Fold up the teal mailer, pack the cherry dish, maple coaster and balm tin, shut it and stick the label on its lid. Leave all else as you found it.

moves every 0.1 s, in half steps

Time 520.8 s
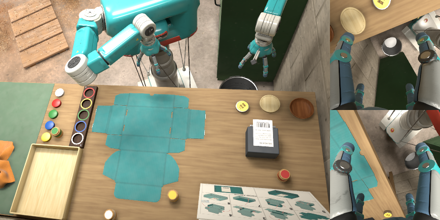C564 R452750431500600500596500528126t500427623i572500623m500572623r428500623e389709396 L560745417500600500404500470126t500573623i573500623m500427623r427500623e584704484

R499498502 L499498502
R499494502 L499494502
R499484502e500492500 L499484502e502498499
R499472502e502480501 L499470502e503492497
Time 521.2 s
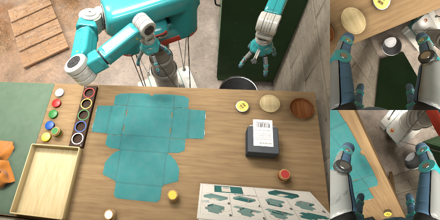C564 R452748431500600500596500528126t500427623i572500623m500572623r428500623e389708397 L560743417500600500404500470126t500573623i573500623m500427623r427500623e584704484

R499462504e501470502 L499462502e503480497
R499454504e499462502 L499454502e501470498
R499446502e499454504 L499444502e499466498
R500444500e499454504 L499442502e499466498
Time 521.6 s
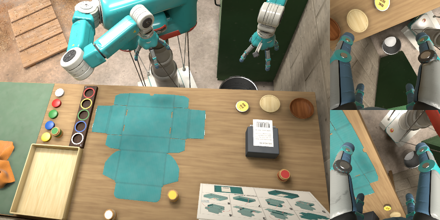C564 R452738432500600500596500528126t500427623i572500623m500572623r428500623e389700397 L560733417500600500404500470126t500573623i573500623m500427623r427500623e584698483

R500446500e499456504 L499448502e499466498
R499456502e499462502 L499456502e501466498
R499456502e499462502 L498456501e501466498
R499454502e499460502 L499454502e501464498
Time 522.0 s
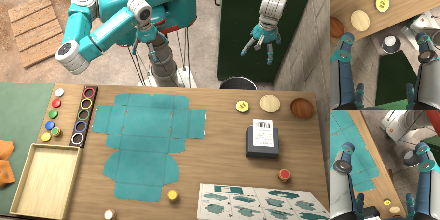C564 R452728431500600500596500528126t500427623i572500623m500572623r428500623e389690398 L560723417500600500404500470126t500573623i573500623m500427623r427500623e584690483

R499454502e499460502 L499454502e500462500
R499456502e499460502 L499456502e500464500
R499456502e499462502 L499456502e501466498
R499458502e500462500 L499458502e501468498
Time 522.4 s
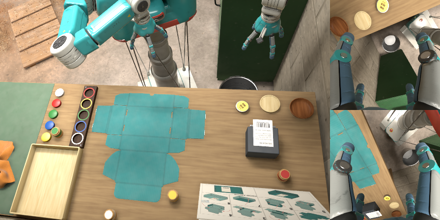C564 R452719431500600500596500528126t500427623i572500623m500572623r428500623e389681398 L560714417500600500404500471126t500573623i573500623m500427623r427500623e584682482

R499456502e500460500 L499454502e501464498
R499454502e500458500 L499452502e501462498
R499454502e500460500 L499454502e501462498
R499458502e500462500 L499458502e501466498
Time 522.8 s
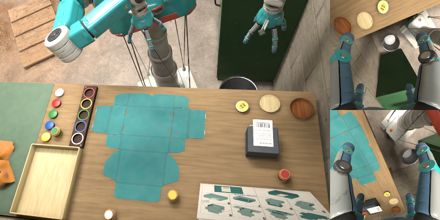C564 R452709431500600500596500528126t500427623i572500623m500572623r428500623e389672398 L560704417500600500404500470126t500573623i573500623m500427623r427500623e584674482

R499464502e500466500 L500464500e501470498
R499476502e501478498 L499476502e502480499
R499488502 L499486502e502494501
hold
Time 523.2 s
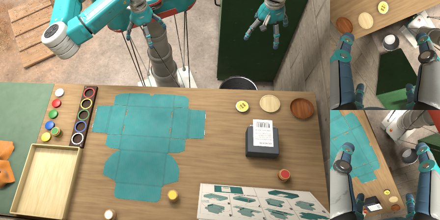C564 R452706431500600500596500528126t500427623i572500623m500572623r428500623e389667398 L560701417500600500404500470126t500573623i573500623m500427623r427500623e584670482

hold
hold
L498496501
hold
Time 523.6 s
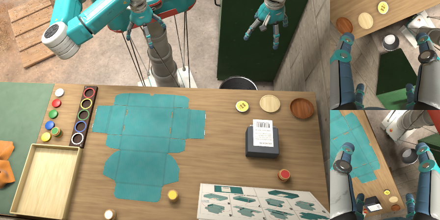C564 R452705431500600500596500528126t500427623i572500623m500572623r428500623e389668398 L560700417500600500404500471126t500573623i573500623m500427623r427500623e584670481

B500500493
B500500480
B500500462
R497496503 L498496501 B500499448
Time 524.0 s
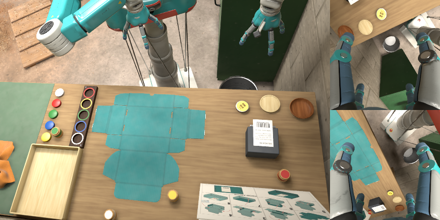C564 R447705432500600500598500521126t500427623i572500623m500572623r428500623e384668401 L554700409500600500402500478126t500573623i573500623m500427623r427500623e583670474

B500497439
R496498497 L498498498 B500496434
L498498500 B500494434
B500491441
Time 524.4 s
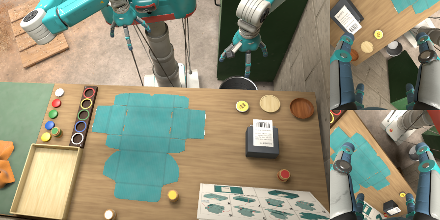C564 R436705432500600500600500504126t500427623i572500623m500572623r428500623e367668415 L538700391500600500400500495126t500573623i573500623m500427623r427500623e577670448

B500489452
B500487467
R502498502 L504498502 B499485484
R504496504 L506496506
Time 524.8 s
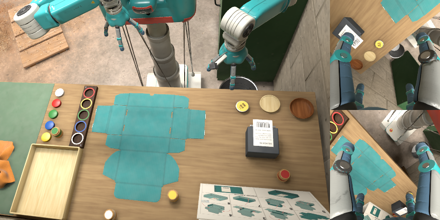C564 R430706432500600500600500493126t500427623i572500623m500572623r428500623e360668423 L527701381500600500400500505126t500573623i573500623m500427623r427500623e571670434

hold
L500496504
hold
hold
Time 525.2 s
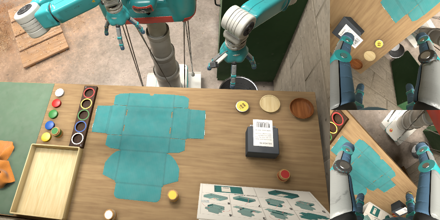C564 R430705433500600500600500493126t500427623i572500623m500572623r428500623e360667423 L527700382500600500400500505126t500573623i573500623m500427623r427500623e571670434

hold
hold
hold
hold
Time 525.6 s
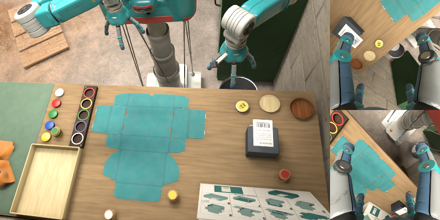C564 R430705433500600500600500493126t500427623i572500623m500572623r428500623e360667423 L527700382500600500400500505126t500573623i573500623m500427623r427500623e571670434

R498500498t500501500i499500500m500499500r501500500 Lt500499500i499500500m500501500r501500500 B500500500
R489512489498508500500t500509500i491500500m500491500r509500500e480496505 Lt500491500i491500500m500509500r509500500
R476528476496516498500t500512500i488500500m500488500r512500500e465494512 Lt500488500i488500500m500512500r512500500
R465542462494522498500t500511499i489500499m500489499r511500499e453510513 Lt500489500i489500500m500511500r511500500
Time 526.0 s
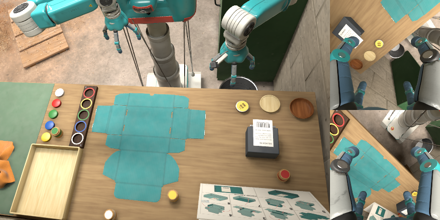C564 R427710429501600498599499485111t500438623i562500624m500562624r438500624e356667425 L527700382500600500400500505112t500562623i562500624m500438624r438500624e571670434

R459554453494528498500t500508499i490500499m500490499r510500499e449526513 Lt500492500i489500500m500511500r511500500
R456558447492530497500t500506500i489500500m500489500r511500500 Lt500494500i489500500m500511500r511500500
R454558447492530497500t500505500i488500500m500488500r512500500 Lt500495500i489500500m500511500r511500500
R454556449492530499500t500505500i488500500m500488500r512500500 Lt500495500i489500500m500511500r511500500
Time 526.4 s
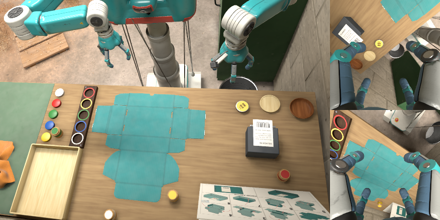C564 R417723417501600492593496464090t500446623i549500623m500549623r451500623e345673428 L527700382500600500400500505091t500554624i550500623m500450624r450500623e571670434

R456556449492532499500t500506500i488500500m500488500r512500500 Lt500494500i489500500m500511500r511500500
R456558447492532497500t500508500i488500500m500488500r512500500 Lt500492500i489500500m500511500r511500500
R454558447492530497500t500509500i488500500m500488500r512500500e467544516 Lt500491500i488500500m500512500r512500500
R454556447492530499500t500509500i495500500m500495500r505500500e473546516 Lt500491500i488500500m500512500r512500500e500502500
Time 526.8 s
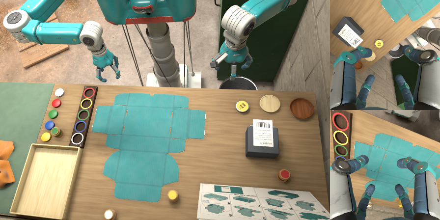C564 R407736405501599487582492443066t500455623i535500623m500535623r465500623e337682432 L527700382500600500400500505068t500545624i537500624m500463624r463500624e571670434

R456556447492530499500t500511500i495500500m500495500r505500500 Lt500491500i487500500m500513500r513500500
R458556447492530497500t500512500i496500500m500496500r504500500 Lt500488500i487500500m500513500r513500500
R459556451492530497500t500503499i492500498m500492498r508500498 Lt500487499i487500499m500513499r513500499
R463548458492526499500t500513496i476500492m500476492r524500492 Lt500487499i486500499m500514499r514500499
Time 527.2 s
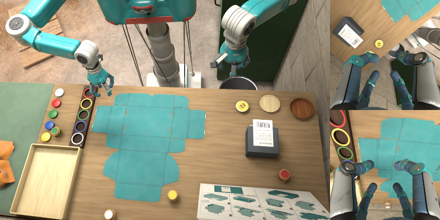C564 R397749393499598481567487427049t500466622i529500622m500529622r471500622e333690435 L527700382500600500400500505039t500530623i522500623m500478623r478500623e571670434

R470536468494520500500t500504499i495500499m500495499r505500499 Lt500487500i487500500m500513500r513500500
R485518483t500514497i486500495m500486495r514500495 Lt500488500i495500500m500505500r505500500
R496502496t500497503i512500504m500512504r488500504 Lt500488500i494500500m500506500r506500500
Rt500495502 Lt500494499i494500498m500506498r506500498
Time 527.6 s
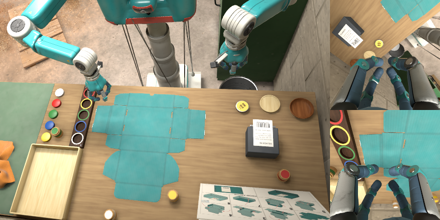C564 R394753390497598480562486423035t500474622i522500621m500522621r478500621e332693436 L527700382500600500400500505014t500515623i512500624m500488624r488500624e571670434

R500496502 Lt500489494i478500488m500522488r522500488
Lt500496500i498500499m500502499r502500499
Lt500490495i486500491m500514491r514500491
R502496502 L500496504t500502502i504500502m500497501r496500502
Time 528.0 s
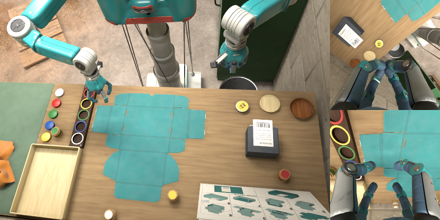C564 R394753390497598479563486423048t500469623i530500623m500530623r470500623e332693436 L527700382500600500400500505003t500509621i506500621m500493621r494500621e571670434

R502494504 L500494504t500502501i501500501m500501500r499500501
Lt500500501i499500500m500503499r501500500
R500496502 Lm500503499
Lt500491495i487500492m500514492r513500492
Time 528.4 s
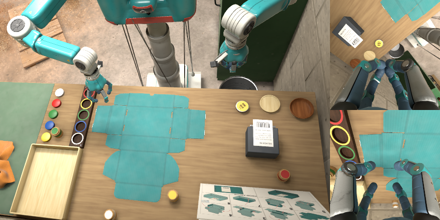C564 R394752390497598479563486423048t500469623i530500623m500530623r470500623e332693436 L527700382500600500400500505005t500510622i507500622m500492622r493500622e571670434

Lt500500501i503500501m500499501r497500501
Lm500498501
L498500502
L492502501498500502500
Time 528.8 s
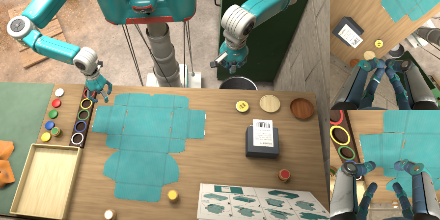C564 R394752390497598479563486423048t500469623i530500623m500530623r470500623e332693436 L526700382500600500400500505007t500510623i510500623m500490623r490500623e571670434

L486504501498500506500
L482504499497502508500e502498502
L476506498497502510500e502492504
L470508498495502512500e500500500
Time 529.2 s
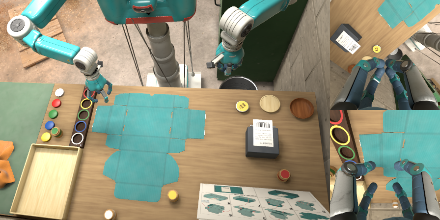C564 R394752390497598479563486423048t500469623i530500623m500530623r470500623e333692436 L522702381493600498400493506007t500510623i510500623m500490623r490500623e571670434

L466510498495500514500e500502500
L460512499495500518500e502502502
L456510499495502520500e502500502
L450512499495500522500e500500500
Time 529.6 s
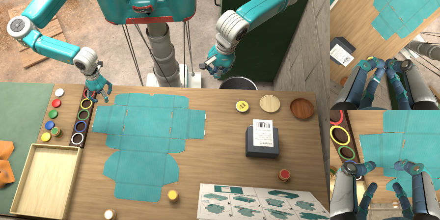C564 R394752390497598479563486423048t500469623i530500623m500530623r470500623e332693436 L512705380480598494402480508007t500510623i510500623m500490623r490500623e572670434

L446512500496500524500e500500500
L442512502496498526500e502502502
L438510504496498528500e502502502
L436508506498496532500e502506500
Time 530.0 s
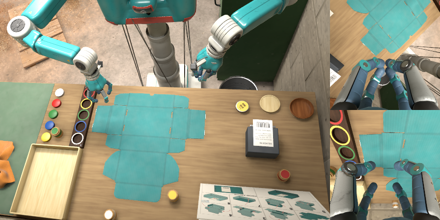C564 R394752390497598480563486423048t500469623i530500623m500530623r470500623e332693436 L499708380461592491408461507007t500510623i510500623m500490623r490500623e571670434

L434504508498494534500e504506502
L434502508498492536500e504502504
R500498502 L434502508501490538500e502498504
L434496508503488540500e502502502
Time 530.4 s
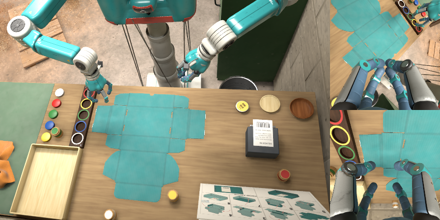C564 R394752390497598480563486423048t500469623i530500623m500530623r470500623e333693436 L484709381438578487422438501007t500510623i510500623m500490623r490500623e572670435

L438492508505486540500e504506502
L444490508505484542500e502502502
L448488507507480544500e504502504
L454484503509478543500e502502502
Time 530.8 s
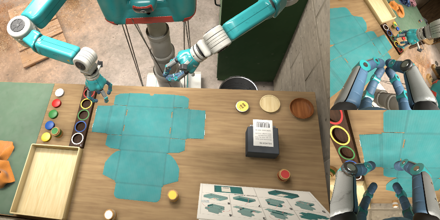C564 R394752390497598479563486423048t500469623i530500623m500530623r470500623e332692436 L471707382419556481446417489007t500510623i510500623m500490623r490500623e572671435

L462482499509474543500e502504502
L471482492511470541500e502502502
L483480487509468542500e502504502
L497476478505466542500
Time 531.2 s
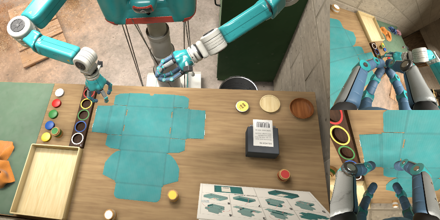C564 R394752390497598479563486423048t500469623i530500623m500530623r470500623e332693436 L465702379411530465478406474007t500510623i510500623m500490623r490500623e573671435

L510472469501462540500
L522464462495460538500
L531454460486460537500
L543446459484458537500e504504504
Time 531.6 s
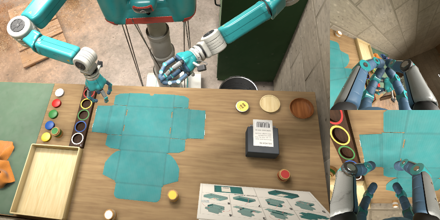C564 R394752390497598479563486423048t500469623i530500623m500530623r470500623e332693436 L471694370421503439513403479007t500510623i510500623m500490623r490500623e574672436

L557438454491454543500e504498504
L567438451509452549500
L563456452528456552500
L549474459539464547500
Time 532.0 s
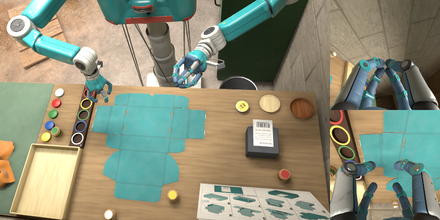C564 R394752390497598479563486423048t500469623i530500623m500530623r470500623e333692436 L484683360445487418549415481007t500510623i510500623m500490623r490500623e575671437

L538488469543472543500e500496500
L531496478543478541500
L527504484545478541500e498498498
L523506490545478539500e498496498
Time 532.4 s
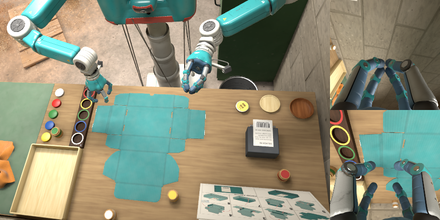C564 R394752390497598479563486423048t500469623i530500623m500530623r470500623e333693436 L492683353465504406579448468007t500510623i510500623m500490623r490500623e574670437

L518514497544482535500e496494498
L512516503544482533500e498494498
L509516509542482533500e498494498
L505518518542484531500e500496500
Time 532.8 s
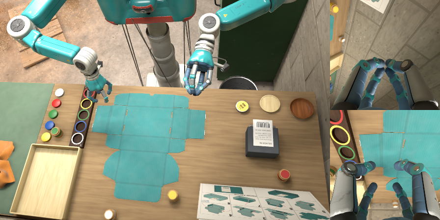C564 R394752390497598479563486423048t500469623i530500623m500530623r470500623e333692436 L495688354474527407593481468007t500510623i510500623m500490623r490500623e573669436

L501518522542486529500e500498500
L498520524542488529500
L494528526544486527500
L490542527548482527500e489508487
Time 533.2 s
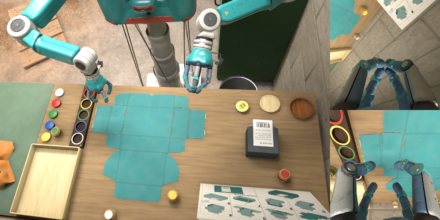C564 R394752390497598479563486423048t500469623i530500623m500530623r470500623e332692436 L494695359475550417597512478007t500510623i510500623m500490623r490500623e573668436

L486570525554474528500e478526473
L484602523560466526500e472546464
L485616521557462520500e461556459
L487612521551462513500e464556464
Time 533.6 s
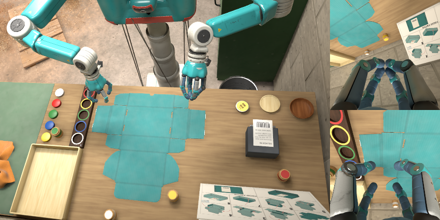C564 R394752390497598479563486423048t500469623i530500623m500530623r470500623e332692436 L491715364481574436595531507007t500510623i510500623m500490623r490500623e567677429

Re500502500 L488602527545466507500e464556470
L488592531538470503500e466558476
L488580531534472502500e471550482
L488572533530474500500e473546486
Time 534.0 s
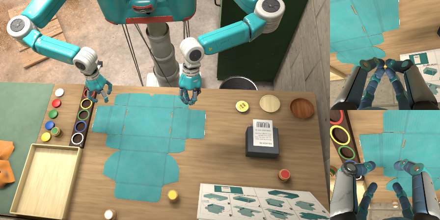C564 R394752390497598479563486423048t500469623i530500623m500530623r470500623e333692436 L489738371491591460587527542007t500510623i510500623m500490623r490500623e560688424

L490562533526478500500e475542490
L492550529522482499500e480538493
L492540527518484499500
L494532524516488499500
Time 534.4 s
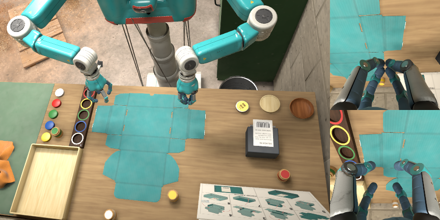C564 R394752390497598479563486423048t500469623i530500623m500530623r470500623e333692436 L487750377496597475580518557007t500510623i510500623m500490623r490500623e555697422

L495522518512492497500
L497514512508494497500
L499506508504496500500
hold
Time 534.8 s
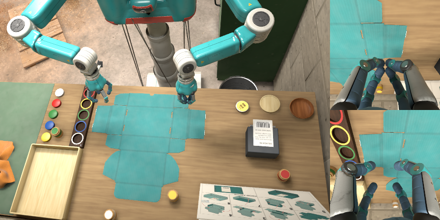C564 R394752390497598479563486423048t500469623i530500623m500530623r470500623e333693436 L486753379498598480578514561007t500510623i510500623m500490623r490500623e553699421

hold
hold
E500512
E501535
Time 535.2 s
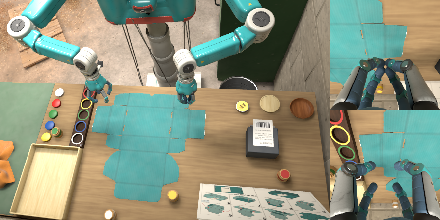C564 R394752390497598479563486423048t500469623i530500623m500530623r470500623e333693436 L486753379498598480578515561007t500510623i510500623m500490623r490500623e553699421

E502559
E502568
E501555
hold
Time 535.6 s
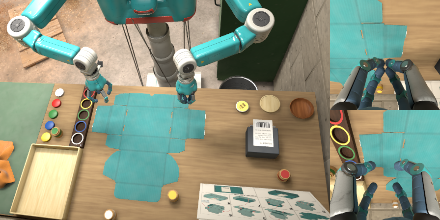C564 R394752390497598479563486423048t500469623i530500623m500530623r470500623e333693436 L486753379498598480578515561007t500510623i510500623m500490623r490500623e553699421

hold
hold
hold
hold
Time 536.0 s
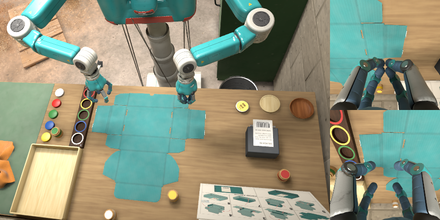C564 R394752390497598479563486423048t500469623i530500623m500530623r470500623e333693436 L486753379498598480578515561007t500510623i510500623m500490623r490500623e553699421

hold
R500500500500500498500 L498500502
R502514496502500494500 L484516501500500504500
R501534490503500488500 L470536500502500508500
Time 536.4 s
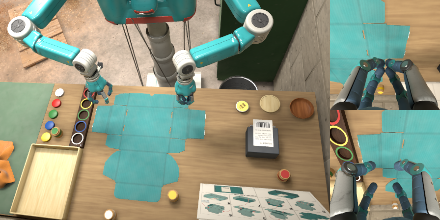C564 R395755389500598480562484423048t500469623i530500623m500530623r470500623e332694436 L484756379496598480578516561007t500510623i510500623m500490623r490500623e552700421

R503552484505498482500 L456554499505502510500
R503562478507498478500 L446564497503502512500
R503566478507498478500 L442570500503502514500
R505568480507498478500 L444570499503502514500
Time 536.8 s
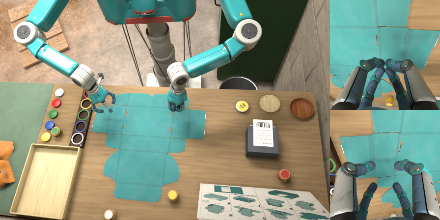C564 R396769384516598486560479423048t500469623i530500623m500530623r470500623e332703438 L472770378487598483577521560007t500510623i510500623m500490623r490500623e544709421

R505574482505498480500 L452574499503500512500
R503576486503500486500 L464576498503500510500
R502568494502500492500e516534503 L480568501
R500554500 L494554502
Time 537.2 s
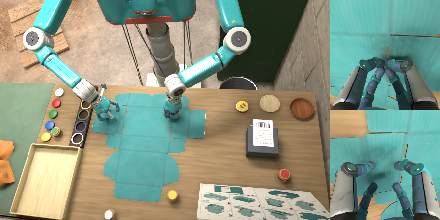C564 R396785382525596489559475423048t500469623i530500623m500530623r470500623e335712439 L465786378481597485576524560007t500510623i510500623m500490623r490500623e537719422

R500536502 L500536502
R500520502 L502520502
R500510502 L500514502
R500510500t500499501 Lt500503502
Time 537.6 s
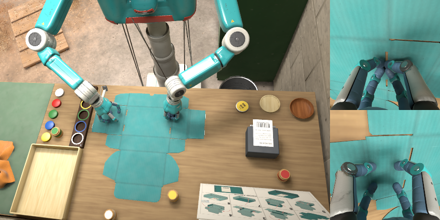C564 R396788382525596488559475423046t500471622i530500623m500530623r470500623e337714440 L466789378481597484576525560004t500507622i510500623m500490623r490500623e536721423

Rt500498502 L500512502502500500500t500504502
Lr500500501
R502508500 L500512504t500505503i500500501
R507508510t500496502 L505512514
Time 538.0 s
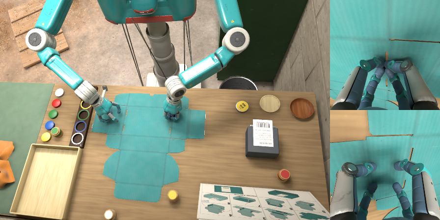C564 R396788382524596488559476423046t500471622i530500623m500530623r470500623e337714439 L466789378481597484576525560004t500508622i510500623m500490623r490500623e536721423

R511508521 L510512525t500506503
R518508537 L517512541i501500501
R521508547t500493503 L523512551t500507504i502500501r499500501
R519506549t500491504 L525512553t500508504
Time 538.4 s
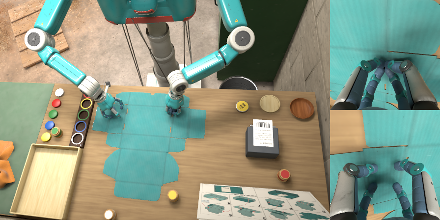C564 R400789389525596488559475423042t500475622i530500623m500530623r470500623e335715441 L468789385481597484576525560004t500507622i509500623m500490623r491500623e541722425

R521506547502498500500t500490504 L527512550502498500500t500508504
R526508540t500488503 L533512546t500509504
R534508536502498500500t500487503 L539512542504496498500t500510504i502500501
R540508530t500487503 L544512533
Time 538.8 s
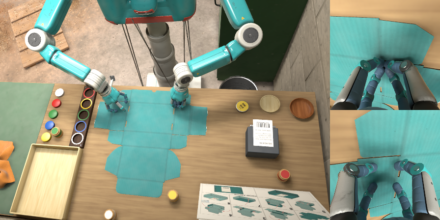C564 R404788395524596488560476424044t500473623i530500623m500530623r470500623e335716442 L473789392480597483575526561004t500507622i510500623m500490623r491500623e549723429

R543508523500498498500t500487503 L548512527504496498500
R539510518500498498500t500488502 L543512523
R533510514502498498500t500489502 L535512518502498498500t500510504r498500500
R519512511 L523512513
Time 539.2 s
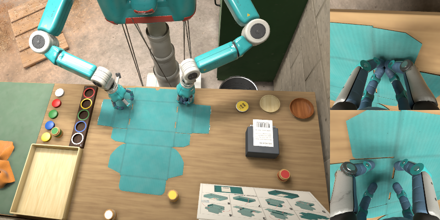C564 R412788398525596489562476425050t500467623i530500623m500530623r470500623e339718440 L481789397481597483574526562005t500508622i509500623m500490623r490500623e556722433

R508512508500500498500 Lt500511505
Lr499500501
Rt500493502 Lt500512506
R504512508 L510512505
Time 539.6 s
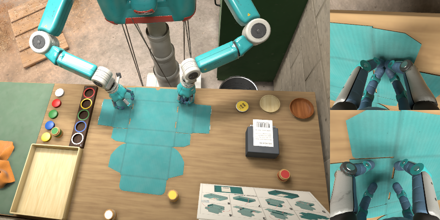C564 R412788398525596489562476425050t500467623i530500623m500530623r470500623e339718440 L481789397481597483574526562004t500508622i510500623m500490623r490500623e557722433

R511512513500500498500t500494502 L515512513502498498500t500513506
R517512519500498498500 L522512525502496498500
R524512527t500494502 L528512534502496498500t500514505
R528512532500496498500t500494502 L533512542502496498500t500515505i502500500e529498520
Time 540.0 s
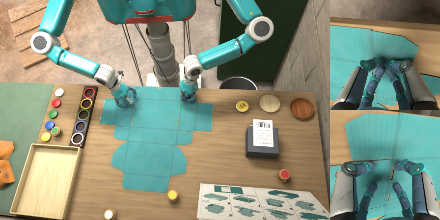C564 R416788401525596489563476426048t500469623i530500623m500530623r470500623e340719440 L484789401481597483573526564005t500508622i510500623m500490623r488500624e560722435

R528512534t500494502 L533512546504494498500i501500500r502500499
R528510532502496498500 L533512546504494498500t500514506
R526510528 L528512540i499500500r504500498
R519510523500498498500 L524512531502496498500r505500498
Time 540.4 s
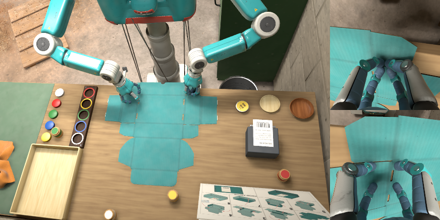C564 R420788406525596491565476428047t500470623i530500623m500530623r470500623e342720439 L489789408482597482571525566006t500509623i511500623m500490623r486500625e566721440

R511510517 L515512521t500514505r506500497
Rt500492502 Lr507500497
Lr508500497
Lr508500496
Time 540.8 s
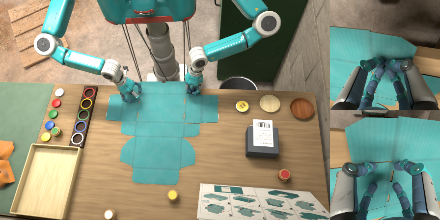C564 R421788407525596491566476429046t500471623i530500623m500530623r470500623e342721439 L490789409482597482570526566006t500509622i510500623m500490623r486500625e567721441

Rt500491502 Lr509500496
R507510512 L509512511r510500495
R507510518 L511512517r511500495
R507508522 L511512519504502500500t500513505r511500495
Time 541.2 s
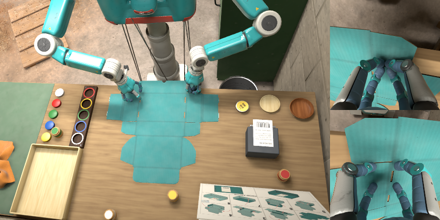C564 R422788409525596490566476429046t500471622i530500623m500530623r470500623e343721439 L491789411482597482570525566006t500509622i510500623m500490623r486500625e568721441

R507508522t500490503e498506504 L511512517r512500495
R505508516500502498500e500504502 L509512513r512500494
L507512512502500498500r513500494
Lr513500493
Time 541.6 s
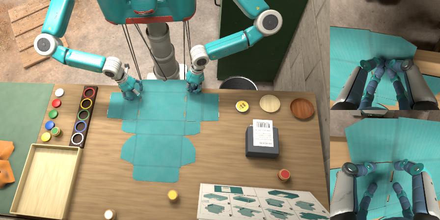C564 R423788410526596490565475428046t500471622i530500623m500530623r470500623e342721439 L492789412482597482571526566006t500510622i510500623m500490623r487500625e569721442

Rt500489503 Lt500513506r514500493
R502504508 L507508510
R502484508 L507490510r515500492
R502462508498502500500 L504468506r516500492
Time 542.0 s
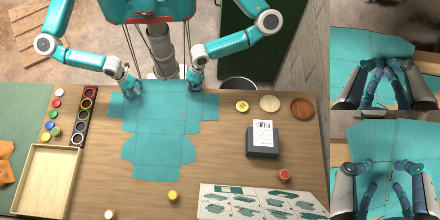C564 R423786411526596490565475428054t500463625i530500623m500530623r470500623e342721439 L492787413482597483571524566014t500517626i510500623m500490623r497500619e569720442

R509444515488502501500t500498500 L491450491506500504500t500509503r501500500
R518446531478502503500t500506499 L476444475510502507500t500495498r493500504
R524468541470504506500t500507498 L466462464513504509500t500490496r491500505
R529488544466504506500t500506499 L459484458515506509500t500490496r493500503
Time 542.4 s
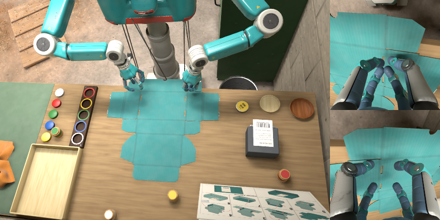C564 R427778417522594473565465432050t500467624i530500623m500530623r470500623e343719438 L486779407477597491571523566011t500514625i510500624m500489623r492500622e567716437

R531498544464504506500t500503499 L459494456517506511500
R531502544464504506500 L461496456517504511500
R533502544464504506500 L463496458515504511500
R531502544464504506500 L462496460515506511500
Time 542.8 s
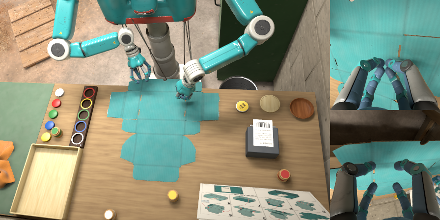C564 R434778426517584449565451442048t500469623i530500623m500530623r470500623e352729439 L478778397469595504572521566007t500510623i510500624m500490623r490500623e558717431

R531502544464504506500e565540508 L459496458515506511500
R531506542466504506500e569538510 L459498458515504511500
R528512538466504506500e569540516 L464506460515504509500
R526522534466504506500e563540522 L468514464513504509500
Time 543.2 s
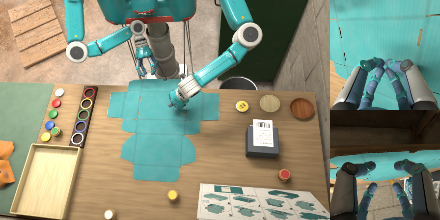C564 R440780434512569428566440454048t500469623i530500623m500530623r470500623e366738442 L469779388462591516573519566007t500510623i510500624m500490623r490500623e547719426

R519546517468504504500e547532523 L476534475508502508500
R510562495474502502500 L489554491
R500548474484500501500 L498552498
R495522458 L500536500500500500500
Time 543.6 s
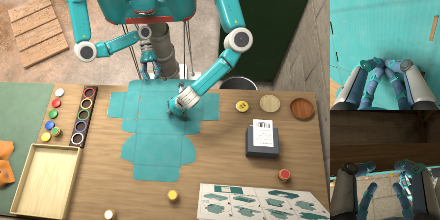C564 R442789433510556418566435463048t500469623i530500623m500530623r470500623e373743446 L467788386460589519573519566007t500510623i510500624m500490623r490500623e539724425

R495504456 L498522502
R498500464 L500524502
R499498478 L500524502r497500502
R497498490 Lt500503502
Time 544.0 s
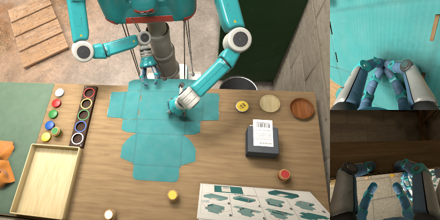C564 R441790426510556418566435464048t500469623i531500623m500530623r470500623e371741444 L467789386459589519573519566005t500508621i510500624m500490623r493500621e538724425

Lt500504503r496500503
Lr495500503
Lt500505503
Lr494500504
R498500496 Lt500506504r493500504
R498500494
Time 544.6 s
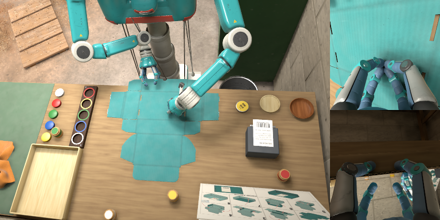C564 R441790425510556418566435464048t500469623i531500623m500530623r470500623e370740444 L467789386459589519573519566005t500508622i510500624m500490623r493500622e538724425

Lt500507504r492500504
Lr491500504
Lt500508505
Lr490500505
R500494496502500500500e502492492 Lt500509505
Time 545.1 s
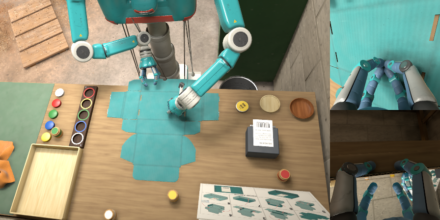C564 R441790425510556418566435463048t500469623i531500623m500530623r470500623e370740444 L467789386459589519573519566004t500508622i510500624m500490623r493500622e538724425

R500478494508500500500 Lr489500505
R499464490516500499500 Lt500510505
R497460482528500498500t500501500i499500499 Lt500511505r488500505
R499460476534500496500
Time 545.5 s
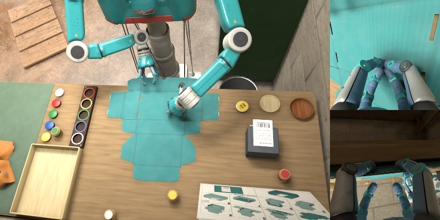C564 R441784423511568428566441454049t500468623i533500624m500530623r470500623e368736440 L467789386459589519573519566005t500508622i510500624m500490623r493500622e538724425

R498462474536500496500 Lt500512505r487500505
R500466472536498496500e476462475
R500474468538498496500t500502499i496500499e479462477 Lr486500505
R500478464538500496500t500503499i495500499e481466481 Lt500513505
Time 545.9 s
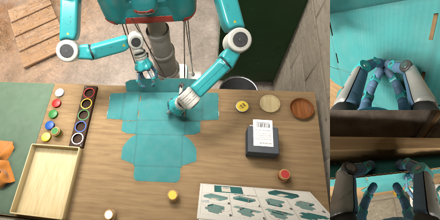C564 R440779418513585449565454439049t500468624i534500624m500530623r470500623e362729436 L466789385459589519573519566005t500508622i510500624m500490623r492500622e538724425

R498480462536500496500i494500499 Lr485500506
R498484460536500496500 Lt500514506
R497490458538500496500t500504499i494500498 Lr484500506
R497496456538500496500 Lt500515506
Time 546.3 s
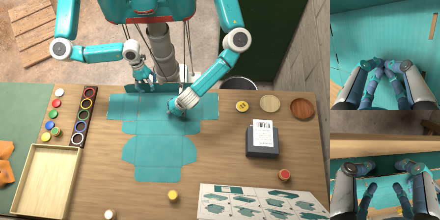C564 R440777411515595474564470429049t500468623i532500623m500530623r470500623e360723433 L466789385459589519573519566005t500508622i510500624m500490623r492500622e538724425

R497500454536500498500t500504499 Lr483500507
R497504454536500498500t500504499i495500499 Lt500516506
R497510454536502496500 Lr482500507
R495518454536502496500t500505499 Lr481500507
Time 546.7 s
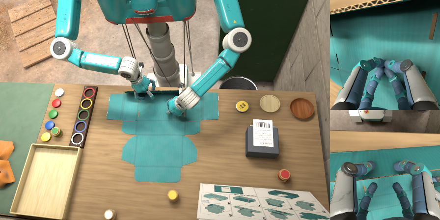C564 R439778404517598497563487424049t500468623i530500623m500530623r470500623e362720431 L466789385459589519573520566005t500508622i510500624m500490623r492500622e538724425

R495524452532500498500 Lt500517507
R495524458524500499500 Lr480500507
R496518472512500499500i500500501
R498504494500500500500i503500501 Lt500517506r479500507
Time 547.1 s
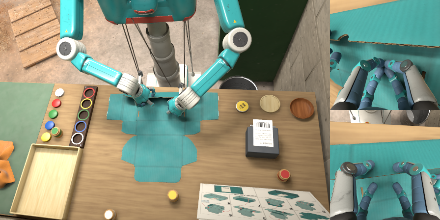C564 R439782398519597516563500422050t500467624i528500623m500530623r470500623e369720429 L466789385459589519572520566005t500508622i510500624m500490623r492500622e538724425

R497484524488500501500t500507498i503500501
R501466550482500503500t500508498i503500500 Lr478500507
R504452568480500503500
R504446566482500503500i501500500e468482500 Lr477500508
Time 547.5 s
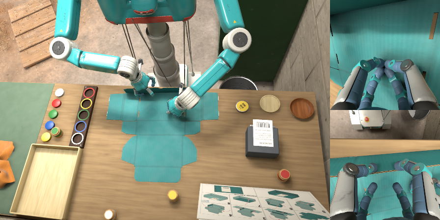C564 R440774409518598503563491423044t500473622i531500623m500530623r470500623e362719430 L466789385459589519573520566006t500509622i510500624m500490623r492500622e538724425

R501448548488500501500t500501500e480478495 Lt500517507
R502456526492500500500t500497501 Lr476500508
R501478510t500496501
Rt500496501 Lr475500508
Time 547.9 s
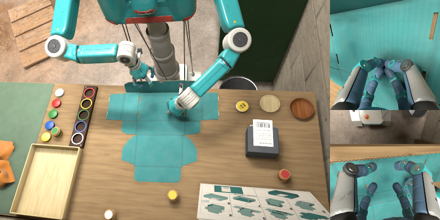C564 R440766414518598497563487423046t500471623i531500623m500530623r470500623e359716429 L466789385459589519573520566006t500509622i510500624m500490623r492500622e538724425

hold
Lr474500508
hold
Lr473500508
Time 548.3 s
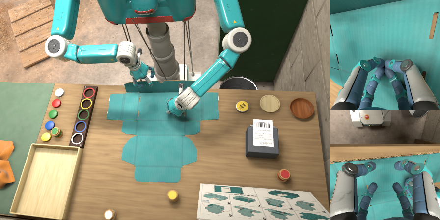C564 R440767414518598498563487423047t500470623i531500623m500530623r470500623e359716429 L466789385459589519573520566006t500509622i510500624m500490623r492500622e538724425

R502498500
Lr472500508
hold
hold
R487500487500486502500t500507500i493500500m500493500r507500500 L504522508r471500509
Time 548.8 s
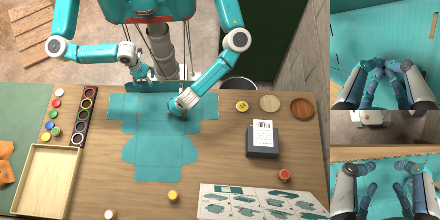C564 R440766414518598498563487423047t500470623i531500623m500530623r470500623e360716429 L466789385459589519573520566006t500509622i510500624m500490623r492500622e538724425

R474502475498472506500t500512500i488500500m500488500r512500500 L504516508
R462502464496458508500t500512500i488500500m500487500r513500500 L504512506r470500508
R455502459496450508500t500508500i488500500m500489500r511500500 L504508506
R451502453497448510500t500509496i487500494m500487494r513500494 L506502504
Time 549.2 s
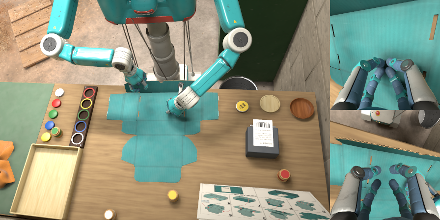C564 R432767407513599500583490445022t500482623i519500623m500518624r482500624e356711428 L466788386459589519573519566011t500514625i510500624m500490623r488500624e538724425

R451504455495446510500t500503500i497500500m500496500r504500500 L506498504t500510503
R451504455494446508500t500507497i490500495m500489495r511500495 L508496502t500506502r476500505
R453506455492446504500t500515491i478500486m500478485r522500485 L506492500498500498500t500500499r479500505
R455510453490446501500t500501499i498500499m500497499r503500499 L502490496496498498500t500491497r483500504
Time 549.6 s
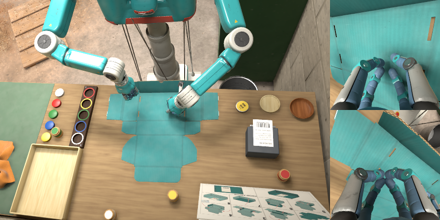C564 R421769397507600500598494482001t500492619i507500618m500507619r494500619e353707428 L466786386459589519573519566020t500523628i510500624m500490623r479500627e539723425

R459514452490446497500t500500501i500500501m500498500r501500500 L499490490492498498500t500488496r488500503
R461518452489450491500t500495503i506500504m500505503r494500503 L495494480486496499500r493500501
R465520452489452487500t500501500i498500500m500497499r502500499 L488496471478494497500t500495498r499500500
R469522454487454483500t500496502i505500503m500505502r494500503 L484496467474492498500r504500498
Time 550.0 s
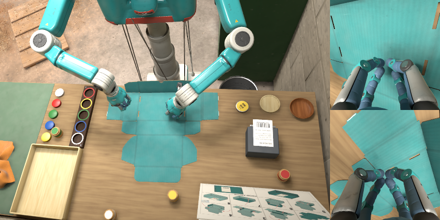C564 R413773386513599497597488521007t500489621i510500621m500509621r491500620e348707430 L465785381460591509571525566008t500511624i510500624m500490623r472500629e539722424

R471522454487456479500t500497502m500505502 L484496465474492500500r512500496
R473524454489456477500 L486498467474492500500r515500495e494494494
R473526454489458477500r498500501 L486498467474492500500r513500496
R475532457489460477500 L486500467476494499500r508500497
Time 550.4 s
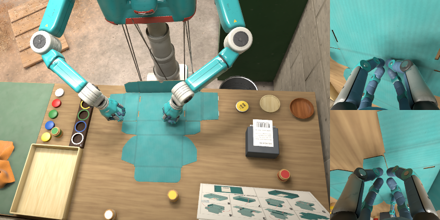C564 R407778376531595496582476552014t500486623i513500623m500513623r486500623e346712433 L462785373461591488568537564007t500510623i510500624m500490623r486500625e538721424

R478538461489464479500 L486504473480494499500
R488540475491476487500 L491508485486496499500
R498538492 L500516496
R502528500 L502522500
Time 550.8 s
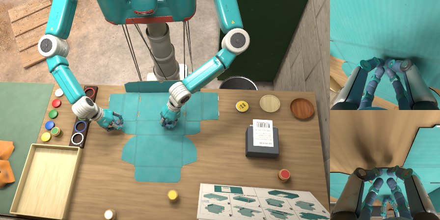C564 R404787370541591498569471567014t500486623i514500623m500514623r486500623e351718433 L460787368462590478566543561007t500510623i510500624m500490623r489500623e536722424

R500518502 L500526502
R498510502 L498526502
R500506500 L500532504t500504502
R500506500 Lt500506503
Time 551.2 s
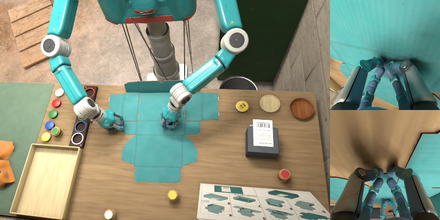C564 R404790370541591497569471567013t500487623i514500623m500514623r486500623e352719434 L460789368462589476566544561003t500506621i510500623m500490623r491500622e535724424

Lr499500502
Lt500507504
Lt500508505
Rt500498501 Lt500509505r498500503
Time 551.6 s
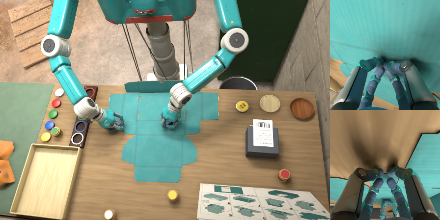C564 R404790370541591497569472567013t500487623i513500623m500514623r486500623e352719434 L460789368461589476566545561003t500506621i510500623m500490623r491500622e535724424

R508504498 Lt500510505
R516502497 Lt500511505i499500500
R524502499t500497501 Lt500512506r497500503
R522502497 L500532506t500513506
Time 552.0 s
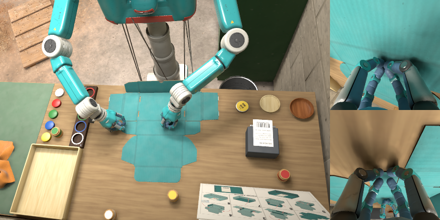C564 R406790370540591497569472567013t500487623i514500623m500514623r486500623e353719433 L460789368462589476566545561003t500506621i510500623m500490623r491500622e535724424

R520502499
Rt500498501 Lt500514506r496500504
Rt500500501 Lt500515507
Lt500516507
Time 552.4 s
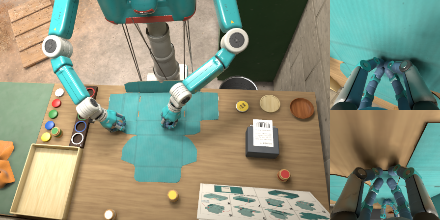C564 R407789370540592497569472567015t500485623i516500623m500514623r486500623e354719433 L460789368462589476566545561003t500506621i510500623m500490623r492500622e535724424

R516504501502498496500i497500500 Lt500517507r495500504
R514502501501498488500i496500500 Lr494500504
R512502501501500480500 Lt500518507
R510500501500500470500i495500499 Lt500519507r493500504
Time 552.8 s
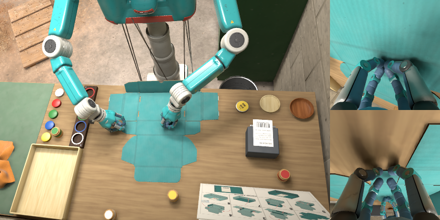C564 R406789370545589497567468567015t500486624i516500624m500514623r486500623e353720434 L460789368462589476566545561004t500507621i510500623m500490623r492500623e535724424

R508498502498500464500e487524519
R508496502498500462500t500500499e491524519 Lt500520508r492500504
R510494499498500462500i494500498e499528516 Lt500521508
R512488499498500466500t500501499 Lr491500504
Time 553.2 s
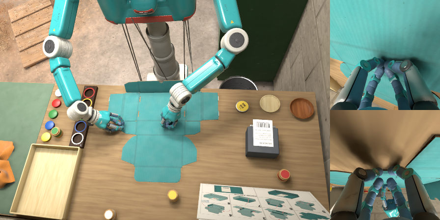C564 R406789370566575495557454568015t500486623i516500624m500514623r486500623e350725438 L460789368462589476566545561004t500507621i510500623m500490623r492500623e535724424

R516480499498500468500i493500498 Lt500522508
R522472499500500474500i493500498 Lr490500504
R528468496501498480500
R532470496499498488500i494500498 Lt500523508
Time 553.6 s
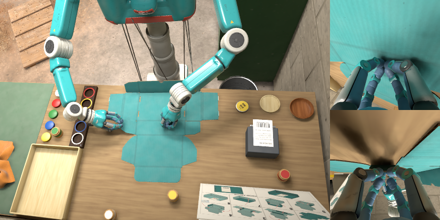C564 R407783371578562496548445568014t500486623i514500623m500514623r486500623e350728439 L460789368462589476566545561004t500507621i510500623m500490623r492500622e535724424

R534474494500500494500 Lr489500505
R536480496t500499501
R538484498t500497502i500500501 Lr488500505
R534490500i502500501 Lt500524508
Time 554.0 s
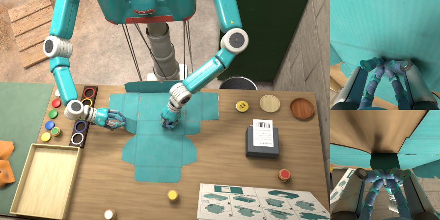C564 R412777369580560495547444568010t500490621i508500621m500514623r486500623e349727439 L460789368462589476566545561004t500507621i510500623m500490623r492500622e535724424

R530496500502498502500t500494503i503500502
R520502501i505500502 Lr487500505
Rt500493504i506500502
Rt500492504i507500503 Lt500524509r486500506
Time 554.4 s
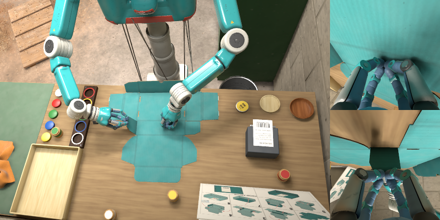C564 R415776369579561495547444568010t500490621i508500621m500514623r486500623e350726438 L460789368462589476566545560004t500507621i510500623m500490623r492500622e535724424

R506506502t500496502i509500504 Lt500525509
R504504500t500501499i511500505
Rt500503499i512500506 Lr485500506
Rt500501499i508500503m500501500r499500500
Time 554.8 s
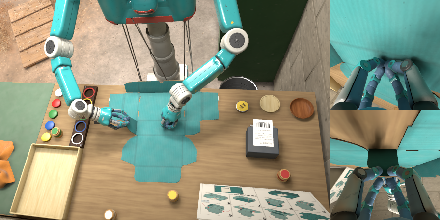C564 R416777370579561496547444568016t500484624i515500623m500514623r486500623e351727438 L460789368462589476566545560004t500507621i510500623m500490623r492500622e535724424

R504496498500500502500t500492499i511500500m500510500r490500500
R512494497500500504500t500486499i509500498m500513500r487500500 Lt500526509r484500506
R518492495500500506500t500486499i506500498
R526490494500500508500t500490499
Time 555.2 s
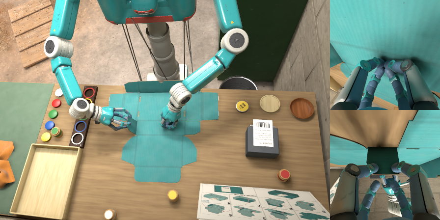C564 R417776370578563496548445568034t500475623i525500624m500523623r477500623e351726438 L460789368462589476566545560004t500507621i510500623m500490623r491500622e535724424

R530492496501500510500t500498500 Lr483500506
R532492496500500508500t500503501
R534498496501500510500t500504501 Lt500526509
R536504496501500514500 Lt500527509r483500506
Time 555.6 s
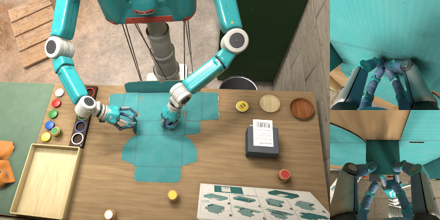C564 R424774369573569496552449568041t500472623i527500623m500527623r473500623e354723435 L460789368462589476566545560004t500508621i510500623m500490623r491500623e535724424

R534508496501500518500
R532512496503502522500t500501500e531476478 Lr483500506
R532516496503502524500e537474476
R532520496502500528500 Lr483500506
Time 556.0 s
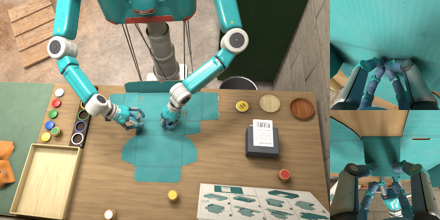C564 R431777369561579496560457567040t500473623i527500623m500527623r473500623e361719430 L460789368462589476566545560005t500508621i510500623m500490623r490500623e535724424

R532524496502500530500
R530524496502500532500 Lt500527509r483500506
R526526496502500534500
R524524497502500532500
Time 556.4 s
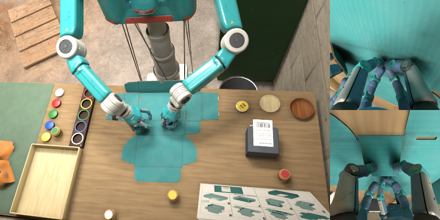C564 R437782369540591497569472567040t500474623i527500623m500527623r473500623e374715426 L460789368462589476566545560005t500508621i510500623m500490623r490500623e535724424

R514512497502500528500
R500496498501500522500
R486486499501500522500i499500500 Lr482500507
R478480501501500522500
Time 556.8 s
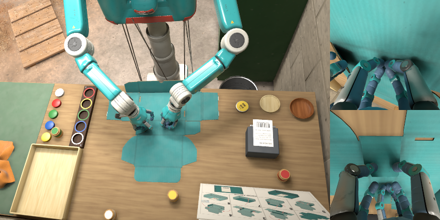C564 R437783369523597498573484567040t500474623i527500623m500527623r473500623e383711425 L460789368461589476566545560005t500508622i510500623m500490623r490500623e535724424

R474482504503500522500
R468484506503500522500
R462490506501500518500
R456494507501500514500i501500500 Lr482500506
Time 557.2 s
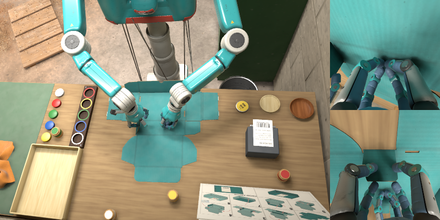C564 R430779370507600499575495566040t500474623i526500623m500527623r473500623e380707423 L460788368461589476566545560005t500508622i510500623m500490623r490500623e535724424

R456498507501500512500
R464498506502500508500
R478500501502500506500
R490500499e496492498
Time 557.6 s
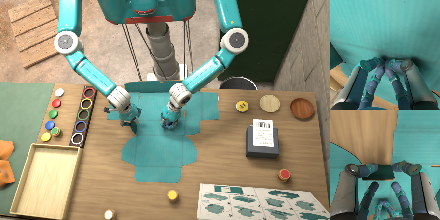C564 R423779372501600500575500566040t500474623i527500623m500527623r473500623e375706423 L460788368462589476566545560005t500508622i510500623m500490623r490500623e535724424

hold
Lt500526509
hold
hold
Lt500526508r483500505
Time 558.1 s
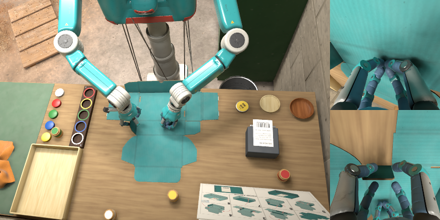C564 R422779372500600500575500566040t500474623i527500623m500527623r473500623e375705423 L460788368461589476566545560005t500508622i510500623m500490623r490500624e535724424

R500502494
hold
hold
R500500498t500501500r501500500 L502534508
Rt500505500i495500500m500496500r505500500 L502526508r484500505
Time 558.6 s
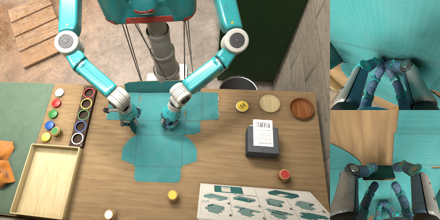C564 R422779372500600500575500566040t500474623i527500623m500527623r473500623e375705423 L460788368461589476566545560005t500508622i510500623m500490623r489500624e535724424

R502500496 L503514510
R502498498t500505500i495500500m500496500r505500500 L503500514
R504496500t500505500i495500500m500496500r505500500 L505488522t500524507r489500503
Rt500505500i495500500m500496500r505500500 L507486546508500502500t500520505r499500500
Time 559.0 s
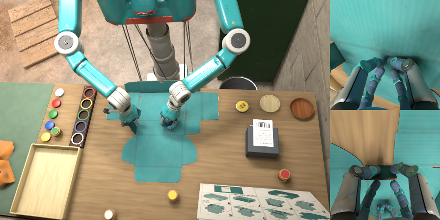C564 R423779371500600500575500566029t500480623i521500623m500522623r479500623e376705423 L460786369462590477566544561015t500518627i510500623m500490623r476500628e537723424

R502496502t500505500i495500500m500496500r505500500 L508492568512502503500t500513503r511500497e535500512
Rt500505500i495500500m500496500r505500500 L507498582514502505500t500506501r513500496e539504518
Rt500505500i495500500m500496500r505500500 L507502586514502505500t500500499r511500496
Rt500505500i495500500m500495500r506500500 L506510570512504503500t500496499
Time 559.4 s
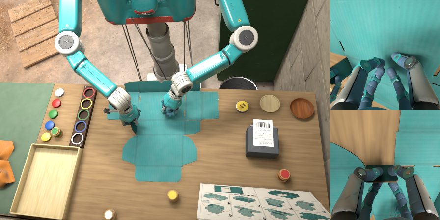C564 R423779371500600500575500566018t500486623i516500623m500518623r485500623e376705423 L461785385459590486566540564022t500525628i510500623m500490623r487500624e545723428

Rt500505500i495500500m500495500r506500500 L503520548508504504500t500494499
R500498502t500506500i495500500m500495500r506500500 L502526528t500494499
Rt500506500i494500500m500495500r506500500 L501528514t500498500
Rt500500499i494500500m500495500r501500499 L498528508502500500500t500502501
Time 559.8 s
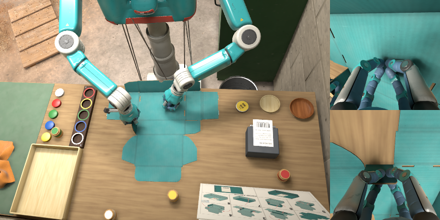C564 R423779371500600500575500566009t500491624i511500624m500513623r489500624e376705423 L462788391457590489566539564007t500510623i510500623m500490623r489500623e547726430

Ri494500500m500495500 L498528504
Rt500504498i497500498m500498499r505500497 L498526504
Rt500511495i490500493m500491494r514500493 Lt500508504r498500502
Rt500516492i481500487m500482488r522500488 Lt500509505
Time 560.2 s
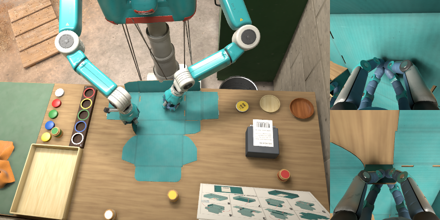C564 R423779372500600500575500566004t500492623i508500624m500510623r490500623e376705423 L462789391457589489566540564003t500506621i510500623m500490623r492500621e547726430

Rt500518490i476500483m500478485r525500484 Lr497500503
Ri477500484 Lt500510506
Rt500517489m500480487
R498498500 Lt500511506r496500504
R498496502 Lt500512506
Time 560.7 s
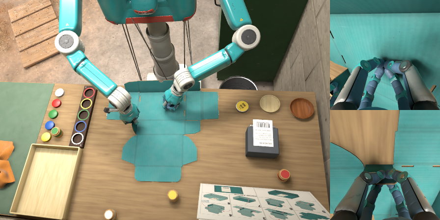C564 R423779372500600500575500566002t500494623i507500623m500509622r492500623e376705423 L462789391457589489566540564003t500506621i510500623m500490623r492500622e547726430

Lr495500504
Lt500513506r494500503
hold
Lt500514506r493500503
R500496502496500500500i480501486m501481487r524501484 Lt500515506
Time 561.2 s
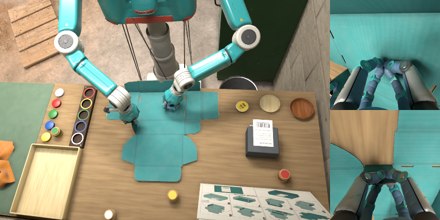C564 R423778372500600499575500566002t500493623i507500623m500509622r492500623e375705423 L462789391457589489566540564004t500507621i510500623m500490623r492500622e547726430

R501496512492500500500i480501487m501482488r523501485 Lr492500504
R503496524486500501500t500516490i481501487m501482489r523501485 Lt500516506
R504496532482500501500i481501488m501483489r522501485 Lr491500504
R504500540480500501500i481501488m501483490r522501486 Lt500516507
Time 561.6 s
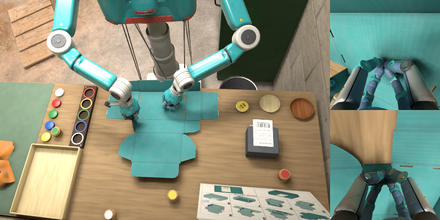C564 R423778375499599489575508566002t500493623i507500623m500509622r492500623e368703423 L461789391457589489566540564004t500507621i510500623m500490623r492500622e547726430

R507506542478502501500i481501487m501483489r522501486 Lt500516507r490500505
R509512542478504499500i481501488m501483490r522501486 Lt500517507
R511518541480504499500i482501488m501484489r522501486 Lr489500505
R512526539482506499500i482501489m501484490r522501486
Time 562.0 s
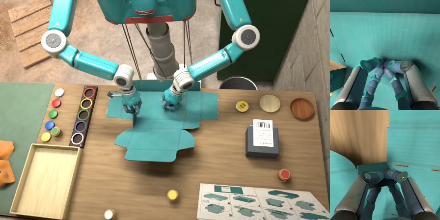C564 R425778382498595468577522560002t500494623i507500623m500509623r492500623e362703424 L461789391457589489566540564004t500507621i510500623m500490623r492500622e547726430

R514532537482510497500i483501489m501484490r522501486 Lt500518508r488500505
R518538531482514495500i483501489m502484490r522501486 Lr487500505
R519542523484516493500i483502489m502484490r522502486
R521542515485516491500t500514492i481500487m500481488 Lt500519508
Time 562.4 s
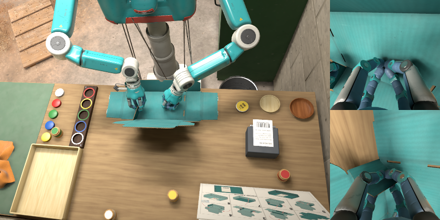C564 R428782387497588453584528547004t500493623i507500623m500511624r491500624e363708425 L461789391457589489566540564004t500507622i510500623m500490623r491500622e547726430

R520540507489514491500 Lr487500505
R516532501494508492500
Lr487500505
R508520494 Lt500520507
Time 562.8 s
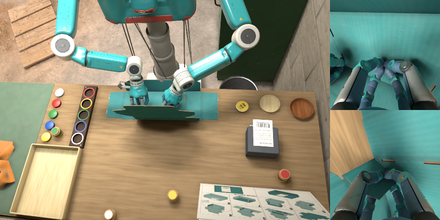C564 R430785389495585448587529539006t500492624i506500623m500512624r491500624e366713427 L461789391457589488566540564004t500507622i510500623m500490623r491500623e547726430

hold
Lr486500506
R508520494t500514492i484500490m500482488r520500488
R508524494504496496500t500513493i486500491m500484489r518500489 Lt500520507
R508528494506498496500t500512494i487500492m500485491r516500491
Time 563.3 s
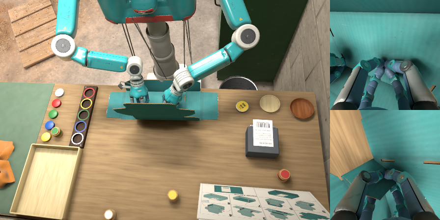C564 R430785389495585448588528538007t500492623i506500623m500512624r491500624e366714427 L461789391457589488566540564005t500508622i510500623m500490623r491500623e547726430

R506530494t500511494i489500493m500486491r515500491 Lt500520507
R506530492504498496500t500511495m500486492r515500492 Lr485500506
R506530494t500510495i490500494m500486492r514500492
R506530494504500498500i491500495m500487493r513500493 Lt500521507
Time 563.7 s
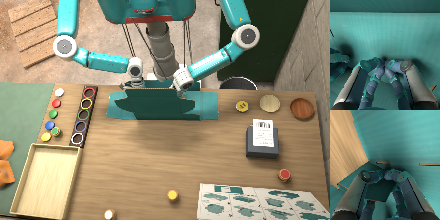C564 R430788389496585448589527537007t500492624i506500622m500512624r491500624e366716428 L461789391457589488566540564005t500508622i510500623m500490623r491500623e547726430

R508534494504500498500
R508536496504500498500 Lr484500506
R506538496
R506536496t500511495m500490495
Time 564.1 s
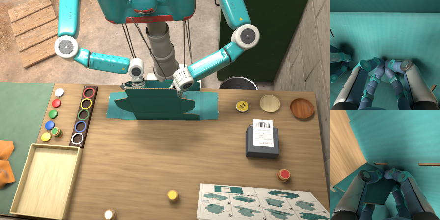C564 R431789389495585448590526534007t500491624i507500622m500511622r492500623e367717428 L461789391457589488566541564005t500508622i510500623m500490623r491500623e547726430

R506536496506496498500i490500495r512500494
Lr483500506
hold
hold
R504532496 L514504501504502500500t500521508
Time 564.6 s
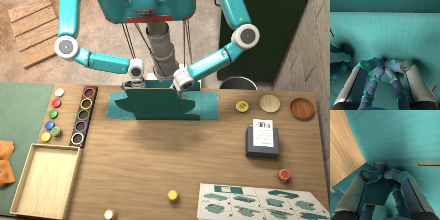C564 R431789389495586449591526534007t500490624i507500622m500510622r492500623e367717428 L461789391457589488566541564005t500508622i510500623m500490623r491500623e547726430

R502532498 L526482498506502504500
R500528498 L542460491508496508500
R500526500 L552446491513488511500t500509502r505500498
L557454489519476515500t500491497r512500496
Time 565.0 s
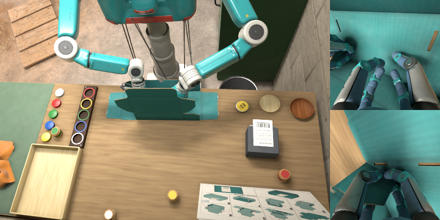C564 R431789389495586449591525534007t500490624i507500622m500510622r492500624e367717428 L469781391452587491561540568025t500528629i510500623m500490623r477500628e555722432

L562474490525464517500t500484495r513500495
L562490490527458516500t500486495
L560498490529458514500t500492497
L560500490529460514500
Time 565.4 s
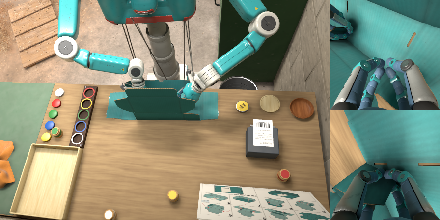C564 R431789389495586449591525534007t500490624i507500623m500510622r492500624e367717428 L480777389445583492537533587009t500512624i510500623m500490623r489500624e566721439

L560500490527458516500e538494534
L560500490527458516500r501500500
L559500486527458516500
L559504476527458516500
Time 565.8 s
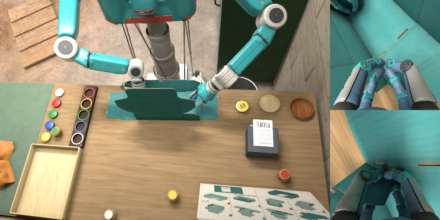C564 R431789389495586449591525534007t500490624i506500623m500510622r492500624e367717428 L494777388437577490500513599007t500510624i510500623m500490623r490500623e573720447

L558508464523460515500
L549516443515468513500
L533524422507478512500
L507528411500486506500
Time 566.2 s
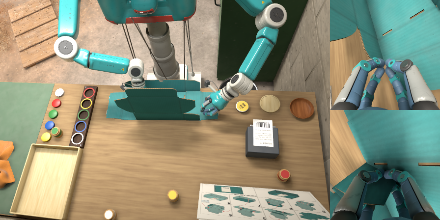C564 R431789389495586449591525534007t500490624i506500623m500510622r492500624e367717428 L505780376432572483476500597007t500510624i510500623m500490623r490500623e572723448

L483528417498490502500
L461524452500494500500
L449516491500500498500
L462506526502510492500
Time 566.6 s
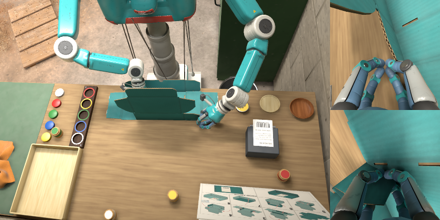C564 R431789389495586449591525534007t500490624i506500623m500510622r492500624e367717428 L498785366433571480472500596006t500509623i510500623m500490623r490500623e562727440

L475498550503520488500
L482494559501524488500e522480505
L484492559502522492500
L475488554t500501500
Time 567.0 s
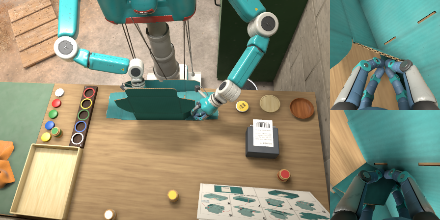C564 R431789389495586449591525534007t500490624i506500623m500510622r492500624e367717428 L493784378436576491487501599006t500510623i510500623m500490623r490500623e565724441

L465488546500500502500
L454488535500488506500
L447490523500476508500i502500500
R500526500 L443494513498470508500i506500502
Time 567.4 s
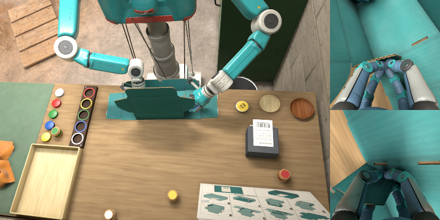C564 R431789389495586449590525534006t500490624i506500622m500510622r492500623e367717428 L486782386435575486479500598008t500510623i503500620m500489623r490500623e568725445

L446496503498468506500i509500504
L458500497500466504500t500499500i510500505
L465500490500464502500i510500504
L475502485498464502500i507500503
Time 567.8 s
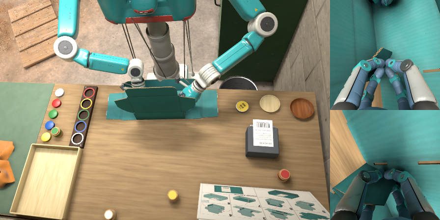C564 R431789389496586449590525535006t500490624i506500622m500510622r492500623e367717428 L476781386438572469455500589007t500510623i510500624m500490623r490500623e565730446

L479502483500466500500
L487502481500470500500i503500501
L491502481500476500500i501500500e478526505
Re506506502 L497502488500486500500e488512501
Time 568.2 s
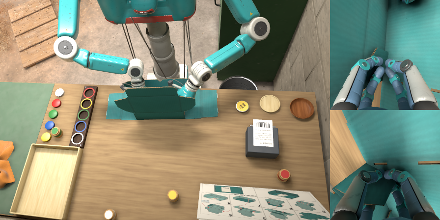C564 R431789389496586449590525535006t500490624i506500622m500510622r492500623e367717428 L473782383446572456437500578006t500510623i514500625m500490623r490500623e560737448

Li499500499
Li499500499
L502502494
L504500496i499500500
R500520500 L516496503502510500500i499500500
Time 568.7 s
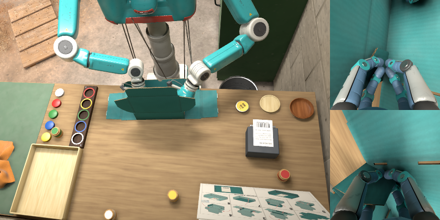C564 R431789389496586449590525535006t500490624i506500622m500510622r492500624e367716428 L473782382447572455435500576006t500510623i512500623m500491623r490500623e560738449

R500514500 L531492512502520498500
R500506500 L545488523502528498500i499500500
R500496500 L556486533502534500500i499500500
R500490498 L568480534500536502500
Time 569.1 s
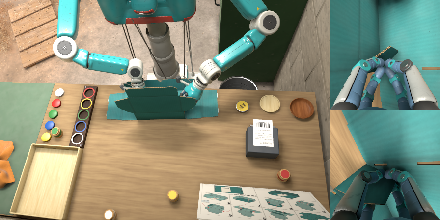C564 R431789389496587450590525535005t500491624i507500623m500510622r492500624e366715427 L482780387440573466451500587006t500510623i511500623m500490623r490500623e570727449

R500488498t500510495 L578478537498534504500
R500492500 L585478539498532506500
Rr512500493 L585480543499528510500
R500504502 L572488558497522514500
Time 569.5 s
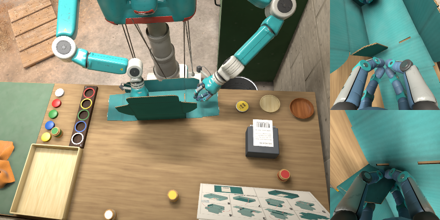C564 R431788388496587450590525536004t500492624i507500623m500510622r492500624e366714427 L500775395431569480472500596006t500510623i510500623m500490623r490500623e583715457

R500510502 L553496575497518514500
R500516502 L529506588497514512500
R500520502 L512512593497512512500
R500520502 L495520588497510512500
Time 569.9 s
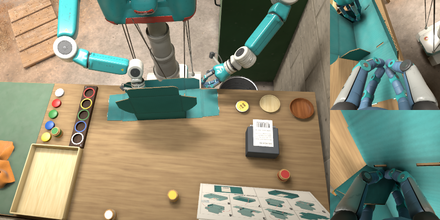C564 R431789389496586450590525536004t500492624i507500623m500510622r492500624e367716428 L507776414423562486483500598006t500510623i510500623m500490623r490500623e590714473

R498526502 L482528573499508512500
L466536542499504512500
R498526502 L457538511498502508500
L464526474500502502500
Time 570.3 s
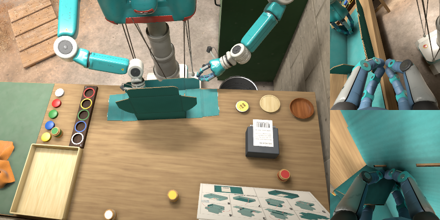C564 R431789389496586449590525536004t500492624i506500622m500509622r492500624e367716428 L501784424418556488486501599006t500510623i510500623m500490623r490500623e588722479

L481512445502502496500
L490504432503506490500
L492496430501512484500
L484490431501518480500m500498501
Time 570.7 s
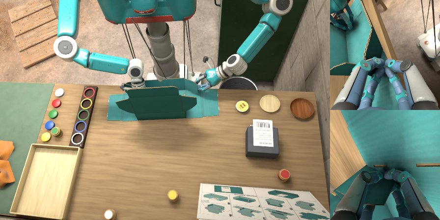C564 R431789389496586449590525536004t500492624i506500622m500509622r492500624e367716428 L497785412421561493492501600006t500510623i510500623m500491623r490500623e583725467

L474488435501520480500e465486412
L465486448501526482500m500499500
L458486460499530486500
L454488475500534492500i501500500
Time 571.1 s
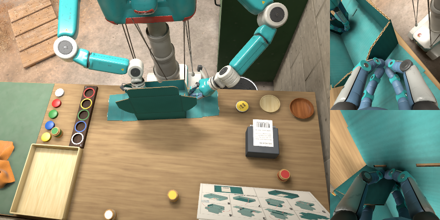C564 R431789389496586449590525536004t500492624i506500622m500509622r492500624e367716428 L490783401429570507511501599007t500510623i509500623m500490623r490500623e574723449

L455490487500536496500
L456492495500536500500
L456496505502536502500
L453500521502536502500
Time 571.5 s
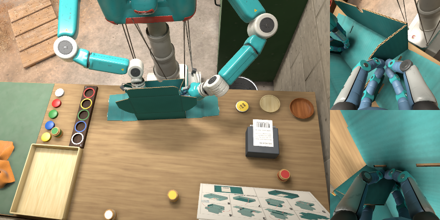C564 R431789389496586449590525536004t500492624i506500622m500509622r492500624e367716428 L481781401435571526537500593007t500510623i509500623m500490623r490500623e562724439

L456504533500534502500i502500501
L470506538500528500500
L484504535500518500500
L493500520500508500500t500501500i501500500
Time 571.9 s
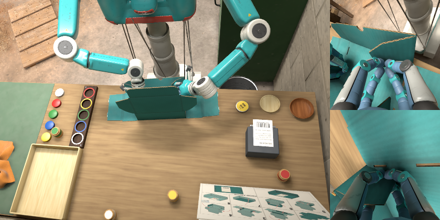C564 R431789389496586449590525536004t500492624i506500622m500509622r492500624e367716428 L474782408441571538554500584006t500509623i510500623m500490623r490500623e557726436

L498500508i499500500
hold
Lt500502501
hold
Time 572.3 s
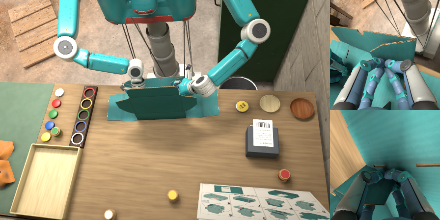C564 R431789389496586449590525536004t500492624i506500622m500509622r492500624e367716428 L474782410442571539556500583006t500509623i510500623m500490623r490500623e557726436

hold
L502502496t500502501
L502502494
Lt500502501
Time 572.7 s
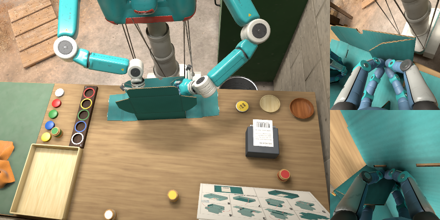C564 R431789389496586449590525536004t500492624i506500622m500509622r492500624e367716428 L474782410441571539556500583007t500510623i510500623m500490623r490500623e557726436

L498500496
hold
hold
L505480488498496494500t500503500i503500500m500498500r497500500
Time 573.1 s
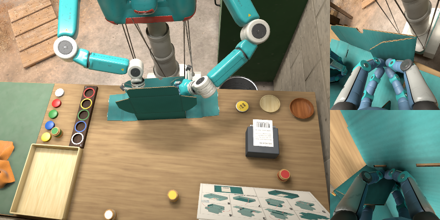C564 R431789389496586449590525536004t500492624i506500622m500509622r492500624e367716428 L474783409441571539556500583008t500511624i510500623m500490623r490500623e557726436

L511460477493490488500t500505500i504500500m500496500r496500500
L516446469489484483500t500505500
L524440466487482477500t500502500e527438482
L542450467482494471500t500499500
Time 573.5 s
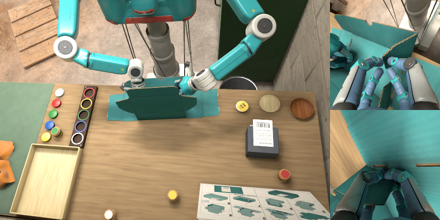C564 R431789389496586449590525536004t500492624i506500622m500509622r492500624e367716428 L478772404448581528547500588016t500516624i513500623m500486623r487500623e561717433

L560466470478510467500
L571480476476518467500
L573488480476522467500
L573492482476524465500
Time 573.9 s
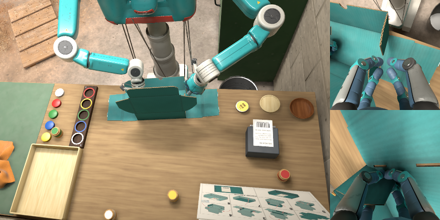C564 R431789389496586449590525536004t500492624i506500622m500509622r492500624e367716428 L491767399468593517555503584015t500514624i514500623m500486623r486500623e566706431

L575494481476524467500
L579508483477520479500
L583524485480516497500
L576544491489510521500
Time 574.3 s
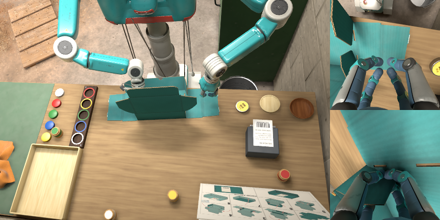C564 R431789389496586449590525536004t500492624i506500622m500509622r492500624e367716428 L510769395487599502569507572015t500514624i514500623m500486623r486500623e573701437

L562558496496506536500
L550564497498502538500
L538564496500500534500
L520556497499498520500e503528518
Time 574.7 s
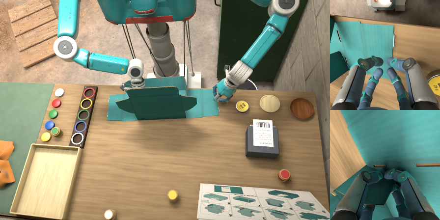C564 R431789389496586449590525536004t500492624i506500622m500509622r492500624e367716428 L521782394462593501566527570015t500514624i514500623m500486623r486500623e581707448

L506546498
L500530498
L500520498
hold
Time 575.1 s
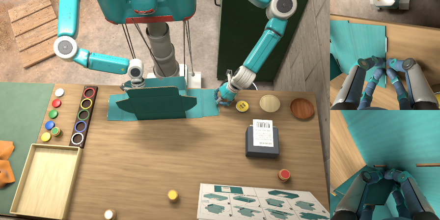C564 R431789389496586449590525536004t500492624i506500622m500509622r492500624e367716428 L522789394459591500565529570014t500513623i514500623m500486623r487500623e580710449

hold
hold
L492504498t500503502r498500501
L484500499t500504502
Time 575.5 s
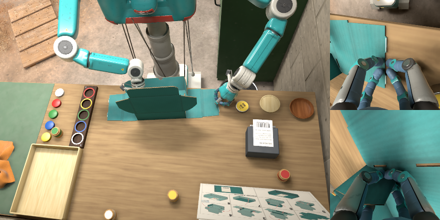C564 R431789389496586449590525536004t500492624i506500622m500509622r492500624e367716428 L522789394460591499565529570013t500512622i514500623m500486623r487500623e580710449

L476500499
L476500499t500504502r498500501
L478502499
Lt500503501
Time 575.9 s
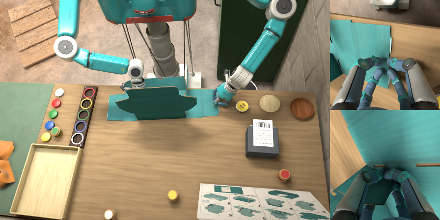C564 R431789389496586449590525536004t500492624i506500622m500509622r492500624e367716428 L520789394461592499565528571015t500514623i514500623m500486623r484500623e579710448

Lt500503501
Lr501500500
L480502499500502506500
L484502499501502514500r502500500
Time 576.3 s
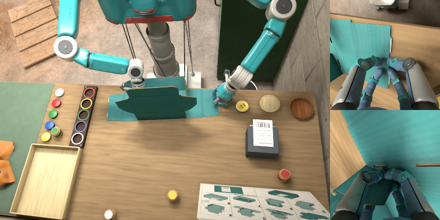C564 R431789389496586449590525536004t500492624i506500622m500509622r492500624e367716428 L520789394461592499565528571015t500514623i514500623m500486623r484500623e579710448

L488500499501502522500
L490500501502502530500r503500500
L492498498502502536500r504500500
L492496498502502538500
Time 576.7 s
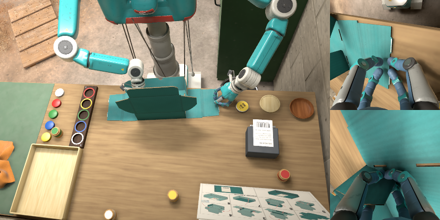C564 R431789389496586449590525536004t500492624i506500622m500509622r492500624e367716428 L520788394444583500559540571016t500515624i514500623m500486623r483500624e581714452

L490494499500502538500t500501500r506500499
L486486497500502536500t500499499
L482478497500502532500t500498499r508500497
L476470497500502526500
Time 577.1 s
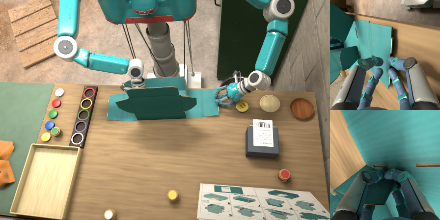C564 R431789389496586449590525536004t500492624i506500622m500509622r492500624e367716428 L521785394426568499547552571016t500515623i514500623m500486623r483500624e581719457

L470468500501502520500r509500497
L464470502501504512500t500499500
L460474502
L456480503t500499500r507500498
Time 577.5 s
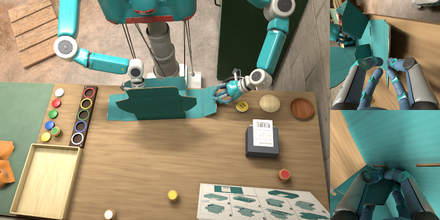C564 R431789389496586449590525536004t500492624i506500622m500509622r492500624e367716428 L519779394421562499543556570015t500514623i514500623m500486623r487500623e582719458

L454484501502502502500e495494488
L454488499t500502502r500500501
L456492497500500500500t500504503r498500501
L464496498r494500503
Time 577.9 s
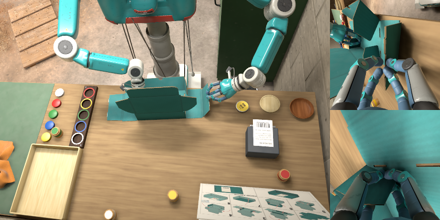C564 R431789389496586449590525536004t500492624i506500622m500509622r492500624e367716428 L510775394421562500544556570014t500513623i514500623m500486623r496500618e581717455

L472498502r490500505
L482500503r488500506
Lr486500507
Lr488500505
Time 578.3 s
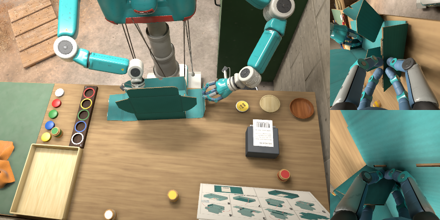C564 R431789389496586449590525536004t500492624i506500622m500509622r492500624e367716428 L507774394421561500544556570015t500514624i514500623m500486623r487500623e581717455

L498500498
hold
L498500496502500498500r499500500
L498502498501500488500t500500499r504500498
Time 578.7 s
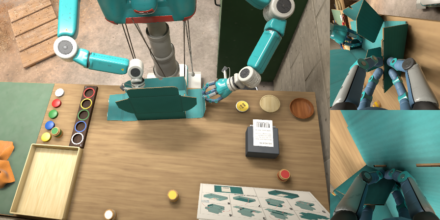C564 R431789389496586449590525536004t500492624i506500622m500509622r492500624e367716428 L507774394421562500544556570015t500514624i514500623m500486623r481500626e580717454

L496502498500500474500r505500498
L494504498500500460500
L494506496499500452500r503500499
L494506498501502448500r503500499
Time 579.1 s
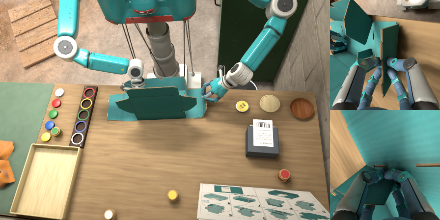C564 R431789389496586449590525536004t500492624i506500622m500509622r492500624e367716428 L506776394441581500557542570015t500514623i514500623m500486623r485500624e580709448

L494506498501500448500t500500501
L494506496499500454500r502500499
L496504496500500464500e472486462
L498502496501500478500t500499500
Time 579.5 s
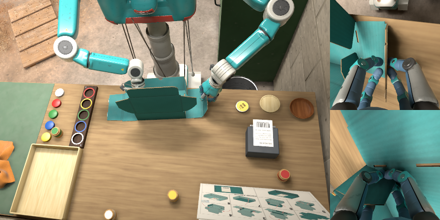C564 R431789389496586449590525536004t500492624i506500622m500509622r492500624e367716428 L506777394471596500568521570015t500514624i514500623m500486623r487500623e574704439

L500502498500500492500
L500500498
hold
hold
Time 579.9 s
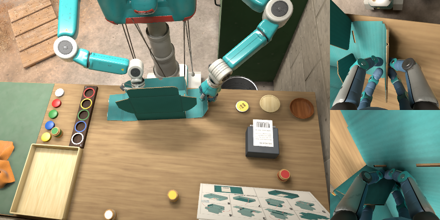C564 R431789389496586449590525536004t500492624i506500622m500509622r492500624e367716428 L506778394474597500569518570015t500514624i514500623m500486623r487500623e573704438

Lt500500499
hold
L498500498
hold
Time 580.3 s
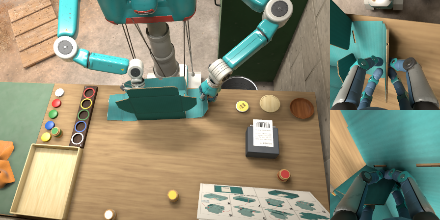C564 R431789389496586449590525536004t500492624i506500622m500509622r492500624e367716428 L506778394474597500569519570015t500514623i514500623m500486623r487500623e573704438

hold
Lt500501500i496500500m500503500r499500500
Li494500499m500504500
Lm500505500
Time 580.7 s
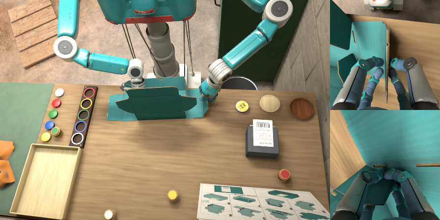C564 R431789389496586449590525536004t500492624i506500622m500509622r492500624e367716428 L506778394474597500569519570014t500515623i511500623m500488623r486500623e573704438

Li494500500m500505500
Lm500505500
Li495500500m500505500
Lm500506499
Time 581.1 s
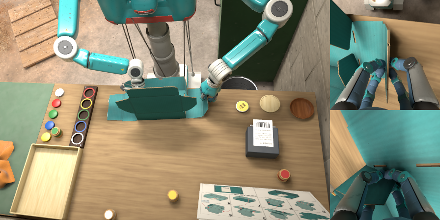C564 R431789389496586449590525536004t500492624i506500622m500509622r492500624e367716428 L506778394474597500569519570010t500515623i507500624m500492624r485500623e573704438

Lt500498499i495500497m500505497r504500498
Lt500496498i492500495m500508495r507500497
Lt500495498i491500495m500508495r507500497
Lt500495498i490500494m500509494r508500496
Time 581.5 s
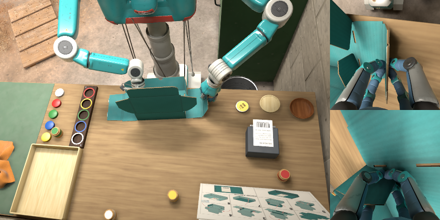C564 R431789389496586449590525536004t500492624i506500622m500509622r492500624e367716428 L506778394474597500569519570007t500513622i506500624m500493623r487500622e573704438

Lt500495498i488500493m500510494r509500496
hold
L498492496500500496500i489500493
L494482496500500492500
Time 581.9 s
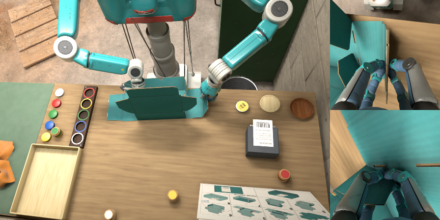C564 R431789389496586449590525536004t500492624i506500622m500509622r492500624e367716428 L506777394475597500569518570006t500512622i506500623m500493623r488500622e573704437

L484464497501500484500
L474450498501500478500
L464446496500500474500t500495497i487500492m500512493r509500495
L456450497500500472500t500496498i488500493m500511494r508500496
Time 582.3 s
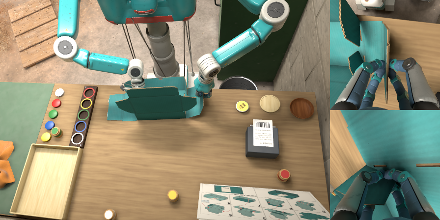C564 R431789389496586449590525536004t500492624i506500622m500509622r492500624e367716428 L501768394490599500571507570005t500512622i506500623m500493623r489500622e567699430

L448460497498500472500t500495498i486500492m500512493r509500495
L440470498498500472500t500494497i485500491m500514492r511500494e419482447
L436480498500500472500i484500490m500514491
L420488499501502476500t500493496r512500493
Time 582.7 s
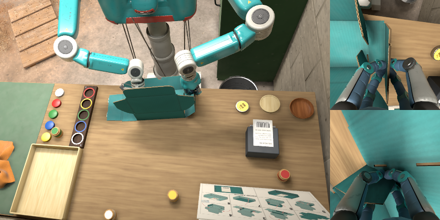C564 R430789388495586449590526535004t500492624i506500622m500509621r492500623e366716428 L492761394513599500570491571006t500513622i505500623m500494623r487500622e551695420

L416496497501502482500
L420500497499504488500
L454502499
L490498499500500498500r512500494
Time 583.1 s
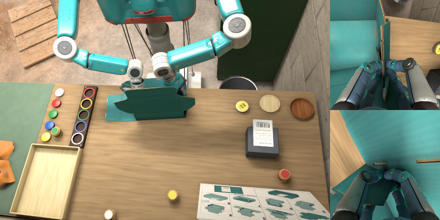C564 R430789388496586449590525535005t500491624i506500622m500509621r492500623e367716428 L479761395525597499569483570004t500511621i506500623m500494623r488500621e534696414

hold
Lt500495498
L500500498t500496498i487500492m500511493r510500495
L500498498500500504500t500499499i495500497m500504497r504500498
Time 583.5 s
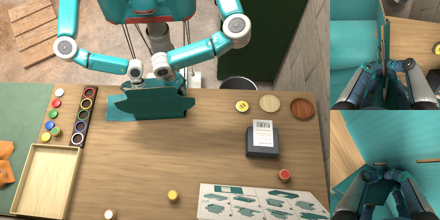C564 R430789388496586449590525535005t500491624i506500622m500509621r493500623e367716428 L479761395525597499569483570004t500511621i506500623m500494623r488500622e534696414

L498496498500500506500t500501500i501500500m500499500r499500500
L496494496500500508500t500502500i502500500m500498500r498500500
L498488498501502510500t500503500i503500500m500498500r497500500
L514480499501500522500t500504500i503500500m500497500r496500500
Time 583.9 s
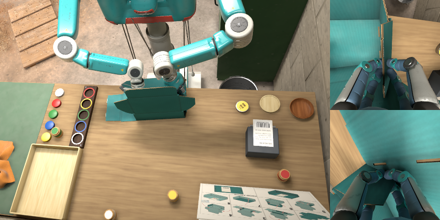C564 R430789388496586449590525535005t500491624i506500622m500509621r492500623e367716428 L478760394519598499570487570009t500513621i509500624m500491623r486500622e536696415

L532474498502500534500t500512501i517500499m500485500r487500501
L550472497503500544500t500520501i524500499m500477500r476500500
L558470498501500550500t500526501i529500500m500471500r466500499
L568478498501500548500t500525501i527500500m500473500r471500499
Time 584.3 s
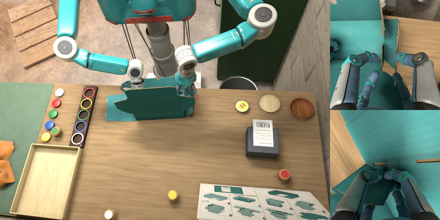C564 R430789388495586449590525535005t500491624i506500622m500509621r493500623e367716428 L485754394493600500571505570041t500529623i525500623m500475623r470500623e559695424

L576488497501500546500t500514500r485500500
L580498499503500544500r498500501e593500587
L578504499503500542500e577498583
L574514498500500540500
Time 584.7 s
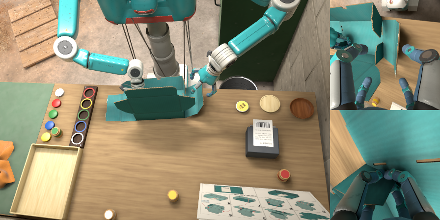C564 R430789388495586449590525535005t500491624i506500622m500509621r492500623e367716428 L502752395456590500564531570081t500548623i547500623m500453623r451500623e579695442

L572526496500500536500
L570534496500500534500
L564538498500500532500
L550550497502500526500
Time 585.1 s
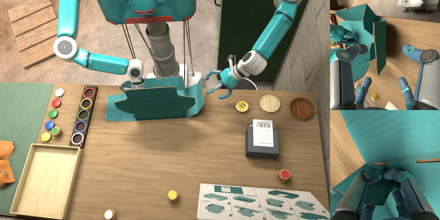C564 R430789388496586449590525535005t500491624i506500622m500509621r492500623e367716428 L515758394437577500555545570082t500548623i548500623m500453623r452500623e587700455

L532560498501500518500
L512564499501500512500
L498564498500500508500
L486560497
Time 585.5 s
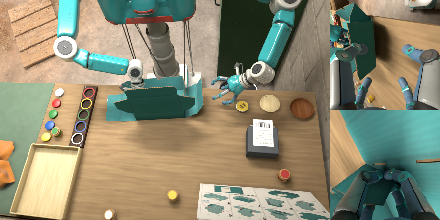C564 R430789388496586449590525535005t500491624i506500622m500509621r492500623e367716428 L521772394427568500549552571082t500548623i548500623m500453623r452500623e585711457

L472554500
L450536499e479522481
L432516500
L424500499
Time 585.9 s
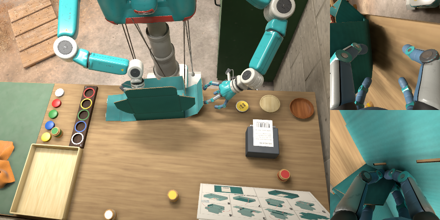C564 R430789388495586449590525535005t500491624i506500622m500509621r493500623e367716428 L510780394427568500548552571082t500548623i548500623m500453623r452500623e580717453

L426492500
L436484498
L446478499500500502500m500499500
L458474499
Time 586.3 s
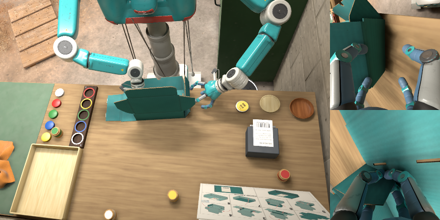C564 R430789388496586449590525535005t500491624i506500622m500509621r492500623e367716428 L496778394427568500548552571081t500548623i548500623m500453623r452500623e576718449

L466472498500502502500
L470474500500502500500e495486482
L470480504500500496500m500498501
L474486508
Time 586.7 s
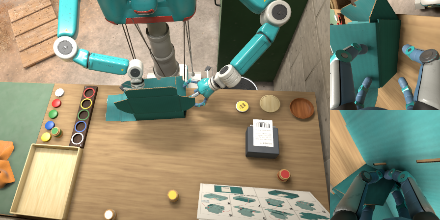C564 R430789388495586449590525535005t500491624i506500622m500509621r492500623e367716428 L489772395427568500549552570081t500548623i548500623m500453623r452500623e575715445

L479492511500500496500m500498501
L488496507
Lm500499500
hold
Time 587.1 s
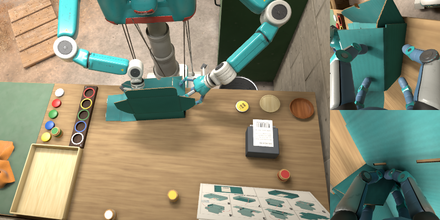C564 R430789388495586449590525535005t500491624i506500622m500509621r492500623e367716428 L486771396428569500549551570083t500548623i548500623m500451624r452500623e575714445

hold
L499504518496500498500t500508500i508500500m500492499r492500499
L498506540490500499500t500509500i509500500m500489499r491500500
L500508558484500497500m500490499r493500500
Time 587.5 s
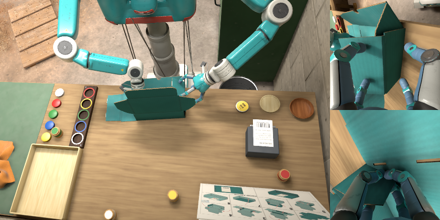C564 R430789388496586449590525535005t500491624i506500622m500509621r492500623e367716428 L486772401428570497550554568095t500554623i552500623m500445623r447500623e577713447

L500510566478500495500i505500500m500497500
L498510562474500494500i502500500m500502500
L497510552471498492500
L494510534467498492500m500505501
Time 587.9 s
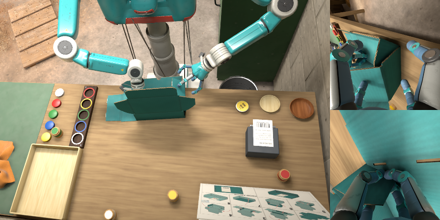C564 R430789388496586449590525535005t500491624i506500622m500509621r492500623e367716428 L486774414432571483552563558103t500556623i557500623m500441622r444500623e583712455

L495510520463498492500m500505501
L496512508459496490500m500505501
L498512498459494490500m500505501
L500512492461494492500m500505501
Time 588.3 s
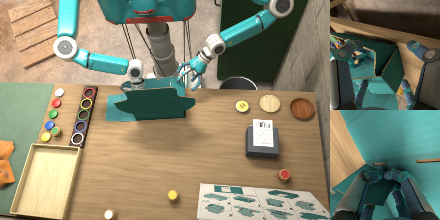C564 R430789388496586449590525535005t500491624i506500622m500509621r492500623e367716428 L485777417437567462555574539101t500556623i557500623m500442623r444500623e583724466

L501512486467496492500m500505501
L501508478481496491500
L500504468497494490500m500506501
L500500460509494491500
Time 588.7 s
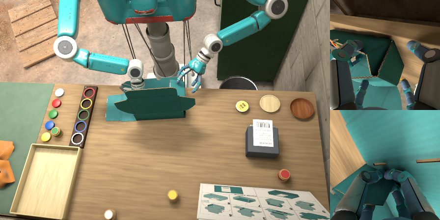C564 R430789388496586449590525535005t500491624i506500622m500509621r492500623e367716428 L485778413442564450558576530100t500556623i557500623m500443623r444500623e580731470

L499498458515496491500i499500500
L500498462513496491500
L498500470509494489500i497500500
L495500480509490485500
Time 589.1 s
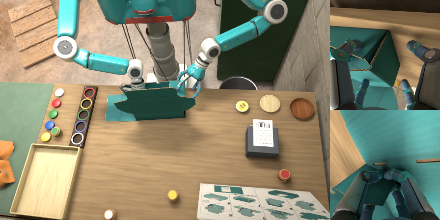C564 R430789388496586449590525535005t500491624i506500622m500509621r492500623e367716428 L485777406447571454561570538098t500556623i558500623m500445623r444500623e578728461

L491500487509488481500
L489500491507488482500i497500501m500502500
L492500494505490484500i497500501
L496502496503494490500m500501500
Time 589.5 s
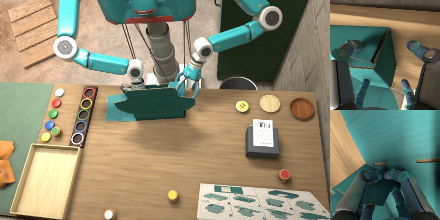C564 R430789388496586449590525535005t500491624i506500622m500509621r492500623e367716428 L483777405460579454565560547097t500556623i557500623m500446623r444500623e572731456

L498502496
Li496500501m500500501
L500502496500500498500
Lm500500501
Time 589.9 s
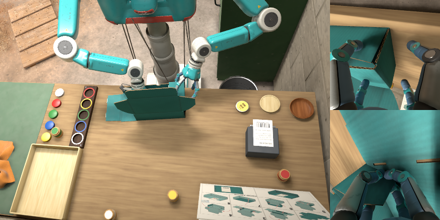C564 R430789388496586449590525535005t500491624i506500622m500509621r492500623e367716428 L483777405462580454566559547099t500556623i557500623m500445624r444500623e571732455

L498502496t500495500i498500500m500504500r504500500
L494502496i499500500m500503499
L490502497502498498500t500495500i499500500r505500500
L488502499502496498500i499500500m500505500r505500500
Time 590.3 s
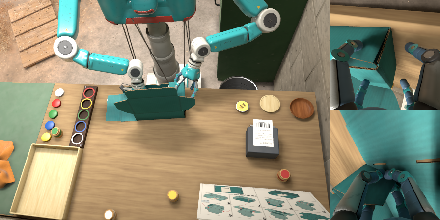C564 R430789388495586449590526535005t500491624i506500622m500509621r492500623e367716428 L482777405462580454566558548093t500552623i557500623m500446623r448500623e570732454

L486500501504496496500i499500500m500506500r505500500
L486500503506496494500m500506501r505500500
L488500503506498494500t500503500m500501500r505500500
L490498503506498494500r505500500
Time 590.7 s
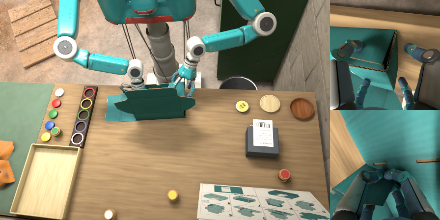C564 R430789388496586449590525535005t500491624i506500622m500509621r492500623e367716428 L480777406466583455566555551089t500551623i557500623m500449623r453500623e567734452

L490498503506496494500r505500500
L488498501506496494500r505500500
L490498501508498494500r505500500
L492500500512498493500m500501501r505500500
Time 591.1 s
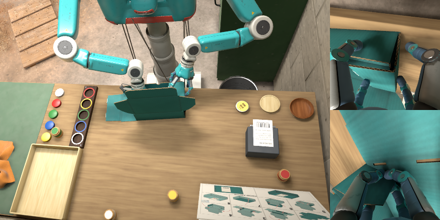C564 R430789388496586449590525535005t500491624i506500622m500509621r492500623e367716428 L478777407471586458567550555093t500553623i557500623m500447622r458500623e563735449

L492504500517496491500t500494500i493500501m500508501r506500499
L492508498523496489500t500482499i475500499m500525498r523500494
L494510496527498490500t500470495i456500492m500543489r539500484e472488466
L496512498530498492500t500466489i448500482m500549479r549500474
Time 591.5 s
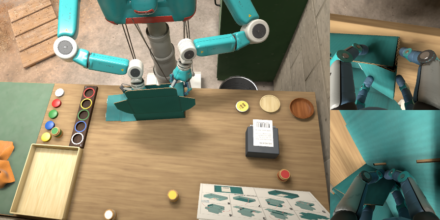C564 R430789388495586449590526535005t500491624i506500622m500509621r492500623e367716428 L477778407478593471569536563057t500536622i543500623m500466621r465500621e558734443

L498510496528498494500t500478492i457500483m500534484r542500477
L494510492526500496500i462500484m500518492r535500480
L491508491524500499500t500492497i468500486m500507500r529500484
L494512492522500501500
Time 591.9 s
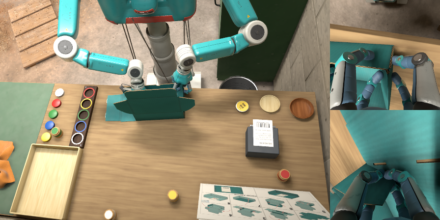C564 R430789388495586448590526534005t500491624i506500622m500509622r492500623e366716428 L479779408483598489570519569023t500523618i533500622m500487613r476500618e555731439

L494514492518500503500
L496516494514498503500m500509498
L498516496510498505500i470500487m500510497
L500518498506498508500
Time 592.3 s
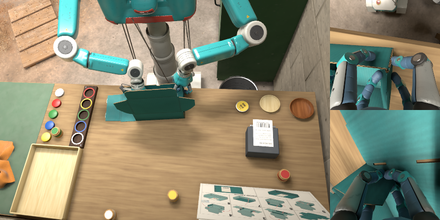C564 R430789388495586448590526534005t500491624i506500622m500509622r492500623e367716428 L479780409482598498570514570023t500521618i530500622m500485615r477500618e555731438

L500520502504498508500
L502520504504500506500t500495498m500512495
L504520506504500506500r527500485
L504520508504498506500i474500487
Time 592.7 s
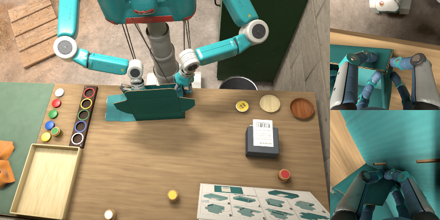C564 R430789388495586449590526534005t500491624i506500622m500509621r492500623e367716428 L479780409478597498569517570022t500519617i527500621m500483617r479500618e557732440

L507518510504498506500m500515493
L505516510t500499500i478500489m500516492
L504514508m500518490r524500486
L505514510504498500500i481500491
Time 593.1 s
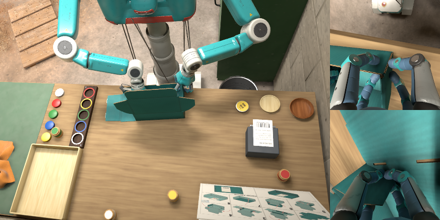C564 R430789388495586449590526535005t500491624i506500622m500509621r492500623e367716428 L480781411475597498569519570024t500517616i521500620m500480618r481500617e559732442

L505512510504498502500i482500491
L505512510i484500492
hold
Lr522500487
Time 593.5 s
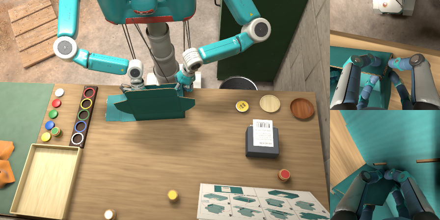C564 R430789388495586449590525535005t500491624i506500622m500509621r492500623e367716428 L480781411474597499568519571025t500517616i518500619m500479619r482500617e560732443

hold
hold
hold
hold
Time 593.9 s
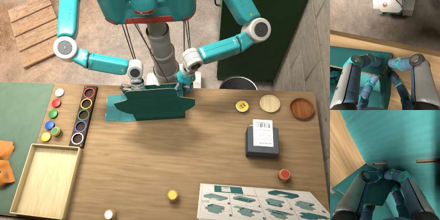C564 R430789388496586449590525535005t500491624i506500622m500509621r492500623e367716428 L480781411474597499568519571025t500517616i518500619m500479619r482500617e560732443

L502498498500500500500
hold
Lm500521489r522500486
L500500498
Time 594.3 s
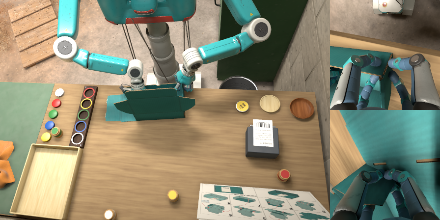C564 R430789388496586449590525535005t500491624i506500622m500509621r492500623e367716428 L480781412474597498568520570025t500517616i518500619m500479619r482500617e560732443

R504524508504496500500t500506497i495500498m500495498r507500497 Lt500504502i492500496m500515493r517500490
R502520508504492502500t500501500i499500500m500499500r501500500 Lt500509504i499500500m500509497r511500495
R500516506504488502500t500499500i501500500m500501500r499500500 Lt500512504i504500501m500504499r507500497
R496510506502486502500t500498500i503500500m500503500r498500500 Lt500510503i507500502m500501500r504500499
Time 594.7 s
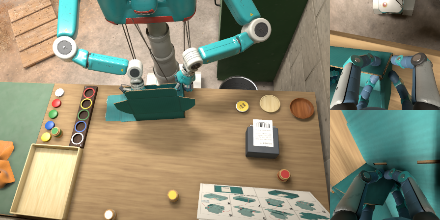C564 R430789388497586449589526538007t500490625i507500622m500510622r491500624e366716428 L480781412474597498568520571033t500525620i519500620m500478619r482500618e560732443

R494506504502486504500t500496499i504500500m500504500r496500499 Lt500507502i508500503m500498501r502500500
Rt500493500i507500501m500507501r493500500 Lt500505501i508500502m500497501r501500500
Rt500490499i512500501m500512501r491500499 Li506500501m500497501r499500500
R500498500500500500500i514500502m500514502r493500500 L500498500t500502500
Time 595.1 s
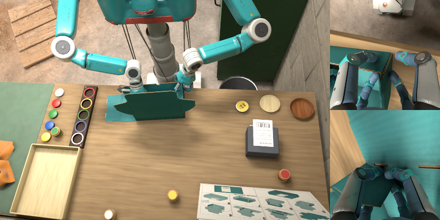C564 R429789388498586449586527543017t500483624i509500620m500513620r486500623e365715427 L480781411474597499568519571045t500533622i528500622m500475620r482500618e560732443

Rt500498499i515500503m500515503r496500500 Lt500484496i485500494m500516495r516500496
R500500502t500501500i514500504m500513503 Lm500517494r517500495
Rt500502500i512500504m500511503
Ri511500504m500510503 Lt500496499i492500497
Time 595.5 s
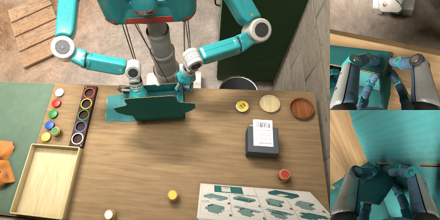C564 R429788388498586449586527543028t500480623i517500621m500522621r482500623e365714427 L480780411474597498568519571028t500518618i520500619m500476621r484500619e560732443

Ri506500504m500504503 Lt500500501i495500498
R498506506502496502500i502500503m500500502 L498504506t500501501m500513494r514500494
R494506508502490504500i501500502m500498502 L501510510504500500500i496500498
R491498515504488502500m500497501 L501514514t500501500
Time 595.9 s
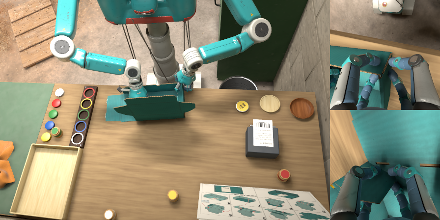C564 R429788388499586449584528546026t500481623i516500622m500521622r482500623e364713427 L480781411474597498568519571029t500518619i520500619m500476621r484500620e560732443

R489476521506492498500t500502499i500500501m500500501r502500499 Lm500513495
R489450525508498492500t500507497i493500497m500494497r509500496 Li497500499m500513495r512500495
R492432531509504489500t500501500i501500500m500498500r500500501 Li498500500
R492432531509506489500t500498501r498500501
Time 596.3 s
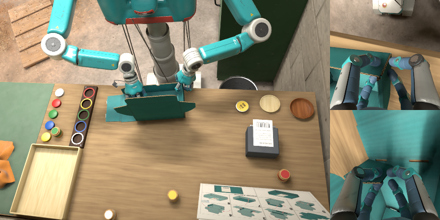C564 R427780393505589454585521549018t500485622i513500621m500517622r486500621e357708427 L480781412474597499568519571030t500519619i519500618m500476621r486500619e560733443

R494442526507506490500 Lr511500495
R495460518506504492500
R499482510r499500500
hold
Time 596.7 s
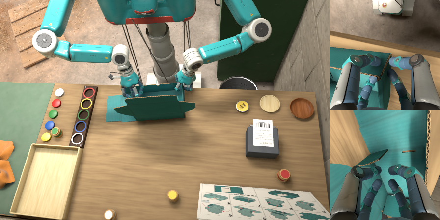C564 R426771397508590458587514547023t500482623i517500623m500518623r483500623e352704427 L480781412474597499568519571030t500519619i519500619m500476621r486500619e560733443

R500498502
hold
hold
hold
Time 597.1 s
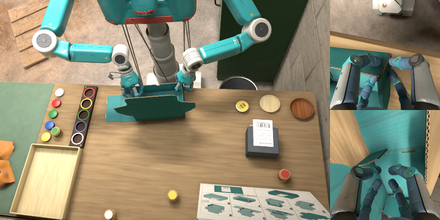C564 R426771397508590458587514547023t500482623i518500623m500518623r482500623e352704427 L480781412474597499568519571030t500519619i519500619m500476621r486500619e560733443

R512494499507506490500t500505500i496500500m500495500r505500500
R524490497515514479500
R534488494520522471500t500505500i495500500m500495500r505500500
R542486495524524464500t500505500i495500500m500495500r505500500
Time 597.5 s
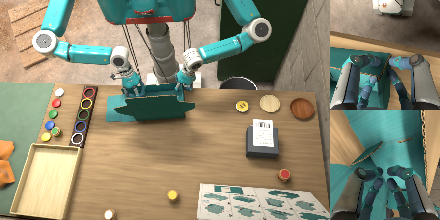C564 R431770397517592466592498539014t500487623i514500623m500514623r486500623e352706428 L480781412474597499568519571030t500519619i519500619m500476621r486500619e560733443

R544486495526526460500t500502499i497500499m500496499r503500499
R544484495526528458500t500507497i491500495m500490495r510500495
R544486495528528460500t500502499i497500498m500496498r503500498
R544486493528528460500t500506497i492500496m500491495r508500496
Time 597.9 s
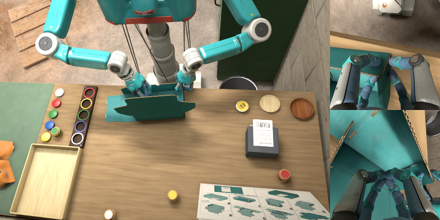C564 R441767396539590478592464516003t500492622i508500621m500508621r492500621e352712430 L480781412474597499568519571030t500519619i519500619m500476621r486500619e560733443

R548488493528528462500i493500497
R550490493530526462500t500501500i499500500m500498500r502500500
R554490491532526464500m500499500r501500500
R555492489532528466500i499500500
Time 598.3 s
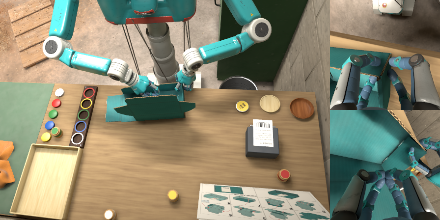C564 R452765394559579487578439487003t500492622i508500621m500508622r492500622e355720432 L480781412474597499568519571030t500519619i519500619m500476621r486500619e560733443

R561494488534528468500t500498501i502500502m500502501r498500501
R563498488536526468500
R567498486538524470500t500499501
R567500484538524472500
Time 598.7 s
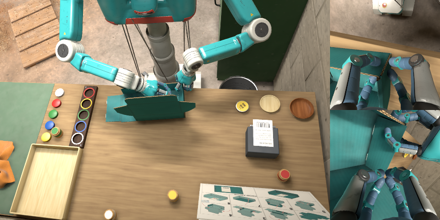C564 R465765392573568493560431459006t500490623i510500623m500509623r491500623e366728434 L480781412474597499568519571030t500519619i519500619m500476621r486500619e560733443

R571502486538524474500
R569506488535522476500
R560510492521514485500e556510505
R542512499e542502501
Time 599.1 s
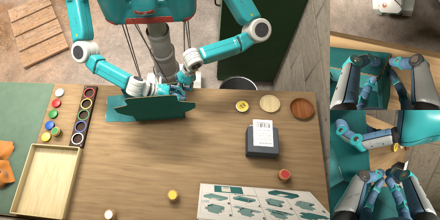C564 R482767389584554497537437432006t500490623i510500623m500510623r490500623e380732436 L481781412474597499568519571030t500519619i519500619m500476621r486500619e560733443

R522508501e522500503
Re506500502
hold
hold
hold
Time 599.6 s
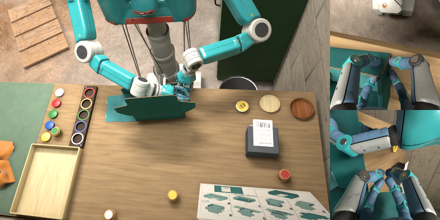C564 R484768389584554496537437432006t500490623i510500623m500510623r490500623e383732436 L481781412474597499568519571030t500519619i519500619m500476621r486500619e560733443

hold
R500496502
hold
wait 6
R500506502
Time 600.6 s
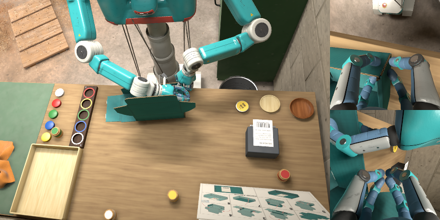C564 R484768389584554496537437432006t500490623i510500623m500510623r490500623e383732436 L481781412474597499568519571030t500519619i519500619m500476621r486500619e560733443

R500516502
R500520502
R500520502500500498500
R500516504
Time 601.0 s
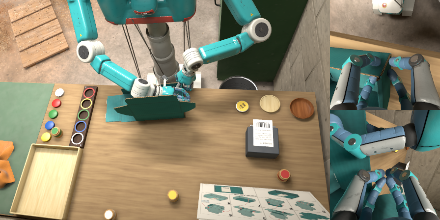C564 R484771388585552496536436432006t500490623i510500623m500510623r494500621e384733437 L481781412474597499568519571030t500519619i519500619m500476621r486500619e560733443

Rr496500502
R500512506502500502500r495500503
Rr494500503 Lm500512496
Rt500499500r493500503
Rr493500503
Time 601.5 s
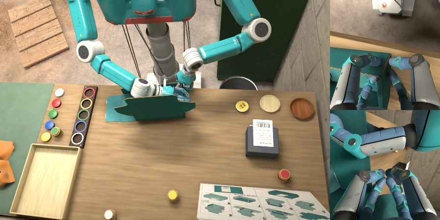C564 R484771388585553496536436432006t500490623i510500623m500510623r494500622e384733437 L481782412474597499568519571030t500519619i519500619m500476621r486500619e560733443

Rr492500504 Li497500499m500513495r511500495
R498514506r491500504 Lt500492496i486500493m500524488r522500487
R498516506 Lt500482489i474500482m500536476r532500474
R498520504r490500503 Li474500482m500535475r532500473
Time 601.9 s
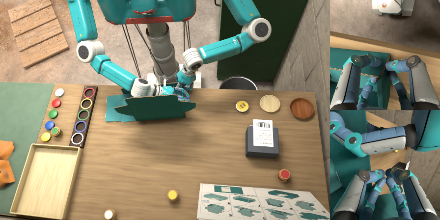C564 R484771388585553495536436432006t500491623i510500623m500510623r493500622e384734437 L481782412475597499568519571017t500509614i517500618m500479620r487500619e560733443

R496524504r490500504 Lt500492495
R494526504r489500504 L498504504502500502500t500495497m500533476
R492528504t500498501r488500505
Rr487500505 Lr530500474
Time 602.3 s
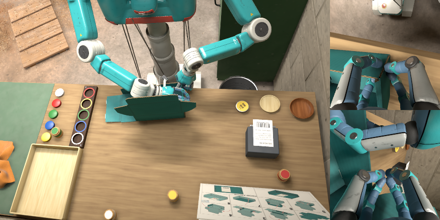C564 R484771388585552495536436432006t500491623i510500623m500510623r494500622e384734437 L481782413474597499568519571014t500508613i515500617m500481620r489500618e560733444

R492528504
R490528505t500497501r486500505
Rr485500505 Lm500531477
R490528505 L498502502i478500484r529500475
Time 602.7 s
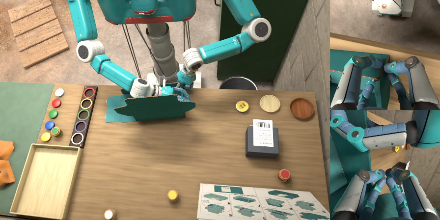C564 R484771388585552495536436433006t500491622i510500623m500510623r493500622e384734437 L481782413475597500568518571012t500507613i515500617m500482619r489500618e560733444

R486528505r484500505
R484528505r483500505
R480530505t500496502 Lr528500476
R476530503r482500505
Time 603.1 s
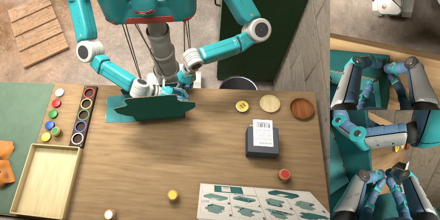C564 R483771389585552496536435433006t500491623i510500623m500510623r494500622e383734438 L481782413474597500568518571010t500506612i514500617m500483619r491500617e560733444

R476530503r481500506
R476532501
R476532501r479500506
R480530501t500494502
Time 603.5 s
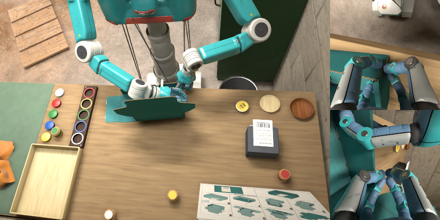C564 R481772389586551496536435433005t500492622i510500623m500510623r494500622e382735438 L480782413474597500568518571010t500506612i514500617m500483619r491500617e560733444

R478530501t500494503r478500507
Rt500493503
Rr477500507
Rt500492503
Rr476500507
Rt500491504r475500508
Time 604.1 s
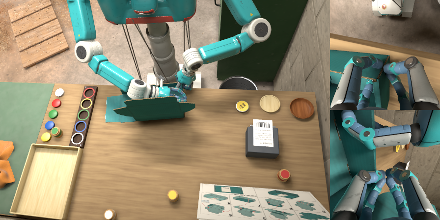C564 R481772389586551496535435432005t500492622i510500623m500510623r493500622e381735438 L480782413474597500568518571010t500506612i514500617m500483619r491500617e560733444

hold
Rt500490504r474500508 Lt500499499i479500485m500529478r527500477
R484534501r473500508 Lt500504503i486500492m500522486r521500485
R484536501 Lt500509505i494500497m500514492r514500492
R484540501t500489504r472500508 Lt500513507i501500501m500508496r507500497
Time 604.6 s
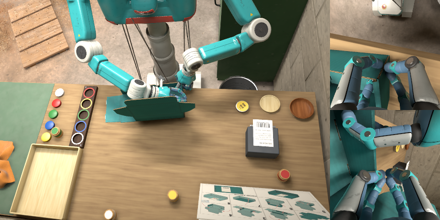C564 R481772389586551496535435432005t500492623i510500623m500510623r493500622e381736439 L480782413474597500568518571014t500510615i514500617m500482620r491500617e560733444

R484542501r472500507 Lt500512505i506500502m500504498r503500499
Rt500488504r471500507 Lt500509503i508500503m500501499r501500500
Lt500506502i509500503m500499500r498500501
R484542501t500487504r470500508 Lt500505502i508500503m500498500r497500502
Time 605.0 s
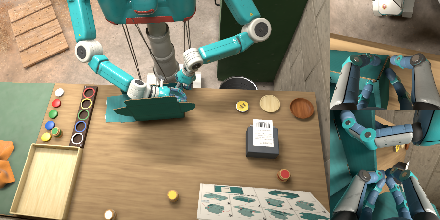C564 R481772389586551496535435432005t500492622i510500623m500510623r493500622e381736439 L480782413474597500568518571030t500523620i521500620m500480620r490500618e560733444

Rr469500508 Lt500498501i501500501m500504500r502500502
R500500498500500500500t500486505 Lm500504500
Rr468500508 Lr503500500
Rt500489504r471500506 Lt500498500i497500500m500505499r503500499
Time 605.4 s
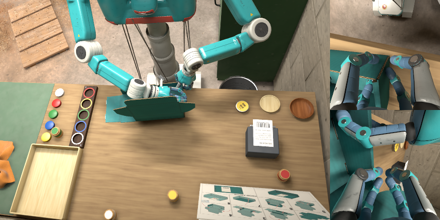C564 R481770388586550495534434433012t500484625i510500623m500510623r484500626e381736438 L481782413474597500568518571028t500521621i523500621m500480621r490500620e560733444

Rt500494502r478500504 Lm500504499r503500499
Rt500497502r480500504
Rt500499501r482500503 Lr503500499
R494524498504500504500t500500501r484500503 Li500500499m500503499r502500499
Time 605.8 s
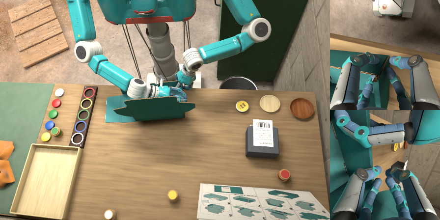C564 R481770389586550495534434433014t500483626i510500623m500510623r482500626e381735438 L480782413474597500568518571026t500520621i522500621m500480621r490500621e560733444

R484550499506500506500t500502499r486500503 L500500496t500501500m500502499
R478566499506500508500t500502499r487500503 L502500494r501500499
R480564503t500500499r485500504 Li500500501
R483558509507500510500t500497501
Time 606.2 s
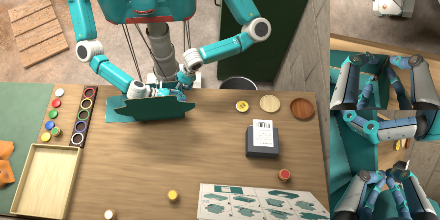C564 R480772387586550495534434433004t500492622i510500623m500510623r493500621e382736439 L481783413474597500568518571028t500521621i523500621m500480622r491500620e560733444

Rt500494503
Rr477500508 Lm500502499
Rt500493503 Li500500499
Rr476500508
Rt500492504
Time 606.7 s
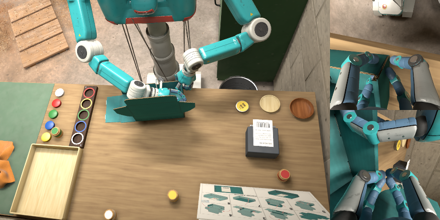C564 R480772387586551495534435433004t500493622i510500623m500510623r493500622e382736439 L481783413474597500568518571028t500521621i523500621m500480622r491500620e560733444

Rt500491504r475500508
R484546507r474500508 Lt500501501i500500501m500501500r497500502
R486538507t500490504 Lt500503501i501500501m500498500r490500502
R488528505r473500508 Lt500504502i501500502m500495501r485500503
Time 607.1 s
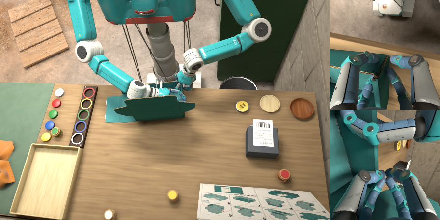C564 R480772387586551495535435432004t500492622i510500623m500510623r493500622e382735438 L481783413474597500568519571030t500522622i524500622m500479622r488500621e560733444

R490518503t500489504 L500498498i501500501r487500502
R490516503r472500508 Lm500496501
Lm500498501
Rt500490504r473500507
hold
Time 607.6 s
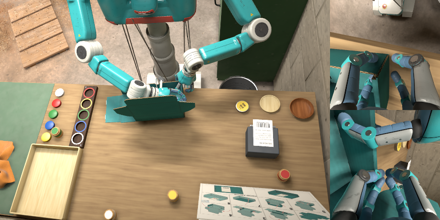C564 R480772388585552496536437432007t500490623i510500623m500510623r490500624e381735438 L481782412474597500568518571038t500525623i525500623m500474623r475500623e560733444

Rr473500507 Lm500501500
L500496500500500498500
Rt500491503 L504472504498500492500
R490518501 L510442507493498484500
R488500503r474500506 L519422513489498487500
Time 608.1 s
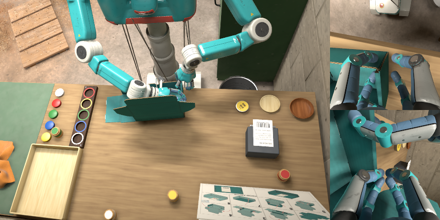C564 R480772388585552496536437431007t500489624i510500623m500510623r490500624e381735438 L482776413480598497569516571039t500525623i525500623m500473624r475500623e560730441

R484482507500500506500 L525418517486498495500
R459472513495500514500t500495501e445478485 L527434512490500503500m500503499
R431470518491498523500t500504498r488500501e421466481 L520456503496500506500
R415470519488498527500t500508497r505500498e415462485 L518468497498500506500
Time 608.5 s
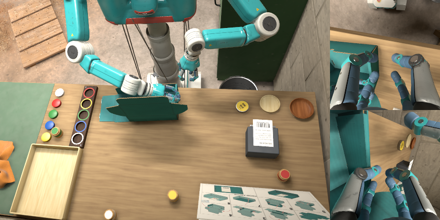C564 R471767389579561494542438434014t500483626i510500623m500510623r467500630e370730435 L487763415480597490568521570037t500525623i525500623m500475623r475500623e566724441

R413474519488500529500r519500495 L518472493498500508500
R413478521497508524500t500504499r520500495 L516478493500500508500
R411484521511516517500r515500496 L512486497500500506500
R415490521522526507500r508500497 L506490498
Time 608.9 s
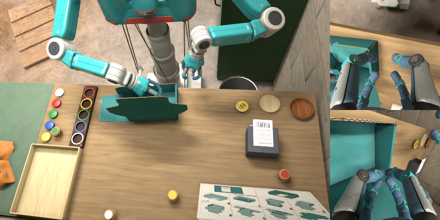C564 R452763393567573489548445432007t500489623i510500623m500510623r486500625e353724436 L490758414475596490567525570037t500525623i525500623m500475623r475500623e570721444

R421494521532532500500
R427496520536536496500
R429496518536536496500
R429496520536536496500
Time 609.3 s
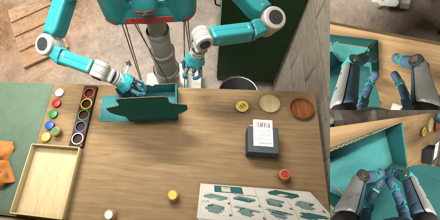C564 R435762397565575490526465410007t500490623i510500623m500510623r489500623e340724443 L490758413474596490567525570037t500525623i525500623m500475623r475500623e571721444

R429496520536536496500
R429496520536536496500
R429496518534536494500
R439498516530532496500
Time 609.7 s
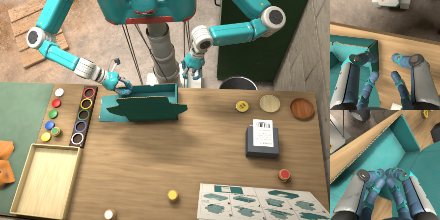C564 R419762401566575491499490401007t500490623i510500623m500510623r489500623e328723452 L490758413474596490567525570037t500525623i525500623m500475623r475500623e571721444

R453498513524524497500
R474496508514514497500
hold
L500498502
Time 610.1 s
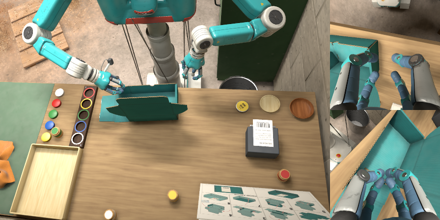C564 R413761403566575492486501401007t500490623i510500623m500510623r489500623e324722457 L490758413474596490567525570037t500525623i525500623m500475623r475500623e571721444

hold
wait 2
L500498504
L500498506
hold
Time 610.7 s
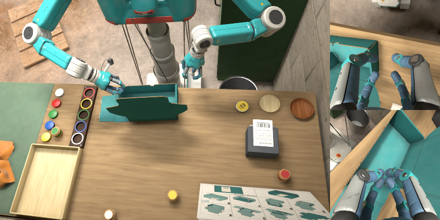C564 R413761403566575492487501401007t500490623i510500623m500510623r489500623e324722456 L490758414474596490567525570037t500525623i525500623m500475623r475500623e571721444

hold
L479498489500502498500t500498500i499500500m500502500r502500500
L457500477502502496500t500489500i490500500m500510500r510500500
L436502466504502492500t500487500i488500500m500512500r512500500
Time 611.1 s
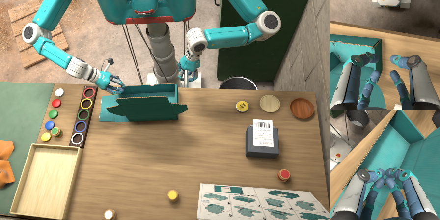C564 R413761403566575492487501401007t500490623i510500623m500510623r489500623e324722456 L484758410476597491568523570026t500519624i521500623m500480624r479500624e566722440

L425504458501502490500t500488500i488500500m500512500r513500500
L421504457501502490500i494500500m500506500r506500500
R500498502 L419504457502502492500t500499499i496500499m500503499r503500499
L423512455502502492500t500495497i492500496m500508496r508500496
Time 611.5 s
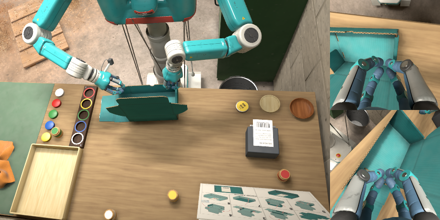C564 R413762403566575492487501401007t500490623i510500623m500510623r489500623e324722456 L467760401483598493571517569009t500510623i512500623m500488623r488500623e546722427

L431526454502502494500t500499500i497500500m500502500r502500500
L449548457500500496500t500500501
L470568462r499500501
L490580473t500501500
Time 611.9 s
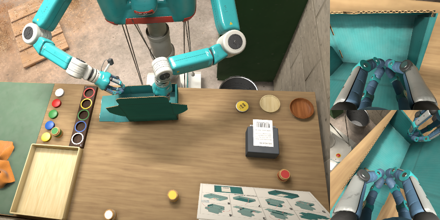C564 R413762403566575492487501401007t500490623i510500623m500510623r489500623e324723456 L458770392486599494571514569007t500510623i510500623m500490623r490500623e532724424

L503580484
L520560493
L534534498
L542514501
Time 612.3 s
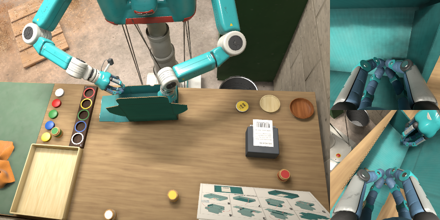C564 R413762403566575492487501401007t500490623i510500623m500510623r489500623e324723456 L463784389486599493571515569007t500510623i510500623m500490623r490500623e533729427

L542502501
L542498501
L538498500
L522498501502500502500
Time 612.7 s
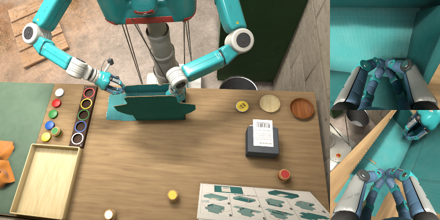C564 R413762403566575492487501401007t500490623i510500623m500510623r489500623e324723456 L471784389486599493571515569007t500510623i510500623m500490623r490500623e541729429

L498496500502500506500
L460496498505502516500
L432496500510502525500
L434496500510502525500
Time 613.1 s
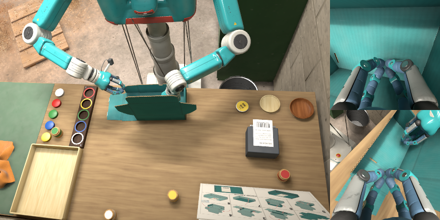C564 R413762403566575492487501401007t500490623i510500623m500510623r489500623e324723456 L461784389473596499569521569007t500510623i510500623m500490623r490500623e538730429

L448496499507500520500
L470496500503500512500
hold
hold
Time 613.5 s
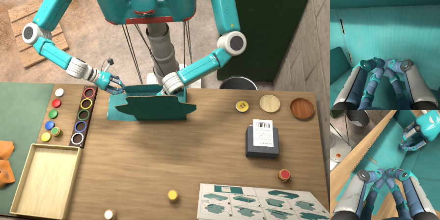C564 R413762403566575492487501401007t500490623i510500623m500510623r489500623e324723456 L456784389466594501568524569007t500510623i510500623m500490623r490500623e534732429

hold
hold
R487508515498504498500 L498502504
R472518532498506496500 L496506504500502500500
R461530546497508490500 L494510506
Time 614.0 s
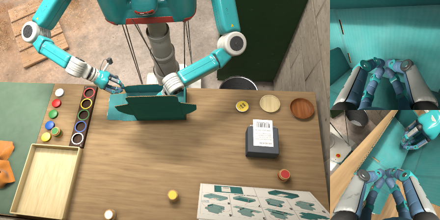C564 R410764406567574490484501401007t500490623i510500623m500510623r489500623e321723461 L455785389466594501568524569007t500510623i510500623m500490623r490500623e533732430

R459540553495510486500e461508579 L496512506500502500500
R467544550495508484500e469512576 L498518504
R479546543497504482500 L498522502
R490548537497500482500 L500524502
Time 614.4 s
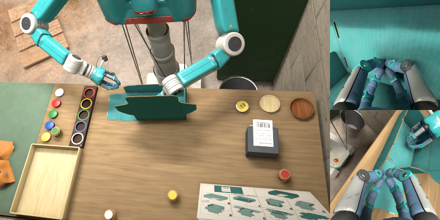C564 R403773416574565484479500402007t500490623i510500623m500510623r489500623e315726477 L455789389466594501569524568006t500509622i510500623m500490623r491500623e532734430

R502546530497500484500 L500524502
R519544519497500486500
R533540508497500488500 L500522502t500504503r497500502
R534532500
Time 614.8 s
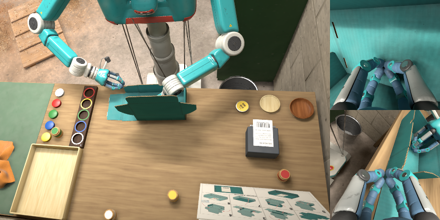C564 R407783421581556483480499402007t500490623i510500623m500510623r489500623e318735484 L455789389465594501569525568004t500507621i510500623m500490623r492500621e532734431

R528524498500500496500 Lt500505504r496500503
R516512499 Lt500506504
Lr495500504
Lt500507505r494500504
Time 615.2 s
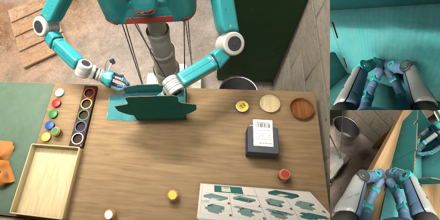C564 R411786421582555483480500402007t500490623i510500623m500510623r489500623e321738483 L455789389465594501569525568004t500507621i510500623m500490624r492500622e532734431

Lt500508505
Lt500509505r493500504
R500498496 Lt500510505
R500498494 Lr492500504
R500500492 Lt500511505
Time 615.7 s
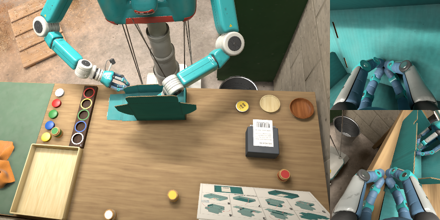C564 R411786421582555483480500402007t500490623i510500623m500510623r489500623e321738483 L455789389465594501569525568004t500507622i510500623m500490624r493500622e532734431

Lt500512505r491500504
hold
Lt500513506r489500505
Lt500514506
R500498492m500501501 Lt500515506r488500505
R499498478500500502500
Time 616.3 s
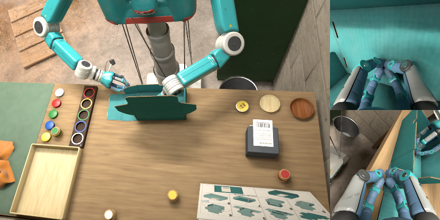C564 R411786420582555483480500402006t500490623i510500623m500510623r489500623e322738482 L455789389465594501569525568005t500507622i510500623m500490624r492500622e532734431

R500498462502498508500 Lt500516507r487500506
R503496450503490516500
R506492442503484520500 Lt500516507
R516488439503480520500m500502500 Lt500516507r486500506
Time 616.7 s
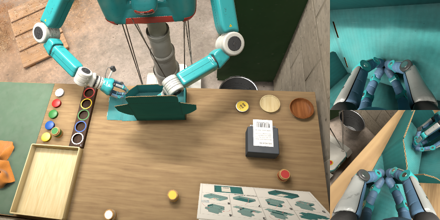C564 R412786409576564490488500401006t500490623i510500623m500509623r489500623e325736471 L454789389465594501569525568005t500508622i510500623m500490624r492500622e532734431

R527488446501476520500 Lt500517507
R536486458501472516500
R540486470501470510500m500501500 Lt500518507r485500506
R541488479500468504500m500499500 Lr485500506
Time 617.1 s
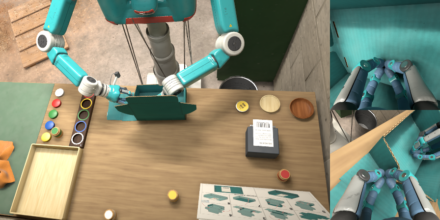C564 R419783402570572506509500400008t500490623i509500623m500511623r489500623e335733454 L454789389465594501569525568005t500508622i510500623m500490624r492500623e532734431

R541492487500468502500m500499500 L502524504r484500505
R542494493500468500500
R542496501500466498500 Lt500518506r484500505
R541500510500466498500
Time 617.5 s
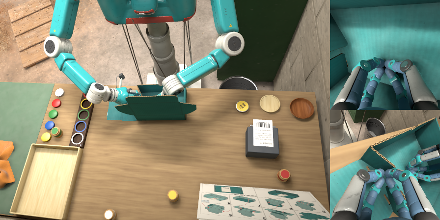C564 R428782402566571524534500406007t500490623i509500623m500510623r489500623e346732445 L454789389465594501569525568006t500509622i510500623m500490624r491500623e532734431

R539504516500468500500i502500501
R531504520500474500500 Lr484500506
R521504519500482500500
R509502511500490500500
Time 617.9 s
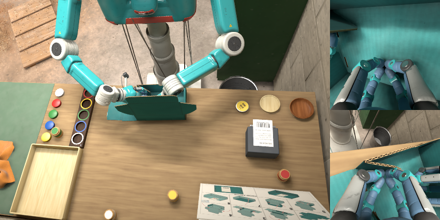C564 R434783406561571535550500413007t500490623i510500623m500510623r489500623e354732441 L454789389465594500569525568006t500509622i510500623m500490624r490500622e532734431

R502500504
hold
hold
hold
Ri501500500
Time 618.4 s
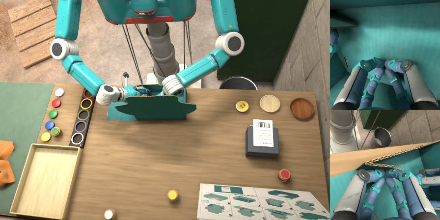C564 R434783406561571535550500414007t500490623i510500623m500510623r489500623e354732440 L454789389465594500569525568006t500509622i510500623m500490624r490500622e532734431

R500500500 Lt500518507r483500507
R500500502
hold
hold
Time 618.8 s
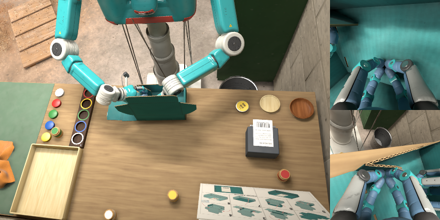C564 R434783406561571535550500414006t500490623i511500623m500510623r489500623e354732441 L454789389465594500569525568006t500509622i510500623m500490624r491500623e532734431

R494480494498506506500t500498500i502500500m500502500r499500500 Lt500517507
R487458487495510514500t500496500i505500500m500504500r497500500
R481440481489512521500e467452482 Lr482500507
R473438480485512525500i505500501e465442478
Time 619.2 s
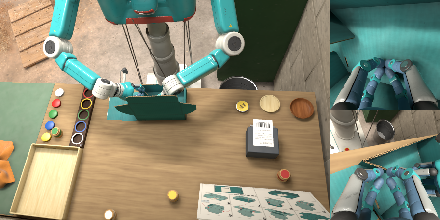C564 R431774403554580526544500410013t500487623i514500623m500513623r487500623e350726439 L454789389465594500569525568006t500509623i510500623m500490624r491500623e532734430

R455450479482502529500 Lr482500506
R437470480480488533500i499500500r499500500 Lt500517506
R429482482478480535500 Lr481500506
R427488484478478535500
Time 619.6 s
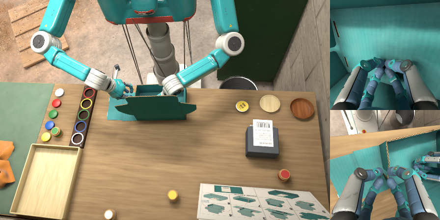C564 R417768399531594516552497415014t500486623i514500623m500514623r486500623e343715435 L454789389465594500569525568006t500509623i510500623m500490624r491500623e532734430

R427492486476476536500
R425496486478476531500 Lt500516506
R419508487479480519500
R417526489482484501500
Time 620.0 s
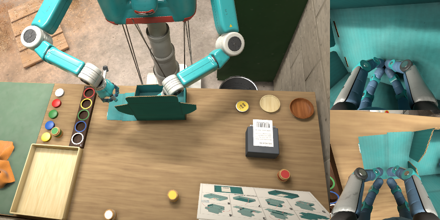C564 R401768397512599504564496424014t500486623i514500623m500514623r486500623e337708436 L454789389465594500569525568006t500509623i510500623m500490624r491500623e532734430

R426544494489490479500 Lr480500506
R440556498494496462500
R452562499496500462500
R464562496496502468500e475532548
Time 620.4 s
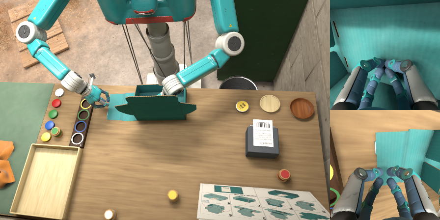C564 R387782396535594499564475427014t500486623i514500623m500514623r486500623e324714450 L454789389465594500569525568006t500509623i510500623m500490624r490500623e532734430

R480554497499502482500
R494544498500500494500
R502530500
R500518498
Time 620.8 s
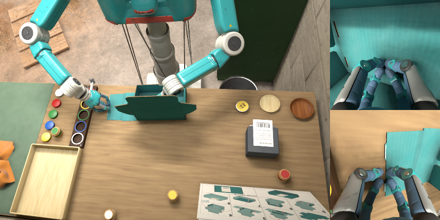C564 R386790396540591498562471428013t500487623i514500623m500514623r486500623e324719453 L454789389465594500569525568006t500509623i510500623m500490624r490500623e532734431

R500508498
Lt500516506
Lt500515506r480500507
Rt500497502r499500501 Lt500515506
Lt500515505r479500507
R508502500t500496502
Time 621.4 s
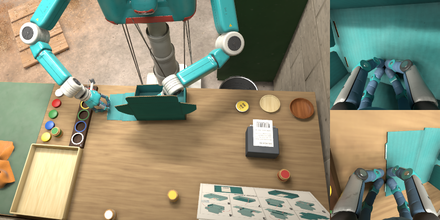C564 R386790396540592498562471428012t500488622i514500623m500514623r487500623e324719453 L454789389465594500569525568006t500509623i510500623m500490624r490500623e532734431

R518500499r498500501
R524500499t500496502
R522502499t500496502
R518502499t500496502r499500501
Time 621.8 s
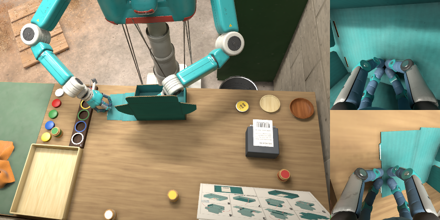C564 R388790396539592498562472427013t500487623i514500623m500514623r485500623e326719452 L454789389465594500569525568007t500510622i510500623m500490624r490500623e532734431

hold
Rt500496502
Lr478500507
Rr501500500
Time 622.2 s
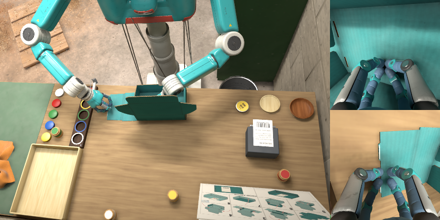C564 R388790396539592498562472427014t500486623i514500623m500514623r485500624e326719452 L454789389465594500569525568007t500510622i510500623m500490624r490500623e532734431

R514502499502498494500 Lt500514506
R512502499501498486500r502500500 Lt500513506
R508500500501500476500t500496501
R508498500500500468500
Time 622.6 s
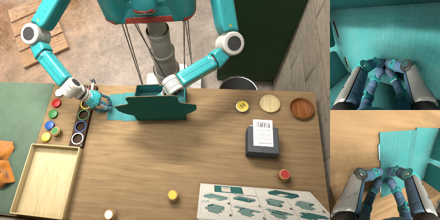C564 R388789396549587498559465427015t500485624i514500623m500514623r484500624e325720454 L454789389465594500569525568007t500509623i510500623m500490624r490500623e532734431

R506498498498498464500r503500500
R506496498498498462500t500498501r504500499
R508490498498498462500r505500499 Lt500513505
R512482495498498464500 Lr477500507
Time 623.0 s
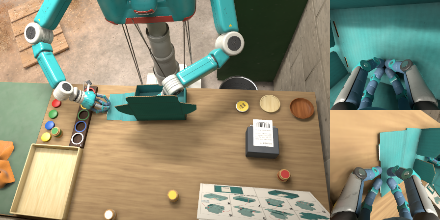C564 R387788396570572497548451428017t500483624i514500623m500514623r484500624e324726460 L454789389466594500569525568007t500509623i510500623m500490624r490500623e532734431

R518476495498498470500t500502499r506500498
R524470497501498478500t500503499
R530468500501498484500
R534470502
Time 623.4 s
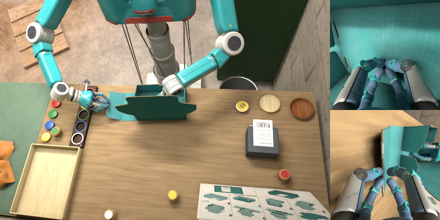C564 R389782395578562496540444428015t500486623i514500623m500514623r489500621e324728463 L454789389465594500569525568007t500509623i510500623m500490624r490500623e532734431

R536476504 Lt500512505
R540480504r500500502
R540484506r498500502
R542488505502496500500r495500504e505494486
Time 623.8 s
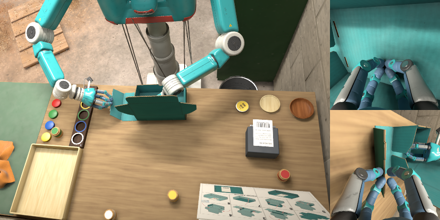C564 R395777395579561496540443428014t500486623i514500623m500514623r493500620e324727461 L454789389465594500569525568007t500509623i510500623m500490624r490500623e532734431

R540490504502498502500r492500505e507494484
R532496502r490500506
R524498503r488500506
R514500501r489500505 Lr476500507
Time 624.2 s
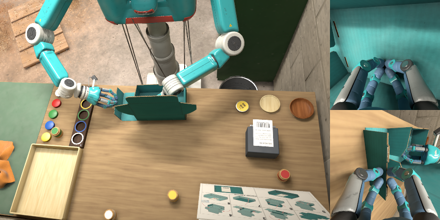C564 R401776396578562497541444428015t500486623i514500623m500514623r485500625e325726459 L454789389465594500569525568007t500509623i510500623m500490624r490500623e532734431

Rr494500502
hold
Rr499500500 Lt500511505
Rr501500499
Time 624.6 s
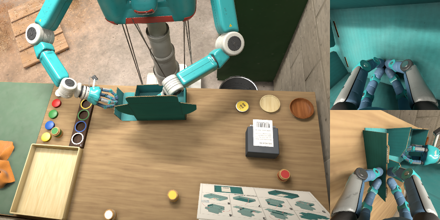C564 R401776396578562497541444428015t500486623i514500623m500514623r481500626e325726459 L454789389465594500569525568007t500509623i510500623m500490624r490500623e532734431

R502500498500500502500r502500499
R504502498501500514500r503500498
R504504500502498528500r503500498
R506504500503498542500r504500498
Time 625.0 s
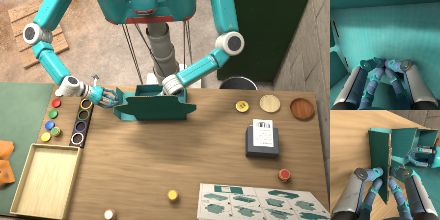C564 R401776396569573498549451428015t500486623i514500623m500514623r484500624e325723456 L454789389465594500569525568007t500509623i510500623m500490624r490500623e532734431

R508506500503500550500
R508506498501500552500t500501499r503500499
R506508500501500552500 Lr475500507
R504506498503500544500
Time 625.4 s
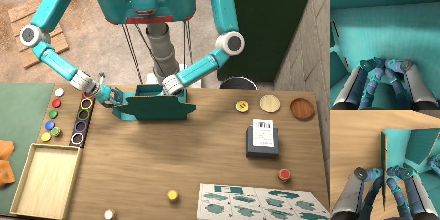C564 R402778396536593498564474428014t500487623i514500623m500514623r486500623e329714446 L454789389465594500569525568007t500509623i510500623m500490624r490500623e532734431

R504504498502500532500
R502502498501500518500
Lt500510505
hold
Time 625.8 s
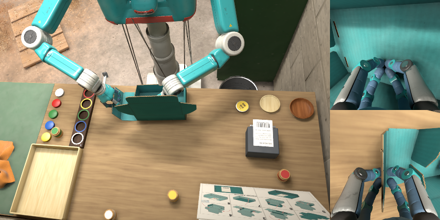C564 R402779396526597499566482427014t500486623i514500623m500514623r486500623e333712441 L454789389465594500569525568006t500509623i510500623m500490624r490500623e532734431

hold
Rt500499500i495500500m500495500
Rr499500500
Ri495500500m500495500
Ri494500499m500494499
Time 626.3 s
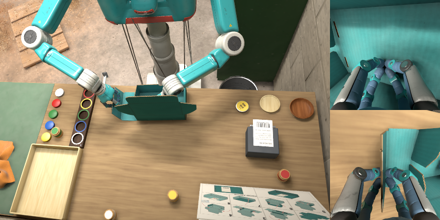C564 R402779396526597499566482427011t500485623i510500623m500510623r485500623e333712441 L454789389465594500569525568006t500509623i510500623m500490624r490500623e532734431

Ri494500500m500494500
Ri495500500m500494500
Rt500502500i496500498m500496498r504500499 Lr475500506
Rt500505498i491500494m500492494r509500496 Lt500511504
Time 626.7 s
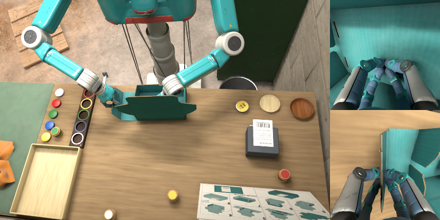C564 R402779396526597499566482427008t500485623i507500625m500507625r485500623e333712441 L454789389465594500569525568006t500509623i510500623m500490624r490500623e532734431

Rt500504498i493500495m500493495r507500497 Lr475500506
Rt500504498i493500495m500493495 Lr475500507
R502498500500500502500i491500495m500491495r506500497
R504490500500500504500t500505498i490500494m500490494r508500496
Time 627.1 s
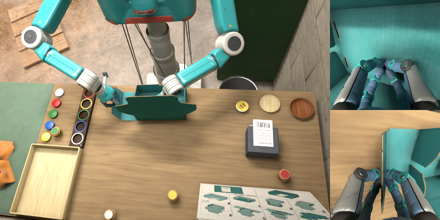C564 R402779396525597499566482427005t500488622i507500623m500507623r488500622e333712441 L454789389465594500569525568006t500509622i510500623m500490624r489500622e532734431

R508480498500500508500
R518462499501500518500t500504498 Lt500511505r476500508
R528446498502500526500
R540446498500500528500i489500494m500489494r508500496
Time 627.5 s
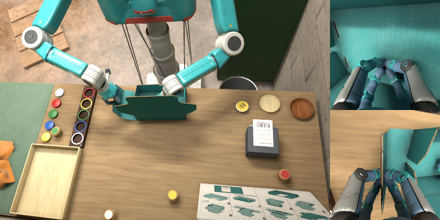C564 R405771396514599500568490427005t500488622i507500623m500507623r488500622e338708435 L454789389465594500569525568006t500509622i510500623m500490624r489500623e532734431

R546454497500500528500t500505497i488500492m500488492r509500495
R554460497502500528500t500506496i487500491m500487491r511500494e579468453
R562468496502500526500i486500491m500486491e590472457 Lt500511505
R566480498502500526500e598480464
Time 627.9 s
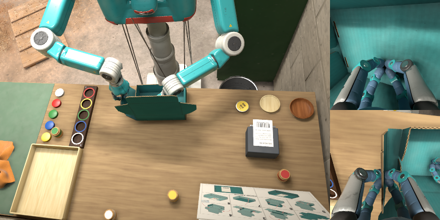C564 R417764395493600500568505427004t500489621i506500622m500506622r489500621e355701426 L454789389465594500569525568006t500509622i510500623m500490624r490500623e532734431

R564486498502500526500
R556492499501500522500
R544496499501500516500 Lr476500508
R524496499501500510500t500505498
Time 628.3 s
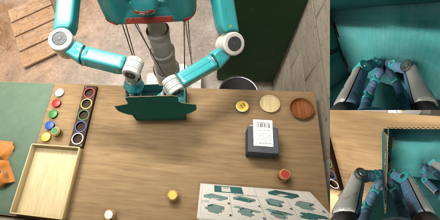C564 R428762395477597501566516427003t500490621i506500622m500506622r489500621e374699421 L454789389465594500569525568006t500509623i510500623m500490624r490500623e532734431

hold
Ri485500491
hold
R502500500500500498500t500503498i489500494m500490494r507500497
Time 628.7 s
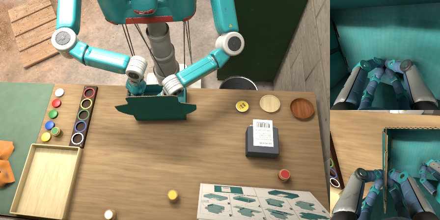C564 R429762395475597501566518427004t500489621i506500623m500506623r489500621e376699421 L454789389465594500569525568006t500509623i510500623m500490624r490500623e532734431

R502498500500500496500t500501499i497500498m500497498r502500499
R504494500500500494500t500499500i501500500m500501500r499500500
R506490500499500490500t500498500i502500500m500502500r498500500
R500486498499500486500t500497500i503500500m500503500r497500500
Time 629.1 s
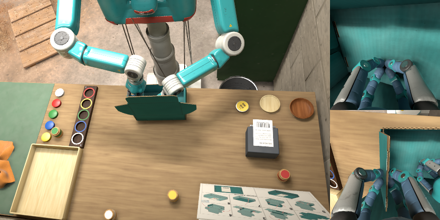C564 R430761395479598500567514427008t500488621i509500623m500509623r487500622e374699421 L454789389465594500569525568006t500509623i510500623m500490624r490500623e532734431

R480478499500500472500t500495500i505500499m500505499r496500500
R458470501499498458500t500485501i518500500m500517500r485500501
R440468500499500452500t500478501i525500500m500524500r476500500
R432472500499500450500t500476501i528500500m500528500r468500499
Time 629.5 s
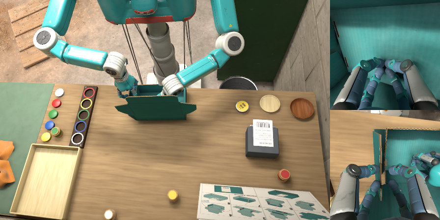C564 R423756395507600499568495427036t500473623i523500623m500522623r474500623e354700426 L454789389465594500569525568006t500509623i510500623m500490624r490500623e532734431

R426480500499500450500t500485500i519500500m500520500r479500500
R418490501499500452500t500493500r492500500
R418504501499500456500r501500501e401522582
R422514501499500458500e419522581
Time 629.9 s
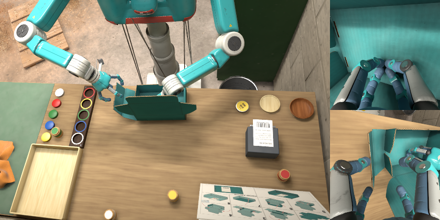C564 R406754396541591498562470427070t500458623i541500623m500541623r456500623e328705442 L454789389465594500569525568006t500509623i510500623m500490624r490500623e532734431

R424522499500500460500
R426530498500500464500
R436542498498500468500
R448552499498500474500
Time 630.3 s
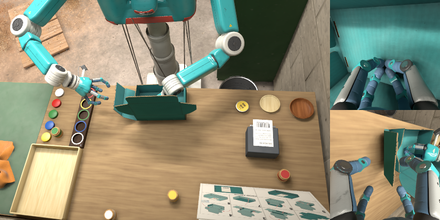C564 R391760396565576497551454428071t500458623i542500623m500542623r457500623e318712458 L454789389465594500569525568006t500509623i510500623m500490624r490500623e532734431

R462562498499500480500
R478566497499500484500
R502564498
R526558496
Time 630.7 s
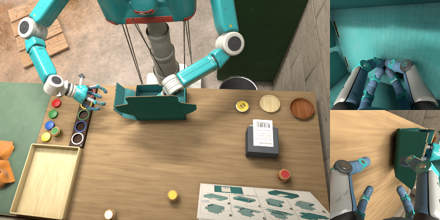C564 R387774396573568497546448428071t500458623i542500623m500542623r458500623e319722462 L454789389465594500569525568006t500509623i510500623m500490624r490500623e532734431

R546546495
R558534497 Lt500511504
R570516496
R576504497502500500500e530508472
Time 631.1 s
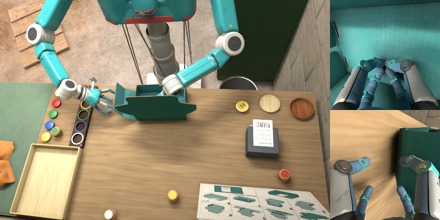C564 R397781396573568497546448428071t500458623i542500623m500542623r458500623e326728459 L454789389465594500569525568007t500509623i510500623m500490624r490500623e532734431

R572492496e526502470
R562484496500500498500
R548476499
R538472498500500498500
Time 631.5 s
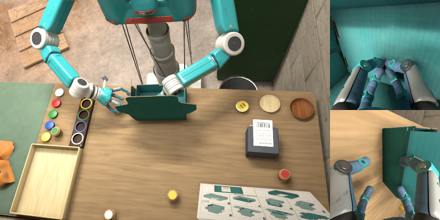C564 R412779395573568497545448428070t500458623i542500623m500542623r458500623e330728454 L454789389465594500569525568007t500510623i510500623m500490624r490500623e532734431

R534474498500500500500m500501501
R532478502500500504500i501500500
R531482510500500506500
R529490522500500506500 Lt500510505
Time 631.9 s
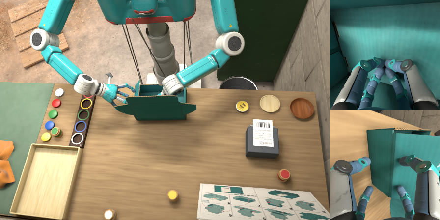C564 R419774396572569497546449428070t500458623i542500623m500542623r458500623e332726450 L454789389465594500569525568007t500510623i510500623m500490624r490500623e532734430

R526494538500500508500
R523498549501498512500
R523500547503498518500 Lt500510504
R522502541503500524500
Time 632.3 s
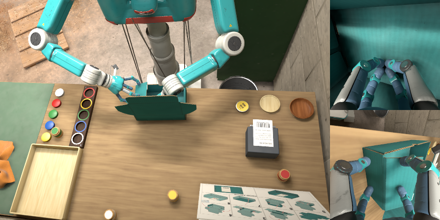C564 R424773406566575497551453428072t500458623i542500623m500544624r458500623e332724450 L454788389465594500569525568007t500509623i510500623m500490624r490500623e532734430

R520504529502500528500
R517506515502498530500m500498500
R512504503502498528500m500497500
R510502499501500524500
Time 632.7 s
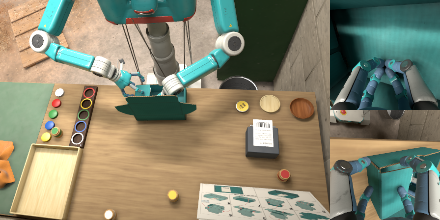C564 R428774410549587498559465428073t500458623i542500623m500544623r458500623e337721443 L454789389465594500569525568007t500509623i510500623m500490624r490500623e532734430

Rm500496500
Lr476500507
hold
hold
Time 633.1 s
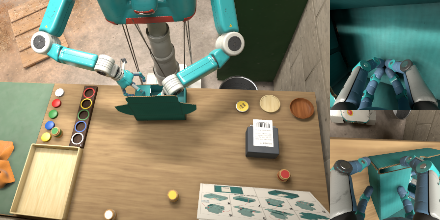C564 R428774410544590498561468427072t500458623i542500623m500543623r458500623e339720441 L454789389465594500569525568007t500509623i510500623m500490624r490500623e532734430

R504504498503500510500t500505500i495500500m500494499r505500500
R506506500501500518500m500495500
R510508499501500522500t500505500i495500500m500495500r505500500
R510512499501500524500t500505500i495500500m500495500r505500500
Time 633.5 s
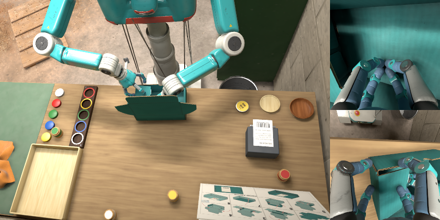C564 R429775410534594498564475427065t500463623i538500623m500541623r462500623e344719437 L454789389465594500569525568007t500509623i510500623m500490624r490500623e532734430

R508516502501498520500t500504500i495500500m500495500r505500500
R504518502501498516500t500504500i495500500m500495500r500500499
R500518502503500512500t500504500i495500500m500495500r500500499
R500518504503500510500t500504500i495500500m500495500 Lt500509504
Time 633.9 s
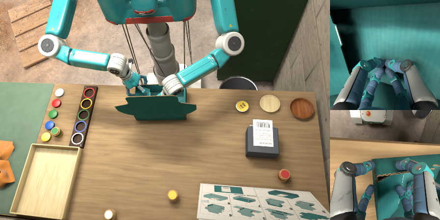C564 R430779410522598499567484427056t500468623i532500623m500537623r462500623e350719434 L454789389465594500569525568007t500509623i510500623m500490624r490500623e532734430

R496518502501500510500t500504500i495500500m500500501 Lt500509503r476500506
R494514502500500506500t500504500i495500500m500501500r499500500e508498496
R494514500t500504500i495500500r499500501
R492512500t500504500i495500500 Lr476500507
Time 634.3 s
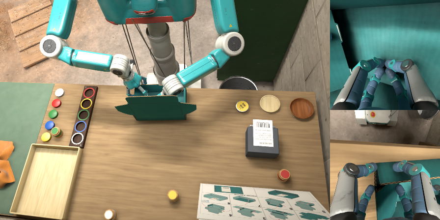C564 R429782411518598499567487427052t500473623i527500623m500538623r462500623e351719433 L454789389465594500569525568007t500510622i510500623m500490624r490500623e532734431

R492510500t500504500i495500500
R492506500502500496500t500504500i495500500
R494504500502500494500t500504500i498500500m500499500
R494502500500500494500t500504501i501500500m500499500
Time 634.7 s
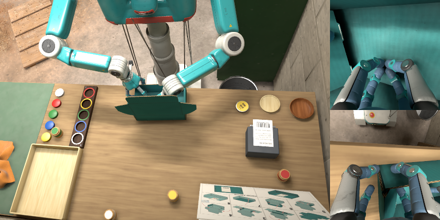C564 R427784412520598499567486427049t500478623i523500623m500540623r461500623e349720435 L454789389465594500569525568007t500510622i510500623m500490624r490500623e532734431

R494502500500500494500t500504501i501500500m500499500 Lt500509505r476500508
R494500500t500505500m500499500
R494498500500502498500t500506500m500499500
R494498500500502498500t500506500m500499500
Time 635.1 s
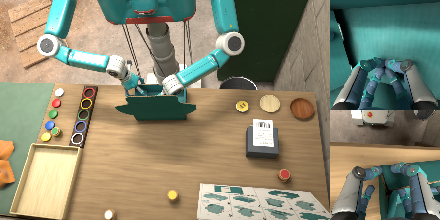C564 R427784412523597499567483427046t500484624i523500623m500543624r461500623e347720436 L454789389465594500569525568007t500509623i510500623m500490624r490500623e532734430

R494498500500500496500t500506497i491500497m500490498r509500498
Rt500516489i473500486m500469491r529500490
R496498498502500498500t500525480i462500472m500453478r542500478
R498498498t500526479i466500471m500457477r537500477
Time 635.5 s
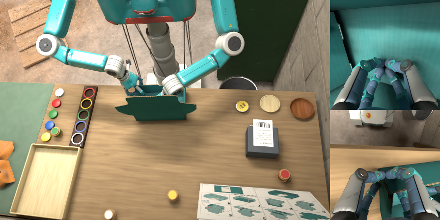C564 R426784413525597499567482428020t500495618i508500617m500528620r483500617e345721437 L454789389465594500569526568007t500509623i510500623m500490624r490500623e532734430

Rt500519484i475500477m500466480r524500485
Rt500517486i476500479m500471483r522500487
Rm500473484r521500487
hold
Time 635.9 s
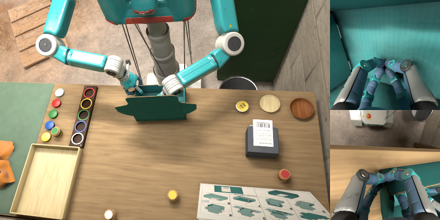C564 R426784414525597500566482427012t500497617i507500616m500522619r485500616e345721437 L454789389465594500569526568007t500509623i510500623m500490624r490500623e532734430

hold
R500498498500500500500
Lr477500507
Rm500473483
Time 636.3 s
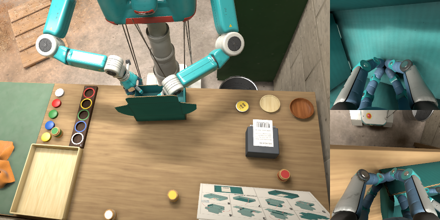C564 R426784414525597499567482427012t500497617i507500616m500522619r485500616e345721437 L454789389465594500569526568007t500509623i510500623m500490624r490500623e532734430

hold
hold
Lt500509504
hold
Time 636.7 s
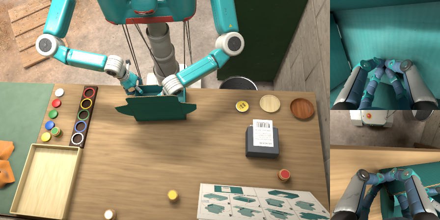C564 R426784414525597499567482427012t500497617i507500616m500522619r485500616e345721437 L454789389465594500569526568006t500509623i510500623m500490624r490500623e532734430

Rt500516486i477500479
Rt500515486
Rt500512490i482500486m500480489r515500492 L500514506502500504500
Rt500509493i486500490m500485493r510500496 L494492506499498512500
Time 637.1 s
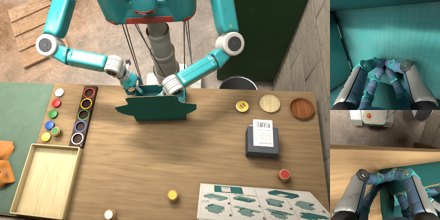C564 R426784414525597499567482427012t500496617i507500616m500522619r485500616e345721437 L454788389464593500569526568007t500510623i510500623m500490624r489500624e532734431

Rt500506495i489500493m500489495r507500498 L486464505495496522500
Rt500505496i491500494m500491496r504500499 L478436499492496531500t500502500r483500504
Rt500504497i493500496m500493497r502500500 L464426498492496537500t500495498r506500498
R500500504t500504498i494500497m500495498r501500501 L450432499494498540500t500493497r518500495
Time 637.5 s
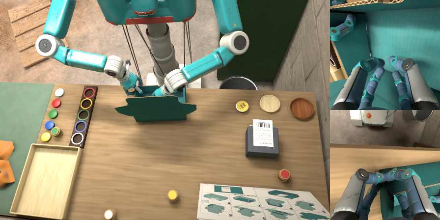C564 R426784413525597499566483427014t500495617i507500616m500523620r484500617e345720437 L449777389445584495559543568013t500516626i510500623m500490624r471500629e537736434

Rt500499501i501500501m500502501r493500503 L438444498499500542500r518500494
Rm500502501 L428454496503502542500r512500496
Rt500501500i499500499m500501500r496500501 L424466495504502540500
Rt500503499i496500498m500497499r502500500 L424472495502502538500r503500499
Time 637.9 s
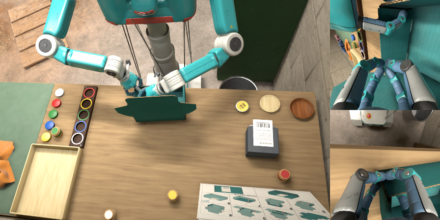C564 R426784413525597500566482427019t500494619i509500618m500526621r479500619e345721437 L433767388423563496544558568008t500511624i510500623m500490624r489500624e531740435

Rt500504498i495500497m500494498r504500498 L434486498502502528500
Rm500495498 L458498503
Rt500507498i492500498m500493498r507500498
Rt500504500i496500500m500498500r502500500
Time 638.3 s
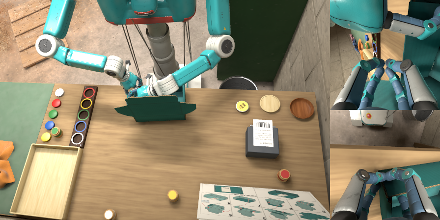C564 R425784413525597500566483427016t500495619i508500617m500524620r480500619e345721437 L423765388415553497537563568008t500510623i510500623m500490624r490500624e524742436

Rm500498500
Rt500506497i493500496m500494498r505500498 L500498502
R500496500t500504498i495500498m500497499r503500500 L494500500
R502494500500500498500t500506498i493500498m500495499r504500500 L488504501
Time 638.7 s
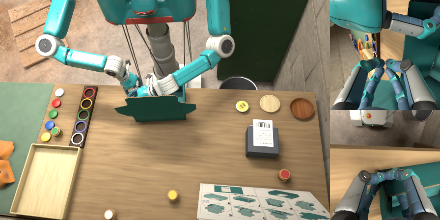C564 R426784413525597500566483427015t500496620i508500619m500524620r480500619e345721437 L423766388415553497537563568008t500510623i510500623m500490624r490500624e523742436

Rr504500499 L490504501
R502496500r505500498
Ri494500497m500496499r503500499 L500498502
Rt500504499i497500499m500499500r501500500
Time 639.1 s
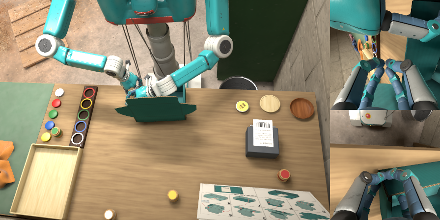C564 R426784413526597500566482427015t500496621i508500620m500524621r480500620e345721437 L421766388415553497537563568008t500510623i510500623m500490624r490500624e522742436

Rt500502500i499500500m500502501r498500501
Rr497500501
Ri499500500m500502500
R500496504t500501499i499500500m500502500r498500501
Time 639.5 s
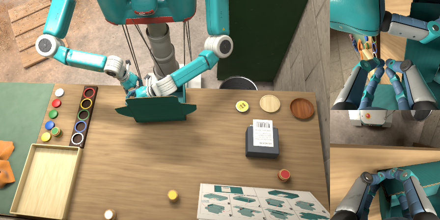C564 R426783413526597500566482427018t500495623i509500621m500527622r478500621e345720437 L421766388415553497537563568008t500510623i510500623m500490624r490500624e522742436

Rt500493500i506500502m500489501r508500502
Rm500483501r510500502
Rt500492500m500481500r511500501
Rt500494501m500483498r509500500
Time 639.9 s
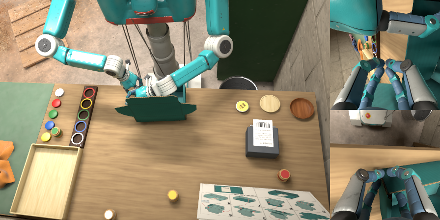C564 R426783413526597499566482427020t500488623i514500623m500522626r481500625e344720437 L421767388416553497537563568008t500510623i510500623m500490624r490500624e522742436

Rm500484496r509500498
R500498502500500500500m500483494r509500497
Rm500483493r509500496
Rm500482492
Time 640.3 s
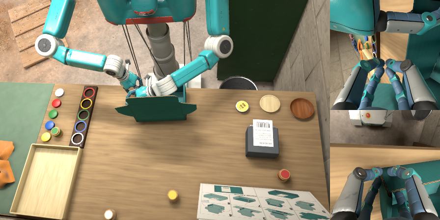C564 R426783413526597499566482427022t500485623i515500623m500520627r482500626e344720437 L421767388415553497537563568008t500510623i510500623m500490624r490500624e522742436

Rm500482491r510500495
Rm500481490r510500495
Rm500481490r510500495
Rm500481489r511500494
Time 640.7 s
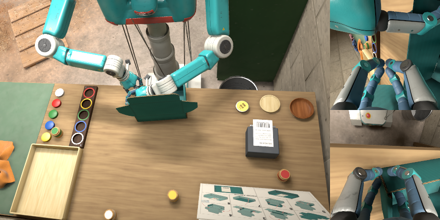C564 R426783413526597499566482427021t500485623i515500623m500519626r482500625e344720437 L421767388415553497537563568008t500510623i510500623m500490624r490500624e522742436

R502500502m500481488
R502502502m500481488r512500494 L498496502
Rm500481488r513500494
hold
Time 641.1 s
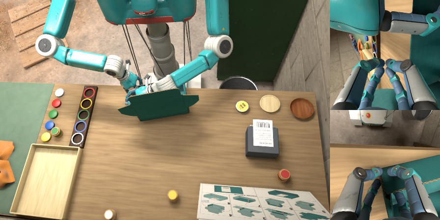C564 R426783413525597499566482427019t500485623i515500623m500517624r482500624e345720437 L421766388415553497537563568008t500510623i510500623m500490624r490500624e522742436

Rm500481489r514500494
R500498502500500500500
Rm500480488r515500493
hold
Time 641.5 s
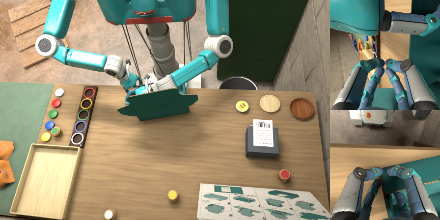C564 R426783413525597499566482427019t500485623i515500623m500517623r482500624e345720437 L421766388415553497537563568008t500510623i510500623m500490624r490500624e522742436

Rr516500493
Rm500479488
Rr517500492
R502498502500500498500
Rr518500492
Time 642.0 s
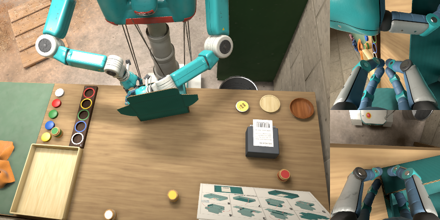C564 R426783413525597499566482427019t500485623i515500623m500517623r482500624e345720437 L421766388415553497537563568008t500510623i510500623m500490624r490500624e522742436

R500500502500500498500m500478488
Rr518500492
R500498502r519500492
Rm500478487r519500491
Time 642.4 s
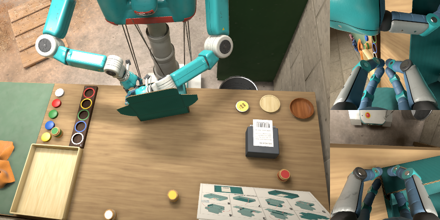C564 R426783413526597499566482427019t500485623i515500623m500517623r482500624e344721437 L421766388415553497537563568008t500510623i510500623m500490624r490500624e522742436

L502498500500498502500
Rm500477487r520500491 L516502497498492502500
Rr520500490 L530508494498484500500
L524518497500486500500
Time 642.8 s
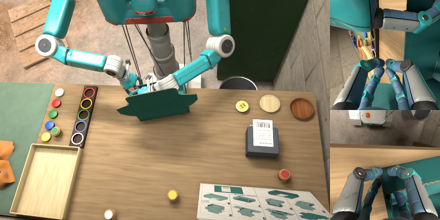C564 R426783413526597499566482427019t500485623i515500623m500517624r483500624e345720437 L424768387416553492533563570008t500510623i510500623m500490624r490500624e525744438

L508524500
Rm500477486r521500489 L500518502
Rm500476486
Lr497500501
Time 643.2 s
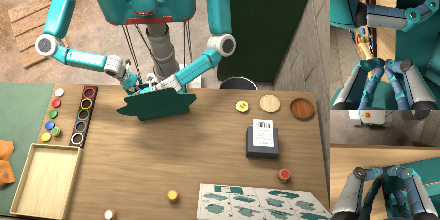C564 R426783413526597499566482427018t500485623i515500623m500516623r483500624e344721437 L425770386415552489530564571007t500509623i510500623m500490624r492500622e525745440

Rr521500489 L500508504
Lr496500501
Rt500506500i495500500m500488494r511500495 L500508504
Rm500496499r504500499 L502510504r495500502
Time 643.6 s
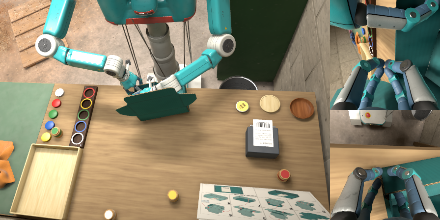C564 R426783413526597499566482427017t500486624i514500624m500516623r483500624e344721437 L425770386415552489530564571006t500509623i510500623m500490624r493500622e525745440

Rt500506499i494500499m500498499r502500499 L502514504t500502501
Rt500506499i494500499m500498499 L504518504r494500503
Rt500505500i494500500m500498499 L504522504r493500503
Rt500504500i499500500r503500499 L504526504t500503501
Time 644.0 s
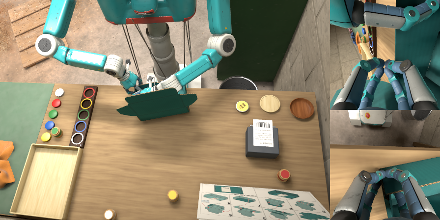C564 R426783413526597499566481427012t500493623i509500624m500518624r482500624e344721438 L426770386415551489530565570006t500508623i510500623m500490624r493500622e525745440

Rt500501499i497500498m500495498r505500498 L506528504r492500504
R500500498t500513490i479500485m500476486r523500487 Lr491500504
Rt500524480i465500469m500462471r537500472 L506528506t500505502r490500504
Rt500528474i461500458m500459462r543500460 L508528506r489500505
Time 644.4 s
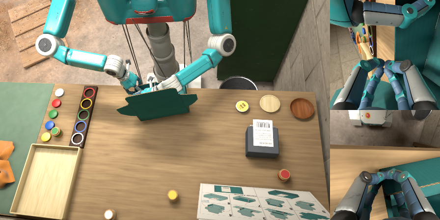C564 R426784413526597499566482427001t500496621i506500622m500510621r484500623e344721438 L426771386415551489530565570005t500508622i510500623m500490624r494500622e526746440

Rt500527476m500466469 L508526506r488500505
Ri463500460 L510526505t500506503
L514526505r487500505
L514528505t500507503r486500505
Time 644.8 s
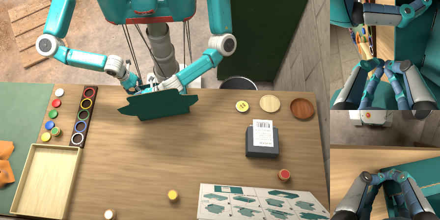C564 R426784413525597499566482427000t500497621i506500622m500510621r485500623e345721437 L427771386415551489530565570005t500508622i510500623m500490624r493500622e526746441

Rt500525477m499466468r541499461 L516528505t500507503
Rm499466468r541499461 L516530505r485500506
Rm499465468r541499461 L516530505t500508504r484500506
Rm499465467r540499461 L518530505
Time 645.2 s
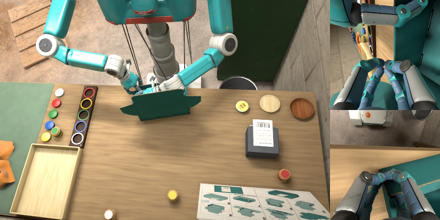C564 R426784413525597499566482427000t500497620i506500622m500511622r485500623e345721437 L428771386415551489530565570005t500508622i510500623m500490624r493500622e527746441

Rm499465467r541499460 L520532505t500509504r483500506
Rm499465467r541499460 L520532505r482500506
Rm498465467r541499461 L520532503t500510504
Rm498465467r541498461 L518532503t500511504r481500506
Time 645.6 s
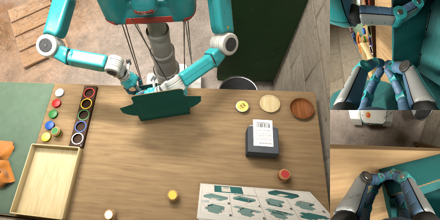C564 R426784413525597498566482427000t500497620i506500622m500511622r485500623e345721437 L429771387414550489529565570005t500507622i510500623m500490624r493500622e528746442

Rm498465467r541498460
Rm498465467r541498460 Lt500512504r480500507
Rm498465467r541498460
Rm498465468r541498461 Lt500513505r479500507
Rm498465468r541498461 Lt500514505r478500507
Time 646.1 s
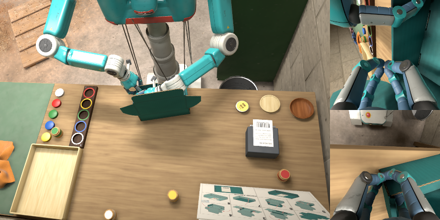C564 R426784413525597498566482427000t500497620i506500622m500511622r485500623e345721437 L429771387414550489529565570005t500508622i510500623m500490624r493500622e528746442

Rt500519485i470500474m498473479r533498475
Rt500506496i490500494m499491495r511499494 L516534503t500515505r477500507
Rt500499500i501500500m500501500r499500500 L516538503r476500507
Rt500498500i502500500m500502500r498500500 L514540503t500516506
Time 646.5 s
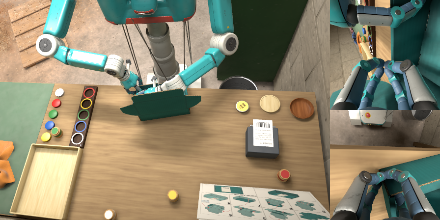C564 R426783413526597499566481427005t500495621i508500623m500513623r484500623e345721437 L429771387414550489529565570004t500507621i510500623m500490624r493500622e528747442

Rt500497499i502500499m500502499r496500500 L514540503r475500507
Rt500498499i501500499m500502499 Lt500517507
Rm500501499r498500500 L514540501t500518507r475500507
Rm500500499r502500500 Lt500519507r474500507
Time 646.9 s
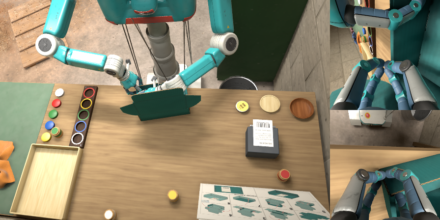C564 R426783414526597499566481427010t500492620i510500622m500516622r481500623e345721438 L429771387414550489529566570004t500507621i510500623m500490624r492500622e528747442

Rr504500500
Rr504500500 Lt500520507r473500507
Rr503500500 Lt500521507
Lr472500507
Rm500498499 Lt500522508
R500500494 Lt500523508r471500508
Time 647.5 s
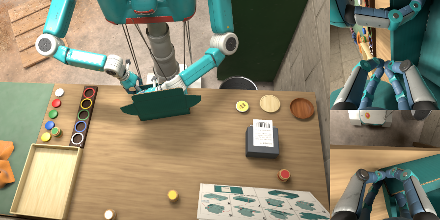C564 R426783414526597499566481427011t500492620i510500622m500516622r485500623e345721438 L429771387414550489529566570004t500507621i510500623m500490624r492500622e528747442

Rr502500499
Lt500524508r470500508
hold
Rm500498499
Lt500525508r469500508
L512536501
L512530501r468500508
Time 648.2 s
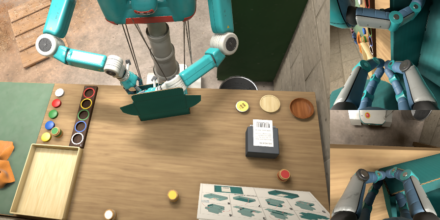C564 R426783413526597499566481427010t500492620i510500622m500516622r485500623e345721438 L429771387414550489529565570005t500508622i510500623m500490624r492500623e528747442

R500498492r502500500 L510524497504502492500t500525507
R499498486500502500500m500497500 L506518492
R498498470500504500500 L503518476504504494500r470500506
R495498450500506500500 L497522456504506494500
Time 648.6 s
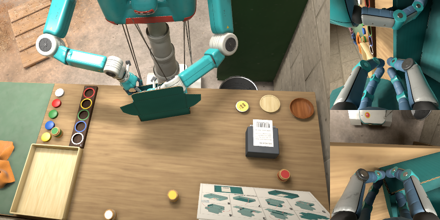C564 R426783411526597499565482426011t500491621i511500622m500516623r486500623e345720437 L429770384414551491531565570012t500514624i510500623m500490624r484500626e527745439

R494500438500508500500m500497499 L493524444502508496500t500517505r477500504
R494500434500510498500r501500499 L491526442502508496500t500515504r479500503
R494500436500510498500t500502500i498500499m500497498 L491526444502508496500t500514504r481500503
R494500436498508500500 L491526442502508496500t500512504r483500503
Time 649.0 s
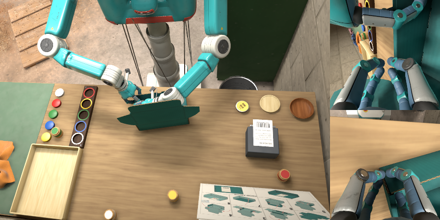C564 R425783399526596498561482423011t500491621i511500623m500515622r486500623e348719435 L427770372414552495535565568012t500515624i510500623m500490624r483500626e517737432

R494500442498508500500 L491526448504508496500t500511504r484500503
R495500450500506500500t500502499i498500499r502500499 L493526458504508496500t500510504r486500503
R496500466500504500500 L497526476t500509504r487500503
Lt500508504r488500503
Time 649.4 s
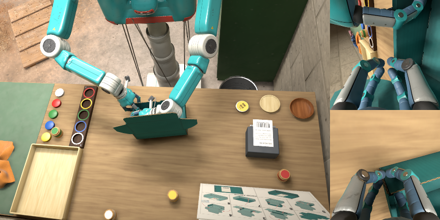C564 R424783390526597497558482420010t500492621i511500622m500515622r486500623e352719433 L425769363415552500539564566012t500514625i510500623m500490624r483500626e505727425

Ri497500499 L504526500502500498500t500507503r490500503
Rt500502498 Lr491500502
Lt500506502r492500502
Rt500503498 Lr493500502
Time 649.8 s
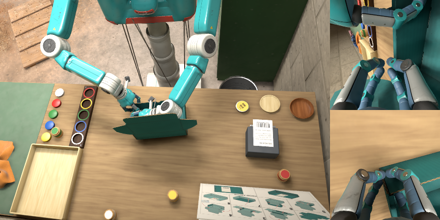C564 R424783390526597496557482420010t500492621i511500622m500515622r486500623e352719433 L425770363415552499539565566010t500513625i510500623m500490624r484500625e504727425

Rt500490500i510500499m500507499r493500499 L504520502t500515501i509500500m500492500r485500501
Rt500478501i520500499m500517500r484500499 L502512504t500526500i517500500m500483500r474500499
Rt500476501i522500499m500519500r483500500 L500500506t500536498i524500500m500476500r463500497
Rt500488502i517500500m500517500r490500501 L501488510t500545497i527500500m500473500r452500495
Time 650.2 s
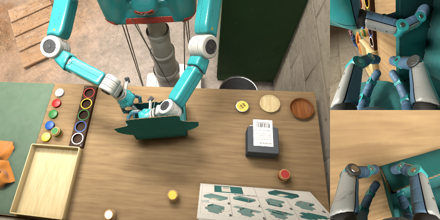C564 R424784389526597496557481420042t500473622i526500621m500528622r474500622e352719433 L424768363415552499539564566034t500523621i524500623m500476624r475500622e506728425

Ri505500501m500504501 L505486512t500547495i528500500m500472500r448500490
R502498500i499500502m500497501 L509488511t500544494i529500499m500472499r451500487
Rm500493501 L509490511t500536494i520500499m500480499r462500488
Rt500501500m500492500 L509492513t500532494r473500490
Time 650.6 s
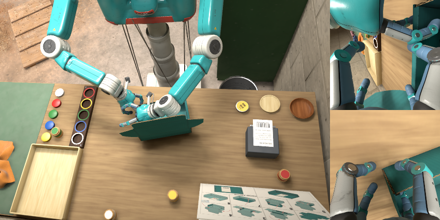C564 R424783389526596496557481420050t500470623i531500623m500533623r470500623e352719433 L424763365415552500539563567101t500558619i556500624m500444624r428500617e510729426

R496494500500500502500m500493500 L519490519500500492500t500528494r484500494
R496486498500496504500i499500500 L540486526499496484500r490500496
R500472500498490506500 L560478528497492476500t500502501r496500499e584500501
R502464506498488508500m500502500 L582476527494490468500t500482507r511500505
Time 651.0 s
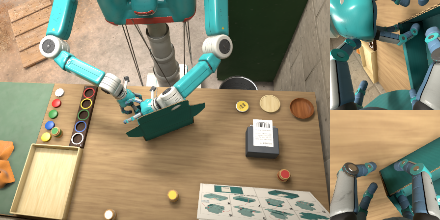C564 R424781389524597496561482423042t500471623i530500623m500527623r470500623e352717432 L432760369421561496543560567126t500584615i560500623m500440623r418500615e522731426

R500462506498486508500 L590478529496490464500t500479508r518500508
R500460506496484508500m500503500 L592480527496492464500t500484504r519500507
R496462504496488506500 L594482524498494466500t500492502
R492464504496492504500m500501500 L596484522498494470500
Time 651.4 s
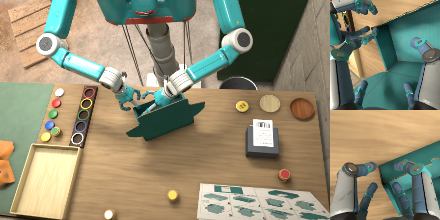C564 R424773390518598496570484430045t500471623i530500623m500529623r470500623e352711430 L453757375440579489553550568109t500562623i560500623m500440623r436500622e540725426

R488464503 L593488520500496472500r503500501
R486464503496500500500 L593492518502500474500
R484464501 L595492516503500476500
R484466501496500500500e480476501 L595492516503500476500
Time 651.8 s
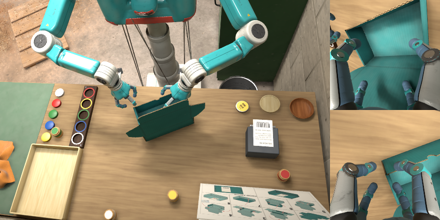C564 R421765390518598494570483431045t500471623i530500623m500529623r470500623e349707430 L474755378457590488561538570108t500561623i560500623m500440623r439500623e553719429

R484466503496500500500 L595492518505500476500
R484466501 L595492516505500476500
R484466499498500502500 L595494514503500476500
R484466497496500502500 L597494512503500478500
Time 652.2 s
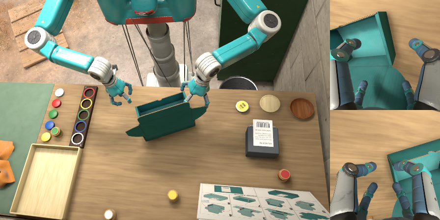C564 R417758390517598492571482432045t500471623i530500623m500529623r470500623e345703430 L495754382474596490566525571108t500560623i560500623m500440623r440500623e564713433

R486466497496500502500 L597498510503500484500
R484468495 L597500506501502488500
R484470495498500502500 L598502502501502490500
R486470493498500504500 L598502500504502492500
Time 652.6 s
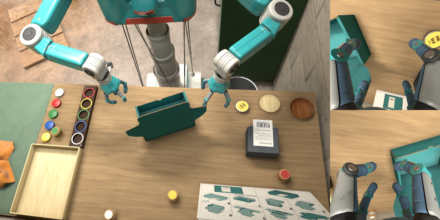C564 R414752388516598490571482432045t500471623i530500623m500529623r470500623e342699430 L517755383484598492569517571108t500560623i560500623m500440623r440500623e574708441

R485470491498500504500 L596504498504502494500
R483472491498502504500 L598506496502502494500e532474530
R483472491498502504500 L598504496502502494500
R483472489498500506500 L598504498502502494500
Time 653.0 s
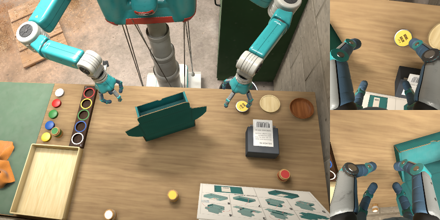C564 R410746386513599489571483431045t500471623i530500623m500529623r470500623e341695430 L538756382488599494570512570108t500560623i560500623m500440623r440500623e582703448

R485472489 L596504498502502496500
R485472489500500504500 L598506498502502496500
R483472489498500506500 L598506498504502494500
R483472491498500506500 L598504496
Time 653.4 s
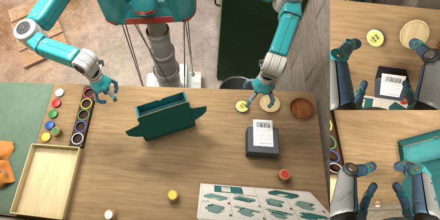C564 R407740383509599488572485432045t500471623i530500623m500529623r470500623e341691430 L560758381492600496572509569108t500560623i560500623m500440623r440500623e586700453

R483472491498500506500 L598504496502500494500
R485470489498500504500 L598506496502502494500
R485470489498502504500 L598506496502502494500
R483472489498502504500 L596504496502502496500
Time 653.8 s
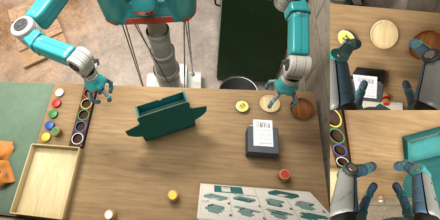C564 R403735380505599487572487431045t500471623i530500623m500529623r470500623e341687430 L582759380495600498573505568108t500560623i560500623m500440623r440500623e586699454

R483472489498500504500 L596504498502502496500
R483472491500500506500 L596504498502502494500
R487474491500500506500 L586504497502502494500
R490478493 L572502498502502496500
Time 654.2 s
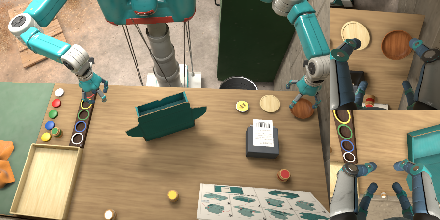C564 R400730378502599487572489431045t500471623i530500623m500529623r470500623e342684429 L600760379498600499574502567108t500560623i560500623m500440623r440500623e584700449

R492486496498500502500 L546502499502500496500
L518498501
hold
hold
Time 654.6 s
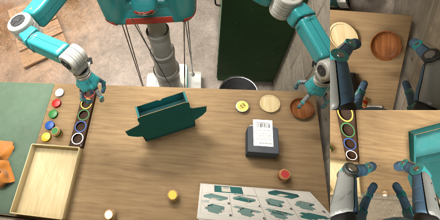C564 R398728377501599486572490431045t500471623i530500623m500529623r470500623e341683429 L608761379500600500574500567108t500560623i560500623m500440623r440500623e581700446

hold
hold
hold
R500496506
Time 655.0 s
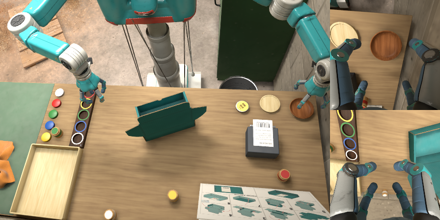C564 R398728377501599486572490431045t500471623i530500623m500529623r470500623e341683429 L608761379500600500574500567108t500560623i560500623m500440623r440500623e581700446

hold
hold
hold
R500502502 L500502500
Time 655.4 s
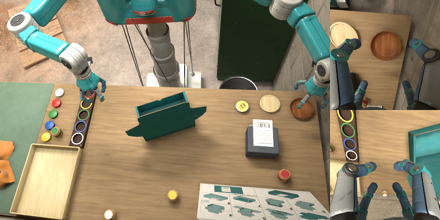C564 R398728378501599486572490431045t500471623i530500623m500529623r470500623e341683429 L608761379500600500574500567108t500560623i560500623m500440623r440500623e581700446

R500514502e504538498 L502516500e496530498
R500530502e506572498 L500532500e496558500
R500542502e508586498 L500542502e496570502
R500538500e508576498 L502538502e494564500
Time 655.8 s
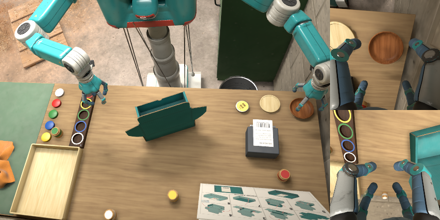C564 R398733378501599486572490431045t500471623i530500623m500529623r470500623e342695429 L608767379500600500574500567108t500560623i560500623m500440623r440500623e581710446

R500532502e508564498 L500530502e494554500
R498516502e508544500 L500514502e494534498
R500502502e506522500 Le494516498
hold
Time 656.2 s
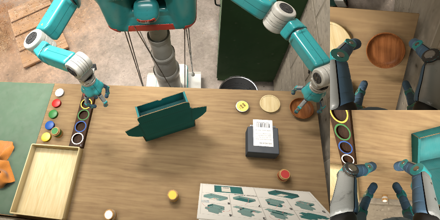C564 R399738377501599486572490431045t500471623i530500623m500529623r470500623e343705429 L608772379500600500574500567108t500560623i560500623m500440623r440500623e579718446

hold
hold
R520512497502496498500 L500502502t500501500i501500500m500499500r499500500
R542526491502490494500 L500508502
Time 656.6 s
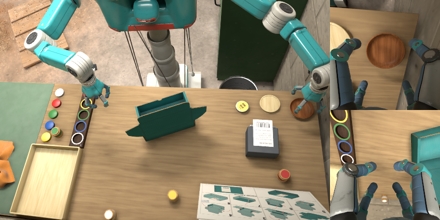C564 R400740377501599487573490432045t500471623i530500623m500529623r470500623e345706428 L608773379500600500574500567108t500561623i560500623m500440623r439500623e579718446

R559540486503486490500 L500514500
R571548484503482490500 L500514500
R577552481503482490500 L500514502
R577550481503482488500 L502516502
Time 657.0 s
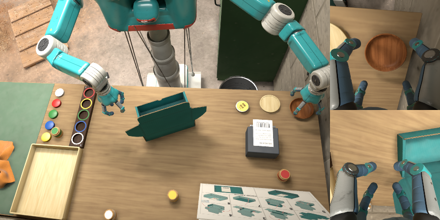C564 R415750373510599490580486441045t500471623i530500623m500529623r470500623e355711425 L608776379500600500574500567109t500561623i561500623m500439623r439500623e578719445

R575552483503482488500 L502516502
R571556484501482488500 L500516502
R551568487502488492500 L498528502
R528578494500494496500 L500538502
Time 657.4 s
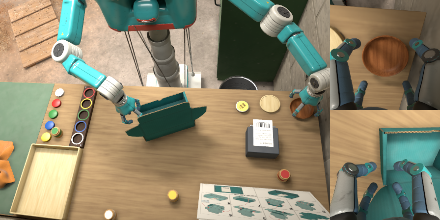C564 R430764370519598495585481451045t500471623i530500623m500529623r470500623e368718423 L608782379500600500574500567109t500561623i561500623m500439623r439500623e577721444

R510576499 L500536502
R502564500 L498530500
R500550502 L500524502
R500534502500500500500 L500518502
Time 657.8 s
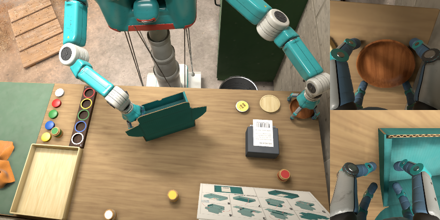C564 R431779369519598495585481452045t500471623i530500623m500529623r470500623e371725425 L608789379500600500574500567109t500561623i561500623m500439623r439500623e574723441

R500518502 L500508502
hold
L500504502500500500500
hold
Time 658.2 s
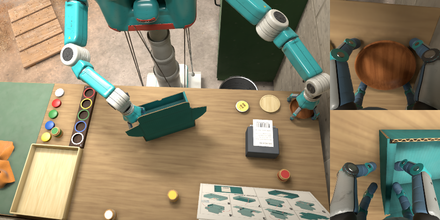C564 R431781370519598495585481452045t500471623i530500623m500529623r470500623e372726426 L609790379500600499574500567109t500561623i561500623m500439623r439500623e574724442

hold
hold
hold
Rt500508500i492500500m500492500r507500500 L498500504t500491500i491500500m500509500r508500500
Rt500511500i488500500m500488500r511500500 L498498504t500496500i496500501m500504501r503500500
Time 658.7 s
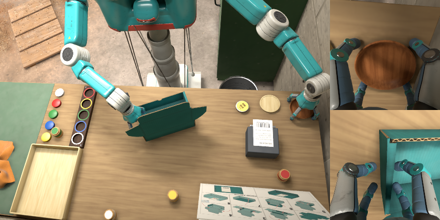C564 R431781370519598495585481452042t500473623i528500623m500528623r471500623e372726426 L608790379500600499574500567106t500559624i560500623m500440623r440500623e574724442

Rt500512500i488500500m500488500r511500500 L500496504t500495500i491500501m500509501r509500501
Rt500505500i494500500m500494500r510500500 Lt500494500i489500501m500512501r511500501
Rt500504500i495500500m500495500r505500500 L500496502
Rt500501500i497500499m500497499r501500500 L500496502t500494500i492500500m500510500r509500500
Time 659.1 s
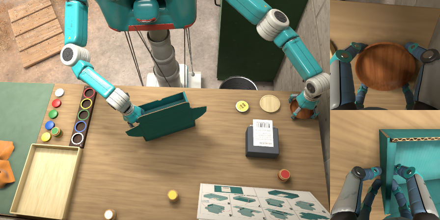C564 R431781370519598495585481452021t500483623i518500623m500517623r483500623e372726426 L608789379500600500574500567090t500552623i549500624m500449624r449500624e574724442

Rt500505498i492500497m500492497r505500497 Lt500494500i492500500m500509500r509500500
Rt500502499i496500498m500496498r503500499
Rt500504498i494500497m500494497r507500497
Rr506500498 Lt500494500
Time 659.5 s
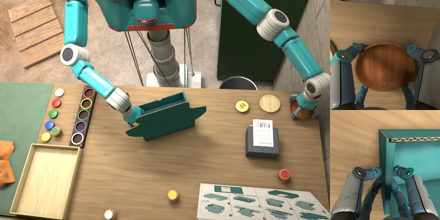C564 R431781369519598495585481452016t500485623i514500622m500514622r485500622e372726426 L608789379500600500574500567089t500552623i548500624m500450624r450500624e574724442

Rt500504498
Ri495500498m500495498
hold
Ri494500498m500494498
Rr506500498
hold
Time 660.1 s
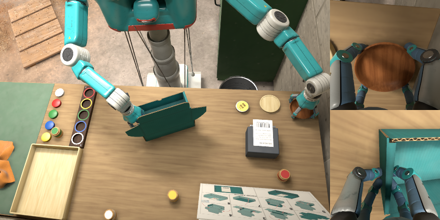C564 R431781369519598495585481452015t500486622i514500622m500514622r486500622e372726426 L608789379500600500574500567089t500552623i548500624m500450624r450500624e574724442

Rt500504498i494500497m500494497r506500497
hold
Ri493500497m500493497r507500497 L500494502
R496496502500504500500 L500478502
R490496503500510500500 L500458502
R484496505500514500500t500504498r507500496 L498440502
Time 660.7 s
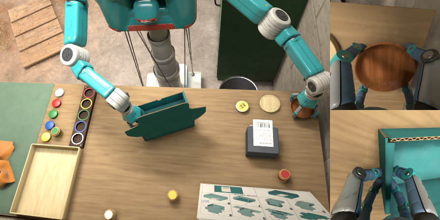C564 R430781369519598494584481449014t500486622i513500622m500514622r486500622e371726426 L608785379500600500574500567089t500552623i548500624m500450624r450500624e576723444

R484498505500518498500m500493496 L496428502
R482498505500520500500m500492496r508499496 L484430503
R484496505500520500500 L470438504
R484496505500518500500 L452448505
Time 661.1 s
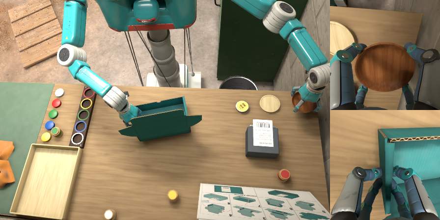C564 R427781370518598491576480438014t500486622i513500622m500514622r486500622e367727427 L605771379500600500574500567089t500552623i548500624m500450624r450500624e581719448

R484498503500518500500 L440456506
R488498505500516500500 L444464505
R492496504500512500500 L456472503
R496496502500506500500e492496500 L476484501
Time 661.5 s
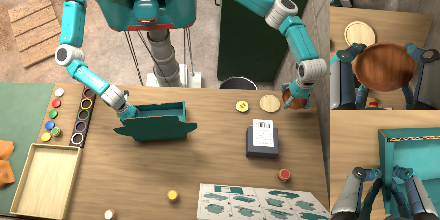C564 R424781371517598490569481430014t500486622i513500622m500513622r486500622e364728428 L594764379501600500574500567089t500552623i548500624m500450624r450500624e583719451

Re496494498
hold
L500498502
Rt500503499i495499498m500494498r506499498 L496498502
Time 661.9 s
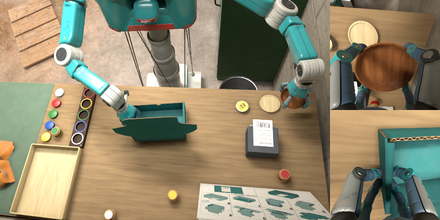C564 R424781371517598489567481429014t500486622i513500622m500513622r486500622e363728428 L592763379500600500574500567089t500552623i548500624m500450624r450500624e583719451

Rt500501499i498500499m500498499r502500499 L476498499
Rt500499500i501500500m500501500r499500500 L452496499i493501499r508501500
Rt500498500i502500500m500502500r498500500 L428496496
Rt500497500i503500500m500503500r497500500 L412498495
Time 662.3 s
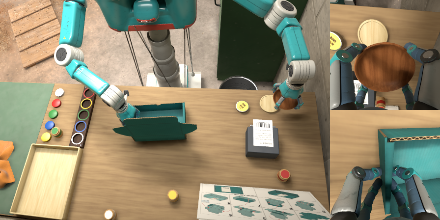C564 R424781371517598489567481429017t500484622i515500623m500515623r485500622e363728428 L583763379500600500574500567088t500552623i548500623m500450624r450500624e582721451

Rt500496500i504500500m500504500r496500500 L406498496
Rt500487500i514500500m500514500r487500500 L404496496i494501500m500508500r507501500e487504483
Rt500489501r488500501 L406496496e487494479
R498494502 L406496496t500495500i495501500m500507500r507501500e484492475
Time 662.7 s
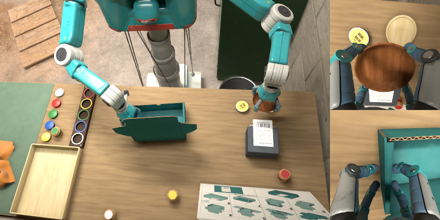C564 R424781371517598489567481429039t500473623i525500623m500525623r475500622e363727428 L562763377501600500574499567088t500551623i548500623m500450624r450500624e578723447

R498486502 L403498494i495501500r506501500e478498471
R500476502m500501500 L406498496i495501500r506501500e474502470
R500464502 L406496496i495501500r507501500e472494466
R500456502 L406496496500498500500i494501500r507501500e468498466
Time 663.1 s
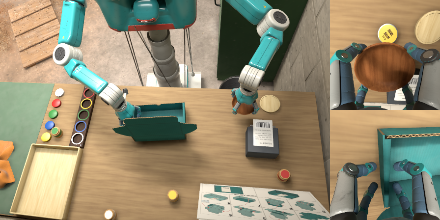C564 R424778371517598489567481429045t500471623i529500623m500529623r471500623e363726427 L544763376500600500574500567089t500552623i548500623m500450624r450500624e573722440

R500452502 L406496496i494501500r507501500e460508464
R496452502 L408498496498498502500i494501500r507501500e458504462
R485448509500500502500 L414496495498498502500i494501500r507501500e462492464
R471444516498500504500 L424496497i494502500r507502500e462494468
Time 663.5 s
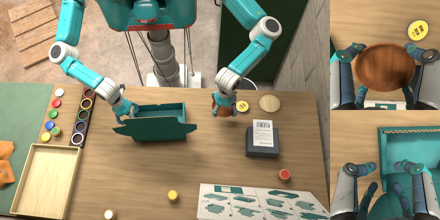C564 R422767371516598489567481429045t500471623i529500623m500529623r471500623e360721426 L521763374500600500573500568089t500552623i548500623m500450624r450500624e564722432

R453440523498500504500 L434496498i494502500r507502500
R439436526498502506500 L442498498i494502500r507502500
R434436528496502508500 L446496497i494502500r507502500
R436438530496500508500 L450496499i494502500r507502500
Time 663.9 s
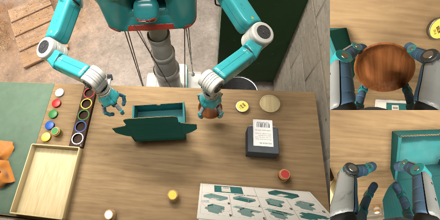C564 R410754376512598487568482428045t500471623i529500623m500529623r471500623e349715428 L508763373500600500573500569089t500552623i548500623m500450624r450500624e556723426

R444448527498500506500 L456496501i494502500r507502500
R457458521500500504500 L466498500i494502500r507502500
R477476511500500504500 L482498499i494502500r507502500
Li494502500r507502500
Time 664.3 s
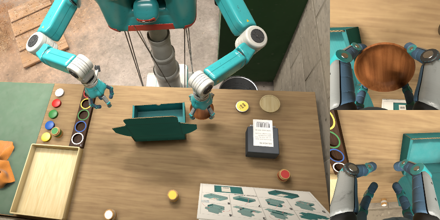C564 R401745380509599486568484429045t500471623i529500623m500529623r471500623e341711431 L500763373500600500573500569089t500552623i548500623m500450624r450500624e551723424

Li494502500r507502500
Li494502500r507502500
L504496502i494502500r507502500
L524498503500498500500i494502500r507502500
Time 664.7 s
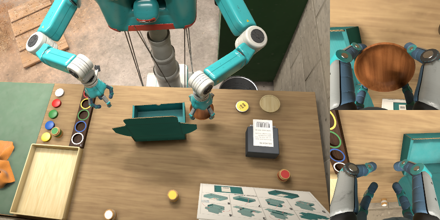C564 R401745380508599486568484429045t500471623i529500623m500529623r471500623e341711431 L501763373500600500573500569089t500552623i548500623m500450624r450500624e551723424

L540498504500496500500i494502500r507502500
L514498503500496500500i494502500r507502500
L472500504500496500500i494502500r507502500
L434498500i494502500r507502500
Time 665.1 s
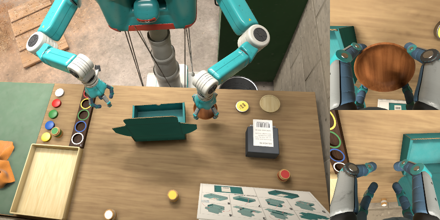C564 R401745380508599486568484429045t500471623i529500623m500529623r471500623e341711431 L502764373500600500571501571089t500552623i548500623m500450624r450500624e552723425

L414498499i494502500r507502500
L404496500i494502500r507502500
L402496502t500494500i494502500r507502500
L402496500i494502500r507502500
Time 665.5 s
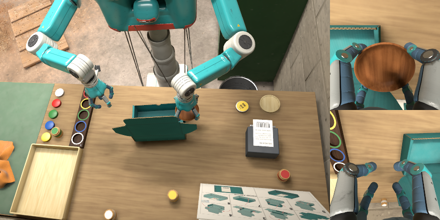C564 R401745380508599486568484429045t500471623i529500623m500529623r471500623e341711431 L482764373500600500571500571088t500552623i548500623m500450624r450500624e537724419

R500496502 L404496500i494502500r507502500
L404496500i495502500m500506500r507502500
L404496500i495502500r507502500
L404498500i495502500r506502500
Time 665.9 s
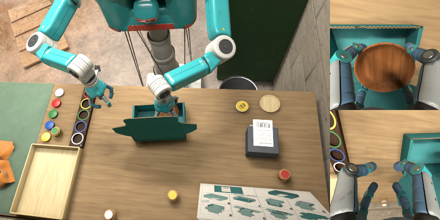C564 R401745380508599486568484429045t500471623i529500623m500529623r471500623e341711431 L461764372500600500571500571088t500551623i548500623m500450624r450500624e518721416

L406502500t500495500i495502500r506502500
L422524499i495502500r506502500
L442550496i495502500r506502500
L470572494i495502500r506502500
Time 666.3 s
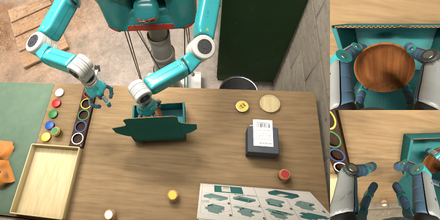C564 R401745380508599486568484429045t500471623i529500623m500529623r471500623e341711431 L444770371500600500570500571089t500551623i548500623m500450624r450500624e500720417

L490582493i495502500r506502500
L500572496i495502500r506502500
L500550498i495502500r506502500
L500534500i495502500r506502500
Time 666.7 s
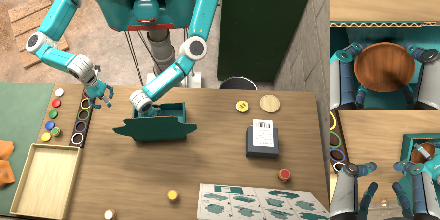C564 R401745380508599486568484429045t500471623i529500623m500529623r471500623e341711431 L443785370500600500570500571089t500551623i548500623m500450624r450500624e494724421

L500522502i495502500r506502500
L502508502i495502500r506502500
Li495502500r506502500
Li495502500r506502500
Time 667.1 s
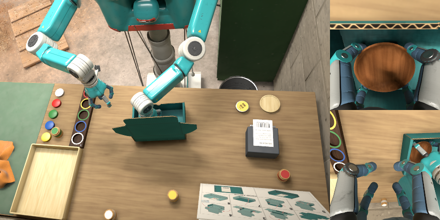C564 R401745380508599486568484429045t500471623i529500623m500529623r471500623e341711431 L443788370500600499571500571089t500551623i548500623m500450624r450500624e493725421

Li495502500r506502500
Li495502500r506502500
Li495502500r506502500
Lt500497500i497501500m500503500r503501500
Lt500499500i500500501m500500501r500500501
L500498502t500502500i502500500m500498500r499500500
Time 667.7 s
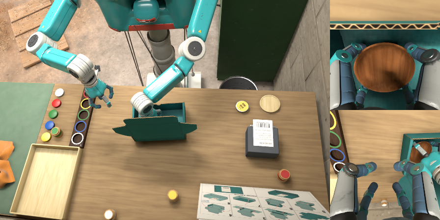C564 R401745380508599486568484429045t500471623i529500623m500529623r471500623e341711431 L443788370500600499571500571090t500552623i549500624m500448624r449500624e494725421

Lt500503500i503500500m500498500r497500500
Lt500504500i504500500m500497500r496500500
Lt500506500i508500500m500494500r493500500
Lr495500500
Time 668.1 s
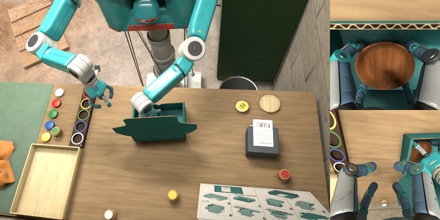C564 R401745380508599486568484429045t500471623i529500623m500529623r471500623e341711431 L443788370500600499571500571098t500556623i554500624m500445624r445500624e494725421

Li505500499r497500499
Lm500498499
hold
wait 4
L500474504
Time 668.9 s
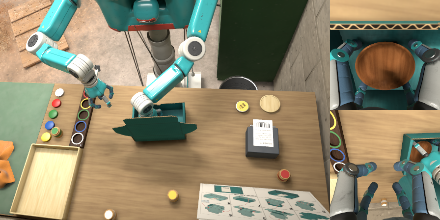C564 R401745380508599486568484429045t500471623i529500623m500529623r471500623e341711431 L443788370500600499571500571105t500559623i559500623m500441623r442500623e493725421

L500436506
L500408508
L500400508e525462478
L519410509
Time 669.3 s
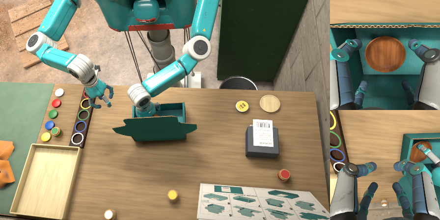C564 R401745380508599486568484429045t500471623i529500623m500529623r471500623e341711431 L443774371500600499571501571105t500559623i559500623m500441623r442500623e499720418

L549430511
L577456511
L593478510
L599490510
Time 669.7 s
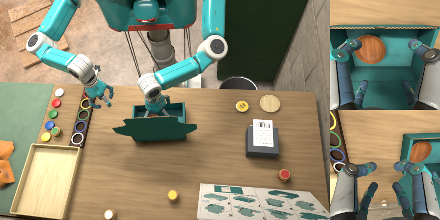C564 R401745380508599486568484429045t500471623i529500623m500529623r471500623e341711431 L458762373500600499570501571105t500559623i559500623m500441623r442500623e516720415

L601494510e600496504
L599494510e599488508
L599494510
L599494512
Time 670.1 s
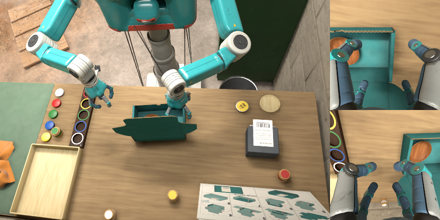C564 R401745380508599486568484429045t500471623i529500623m500529623r471500623e341711431 L479761375500600499571501571105t500559623i559500623m500441623r442500623e537720418

L599494512e586488525
L599496512e586478529
L599496512e580480533
L599498514
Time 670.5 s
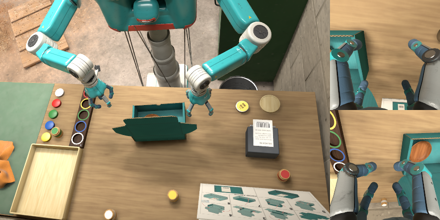C564 R401745380508599486568484429045t500471623i529500623m500529623r471500623e341711431 L501760377500600499571501571105t500559623i559500623m500441623r442500623e556717424

L599498516
L599498516
L597498516
L597498516
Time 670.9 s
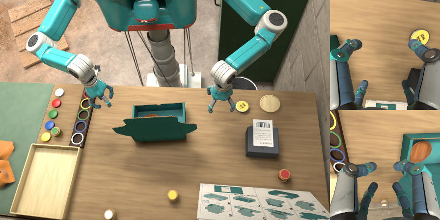C564 R401745380508599486568484429045t500471623i529500623m500529623r471500623e341711431 L523761380500600499570501571105t500559623i559500623m500441623r442500623e571715435

L599500516
L599500516
L599498514
L597498516
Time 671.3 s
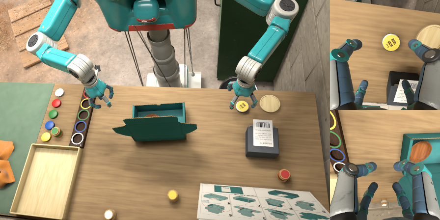C564 R401745380508599486568484429045t500471623i529500623m500529623r471500623e341711431 L542761383500600499571501571105t500559623i559500623m500441623r442500623e582711446

L597498516
L599500516
L599500516
L589500515
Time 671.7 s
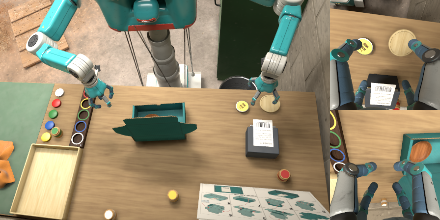C564 R401745380508599486568484429045t500471623i529500623m500529623r471500623e341711431 L566761386499600499570501571105t500559623i559500623m500441623r442500623e588706456

L573498512
L549498507
L522496505
hold
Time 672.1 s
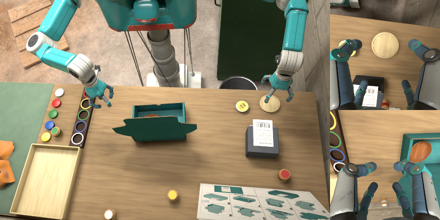C564 R401745380508599486568484429045t500471623i529500623m500529623r471500623e341711431 L577761388500600499570501571105t500559623i559500623m500441623r442500623e590704460

hold
hold
L498518500t500499500i499500500m500501500r501500500
L498540500
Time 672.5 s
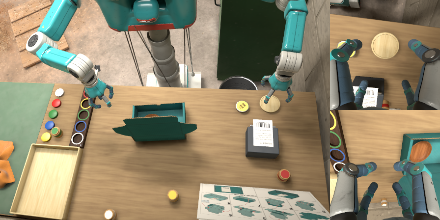C564 R401745380508599486568484429045t500471623i529500623m500529623r471500623e341711431 L577763388500600499570501571104t500559623i558500623m500441623r442500623e590705460

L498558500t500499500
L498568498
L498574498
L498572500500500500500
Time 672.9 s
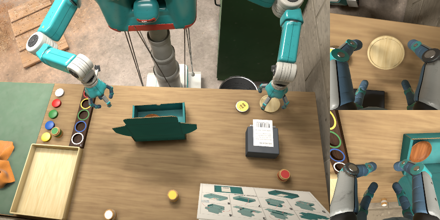C564 R401745380508599486568484429045t500471623i529500623m500529623r471500623e341711431 L577780387500600500570500571103t500558623i558500623m500442623r442500623e588712458

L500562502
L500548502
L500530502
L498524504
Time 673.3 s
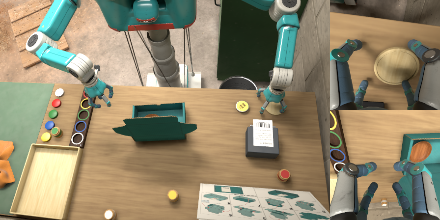C564 R400745380508599486568484429045t500471623i529500623m500529623r471500623e341711431 L577787387501600498570501571103t500558623i558500623m500442623r442500622e587718458

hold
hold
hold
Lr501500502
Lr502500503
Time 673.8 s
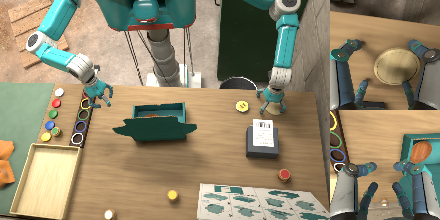C564 R400745380508599486568484429045t500471623i529500623m500529623r471500623e341711431 L577788387503600496570501571103t500558623i558500623m500442623r441500622e587718458

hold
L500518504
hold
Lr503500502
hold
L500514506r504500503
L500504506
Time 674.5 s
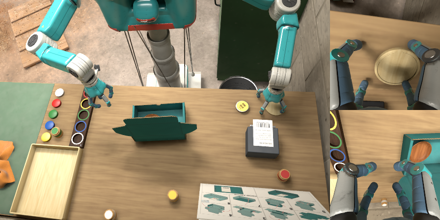C564 R400745380508599486568484429045t500471623i529500623m500529623r471500623e341711431 L577788387503600496570501571103t500558623i558500623m500442623r440500623e587718458

L502492504
L510482499r505500502
L520478493r505500501
L527484484r501500499
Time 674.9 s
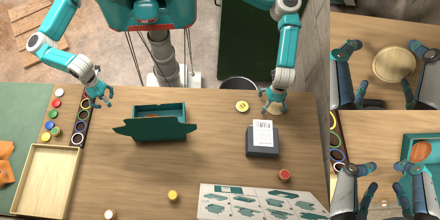C564 R401745380508599486568484429045t500471623i529500623m500529623r471500623e341711431 L579785386501600499570500571103t500558623i558500623m500442623r444500625e587716457

L525502484r498500498
L514520493
L504526500
L500520502
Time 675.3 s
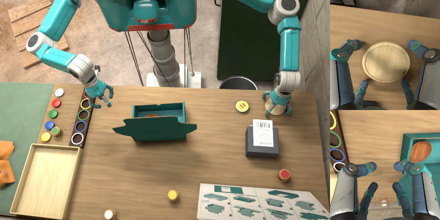C564 R401745380508599486568484429045t500471623i529500623m500529623r471500623e341711431 L582788384500600500571500571103t500558623i558500623m500442623r443500624e585719455

L500512502
hold
L500504502r499500500
hold
hold
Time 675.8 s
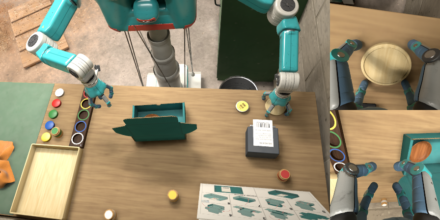C564 R401745380508599486568484429045t500471623i529500623m500529623r471500623e341711431 L582790384500600499570501571103t500558623i558500623m500442623r443500623e585719455

L500502502t500495500i494500500m500505500r505500500
L500500502
L500498502t500496500i494500500m500505500
L500496502t500498500i494500500m500506500r506500500
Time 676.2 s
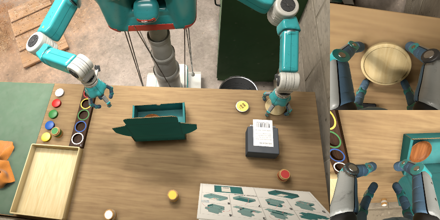C564 R401745380508599486568484429045t500471623i529500623m500529623r471500623e341711431 L582789384500600499570501571094t500553623i553500623m500446623r446500623e585719455

Lt500498500i494500500m500506500r506500500
L500496502i494500500m500506500r506500500
Lt500497500i494500500m500506500r506500500
Lt500497500i499500500m500506500r501500500
L500496502t500501500m500501500r501500500
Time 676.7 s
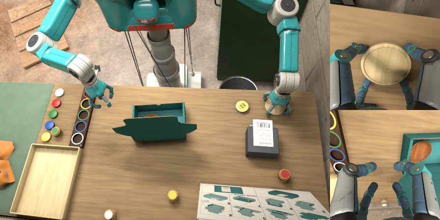C564 R401745380508599486568484429045t500471623i529500623m500529623r471500623e341711431 L582789384500600500571500571086t500552623i549500623m500452623r450500623e585719455

Lt500495500i490500500m500509500r510500500
Lt500489499i481500498m500517498r519500498
Lt500484499i476500497m500522497r524500497
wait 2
L500472502
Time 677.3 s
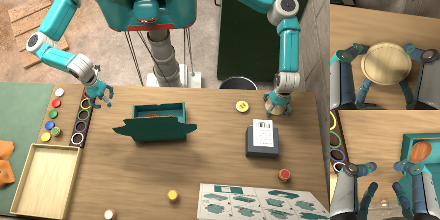C564 R401745380508599486568484429045t500471623i529500623m500529623r471500623e341711431 L582789384500600500571500571083t500550623i547500623m500455623r451500623e585719455

L500444502
L498418500
L490406501
L466414500
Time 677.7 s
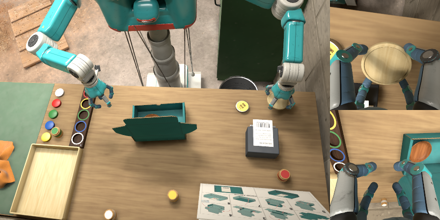C564 R401745380508599486568484429045t500471623i529500623m500529623r471500623e341711431 L580772384500600499570500571083t500550623i547500623m500455623r451500623e587712456

L440432496
L420458495
L407476494
L401490492
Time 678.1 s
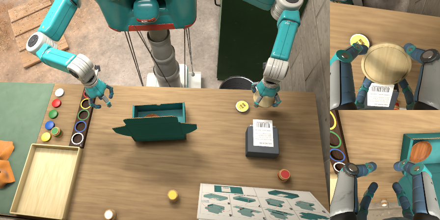C564 R401745380508599486568484429045t500471623i529500623m500529623r471500623e341711431 L562764382500600499570500571083t500550623i547500623m500455623r451500623e586710452

L401496492500500500500
L401496494e470516460
L401496494i478501496r523501497e465512456
L401498492i478501496r523501497
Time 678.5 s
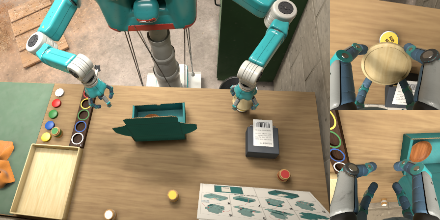C564 R401745380508599486568484429045t500471623i529500623m500529623r471500623e341711431 L541764380500600500570500571083t500550623i547500623m500455623r451500623e579714444

L399498492i478501496r523501497
L399496494i478501496r523502497
L401496494i478502496r523502497
L401496494i478502496r523502497
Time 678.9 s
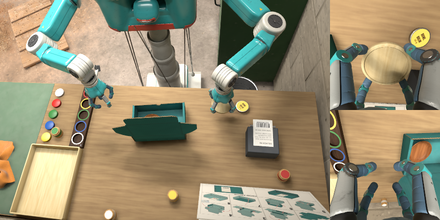C564 R401745380508599486568484429045t500471623i529500623m500529623r471500623e341711431 L519764378500600500571500571083t500550623i547500623m500455623r451500623e568718434

L401498492i478502496r523502497
L401498492i478502496r523502497
L401496494i478502496r523502497
L401496494i478502496r523502497
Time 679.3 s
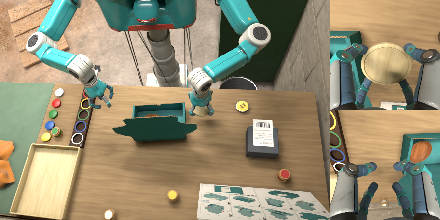C564 R401745380508599486568484429045t500471623i529500623m500529623r471500623e341711431 L497764376500600500571500571083t500550623i547500623m500455623r451500623e554720424

L401498494i478502496r523502497
L399496492i478502496m499520497r523502497
L399496494i478502496m499520497r523502497
L401496494i478502496m499520497r523502497
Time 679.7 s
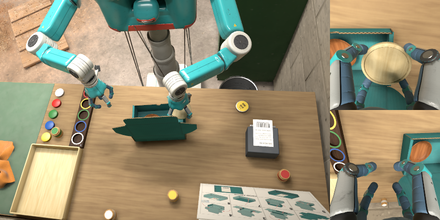C564 R401745380508599486568484429045t500471623i529500623m500529623r471500623e341711431 L475764374500600500570500571083t500550623i547500623m500455623r451500623e535721417

L401496494i478502496m499520497r523502497
L401496494i478503496m499520497r523503497
L401498492i478503496m499520497r523503497
L401504492i478503496m499520497r523503497
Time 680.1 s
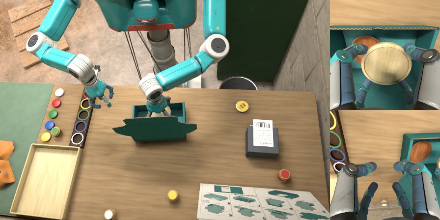C564 R401745380508599486568484429045t500471623i529500623m500529623r471500623e341711431 L456764373500600500570500571083t500550623i547500623m500455623r451500623e515718415

L407516494i478503496m499520497r523503497
L439548492i478503496m499520497r523503497
L475574489i478503496m499520497r523503497
L496572492i478503496m499520497r523503497
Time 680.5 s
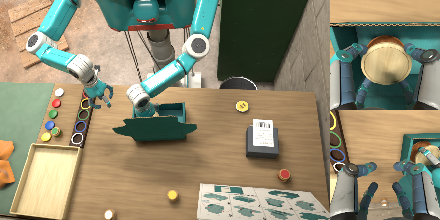C564 R401745380508599486568484429045t500471623i529500623m500529623r471500623e341711431 L443776370501600500570500571083t500550623i547500623m500455623r451500623e497719418

L500554496i478503496m499520497r523503497
L500536500i478503496m499520497r523503497
L500522502i478503496m499520497r523503497
L502510502i478503496m499520497r523503497
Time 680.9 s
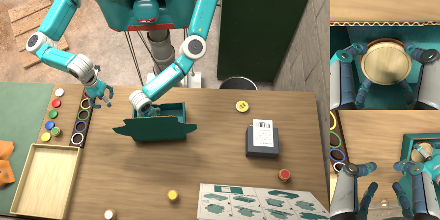C564 R401745380508599486568484429045t500471623i529500623m500529623r471500623e341711431 L443784369500600500571500571083t500550623i547500623m500455623r451500623e495722420

Li478503496m499520497r523503497
Li478503496m499520497r523504497
Li478504496m499520497r523504497
Lt500489500i483503498m499515498r518503499
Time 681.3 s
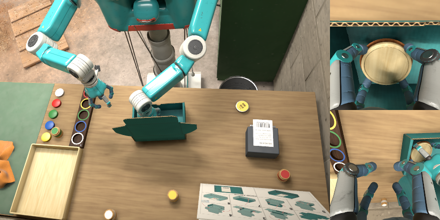C564 R401745380508599486568484429045t500471623i529500623m500529623r471500623e341711431 L443784369500600500571500571083t500550623i546500623m500455623r451500623e495722420

Lt500496500i494501500m500505500r506501500
Lt500501500i501500500m500499500r499500500
Lt500502500i502500500m500498500r498500500
Lt500503500i503500500m500497500r497500500
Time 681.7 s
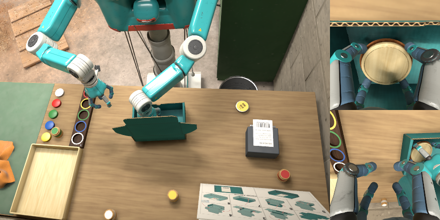C564 R401745380508599486568484429045t500471623i529500623m500529623r471500623e341711431 L443784369500600500571500571087t500553623i549500623m500452623r449500623e495722420

Lt500504500i504500500m500496500r496500500
Li506500500m500493500r496500500
Lt500501500r498500500
hold
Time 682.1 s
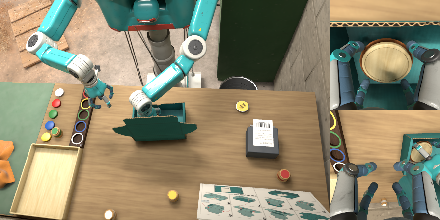C564 R401745380508599486568484429045t500471623i529500623m500529623r471500623e341711431 L443784369500600500571500571096t500556623i554500623m500446623r445500623e495722420

Lt500499500i501500500
hold
hold
L500494502
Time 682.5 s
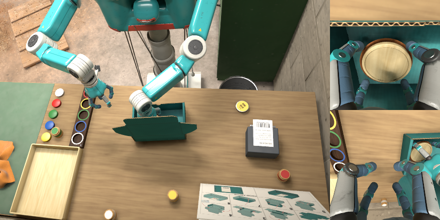C564 R401745380508599486568484429045t500471623i529500623m500529623r471500623e341711431 L443784369500600500571500571096t500555623i555500623m500445623r445500623e495722420

L500478502
L500460500
L500446500
L500446502e513474487
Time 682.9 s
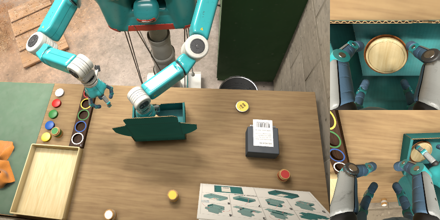C564 R401745380508599486568484429045t500471623i529500623m500529623r471500623e341711431 L442776369500600500571500571096t500555623i555500623m500445623r445500623e496720418

L500464502
L502486502
hold
hold
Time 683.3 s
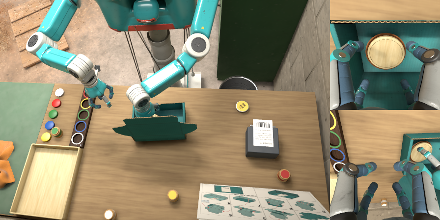C564 R401745380508599486568484429045t500471623i529500623m500529623r471500623e341711431 L443773369500600500571500571096t500555623i555500623m500445623r445500623e498717417

L500474506t500495500i496500500m500504500r504500500
L505452512t500492500i494500500m500506500r506500500
L531446514t500495500i493500500m500507500r507500500
L559454514t500501500i497500500m500503500r503500500
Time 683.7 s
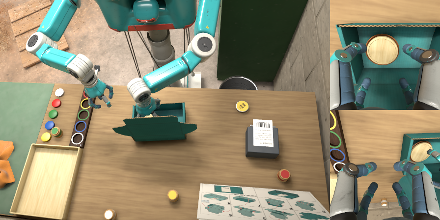C564 R400745380508599486568484429045t500471623i529500623m500529623r471500623e341711431 L447764372500600499571500571084t500549623i549500623m500451623r451500623e503716415

L581470511t500501500i495500500m500505500r505500500
L589486511t500499500i495500500m500505500r505500500
L591492511t500497500
L593494510t500496500
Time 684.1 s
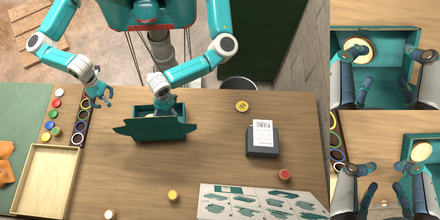C564 R401745380508599486568484429045t500471623i529500623m500529623r471500623e341711431 L466761373500600499571500571079t500548623i544500623m500456623r456500623e523718415

L593494510t500496500
L593494508t500498500i496500500m500504500r504500500
L593494510t500493499i488500498m500512498r512500498e581496521
L593494510t500499500i501500500m500499500r499500500
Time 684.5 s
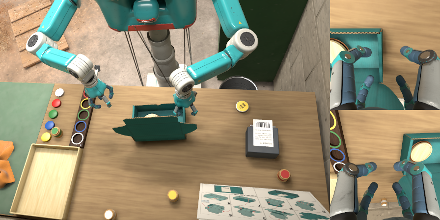C564 R401745380508599486568484429045t500471623i529500623m500529623r471500623e341711431 L486760375500600500571500571067t500542623i538500622m500462622r462500622e541719419

L593496512m500496500
L591498515i506500501r494500501
L591498517
L591498519
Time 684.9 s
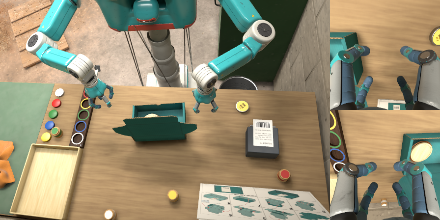C564 R401745380508599486568484429045t500471623i529500623m500529623r471500623e341711431 L507761378500600500571500571074t500544623i543500623m500457623r457500623e558719426

L591498519
L591498519
L591500519
L589500519
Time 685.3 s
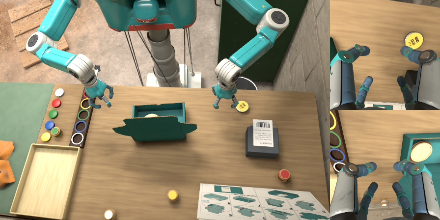C564 R401745380508599486568484429045t500471623i529500623m500529623r471500623e341711431 L527761382500600500571500571074t500544623i543500623m500456623r457500623e572717436

L589500519
L589498519
L575498517
L557498513
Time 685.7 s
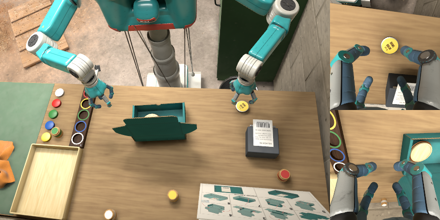C564 R401745380508599486568484429045t500471623i529500623m500529623r471500623e341711431 L544761385500600500571500571074t500544623i543500623m500456623r457500623e581713447

L532498506
hold
L500498502
hold
L498504502t500499500i499500500m500501500r501500500
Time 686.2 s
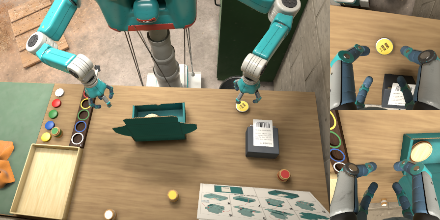C564 R401745380508599486568484429045t500471623i529500623m500529623r471500623e341711431 L547761386500600500571500571074t500544623i543500623m500456623r457500623e583712449

L498538502
L496574500
L496592500t500499500
L496588500
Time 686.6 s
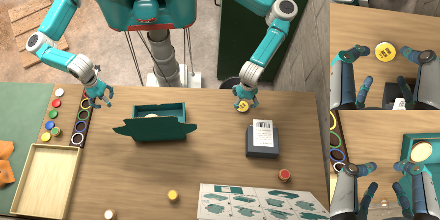C564 R401745380508599486568484429045t500471623i529500623m500529623r471500623e341711431 L546775386500600500571500571073t500543623i543500623m500457623r457500623e582718449

L498552502
L500516502
hold
L500496502
hold
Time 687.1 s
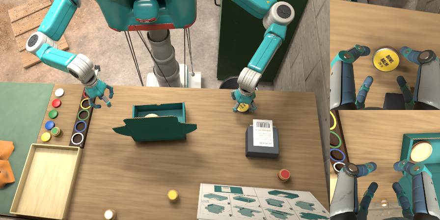C564 R401745380508599486568484429045t500471623i529500623m500529623r471500623e341711431 L546783385500600500571500571072t500543623i543500623m500457623r457500623e580722449

hold
hold
L500494502
hold
hold
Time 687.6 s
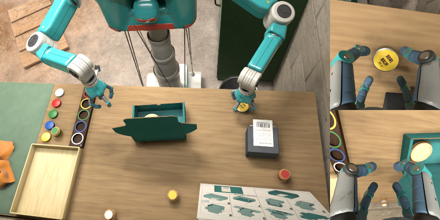C564 R401745380508599486568484429045t500471623i529500623m500529623r471500623e341711431 L546782386500600500571500571072t500543623i543500623m500457623r457500623e581722449

hold
L500518500
L500536502
L500536502
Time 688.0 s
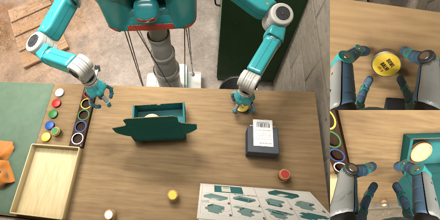C564 R401745380508599486568484429045t500471623i529500623m500529623r471500623e341711431 L546786386500600500571500571072t500543623i543500623m500457623r457500623e580724449

L500526502
L498514502
L500502502
hold
hold
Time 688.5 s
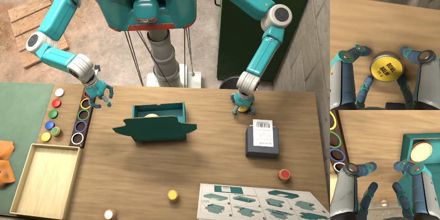C564 R401745380508599486568484429045t500471623i529500623m500529623r471500623e341711431 L546790385500600500571500571072t500543623i543500623m500457623r457500623e579725449

L500498502t500495500i495500500m500505500r505500500
L500496502
L502494502t500495500i495500500m500505500r505500500
L500490502t500495500i495500500m500505500r505500500
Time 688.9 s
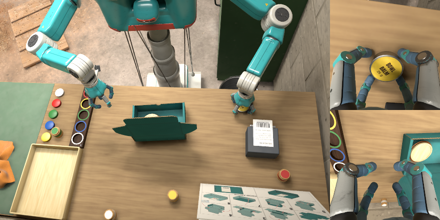C564 R401745380508599486568484429045t500471623i529500623m500529623r471500623e341711431 L546789386500600500571500571062t500537623i538500623m500462623r462500623e579725450

Lt500495500i495500500m500505500r505500500
Lt500495500i495500500m500505500r505500500
Lt500495500i495500500m500505500r505500500
Lt500499500i495500500m500499500r501500500
Lt500497499i496500499m500504499r504500499
Lt500491497i489500497m500512497r512500497
Lt500486496i482500494m500520494r520500494
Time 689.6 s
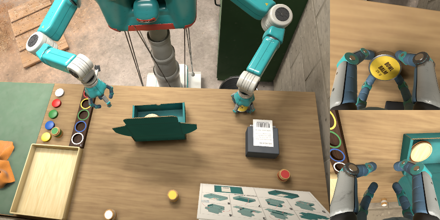C564 R401745380508599486568484429045t500471623i529500623m500529623r471500623e341711431 L546789386500600500571500571053t500532623i532500623m500466623r466500623e579725450

Lt500485495i480500493m500521493r522500493
Lr521500493
hold
L500492502
L500472502
L500446500
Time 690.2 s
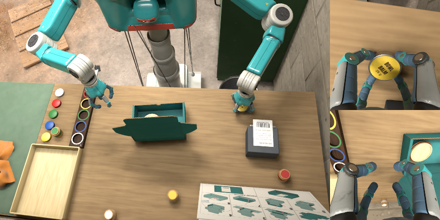C564 R401745380508599486568484429045t500471623i529500623m500529623r471500623e341711431 L546786386500600500571500571052t500532623i532500623m500467623r467500623e580724450

L498420500e514456495
L492406500e511452491
L470412496e497470480
L443430491
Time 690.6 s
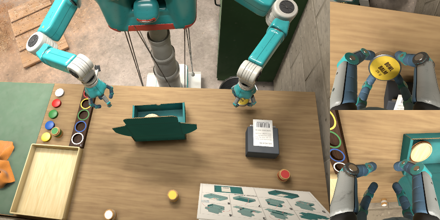C564 R401745380508599486568484429045t500471623i529500623m500529623r471500623e341711431 L543769385500600499571500571052t500532623i532500623m500467623r467500623e581716447

L421456487
L407480486
L401492484
L401496484
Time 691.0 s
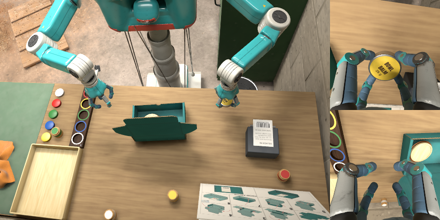C564 R401745380508599486568484429045t500471623i529500623m500529623r471500623e341711431 L524763382500600500571500571052t500532623i532500623m500467623r467500623e571718436

L401498484
L401498486
L401496486
L401496484
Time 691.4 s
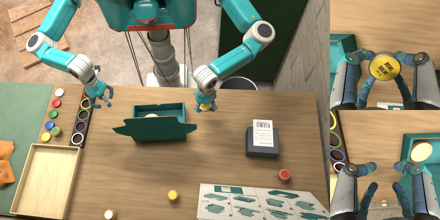C564 R401745380508599486568484429045t500471623i529500623m500529623r471500623e341711431 L502763378500600500570500571052t500532623i532500623m500467623r467500623e556720425

L401496484
L401496486
L403496486
L405502486
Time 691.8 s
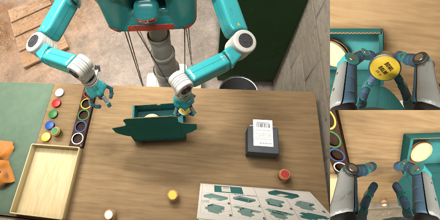C564 R401745380508599486568484429045t500471623i529500623m500529623r471500623e341711431 L480763374500600500571500571052t500532623i532500623m500467623r467500623e537720418

L415520485
L433544486
L463568488
L487584491
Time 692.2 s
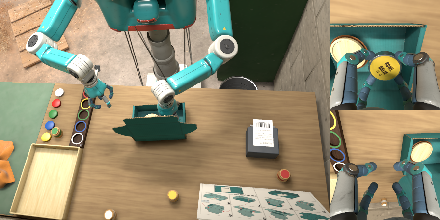C564 R401745380508599486568484429045t500471623i529500623m500529623r471500623e341711431 L466773371500600500571500571052t500532623i532500623m500467623r467500623e522723416

L500576496
L502554498
L500536500
L500522502
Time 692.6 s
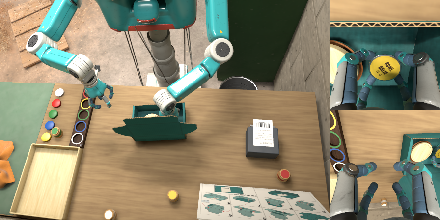C564 R401745380508599486568484429045t500471623i529500623m500529623r471500623e341711431 L466786369500600500571500571052t500532623i532500623m500467623r467500623e520729418

L500510502
hold
hold
Lt500489497i485500495m499515496r516500495
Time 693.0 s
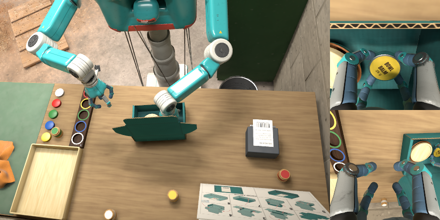C564 R401745380508599486568484429045t500471623i529500623m500529623r471500623e341711431 L466788370500600500571500571052t500532623i532500623m500467623r467500623e519729419

Lt500496499i495500499m500505499r505500499
Lt500501500i501500500m500499500r499500500
Lt500502500i502500500m500498500r498500500
Lt500503500i503500500m500497500r497500500
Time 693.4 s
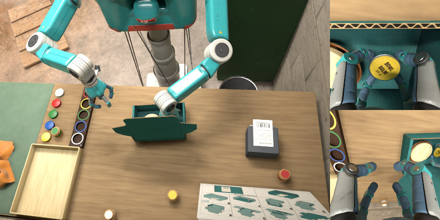C564 R401745380508599486568484429045t500471623i529500623m500529623r471500623e341711431 L466788370500600500571500571055t500534623i534500623m500465623r465500623e519729419

Lt500504500i504500500m500496500r496500500
Lt500505500i505500500m500495500r496500500
Lm500497500
hold
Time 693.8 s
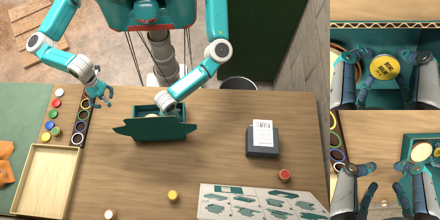C564 R401745380508599486568484429045t500471623i529500623m500529623r471500623e341711431 L466788369500600500571500571065t500539623i538500623m500461623r461500623e519729419

hold
hold
hold
L500494502
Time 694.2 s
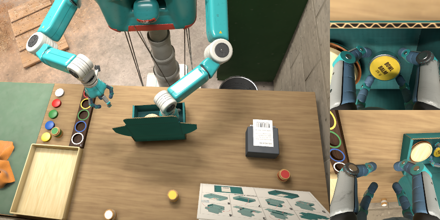C564 R401745380508599486568484429045t500471623i529500623m500529623r471500623e341711431 L466788369500600500571500571065t500539623i539500623m500461623r461500623e519729419

L500478502
L500458502
L500446502e511474491
L502446502e511472489
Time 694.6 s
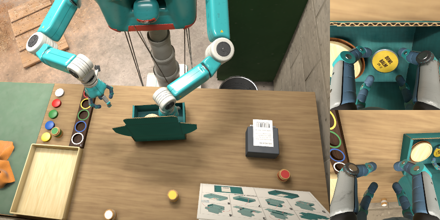C564 R401745380508599486568484429045t500471623i529500623m500529623r471500623e341711431 L466781370500600500570500571065t500539623i539500623m500461623r461500623e521726417

L500464502
hold
hold
hold
L500496502
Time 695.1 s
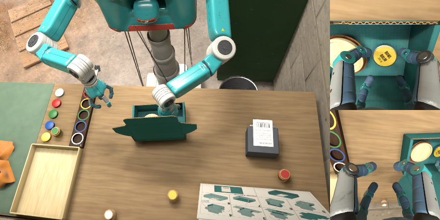C564 R401745380508599486568484429045t500471623i529500623m500529623r471500623e341711431 L466777370500600500571500571065t500539623i539500623m500461623r461500623e522724417

L500492502t500496500i496500500m500504500r504500500
L500474504t500495500i495500500m500510500r505500500
L502452508t500495500i495500500m500505500r505500500
L509432511t500495500i495500500m500505500r505500500
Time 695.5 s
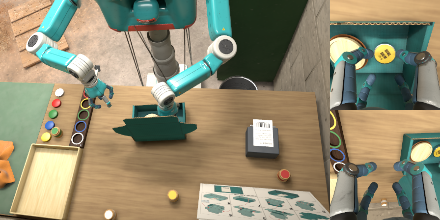C564 R401745380508599486568484429045t500471623i529500623m500529623r471500623e341711431 L466772370500600500571500571055t500535623i535500623m500467623r465500623e523722416

L519422515498500502500t500495500i495500500m500504500r505500500
L539426518494500504500t500499500i498500500m500501500r502500500
L559436520492500506500t500495498i492500498m500508498r508500498
L571446520492504506500t500498500i498500500m500501500r502500500
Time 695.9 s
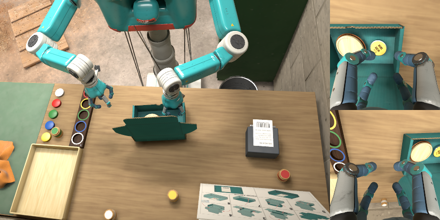C564 R401745380508599486568484429045t500471623i529500623m500529623r471500623e341711431 L474757374497600496571505571047t500531623i530500623m500470623r470500623e534718416

L573450520492510506500t500495499i493500498m500506498r507500498
L573454518494518504500t500501501i501500501m500499501r499500501e582476523
L573458516494526502500m500498501e582460525
L569462512494530502500e570462526
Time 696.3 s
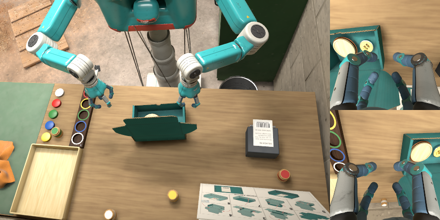C564 R401745380508599486568484429045t500471623i529500623m500529623r471500623e341711431 L488748377493599492577511563042t500528623i527500622m500473622r473500623e552712421

L563468510494532500500e560474528
L551476509496528500500
L539480508498520500500
L520486505498510500500
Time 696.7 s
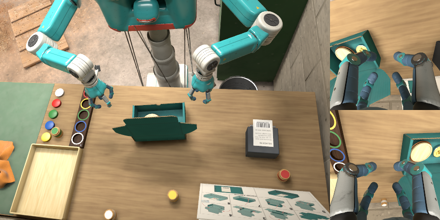C564 R401745380508599486568484429045t500471623i529500623m500529623r471500623e341711431 L501742379490599489589514543045t500529623i529500623m500471623r471500623e562708426

hold
L500498502
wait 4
L500498502
hold
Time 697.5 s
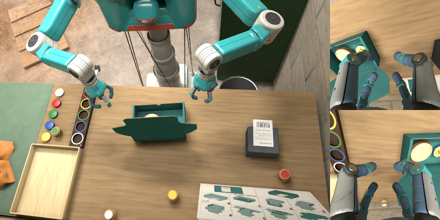C564 R401745380508599486568484429045t500471623i529500623m500529623r471500623e341711431 L502741379490599489590514542045t500529623i529500623m500471623r471500623e563708427

hold
hold
R500492502 L500492502
R500478502e502490502 L500480502e496492500
R500462502e506478502 L500462502e494478500
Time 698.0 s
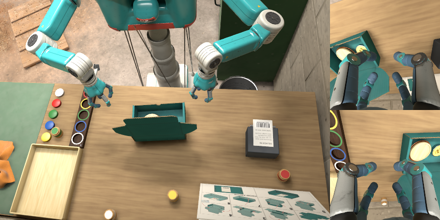C564 R401742380508599486568484429045t500471623i529500623m500529623r471500623e342710431 L502738379490599489590514542045t500529623i529500623m500471623r471500623e563707427

R500452502e506470502 L498452502e494468500
R500454502e506472502 L500454502e496468500
R500462502e506476502 L500462502e496474500
R500478502e504490502 L500478502e496488500
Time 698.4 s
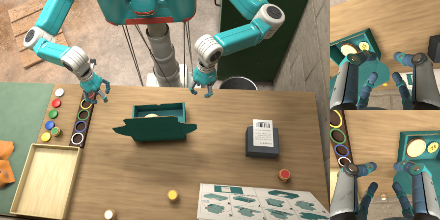C564 R401733380508599486568484429045t500471623i529500623m500529623r471500623e343704431 L502730379490599489590514542045t500529623i529500623m500471623r471500623e562700427

Re502502502
hold
hold
R506494498500486500500 L498496498500510500500
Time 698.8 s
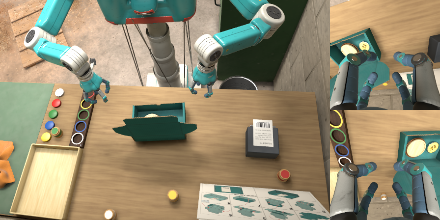C564 R401733380508599486569484429045t500471623i529500623m500529623r471500623e343704431 L502730379490599489590514541045t500529623i529500623m500471623r471500623e562700427

R509494491500472500500 L494496492500518500500
R513496485500460500500 L491498489502526500500
R515496481500450500500 L489500485502530500500
R517494481500446502500 L489500485502532500500
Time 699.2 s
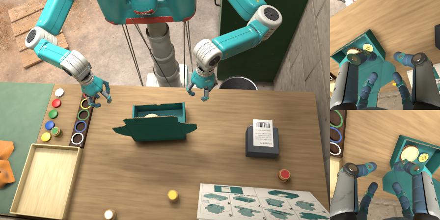C564 R404733376512599490588485455045t500471623i529500623m500529623r471500623e346702429 L500730375488599493597513522045t500529623i529500623m500471623r471500623e559700425

R517494481500446502500 L489500485502534500500
R515494481498448500500 L489498483500534500500
R515494479498448500500 L487498483498534502500
R515494477496446500500 L489498481496536502500
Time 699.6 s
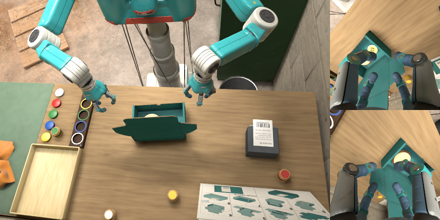C564 R407732371514599495599485493045t500471623i529500623m500529623r471500623e352699426 L497730371486599496599514497045t500529623i529500623m500471623r471500623e555699422

R517492475492446500500 L491498477494538500500
R514492473490448501500 L490496475492540500500
R510494469488448501500 L490496471490542501500
R510494465484448499500 L490494467486544503500
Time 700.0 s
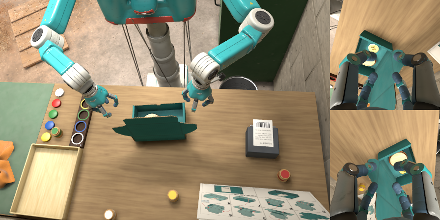C564 R410732365516598494593487533045t500471623i529500623m500529623r471500623e357696424 L495730365484599495593513466045t500529623i529500623m500471623r471500623e551697420

R510492463482450497500 L492494464482546503500
R510492461480452495500 L494494462480548505500
R508496459478452495500 L492496460478548505500
R510508461480456495500 L490510461480544505500
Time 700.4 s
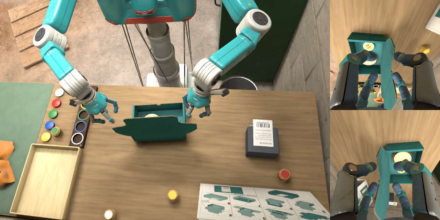C564 R412731355523596487575491566045t500471623i529500623m500529623r471500623e361694423 L493730356477597487575509434045t500529623i529500623m500471623r471500623e548697419

R514522465482464497500 L486524465484536503500
R517536475490478499500 L487538477490522503500
R515542487 L487542489
R508526498 L494526496
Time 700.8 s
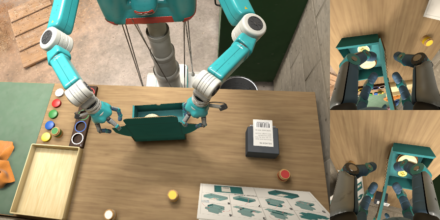C564 R415739350526595485565494576045t500471623i529500623m500529623r471500623e366697422 L490739351474595485565506424045t500529623i529500623m500471623r471500623e545700418

L496506502
hold
R500498502498500500500
R500498502
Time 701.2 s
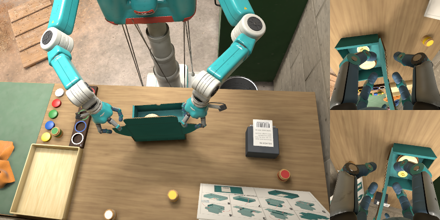C564 R415740351526595484565495576045t500471623i529500623m500529623r471500623e366697422 L490739351474595485565505424045t500529623i529500623m500471623r471500623e544701418

hold
R500498502t500504500i497500500m500497500r504500500 L500498502t500496500i496500500m500504500r505500500
R504508500t500505500i496500500m500496500r505500500 L496508500t500495500i495500500m500505500
R508520498t500505500m500496500 L494522498t500495500i495500500m500505500r505500500
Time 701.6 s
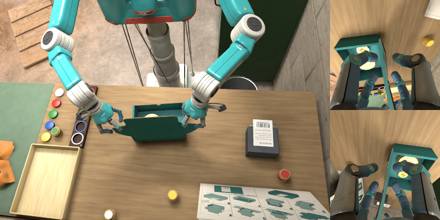C564 R416742350526595484565495576038t500475623i527500623m500527623r474500623e367698422 L489741351474595485565506424038t500526623i525500623m500474623r475500623e544701418

R510532495t500505500i496500500m500496500r505500500 L490532497t500495500i495500500m500505500r505500500
R512536495t500505500i496500500m500496500r505500500 L488536495t500495500i495500500m500505500r505500500
R508524500500502498500t500505500i496500500m500496500r505500500 L492522498498498500500t500495500i495500500m500505500r506500500
R502506504500504498500t500505500i496500500m500496500r505500500 L498506504498496500500t500495500i494500500m500505500r506500500
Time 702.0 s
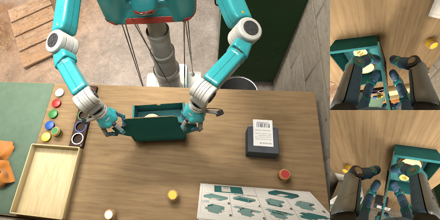C564 R417748349526595484565494575028t500481623i523500623m500522623r480500623e370701422 L488747349474595484566505425027t500520623i520500623m500480623r481500623e542704418

R500496506500506500500t500505500i496500500m500496500r505500500 L500496506500496500500t500495500i494500500m500505500r506500500
R500496506500506500500t500505500i496500500m500496500r505500500 L500496506500496500500t500495500i494500500m500505500r506500500
Rt500505500i496500500m500496500r505500500 L500496504500494502500t500495500i494500500m500505500r506500500
R500496506500508498500t500505500i496500500m500496500r505500500 L500498506500490502500t500495500i494500500m500505500r506500500
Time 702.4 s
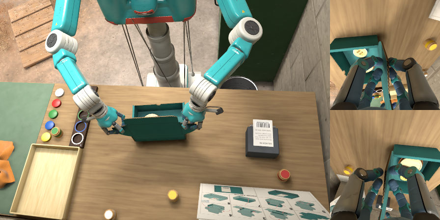C564 R417748350526595483568494573017t500487623i518500623m500518623r485500623e369701422 L488747350474595483569506428015t500513623i513500624m500485623r487500624e543705419

R501496516500526494500t500505500i496500500m500495500r505500500 L499496516500474504500t500495500i494500500m500505500r506500500
R502498528500544492500t500505500i496500500m500495500r505500500 L498496526498456508500t500495500i494500499m500506500r507500499
R502498532500552492500t500505500i496500500m500495500r506500500e457520515 L496498532499448510500t500498500i493500499m500506500r507500499
R506498530501554490500t500501500i496500500m500499500r506500500 L494498530501446510500t500497498i496500498m500503498r504500498
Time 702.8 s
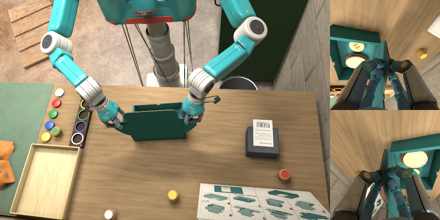C564 R418748355524594474588491547010t500491624i514500623m500514624r491500624e361705425 L487747355476594475588510453009t500511624i509500624m500489624r492500625e548708422

R510500525501554490500t500500499i495500500r506500499 L491498525501446510500t500493496i493500496m500507495r508500495
R511500521501554490500i495500500m500501499r506500499 L489500521501446510500t500489494i489500493m500512492r512500492
R511500521501554490500i495500500r502500499 L487498521501446510500t500488494i488500493m500514492r513500492
R513500521501554488500i495500500 L485498521501444510500
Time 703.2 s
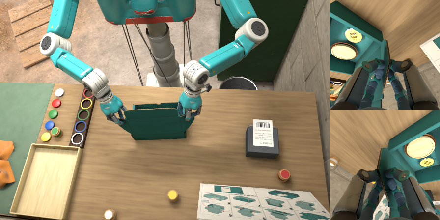C564 R419748359519592465598483509013t500488624i509500624m500515623r493500624e358709427 L486748359481592466598517491007t500510623i507500623m500490623r493500623e550712424

R517502521501554488500i498500500r503500499 L483498519499444510500t500490494
R519502519501554490500t500507497i495500497m500495498r509500496 L481498517499446510500
R521502519501554490500t500510495i490500494m500490496r514500493 L479498515501446512500
R521504519499554490500t500512494i487500492m500487494r517500490 L479500515499446512500
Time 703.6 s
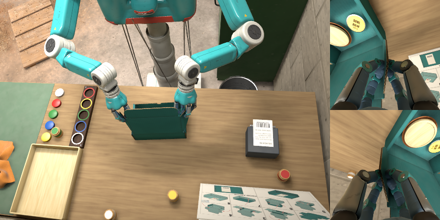C564 R422749362510591459592476469008t500490624i508500623m500512622r494500624e360713428 L483748362490591460592524531005t500509623i507500623m500491623r493500623e547717425

R521506519495554488500i487500492m500490495 L479502517495446510500
R523506519493552486500 L479504519491448513500
R523508519491552487500t500509495i488500493 L479504519489448513500
R523512521487550487500 L479508519487452513500e474526506
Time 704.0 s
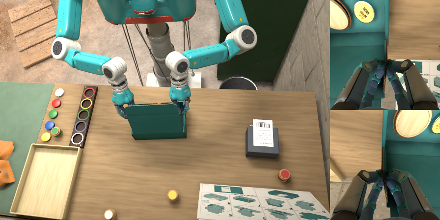C564 R425750365501587451571465438006t500491623i508500623m500510621r494500624e365718429 L479750366500587451570535562005t500509623i507500623m500491622r492500623e542722425

R518520527475536489500 L484516527475466510500e493532516
R510532535462518494500 L490526535460480506500i489501494m499511494r514501492
R506542540452506497500m500493497 L494536540452492503500
R504552538448502499500 L496544538448498501500
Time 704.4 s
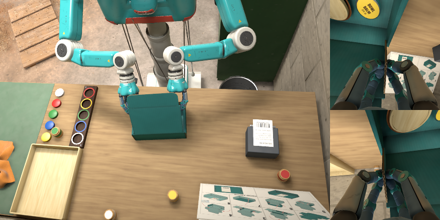C564 R427755372497568426560443444005t500491623i507500623m500510621r493500624e363729436 L478755373504569428560556557004t500509623i507500623m500491622r492500623e543731432

R504558534448500499500e479556549 L496550534446500501500i489501493m499510494r514501492
R502562530450500501500e487550549 L496554530446502499500i489501493m499510494r514501492
R501560524456500501500i489499493r518499489e497544542 L496550526454502499500i489501493m499510494r514501492
R501552516468500500500 L495542520464502500500i489501494m499510494r514501492
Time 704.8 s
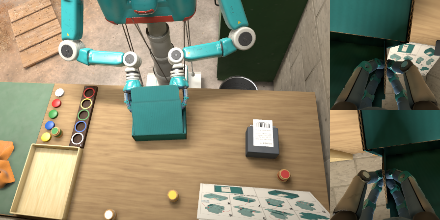C564 R427765378497536407560426470004t500492623i507500623m500509622r493500624e359739446 L478765378504538408560573533004t500509623i507500623m500492622r492500623e546741443

R500534506484500501500 L495524510480502499500i489502494m499510494r514502492
R502518500 L494508504i489502494m499510494r514502492
Ri489499494m500495497r518499489 Li488502493m499510494r514502492
Ri489499494r518499489 Li488502493m499510494r514502492
Rt500506497i492499496m500496498r514499492 Lt500493496i491501495m499507496r511501494
R502506496t500502499i497500498m500499499r505500497 L496498500t500498499i497500499m500503499r504501499
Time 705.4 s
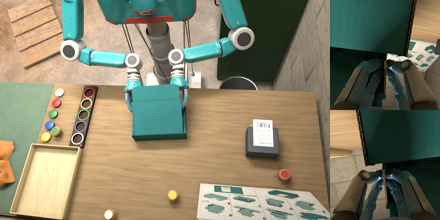C564 R427767379497530405560425475004t500492623i507500623m500509622r493500624e359742448 L478767379504533406560575528004t500509623i508500623m500492622r492500623e546744446

R500504496t500499500i501500500m500501500r499500500 L498496500t500501500i501500500m500499500r499500500
R500502496t500498500i502500500m500502500r498500500 L498494498t500502500i502500500m500498500r498500500
R498498494506500502500t500497500i503500500m500503500r497500500 L500492498t500503499i503500499m500497499r497500499
R498494496506500502500t500496500i504500500m500504500r497500500 L500490498502500498500t500504500i504500500m500496500r496500500
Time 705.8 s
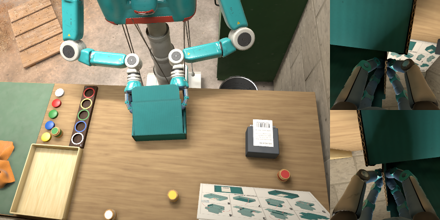C564 R427767378497532405561425473010t500489623i510500623m500512622r490500625e359742448 L478766378504533406560575528009t500512623i510500623m500489622r489500624e547743446

R498492502t500489499i511500500m500512500r487500498 L502490502504500498500t500511500i511500500m500490501r488500499
R495482520506498504500t500488499m500511501r489500499 L503482522506502498500t500511500r488500499
R492470539508496506500t500490499m500506501 L506472540508506496500t500509499r493500499
R487464545510490507500t500498500m500500501r497500500 L513470545514508497500t500502500r498500500e530484500
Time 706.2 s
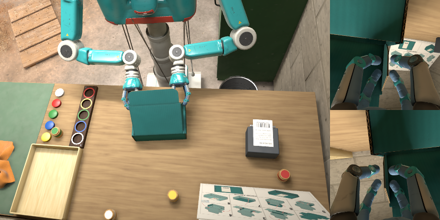C564 R426764382498537407563428470032t500477623i519500623m500522623r480500623e356741448 L479763383502537407562572530030t500524623i519500623m500481623r479500623e549742446

R482464541514484507500t500502501 L518474539520512503500t500498500
R478466529518478507500m500499500 L522484525525514509500
R475470518519474509500t500502500 L523492515525514513500t500498500
R475470514518474507500 L523496511527514514500
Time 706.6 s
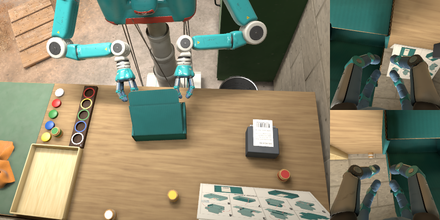C564 R422758389509548413571436472029t500478623i521500623m500521623r479500623e345734447 L483760389491552415561570537029t500522623i521500623m500479623r479500623e559737447

R475472512518474507500 L525496511527514514500
R475472512518474507500e445438493 L525496509527516514500
R475472512520474507500 L525496509527516514500
R475472512520474505500 L525496509527514516500
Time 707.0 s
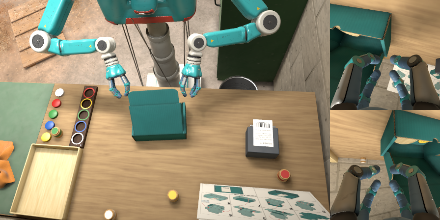C564 R416752391522561424579443477028t500479623i521500623m500521623r479500623e333721446 L488760391476566429558568544029t500521623i521500623m500479623r479500623e570727449

R475472512518474505500 L523498509527514516500
R475472512518474507500 L523498509527516514500
R477474511518474507500 L523496509527516514500
R481476509516478505500 L521496509523512513500
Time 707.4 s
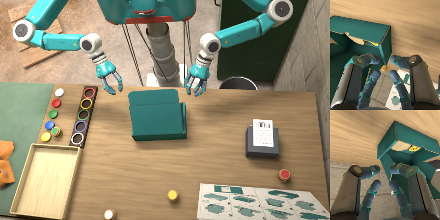C564 R411747394533572439585449486028t500479623i521500623m500521623r479500623e324707447 L493760393461575447556565552029t500521623i521500623m500479623r479500623e579716452

R484480507512484503500 L514496507519508509500
R492488504508492502500 L508498504510506505500
hold
R500498502
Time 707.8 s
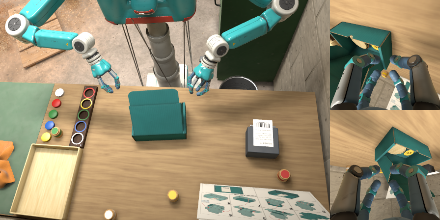C564 R409745395536576446587451489028t500479623i521500623m500521623r479500623e322701448 L495760394455577455555563554029t500521623i521500623m500479623r479500623e582711452

hold
R500496502498498500500t500496500i505500500m500505500r495500500 Lt500497500i496500500m500504500r503500500
R506490504492488506500t500493500i507500500m500507500r493500500 L498498498502500502500t500489500i489500500m500511500r511500500
R512484505485478511500 L496500494502500506500t500498499i496500498m500505498r504500498
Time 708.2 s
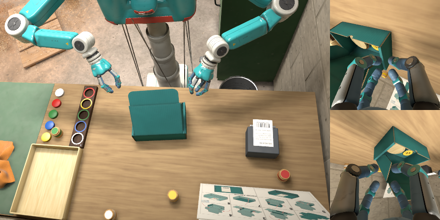C564 R410744395537575445589454496038t500474623i525500623m500525623r475500623e322701447 L494760393454577456554563555017t500515623i515500623m500485624r484500623e582711452

R520478507477468515500 L493504490502502508500t500499500i498500500m500503500r502500500
R525474509473462518500 L491504489504504508500t500496500i496500500m500504500r504500500
R526470506471458520500 L489504487504504508500t500497501i497500501r502500501
R526470506471458520500 L489504487505504510500t500496500i496500500r504500500
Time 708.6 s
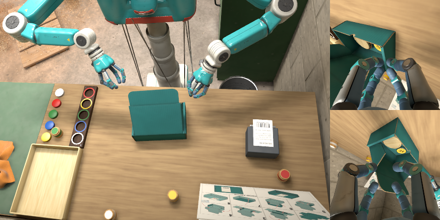C564 R415738396543570443590469530042t500472623i528500623m500528623r473500623e322697446 L492762390448576460552565556011t500513623i512500623m500489623r487500623e581712451

R527470508471458520500 L489504487505504510500t500498499i497500498m500504498r503500498
R527470508471458520500 L491504487505502510500t500495497i492500496m500508496r508500496
R528468506471458520500 L491504487505502510500t500499500i499500500m500502500r501500500
R530470504471458520500 L489506485505504510500t500497499i495500498m500505498r504500499
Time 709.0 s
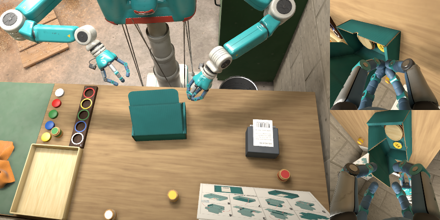C564 R422732397551564443578492562042t500472623i528500623m500528623r472500623e324691443 L490763387442573464548567557005t500510622i509500622m500492622r490500622e579713449

R538470500471458520500 L485508485505504510500t500495498i491500496m500509495r508500496
R548472493473460518500e528466472 L483512485505504510500t500493496i489500493m500511493r511500494e487506485
R563478478479470513500e546474459 L481520489t500502501i501500500m500499500r499500501
R574488463487480509500 L480526495t500501500i499500499m500501499r501500500
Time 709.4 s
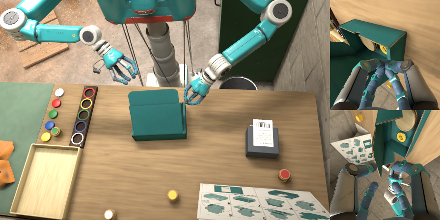C564 R434727394558561446559514579042t500472623i528500623m500528623r472500623e330684437 L486767384437571467546568558003t500509622i508500621m500493622r492500622e576714446

R572498460492490504500 L484528499500500502500m500502499
R558510462 L488528501t500498499i495500498m500505498r504500498
R542514469 L494524500t500494498i491500496m500509495r508500496
R531520476 L498520502t500494497i489500495m500511494r510500495
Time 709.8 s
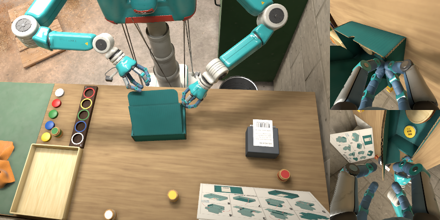C564 R446730386559561447557516581042t500472623i528500623m500528623r472500623e343686429 L484772384436570467545568557000t500506620i507500621m500493622r492500621e573718446

R529526476 L500516502t500496498r509500495
R532532470
R530532470
R525524476
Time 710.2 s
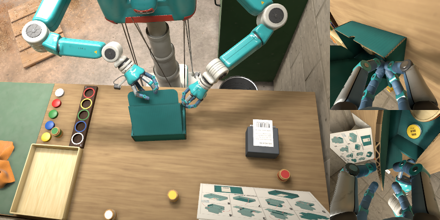C564 R452737380559561447557516581042t500472623i528500623m500528623r472500623e350691426 L484772384436569466544569557000t500506620i507500621m500494621r493500621e573719446

R511512487
hold
hold
hold
R502498498
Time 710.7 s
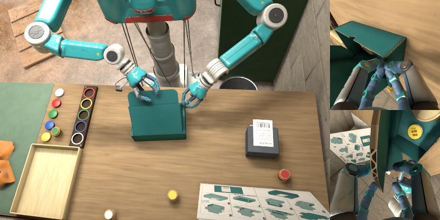C564 R453738379559561446557516581042t500472623i528500623m500528623r472500623e352693425 L484772384436569466544569557000t500506620i507500621m500494621r493500621e573719446

hold
Rt500505500i496500500m500495500r506500500
hold
Rt500505500i496500500m500495500r506500500
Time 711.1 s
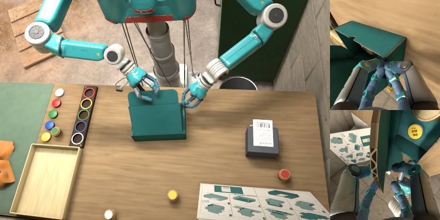C564 R453738379559561446557516581034t500476623i525500623m500524623r477500624e352693425 L484772384436569466544569557000t500506620i507500621m500494621r493500621e573719446

Rt500505500i495500500m500495500r506500500
Rt500505500m500495500r506500500
Rt500505500i495500500m500495500r506500499
Rt500505500i495500500m500495500r506500499
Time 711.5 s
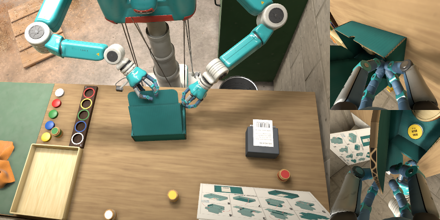C564 R453738379559561446557516581023t500482623i520500623m500519623r483500623e352693425 L484772384436569466544569557000t500506620i507500621m500494621r493500621e573719446

Rt500505500i495500500m500495500r506500500
Rt500505500i495500500m500495500r501500500
Rt500505500i495500500m500495500r499500500
Rt500505500i495500500m500495500
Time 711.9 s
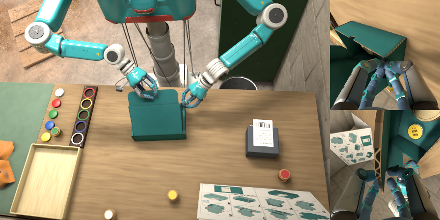C564 R453738379559561446557516581012t500488624i514500623m500513623r484500624e352692425 L484772384436569466544569557000t500506620i507500621m500494621r493500621e573719446

Rt500499500i495500500m500494500
R500498500i495500500m500494500
Ri495500500m500494500
Ri494500500m500494500
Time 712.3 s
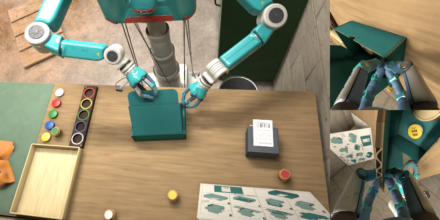C564 R453738379559561446557516581008t500486623i509500624m500507624r484500624e352692425 L484772384436569466544569557000t500506620i507500621m500494621r493500621e573719446

Ri494500499m500495499
Rt500503499i496500498m500495497r504500498
Rt500508496i489500493m500488492r512500495
Rt500513493i482500488m500481487r518500490
Rt500513492i480500486m500479485r518500489
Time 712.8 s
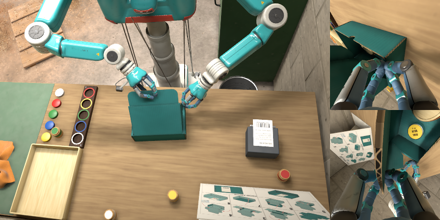C564 R453738379559561446557516581003t500489622i507500623m500506624r488500622e352692425 L484772384436569466544569557000t500506620i507500621m500494621r493500621e573719446

Rr516500491
Rt500511494i481500487r515500492
Rt500510494r514500492
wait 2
R498500502492500500500
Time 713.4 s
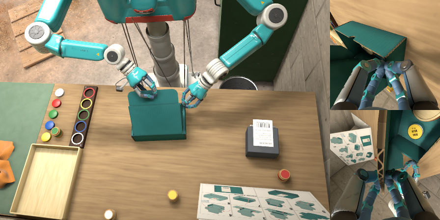C564 R453738379559561446557516581002t500490622i506500623m500505623r489500621e353692425 L484772384436569466544569557000t500506620i507500621m500494621r493500621e573719446

R498504506482500499500t500506497i487500492m500484490r508500496
R499508510472500500500t500507496i486500491m500483489r509500495
R499510510466500500500t500508496i484500490m500481488r512500494
R499512510466500500500t500510495i482500488m500479486r514500492
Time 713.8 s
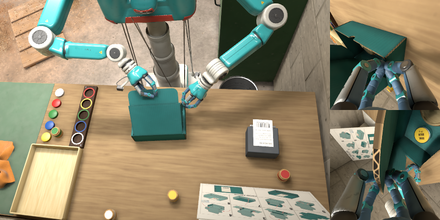C564 R453739381559552438557528577002t500490622i507500623m500505623r488500622e351702427 L484772384436569466544569557000t500506620i507500621m500494621r493500621e573719446

R499512510466500498500t500510494i481500487m500480486r515500491
R498512506464500498500r516500491
R498512504462502500500
R498514502462502500500
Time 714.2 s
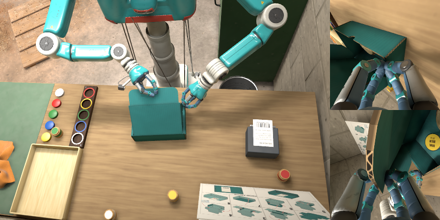C564 R453741383559531426557549566002t500490622i507500623m500505623r488500622e350715433 L484772384436569466544569557000t500506620i507500621m500494621r493500621e573719446

R498514502464500500500
R498514500464500500500
R498516498462502500500
R498516496462502500500e508550534
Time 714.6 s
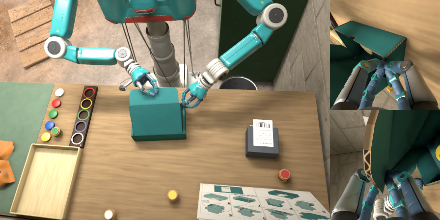C564 R453744384559511420557565551002t500490622i507500623m500505623r488500622e351727440 L484772384436569466544569557000t500506620i507500621m500494621r493500621e573719446

R498516496464502500500e510544529
R498518494464502500500e512542529
R496518494462500500500
R495522490464500500500
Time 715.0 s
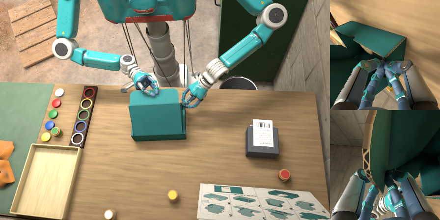C564 R453747384560489420557576532002t500490622i507500623m500505623r488500622e354736446 L484772384436569466544569557000t500506620i507500621m500494621r493500621e573719446

R495524488464502500500
R497530484464502500500
R497532480466502500500
R497530476472502500500
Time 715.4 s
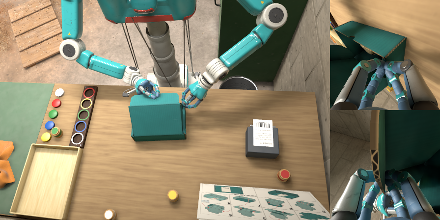C564 R453752383559468426557581510002t500490622i506500622m500505623r489500622e360740447 L484772384436569466544569557000t500506620i507500621m500494621r493500621e573719446

R497524476480502501500t500510495r513500492
R497516482490500501500
R495510488498500500500
Rr511500494
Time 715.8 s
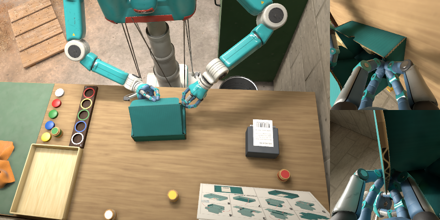C564 R453754381559459431557582501003t500489622i506500622m500506623r490500621e365740446 L484772384436569466544569557000t500506620i507500621m500494621r493500621e573719446

Rm501479485
Rt500508496i486500491m500483489r508500495
R498508492t500503499i495500498m500494497r503500499
R498510494t500499500i501500500m500501500r499500500
R500512496t500498500i502500500m500502500r498500500
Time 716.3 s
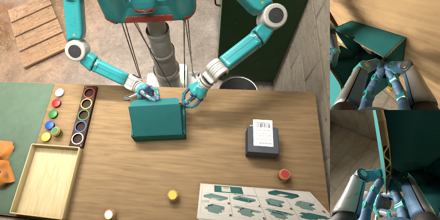C564 R453754381559459430557582501006t500488623i508500623m500507624r489500622e365741446 L484772384436569466544569557000t500506620i507500621m500494621r493500621e573719446

R502514498506500502500t500497499i503500499m500503499r497500499
R500512498t500497499i504500499m500503499r496500500
R500512498t500490499i514500500m500516500r486500501
R502512498506502500500t500480499i522500501m500524500r474500501
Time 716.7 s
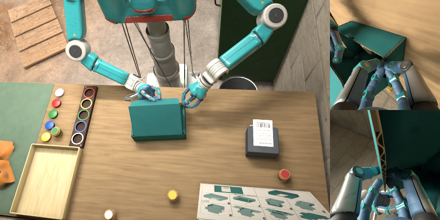C564 R454756382560461430557582503019t500480623i513500622m500513623r483500622e366741447 L484772384436569466544569557000t500506620i507500621m500494621r493500621e573719446

R500510498510502499500t500478498i520500501m500521500r473500500
R500508496510502499500t500483498r487500500
R500508496510502499500t500491498r498500500
R504508498512502499500t500504500i490500498m500490498r509500499
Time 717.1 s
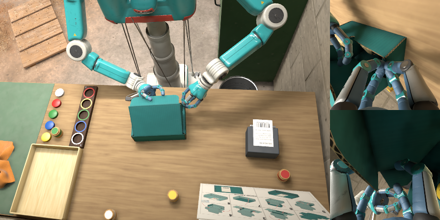C564 R455758382558465427557582507063t500456621i532500623m500533623r461500623e366742448 L484772384436569466544569557000t500506620i507500621m500494621r493500621e573719446

R504506500512500499500t500521497i473500490m500473490r525500494
R504506500512500499500t500535490i461500477m500461478r538500483
R504508496514502501500t500536485i465500474m500465474r537499479
R506510494514502501500t500523491i491500494m500491494r520500489
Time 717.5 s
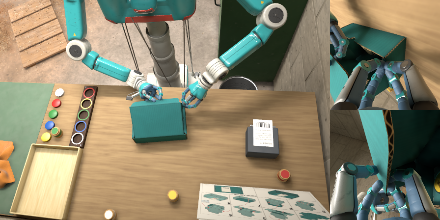C564 R455759383558470424558581512017t500477618i505500613m500507613r486500615e365743449 L483772384436569466544569557000t500506620i507500621m500494621r493500621e573719446

R506512494516502499500t500506499i492500498m500491498r509500498 L502514504
R506512494516502499500t500497503i499500503m500499503r501500503
R508510496516502501500t500492504i503500504m500502503r496500504 Li491500495
R510508495516502501500t500491504i505500503m500505502r492500504
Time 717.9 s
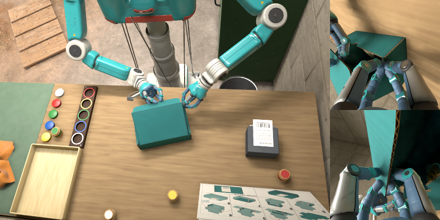C564 R456762382556478420558579520015t500480618i508500617m500509618r486500618e364744451 L484772383436569466544569557000t500506620i506500621m500494621r493500621e573719446

R508504494516500499500t500492504i507500503m500506503r491500504
R504502492514500499500t500494502i510500503m500510503r490500503
R501500490512502499500t500492502i522500504m500521504r486500503
R499500490512502499500t500492502m500519503
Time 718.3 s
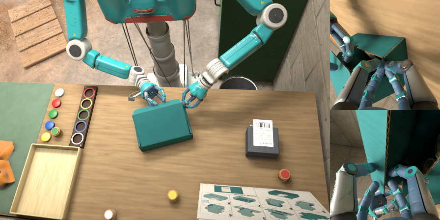C564 R457763381556486418559576527036t500470622i520500621m500520621r474500622e365745451 L484772383436569466544569557000t500506620i506500621m500494621r493500621e573719446

R500502492510502499500t500493502i514500502
Rt500495502
Rt500497500
Rt500499500
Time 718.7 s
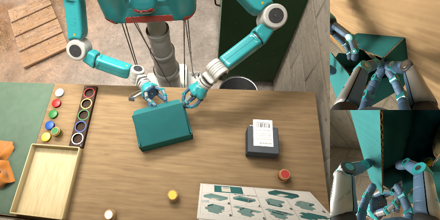C564 R457763381555489417559575529057t500463624i533500623m500533623r467500623e364745451 L484772383436569466544569557000t500506620i506500621m500494621r493500621e573719446

Rt500501500
R498498500504500500500t500496500i506500500m500506500r494500500
R499492520510502501500t500487499i514500500m500514500r486500500e488500505
R496486540520506501500t500480498i518500500m500518500r482500500e479504513
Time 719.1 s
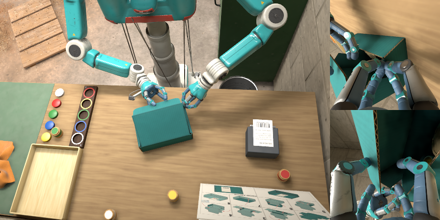C564 R457762383554492417559575531068t500457624i539500623m500539623r461500623e363745452 L484772383436569466544569557000t500506620i507500621m500494621r493500621e573719446

R483474549534510500500t500482498e465502514
R471464548546512499500t500489498e456488503
R468462542552512503500t500499500r497500500e465474484
R474462534555512507500t500506501i501500500m500501500
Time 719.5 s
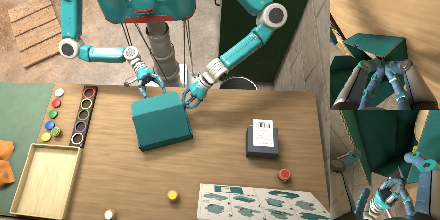C564 R451757393547519414562562547098t500440622i552500623m500552623r448500623e355743452 L484772383436569466544569557000t500506620i507500621m500494621r493500621e573719446

R480462527555514509500t500507501
R481462523553514509500t500505501
R485460517553514511500
R485460509553516513500
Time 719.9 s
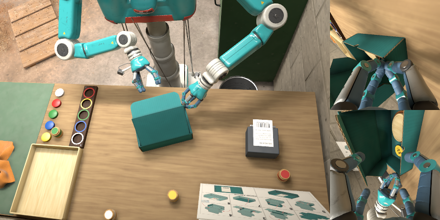C564 R447749398535554424565545562091t500447623i552500623m500552623r448500623e357735444 L484772383436569466544569557000t500506620i507500621m500494621r493500621e573719446

R486462499553514513500
R489464489553512513500
R490466475553510513500
R492470464555508515500
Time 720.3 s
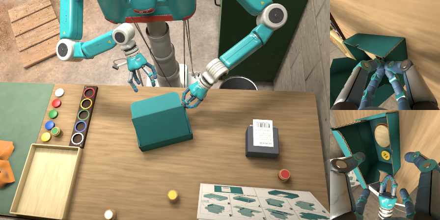C564 R444742396523582448568525569091t500448623i552500623m500552623r448500623e366726434 L484772383436569466544569557000t500506620i507500621m500494621r493500621e573719446

R493474450555508515500e541430453
R497476442551506515500e537410452
R498484438539504514500e534416462
R500496442525504511500e537442478
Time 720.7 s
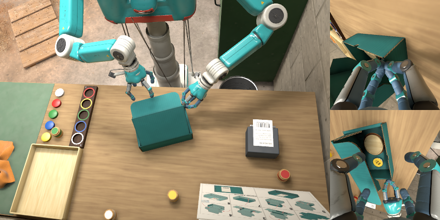C564 R442738385511598481569506572091t500448623i552500623m500552623r448500623e374709424 L484772383436569466544569557000t500506620i507500621m500494621r493500621e573719446

R500502464512502505500
hold
hold
hold
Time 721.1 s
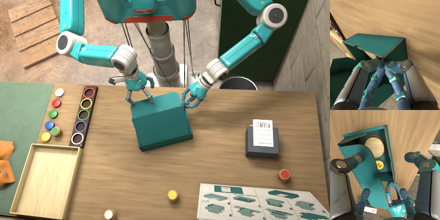C564 R442738381508599486570504571091t500448623i552500623m500552623r448500623e378705423 L484772383436569466544569557000t500506620i507500621m500494621r493500621e573719446

hold
hold
R500498498
R500498496
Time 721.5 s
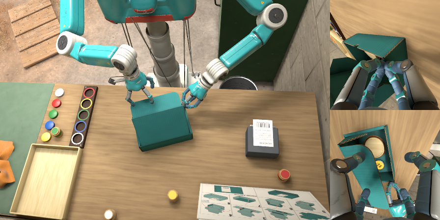C564 R442738381508599486570504571091t500448623i552500623m500552623r448500623e378705423 L484772383436569466544569557000t500506620i507500621m500494621r493500621e573719446

hold
hold
hold
R498496500 L500506504
R494490498 L500498504
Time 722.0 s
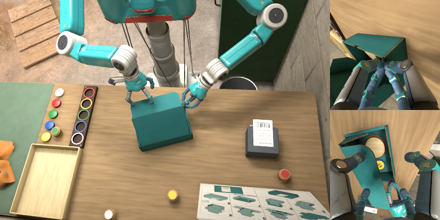C564 R442738380508599486570504571091t500448623i552500623m500552623r448500623e378705423 L484772383436569466545569557000t500506620i507500621m500494621r493500621e573718446

R490486499 L500488504
R488482499 L502476504
R484482499 L506468508t500503503i503500502m500496502r497500502
R482484499 L509470511
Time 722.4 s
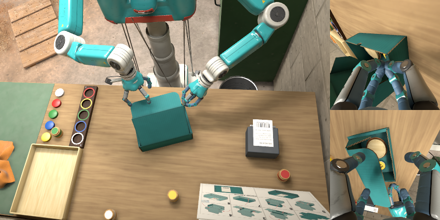C564 R439735379509599486570504571091t500448623i552500623m500552623r448500623e376704423 L484768384437570467545568558002t500508621i508500622m500493622r492500622e574716446

R488490499 L508478508
R494494500 Lt500501500
hold
hold
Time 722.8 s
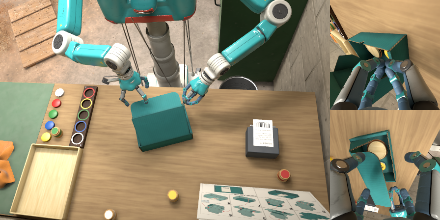C564 R437734379508599486570504571091t500448623i552500623m500552623r448500623e374703423 L485766385437570467545568558007t500510623i510500623m500490623r490500623e575715446

R498494502 L502492504
R496492502 L502488506
R496492502 L502490506
hold
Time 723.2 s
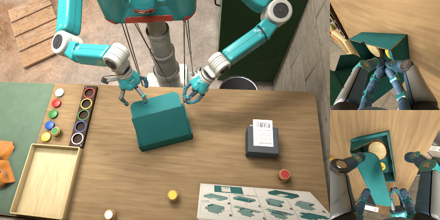C564 R437733379508599486570504571091t500448623i552500623m500552623r448500623e374703423 L486765386437570467545568558007t500510623i510500623m500490623r490500623e576714447

hold
hold
hold
hold
R500496506
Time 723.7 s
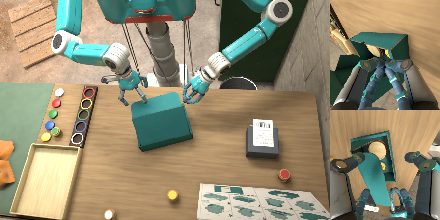C564 R437733379508599486570504571091t500448623i552500623m500552623r448500623e374703423 L486765386437570467545568558007t500510623i510500623m500490623r490500623e576714447

hold
hold
hold
B502500505
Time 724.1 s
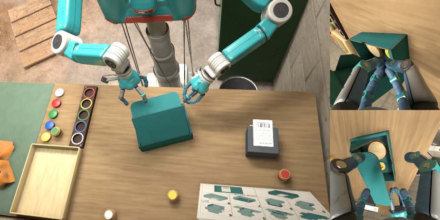C564 R437733379508599486570504571091t500448623i552500623m500552623r448500623e374703423 L486765386437570467545568558007t500510623i510500623m500490623r490500623e576714447

B506500519
B511501536
R504498500 B514501543
L504500498 B513502536
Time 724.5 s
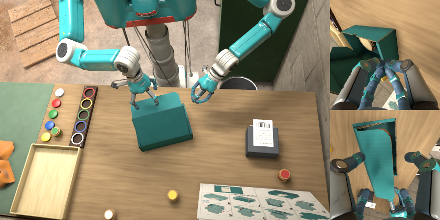C564 R449733374510599487562504578091t500448623i552500623m500552623r448500623e380703412 L497765385441570461539568562007t500510623i510500623m500490623r490500623e580714454

L500498500 B508504520
R496496504
L496494506
hold
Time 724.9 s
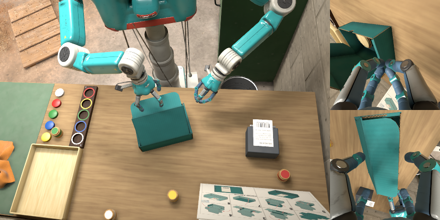C564 R451733373510599487560504580091t500448623i552500623m500552623r448500623e383703408 L499765385441570459537568563007t500510623i510500623m500490623r490500623e581714457

hold
hold
hold
hold
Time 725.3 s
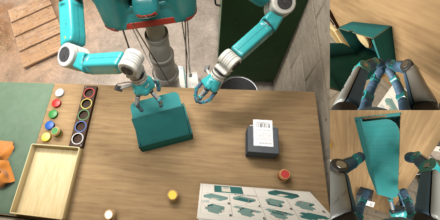C564 R451733373510599487561504579091t500448623i552500623m500552623r448500623e383703408 L498765385441570459538568563007t500510623i510500623m500490623r490500623e581714456

hold
hold
R500502496508498502500e506486496 L490500495500498500500 B500500500
R500504492514494507500e516470493 L480502493500494500500
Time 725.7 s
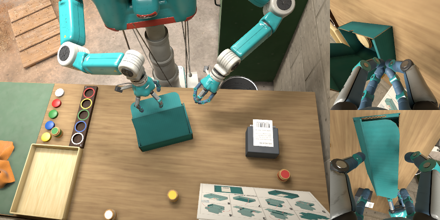C564 R451734372509599491560502580091t500448623i552500623m500552623r448500623e383702408 L497765384442570459537568563007t500510623i510500623m500490623r490500623e580714456

R503506488519492511500e534466494 L473504488500492500500
R503510482523492513500 L467508484500492500500
R503512480525492514500 L463508482500492500500
R503510484523492511500 L465510482500492500500
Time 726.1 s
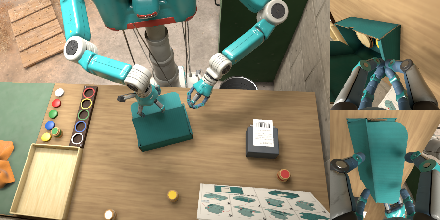C564 R451736369500600507556494583091t500448623i552500623m500552623r448500623e393695408 L491767381444570456534568566007t500510623i510500623m500490623r490500623e574720452

R502510492514494507500 L465514486
R500510500504498502500 L467518490
R498508502 L478520495
R498504500 L492518500
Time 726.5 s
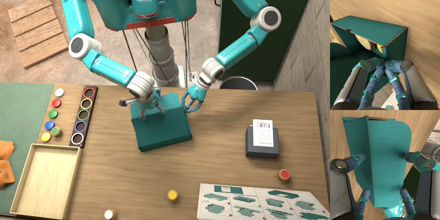C564 R451739368497599513554490584091t500448623i552500623m500552623r448500623e398694408 L484772378445570455532568566005t500508622i510500623m500490623r490500623e568725449

R500502502 L500518504
R502502502 L502522504t500503502
R500504500 L502526504500498498500t500504503
L502530504t500505503
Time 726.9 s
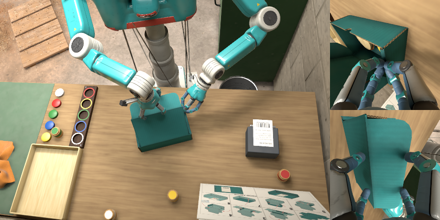C564 R451740368497599513554491584091t500448623i552500623m500552623r448500623e398694409 L484772378444568453531570565003t500506621i510500623m500490623r490500623e568726450

L502532504504500496500t500506504
Lt500507504
Lt500508504
Lt500509505
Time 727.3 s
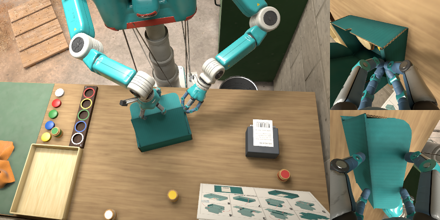C564 R451740369497599513554491584091t500448623i552500623m500552623r448500623e398694409 L484772378444568453531570565003t500506621i510500623m500490623r490500623e568726450

Lt500510505i500500501
Lt500511505
R498500496 Lt500512506
R498500492
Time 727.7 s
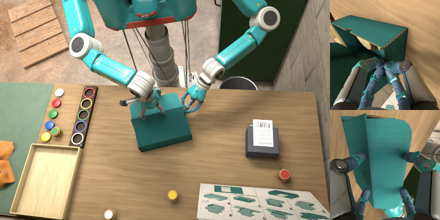C564 R451740368497599513554491584091t500448623i552500623m500552623r448500623e398694409 L484772378444568453531570565003t500506621i510500623m500490623r490500623e568726450

Lt500513506
Lt500514507
Lt500515507
R500500498 Lt500516507i501500502
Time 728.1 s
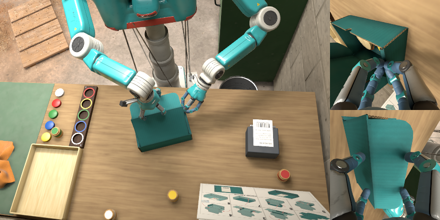C564 R451740368497599513554491584091t500448623i552500623m500552623r448500623e399694409 L484772378444568453531570565003t500506621i510500623m500490623r490500623e568726450

R500502498t500504500i495500500m500495500r505500500 Lt500517507
R498508496
R498516494i495500500m500495500r505500500 Lt500518507
R496522494t500502500 Lt500519507
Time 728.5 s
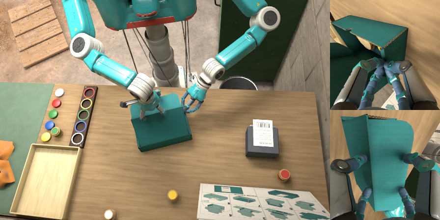C564 R451742368497599513554491584083t500451623i548500623m500547623r453500623e399695409 L484772378444568453531570564003t500506621i510500623m500490623r490500623e568726450

R496526496498500500500t500502500 Lt500520507
R496524498490500497500t500499500i497500500m500497500r503500500 Lt500521507
R496518500480500495500t500504500i490500499m500490499r510500499
R496514504472502494500 Lt500522508
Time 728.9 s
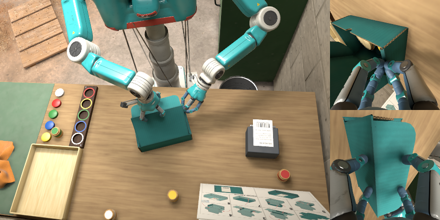C564 R450747368499600503554498584075t500454623i544500623m500543623r458500623e394700409 L484772378444568453531570564004t500507621i510500623m500490623r490500623e568726450

R498514506466502492500t500501500i500500501m500502500r498500500
R498514506464500492500m500506501r494500501
R498512506464500492500i506500501m500507501 Lt500523508
R496512504464500492500i504500500m500503500
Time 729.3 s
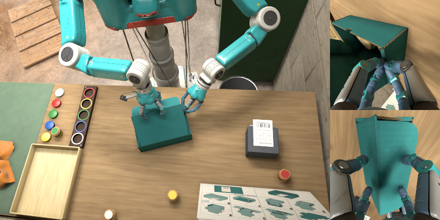C564 R450749369505597476555517582079t500454623i546500623m500547624r454500624e382706409 L484772378444568453531570564004t500507621i510500623m500490623r490500623e568726450

R496514504466500492500i503500500r499500500 Li502500501
R498510502472500492500m500499500
R498508500480500495500 Lt500524508
R498506496488500497500
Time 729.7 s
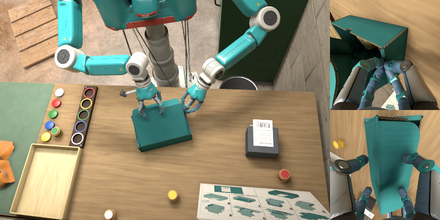C564 R450750370509591459556530578080t500454623i548500623m500547623r453500624e376710410 L484772378444568453531570564004t500507621i510500623m500490623r490500623e568726450

hold
Ri499500500 Lt500525509
hold
R500502494t500505500i495500500m500495500r505500500 Li502500502
R500508492504500500500
R500514492t500505500r505500500 Lt500526509
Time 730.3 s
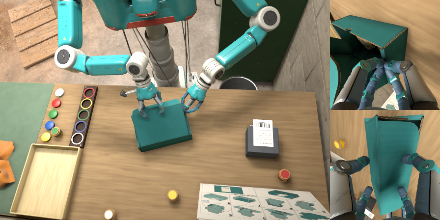C564 R450751370509591459556530578075t500457623i547500623m500545623r456500624e376711411 L484772378444568453531570564004t500507621i510500623m500490623r490500623e568726450

R500520492502500500500t500503500i495500500m500495500r504500500
R501522490498500500500t500502500i495500500m500495500 Lt500526508
R499522490486500497500i495500500
R498520494476500497500t500501500i498500500m500498500r502500499
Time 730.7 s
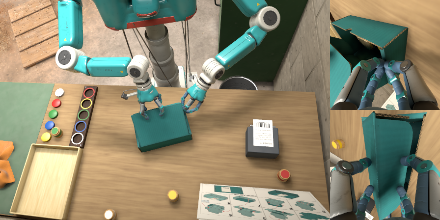C564 R450755370510589456556531577068t500460623i543500623m500542623r460500624e375713412 L484772378444568453531570564003t500507621i510500623m500491623r490500623e568726450

R498520496476500495500t500506499i492500499m500492499r509500498 Lt500526508
R500522496480500495500t500511498i486500498m500485497r516500497
R500526496484502497500t500511498i485500498m500485497r515500497 Lt500527508
R498526498488502499500i489500498m500489498r511500498 Lt500527509i503500502m500498501
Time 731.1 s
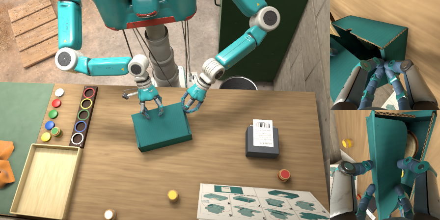C564 R450759370513581443557541571053t500467622i534500622m500534622r468500622e372717414 L484772378444568453531570564003t500507621i510500623m500491623r490500623e568726450

R496526500492500500500t500502500i497500500m500496500r505500500
R496528502496500500500t500500501i501500501m500500501r502500501
R496532504500500500500t500499500i504500501m500503501r501500500 Lm500500499
R496534504502500502500t500499500i504500501r501500500
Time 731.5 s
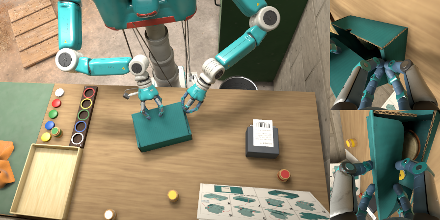C564 R450760370515577438558544569053t500466623i533500622m500532622r465500623e371720415 L484772378444568453531570564005t500507621i510500623m500489623r490500623e568726450

Ri504500501m500503501r502500500
R496528502t500501500m500503500r503500500 Lt500528509
Ri502500500r503500500
Ri502500500m500502500 Li503500501
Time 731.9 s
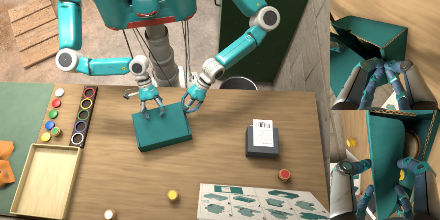C564 R450761370515576437557545568060t500463622i537500623m500536622r462500623e371720415 L484772378444568453531570564004t500507621i510500623m500490623r490500623e568726450

hold
Rr504500500
hold
R496520500t500503500 L504530502t500529509
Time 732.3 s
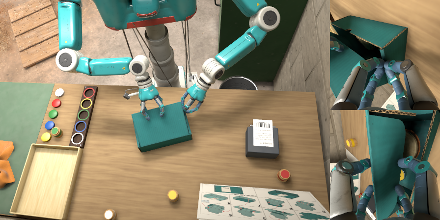C564 R450761370514576437557545568061t500462623i538500623m500537622r461500623e371720415 L484772378444568453531570564004t500507621i510500623m500490623r490500623e568726450

R496516498 L504528502
R496508496r504500500 L504524502
R496498494 L504520500
R497492492 L504516504i503500502
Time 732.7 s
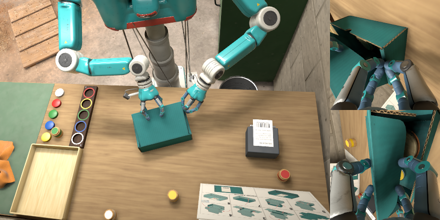C564 R450761370514577438557545569062t500462623i539500623m500537623r461500623e371719415 L484772378444569454532569565004t500507621i510500623m500490623r490500623e568726450

R498490492 L503514508t500529509
R498492494502502500500 L499514518
Rm500499500 L498516528
L496510528t500503501i501500500
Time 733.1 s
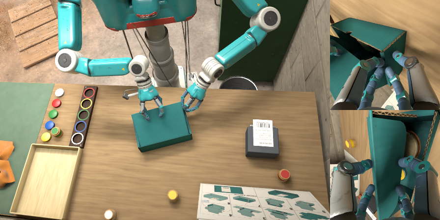C564 R450760369513579440557543569061t500464623i540500623m500539623r463500623e371719414 L484772380445569454532569565029t500532630i511500624m500490622r490500623e569727451

L498510530t500482496i501500500m500500501
L499510524t500479494
L503512512t500486495
L504514504i499500500
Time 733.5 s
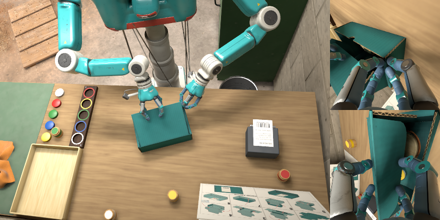C564 R450760369513579440557543569061t500464623i540500623m500539623r464500623e371718414 L483772383445569454531569565011t500513625i511500624m500490623r490500623e569728453

L506516500t500496498
L504516500
L504516500t500496499
Lt500497499
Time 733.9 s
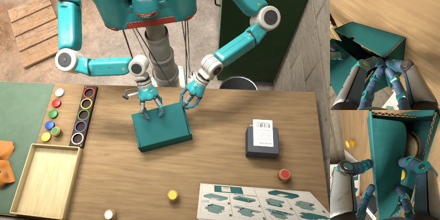C564 R450759369513579440558544569062t500464623i540500623m500539623r464500623e371718414 L483773383444569454531569565008t500511624i512500624m500490623r490500623e569727452

Li497500500
Lt500497498i496500499
R500504500
R500510502498500500500
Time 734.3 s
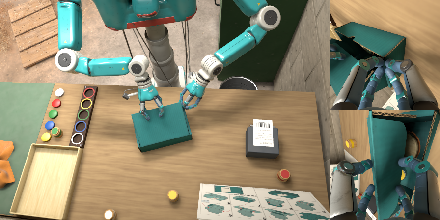C564 R450760369513579440558544569062t500464623i540500623m500539623r464500623e371719414 L483773383444569454531569565007t500510623i512500624m500490623r490500623e569727452

R500516504496500500500 Li495500499
R498518504
R498520504498500500500 Li494500498
R500520502496500500500
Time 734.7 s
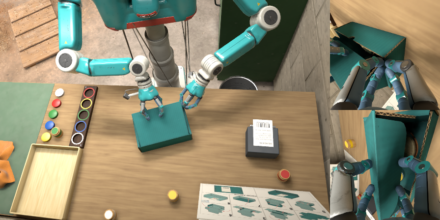C564 R449763371513577438557545568062t500464623i540500623m500539623r464500623e371721416 L483772383444569454531569565006t500510623i512500624m500490623r490500623e569727452

R500516502 Li494500498
Li493500498
Li493500497
Li492500497
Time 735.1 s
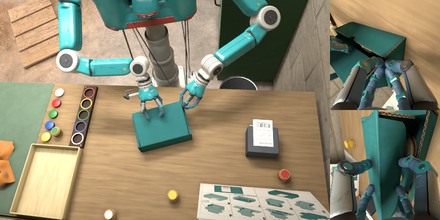C564 R449764371514576436557546567062t500464623i540500623m500539623r463500623e371722416 L483772383444569454531569565006t500510623i512500624m500490623r490500623e569727452

hold
R500506498502500500500 Lt500498500
R500508498506500500500 Li491500497
R500510500510500501500 Li491500496
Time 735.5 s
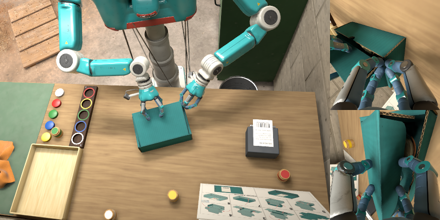C564 R449765371514577438557545568062t500464623i540500623m500539623r463500623e371722416 L483772383444569454531569565006t500509623i512500624m500490623r490500623e569727452

R500510500512500503500 Li490500496
R500510500516500505500 L504514500t500499499
R500506502524500505500 L506508500i490500495
R500504506530500506500 L508502500
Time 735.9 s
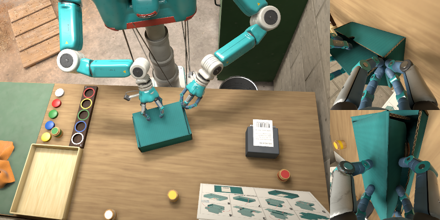C564 R449767372511584447556538573062t500464623i540500623m500539623r462500623e372721415 L483772383444569454532569566006t500510623i512500624m500490623r490500623e569727452

R500500508534500508500 L508496500i489500495
R499498510536500508500 L510488503i489500494
R497496512536500508500 L508482502
R495498512534498508500 L512476505t500499500i489500494
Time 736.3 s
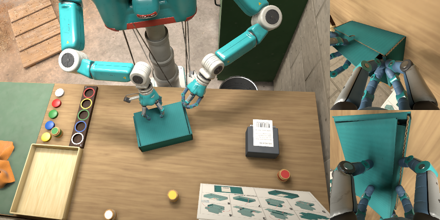C564 R449767374507594467555524580061t500464623i540500623m500539623r461500623e376717413 L484771383445570455532568566006t500509623i507500622m500490623r490500623e570726452

R499502510532498508500t500497500r501500500 L519478509t500501501i501500501
R502504506530500508500t500496500m500502500r499500500 L525480514i504500502
R502504504530500506500 L529480514
R500504504524500505500 L525482512i503500501
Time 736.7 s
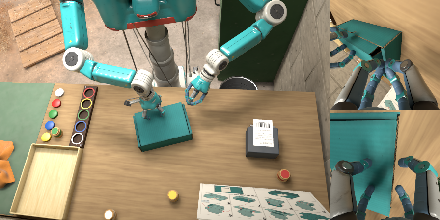C564 R448768376502600493554505584064t500461623i539500623m500539623r461500623e382715412 L490767385445570455532568566008t500510624i508500623m500490624r490500623e575722455

hold
hold
hold
R500498502500500500500 L500496502
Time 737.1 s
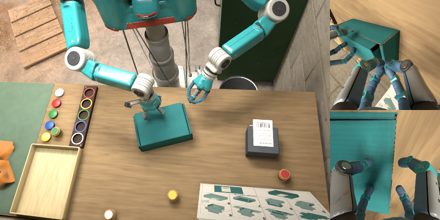C564 R448768376501600497554502584065t500461623i539500623m500539623r460500623e384714412 L491766385445570455532568566008t500510624i510500623m500490624r490500623e576721456

Rr501500500
hold
hold
hold
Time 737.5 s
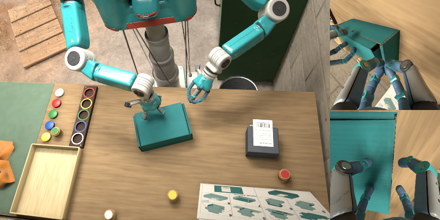C564 R448768376501600498554502584065t500461623i539500623m500539623r460500623e384714412 L491765386445570455532568566008t500510624i510500623m500490624r490500623e576721456

R500504506504500502500 L512492505
R499512510508500502500 L525486510
R499518510508498502500r502500500 L533482510
R500518506508498502500 L531482510
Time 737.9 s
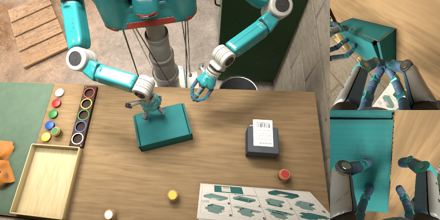C564 R448770377500600502554499584065t500461623i539500623m500539623r460500623e385715413 L496763387445570455532568566008t500510624i510500623m500490624r490500623e580718458

R498516504506500502500 L526484508
R500512504r502500501 L520486505
R500506504502500500500 L512490505
R500502502
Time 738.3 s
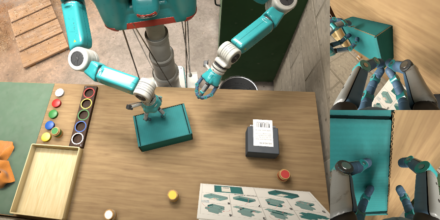C564 R448773378499600504554497584065t500461623i539500623m500539623r460500623e387716413 L500761388445570455532568566008t500510624i510500623m500490624r490500623e583714461

hold
hold
R498486502t500503500i496500500m500496500r505500500 L522494507t500503500i504500500m500497500r496500500
R498470502t500511500i488500500m500489500r512500500 L545490513t500509500i510500500m500491500r491500500
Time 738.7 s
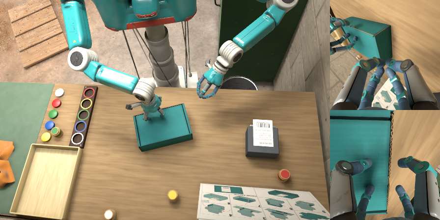C564 R448771378499600505554496584062t500463623i537500623m500538623r463500623e386716413 L504760389445570454532568566010t500512624i512500623m500488623r488500623e584713462

R498454498500506500500t500511501i488500500m500488501r512500500 L567488518502496504500i509500500
R496450496500512500500t500511501i488500500m500489501r513500500 L579488519505492510500
R493456490500522500500t500512500i488500500m500488500r513500500 L574490509511482521500m500497500
R491468483500530498500t500512500i488500500m500487500r512500500 L562492496514472531500
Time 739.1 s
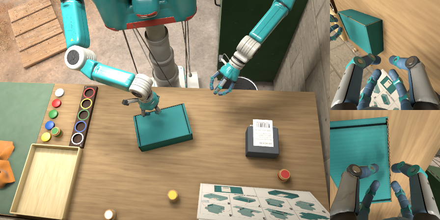C564 R447762376500600505564496577032t500478623i522500623m500523624r479500624e385712411 L519758391442566453517567572025t500519624i519500623m500481624r481500623e591703471

R489478481500534496500t500508497i489500496m500488496r511500496 L553496487518466539500r499500500
R487482481500536496500t500520489i472500483m500471483r528500482 L547498483519464541500
R487486479500536498500t500503499i495500498m500495498r505500498 L543500485519464541500
R487488479500538498500t500509496i487500494m500487493r513500493 L541500485519462541500
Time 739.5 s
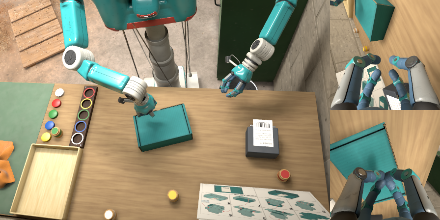C564 R445759371504600504582494557006t500490619i507500618m500509619r493500618e383711411 L530758387437555445477555580025t500519624i520500623m500481623r481500623e592705478

R489488479498538496500t500494504i509500506m500508505r491500506 L541500483519462543500
R487488479498538496500t500502499i497500499m500495498r503500499 L539500482519462543500
R487488479500538496500t500495503i508500504m500507504r491500504 L539500484519462541500
R489488479500538498500i506500503r493500503 L541498485519464541500
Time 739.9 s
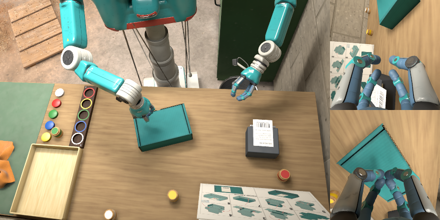C564 R442757366508600502595492531010t500488621i510500621m500511621r490500621e382711411 L539758383439544434441529575025t500519624i520500623m500481623r480500623e591712484

R489488479500538498500m500506503 L541498483519464541500
R489486479500540496500 L539498482519462541500
R487488479500540496500t500499501 L539498482519462541500
R487488477498538496500 L539500484519462541500
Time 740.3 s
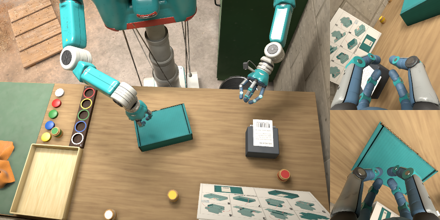C564 R440755361510599500599490502017t500485623i515500623m500515623r485500623e381710410 L548758378446536424418496557025t500519624i520500623m500481623r480500623e590716487

R487488477498538498500 L539500482519462541500
R487486479500538498500 L539498482517462541500
R489486479500538496500 L541498483519462541500e496510506
R489488479500538496500 L541498485519464541500e498506502
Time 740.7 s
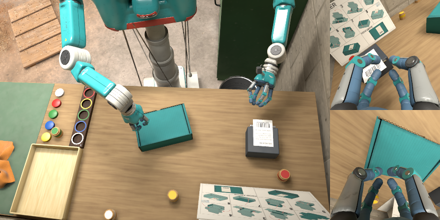C564 R437753356512599496595487473017t500485623i515500623m500515623r485500623e381709410 L557758374458532415412462529025t500519624i520500623m500481623r480500623e589718488

R487488479500538496500 L539498484519464541500e502496494
R489488481498538496500 L537498482519464541500
R489488483498532498500 L533498484516468535500
R493492488500524498500 L525498490512476525500
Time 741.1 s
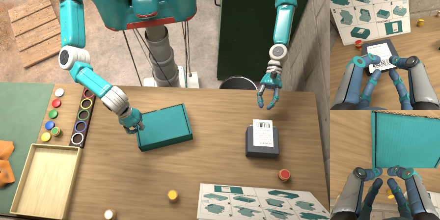C564 R435751352513599492585485450017t500485623i515500623m500515623r485500623e380709410 L565759370471533410423437502025t500519624i520500623m500481623r480500623e590716486

R496494494500514498500 L514498497507486514500
hold
hold
hold
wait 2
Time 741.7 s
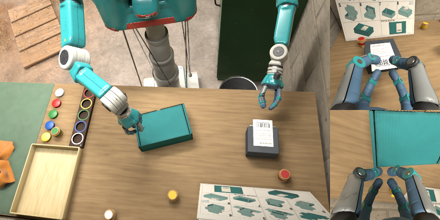C564 R434751351513599492583484446017t500485623i515500623m500515623r485500623e380709410 L566759370473534410425434497025t500519624i520500623m500481623r480500623e591714485

R500496506
hold
hold
hold
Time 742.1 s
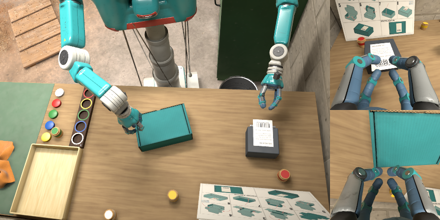C564 R434750352513599492583484446017t500485623i515500623m500515623r485500623e380709410 L566759370473534410425434497025t500519624i520500623m500481623r480500623e591714485

L500520500
L500544498
L498560492500498500500
L497560484
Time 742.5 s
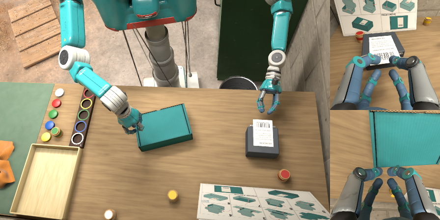C564 R434750352513599492583484446017t500485623i515500623m500515623r485500623e380709410 L566769369473534410425433497025t500519624i520500623m500481623r480500623e587722485

L492542473
L488516465
L490500465
L492496473
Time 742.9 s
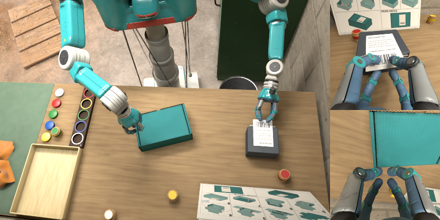C564 R434751352513599492583484446017t500485623i515500623m500515623r485500623e380709410 L564773361473534410425434497025t500519624i520500623m500481623r480500623e582728478

L495496488
hold
hold
hold
Lt500494500i495500500m500506500r505500500
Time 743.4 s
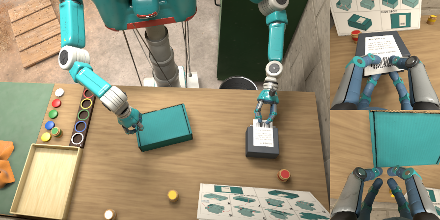C564 R434750352513599492583484446017t500485623i515500623m500515623r485500623e380709410 L563773360474534410425434497025t500519624i520500623m500481623r480500623e581728476

hold
Lt500494500i495500500m500506500r505500500
Lt500494500i494500500m500506500r505500500
Lt500494500i494500500m500506500r505500500
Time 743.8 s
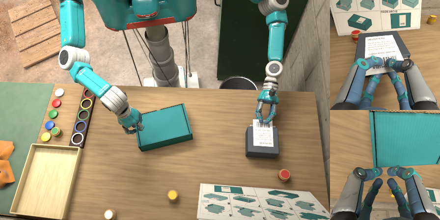C564 R434750352513599492583484446017t500485623i515500623m500515623r485500623e380709410 L563773360474534410425434497010t500511624i513500624m500488624r487500623e581728476

Lt500494500i494500500m500506500r506500500
Lt500494499i494500499m500507499r506500499
Lt500499499i494500500m500507499r506500500
L500496500i494500500m500503499r501500500
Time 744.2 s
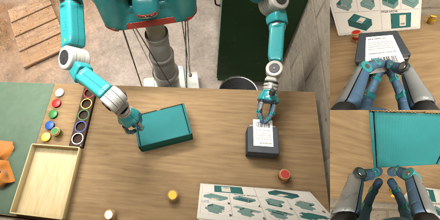C564 R435750352513599492583484446017t500485623i515500623m500515623r485500623e380709410 L564773361474534410425434497004t500508624i508500625m500492625r491500624e581728477

Lt500494497i495500497m500507496r504500497
Lt500489495i490500493m500513493r510500494
Lt500486493i484500489m500519489r516500490
Lt500486492i483500488m500519488r517500490
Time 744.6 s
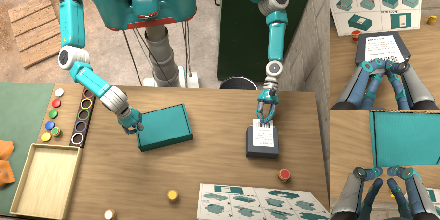C564 R434750352513599492583484446017t500485623i515500623m500515623r485500623e380709410 L564773360474534410425434497000t500506624i507500623m500493624r493500623e581728476

Lt500487493i483500489r516500490
hold
hold
L500486504
L502470508
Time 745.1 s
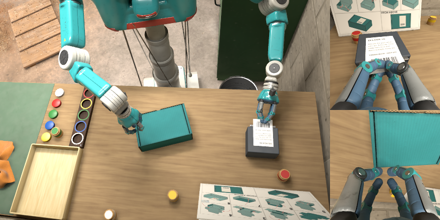C564 R434751352513599492583484446017t500485623i515500623m500515623r485500623e380709410 L563772360474534410425434497000t500506624i507500623m500493624r493500623e582727476

L505450516
L507436524t500491494i489500493m500513492r510500494
L508428531
L508432533
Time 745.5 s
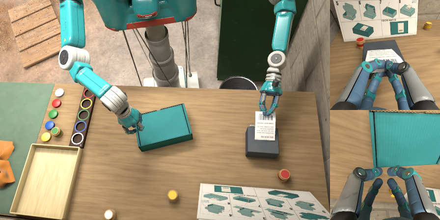C564 R434750352513599492583484446017t500485623i515500623m500515623r485500623e380709410 L565760365474534410425434497000t500506623i507500623m500493624r493500623e590715480

L505456522t500491495
L499482510
L500496502500500500500
L500498500
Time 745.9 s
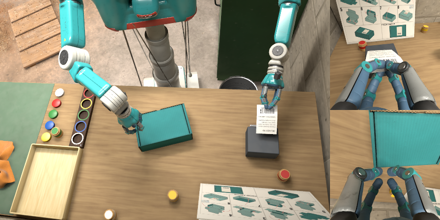C564 R434751352513599492583484446017t500485623i515500623m500515623r485500623e380709410 L566754368474534410425434496000t500506623i507500623m500493624r493500623e592709482

hold
hold
hold
R502496502 L476496503500498500500
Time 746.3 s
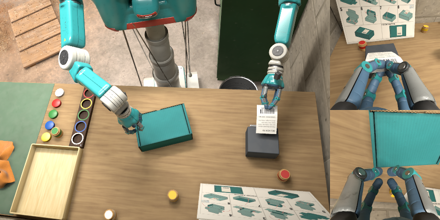C564 R434750352513599492583484446017t500485623i515500623m500515623r485500623e380709410 L566754368474534410425434496000t500506623i507500623m500493624r493500623e592709482

R506496500 L448496503500496500500
R508498500 L426496505500494500500i488500493m501512493r510501495
R508498500 L413496507500492500500
R510496501 L407496508500490500500m501512493r510501495
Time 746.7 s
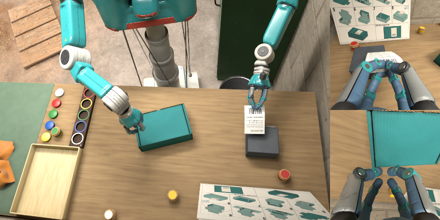C564 R436751352513599492583484446017t500485623i515500623m500515623r485500623e381709410 L551754368478534409425434493000t500506623i507500623m500493624r493500623e592704475

R512496499498500500500 L405498510500490500500m501512493r510501494
R512498499 L405498508500492500500i489500494m501512493r510501494
R510498501 L407496508500492500500m501512493r510501494
R510498501 L407496508500492500500m501512493r510502494
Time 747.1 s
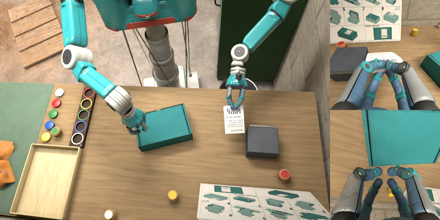C564 R438751351513599491583484446017t500485623i515500623m500515623r485500623e384708410 L531754370484534407426434488000t500506623i507500623m500493624r493500623e587709466

R510496501 L405496506500492500500m501512493r510502494
R510496501 L405496506500490500500m501512493r510502494
R510498501 L407496508500490500500m501512493r510502495e443548448
R512498501498500500500 L407496506500492500500m501512493r510502495e435548450
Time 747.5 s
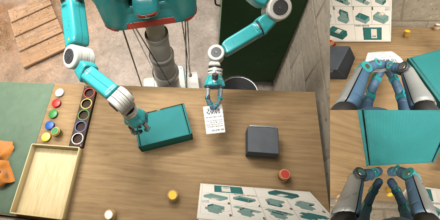C564 R441751351513599491583484446017t500485623i515500623m500515623r485500623e386707410 L510754371491534407427434483000t500506623i507500623m500493624r493500623e577719455

R510498499 L405496506500492500500m501512493r510502495e429548452
R510498501 L405498508500490500500m501512493r510502494e421548455
R510498501 L407496506500490500500m501512493r510502494e414546459
R510498501 L407496506500492500500m501512493r510502494e410540462
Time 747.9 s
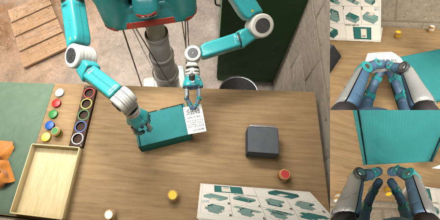C564 R443751350513599490583484447017t500485623i515500623m500515623r485500623e388706410 L490754372497534406428434478000t500506623i507500623m500493624r493500623e560729445

R510498501 L407498508500492500500m501512493r510502494
R510498501 L405496506498492502500m501512493r510502495e396552492
R510502503 L406498504498492502500m501512493r510502495e387566515
R520508503498500500500 L408506502500492500500m501512493r510502495e384566531
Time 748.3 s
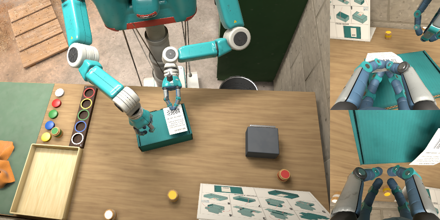C564 R445751350513599490583484446017t500485623i515500623m500515623r485500623e391706410 L469755373502534406430433474000t500506623i507500623m500493624r493500623e537740443

R530516504 L412514501500494500500m501512493r510502494e386552535
R538530506 L422526495500496500500t500490495i488500493m501513493r511502494e406528522
R540544506 L438536492m501512493r510503494
R526548506 L462536494t500491495m501512493r510503494
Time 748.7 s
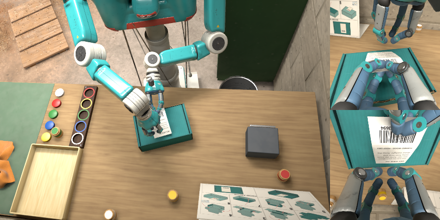C564 R453758351513599490583483447017t500485623i515500623m500515623r485500623e398706412 L452761371506534406431434471000t500506624i507500623m500493624r493500623e517747447

R508544502 L486532499m501512493r510503495
R500536502 L498526504m501512493r510503495
R500524502 L500518504m501512493r510503495
R500512502 L500508502i489500493m501512493r510503494
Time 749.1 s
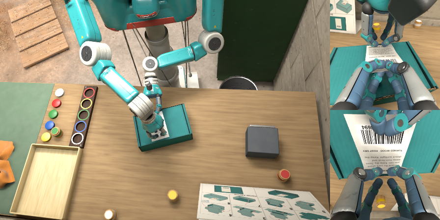C564 R454766351513599490583483447017t500485623i515500623m500515623r485500623e402708413 L450767371506534406431434472000t500506624i507500623m500493624r493500623e515749449

Lm501512493r510503494
Lm501512493r510503494
L502498502m501512493r510503495
Lm501512493r510503495
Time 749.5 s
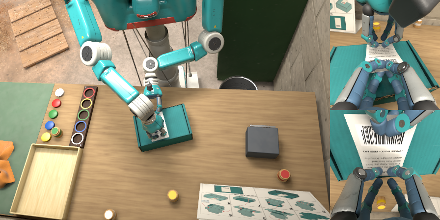C564 R454768351513599490583483447017t500485623i515500623m500515623r485500623e402709413 L451768371505534406431434472000t500506624i507500623m500493624r493500623e515749449

Lm501512493r510503495
R500504502 Lm501512493r510503494
R500520502 Lm501512493r510503494
R500528502 Lm501512493r510503494
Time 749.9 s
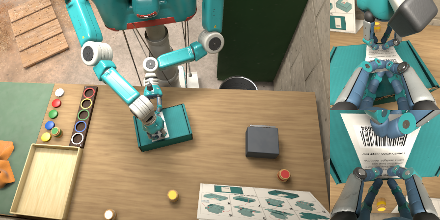C564 R454771351513599490583483447017t500485623i515500623m500515623r485500623e402709414 L451768371505534406431434472000t500506624i507500623m500493624r493500623e515749449

R500528502 Lm501512493r510503495
R500518500 Lm501512493r510503495
R500514502 Lt500490494i488500493m501513492r510503494
Rt500496502 Lt501489494i486500492m502515491r512503493
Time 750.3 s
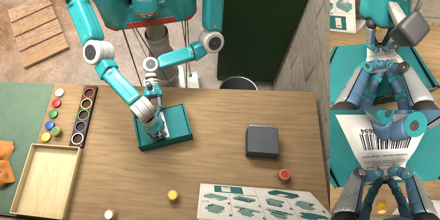C564 R454772351513599489583483447014t500488621i515500623m500515623r485500623e404709415 L451768371506534406431434472000t500506624i507500623m500493624r493500623e515749449

Ri501500501 Lt501488493i485500491m502517490r513503492
Rt500495503 Li484500490m502518489r514503491
Rt500494503 Lt500494497i492500496m501509495r507502496
Rr499500501 Lt500500499i501500500m500499500r500500501
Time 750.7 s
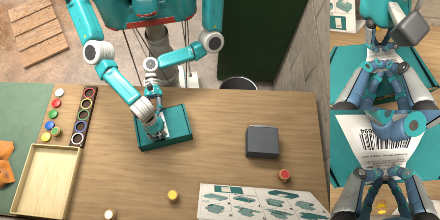C564 R454772351513599489583483447014t500488621i515500623m500515623r485500623e404709415 L451767371506534406431433472000t500507624i507500623m500493624r493500623e515749449

Rt500493504 Lt500502500i502500500m500498500r498500500
Rt500492504i502500501 Lt500503500i503500500m500497500r497500500
Lt500503500i503500500m500496500r497500499
Rt500491504r499500501 Lt500508500i507500500m500492500r492500500
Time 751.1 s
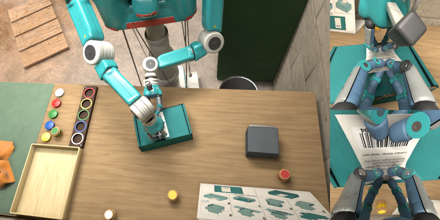C564 R454772351513599489583483447014t500488622i515500623m500515623r485500623e404709415 L450767372505534406431433472008t500510624i510500623m500490624r489500623e515749449

Rt500490504 Lt500509500i508500500m500489499r490500500
Rt500490505 Lm500489498r493500500
Rt500489505i502500501 Lt500503499m500490499r497500500
Lm500492500
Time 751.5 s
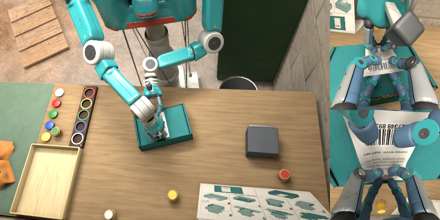C564 R454772351513599489583483447015t500487622i516500623m500515623r485500623e405709415 L450767371505534406431433472025t500518623i517500623m500480622r482500623e515749449

Rt500489505r499500501 Lm500495500
Rt500488505
Ri500500499 Lm500498500
Rt500487505 Lm500500501
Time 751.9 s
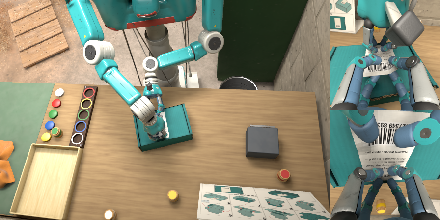C564 R454772351513599489583483447015t500487622i516500623m500515623r485500624e405709415 L450767372505534406431433472027t500518623i518500623m500478622r482500623e515749449

L502500504
Rt500486505 L501500510m500501501
L501500522m500502501
L500500538m500503500e507510514
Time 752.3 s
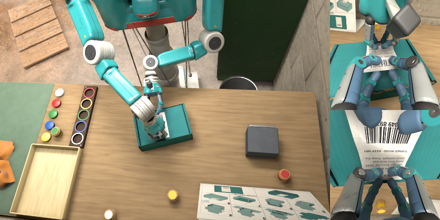C564 R454772351513599489583483447015t500486622i516500623m500515623r485500624e405709415 L451768375505534406431434472026t500518623i518500623m500479624r482500623e515750450

R496514508t500486506i500500501r498500500 L501498546m500503500e511510517
R493514516504502500500 L507494545e515512519
R490512527506502500500t500485505 L515492543e521514519
R490512535508500500500r500500499 L522490539
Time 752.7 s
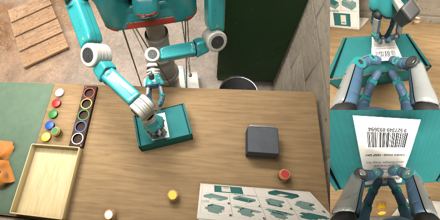C564 R453772354513599491583484446015t500487623i516500624m500515623r483500624e401712414 L453767385505534406431434472024t500518623i518500623m500482623r482500623e519752454

R490510535508500502500t500483505 L528486534
R490512535508500502500r501500500 L537484524
R490512535 L541486517
R490512535506500500500e472520504 L543484515e544498509
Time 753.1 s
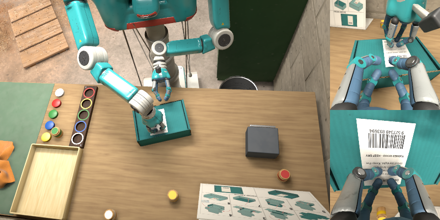C564 R452772361512599494583487446017t500485623i516500624m500515623r484500623e395717415 L461764390505534406431434472023t500518623i518500623m500482623r482500623e526754458

R488514535508500502500t500486505 L545484515e546496507
R490514535508500502500 L545484513
R490514535508500500500t500487505 L545484513
R490514535508500500500 L543484513
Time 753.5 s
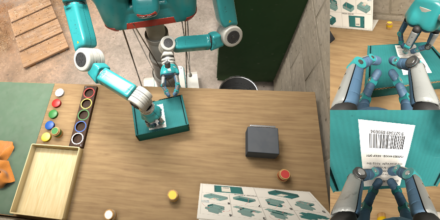C564 R451772366511599498584490446017t500485623i516500624m500515623r485500623e391719415 L469761392505534406431434472023t500518623i518500623m500482623r482500623e536753460

R490514533508500502500 L539488512
R490516529t500487504 L531490510
R493516520504500500500t500488504 L520492507e522494501
L508494502
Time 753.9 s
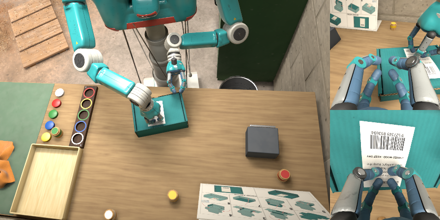C564 R450772371511599501584492446017t500485623i516500624m500515623r485500623e388721416 L476759395505534406431434472023t500518623i518500623m500482623r482500623e543752462

R496514508t500488504
hold
hold
Rt500489504
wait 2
Rr498500501
Rt500489504 L500498500
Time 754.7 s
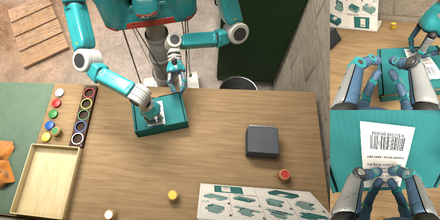C564 R450772371511599501584492446017t500485623i516500624m500515623r485500623e388721416 L477759394505534406431434472023t500518623i518500623m500482623r482500623e543752462

hold
hold
R498514500
R501514490500502500500t500490503
R503512476496502500500r497500501
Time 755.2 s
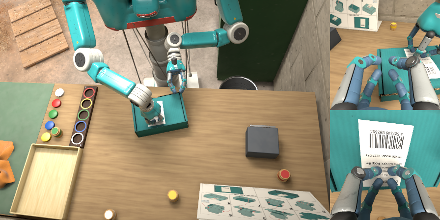C564 R450772370511599501584492446020t500482623i516500624m500515623r485500623e389721416 L477759395505534406431434472023t500518623i518500623m500482623r482500623e543752462

R502514466494500498500t500493503r498500501
R502514460492500498500t500497502i498500499m500499500r501500500
R502514460492502498500t500508497i490500495m500491496r510500495
R504514460492502498500t500514494i482500490m500484491r518500490
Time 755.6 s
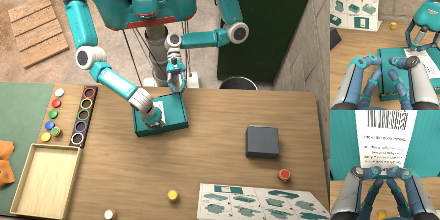C564 R451772362511599496583489445012t500485621i510500621m500510621r489500621e393717415 L477759395505534406431434472023t500518623i518500623m500482623r482500623e543752462

R506512460492500498500t500515493i481500489m500482489r519500489
R508506462492500498500t500507496i489500493m500488493r512500493
R508500466492500498500t500492505i510500505m500508504r491500505
R508494466492500498500t500493505
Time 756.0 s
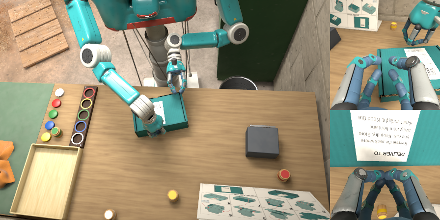C564 R453774355512599492583485446004t500490620i507500619m500508620r493500619e400713415 L477759394505535406431434472023t500518623i518500623m500482623r482500623e543752462

R508496468492500498500
R505498480t500498501
R502498492
R500498500r499500500 L498498502
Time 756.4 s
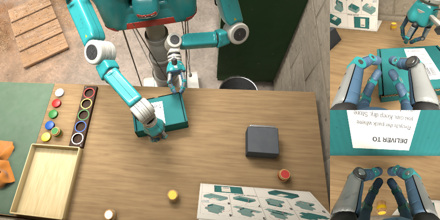C564 R454774350513598489583483447017t500485623i515500623m500515623r485500623e406708415 L477759394505534406431434472023t500518623i518500623m500482623r482500623e543752462

hold
R498500502
hold
hold
hold
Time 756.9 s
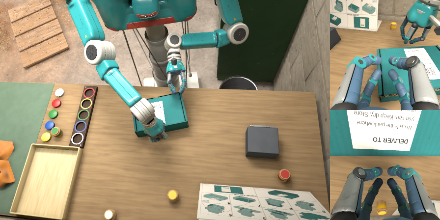C564 R454774350513598489583483447017t500485623i515500623m500515623r485500623e406709415 L476759394505534406431434472023t500518623i518500623m500482623r482500623e543752462

R500472502t500492500i508500500m500509500r491500500 L512488505t500509500i509500500m500491500r491500500
R494446506t500487500i513500500m500513500r487500500 L526478508t500510500i510500500m500490500r490500500
R471438514502500504500 L535474510
R442442524506500506500 L541474513m500496500
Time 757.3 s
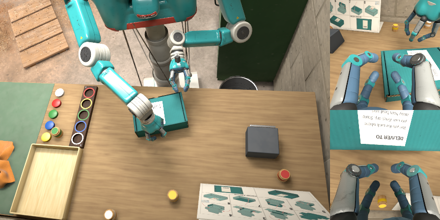C564 R451765351512599489583484447038t500474623i525500623m500525623r475500623e398710413 L481756395505534406431434472041t500527623i526500623m500473623r474500623e547751463

R424452529508500506500 L539476514
R416460533507500508500 L535476514
R414464535507500508500e414508499 L535478514e536484508
R412466533507500508500 L535480514e536482508
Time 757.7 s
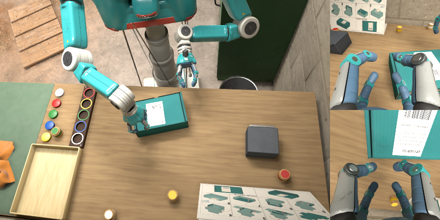C564 R434756358507600494583491446042t500472623i528500623m500528623r472500623e379713411 L489751398505535406431434472043t500528623i528500623m500472623r472500623e555748466

R412466533507500508500 L533480514
R416466531507500508500e426490505 L533480514
R428470528505498508500e432474502 L529482512
R445478521506498506500e442464500 L521486509
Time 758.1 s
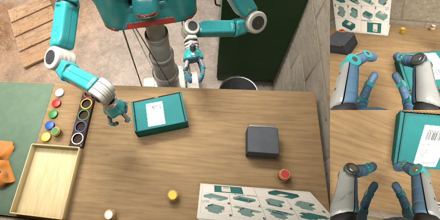C564 R416750364501600498584498446043t500472623i528500623m500528623r472500623e362711412 L496748401505535406431434472043t500528623i528500623m500472623r472500623e562745468

R471488512e468476500 L512490507
R492494505
hold
hold
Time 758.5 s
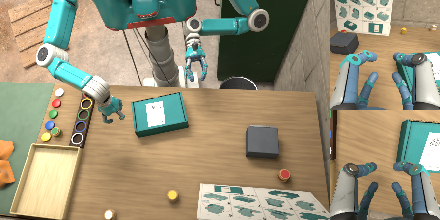C564 R412749366500600500584500446043t500472623i528500623m500528623r472500623e358707412 L498747401505535406431434472043t500528623i528500623m500472623r472500623e564744469

R515506515500502498500t500504500i495500500m500497500r504500500
R534518532500504494500t500512500i488500500m500489500r512500500
R551528547500504492500t500512500i488500500r512500500
R563532556501504490500t500504499i494500498m500495499r506500498
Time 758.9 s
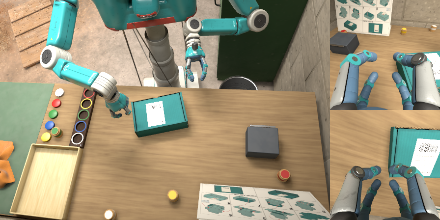C564 R420753373504600500583497444023t500483623i518500624m500519623r482500623e359712414 L498747401505535406431434472043t500528623i528500623m500472623r472500623e564744469

R567534558501504490500t500514493i479500489m500480490r521500489
R569536556501504490500t500502499i496500499m500497499r503500499
R573540547t500511495i485500493m500486493r514500493
R576542535500502496500t500516490i478500484m500479485r521500485
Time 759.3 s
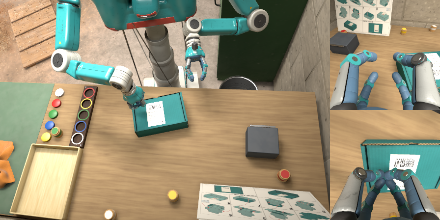C564 R434761383509600500581492442007t500489620i508500619m500510619r492500619e366720416 L498747401505535406431434472043t500528623i528500623m500472623r472500623e564744469

R573542525t500498502i502500502m500502502r498500502
R563540516502500498500i505500504m500505504
R538536508t500493504i510500505m500507505r490500505
R514530503m500505503
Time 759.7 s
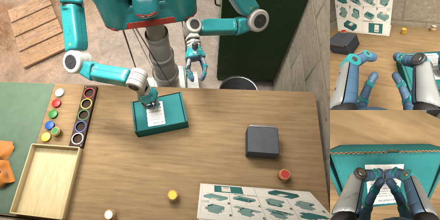C564 R447771387510599501581492442013t500486622i512500622m500513622r488500621e376724417 L498747401505535406431434472043t500528623i528500623m500472623r472500623e564744469

R500522502
R498514502r498500501
R500510502r499500501
R500510500t500498501
hold
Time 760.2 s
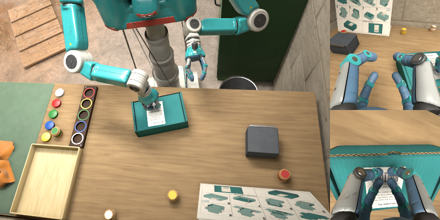C564 R447773387510599501581492442015t500486622i515500623m500515623r486500622e377725418 L498747402505534406431434472043t500528623i528500623m500472623r472500623e564744469

hold
R500490498t500497502r498500502
R501474490498500500500r497500502
R506476466492500498500t500499501r499500501
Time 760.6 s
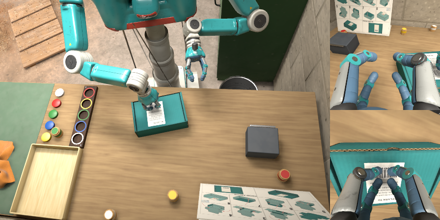C564 R447770384510599500581491442018t500484624i515500623m500515623r484500624e377724417 L498747401505535406431434472043t500528623i528500623m500472623r472500623e564744469

R509492450490500497500
R506510464492500498500t500501499r501500499 L500498502
R503518486
R498518498
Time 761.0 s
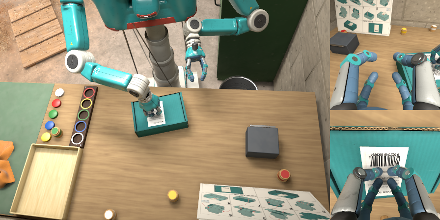C564 R449772378512599495581488442016t500485622i515500623m500515623r485500623e379723416 L498747401505535406431434472043t500528623i528500623m500472623r472500623e564744469

R498512502
R500512502
Rt500498502r499500501
hold
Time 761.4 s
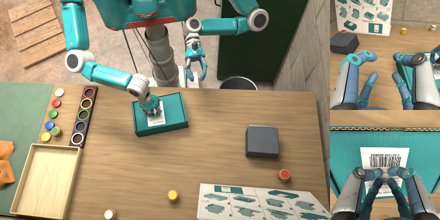C564 R448773378512599495581488442015t500486622i515500623m500515623r486500622e379723416 L498747402505534406431434472043t500528623i528500623m500472623r472500623e564744469

Rt500497502
Rt500497502r498500501
R500512500t500496502
R500508500t500491502i505500500m500505500r493500501
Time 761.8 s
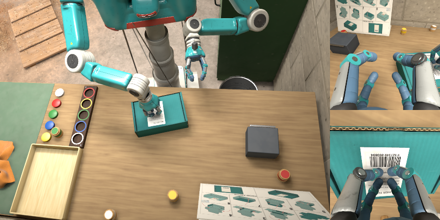C564 R448773378512599495581488442015t500486622i515500623m500515623r486500622e379723416 L498747402505534406431434472043t500528623i528500623m500472623r472500623e564744469

R500490500t500480502i513500500m500513500r482500501
R496466500t500472501i518500500m500518500r474500500
R480444497502502502500t500478500r482500500
R460434496t500495499r494500500
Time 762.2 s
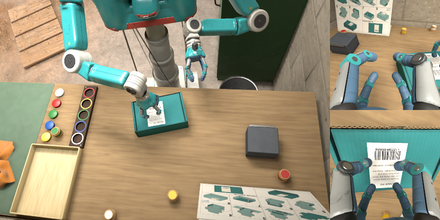C564 R446765377511599496580489442058t500460623i532500623m500531623r464500623e378720415 L498747401505535406431434472043t500528623i528500623m500472623r472500623e564744469

R441444488502500504500t500504500r501500500
R427460483502498506500t500506500i501500500
R423466483502498506500
R421468485502500506500t500502500
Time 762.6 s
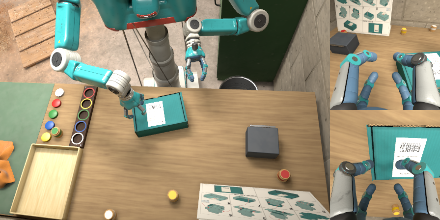C564 R430756374507600497581493442055t500466623i534500623m500534623r466500623e368716414 L498747401505535406431434472043t500528623i528500623m500472623r472500623e564744469

R421468483504500506500
R421468483504500506500
R421466483502500508500e450468501
R423468483502500506500e446452499
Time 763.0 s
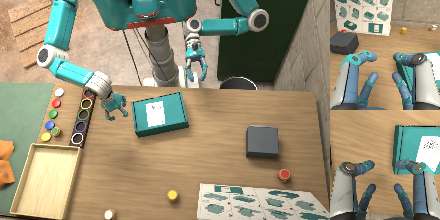C564 R413749370502600499581498442054t500466623i534500623m500534623r466500623e356711414 L498747401505535406431434472043t500528623i528500623m500472623r472500623e564744469

R435472486502500506500e456458501
R450478491502500504500e472476502
R474486496
hold
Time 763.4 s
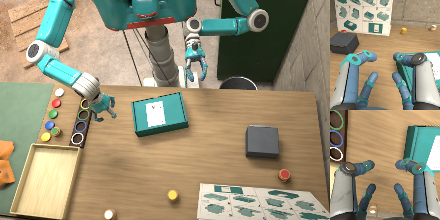C564 R404746368500600500581500442054t500466623i534500623m500534623r466500623e349705414 L498747401505535406431434472043t500528623i528500623m500472623r472500623e564744469

R498496500
hold
hold
hold
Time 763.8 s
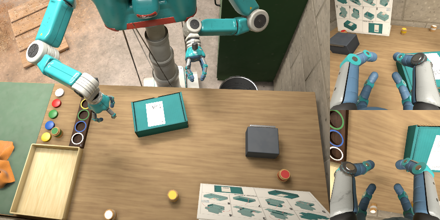C564 R403746368500600500581500442054t500466623i534500623m500534623r466500623e349704414 L498747401505535406431434472043t500528623i528500623m500472623r472500623e564744469

hold
hold
hold
hold
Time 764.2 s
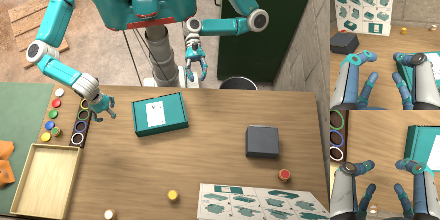C564 R403746368500600500581500442054t500466623i534500623m500534623r466500623e349704414 L498747401505535406431434472043t500528623i528500623m500472623r472500623e564744469

done
